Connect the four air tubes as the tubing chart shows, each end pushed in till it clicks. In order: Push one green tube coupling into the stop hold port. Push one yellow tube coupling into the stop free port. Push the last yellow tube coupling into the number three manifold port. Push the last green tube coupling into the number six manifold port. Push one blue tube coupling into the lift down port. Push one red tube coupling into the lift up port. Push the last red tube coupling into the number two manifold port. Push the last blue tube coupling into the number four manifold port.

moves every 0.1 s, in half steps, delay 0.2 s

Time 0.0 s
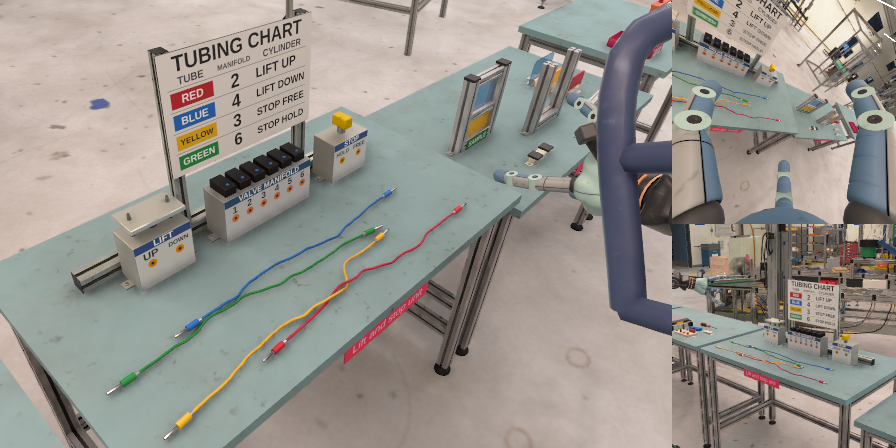C539 R581598412468529590591482538142t500418647i571541647m429541647e626570273

hold
B502499501
B508496504
B516492509
B525488514
B533484518
B539481521
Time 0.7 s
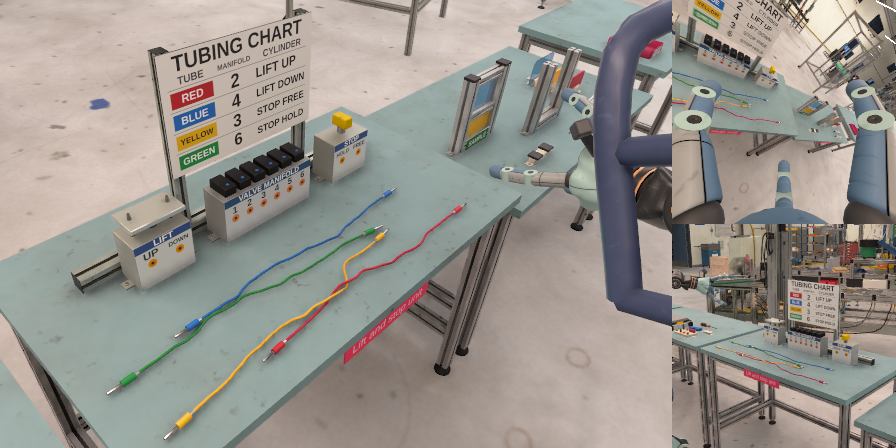C539 R579598417466529589590482540142t500418647i571541647m429541647e628570280

B545478524
B550475527
B555473530
B559472532
B561472534
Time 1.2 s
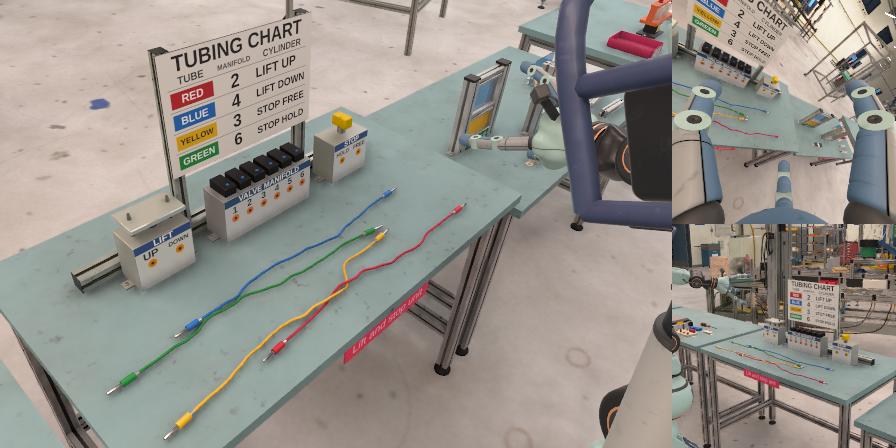C539 R570598442458529586586482548142t500418647i571541647m429541647e631570310

B562471534
B562470534
B562470534
B561472533
B557473531
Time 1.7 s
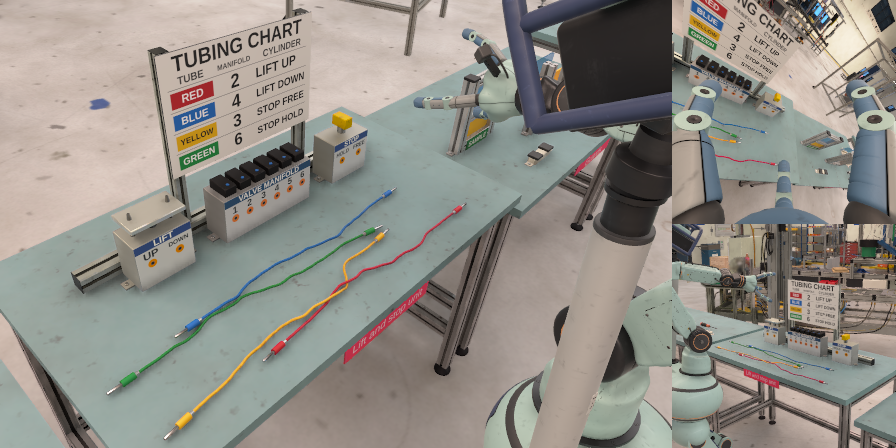C539 R555598470448529580579482558142t500418647i571541647m429541647e632570342

B553475529
B548477527
B542480523
B535482519
B528486515
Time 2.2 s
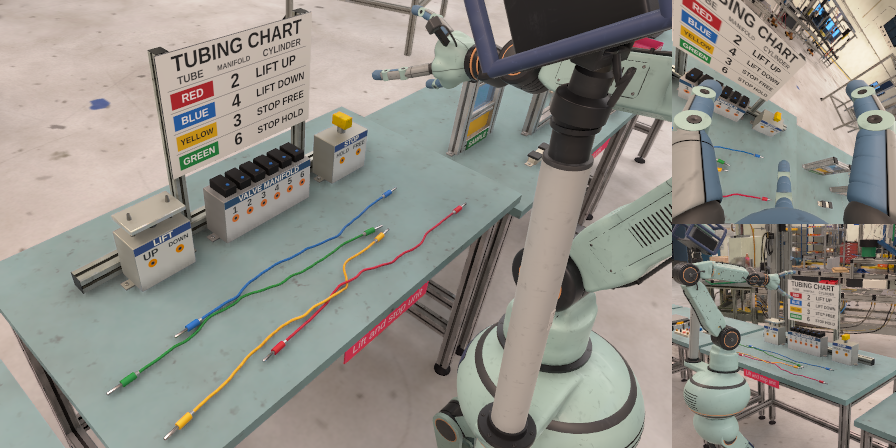C539 R536598498439530573572482567142t500418647i571541647m429541647e628570383

B521490511
B513494508
hold
hold
hold
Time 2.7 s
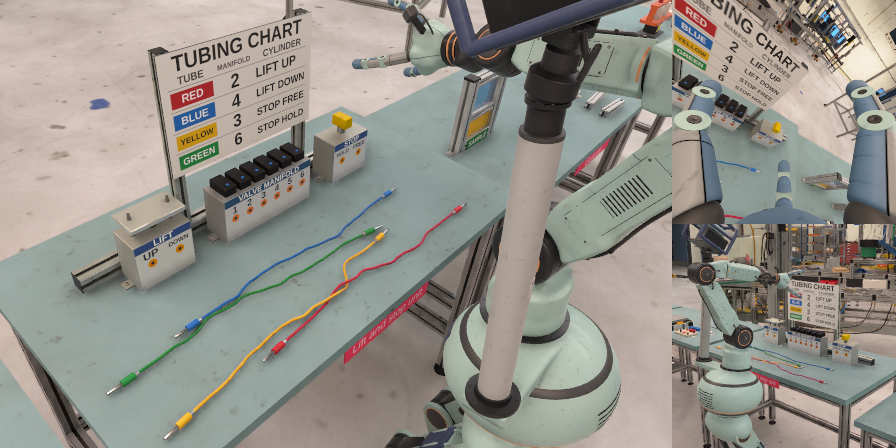C539 R529598506436530571569482570142t500418647i571541647m429541647e625570395

hold
hold
hold
hold
hold
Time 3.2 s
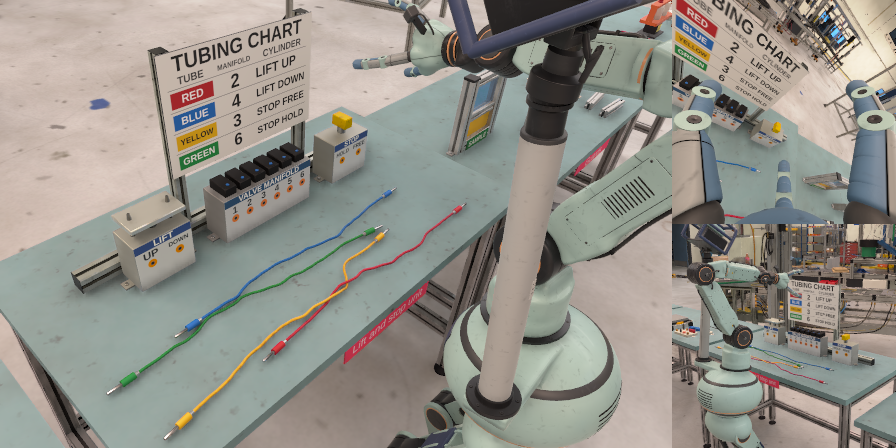C539 R530598505436529571569482570142t500418647i571541647m429541647e626570394

R500504500
R500512500e500510500
R500524500e500522500
R502534498e498534500
R502540498500500500500e500538500
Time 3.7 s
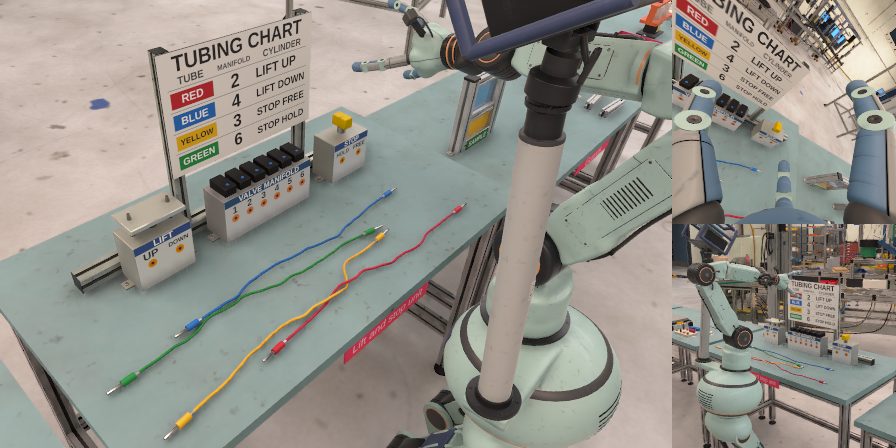C539 R530601506436530571569482570142t500418647i571541647m429541647e626572395

R500548500e500538502
R498548502e500538502
R500544502e500538502
R500538500e500536500
R500536500e500536500
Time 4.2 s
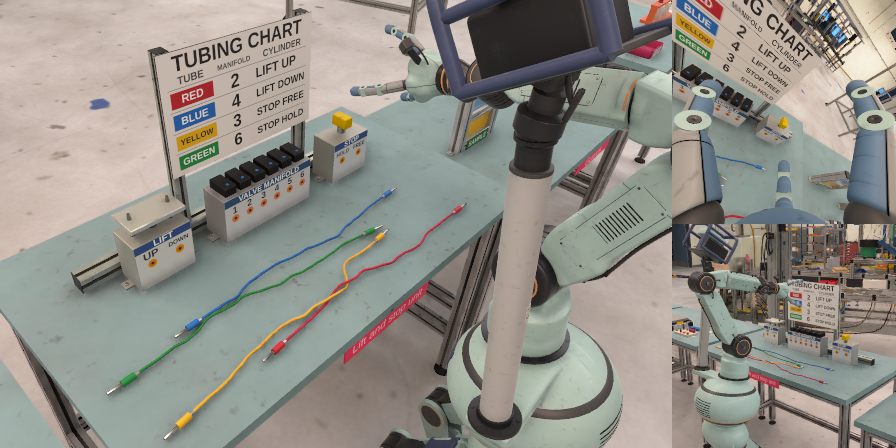C539 R530614505436530571569482570142t500418647i571541647m429541647e625582395

R500538500e500536500
R500538500e500536502
R500538502e500536502
R498538502e498538502
R500538500e500540500
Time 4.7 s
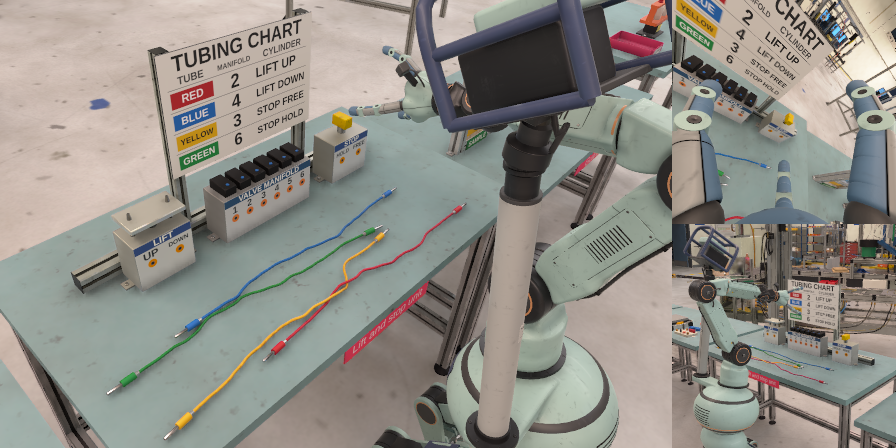C539 R530624505436530571569482570142t500418647i571541647m429541647e625592395

R500544500e500540500
R500544500e498542500
R500540502e498542500
R500538502e498544498
R500540500e498546498
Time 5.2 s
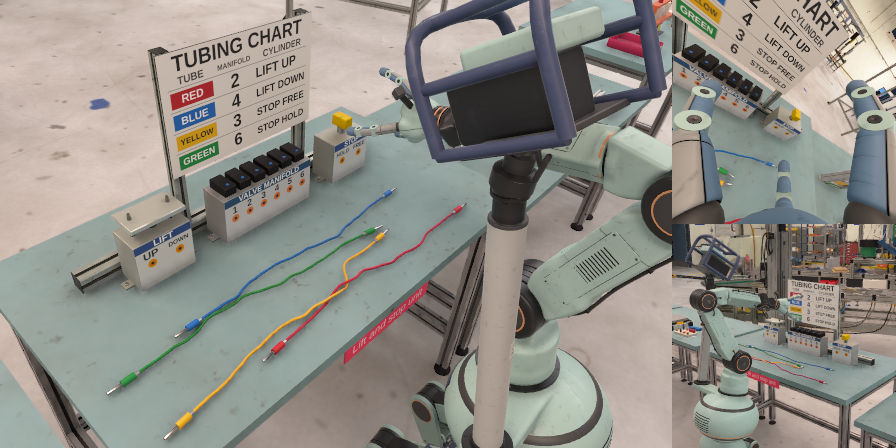C539 R530635506436530571569482570142t500418647i571541647m429541647e624603395

R500538500e498548496
R502532500e496550492
R502520500e494542490
R502508498e498524494
Re500504498
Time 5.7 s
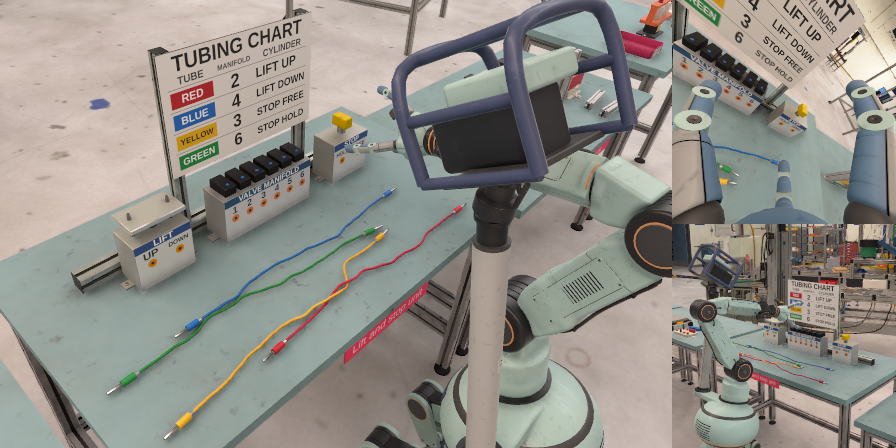C539 R530644505436530571569482570142t500418647i571541647m429541647e623616393

hold
hold
hold
R492508498500496496500t500503500i497498500m503498500
R486518496498492490500t500512500i490494500m510494500
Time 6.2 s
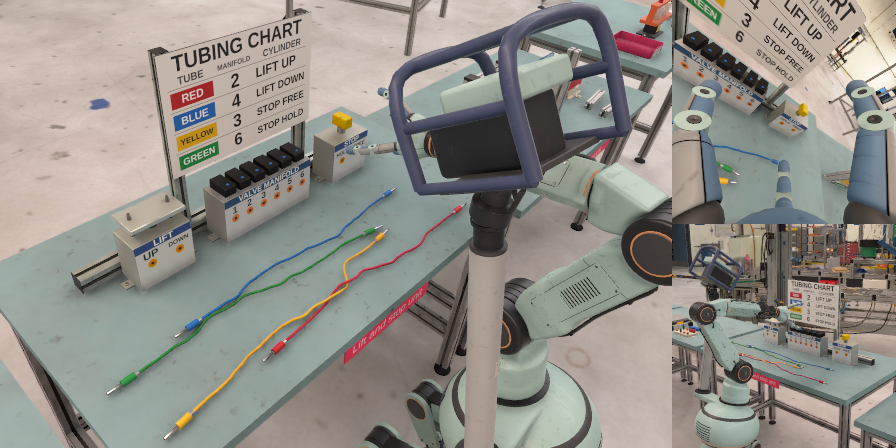C539 R530644505436530571569482570142t500418647i571541647m429541647e623616393

R478528494496486484500i490494500m510494500
R472534490496482478500t500510499i491495499m509495499
R472540488494480474500t500507499i491495499m509495499
R474544486494480472500t500506500i490495500m510495500
R476546486494480472500t500505500i489494500m511494500
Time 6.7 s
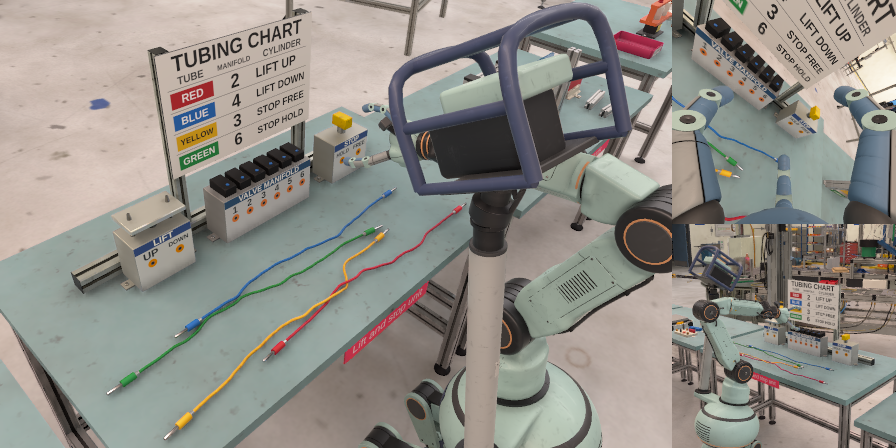C539 R525651503433541563557474578120t500432646i559534647m441534647e622614396

R478548486494478472500t500506500i489494500m511494500
R482550488492480470500t500507500i490494500m510494500
R488550488492480470500t500508500i490494500m510494500
R492546490494480470500t500509500i490494500m510494500
R496548490494480468500t500509500i490494500m510494500
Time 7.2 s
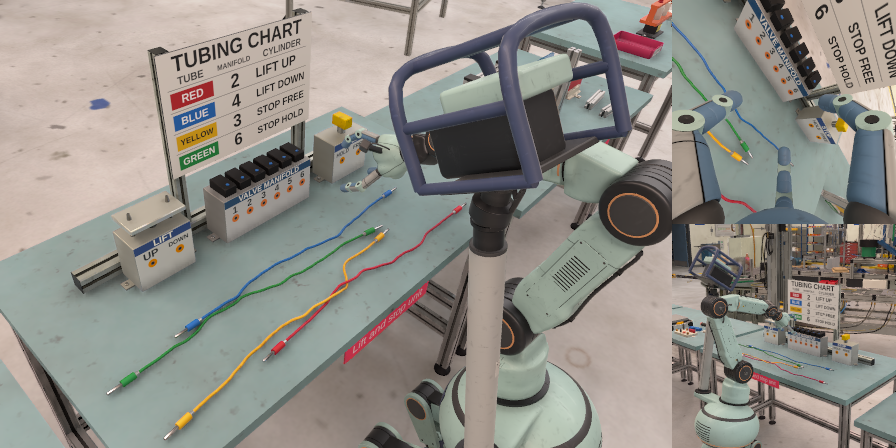C539 R519666499438564545531467589087t500443646i542524647m458524647e616609408

R498548492494482468500t500509500i490494500m510494500
R502546494494484468500t500512500i490494500m510494500
R506542496494484468500t500512500i490494500m510494500
R508542496494484468500t500512500i490494500m510494500
R510542498496484466500t500512500i494497500m506497500
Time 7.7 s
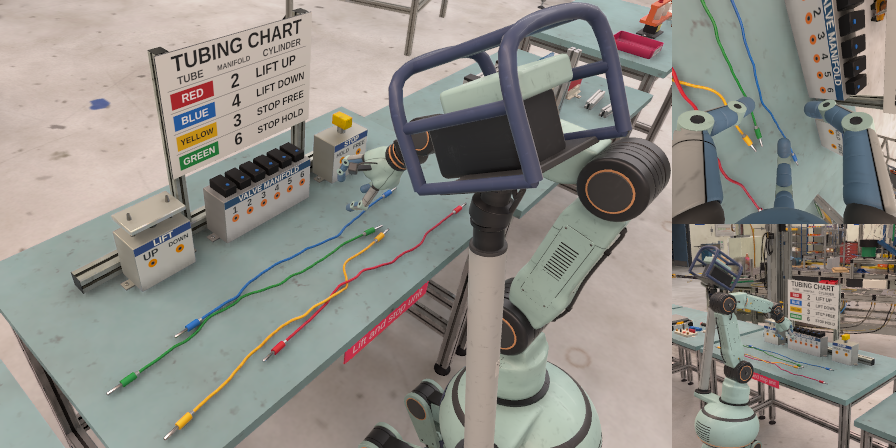C539 R520679496453582532505466594053t500459646i527516647m473516647e610607417

R510540500496484466500t500512500i495497500m505497500
R512536504496484468500t500512500i496498500m503498500
R514536506496486466500t500503499i493496498m507496498
R514532506498486466500t500512495i481489491m519489491
R514530508498486466500t500503499i496498498m504498498
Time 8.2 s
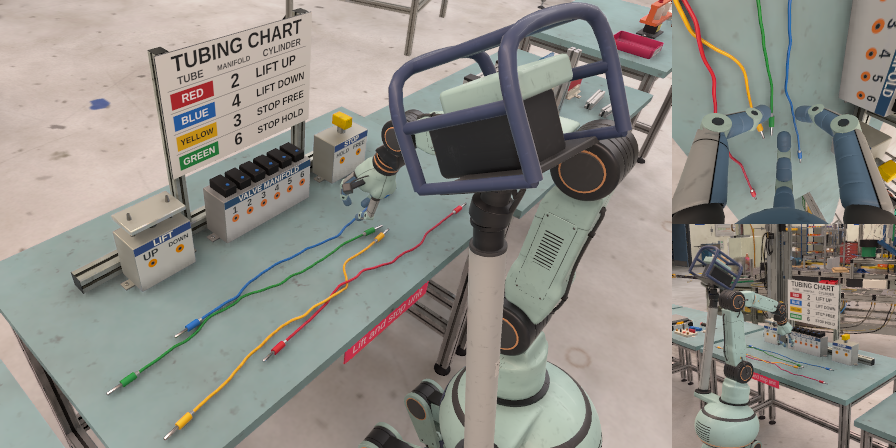C539 R524690497477594524481472594028t500476646i518511646m481511646e601605427

R514528510500488466500t500510497i491495495m509495495
R512526512500488466500t500497503i510506505m490506505
R510524514500488466500
R508522516502488466500
R506520518502486466500
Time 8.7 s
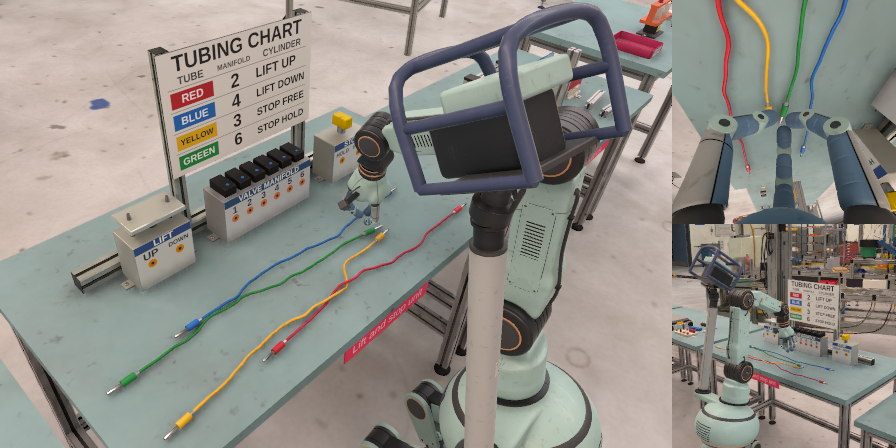C539 R528697499505597522461481590019t500480646i514508645m486508645e591606437

R504518518504486466500
R500516520504488466500
R496516520504488466500
R492514520506490468500
R490512516506490472500
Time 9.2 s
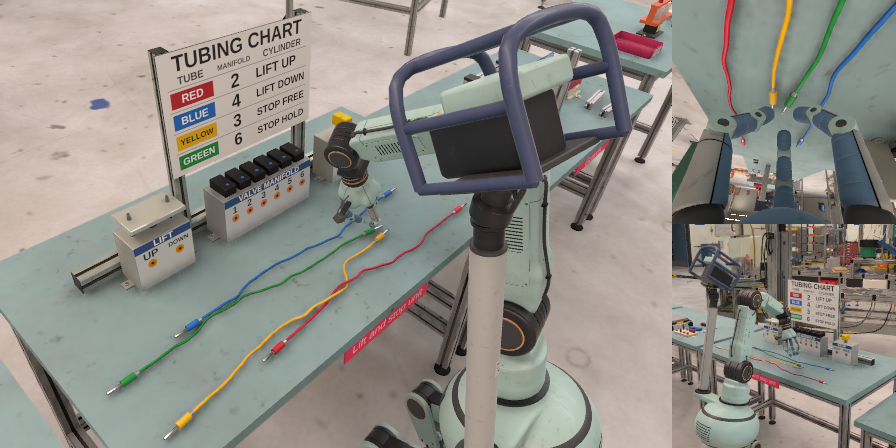C539 R530702505533590528446494584026t500479647i518511647m482511647e577610447

R490510512506492480500
R492508508504494486500
hold
hold
hold
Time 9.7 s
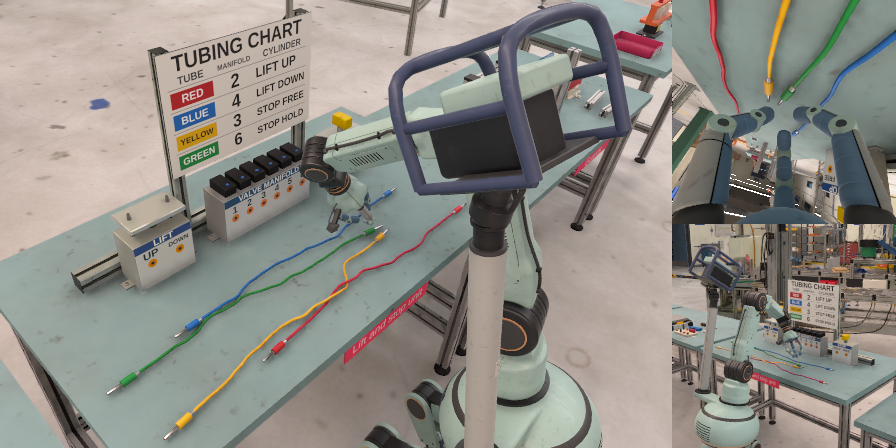C539 R528704508546582534440500580026t500479647i518511647m482511647e568613451

R504504504496500506500
R508510508492500510500
R512514510486500518500
R510514510482498526500
R510512510480498530500
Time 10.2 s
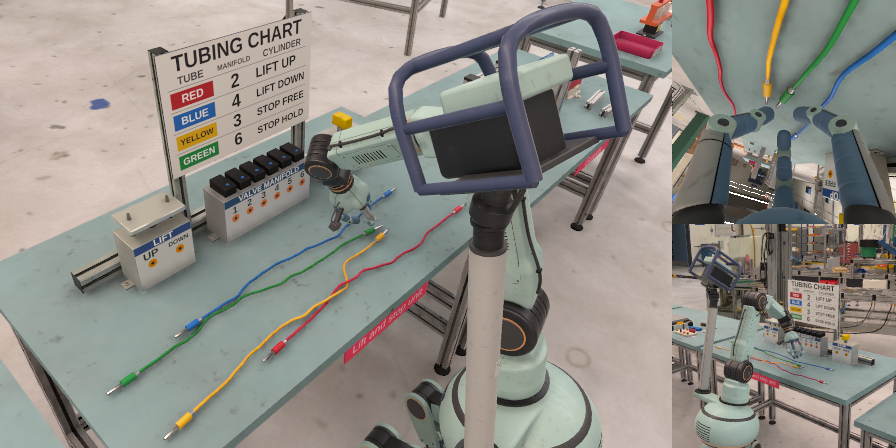C539 R529705509542586530440500580026t500479647i518511647m482511647e570613451

R510514508478500530500
R510516508478500528500
R508520508480500528500
R506526508486500522500
R506534506490500516500
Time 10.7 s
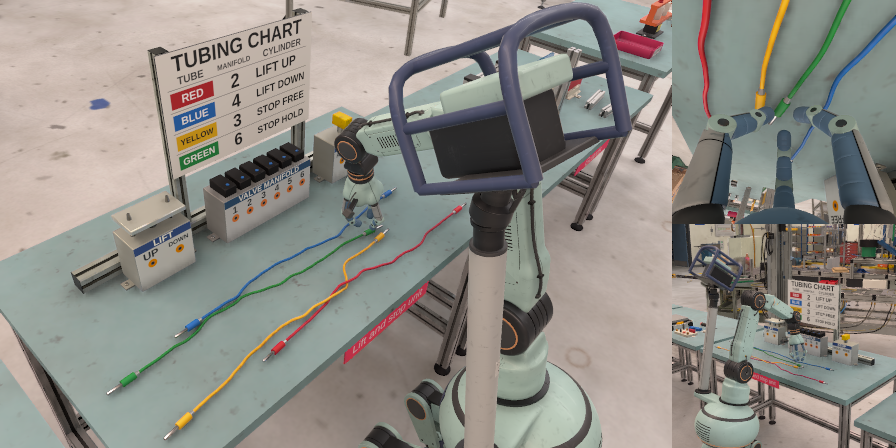C539 R531711511514599510440500580026t500479647i518511647m482511647e577610449

R504532504
R502522500
R500512500
R500506500t500505500i496497500m505497500
R502508500
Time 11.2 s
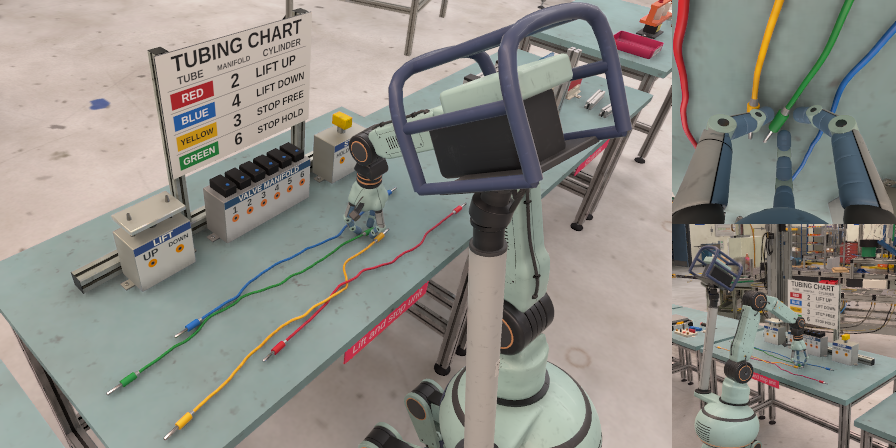C539 R531717512507600506440500580026t500479647i517510646m482511647e576611451

R502510500t500505500m505497500
Rt500499500i497498501
R500512500t500499500i497498501m501499499
Rt500507497i494496497m509494495
R502512500t500520490i481489487m523486484
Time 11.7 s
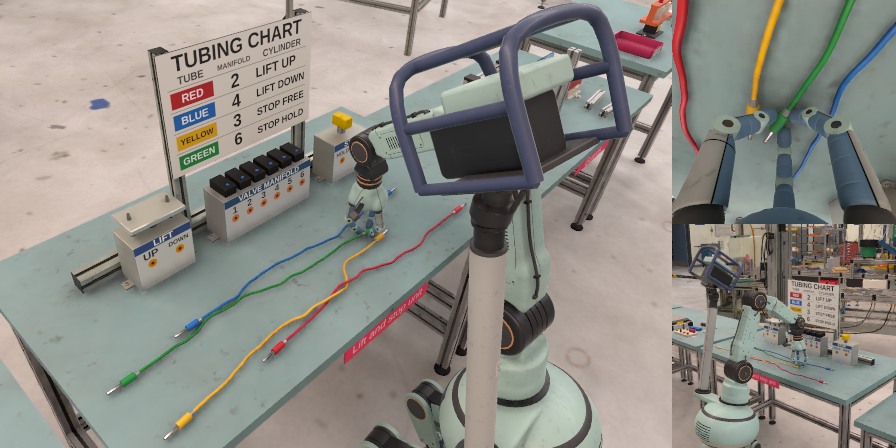C539 R531717512506600505440500580017t500481646i512507646m485509647e576611451

Rt500530482i471483474m533480472
R500510502500500500500t500531480i469480471m532481472
Rt500530481i471479472m526481475
Ri473479473m525481476
R498508504i474478474
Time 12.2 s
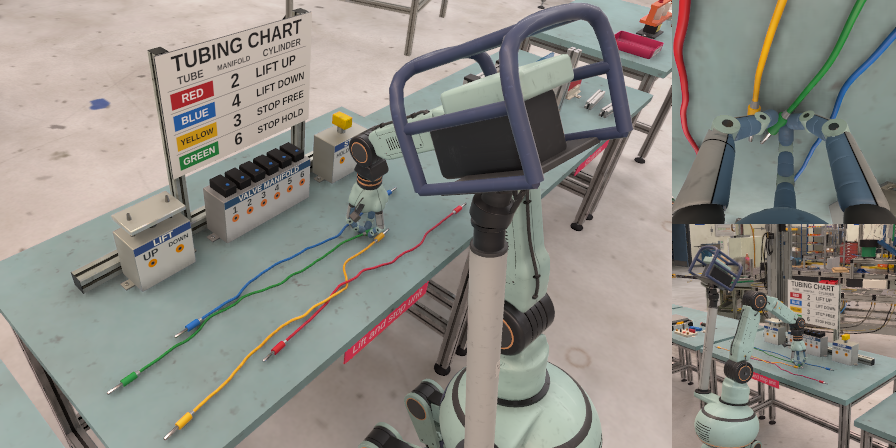C539 R532718511507600505440500580007t500484645i507508643m495506643e576611451

R494496508
R488482514504498500500m524480477
R480460520512492502500
R476446524520484504500t500531480i474477474
R478450522528476512500
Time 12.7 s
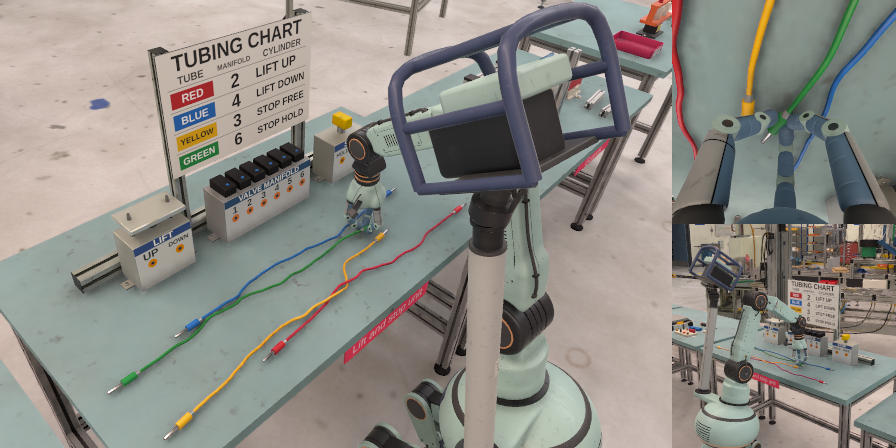C539 R529713514506599509438497578007t500484645i507507643m495506643e576611451

R484462520532470520500t500530480i475477474m523479478
R490470516532466522500
R492476516532464522500
R492478518532462518500
R494478520534462512500i475476473m522479478
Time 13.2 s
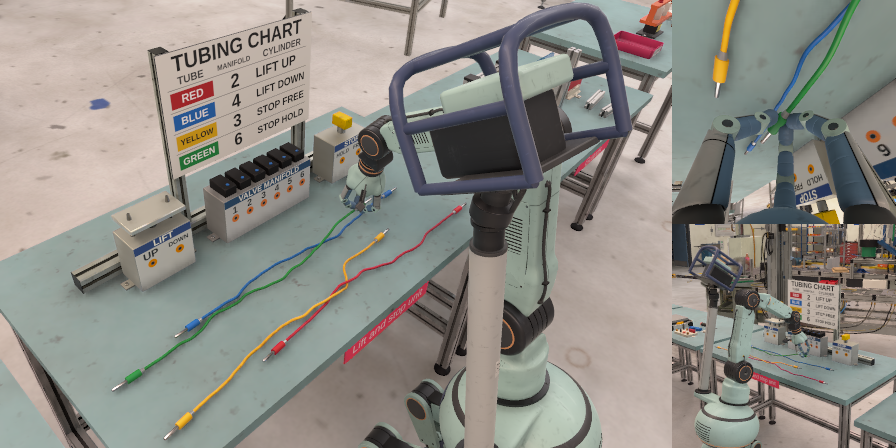C539 R524703520484593534422467553007t500484645i508507643m495506643e586607440

R496480522534464506500
R498482524534462500500i475476474m521479479
R500482526532462494500
R502484526530464488500
R504486528526466482500i476476474m520479480
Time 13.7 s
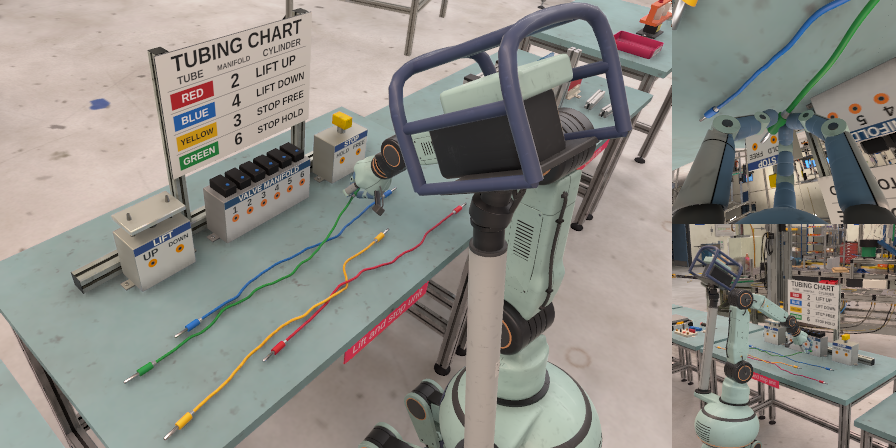C539 R522697527464578551412454509007t500484645i508507643m495506643e590606434

R504488532522464476500
R506490534514464470500
R508494534508464464500i476475474m519479481
R510494536502464462500
R510496536494466462500
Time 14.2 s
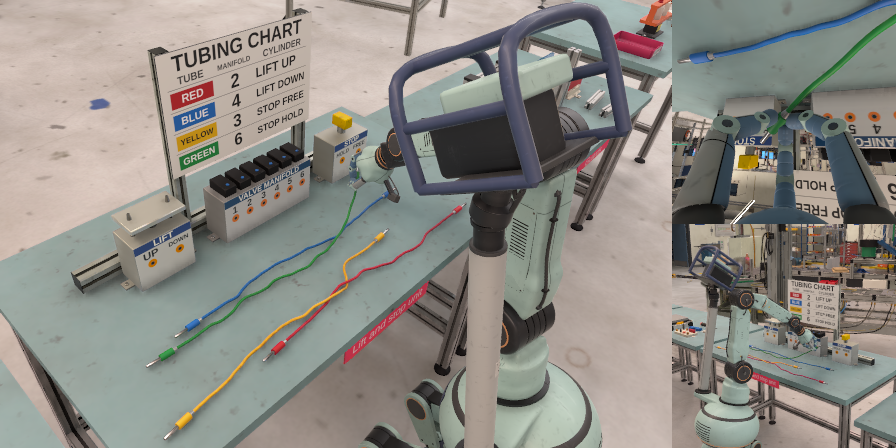C539 R524694536465578552407477472007t500484645i508506643m494505644e587606437

R510498534488466464500
R508502534484466466500t501531479i477475475m518480482
R508504534480466468500
R506506534476466468500
R506508534474466472500i478474475
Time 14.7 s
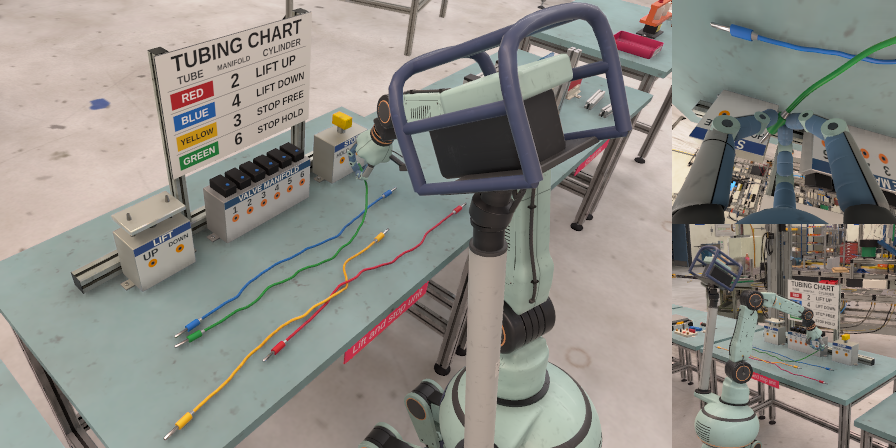C539 R527694545479592532418501443007t500484645i508506643m494505644e579610451

R506512538472468476500t501532479m517479483
R504526546474472480500
R502538550480478486500
R498536536488486492500
R496528518t501532478i479474475m516480483
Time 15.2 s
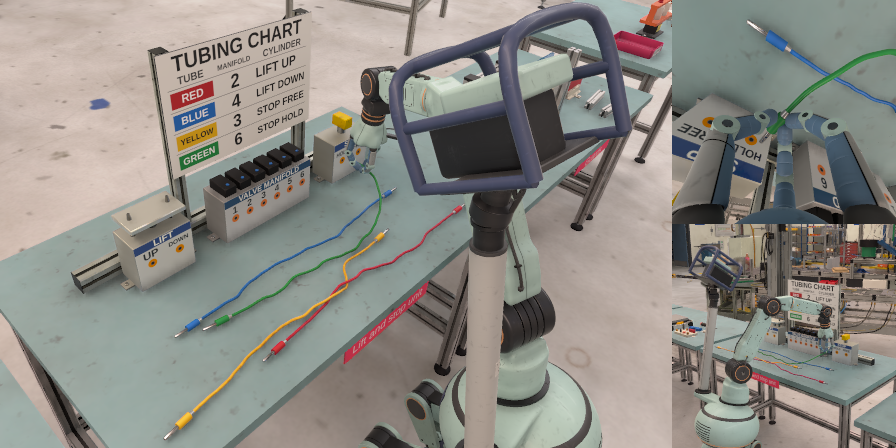C539 R528700555494600505437500422007t500484646i508506643m494505644e569623474

R496514506
hold
Ri479473475m515480484
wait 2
R496498502
R492496506t501528482i484477482m508481490
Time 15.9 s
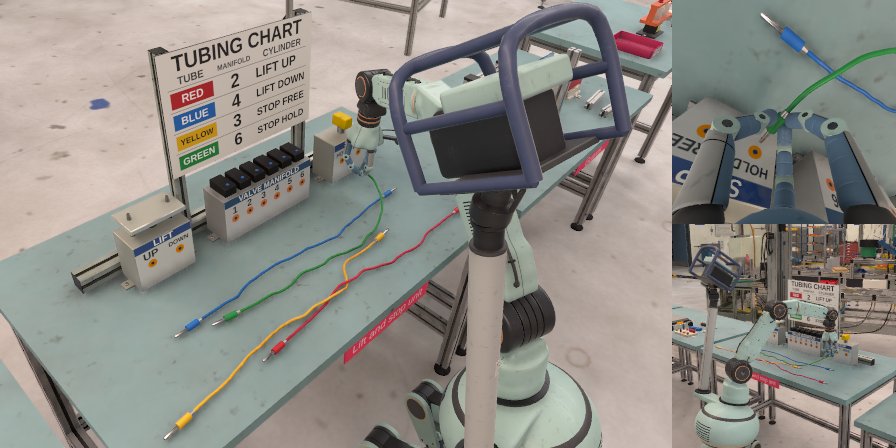C539 R528704558495600503439500421007t500483646i508505643m493505644e567626478

R490496508t501525485i488480487m504483493
R490494508502500502500t501525485
R490496508t501528483m506484492
R490496510t501530481m508485492
R490500510t500523488i480487484m523488482
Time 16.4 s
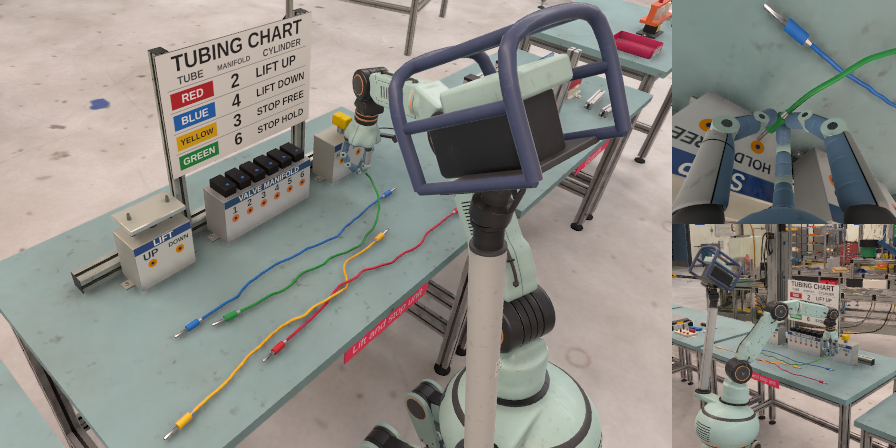C539 R525703559495600504439500421008t500483646i508505643m491504645e566627480

R490500508
R488500510504498504500t500524487i479485482m524487480
R486500512508498508500t500526484i476482478m525484477
R484500514512500512500t500529482i474480475m527482474
R482500516516498516500t500530481i472479473m528481472
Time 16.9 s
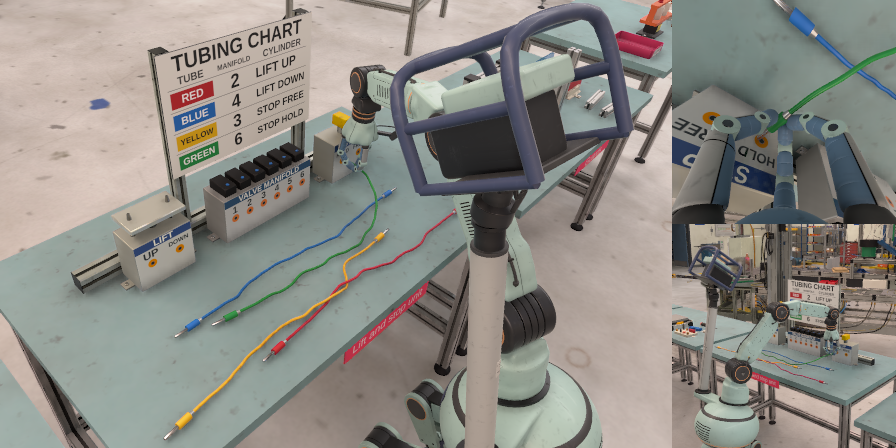C539 R524703561494600504439500421007t500484646i506508643m494506644e566628481

R480500516520498520500
R480502516522498522500t500522487i479483481m522484480
R482502516522498524500t500507497i492493495m508494495
R486502512522498524500t500498501i501499500m499500500
R494506506518502522500t500496501i501498500m498499500
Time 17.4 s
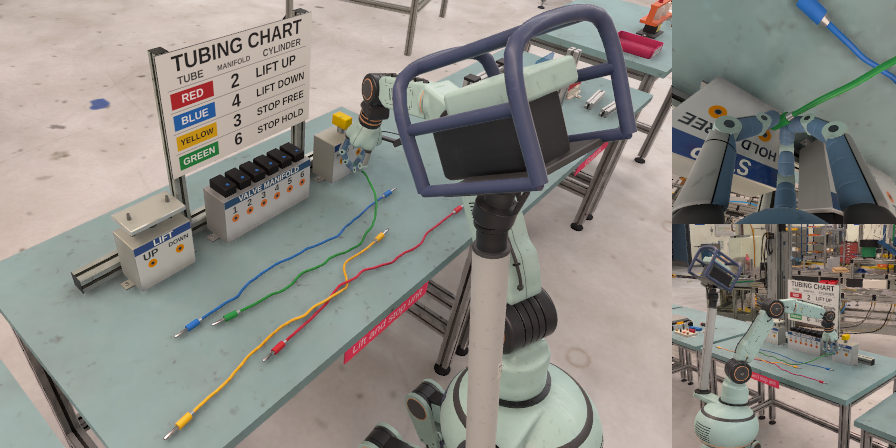C539 R523702561479596519438502421007t500487644i505511643m495508644e571620472

R508508496514504518500
R516502488512506518500
R516502486512508518500t500500501i504499501m494503502
R512504488512508516500t500500501i506500502m493503502
R512504490510508514500t500499501i507499502m493502502
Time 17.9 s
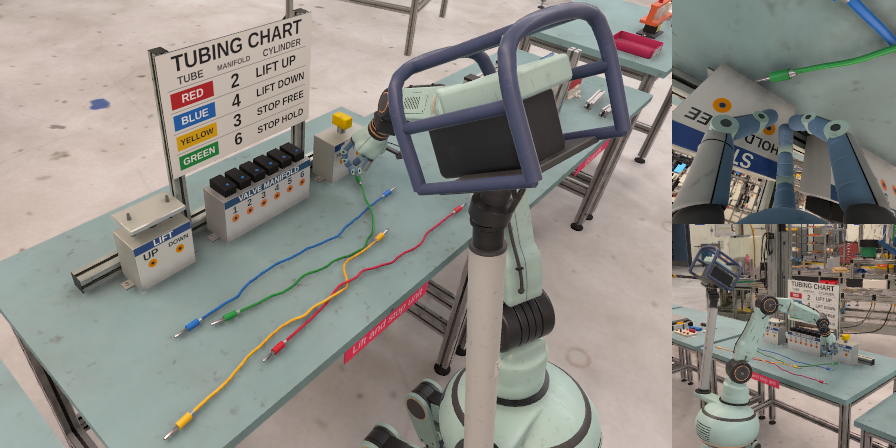C539 R523703561463587533435501424010t500483645i507510644m493507644e575615464

R510502494506504510500
R504500498i503499501m497500501
Ri502500501
Rt500504501i497498501m503498501
hold
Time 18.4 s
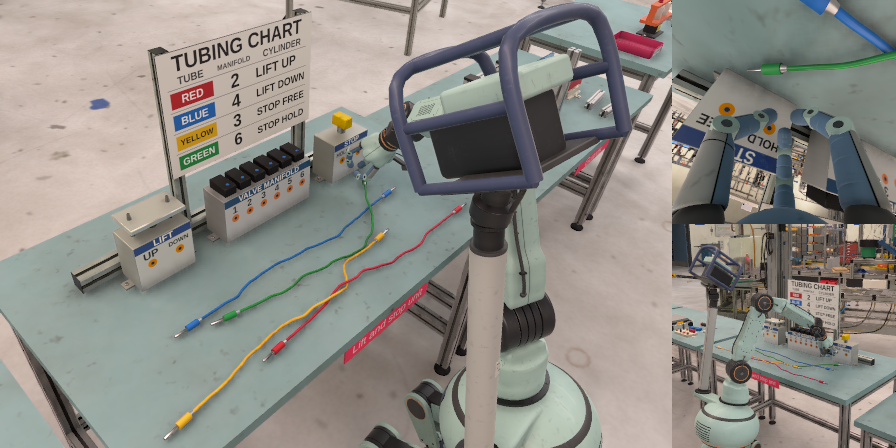C539 R525703560457581540432500427018t500482646i514509646m486509646e577613461

Rt500505500i496497500m504497500
Rt500506500i495497500m505497500
Rt500506500i495497500m505497500
Rt500505500i495497500m505497500
Rt500506499i495497499m506497499
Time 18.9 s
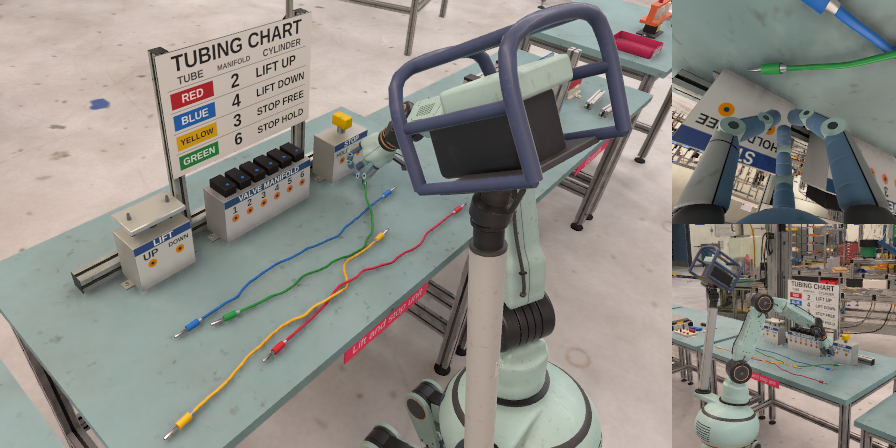C539 R525703560457581540432500427007t500489647i510506647m490506647e577613461

Rt500504498i495497497m505497497
Rt500507497i491495495m509495495
Rt500505498i494497497m506496497
R498500502
Rt500504498
R496502504
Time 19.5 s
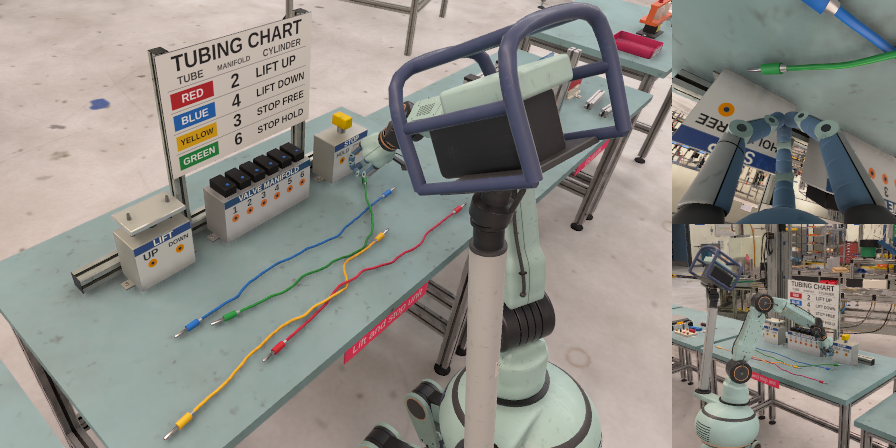C539 R525703560457581540432500427000t500493647i507504647m493504647e577613461

R492502506
R490500510
R490500510
R488500512
R488500512
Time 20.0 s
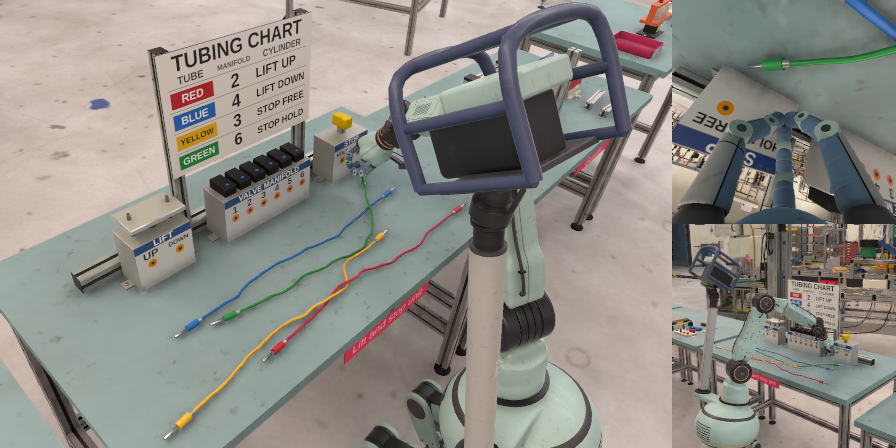C539 R523704562457581540432500427000t500493647i507504647m494504647e576614463

R488502510m505497497
R488500510
R490500510
R494500506
hold
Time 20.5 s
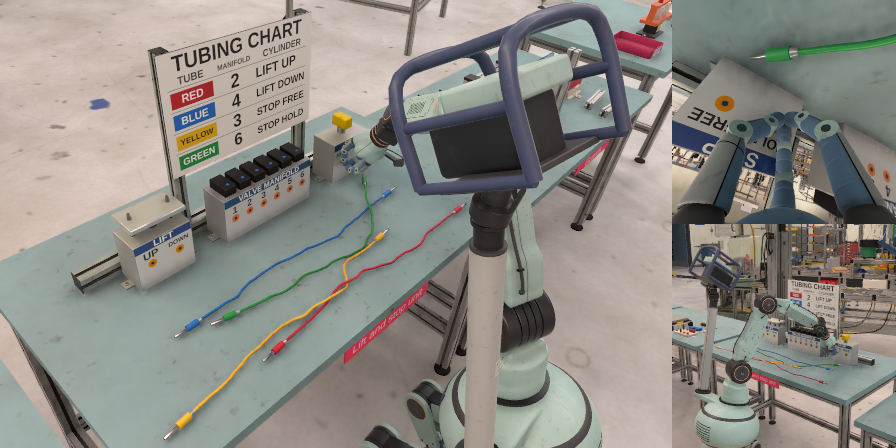C539 R520704565457581540432500427000t500493647i507504647m494504647e575616466

hold
R504498496t500503498
R508494492t500500499i498499498m501500498
R512492490t500492499i505502499m494504499
R510494490t500488500i509505500m490506500
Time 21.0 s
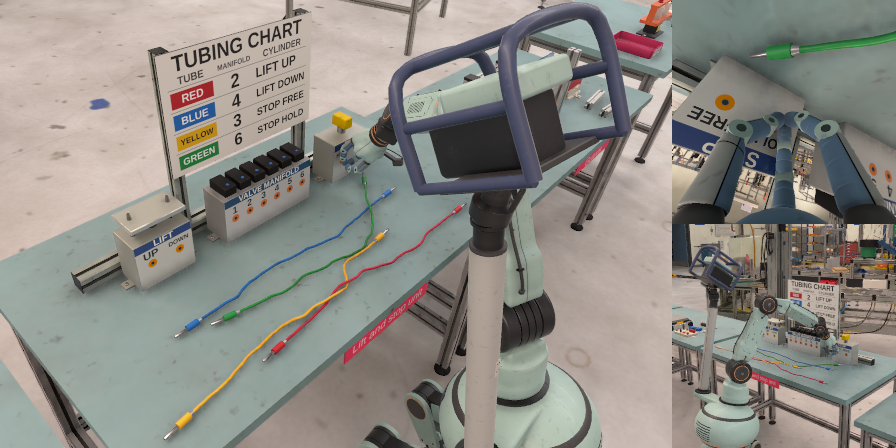C539 R521703564457581540432500427000t500492647i507504647m493504647e575616465

R506496494i509505500
hold
Rm498501500
hold
hold
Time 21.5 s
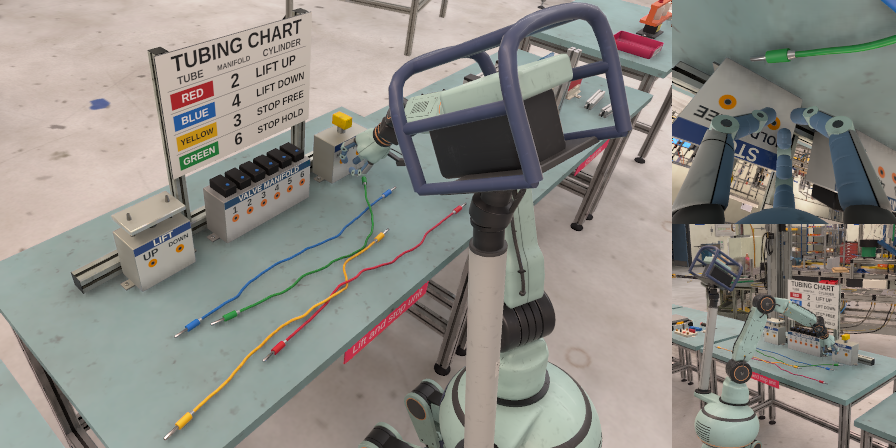C539 R522702563457581540432500427022t500481647i516509646m484510647e576615463

R502500498
R504500496
R506500496
R508498494
R514486486
R522474480500502500500
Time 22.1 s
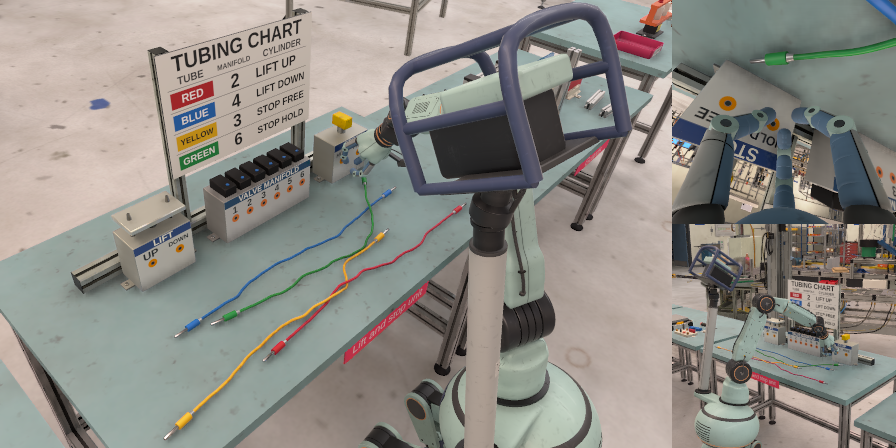C539 R523702562457581540432500427022t500481647i516509646m484510647e576614462

R532462472498508498500
R536460470496516498500t500498500i502501500m498501500
R528472476494524496500
R516488488494530496500m498501500
R506500498494532496500
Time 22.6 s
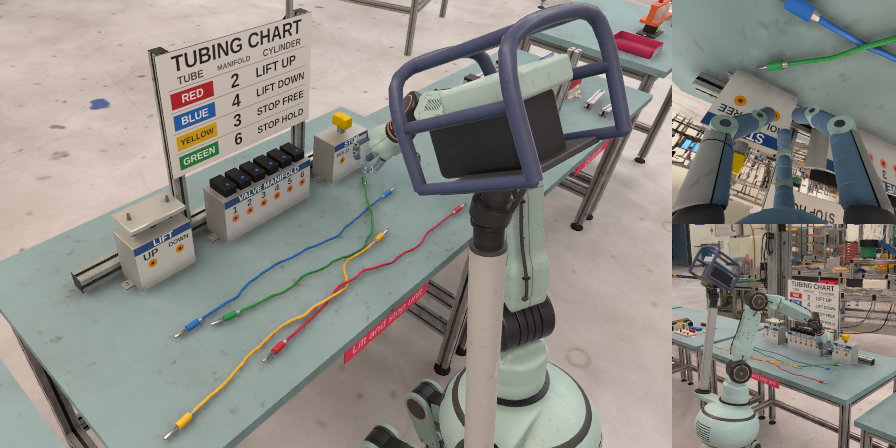C539 R531694555463582543424499435025t500479647i517510646m483510647e580610452

R504504500494532498500
R502508502496530498500
R500510504498530498500
R498514506500530498500
R498514508500530498500
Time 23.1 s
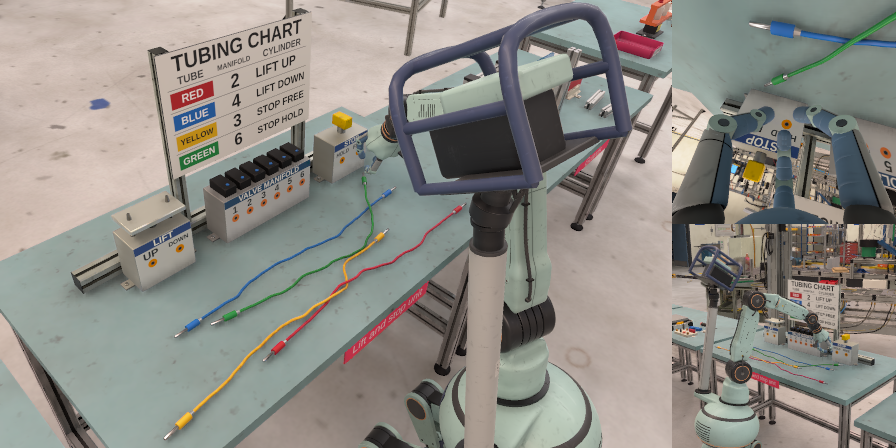C539 R533695555478585548409499459026t500479647i518510646m482511647e580610451

R496516508502530500500
R496518510502530500500
R496518510502530500500
R494518510504532500500
R494516508506530502500
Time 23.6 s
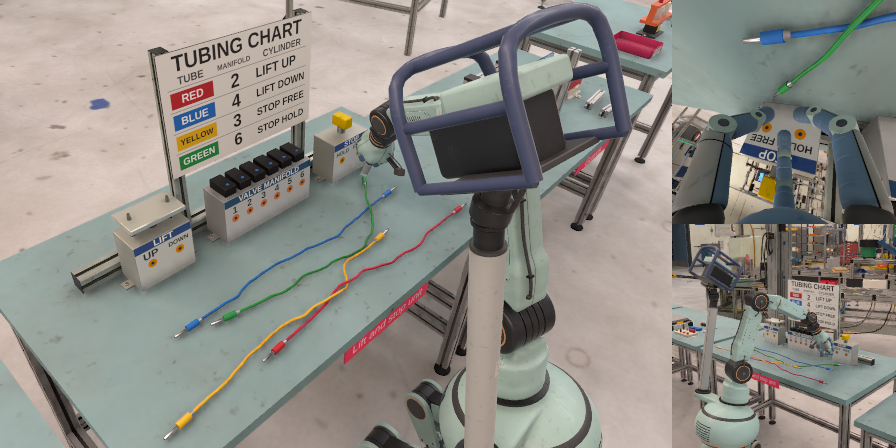C539 R532699558493584553401501487026t500479647i518510646m482511647e576612455

R494514508506526502500
R496514506504518500500
R498510506502512500500
R500506502
hold
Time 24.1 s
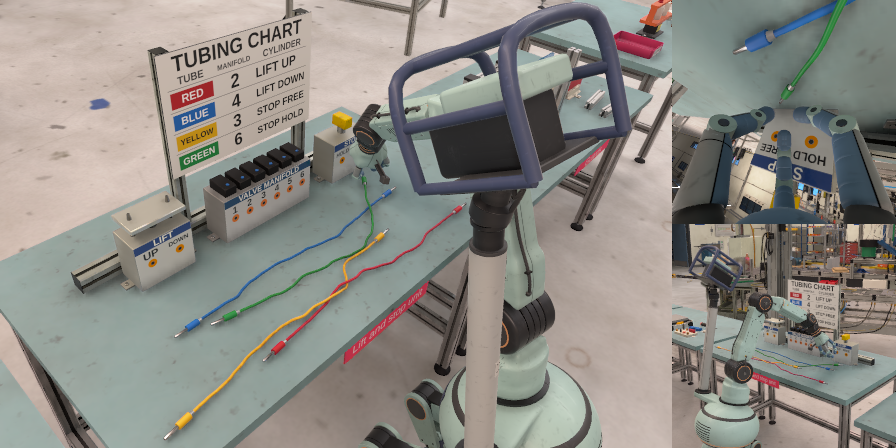C539 R531703560504582557400500507026t500479647i518510646m482511647e572614459

hold
hold
R500506506494500500500
R500510512486498500500
R500512516476496500500
R502514516470494500500
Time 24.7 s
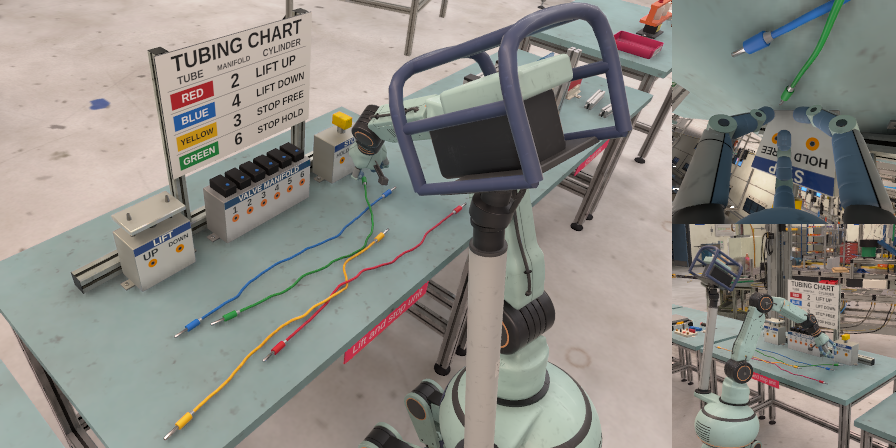C539 R531704561504584554400500508026t500479647i518510646m482511647e571615461

R500514516466492500500
R500514514464492502500
R500516512464492502500
R500520512466492502500
R500530510472494502500
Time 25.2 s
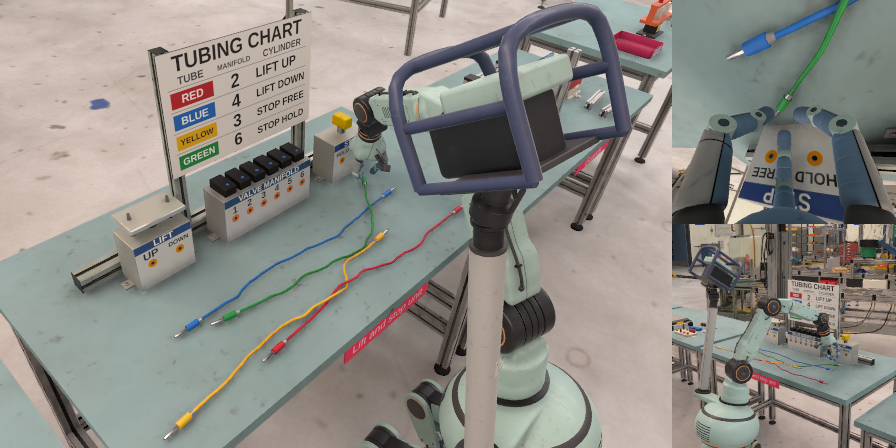C539 R531708564502596527400501501026t500479647i518510646m482511647e568623474

R500538508480496502500
R500532504
R500522502
R500512500
R500506500t500506500i496498500m505497500
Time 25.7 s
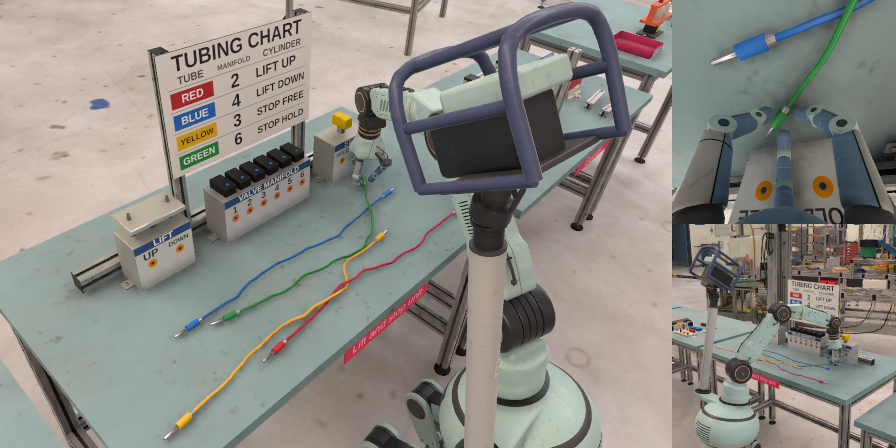C539 R531716565500600509400500497026t500479647i518510646m482511647e566630484

R500504500
R500506500t500506500m505497500
R502508500t500500499i497498501m501499500
R500510500i497498500m500499499
Rt500502499i500499500m503497498
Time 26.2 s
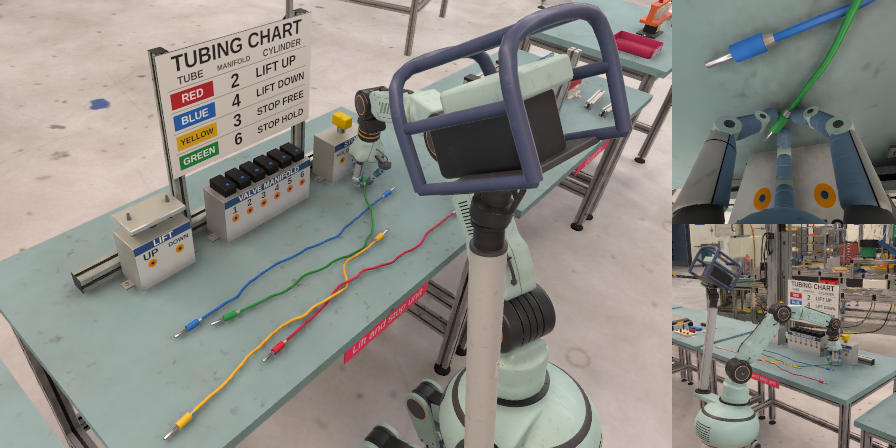C539 R531717565500600509400500497018t500483647i515509646m485510648e566630484

R502510502t500515494i488493493m518489490
Rt500527486i475486481m531482478
Rt500532479i466480470m537478467
hold
Rm529479471
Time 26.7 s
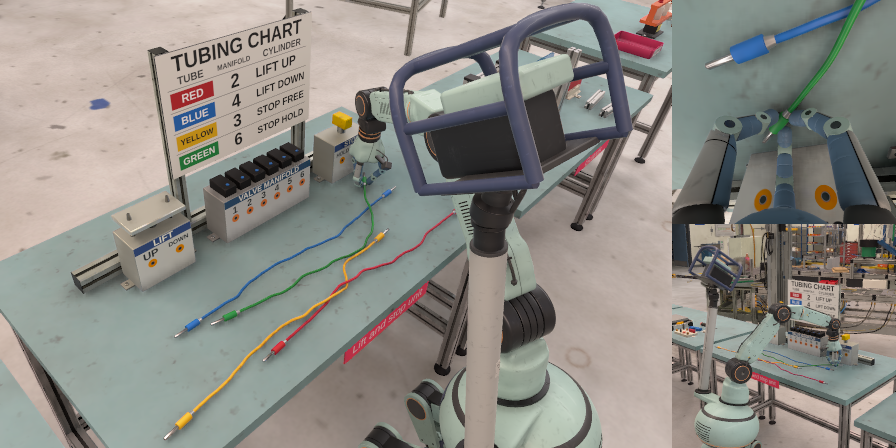C539 R532717565500600509400500497010t500486646i511508645m492508645e566630484

hold
R498500500
R498486500
R500460498500494500500
R504432496498486500500
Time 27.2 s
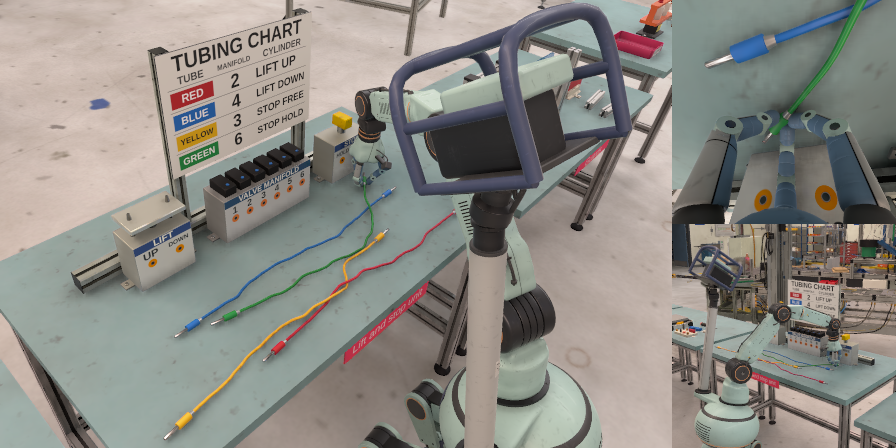C539 R531716565500600509400500497008t500486645i509509644m495508644e566630483

R504426494498474500500
R502440490498460500500
R500460488500452500500
R498476486500450500500t500525485i475482479m522482479
R496488484500450500500t500522487i479484483m519484483
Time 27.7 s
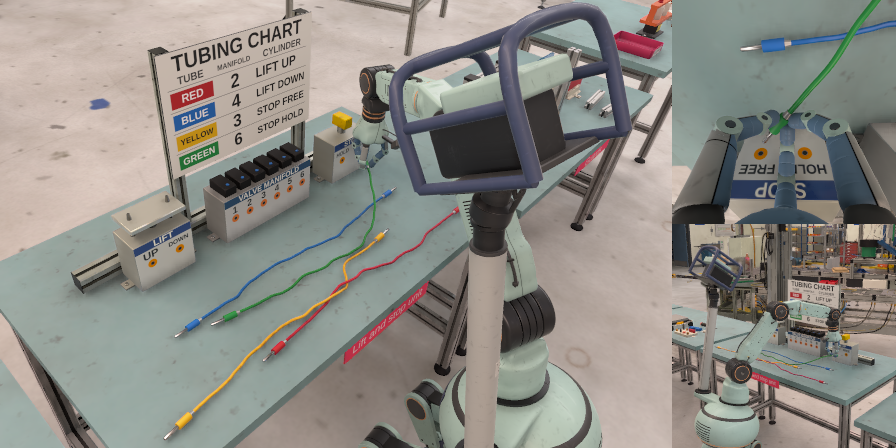C539 R532701563497600508405500469008t500486645i509509644m495508643e568626479

R492500484498450500500
R490508484500450500500
R486512486500452500500
R484512490500462500500
R486516494500478500500
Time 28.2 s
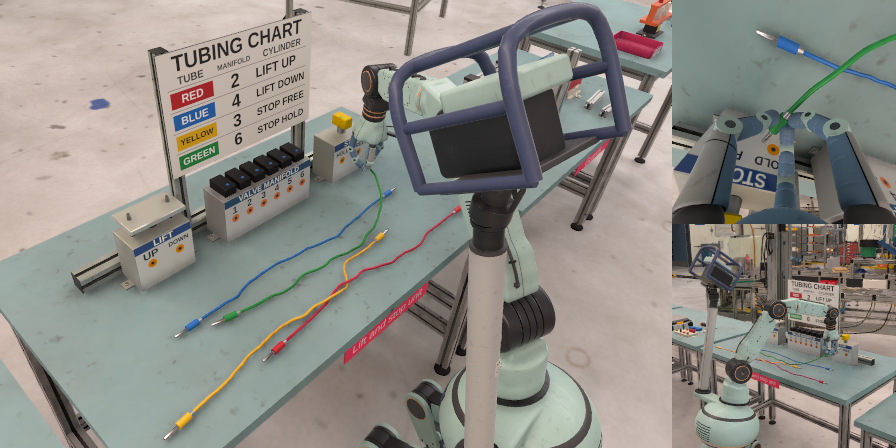C539 R529701559494600506430500429008t500486646i509508644m495508644e569624477

R492512498500492500500
hold
hold
hold
R496498504502498502500
R492498508
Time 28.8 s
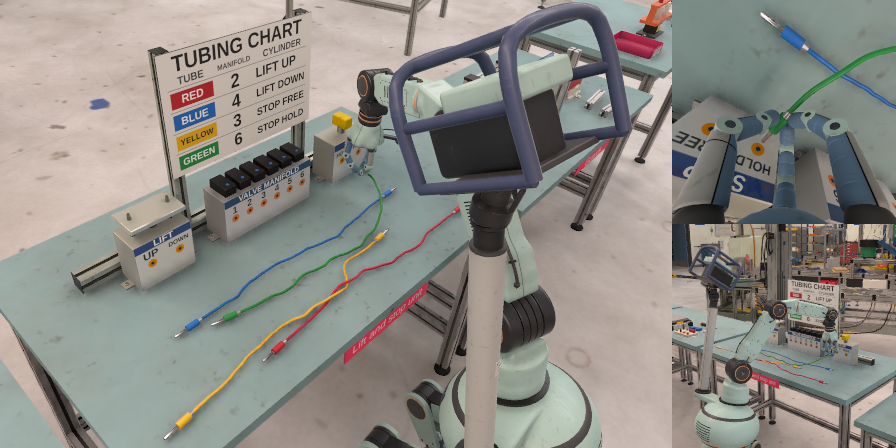C539 R527703558494600505437500422008t500486646i509508644m495508644e568625478

R490498508502498502500
R490500508
R492500508500498500500
R492500510500498500500
R490500510
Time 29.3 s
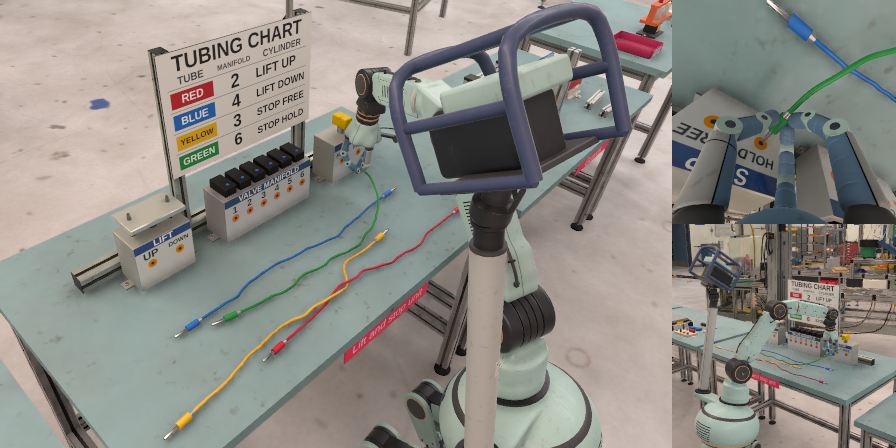C539 R525702560492600506439500421008t500486646i509508644m495508644e567626479

R490500508
R492500508504500504500
R492498508510500510500
R494498506514500516500
R494498506518500520500t500524486i476484481m520483482
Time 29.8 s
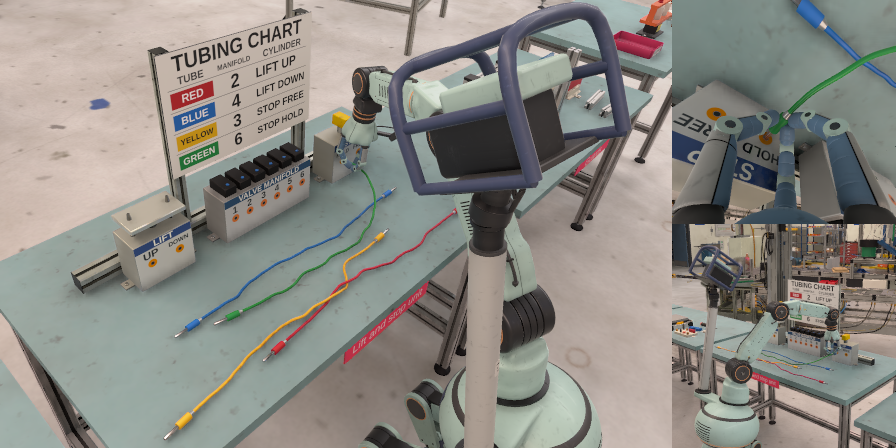C539 R523703563489599509439500421008t500486646i509508644m495508644e567627479

R494498506522500522500t500526483i473482477m523481478
R494498508522500522500t500529481i471480474m525480475
R494496508522500522500t500530479i470479472m526479472
R492496510522500522500m525479473
R488496512516500514500m523478474
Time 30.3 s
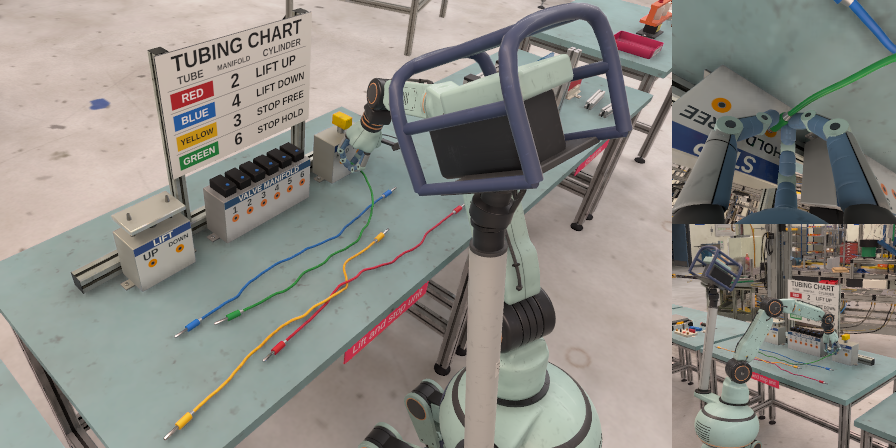C539 R521703564471592525439502421007t500486646i509509644m498508643e572620471

R486494516
R484494516t500530480m523479473
R486494516
hold
hold
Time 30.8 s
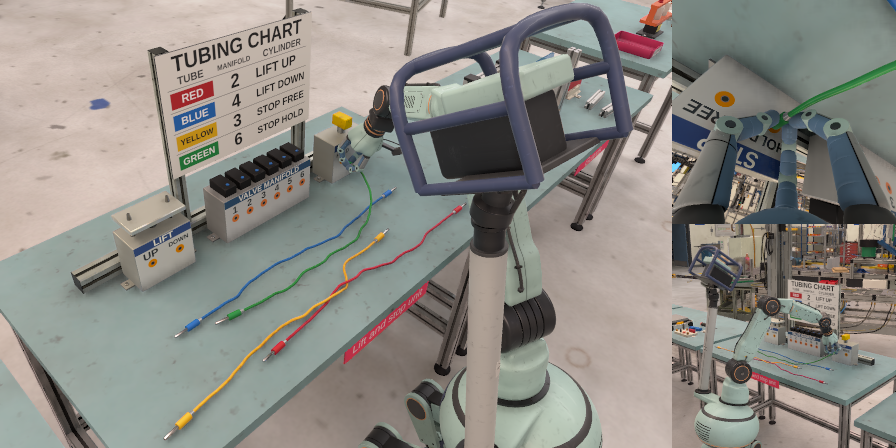C539 R520703565466589531439504421008t500486645i510509644m499508642e572619470

R488494512
R486494514
hold
hold
R496494506t500523486i475483480m519484481
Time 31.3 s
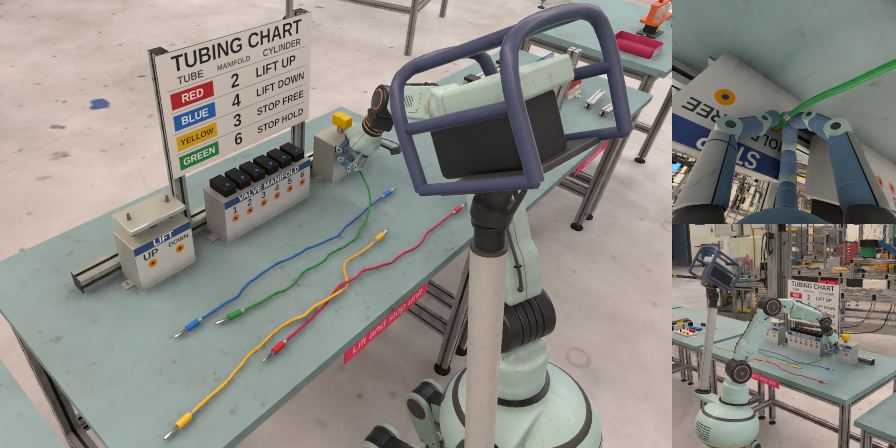C539 R519703566466589531438503421008t500486645i510509644m499508642e572619471

R502494500t500508496i491494495m507494495
R504494498502500502500t500499500i501500500m499501500
R508492494t500497500i502501500m498502500
R514484486
R520474474i499500500m497501500
R528464450500506500500i501500501m492501502
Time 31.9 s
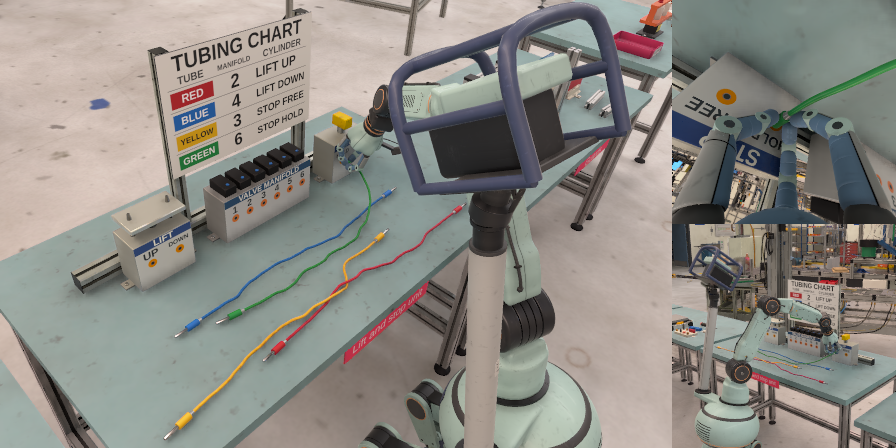C539 R520702565465588531438504421012t500484646i512510645m497510643e573617468

R532458430500512498500t500496501i505501502m488501503
R528462424498522498500m489501503
R520472432496532498500i505501501m492501502
R512484440498536500500m495500501
R510490442498538504500
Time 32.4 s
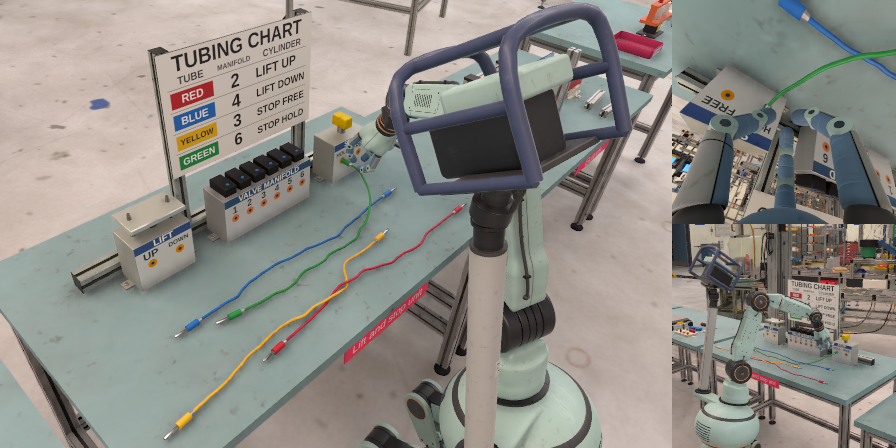C539 R528692549470588535429504430022t500480646i516511646m486511646e580609449

R508492442498538508500
R508494442498538512500
R506496440496538514500
R506498442496536514500
R504502444496536514500
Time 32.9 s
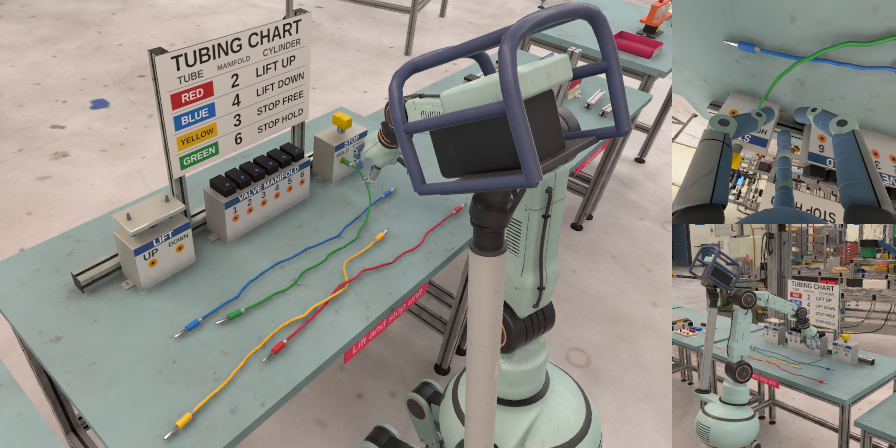C539 R531690534478587544409497459026t500479647i518511646m482510646e589606435

R504504446494534516500
R504506450494534514500
R502506454494532510500
R500508458494532506500
R502510462496532504500
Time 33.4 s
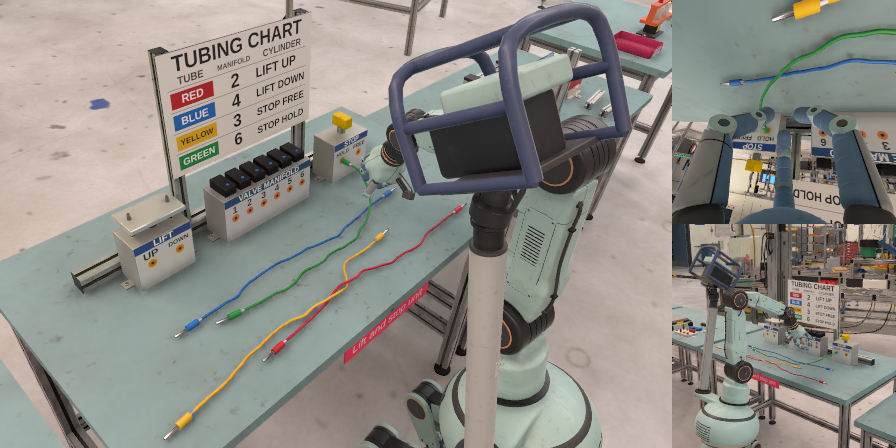C539 R532690519482586547402484491026t500479647i518511646m482510646e598605427

R500510464498532502500
R500512464498532498500
R500514468498534492500
R500516470500538488500
R500518472502542484500
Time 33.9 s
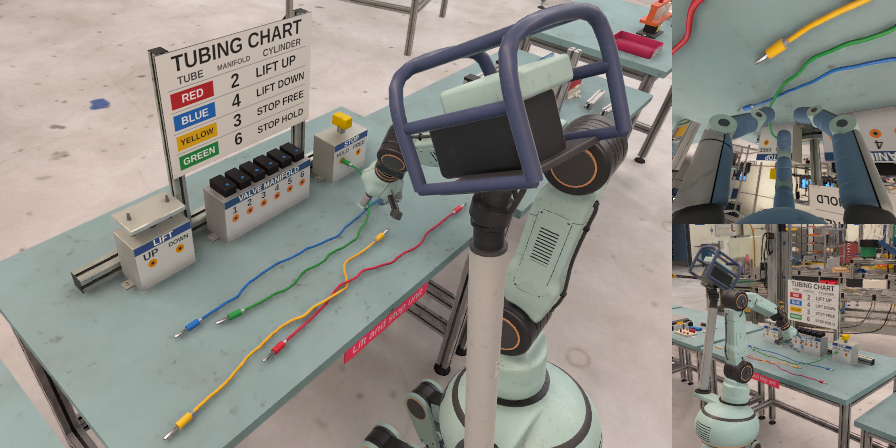C539 R533693509495587549404483520026t500479647i518511646m482510646e600605431

R500520474502544482500
R500524480502540480500
R502528484502536482500
R504530492502524488500
R506528500502514492500
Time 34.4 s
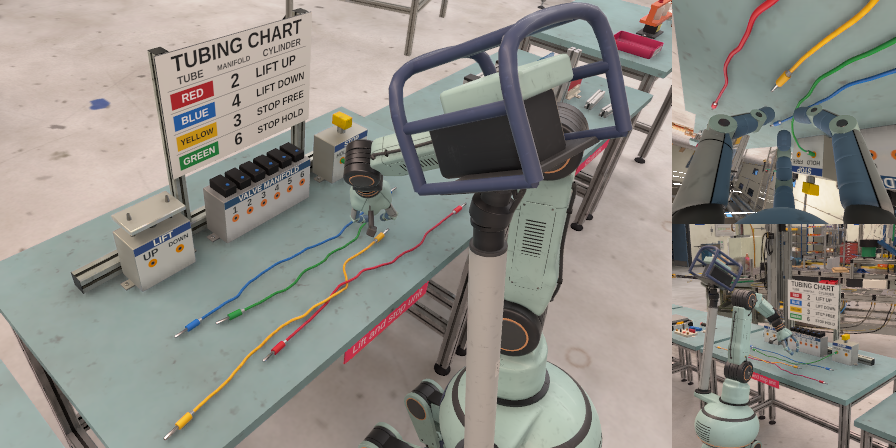C539 R534699502528584547416497555026t500479647i518511646m482510646e586607442

R506518502
R502506502500502500500
hold
hold
R502506504494500504500
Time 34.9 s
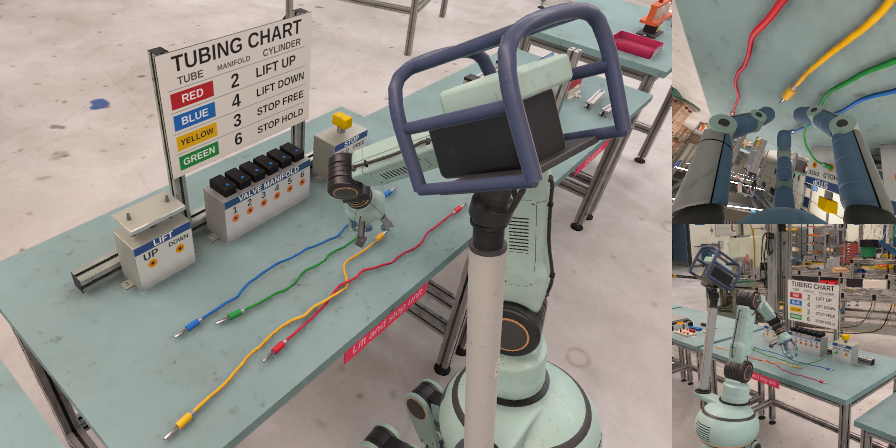C539 R536703501536582545422500563026t500479647i518511646m482510646e582608444

R506510508488500508500
R508512512482498514500
R506512512476498520500
R506512512472498522500
R506514512472498522500
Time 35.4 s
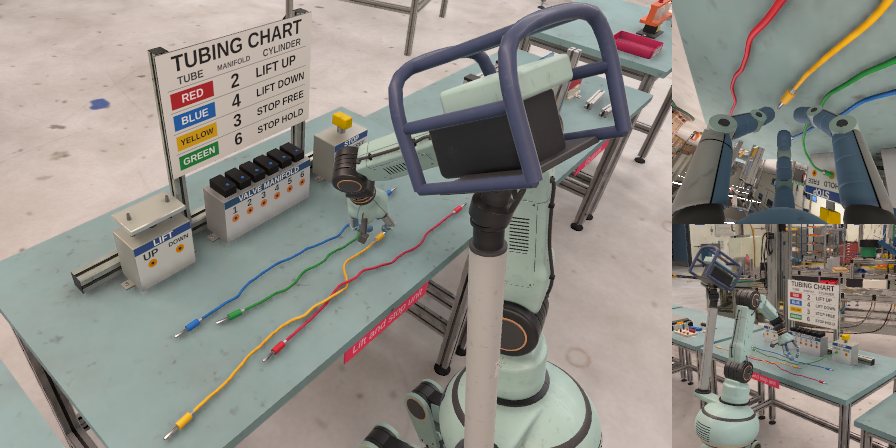C539 R536705503531587538422501562026t500479647i518511646m482510646e583608443

R506516510472498522500
R504518510474498522500
R504528510480498518500
R504536508486500512500
R502532504494500506500
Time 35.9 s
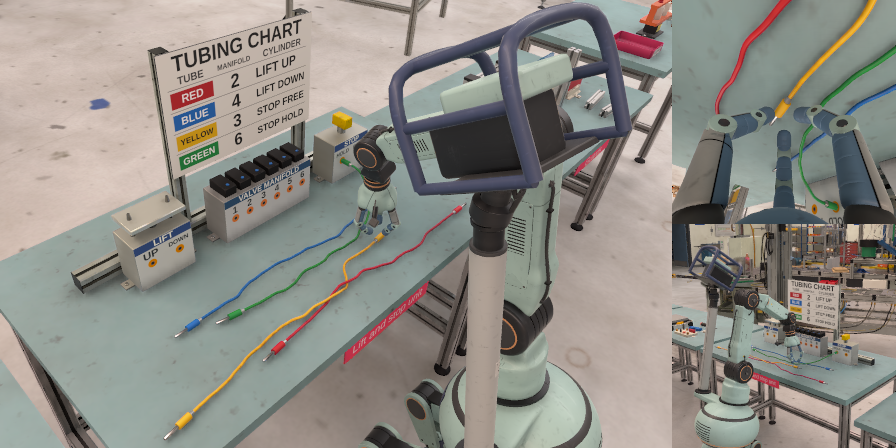C539 R537710505510599512421501561026t500479647i518511646m482510646e584608443

R500520500
R500512498
R500506500t500505500i496497500m504498500
R500504500
R500506500t500505500m504498500
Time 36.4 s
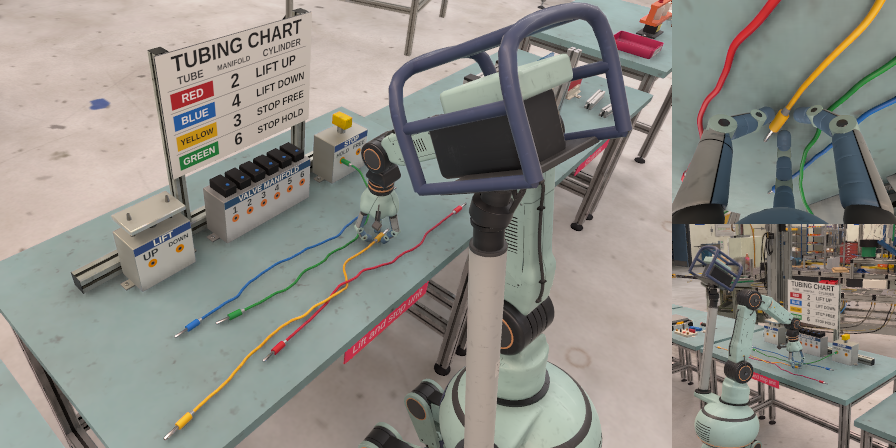C539 R538717506506600507421500561026t500479647i518511646m482510646e582608445

R500506500t500501500i497498501m504497500
R500508500498500500500i497498501m500499500
Rt500501499i501500500m501499499
R502508500500500500500t500513494i487493493m516491491
Rt500525486i475485481m530483479
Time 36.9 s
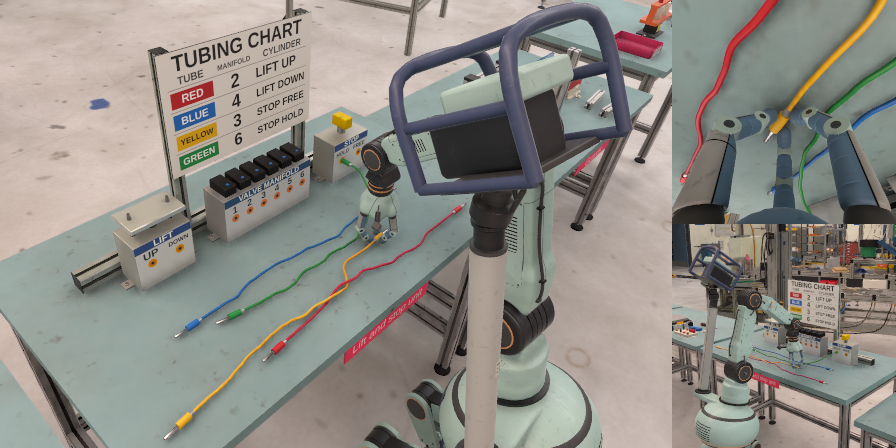C539 R537717506505600507421500561017t500483647i513507646m485509647e581608445

Rt500532479i466480469m536478468
Ri468479470m529480473
Rt500530480i471479472m523480477
R498504502i472478473m522480478
R494494506m522479478
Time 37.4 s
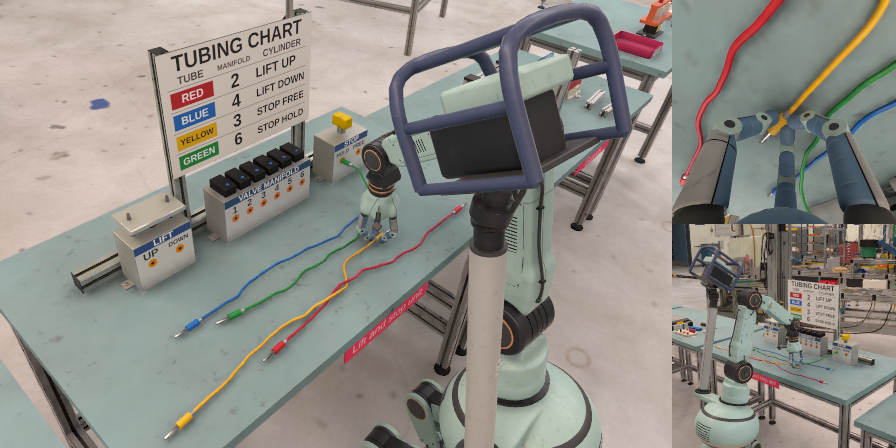C539 R538717506506600507421500561007t500486645i508508644m496507643e581608445

R488480514502498500500
R478460524508494502500t500528482i475478476m519480481
R470448530516488506500t500523486i481481483m512483488
R472450532526480512500i482481484m511483489
R478460530532474518500t500522488i479485484m518485485
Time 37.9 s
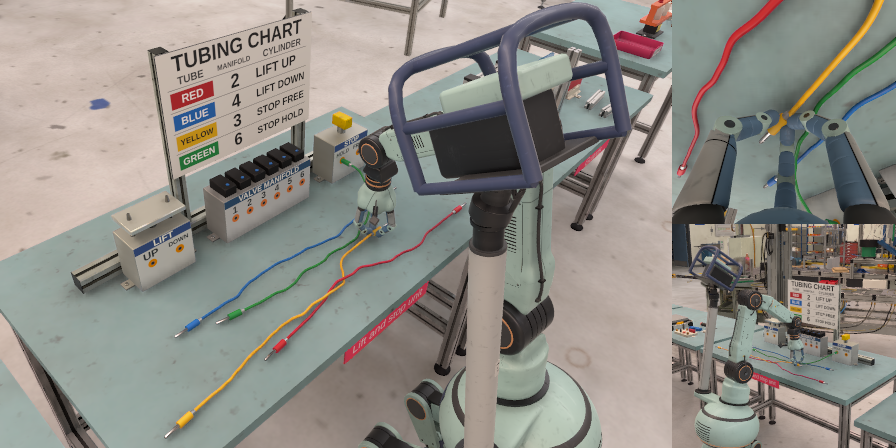C539 R534712510504599511419497558007t500485645i508508644m495507643e582608444

R484468526532470522500i479485483
R488472526532466520500m518485484
R490474528534466516500
R494476528534466512500
R496478532536466508500
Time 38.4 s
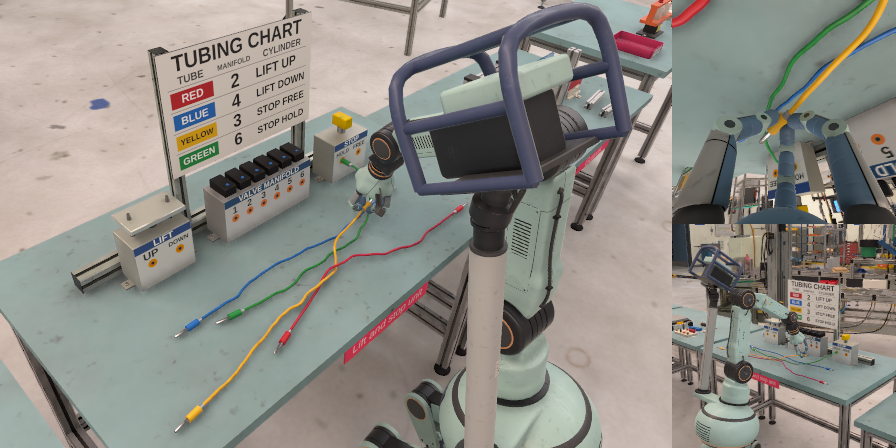C539 R528702518481591536409469529007t500485646i508508644m495507643e590606435

R498480536534466502500
R500482538532468494500t500524486i477484481m519484482
R504484538528470488500t500522487i479485483m518485484
R508484542522472482500
R512486546518470476500i479484483
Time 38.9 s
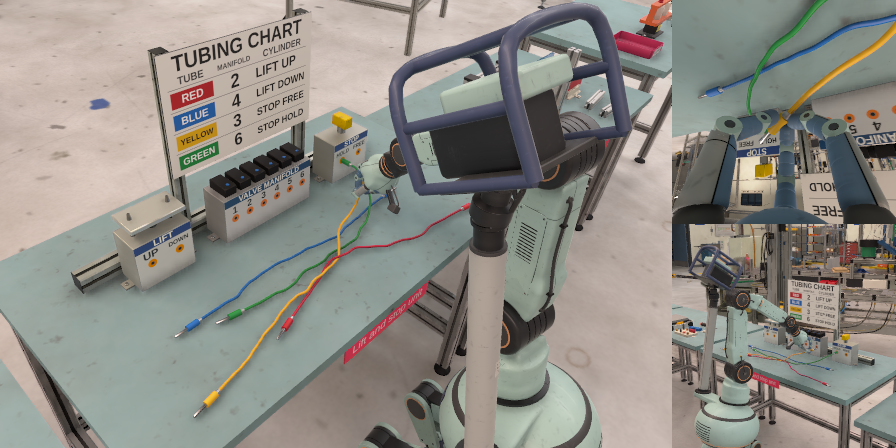C539 R527696528465577554407465489007t500485646i508508644m495507643e591606431

R516490550512468470500
R518492554506468466500t500525485i476482479m521484480
R518494554498468464500t500528482i473481475m524482476
R518496552490470464500t500530480i471479472m526480473
R520498552484470464500
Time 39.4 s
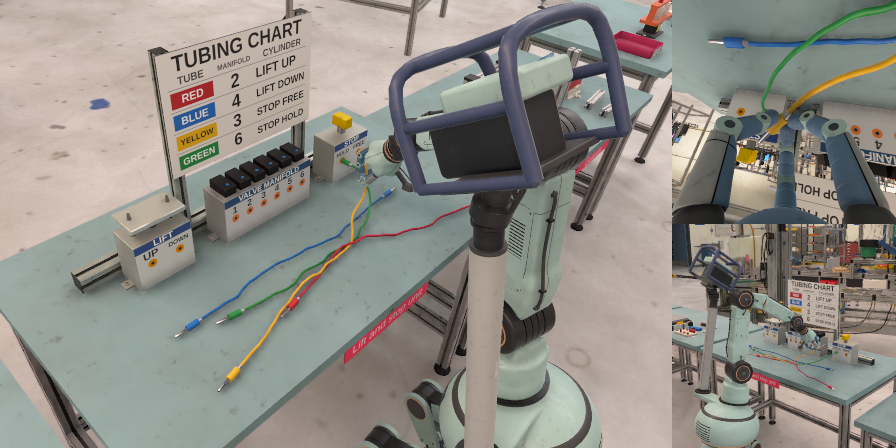C539 R530693541469580552409491459007t500485646i508508644m495507643e585607440

R520500552480468466500
R516504548476470472500
R516506546472470474500
R516510552470470476500
R516516556470472480500
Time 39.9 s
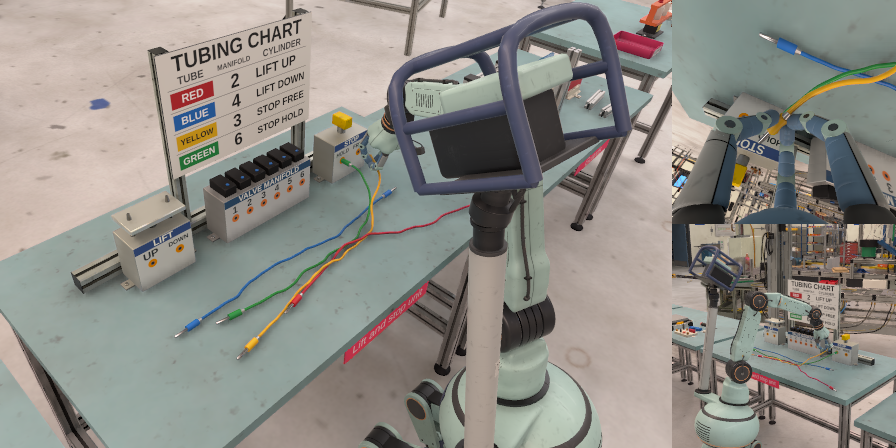C539 R536693554483594528425507434006t500485646i507508644m496507643e576614461

R514530560476478484500
R510540560484484490500
R504536542492492496500
R500524520
R498512504
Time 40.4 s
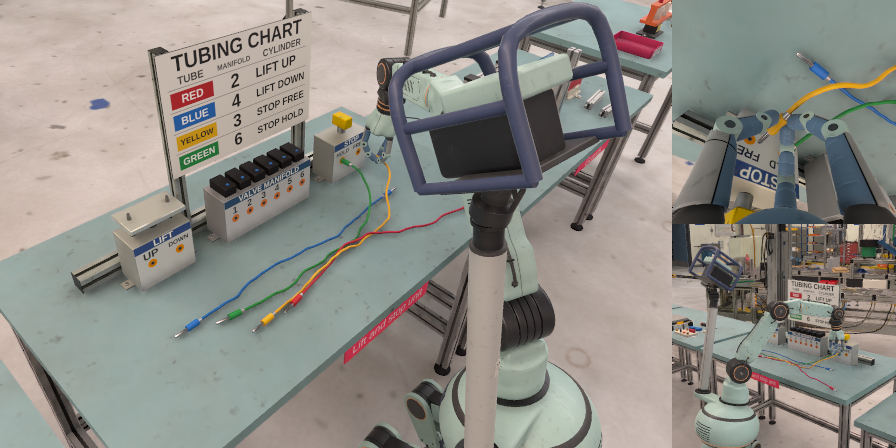C539 R539700569495600504442500419006t500485646i507508644m495507643e571629485

hold
Rt500525484i477481479m521483479
Rt500522488i481483484m518485485
hold
Rm518485484
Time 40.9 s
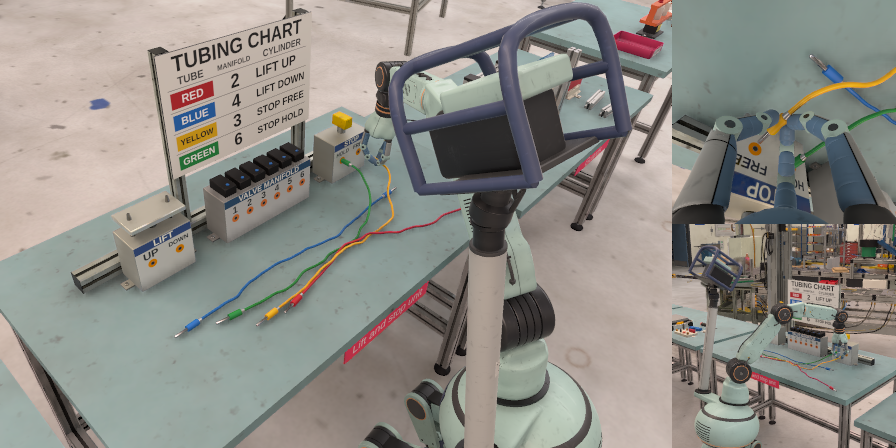C539 R539703570495600504442500419007t500485646i507508644m495507643e571630486

hold
R498498502498498498500
R494498506498494498500
R490500510498492498500
R490500510498494498500
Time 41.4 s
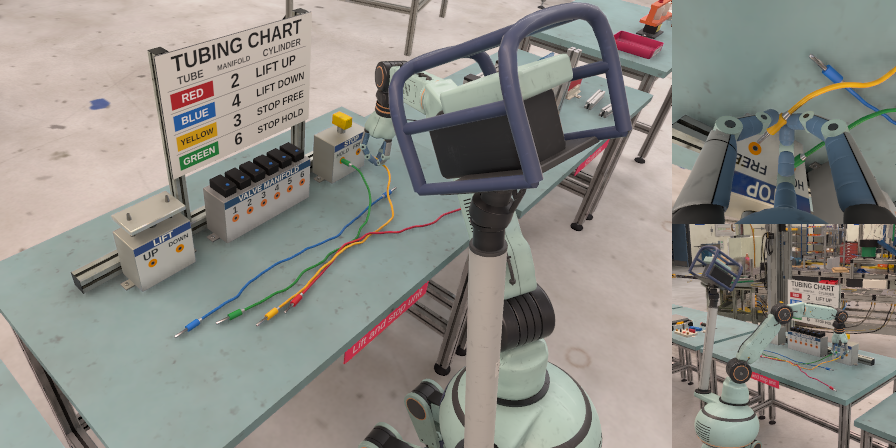C539 R539702571495600503443500418007t500485646i507508644m495507643e570631487

R490500510498496498500
R492500508
R490500508500498500500
R490500508
R492500508502500502500
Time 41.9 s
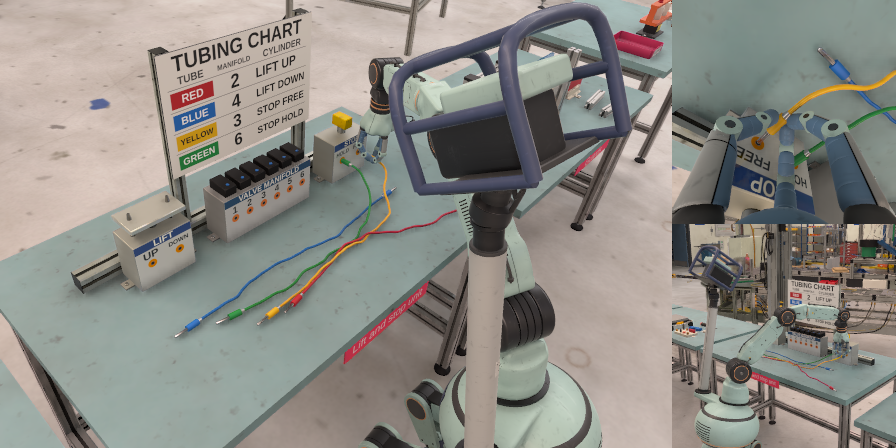C539 R536703573497600502446499416007t500485646i507508644m495507643e568635491

R492500508508500508500
R494498508514500514500
R494498506520500520500t500524485i479482481m519484482
R494498506524500524500t500527483i476480478m522482479
R492498506526500526500t500530480i473479474m524481475
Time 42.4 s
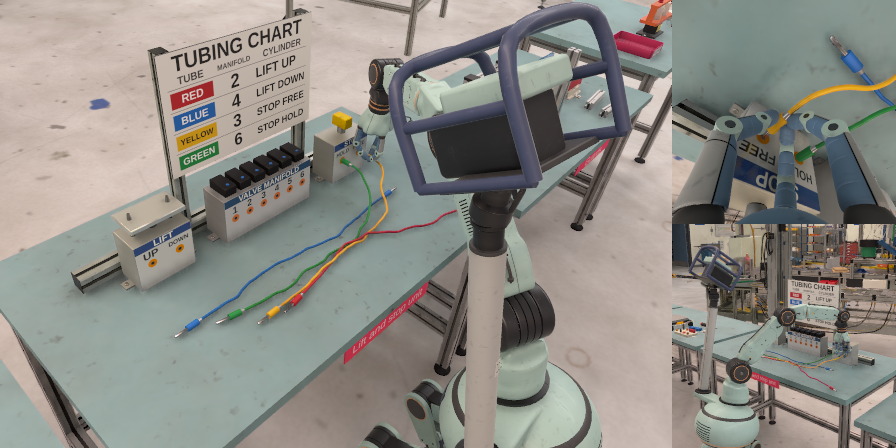C539 R534703575491599507447501415007t500485646i507508644m496507643e569633489

R494498508524500526500t500531479i472478472m525480473
R492498508524500526500
R490496512520500520500m524479474
R484496516
R480496520i470479472m524480474
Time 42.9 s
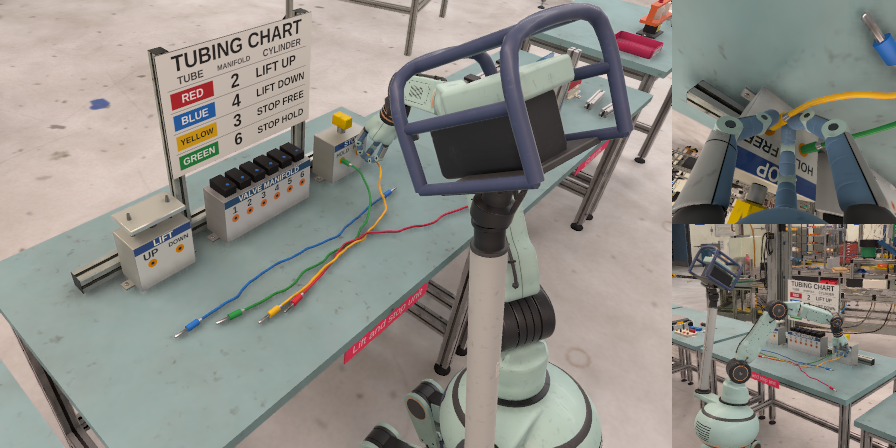C539 R533703576468591528446506416007t500485646i508508644m498508642e575622478

R478496522
R484496516
hold
hold
R496496504t500521487i477484481m518485483
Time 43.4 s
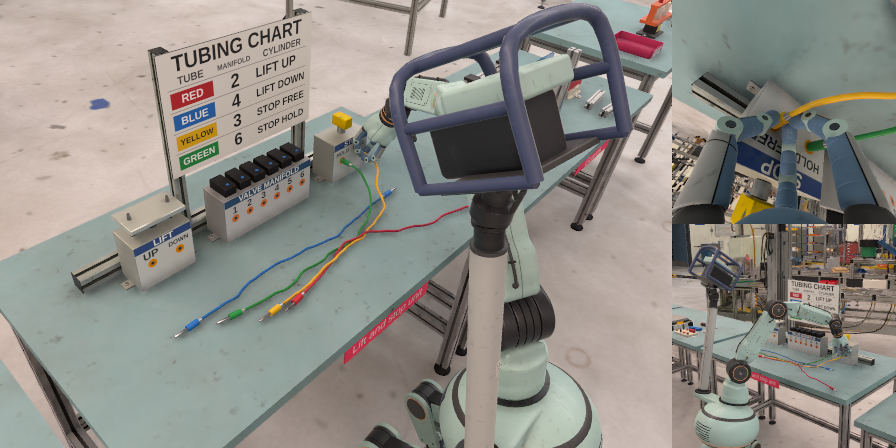C539 R531703578466589530445507417007t500487645i509509644m499509642e574623479

R502496500t500507497i492495496m505495496
R504496498t500499500i501501500m499501500
R506494494t500497500i503501500m498502500
R512486484i502500500
R514476470
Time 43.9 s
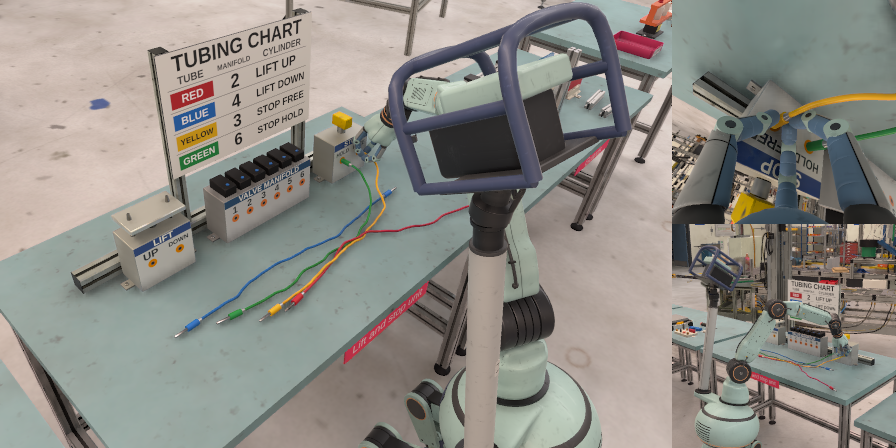C539 R531702578466589530445507417010t500485646i510510645m497509643e575622477

R510468444502498500500i502500501m493501502
R504462418502496500500t500496501i505501502m489501503
R492464398506490500500i506501501m488501503
R480472390510484500500
R472480386512480500500i503500500m495500501
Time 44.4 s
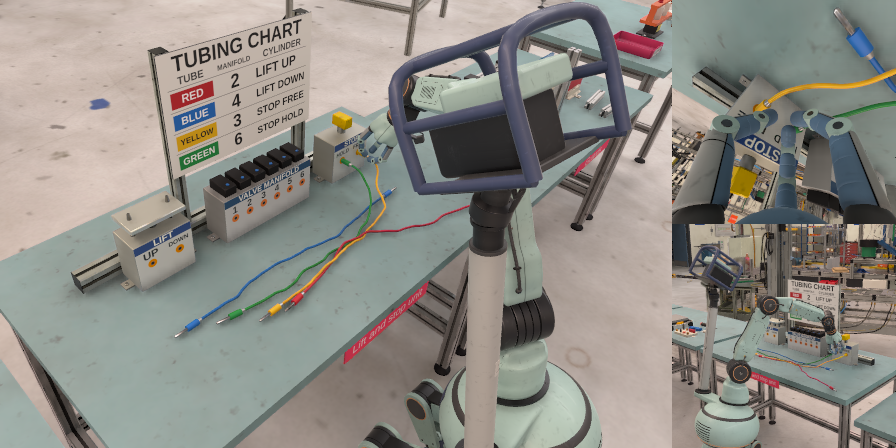C539 R534695563465588532447509416018t500481646i514510646m489510645e578613460

R468484386514476500500t500499500
R464490386516476502500
R460494388514476502500
R460496390512476502500
R458498390508476504500
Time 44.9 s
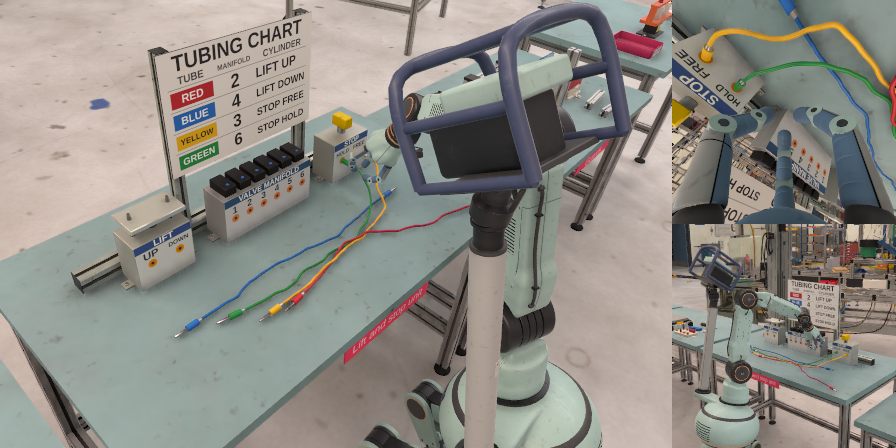C539 R525690532457583536465522409025t500479646i518511646m483511646e588606434

R456500390504476504500
R454502392502474502500
R452504392498472502500
R450506394494472502500
R448508394490472502500
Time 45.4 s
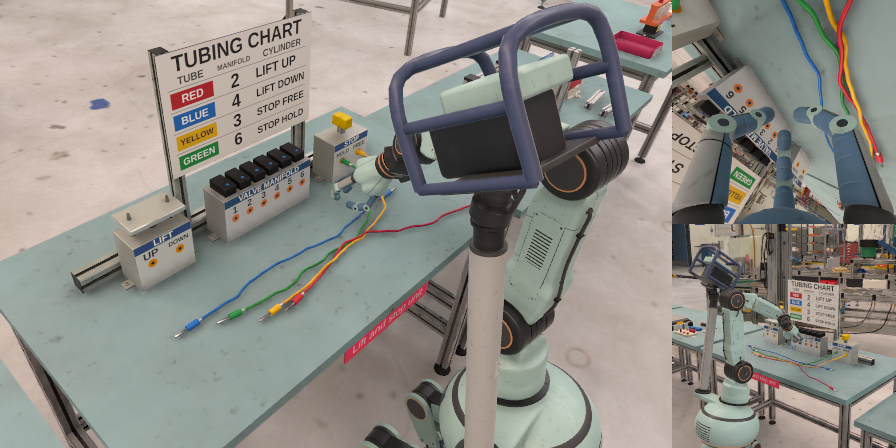C539 R513690502447579531486528405026t500479646i518511646m482511646e603606424

R448510392486470500500
R446512396484466498500
R444516396482464496500
R444520398480462494500
R444524402478460494500
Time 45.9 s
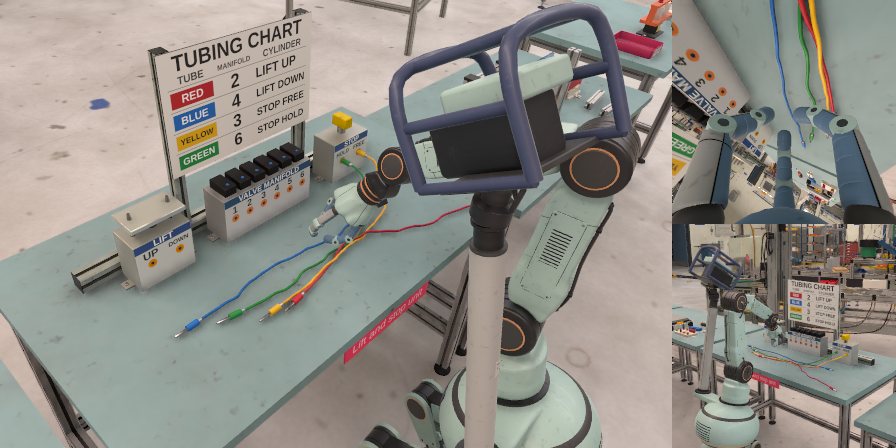C539 R500693472442581507513518403026t500479646i518511646m482511646e606606431

R446530412480464496500
R454532428484470498500
R468530450488480498500
R480526472492490500500
R490514488
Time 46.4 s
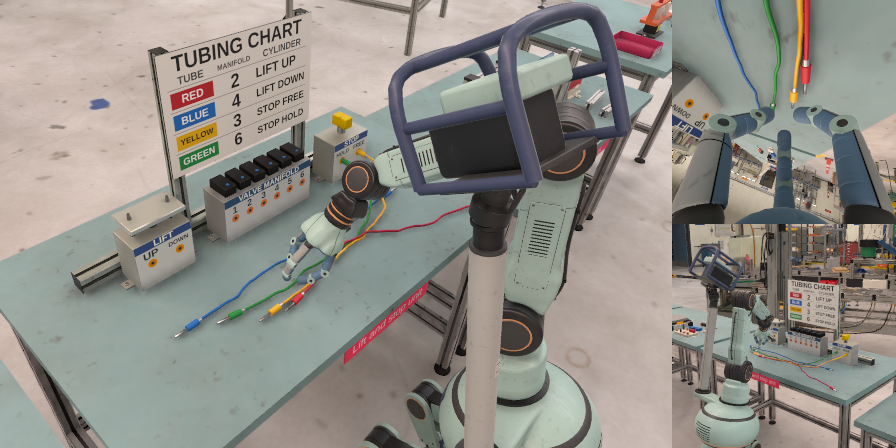C539 R487700448449583477543502410026t500479646i518511646m482511646e592606440

R496504498
R498500502500500500500
hold
R500500500
hold
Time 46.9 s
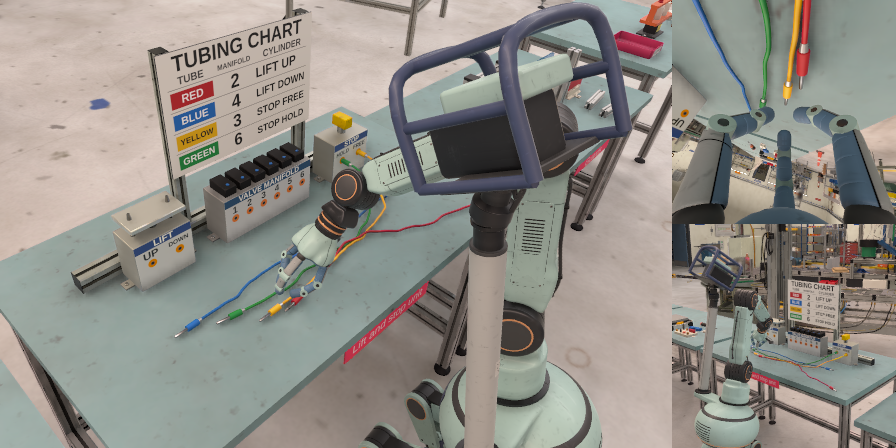C539 R486703445449582474545500411026t500479646i518511646m482511646e589607441

R496504500504496498500
R492508500508492494500
R490510498512486488500
R492508496516480486500
R492508498520478484500
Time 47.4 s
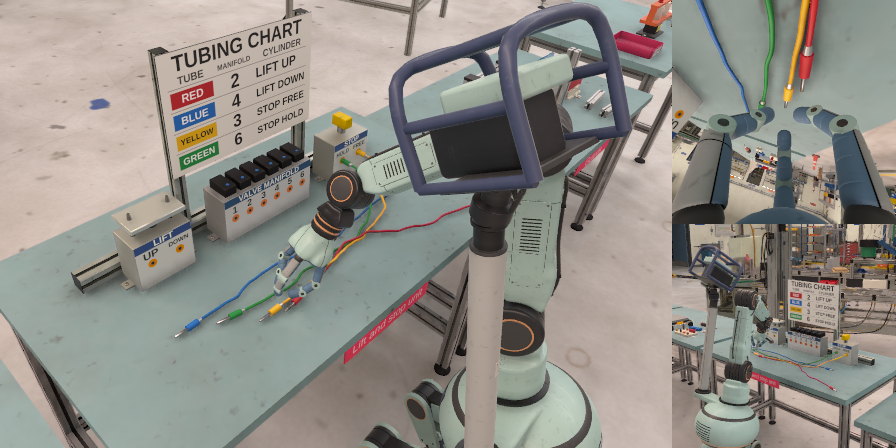C539 R484704445455586476551503414026t500479646i518511646m482511646e586607442

R492508498520478482500
R492508498518478482500
R492508498516476482500
R492510498516476482500
R494512500514476480500
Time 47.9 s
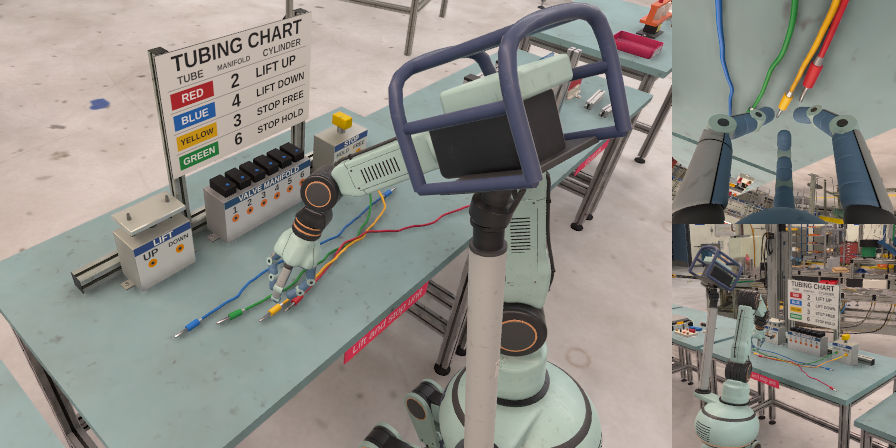C539 R483707445474595484569507428026t500479646i518511646m482511646e577609444

R494512498512476480500
R494514498512476480500
R494522498510480484500
R494530498506486490500
R496528500
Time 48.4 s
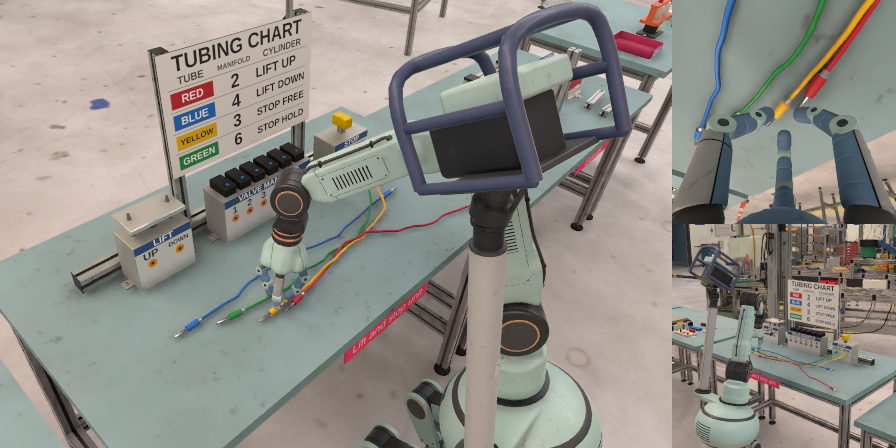C539 R482711445494599492584501445026t500479646i518511646m482511646e565613445

R498520500
R500510500
R500504500
R500504502
R500506502
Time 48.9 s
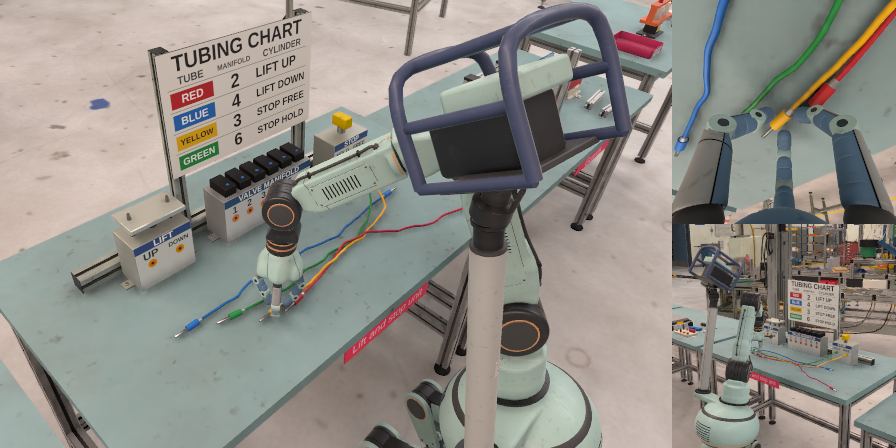C539 R481715444495600493585500448026t500479646i518511646m482511646e562614445

R500508500
R500508498i501500501m499500501
R500506498
R502506498
R504506496
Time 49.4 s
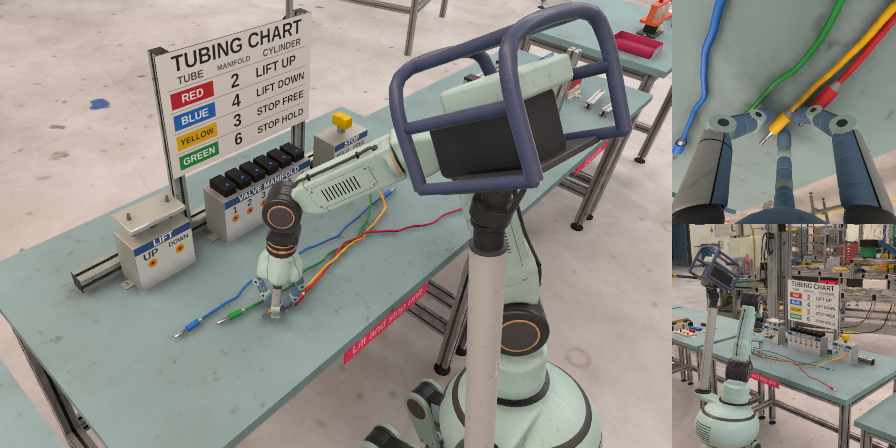C539 R481717445495600493585500448026t500479646i517510646m482511647e561614445

Rt500505500m505497500
hold
R500506500t500505500m505497500
R500508500500500500500t500500499m506497500
R500510500t500506498i494498498m508495496
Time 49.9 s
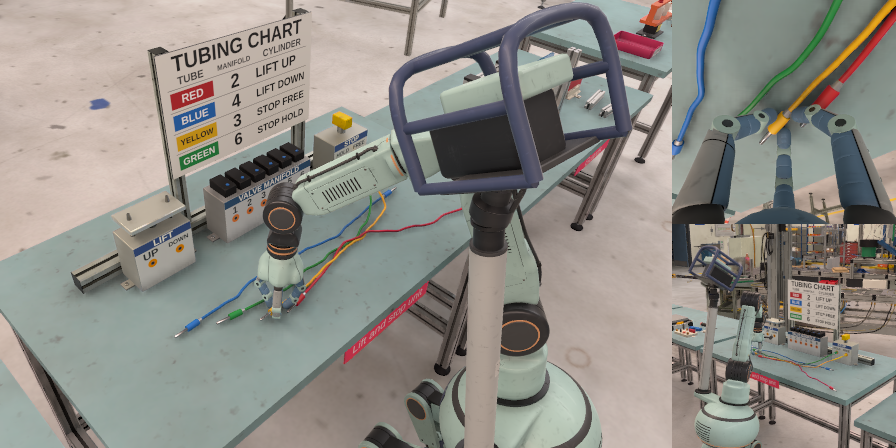C539 R482717444495600493585500448020t500483647i517509646m485509647e562614445

Rt500518491i479489488m523487484
Rt500529483i467482476m534480471
R502508498t500531480i467481472m535478467
Ri470482474m529480471
hold
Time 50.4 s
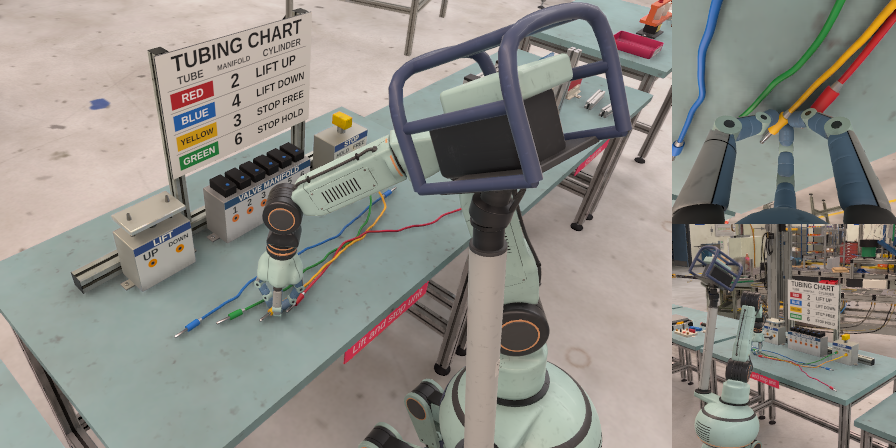C539 R481718444495600493585501448008t500485646i510507643m495507643e561614445

hold
R496496504
R488482512
R476460526498506508500t500528482i473483477m525481475
R468446536498514518500t500522487i479486484m519484483
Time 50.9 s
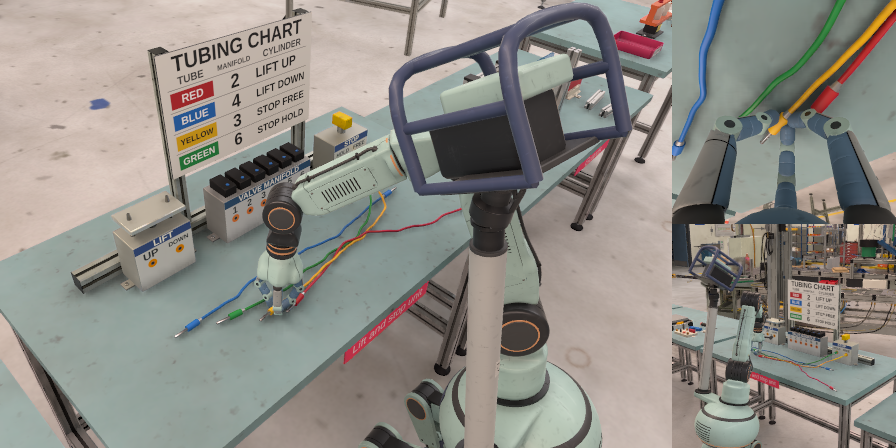C539 R480716445495600493585500448007t500485645i510507643m496507643e561615445

R472448538500522530500t500522488i480487485m518484484
R478458534504530536500
R484468530504534538500
R486472526504534538500t500524486i478486483m520484482
R490474528502536538500t500523487i479487485m519484484
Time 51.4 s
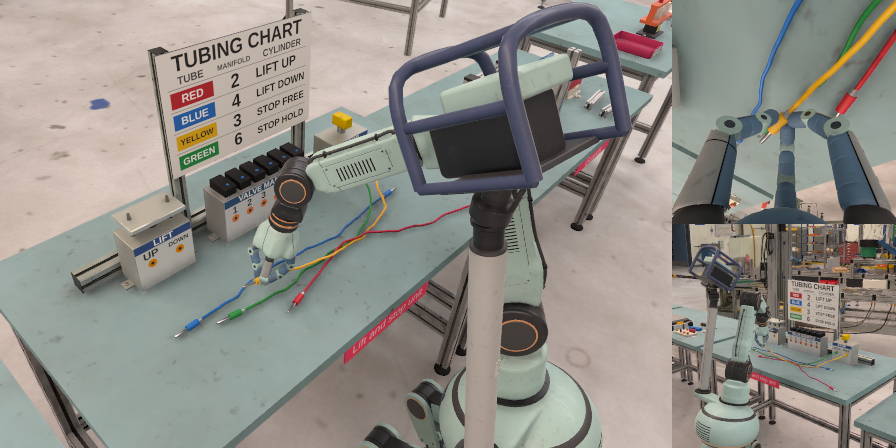C539 R473704455468595498568522430008t500485646i510507643m496507643e572610445

R492476532500538538500
R494478536496538534500
R496478538492538530500t500524486i477486483m521483481
R500480544488542526500t500523487i479486485m519484483
R504480550482542520500
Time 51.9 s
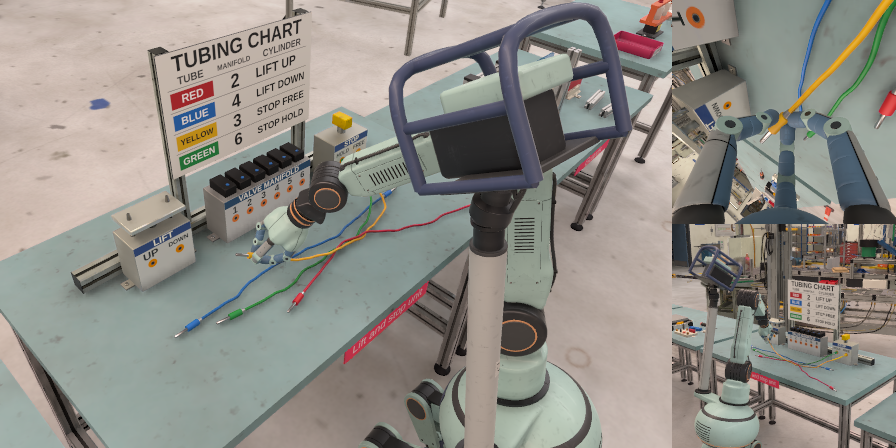C539 R469697464441579513530536412008t500485646i510507644m496507643e583608443

R508484554478542510500
R510488556474544500500
R512490554474542488500
R514492552472538480500
R514496550474536476500
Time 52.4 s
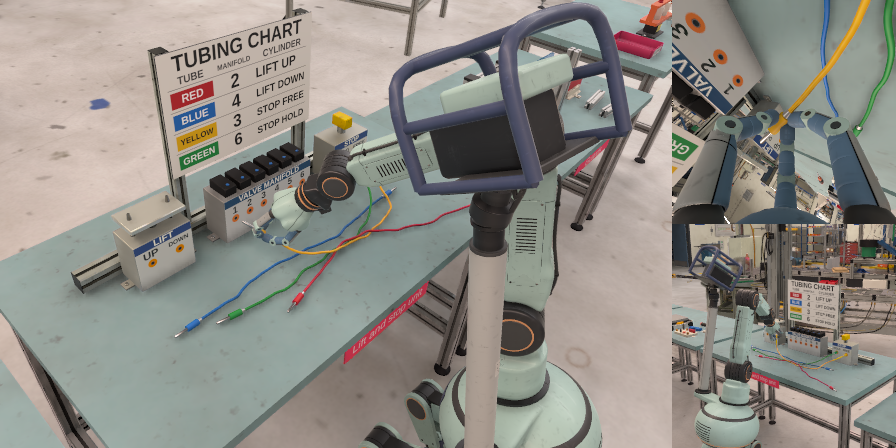C539 R472693479443580520490518402008t500485646i510507644m496507643e583608443

R512500546474536474500t500524485i477485482m521483481
R510502542474534470500t500527483i474484479m524481477
R510506544476532468500t500523487i479486484m519484483
R510510546478532466500t500524485i477486482m521483481
R510514548478530466500t500523487i479486484m519484483
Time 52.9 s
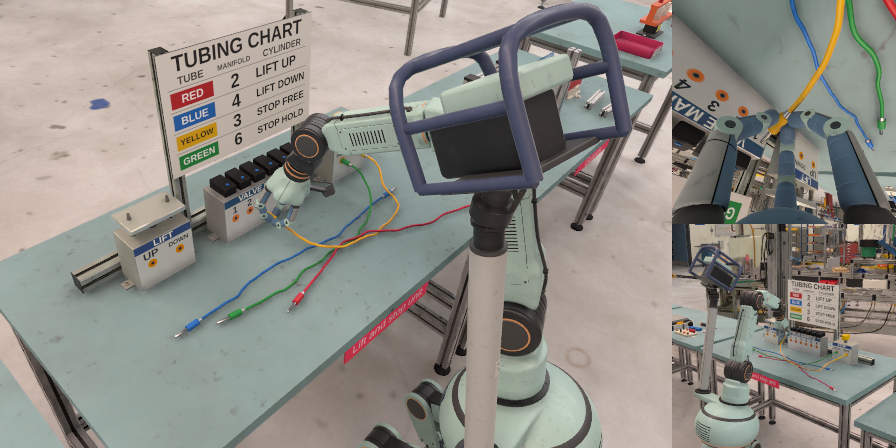C539 R476693491472595513460501408008t500485646i510507644m496507643e570612449

R510528556482524472500t500526484i475485480m522482479
R508542560488518480500t500525485i476485482m521483480
R502538544494510488500t500523487i479486484m519484483
R498528520
R498514506
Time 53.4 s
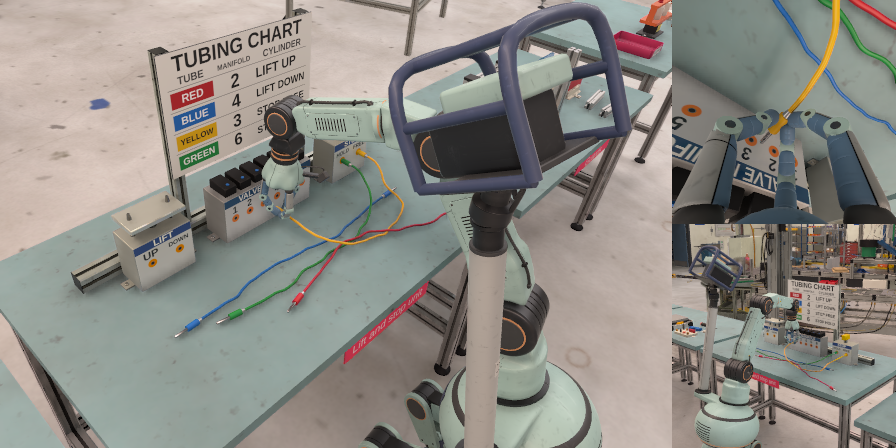C539 R478701505496600502442499418008t500485646i510507644m496507643e554622460

hold
hold
hold
R496498504500502500500
R490498508
R488498510
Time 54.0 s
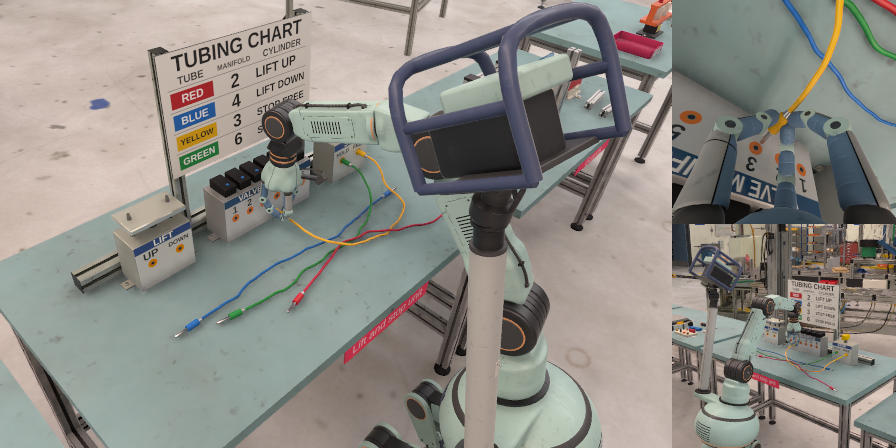C539 R478703506496600502442500418008t500485646i510507644m496507643e553623461

R490500510
R490500510
R488500510
R490498510504500504500
R492500508510500510500
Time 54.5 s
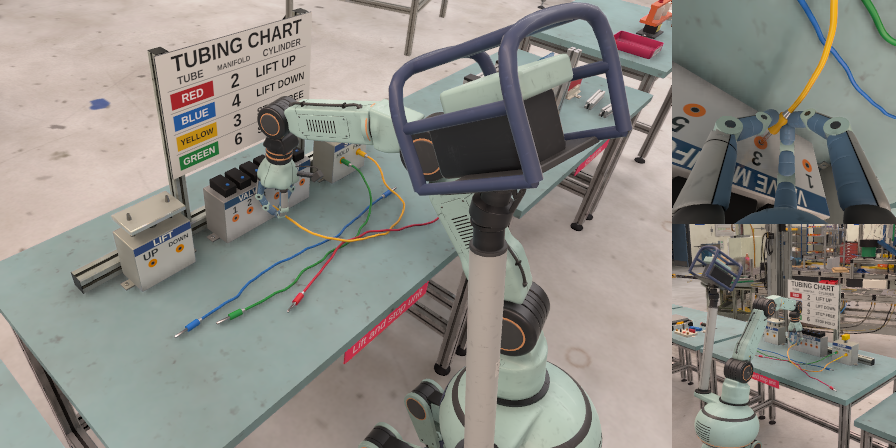C539 R475703508497600502442500419008t500485646i510507644m496507643e551626462

R494498506516500518500
R494498504522500524500t500525485i477486482m521483481
R494498506524500526500t500527483i474484479m523481477
R494498506526502526500t500530480i471482475m525480474
R494498506526502526500t500531479i470482474m525479472
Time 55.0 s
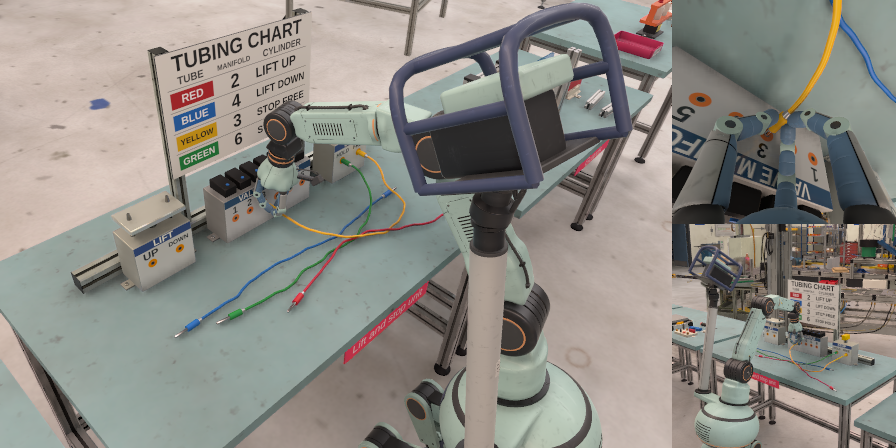C539 R473703510482597515441502419007t500485646i510507643m498507643e558620458

R492496508524500526500
R486496512514498516500
R482496516
R480496520
R484496516
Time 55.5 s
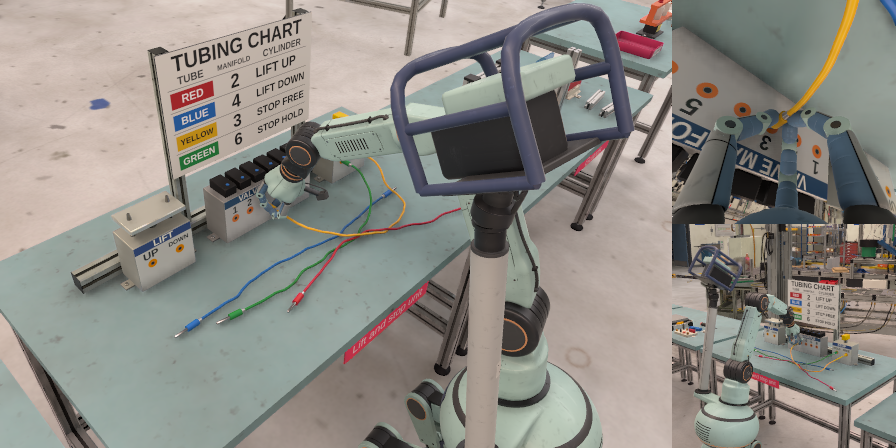C539 R471703511466589531440505420007t500485646i511506643m501508642e563616454

R490496512
hold
hold
R496496504t500528482i471483477m521483477
R502496500t500516491i483490490m508491491
R506496496t500501499i499499501m492501502
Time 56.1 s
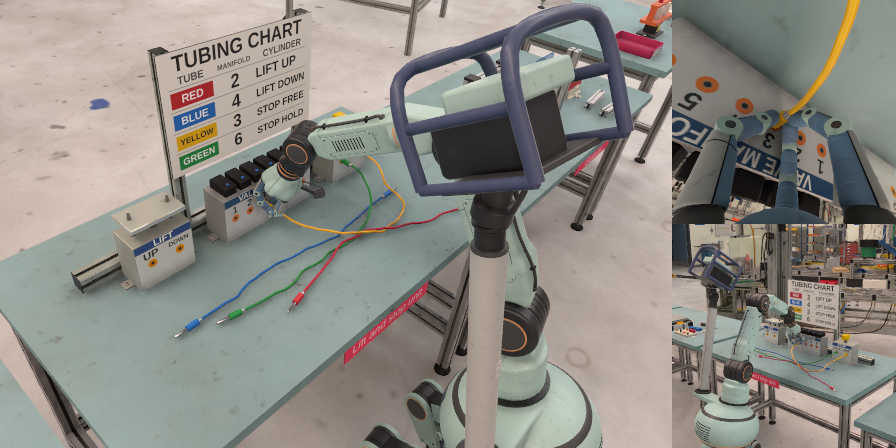C539 R470703513466589530440505420008t500486646i511507643m501508642e563616454

R508494494t500495500i506502503m485505504
R514484484t500495501i507502503m487504504
R522474472502500500500i508502503m489501503
R528460446502496504500i503501501
R528454420504488510500t500498500i502501500m495499501
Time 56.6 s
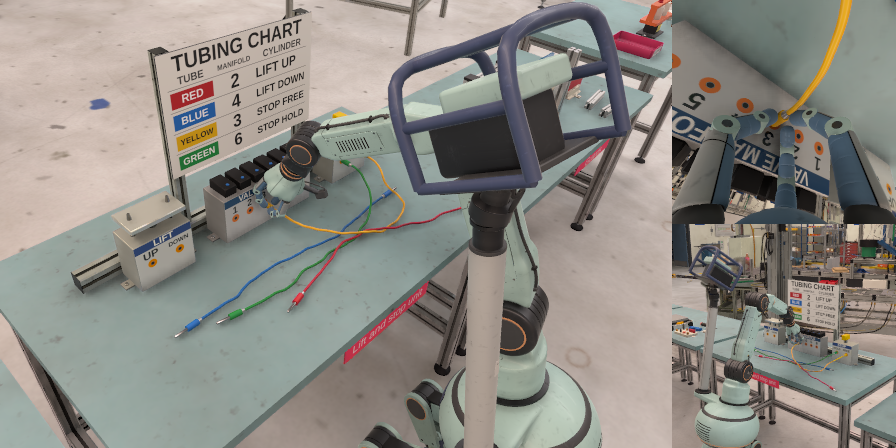C539 R473700510465588531441505420020t500481646i516509646m488511646e568613451

R524460406508476518500
R516472402510466526500m498501500
R506484396512460528500
R498494390514458524500
R488504384512456514500
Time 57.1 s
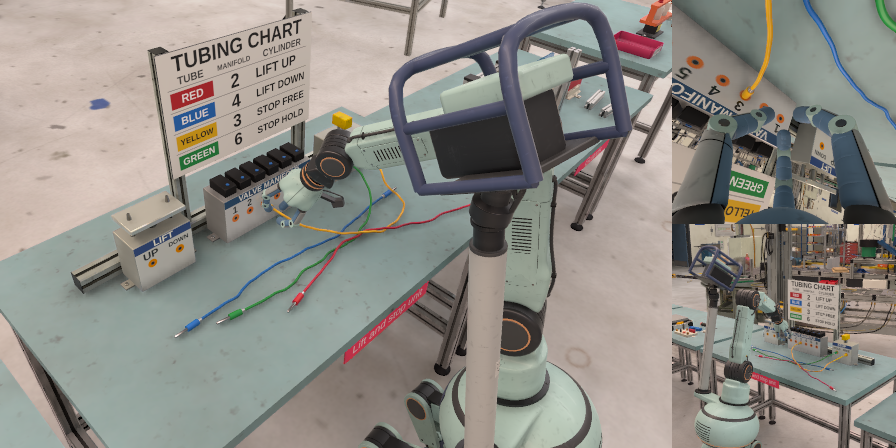C539 R478690487445578528457503410026t500479647i518510647m482510647e590606441

R482510382508456504500
R478516398502458494500
R478520416498462488500
R476522430496464484500
R478526440494466484500
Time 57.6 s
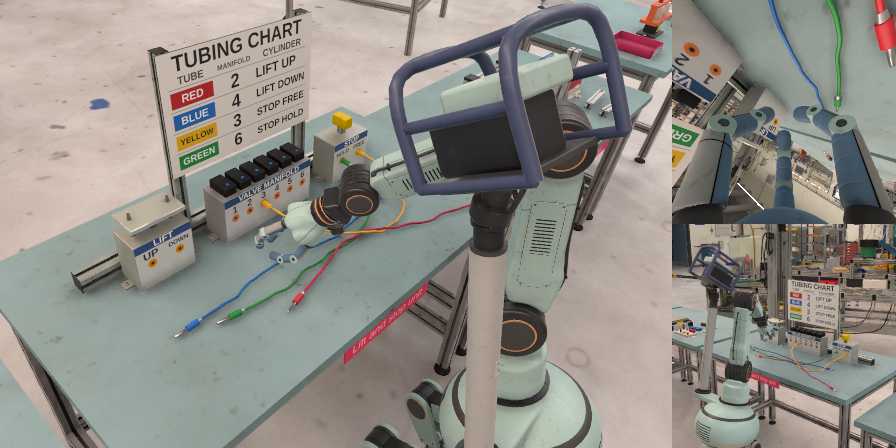C539 R475691460432572512491508401026t500479647i518510647m482511647e594606441

R476528448492468486500
R478530456490470488500
R480534466492478492500
R484530478496488496500
R492518490
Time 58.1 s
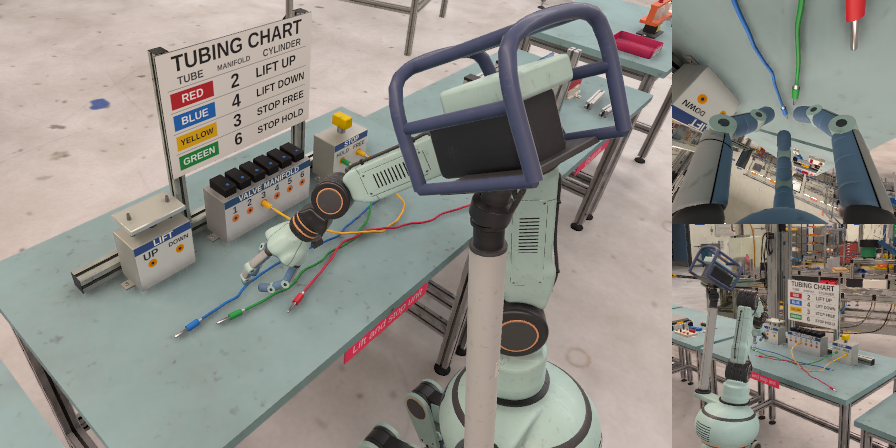C539 R469700443443581487524501403026t500479647i518510647m482511647e580608443

hold
hold
hold
R494504498502496496500
R488510496506492490500
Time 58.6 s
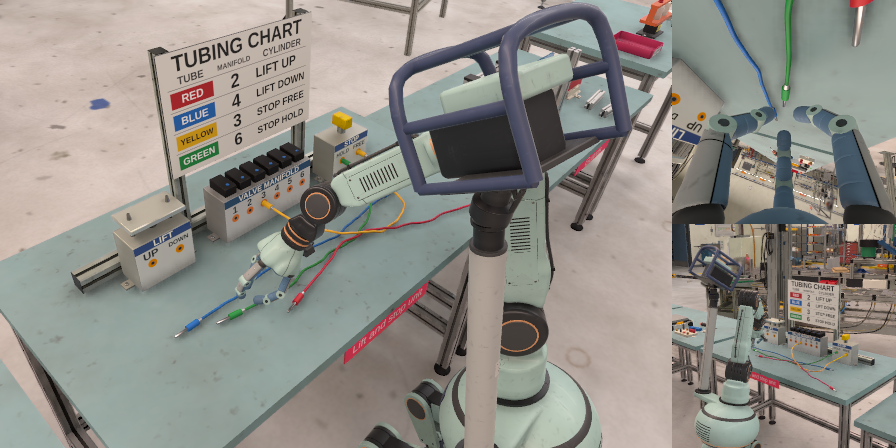C539 R468703440445582484527500404026t500479647i518510647m482511647e578609444

R484512496510488484500
R484512496514484478500
R486510498516482474500
R488512498514482474500
R488512498514480474500
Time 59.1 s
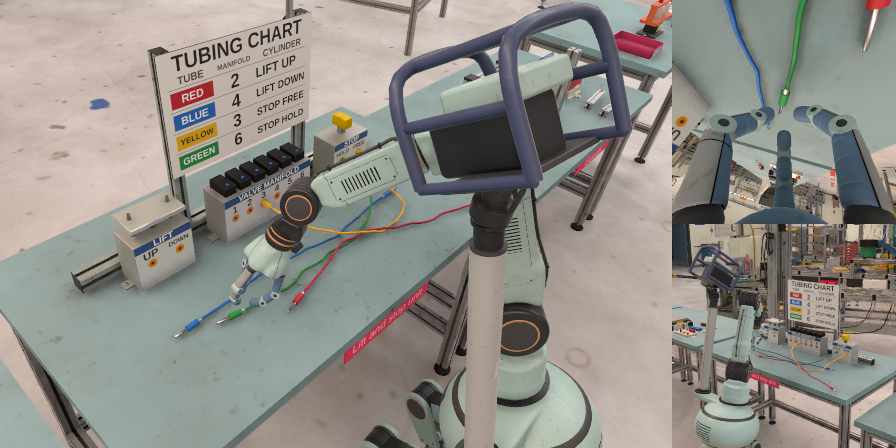C539 R465706440461591487540504408026t500479647i518510647m482511647e568612444

R488514498514480474500
R488516498512480474500
R490518498508480474500
R492528496506484480500
R492538496504490486500
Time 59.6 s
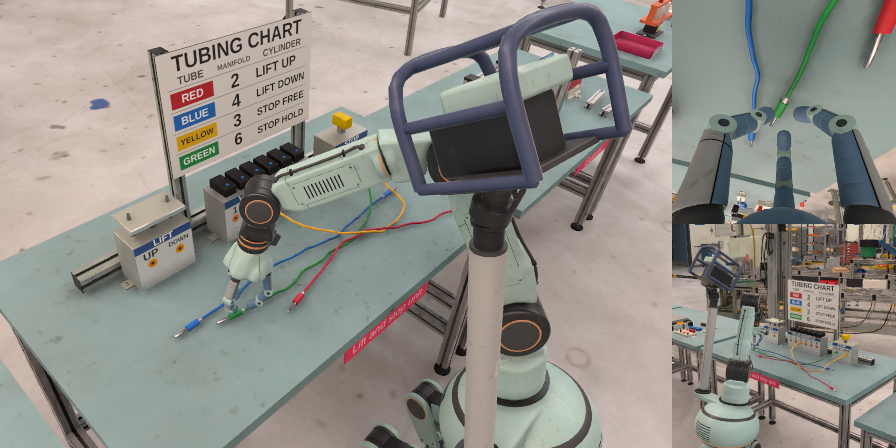C539 R463710439486599493557502418026t500479647i518510647m482511647e553618443

R496532498502494494500
R498522500
R500510500
R500506500t500505500i495498500m504498500
R500506500i496498500
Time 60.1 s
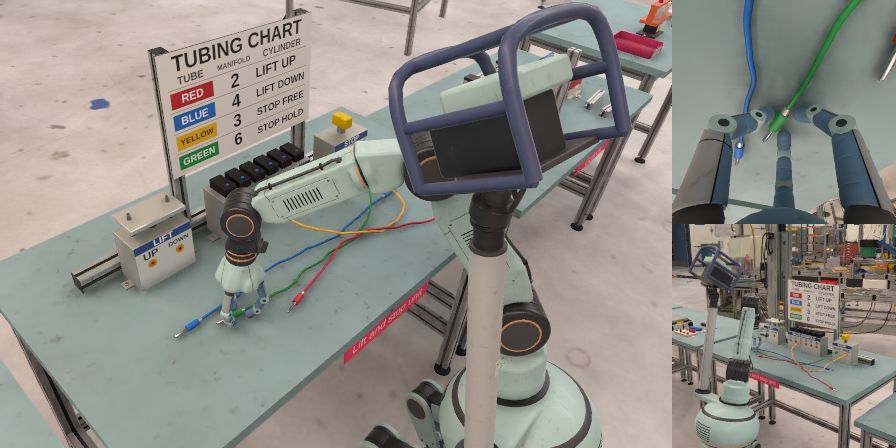C539 R462717439493600494561500421026t500479647i518510646m482511647e547622443

R498508500t500505500m504498500
R498510500t500501500i497498501
Rt500501499i500500501
R500512500t500513494i486492492m516490491
Rt500524486i474485480m529482478
Rt500531479i467480470m535479468
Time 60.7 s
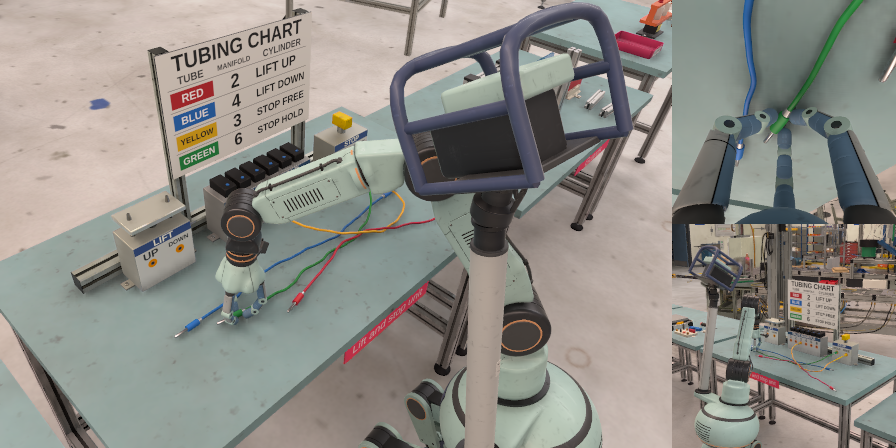C539 R462717439493600495561500421017t500483647i513508646m485509647e547622443

Rt500530480m531480471
Ri472480473m527481474
Rt500529481
R500506498
R498496500
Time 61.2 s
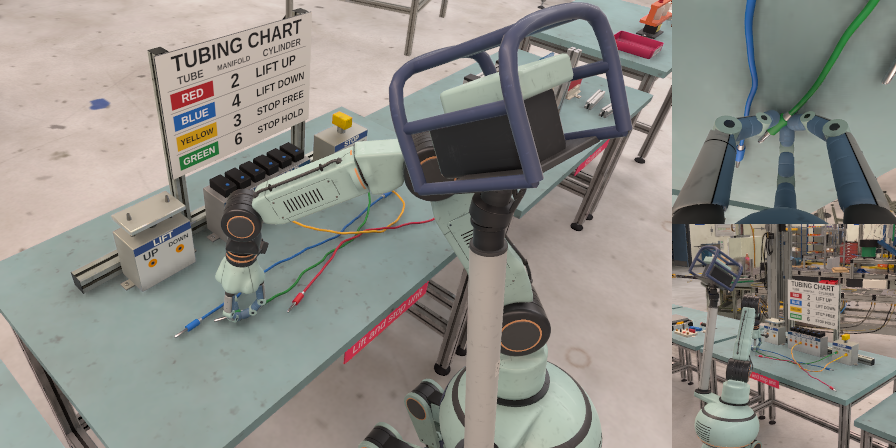C539 R461718439492600495561501421007t500486645i507509643m495507643e547622443

R492482508498502500500
R486458522498506510500t500527483i474481477m524482477
R484440536500512520500t500521488i480484484m518485485
R492444540502520530500i481484485m517486486
R500458540502526540500m517486485
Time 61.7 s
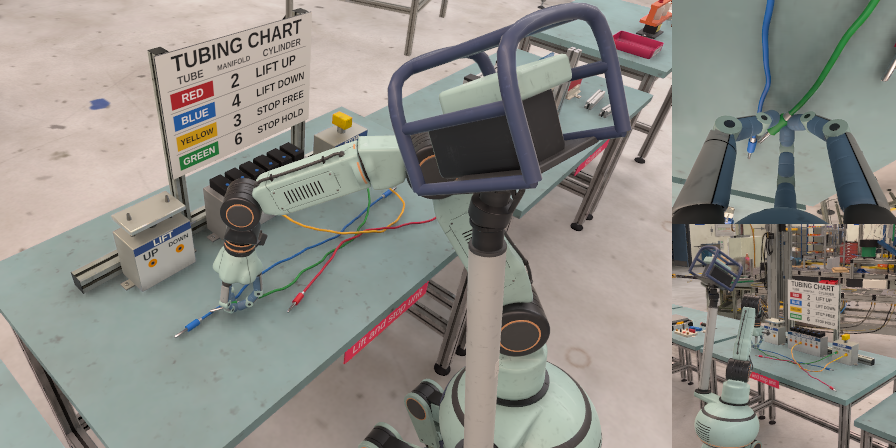C539 R459710444485599495558504418007t500486645i507509643m495507643e550620444

R508466542504528542500t500521488
R516470546504530542500t500523487i479483482m519485483
R522474552504530540500
R532474560502532538500
R544474574500536534500
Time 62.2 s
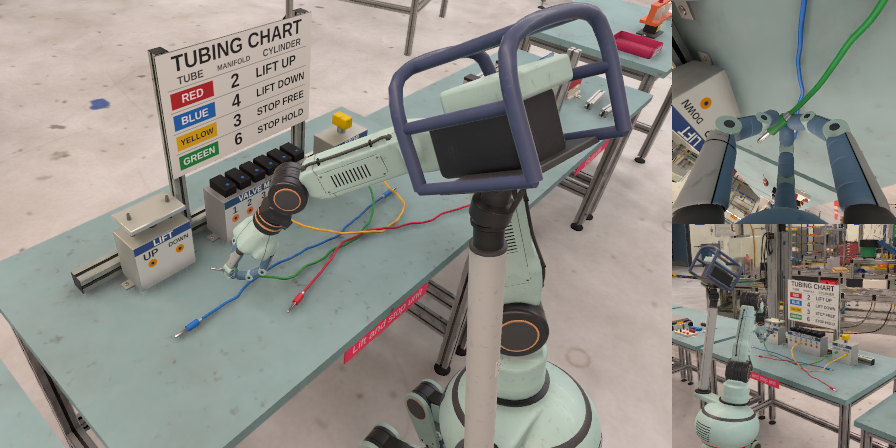C539 R460700456449586506529523407007t500486645i507509643m494507643e571611445

R554476588498538528500t500525484i476482479m522483480
R562480594496538516500t500528482i473480475m525482476
R566482598492538502500t500527482i474481476m524482477
R568486602488536490500t500528482i474480476m525482476
R566490602484536482500t500529481i473479474m527481474
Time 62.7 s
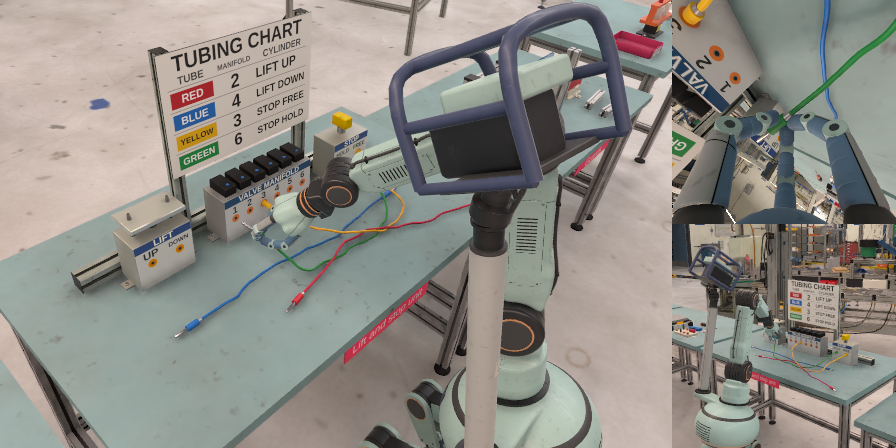C539 R472694477437575522494523403007t500486645i507509643m494507643e585607443

R562496598480534474500
R558498592476532468500t500529480
R550502582472530466500
R542506576472528466500
R540510578472526466500
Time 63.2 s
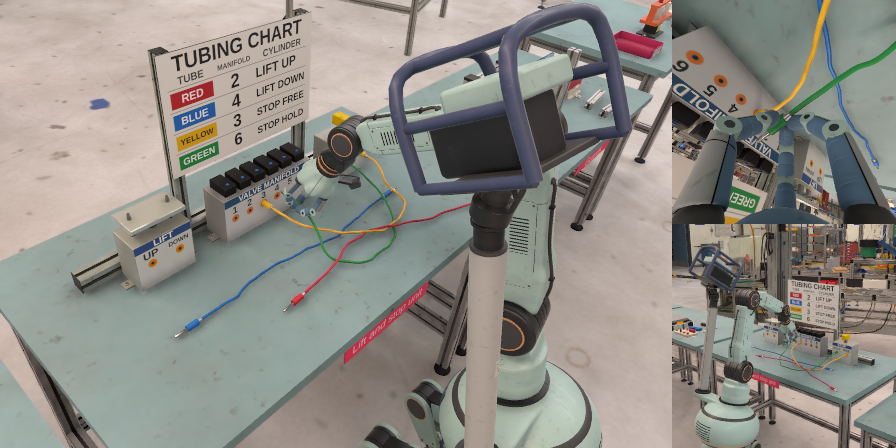C539 R491693506465591522464508407007t500486645i506509643m494507643e581608445

R538516580472524468500
R532530580478520474500
R522540572486512482500
R510536548t500527483i476480477m525482477
R502526522498502498500t500524485i479482481m522484481
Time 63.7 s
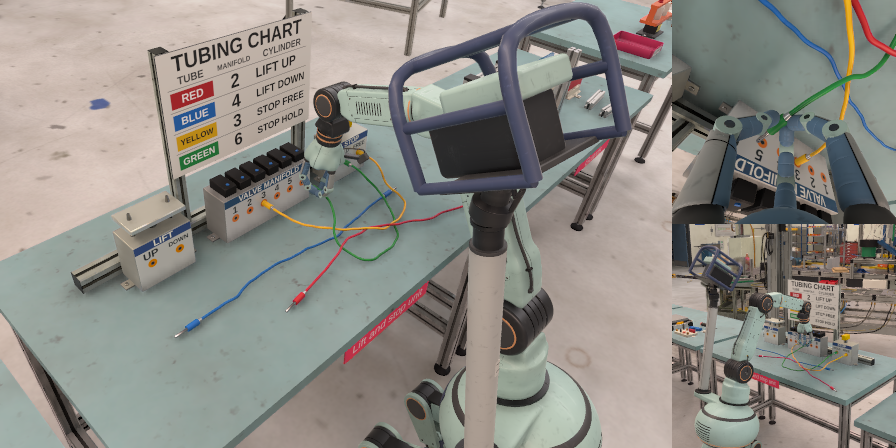C539 R501698524491599506448500415007t500486645i506509643m494507643e567616459

R500512506t500521488i482484485m518486485
hold
R500502500
hold
R498500500
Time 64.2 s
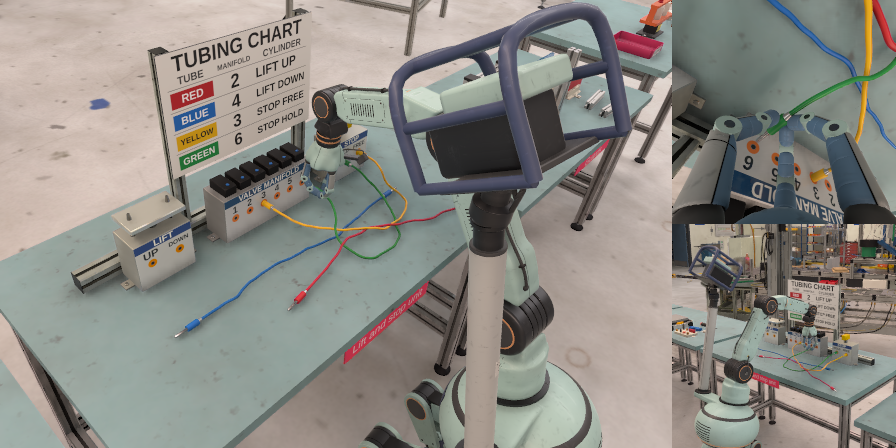C539 R501703529493600504447499415007t500485645i507509643m494507643e563620465

R496498504500496498500
R492500508498492496500
R490500510496490496500
R492500510496490496500
R492498508498492498500
R492500508
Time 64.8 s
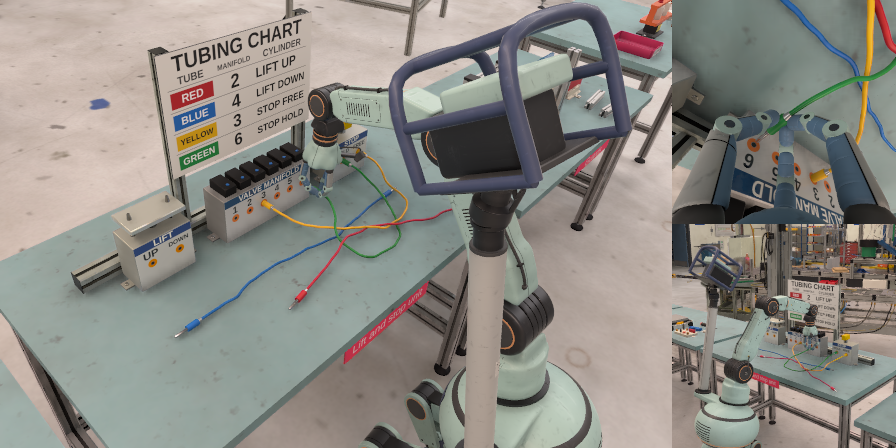C539 R500703530495600502451499413007t500485645i507509643m494507643e561622467

R490500510
R490500510
R492500508506500504500
R494500506510500510500
R494498504516500518500i483483485m519487485
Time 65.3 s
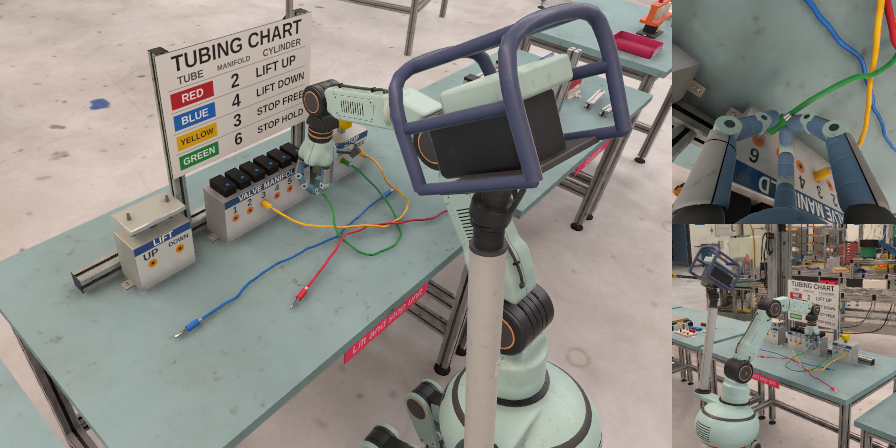C539 R497703533496600501454499411007t500485645i507509643m494507643e558625470

R494498506522500524500t500523486i481482483m520486483
R494498506524500526500t500526484i478480480m523484480
R494498506526500526500t500528481i475478475m526482475
R494498506526500526500t500530480i472479473m526480473
R492496508524500526500m526480474
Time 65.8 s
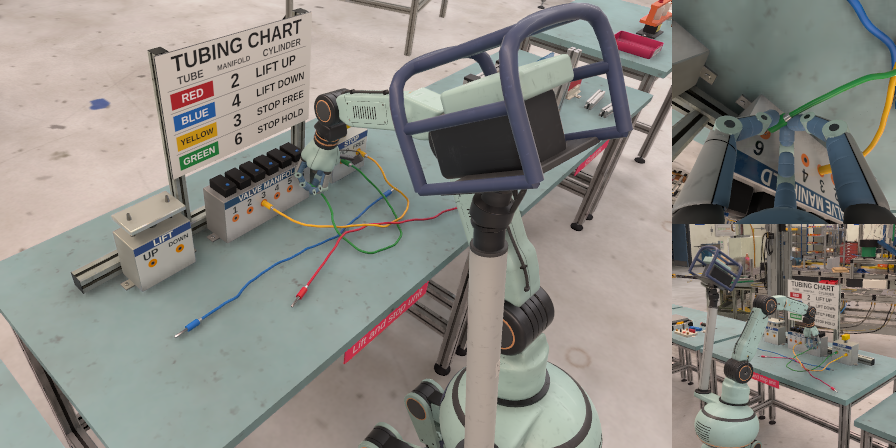C539 R495703535477596518453505412007t500486645i507509643m495508643e567617461

R488496514516500516500
R482496518
R478494520
R482496518
hold
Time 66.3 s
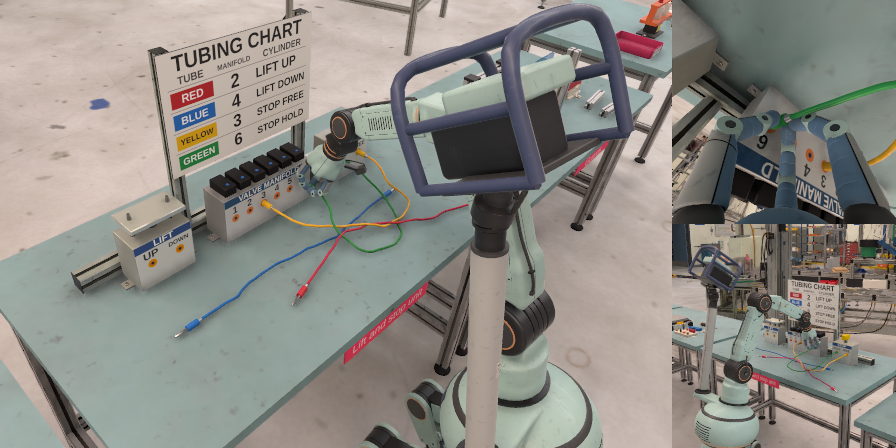C539 R494703536465589530452511413007t500487645i507510643m496508643e569615458

R490494510
hold
hold
R496494504t500515492i484487489m514488489
R502494500t500499500i499500500m501500500
R504496496t500498500i502501500m499501500
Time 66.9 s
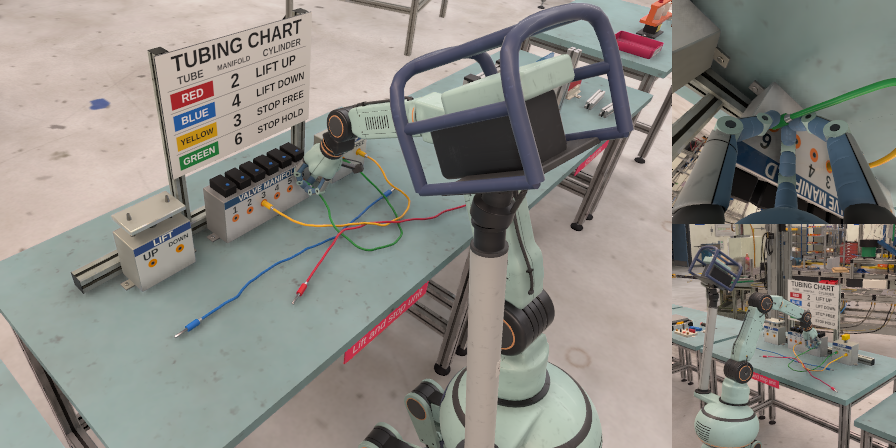C539 R493703537466589530452511413007t500487645i507510643m497509643e569615458

R506496494t500498500m499501500
R512486484500500502500i500500499m499501499
R514474470i500499500m497502500
R510464444502498502500t500499501i504499502m494501502
R498460420502494502500t500496501i507500503m490501503
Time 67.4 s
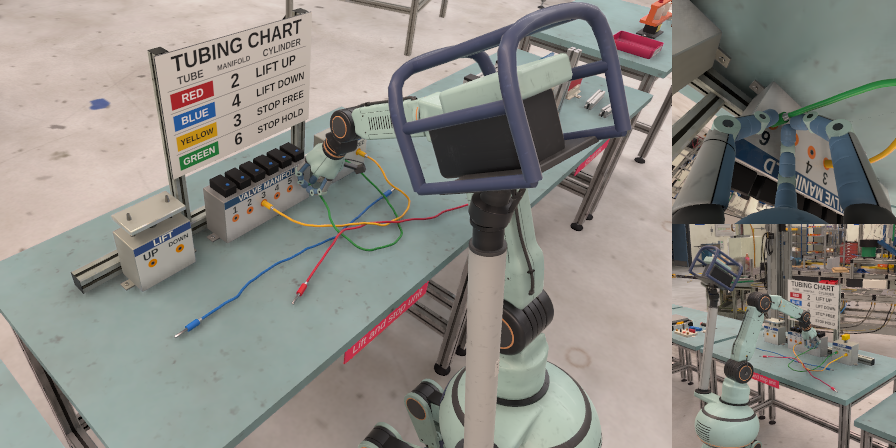C539 R494701535464588531452511413012t500484646i509512644m494509644e571613456

R484462400506484508500t500495500i508500502m491500502
R470472392512474514500t500496500m493500501
R460482390516470518500
R452488390514468520500
R448494392512468520500i501500501
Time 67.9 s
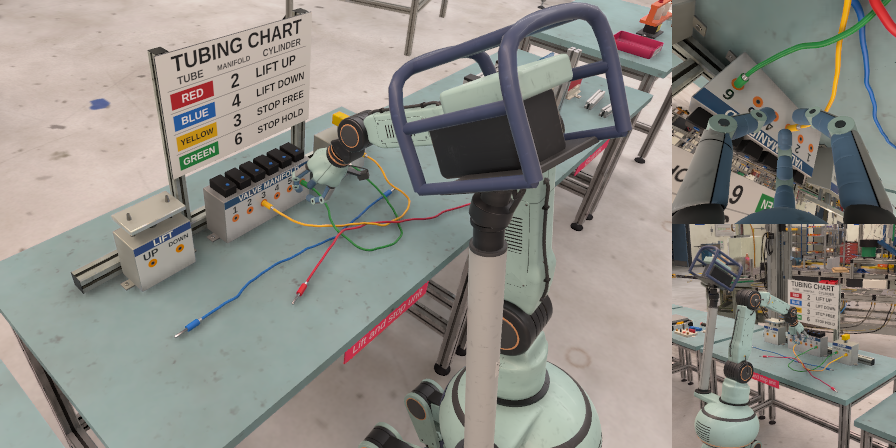C539 R491691510453582531463514408024t500479646i517511646m483510646e587607441

R444498392510468516500
R440502394506470512500
R436504396502470508500
R434508396500468502500
R432510394498466498500
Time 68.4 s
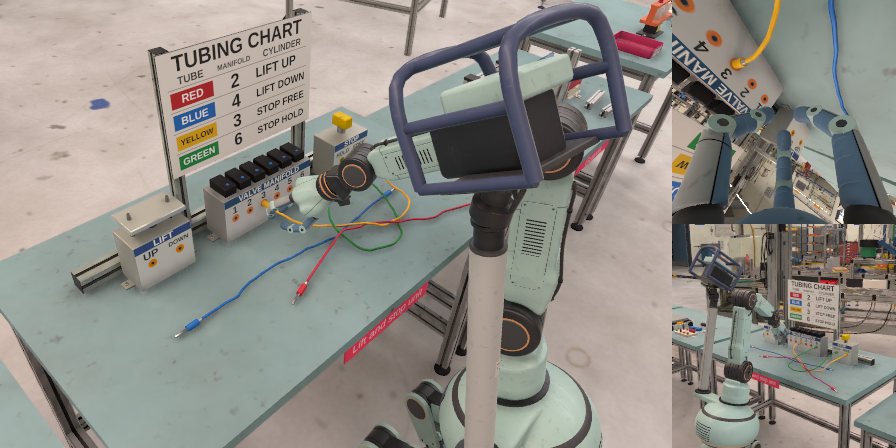C539 R478690483435572524486520403026t500479646i518511647m482510646e591606440

R430516396494464492500
R430518400490464488500
R430522406488460484500
R430526408486458482500
R436532420484460482500
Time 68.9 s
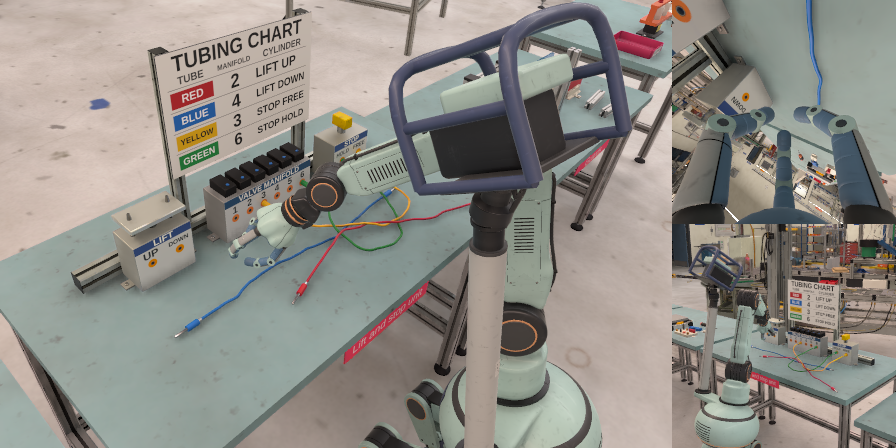C539 R459694453435576498520515403026t500479646i518511647m482510646e575610444

R446536432486464486500
R462534456490476492500
R478528474
R490516488498496500500
hold
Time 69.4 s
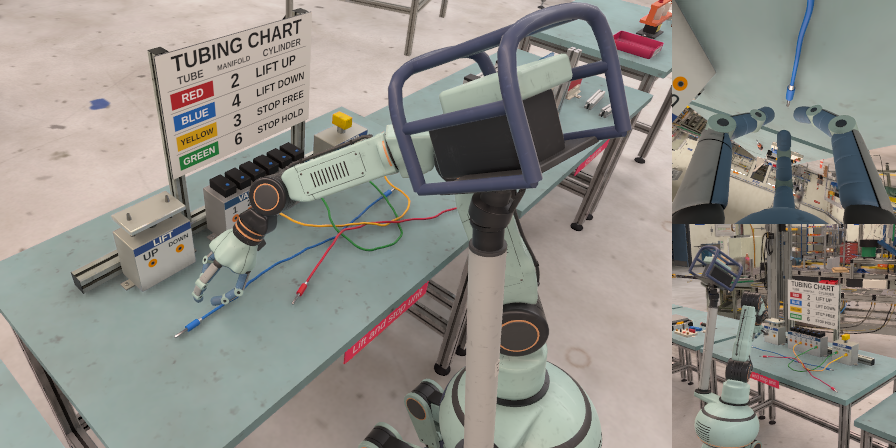C539 R446702435449582474548502412026t500479646i518511647m482510646e558616445

hold
hold
R496506498502498496500
R492510496508494492500
R490510494514488486500
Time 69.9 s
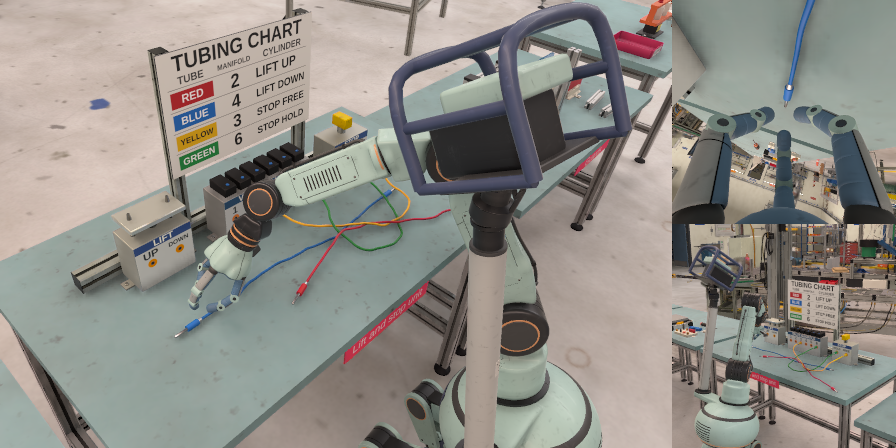C539 R445704433450582473549501413026t500479646i518511647m482510646e555617445

R490510494518486482500
R490512494520484478500
R490512494520482478500
R492514496518482478500
R492514496518482476500
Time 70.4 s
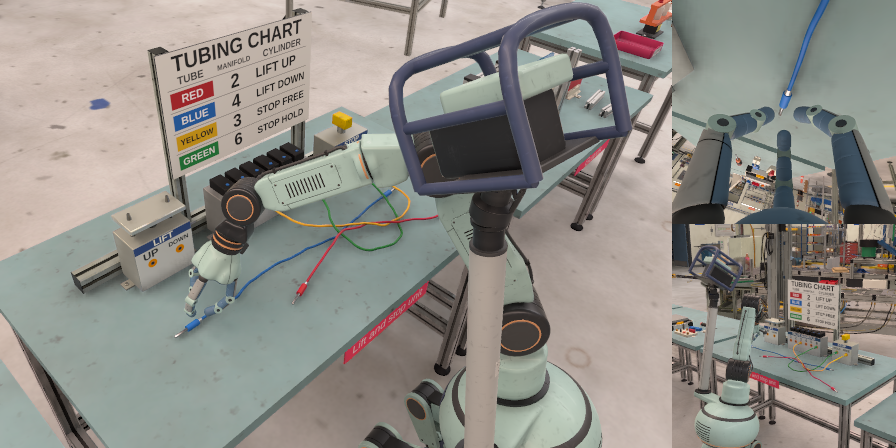C539 R443707432467592480560505420026t500479646i518511647m482510646e545623443

R492514496516482476500
R492518494516482476500
R494530496512486482500
R494538496506490488500
R498532498
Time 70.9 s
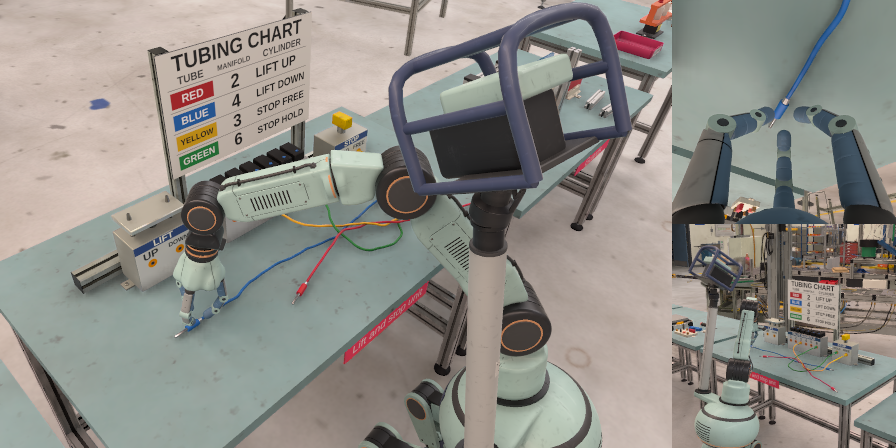C539 R441712431490599492574502432026t500479646i518511647m482510646e532633439

R500520500
R500510500
R500508500t500504500i496497500m503498500
R498510498
R498512498t500504500m503498500
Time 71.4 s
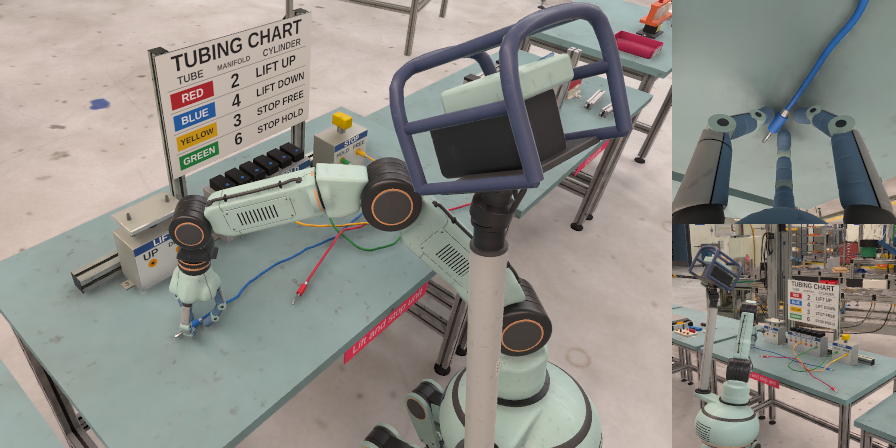C539 R441717431494600494576500435025t500479646i517511646m482510646e530636438

Rt500499500i498498501m503498500
R498512498500500500500i498498501m499500500
Rt500501500i501500501m501499500
R498512500t500513494i488493493m515491491
Rt500524487i476486481m529484479
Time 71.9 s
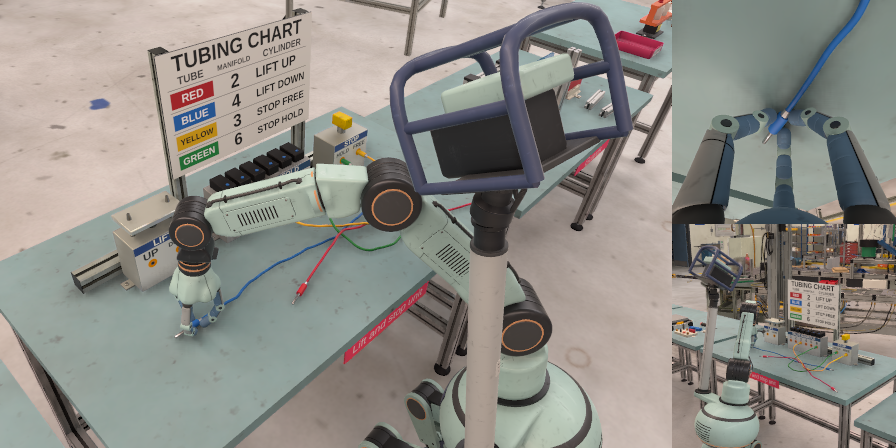C539 R441717431494600494576501435017t500482646i512507645m485509647e530636438

Rt500530480i468481470m534480470
Rt500529482i470481472m529482473
Ri472481473m526482475
R500508498
R492498500
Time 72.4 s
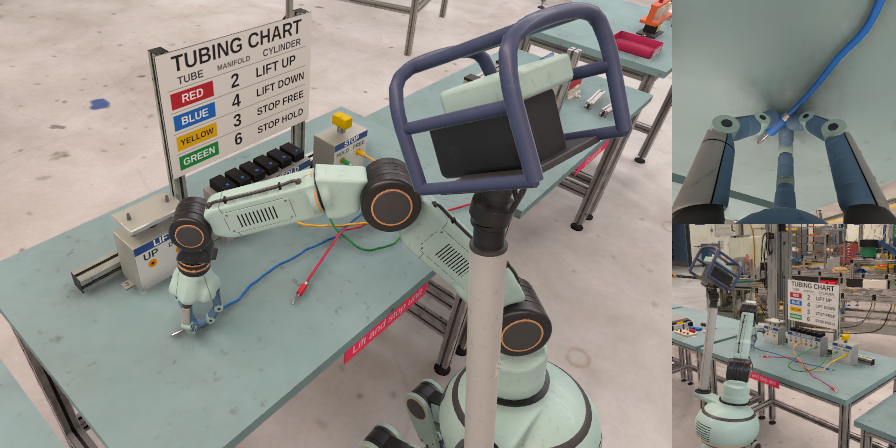C539 R441718431493600494576501435007t500485644i506508643m494507642e530636438

R482484504
R466460516500510500500t500525484i475481476m524483478
R456442526500522500500t500520489i481484484m518486485
R460442528500536498500t500519490i481485485m517487486
R470452526500546498500t500522487i478483481m520485482
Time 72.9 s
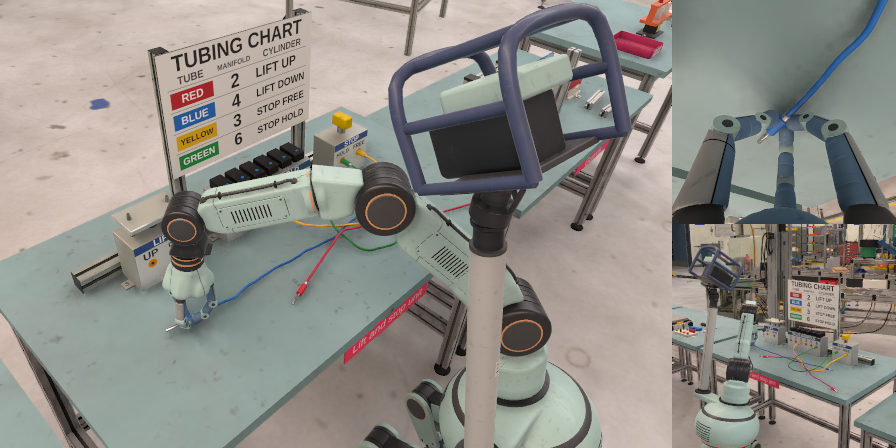C539 R436712434494600495572501431007t500485644i506508643m494507642e525641438

R482462524500550498500t500526485i475482477m524483479
R492470526500552498500t500528482i472480473m526482475
R500476528502552498500
R506478528502552498500t500526484i474481476m524483478
R512482526500552500500t500520489i480484484m518486485
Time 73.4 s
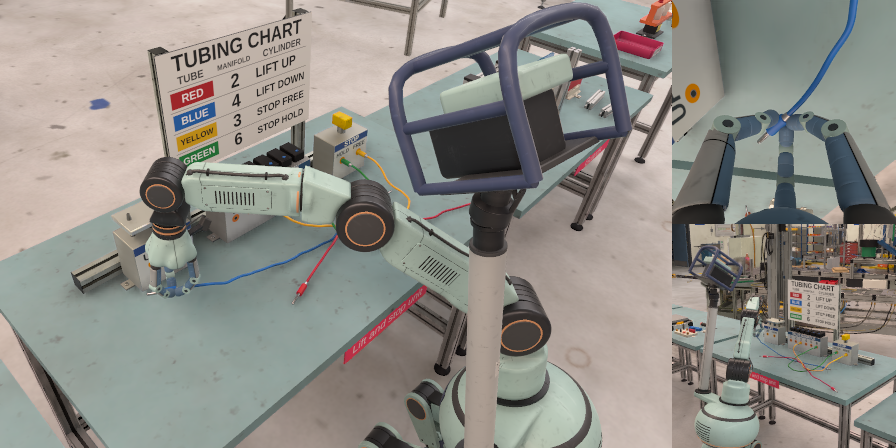C539 R430701441494600497536500407007t500485645i506508643m494507642e520649439

R516488528500552500500i481485484m517487486
R520492530500552500500
R518496532502552500500
R518500532502552500500
R518504532500552502500
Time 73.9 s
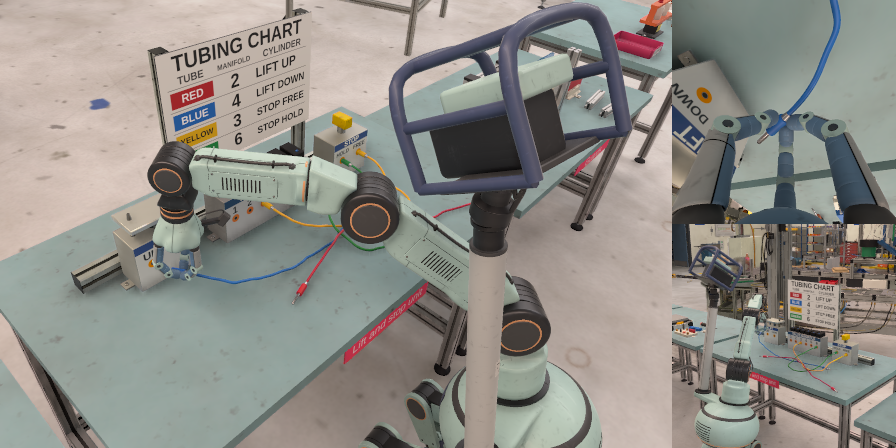C539 R434697449494600501487500401007t500485645i506508643m494507642e524643442

R516516538500548502500
R512524542500540500500
R504526530500524500500
R498520516
R498512506
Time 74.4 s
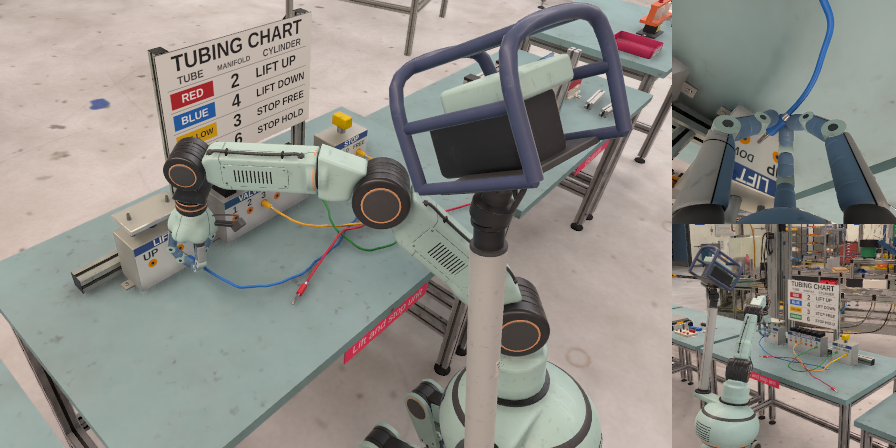C539 R437701459494600504447501415007t500485645i506508643m494507643e527640446

R500506502500500500500
R500500500
hold
hold
hold
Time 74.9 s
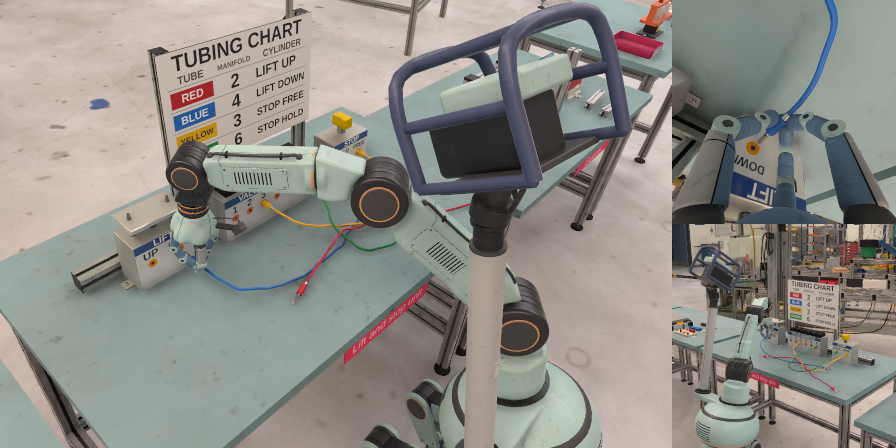C539 R437703460494600504446500416007t500485645i506508643m494507643e527641446

R496500504
R490500510
R488500512498500498500
R490498512
R490500510
R488500510
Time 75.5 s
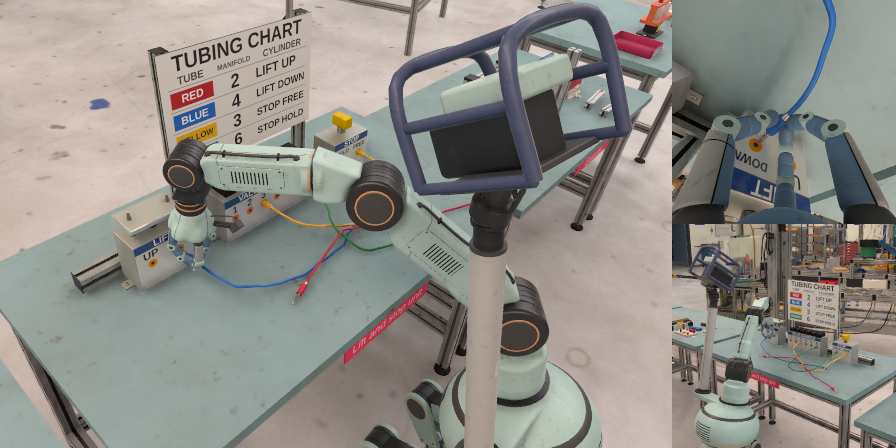C539 R435703462495600504446500416007t500485645i506508643m494507643e524645447

R490500510504500504500
R490500508510500510500
R494498504516500516500
R494498506522500522500t500522488i479484482m519486485
R494498508524500524500t500525485i476482478m522484480
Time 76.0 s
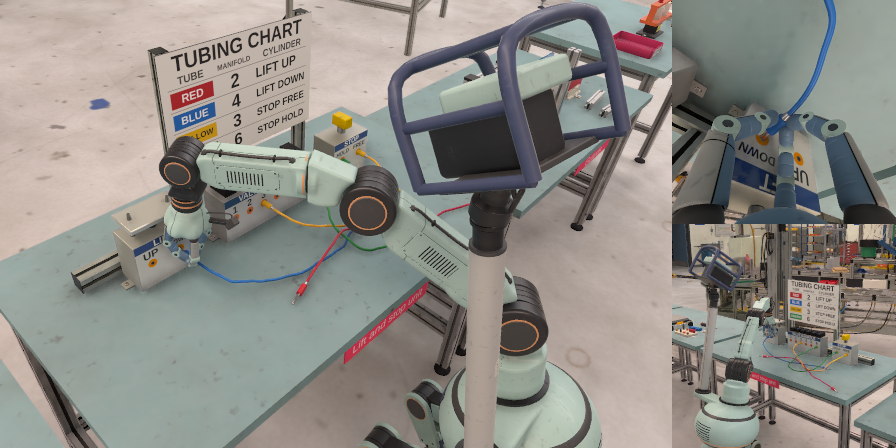C539 R432703464490599508446502416007t500485645i507508643m494507642e526643446

R496498506522500524500t500527482i473480474m525482476
R494498506522500526500t500529481i472479472m526481474
R492498510522500524500
R488496514514500514500
R484496518506500506500
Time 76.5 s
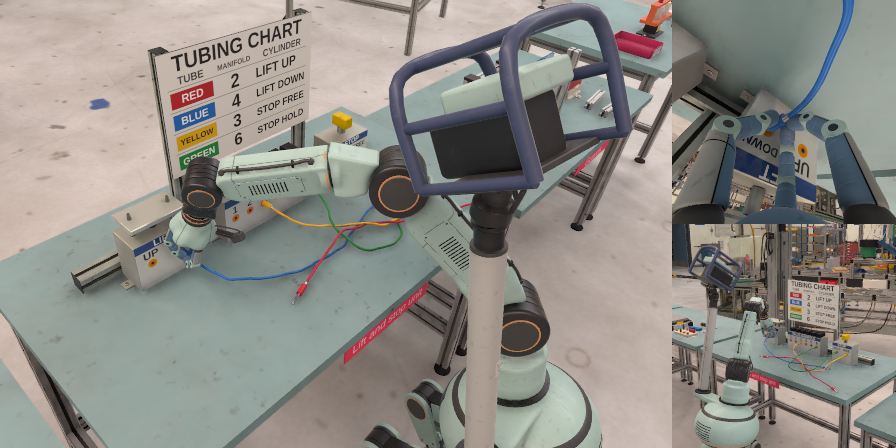C539 R431703466469591527445506417006t500485645i507508643m496508642e536630443

R482498518
R486496516
R490496512
hold
hold
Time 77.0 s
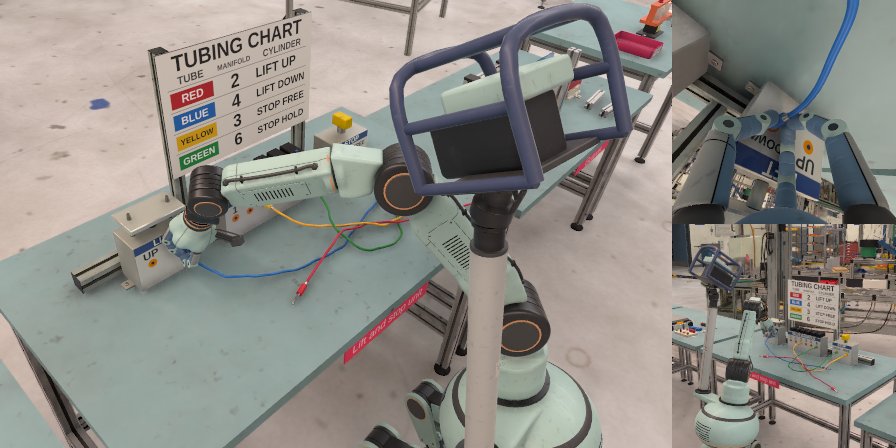C539 R429703467466589531445508417006t500485645i507508643m497507642e535631444

R496496506t500526484i473481476m522483479
R502496500t500515492i486488489m510491491
R506496498t500501500i503498501m494500502
R508494496t500496501i509502503m488503504
R516486488i511502504
R528476482t500496501i511501503m491502503
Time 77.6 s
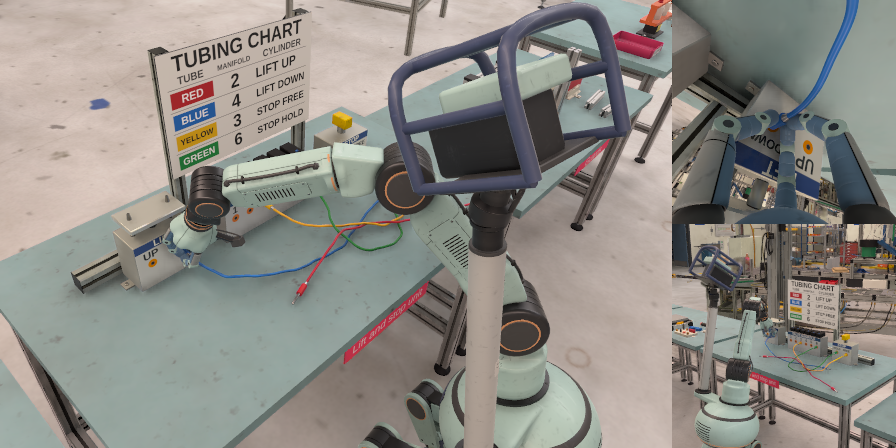C539 R430703467465588531445508417009t500484646i508509644m494508643e537630443

R552462476500494502500t500498501i509501502
R574454474500488504500t500497500i505501500m496501500
R588456480500474506500t500498500i501501499
R592468488500460510500i498500499m498501500
R588480496504456512500
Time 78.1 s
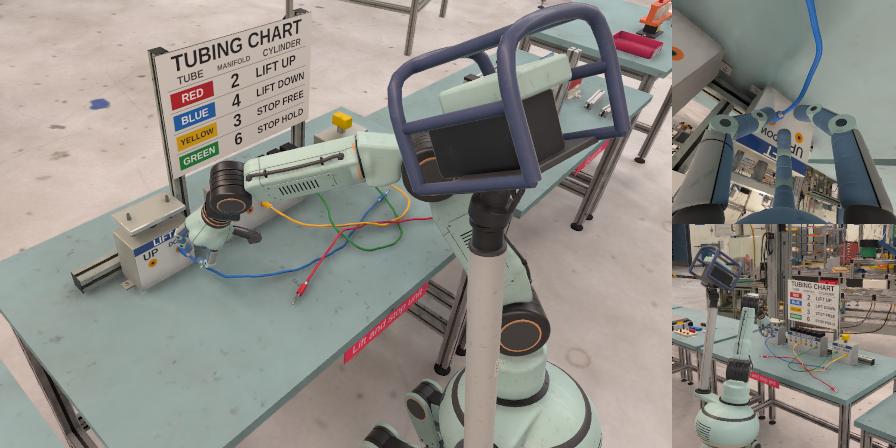C539 R443694461461587529451506413026t500479646i521510647m483510646e556617443

R586488498510456512500
R584494500516456510500
R584498502520456506500
R576502502520462500500
R566506504518466496500
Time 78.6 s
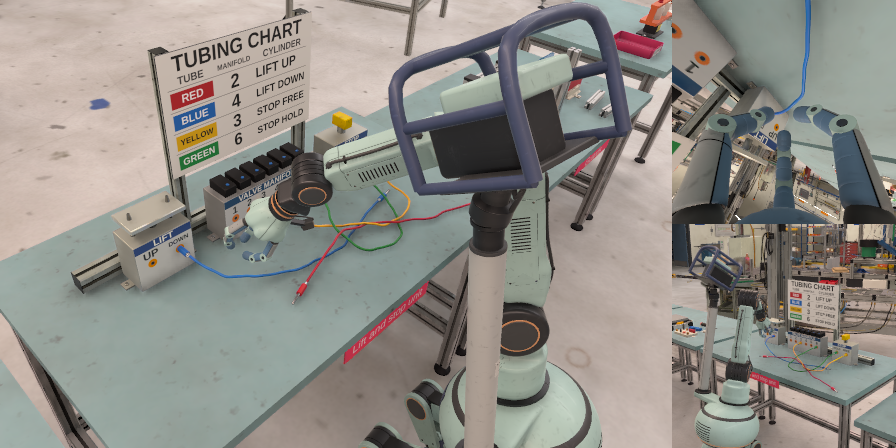C539 R466689460442580516489512401027t500479647i519510646m482511646e586607443

R556508504514470492500
R548510504510472488500
R540510504506474486500
R536510504504472486500
R536512502500470484500
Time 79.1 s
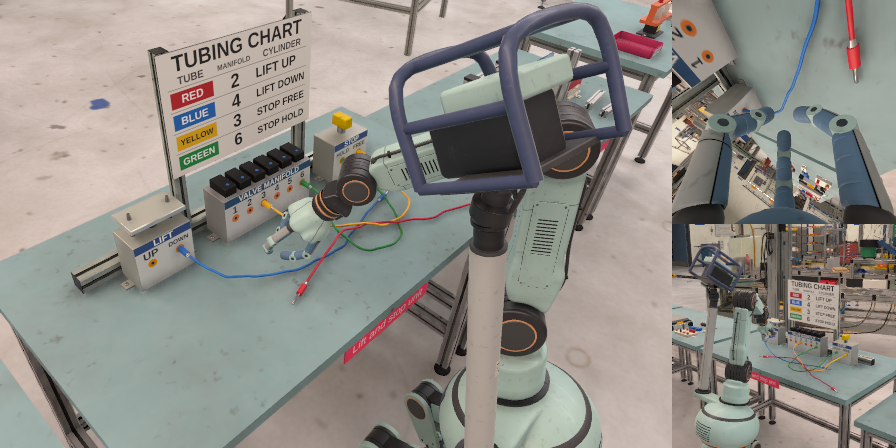C539 R483691461442581509519524405027t500479647i518510646m482511646e598606440

R534514502496470480500
R528518502492466478500
R524520500488464476500
R520522498488466476500
R516526496488470478500
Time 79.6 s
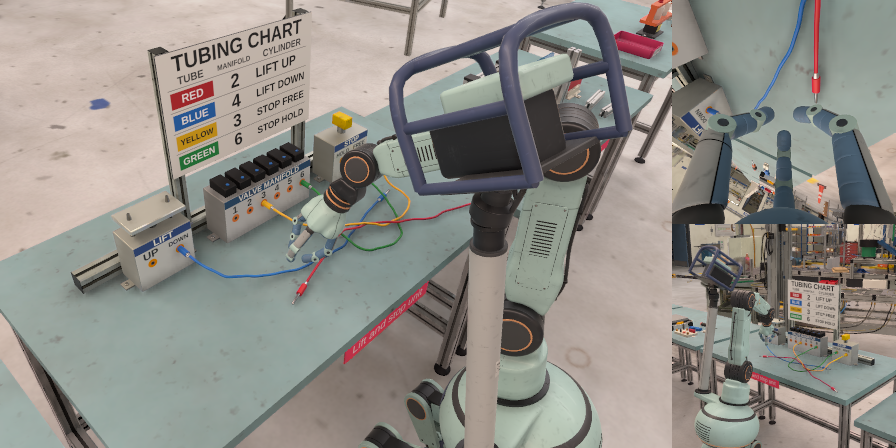C539 R492695461457590491549515414027t500479647i518510646m482511646e593606439

R510528494492480484500
R504526492496488490500
R502516492
hold
hold
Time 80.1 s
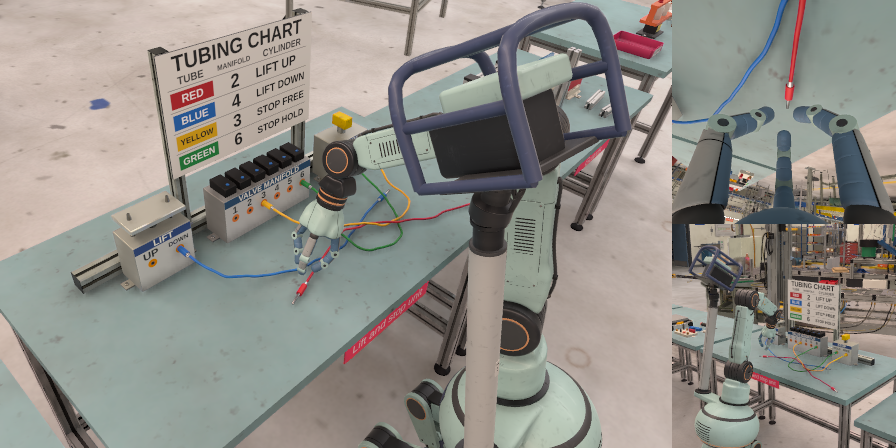C539 R496702459474594477567500426027t500479647i518510646m482511646e585607442

hold
R498506500504496498500
R498512500508490496500
R496516500510482492500
R496516500514474490500
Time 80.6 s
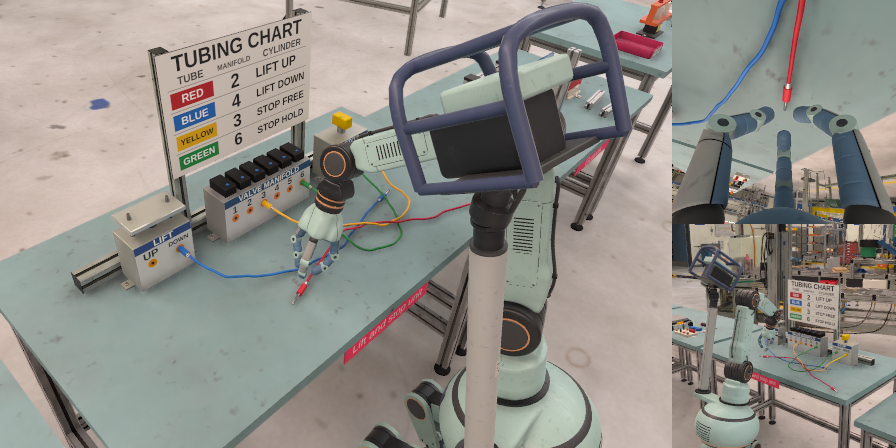C539 R495703459476595479570501428027t500479647i518510646m482511646e584608443

R496518498516472490500
R498520498516472490500
R498520498516470488500
R498524498514472488500
R498534498510478490500
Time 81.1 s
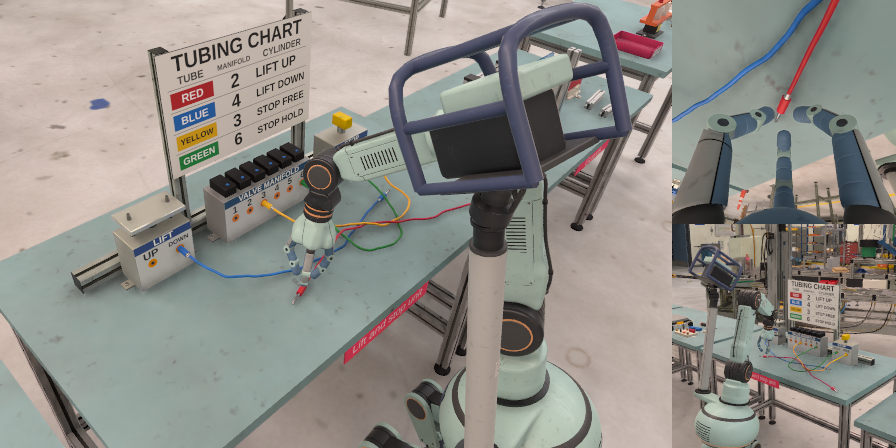C539 R495709459490599488586502449027t500479647i518510646m482511646e577609445

R498542498504486494500
R500534500
R500522502
R502512500
Rt500505500i497498501m504498500
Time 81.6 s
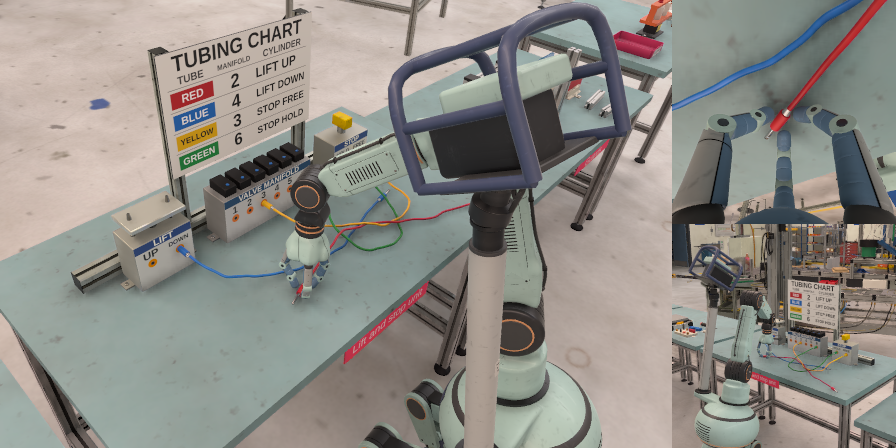C539 R495717459496600491591500459026t500479647i518510646m482511646e571611447

R498508498
R498510500500500500500t500505500m504498500
R498512500i497499501m500499500
R500514498t500505498i495497498m507495497
Rt500517491i481489488m522487486
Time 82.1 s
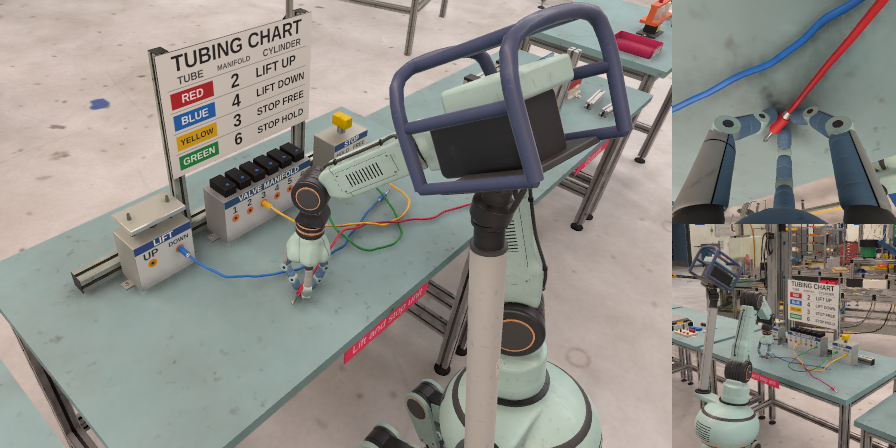C539 R495717459496600492591500459019t500483647i514508646m484510647e571611447

Rt500527483i470482476m534480473
Rt500530480i467480471m535479469
Ri469480472m530480472
hold
hold
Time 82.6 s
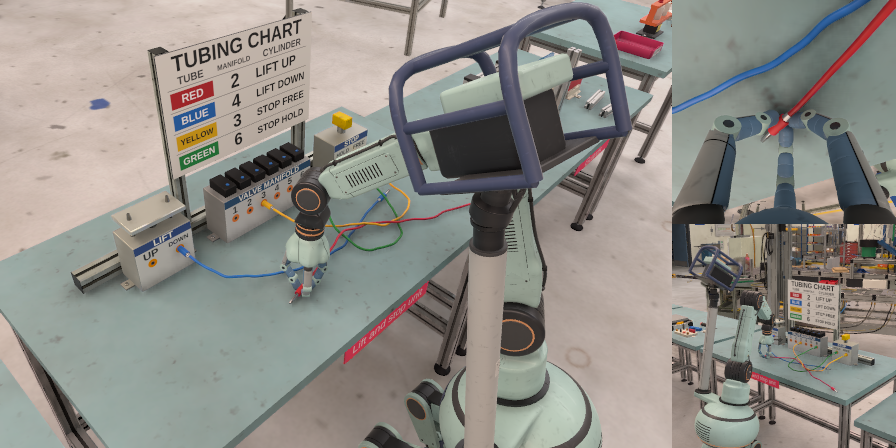C539 R494718459495600492591501459009t500485645i509508644m492508643e571611447

R498500492
R492488482498502498500
R478468466496510506500t500526484i473481476m527482476
R464450450494518514500t500521488i478484483m521485483
R456444438492526522500t500520489i479485484m520485484
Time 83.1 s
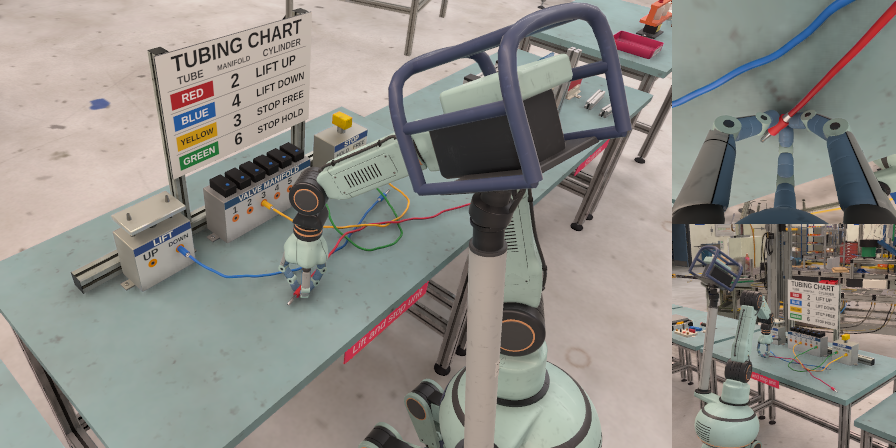C539 R492715455494599491590502456009t500486645i509508644m492508644e571611446

R448442428488532526500
R446442424486532526500
R444444422484532524500t500523487i477484482m522485482
R444446422484528522500t500521489i479485484m520486484
R442446422484526522500t500521488
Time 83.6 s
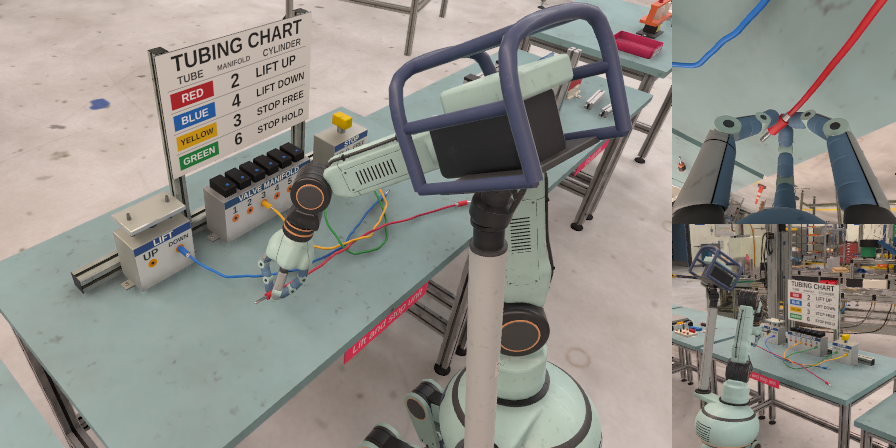C539 R479700438472595487575513435010t500485645i509508644m492507644e578609444

R442444422484524522500
R444444422482524520500
R444444424482522518500
R444442424482520518500
R446440424484516516500
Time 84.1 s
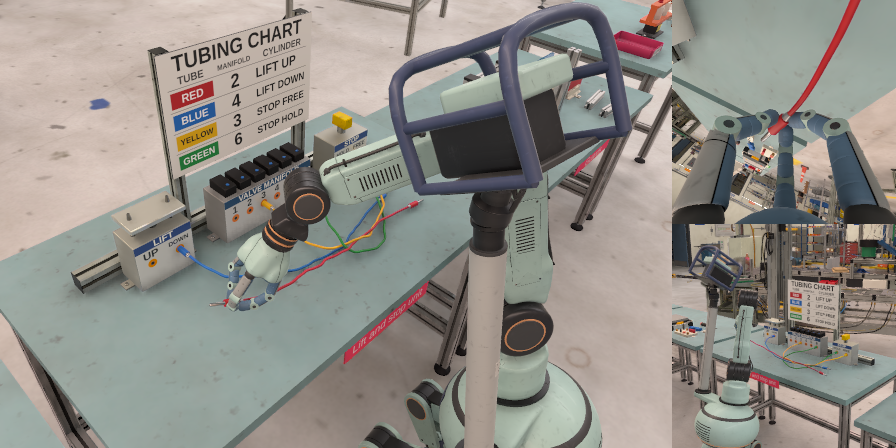C539 R462683414449584483552514416010t500485646i509508644m492507644e576609442

R446438424488512512500
R444436426492508508500
R444434428
R446432428
R448430430
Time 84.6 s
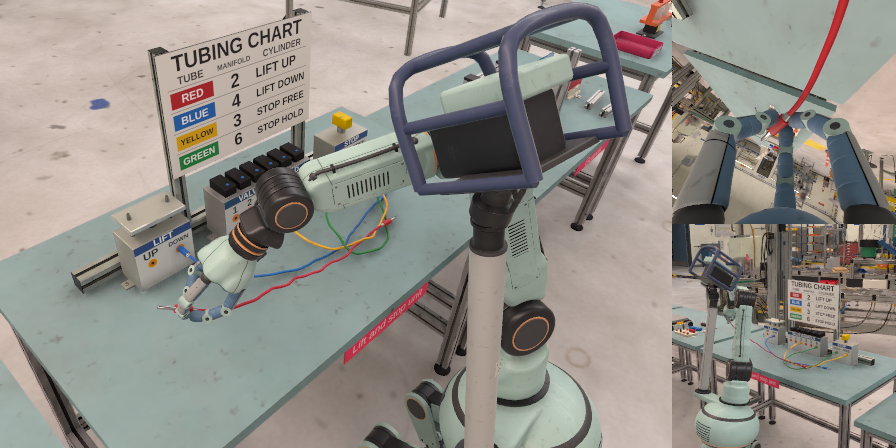C539 R447666394440578481542510410010t500485646i509508644m492507644e566612436

R450428434498500502500
R452430438
R462442450
R474458466t500524486i475483480m524484480
R486476484t500527483i472482476m526482476
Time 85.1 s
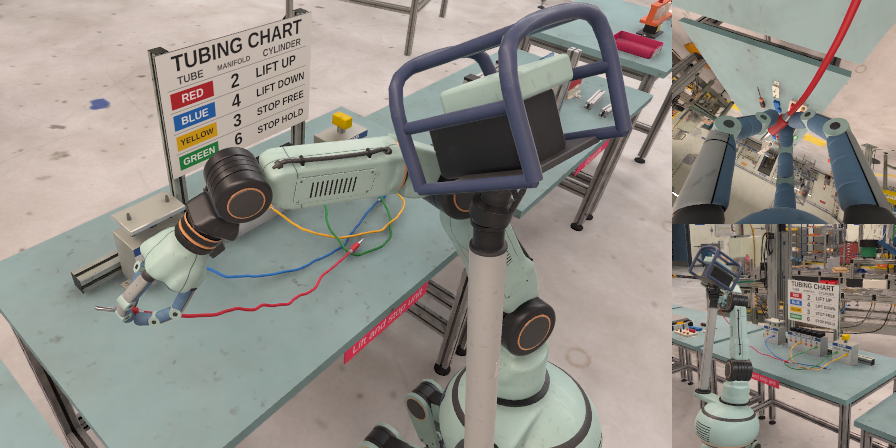C539 R434648376440578481542510410010t500485646i509508644m492507644e549620423

Rt500530480i470480472m529480472
hold
hold
hold
hold
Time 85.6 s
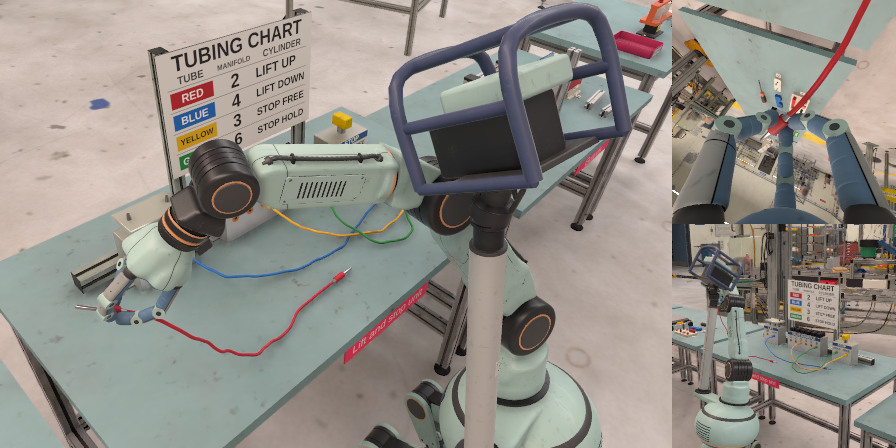C539 R432645374440577481542510410009t500485645i508509644m492507643e546622420

hold
hold
R494506520
R488514542
R482524568500502498500
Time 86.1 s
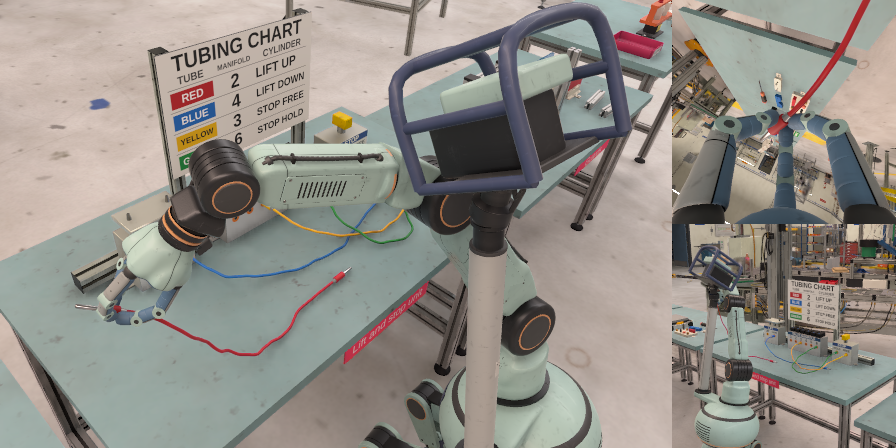C539 R432645376440577481542510410009t500485645i508509644m492507643e546622421

R478532586498506494500t500527483i474481476m527482476
R478542596496516492500t500522487i479484483m521485483
R482548598494524490500t500521488i480484484m520486484
R488552598492532492500t500523487i478483482m522485482
R492556596490538496500t500521488i480484484m520485484
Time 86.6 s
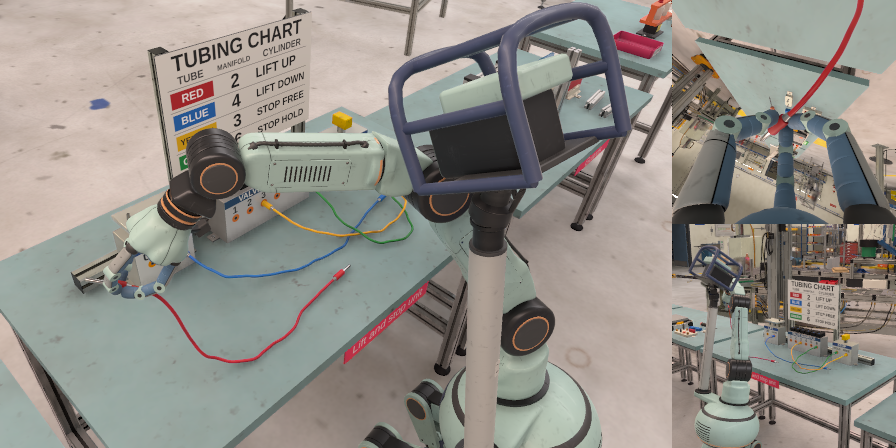C539 R426655399442580484532505405009t500485646i508509644m492507644e545622429

R496560594486542500500
R500564592484542504500t500524485i476483480m523484480
R504568588484544502500t500527483i473481476m527482476
R506568580484544494500t500530480i471480472m529481472
R504566570486542484500
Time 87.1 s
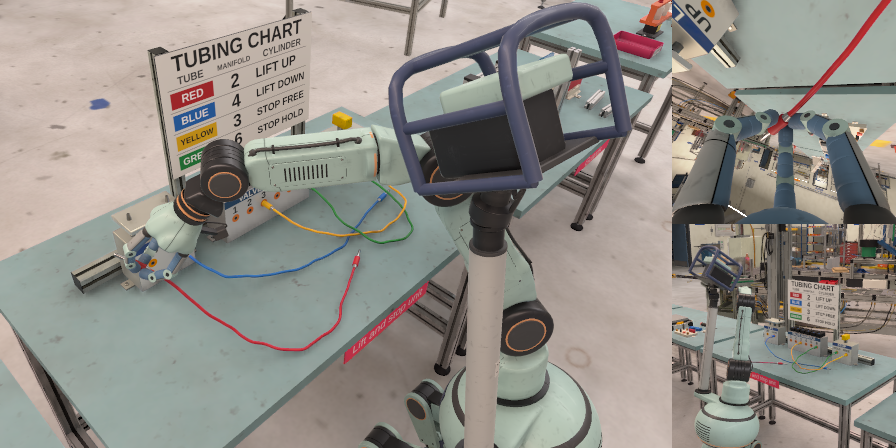C539 R425672425439579496495491401009t500485646i508509644m492507644e550619437

R502560558488538476500t500527483i474481476m527482476
R500552544492534468500t500522487i480484483m521485483
R500546536496532464500t500521488i481484484m520486484
R498544532498530462500
R496544530498528462500
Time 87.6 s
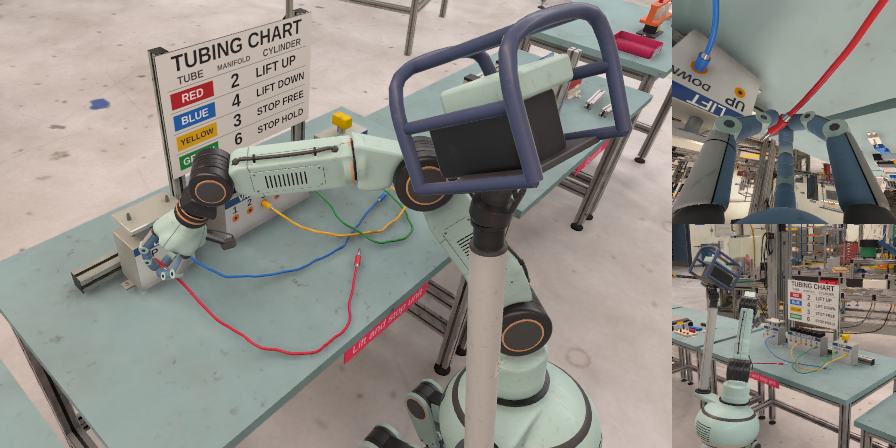C539 R426687439457590506461487409009t500485646i508509644m492507644e542625439

R494554530498522468500t500524485i477482480m523484480
R494560528500514476500t500527483i474481477m526482477
R496548520500506486500i475481478
R496530510t500522488i481484484m520486484
R498512504
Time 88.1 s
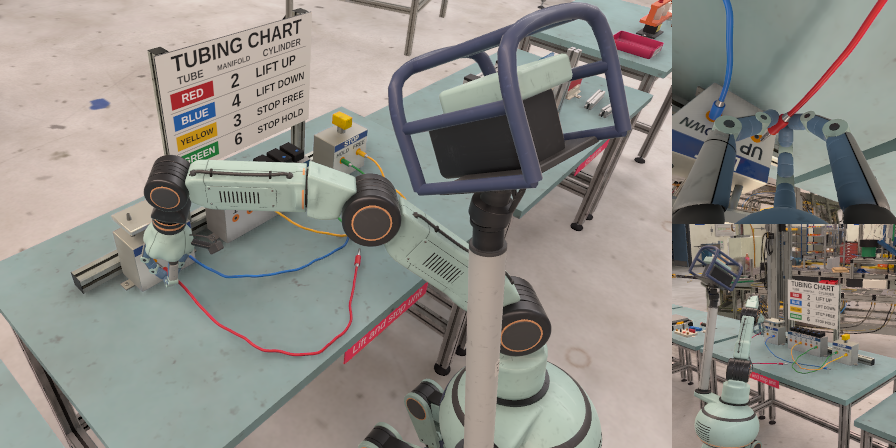C539 R426701447486598511442500419009t500485646i508509644m492507643e523645438

hold
hold
hold
R496500504502500502500
R490498508
R488498510
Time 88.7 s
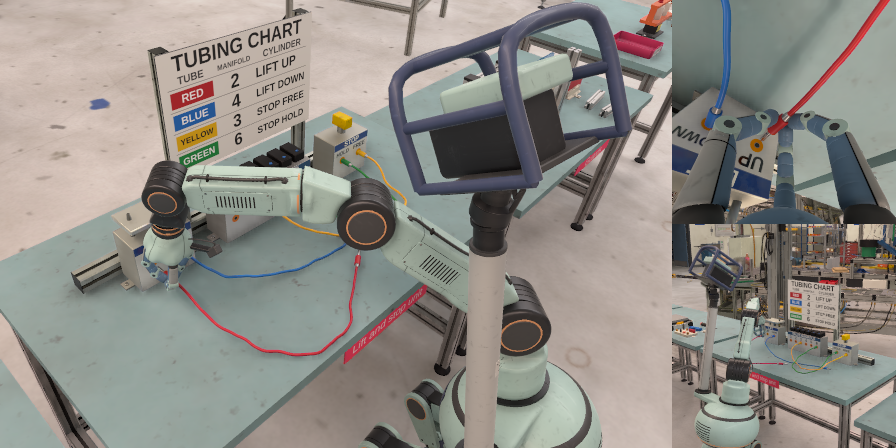C539 R425703448486598511442501419009t500484646i508508644m492507644e521647439

R488500510502500502500
R488500510
R490500510
R490500510502500502500
R490500510506500506500
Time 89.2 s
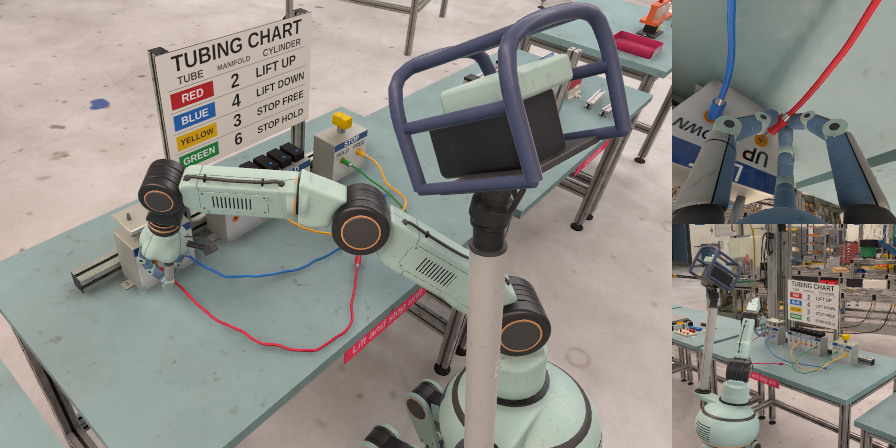C539 R422703451485598512442501419009t500484646i508508644m492507644e518653439

R492498508512500512500
R494498506514500516500t500524486i479484483m521485483
R492498508516500518500t500527483i476482479m524483479
R490498510516500518500t500529481i473480475m526482476
R492498508516500518500t500530479i472479473m527481474
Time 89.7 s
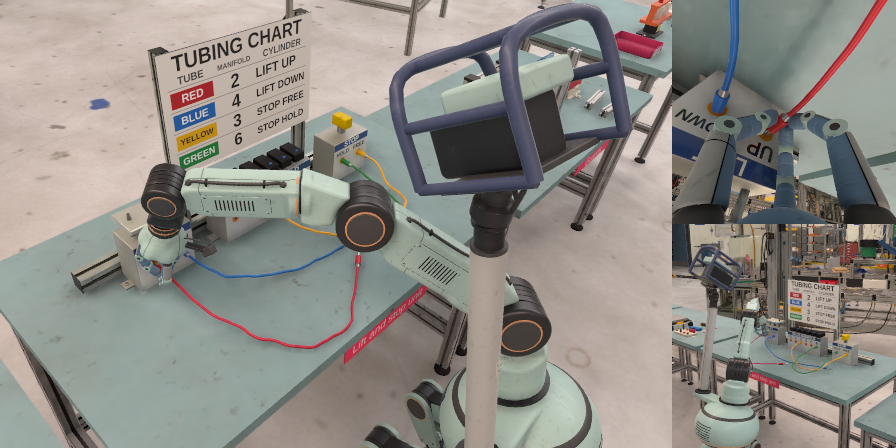C539 R420703453476595520441503419009t500485646i508509644m493507643e523645438

R492496508516500518500i473479474
R486494512512500512500
R482494516
R480494518
R478494520
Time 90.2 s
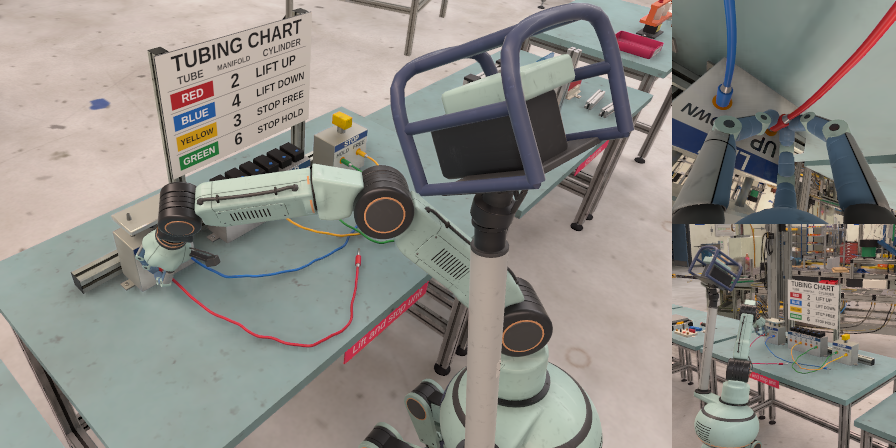C539 R419704454466589531441505420007t500485645i507509643m495507643e527640437

hold
hold
hold
R492494508t500528482i474481476m525482475
R496494504t500514493i486489490m513490490
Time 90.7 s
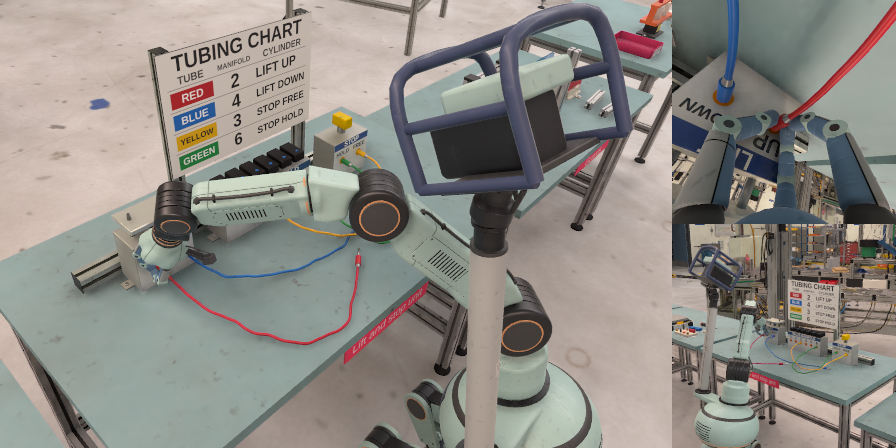C539 R417704456466589531440505420007t500485645i506509643m495507643e525641438

R502494498t500499500i500499500m500500501
R504494496t500498500i502500500m499501500
R506494494
R516484490i500499499
R532474484
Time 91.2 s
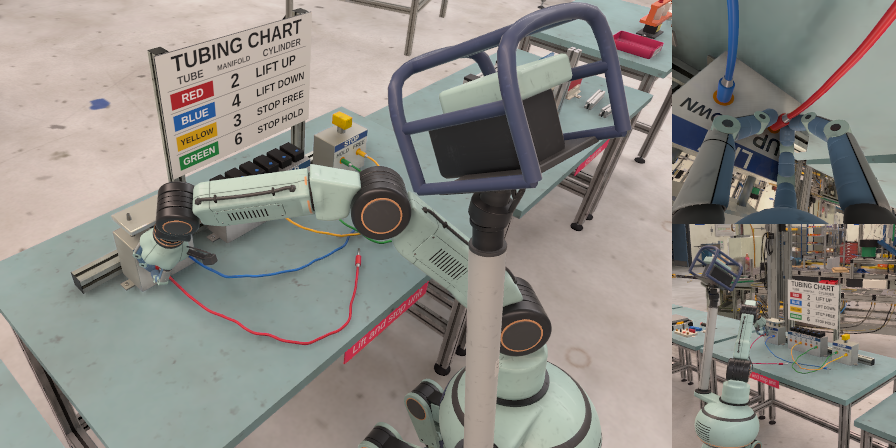C539 R418703455465588531441505420012t500483646i508511644m493509644e527639438

R558464482500502502500i502500501m496501501
R580460484498504506500t500497501i507501502m491502502
R594464492498508514500t500496501i508501503m490502503
R600472500496514522500i507501502
R602480506492518528500i505500502m495501502
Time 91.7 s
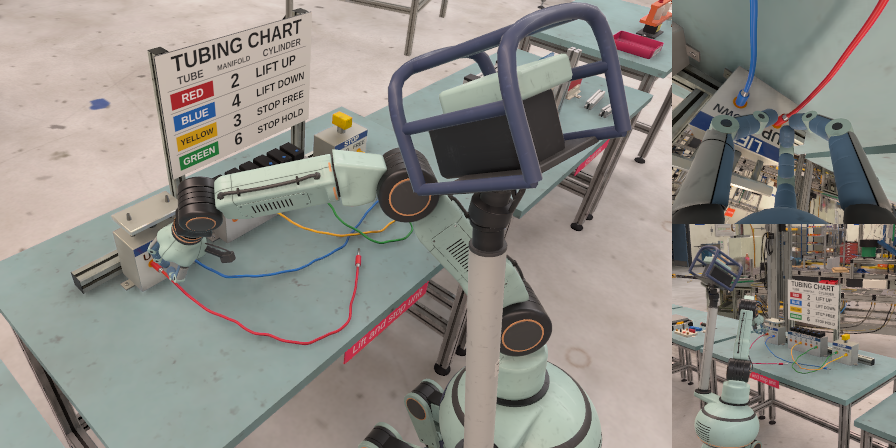C539 R432695451461587532439502421017t500482646i512510644m488510645e545623439

R602486510490518532500
R606492516488518532500m498500500
R610496518486520528500
R614500522486522524500
R618502526486524520500
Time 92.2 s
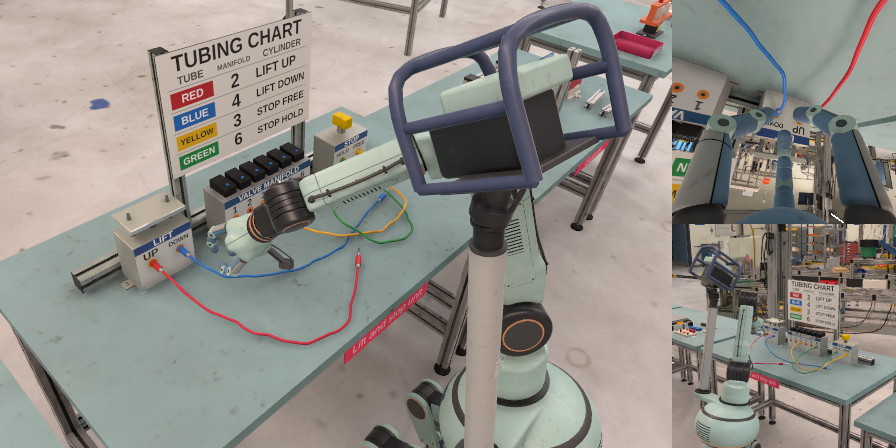C539 R460690454443575533430476432026t500479646i518510647m482511647e579608443

R620506528488526512500
R618508530492530504500
R612512530496534492500
R604514532498536482500
R584514530496534470500
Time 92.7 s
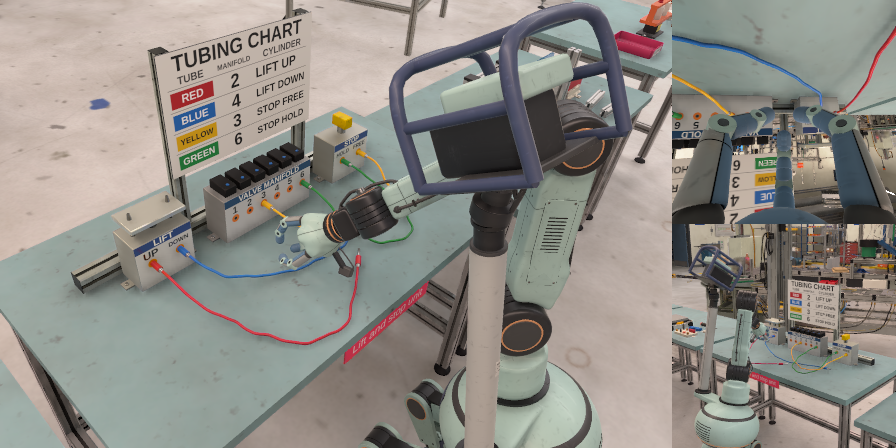C539 R492691462442571540421461454026t500479646i518510647m481511646e607607443

R572514526494534462500
R564518524494536460500
R562522526498538462500
R560528528504538470500
R554532528508534476500
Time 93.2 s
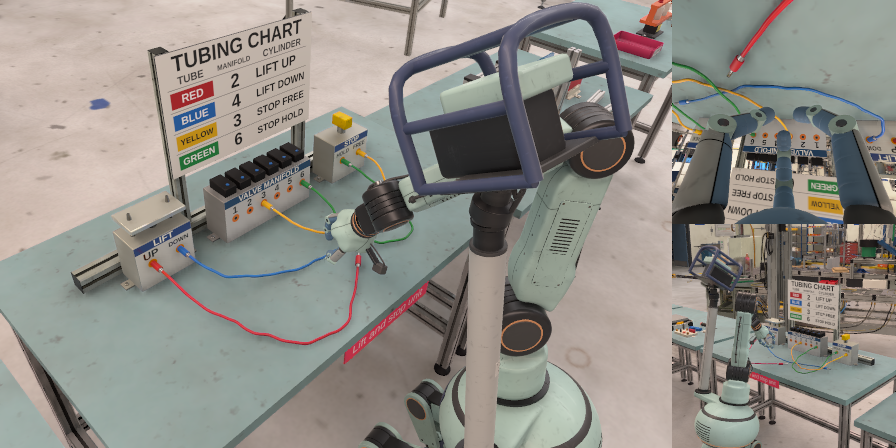C539 R513694470474583550404481480026t500479646i518510647m481511646e608607443

R536532524508524484500
R518530518506512492500
R508518510
hold
R500500500
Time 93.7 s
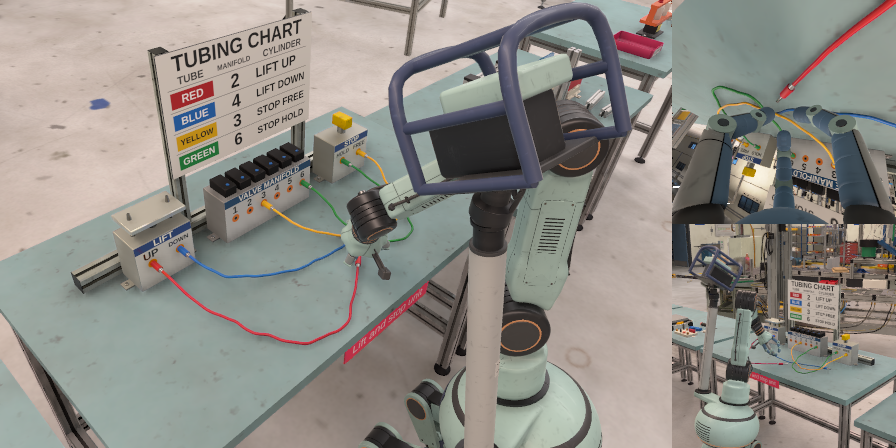C539 R525703477502582558400499505026t500479646i518510647m481511646e598606442

R500500500
R500500502
R500506506494502500500
R498510510486502500500
R496512514476500502500
R498514516468500502500
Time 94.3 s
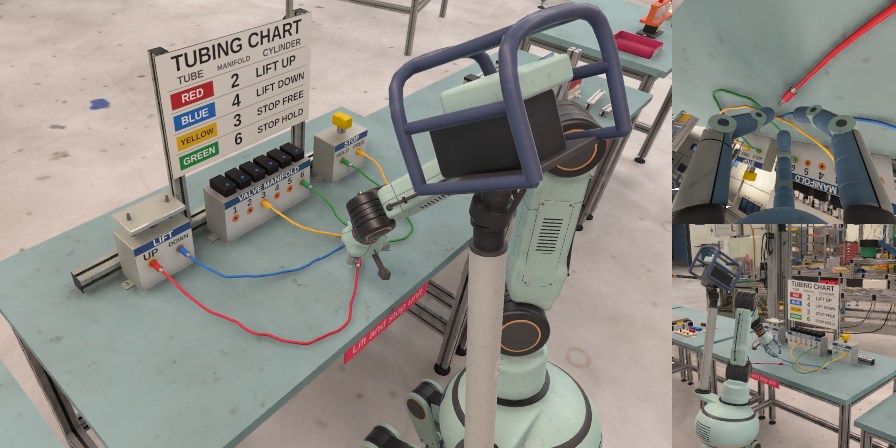C539 R525704478503584553400500506026t500479646i518510647m481511646e598606441

R498514516466502502500
R496516514464502504500
R496516514464502504500
R498520514466502502500
R498530510474502502500
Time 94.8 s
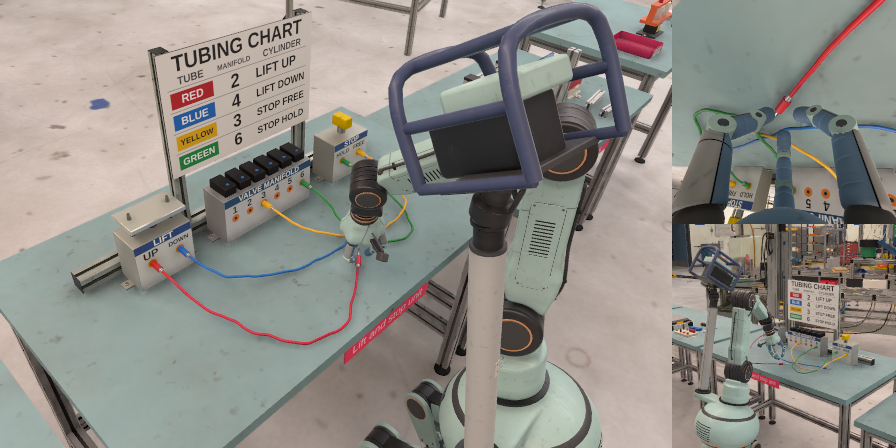C539 R525709481501597524400500507026t500479646i518510647m481511646e594606438

R498538508482502502500
R500534504
R500524502496500500500
R500512500
Rt500504500i496498500m504498500
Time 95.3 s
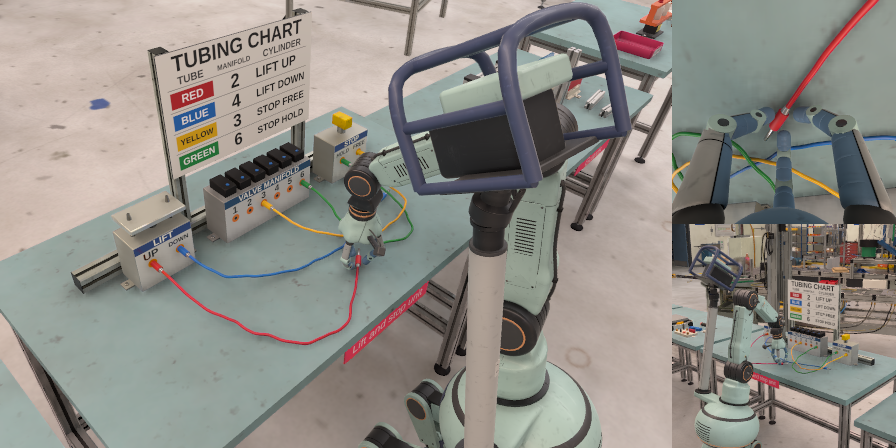C539 R524717483501600509400500509026t500479646i518510646m481511646e587607441

R502506500
R502508500t500504500m504498500
R502510500t500499500i498499501m504497500
R500512500i498498501m500499500
Rt500499500i502500501m501499499
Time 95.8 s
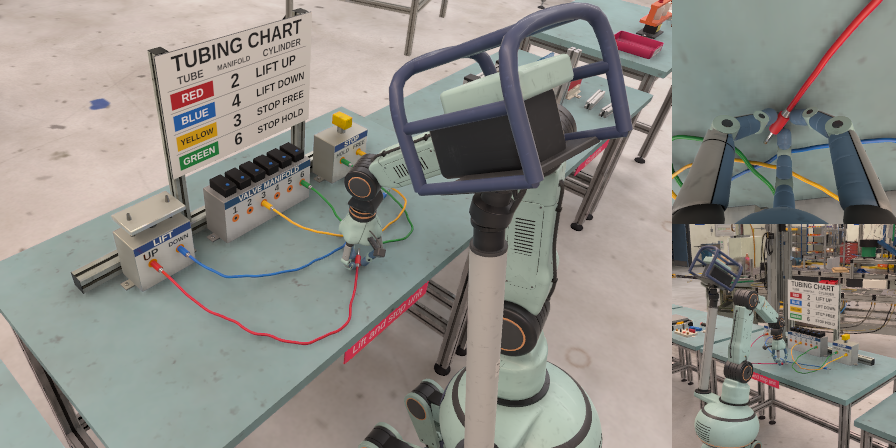C539 R524717483501600508400500509018t500483646i513508645m485510647e587607441

Rt500512495i488493493m516491491
Rt500524488i476486482m529483479
Rt500531481i468481471m534480470
Rt500529482
Ri472481474m527482474
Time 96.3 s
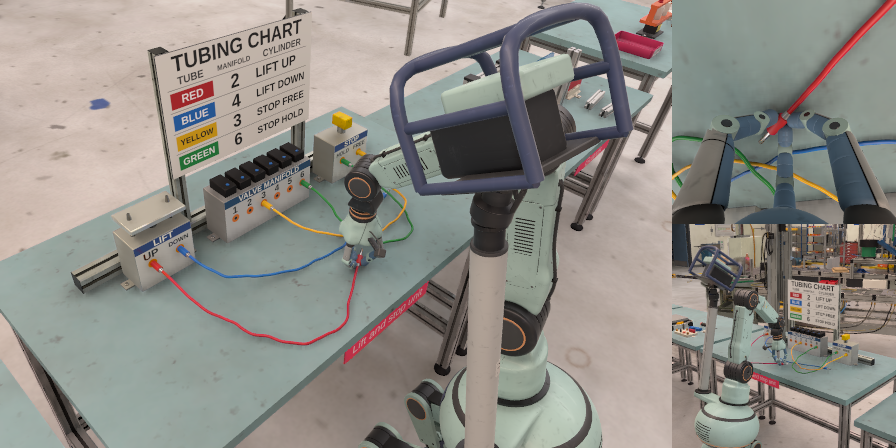C539 R525718483501600508400501509007t500484645i507507643m494506643e586607441

hold
R492500504
R486488510
R476468522506496506500t500525485i477483479m524484479
R464446534514492512500t500520489i482486485m518487485
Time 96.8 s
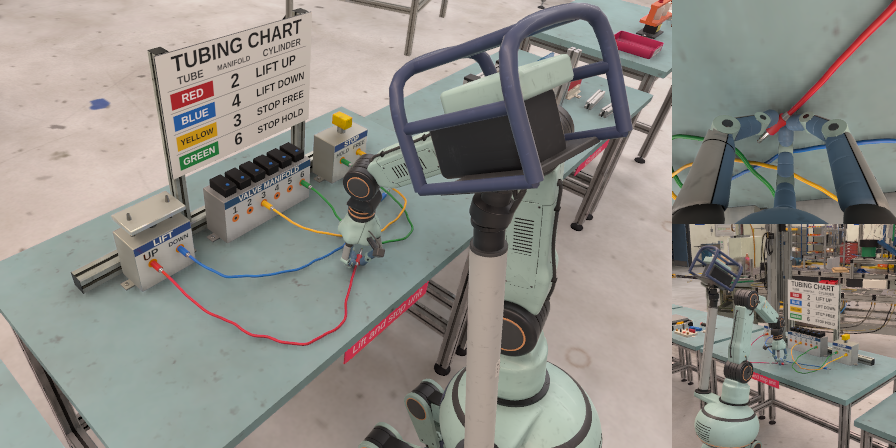C539 R523717484501600508400501509007t500485645i506508642m494506643e586607442

R460444534520486520500
R462454530526478528500
R468462524530474532500t500523487i479484483m521486483
R470468520530474534500t500526484i476483479m524484479
R468470520532472532500t500528482i473481475m526482475
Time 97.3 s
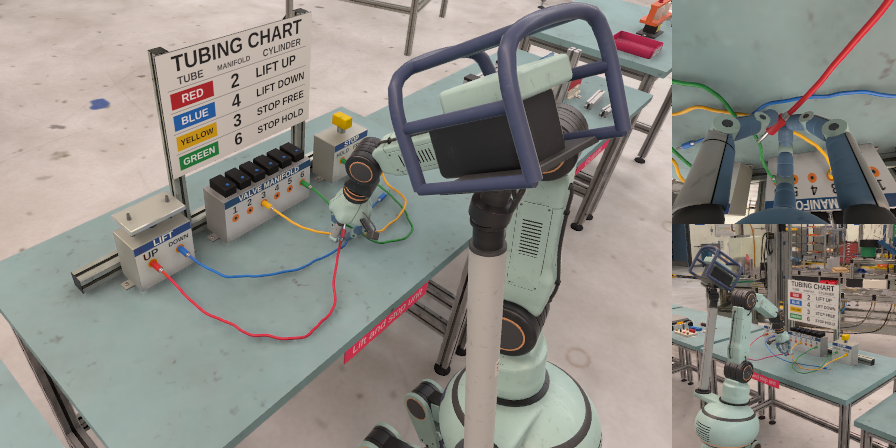C539 R513704492478594526402480491007t500484645i507507643m494506643e593606437

R464472518534470528500i473481474m527482474
R456472514532466520500
R448472512532462512500
R444476510524462498500t500526484i476482478m524483478
R442480504514464482500t500528482i474481475m526482475
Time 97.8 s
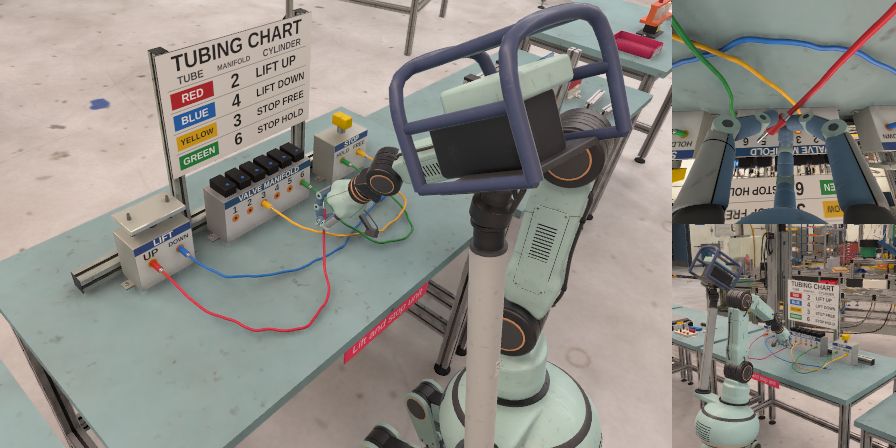C539 R502696497450578539415467458007t500485645i506508643m494506643e599605434

R444488500504466470500t500525484i477482479m524484478
R448494498496468462500t500520489i482486486m518487485
R454498496488470460500
R458502494484474460500
R458506496484476460500i482485485
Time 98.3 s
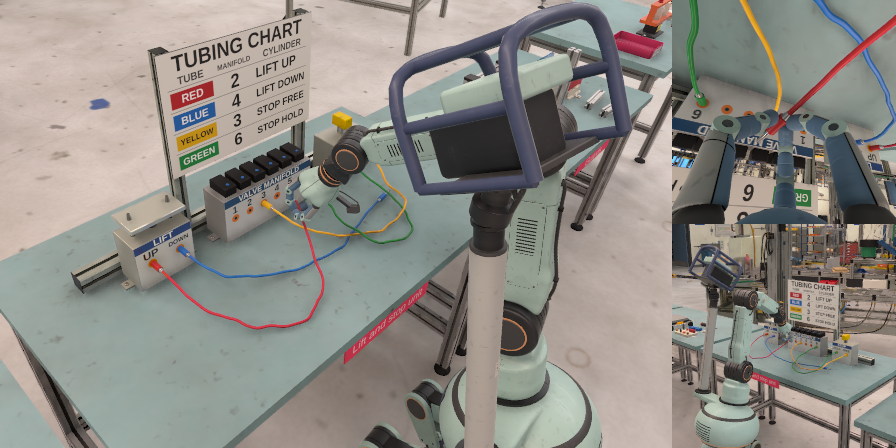C539 R486693497461589525430490429007t500484645i507508643m494506643e583608443

R458510498482476460500
R452524500482478464500
R446542502486482472500
R456544504492490482500
R478532504
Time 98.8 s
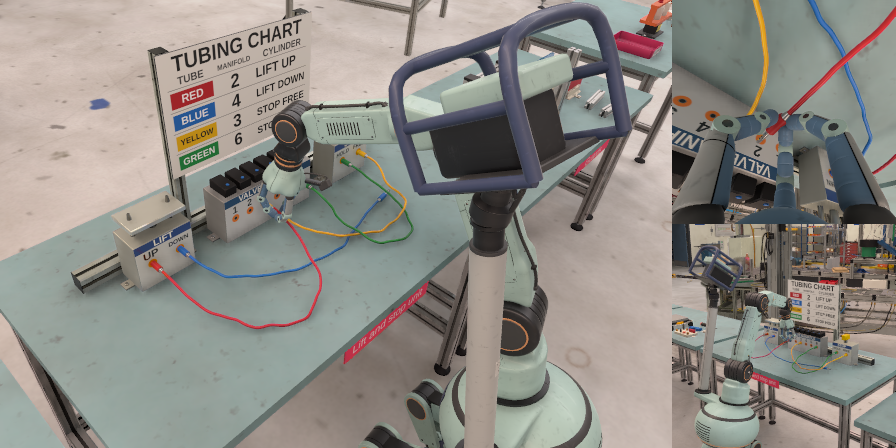C539 R474698496491599506445500417007t500484645i507507643m494506643e557619455

R494516504
R500506502500500502500
hold
hold
R496498506498500498500
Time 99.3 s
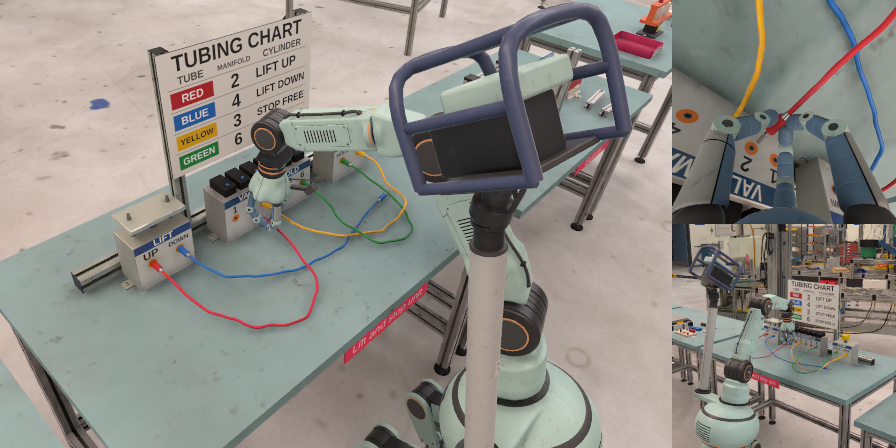C539 R472703496493600504446500416007t500484645i507507643m494506643e553622457

R490498510498498498500
R488500510498498498500
R490498510498498498500
R490498510498498498500
R490500510
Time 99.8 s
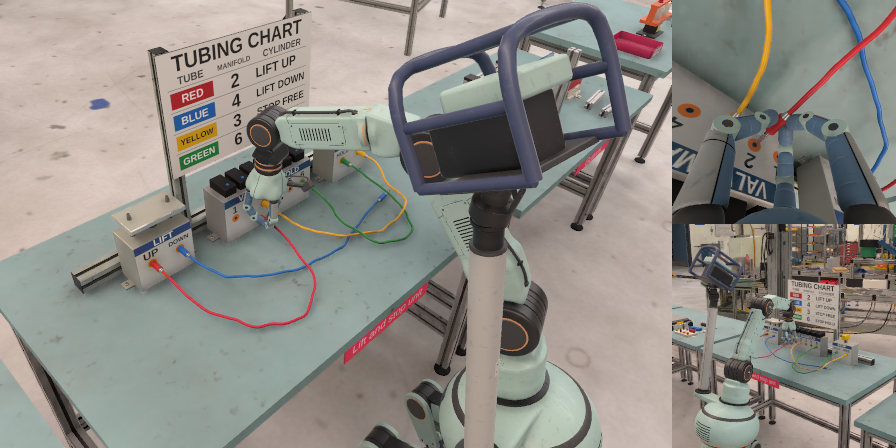C539 R469703498495600502447499415007t500484645i507507643m494506643e549625459

R490500510
R490500510
R490498508504500504500
R492498508510500510500
R494498506516500516500
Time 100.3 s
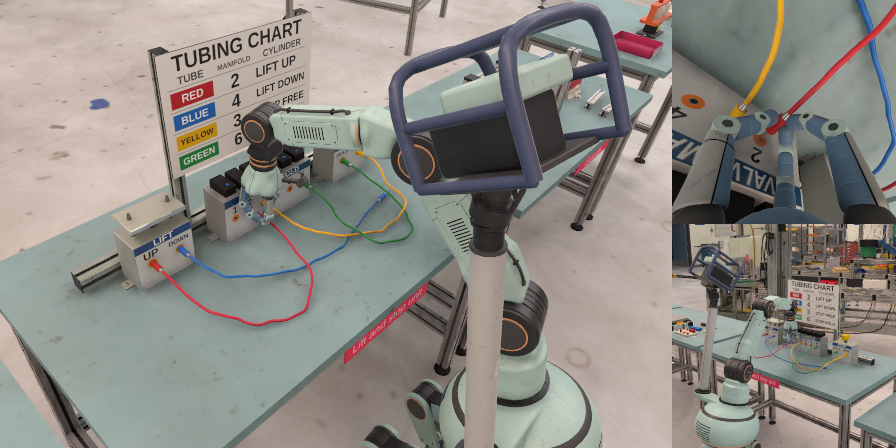C539 R467703501495600503448500415007t500484645i507507643m494506643e547627460

R494500506522500522500t500524486i478484481m521485482
R492500508524500526500t500526483i475482477m523483479
R494498508526500526500t500529481i472481473m525481475
R494496508526500526500i472480474m526481474
R490496510524500526500
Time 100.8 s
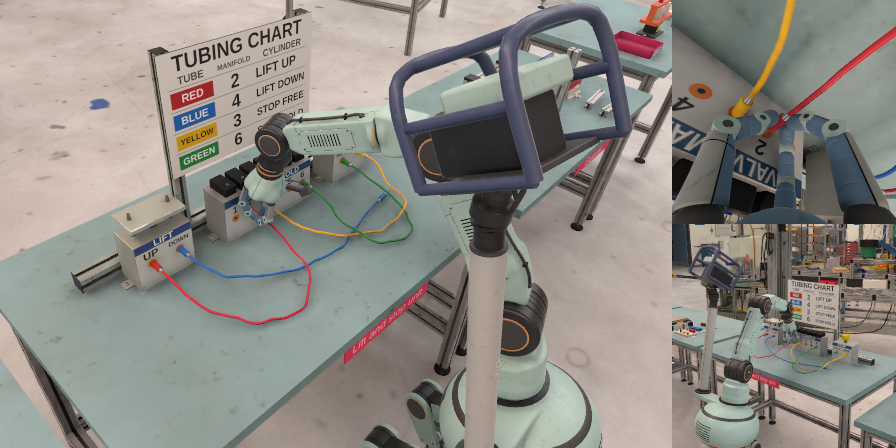C539 R465703502478596519447504415006t500485645i507508643m496507643e554621456

R484496514514500518500
R480494518
R478496520
R480498520
R486496514
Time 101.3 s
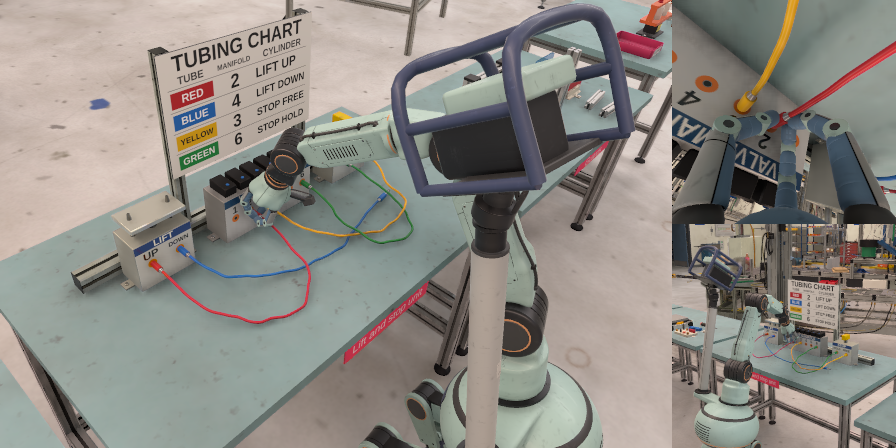C539 R463703504466589530446507416007t500486645i508508643m498508642e560617453

hold
hold
R496496504t500515492i483488488m513489489
R502496498t500499500i499500500m501500500
R504496496t500498500i501501500m499501500
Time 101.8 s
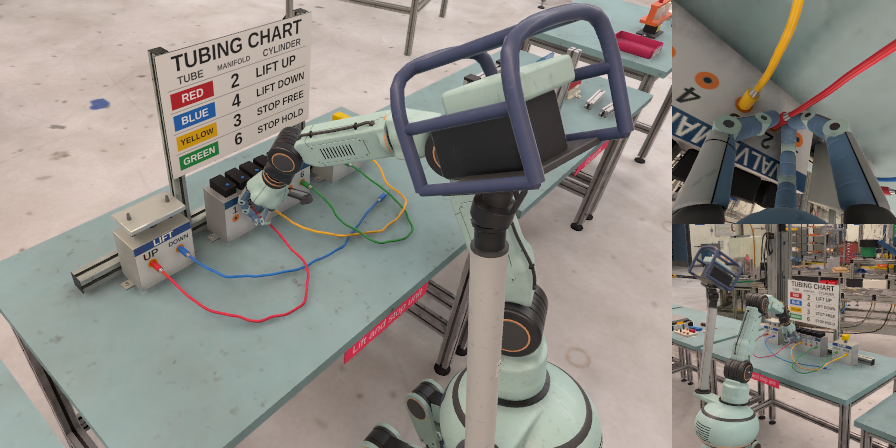C539 R463703504466589530446507416007t500485645i508508643m498508642e559617453

R508494494
R516486488
R530476486i501500500m496502500
R556462490502506504500t500499501i504500502m492501502
R578454496502514508500t500496501i507501502m489502503
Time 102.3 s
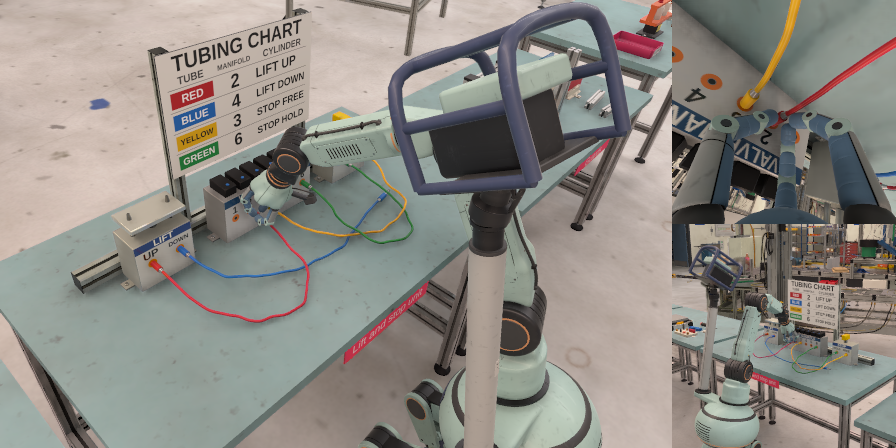C539 R467700502465588530446508416011t500484645i510510644m495509643e564615451

R586460506500526516500t500496501m490501503
R582474518500536522500t500497501i505501501m493501502
R578484528502542526500t500498501
R572490530502540530500
R572494532502540530500
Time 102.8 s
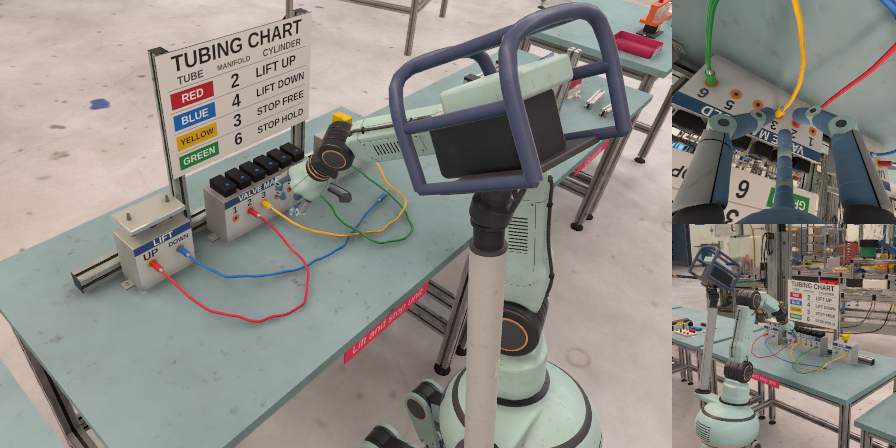C539 R488691506459581542426497433025t500479646i517510646m483510646e585607442

R574496536500540528500m499500500
R576500542498542526500
R578502548496546520500
R578506550492548512500
R574510552490550506500
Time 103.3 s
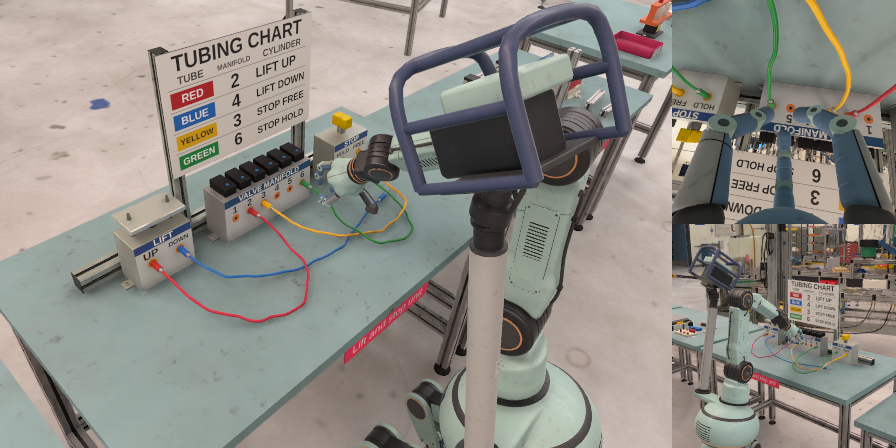C539 R509690517459571557409475466026t500479647i518511646m482510646e596605433

R566512550490550498500
R560512546490550490500
R550512540490548486500
R544514538490548482500
R536516536488548478500
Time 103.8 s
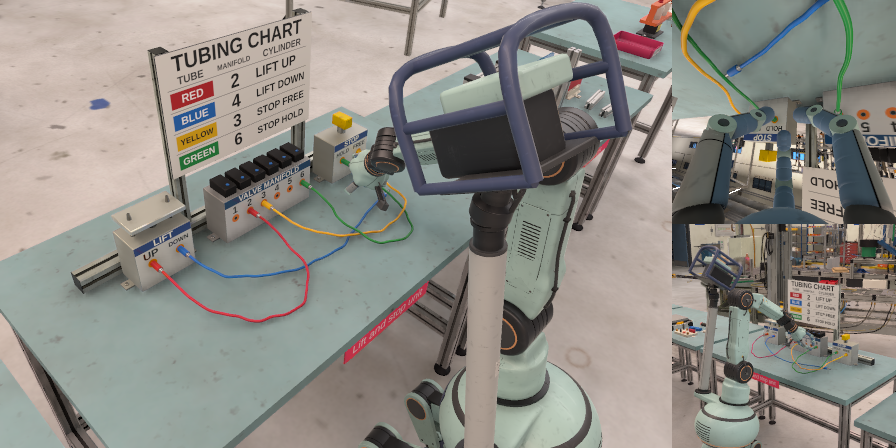C539 R527693530489577563403477512026t500479647i518511646m482510646e590606436

R532520534488546478500
R528522532488540482500
R528524530490534484500
R522526524492524488500
R516526518496514494500
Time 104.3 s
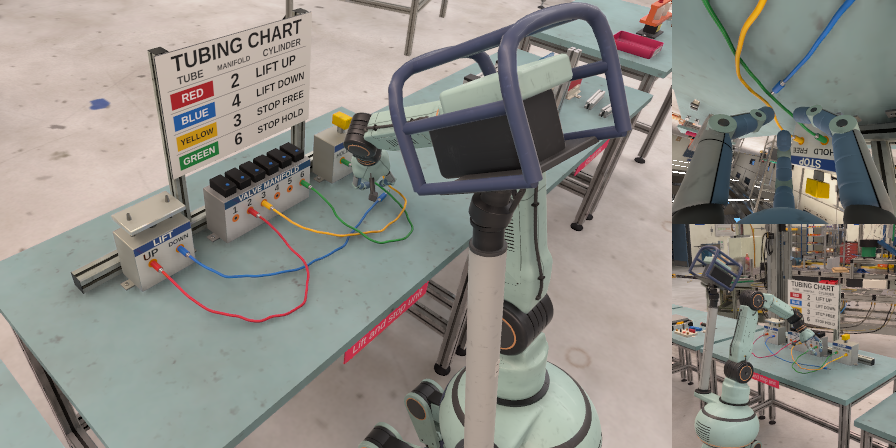C539 R537698539527582551414497550026t500479647i518511646m482510646e576611450

R508516510
R502504504500502500500
hold
hold
R498508498496500502500
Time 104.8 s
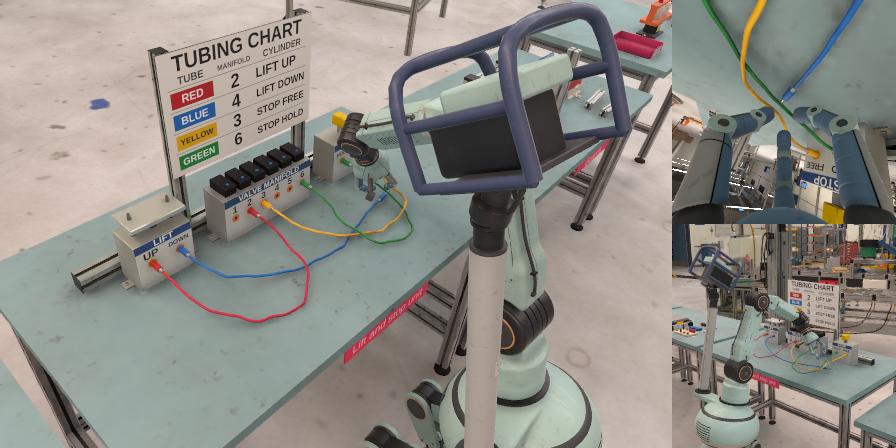C539 R540702541532582547417500556026t500479647i518511646m482510646e573612454

R494514498490500508500
R492518500482500514500
R492520500474500518500
R494520500470500520500
R496520502470498520500
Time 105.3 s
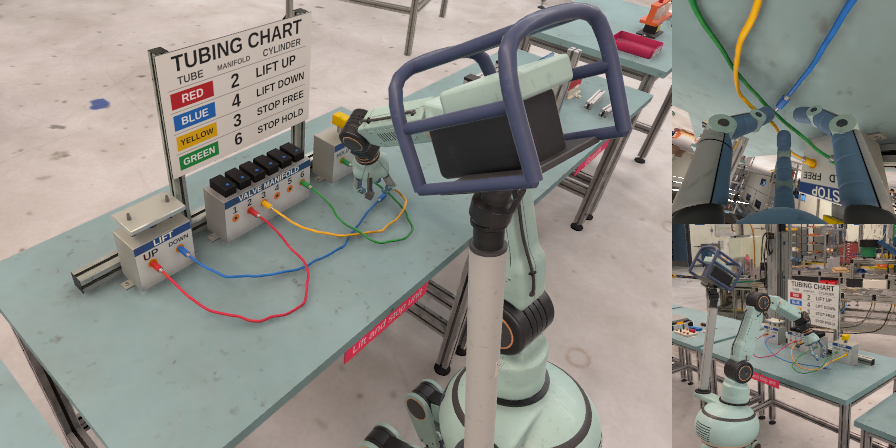C539 R538706541524590536417500557026t500479647i518511646m482510646e572613457

R500520504470498520500
R502520506472500520500
R504524510478500516500
R508528514484500512500
R512522520
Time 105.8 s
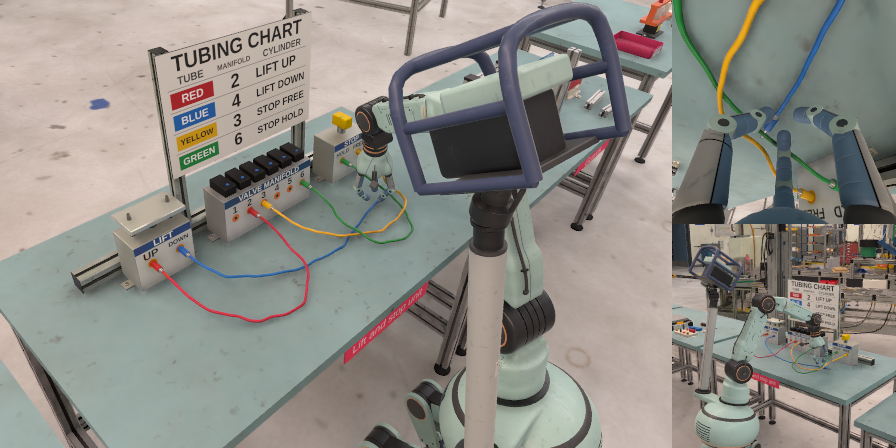C539 R537711541509599512417500556026t500479647i518511646m482510646e572616462

R518512526498500502500
R518508526
R516506524m499500501
R512508516
R506512508
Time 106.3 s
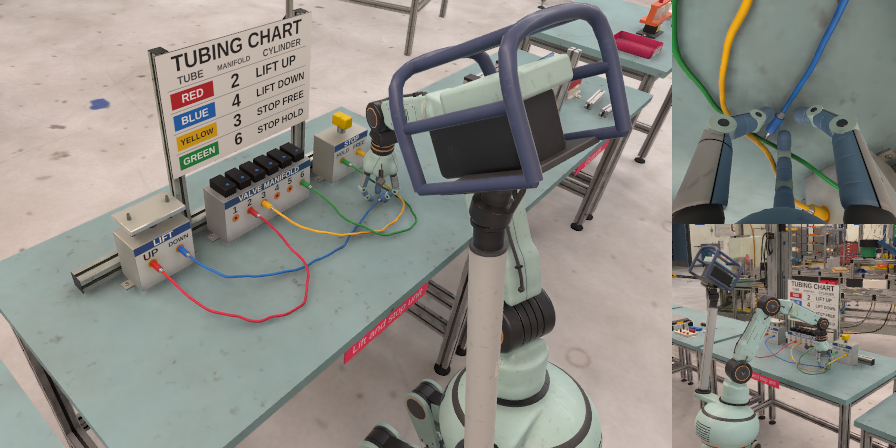C539 R541715547505600507417500556026t500479647i518511646m482511646e571619469

R502510502
R502506500t500505500i497498501m504497500
R502506500m505497500
R500508500t500505500i497498501m505497500
R500510500t500500499i496498500m505496499
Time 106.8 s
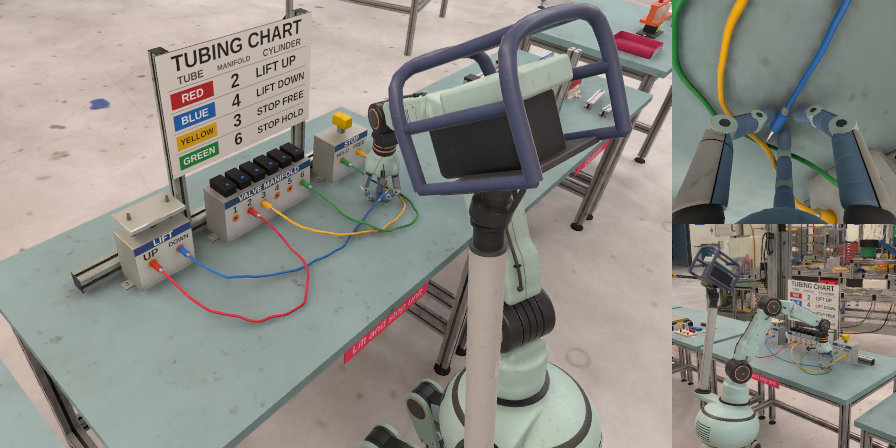C539 R542717548505600507417500556021t500482647i516509646m484510647e571620471

R502512500i496498500m506496499
Ri501500501m506495499
Ri502501501m506496499
Rt500499501m507495499
Rm507495499
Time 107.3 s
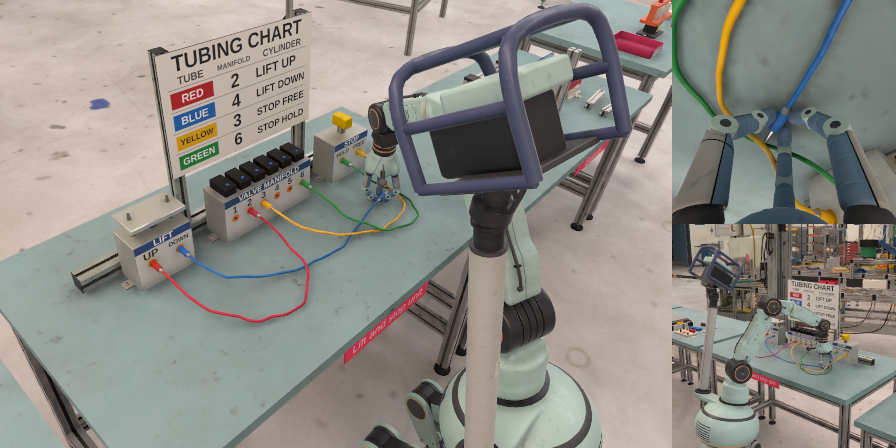C539 R542717548504600508417499556017t500481646i513507646m487508648e571620471

Rm507495498
R500512498m508494498
hold
R500510498m507494498
Rm508494498
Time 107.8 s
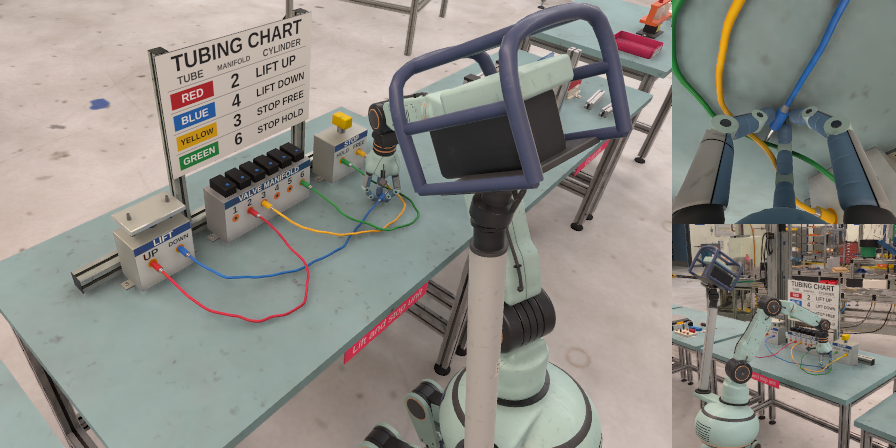C539 R542717549505600508417499556016t500480647i514508646m491506649e571620471

Rt500501499
R500510496t500503499i498500500m505496497
Rt500516493i484491491m519487486
Rt500528485i471483478m532480471
Rt500534479i467481469m537476460
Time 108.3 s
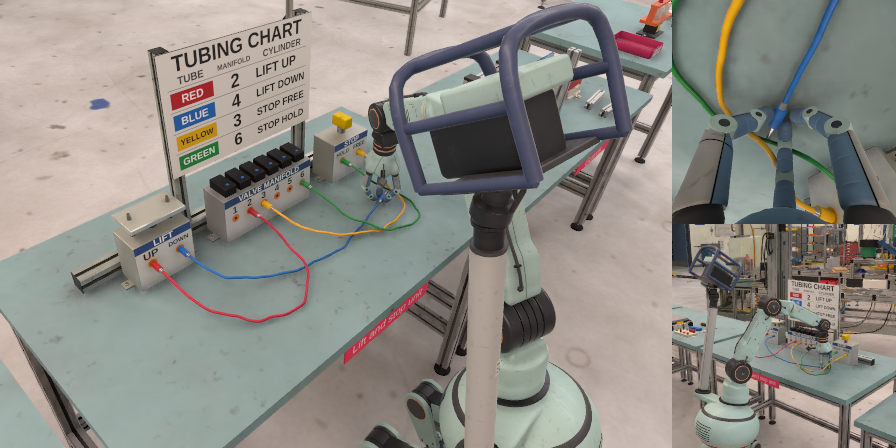C539 R542717549505600508417499556015t500478647i514508647m493505649e571620471

Ri472484473
Rt500531480
R500504500t500527483i475486478m530478468
R500498500t500515492i489494492m513489486
R498496498t500501500i506503502m492501498
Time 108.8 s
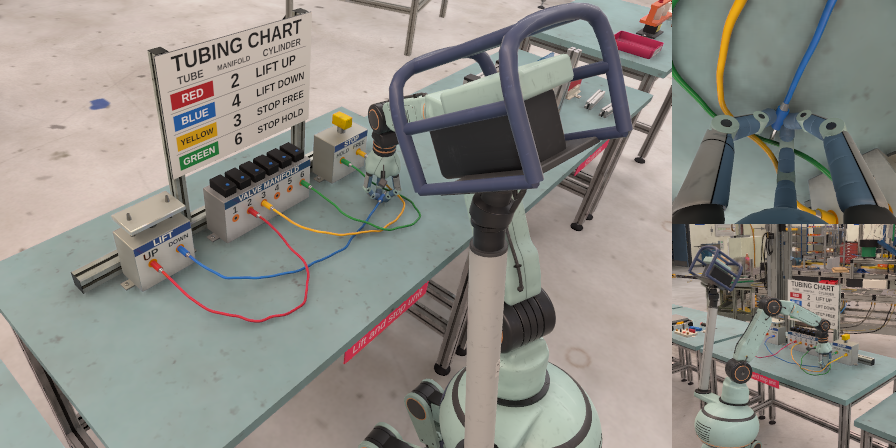C539 R542717548505600507417500556005t500482646i507504643m497506646e571620471

R498494496t500497501i511506504m485505500
R500496492500494500500t500496501i512506504m485504500
R500498490500484500500i512505504m485504502
R498500492500484500500t500499500i505502501m490503501
R498502498t500501500i500499500m494503501
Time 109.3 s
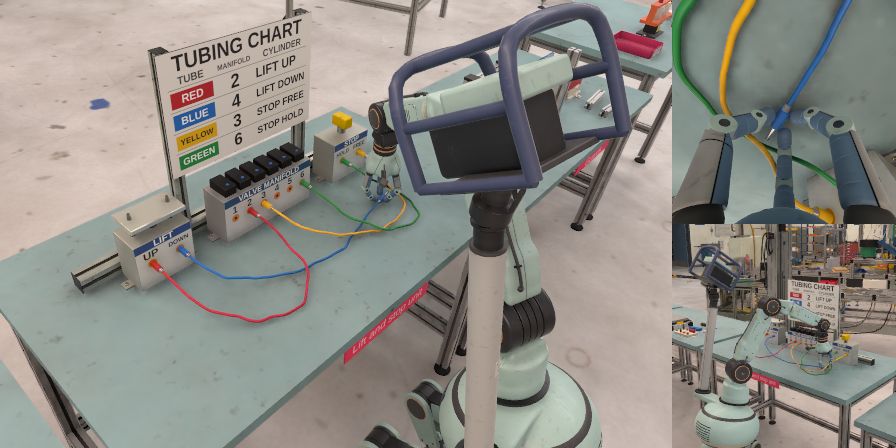C539 R542717547504600507414500551025t500479647i517510646m482510646e572619469

R498506500t500505500i495497500m503500501
R500506500t500505500
R500506500t500505500i496498500m505500500
R500508500t500505500i496498500m506499500
Rt500501500i499500500m503500499
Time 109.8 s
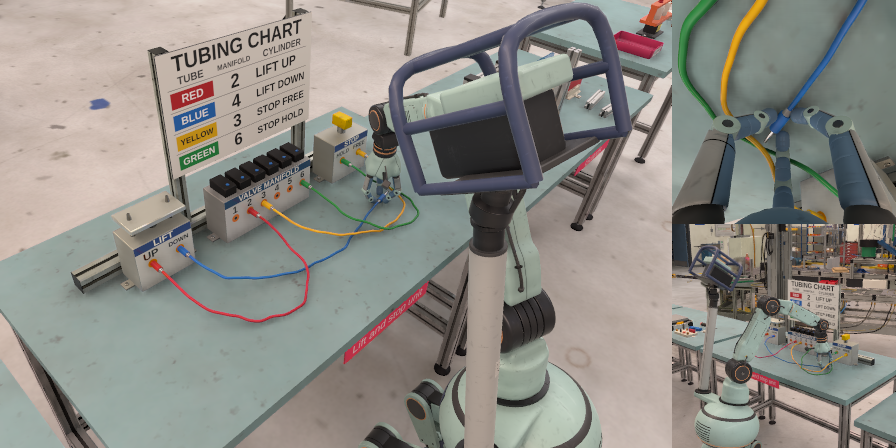C539 R542717546504600508413500549021t500483647i515508646m480510647e571619469

R500508502t500514493i484491491m519490490
R500510502t500525485i470483478m532482478
Rt500532478i464479467m537479468
Ri467478469m531481472
Rt500530480m527481474
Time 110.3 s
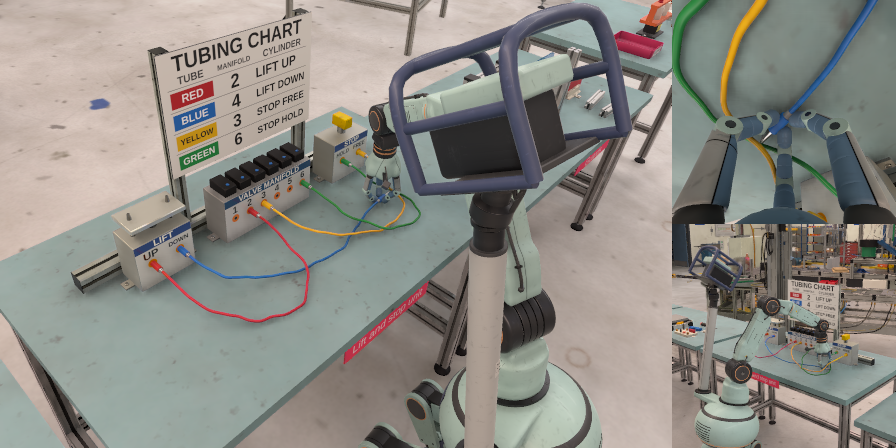C539 R542717546504600508413500549009t500486646i509509645m491507643e571619469

Ri471477471
R494504494
R484502484
R466490466502498500500
R450472450504496502500
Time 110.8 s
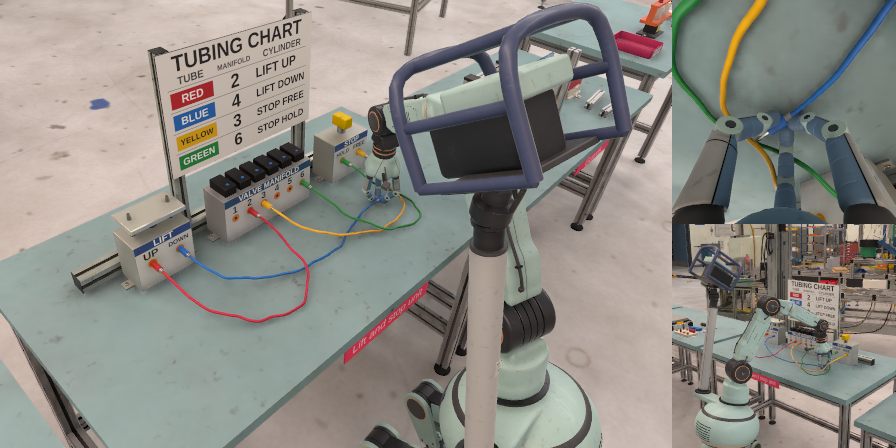C539 R541718545504600508413500549007t500487645i506510644m493508643e571618468

R450460448514488506500t500527483i474479475m524482478
R462458458526478512500t500522488i480482483m518486485
R472460468532470518500t500524485i477480479m521484482
R478464476532466518500t500527483i474479475m524482478
R482468480532464518500t500530480i471477471m527481474
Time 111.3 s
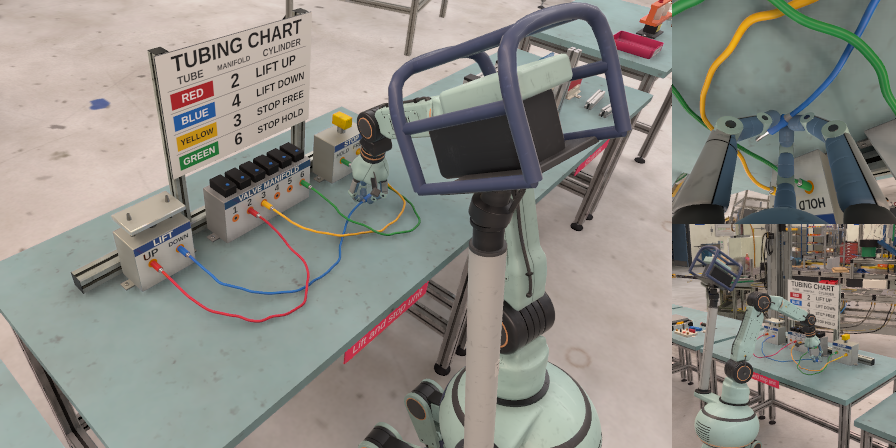C539 R530709535496597522408488536008t500486646i506510644m493508643e574613457

R480470482534462516500
R480468482534462512500
R476466480532462508500
R472464480530460502500
R466464478528458496500
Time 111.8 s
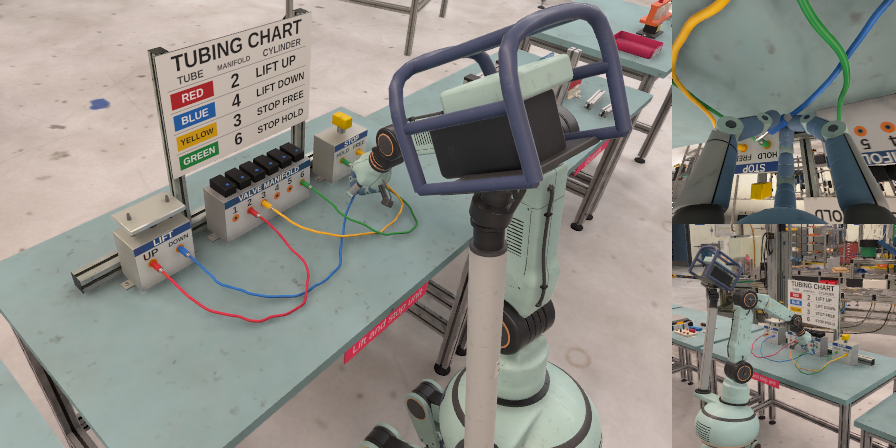C539 R523699529469583546405469492007t500486645i506510644m493508643e587606438

R460466476522456488500
R456468474514456482500t500527483i474479475m524482478
R454474474504456476500t500522487i480482482m518486485
R454482476496460472500
R454488480492460470500
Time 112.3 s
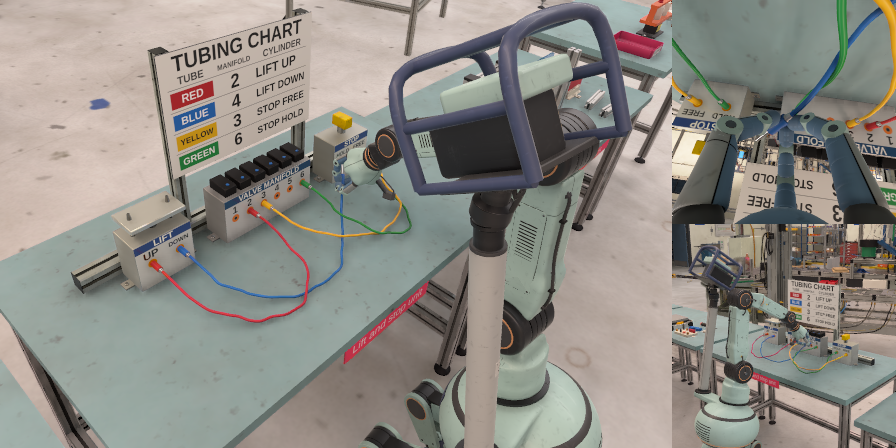C539 R512690523460580545415485450008t500486646i506510644m493508643e591606435

R458494482488462468500
R458498482484464466500
R458504484480466468500
R456512484478466468500
R454520484478466470500
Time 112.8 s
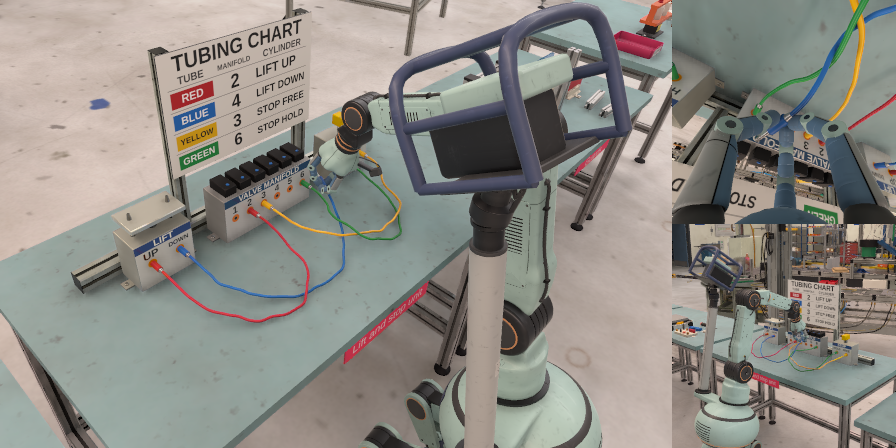C539 R501689517475594522436501423008t500486646i506510644m493508643e579609446

R448536486482472474500
R442558490486480482500
R452558494492488490500
R474542500
R492522502
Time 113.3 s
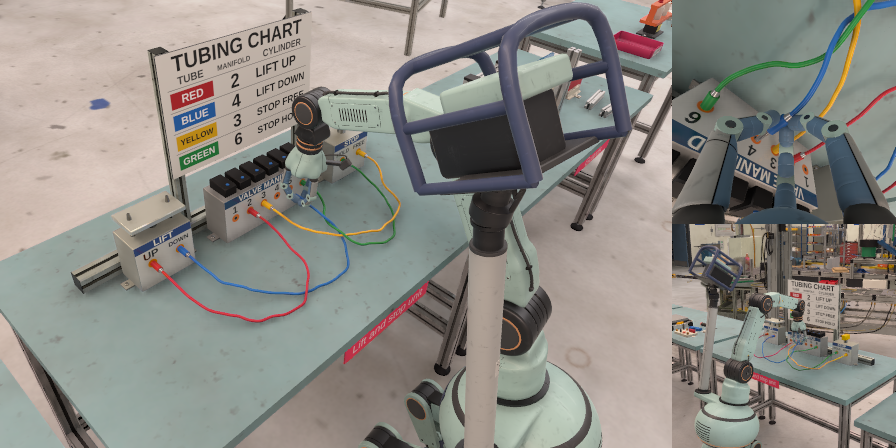C539 R489699513492600504454500411008t500486646i506510644m493508643e563617458

hold
hold
hold
R496500504
R492498508498500498500
R490498510
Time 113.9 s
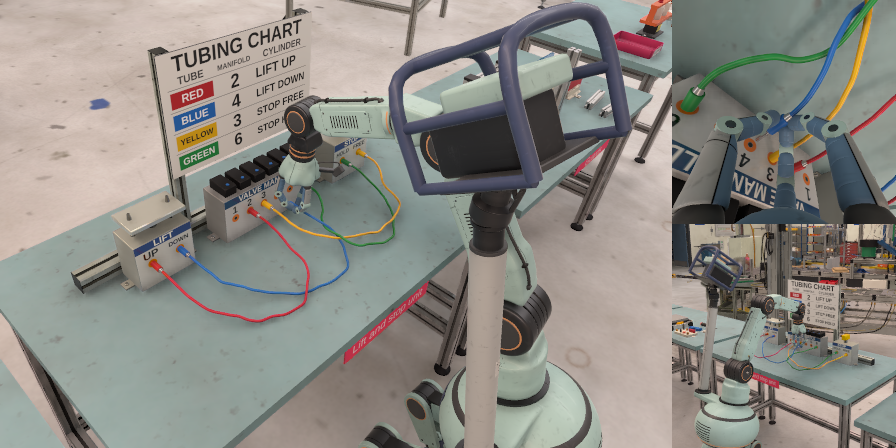C539 R486703513492600504455500411008t500486646i506510644m493508643e559620461

R492498508498498498500
R492498508
R492498508
R490500508
R490500508
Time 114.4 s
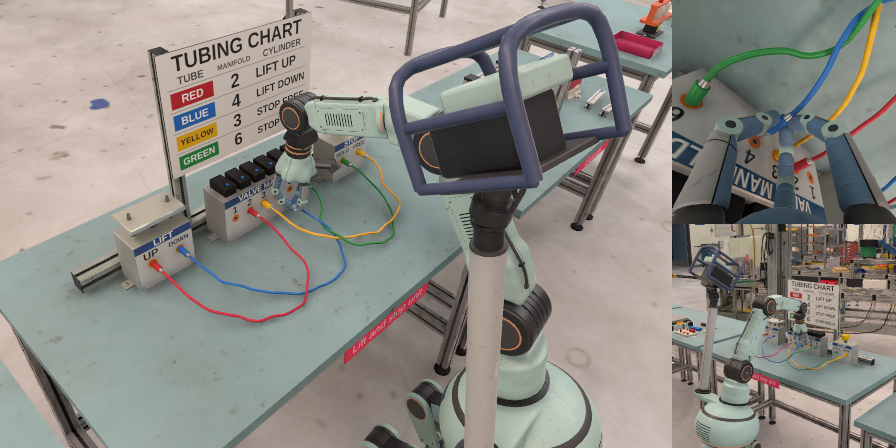C539 R484702516494600503456499410008t500486646i506510644m493508643e556623463

R492500508504500504500
R494498508510500510500
R494498506516500516500
R494500506520502522500t500525485i476480479m521484482
R494498506524502524500t500527483i473479475m523482478
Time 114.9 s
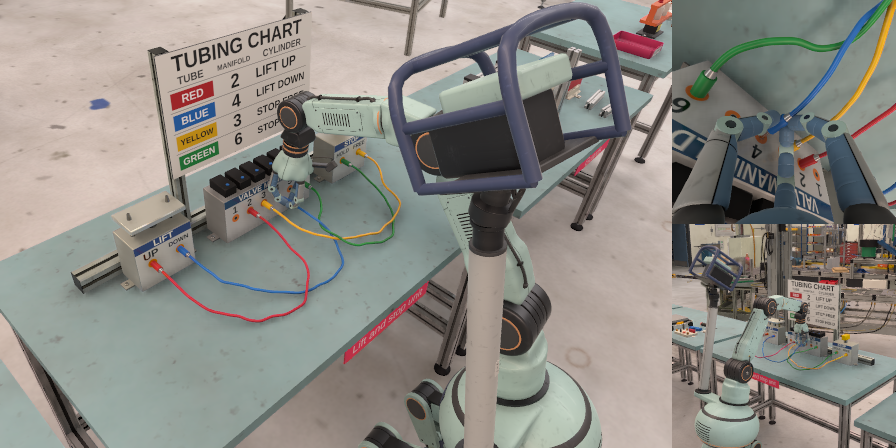C539 R482703518489599507456501410008t500486646i506510644m494508643e558621462

R492498508524500524500t500530480i470477471m526480474
R492498510524500526500
R492498510522500524500
R488494512514500516500
R482494518
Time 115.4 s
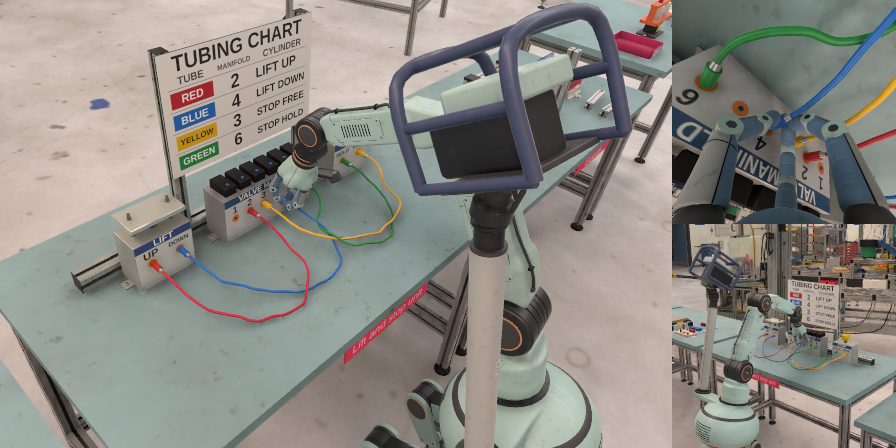C539 R481703519468591526455510411007t500487645i507510644m496509642e567615455

R480496522
R478496522
R486496516504500502500
hold
R492496510
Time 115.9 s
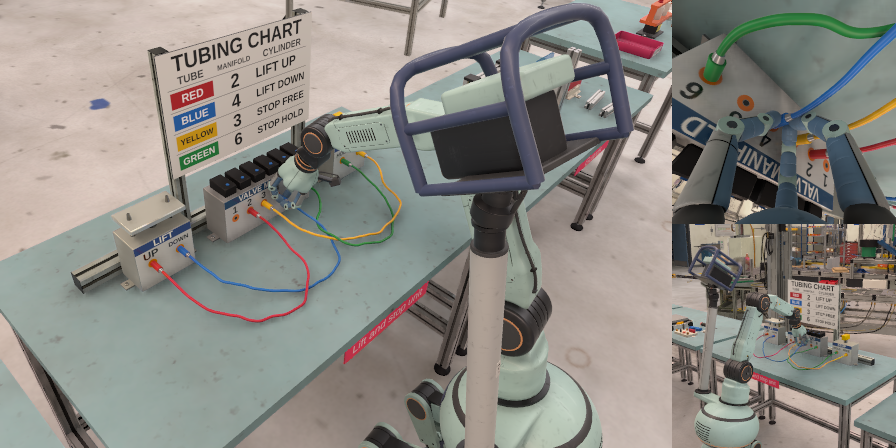C539 R478703521465589529454511412007t500488645i508511644m497509642e566615456

hold
Ri469477470m523480475
R498496506t500521487i476482480m517484484
R502496500t500506496i493492495m501493497
R504496498t500495501i506500502m489500504
R508494496t500493501i509501502m487501504
R516484488t500493501i510501502m489502504
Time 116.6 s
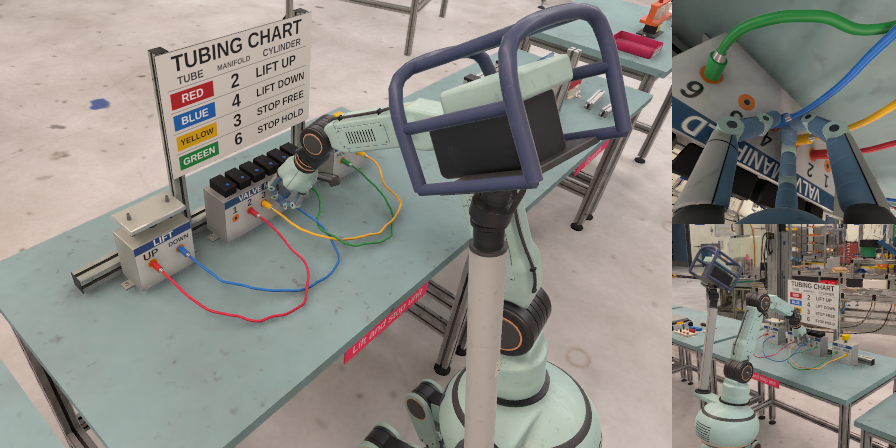C539 R479703521465589530454511412009t500487645i508511645m495509643e567615455

R524472480t500496501i509500502m494501502
R536456466500504506500t500500501i508497501
R550440452502512512500t500499500i505498500m497501500
R560430442504518518500i501499500m498501500
R564428438502522524500t500495500i502502500m495503500
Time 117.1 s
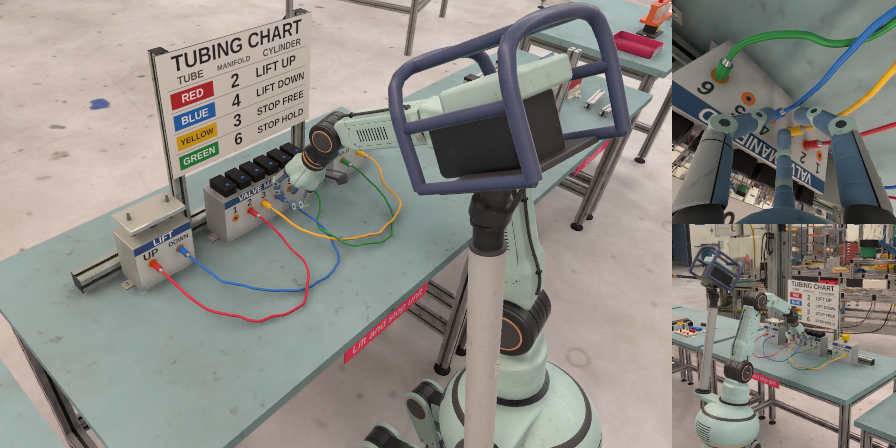C539 R485695515462587532451510413025t500480647i519511647m484509647e579609446

R562434442502522526500t500484500i512508500m486508500
R554444448502518522500t500473500i522514500m476514500
R538460462500510512500t500474500i523514500m477514500
R524474476498504504500
R510490490
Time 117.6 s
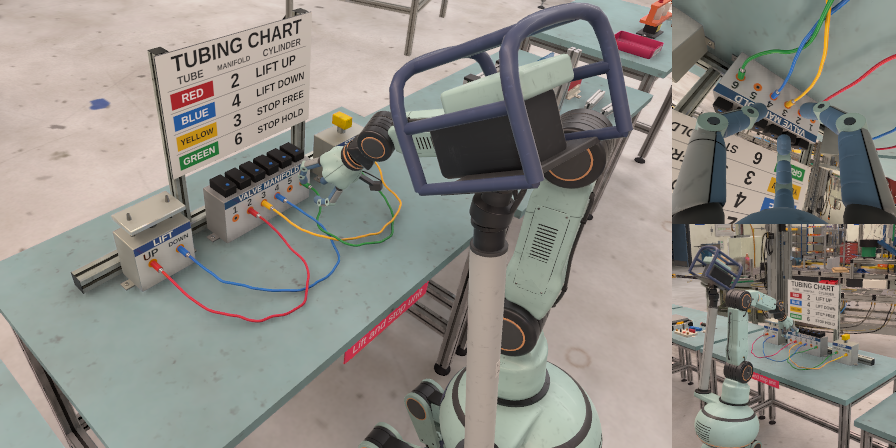C539 R501677500451577542435501424063t500459647i534519647m466520647e605605430

hold
R500500500
Rm499500500
hold
hold
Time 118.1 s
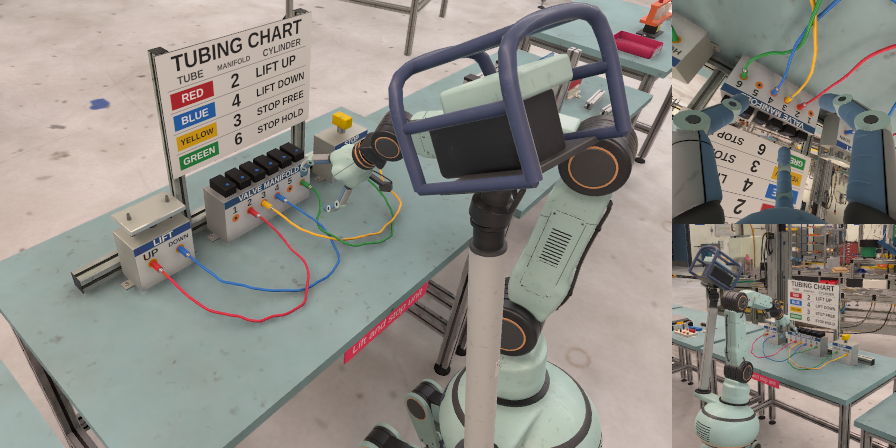C539 R503675498451577542435500424088t500448647i545526647m455526647e607606429

hold
hold
hold
hold
hold
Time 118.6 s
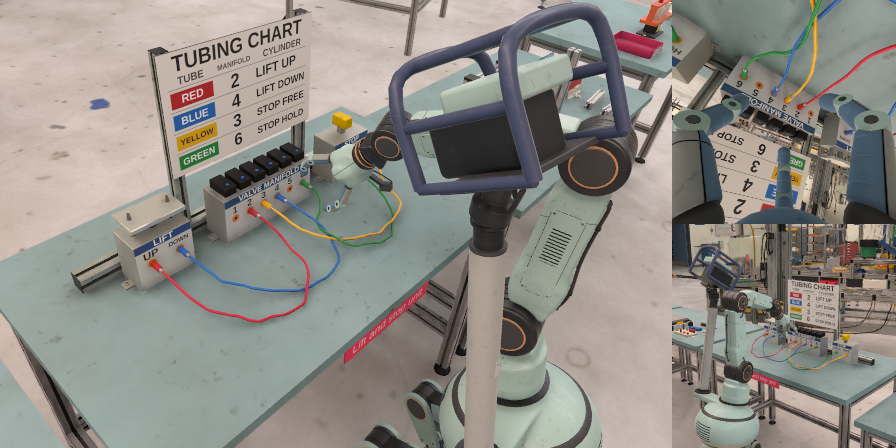C539 R503675498451577541435500424088t500448647i545526647m455526647e607606429

done
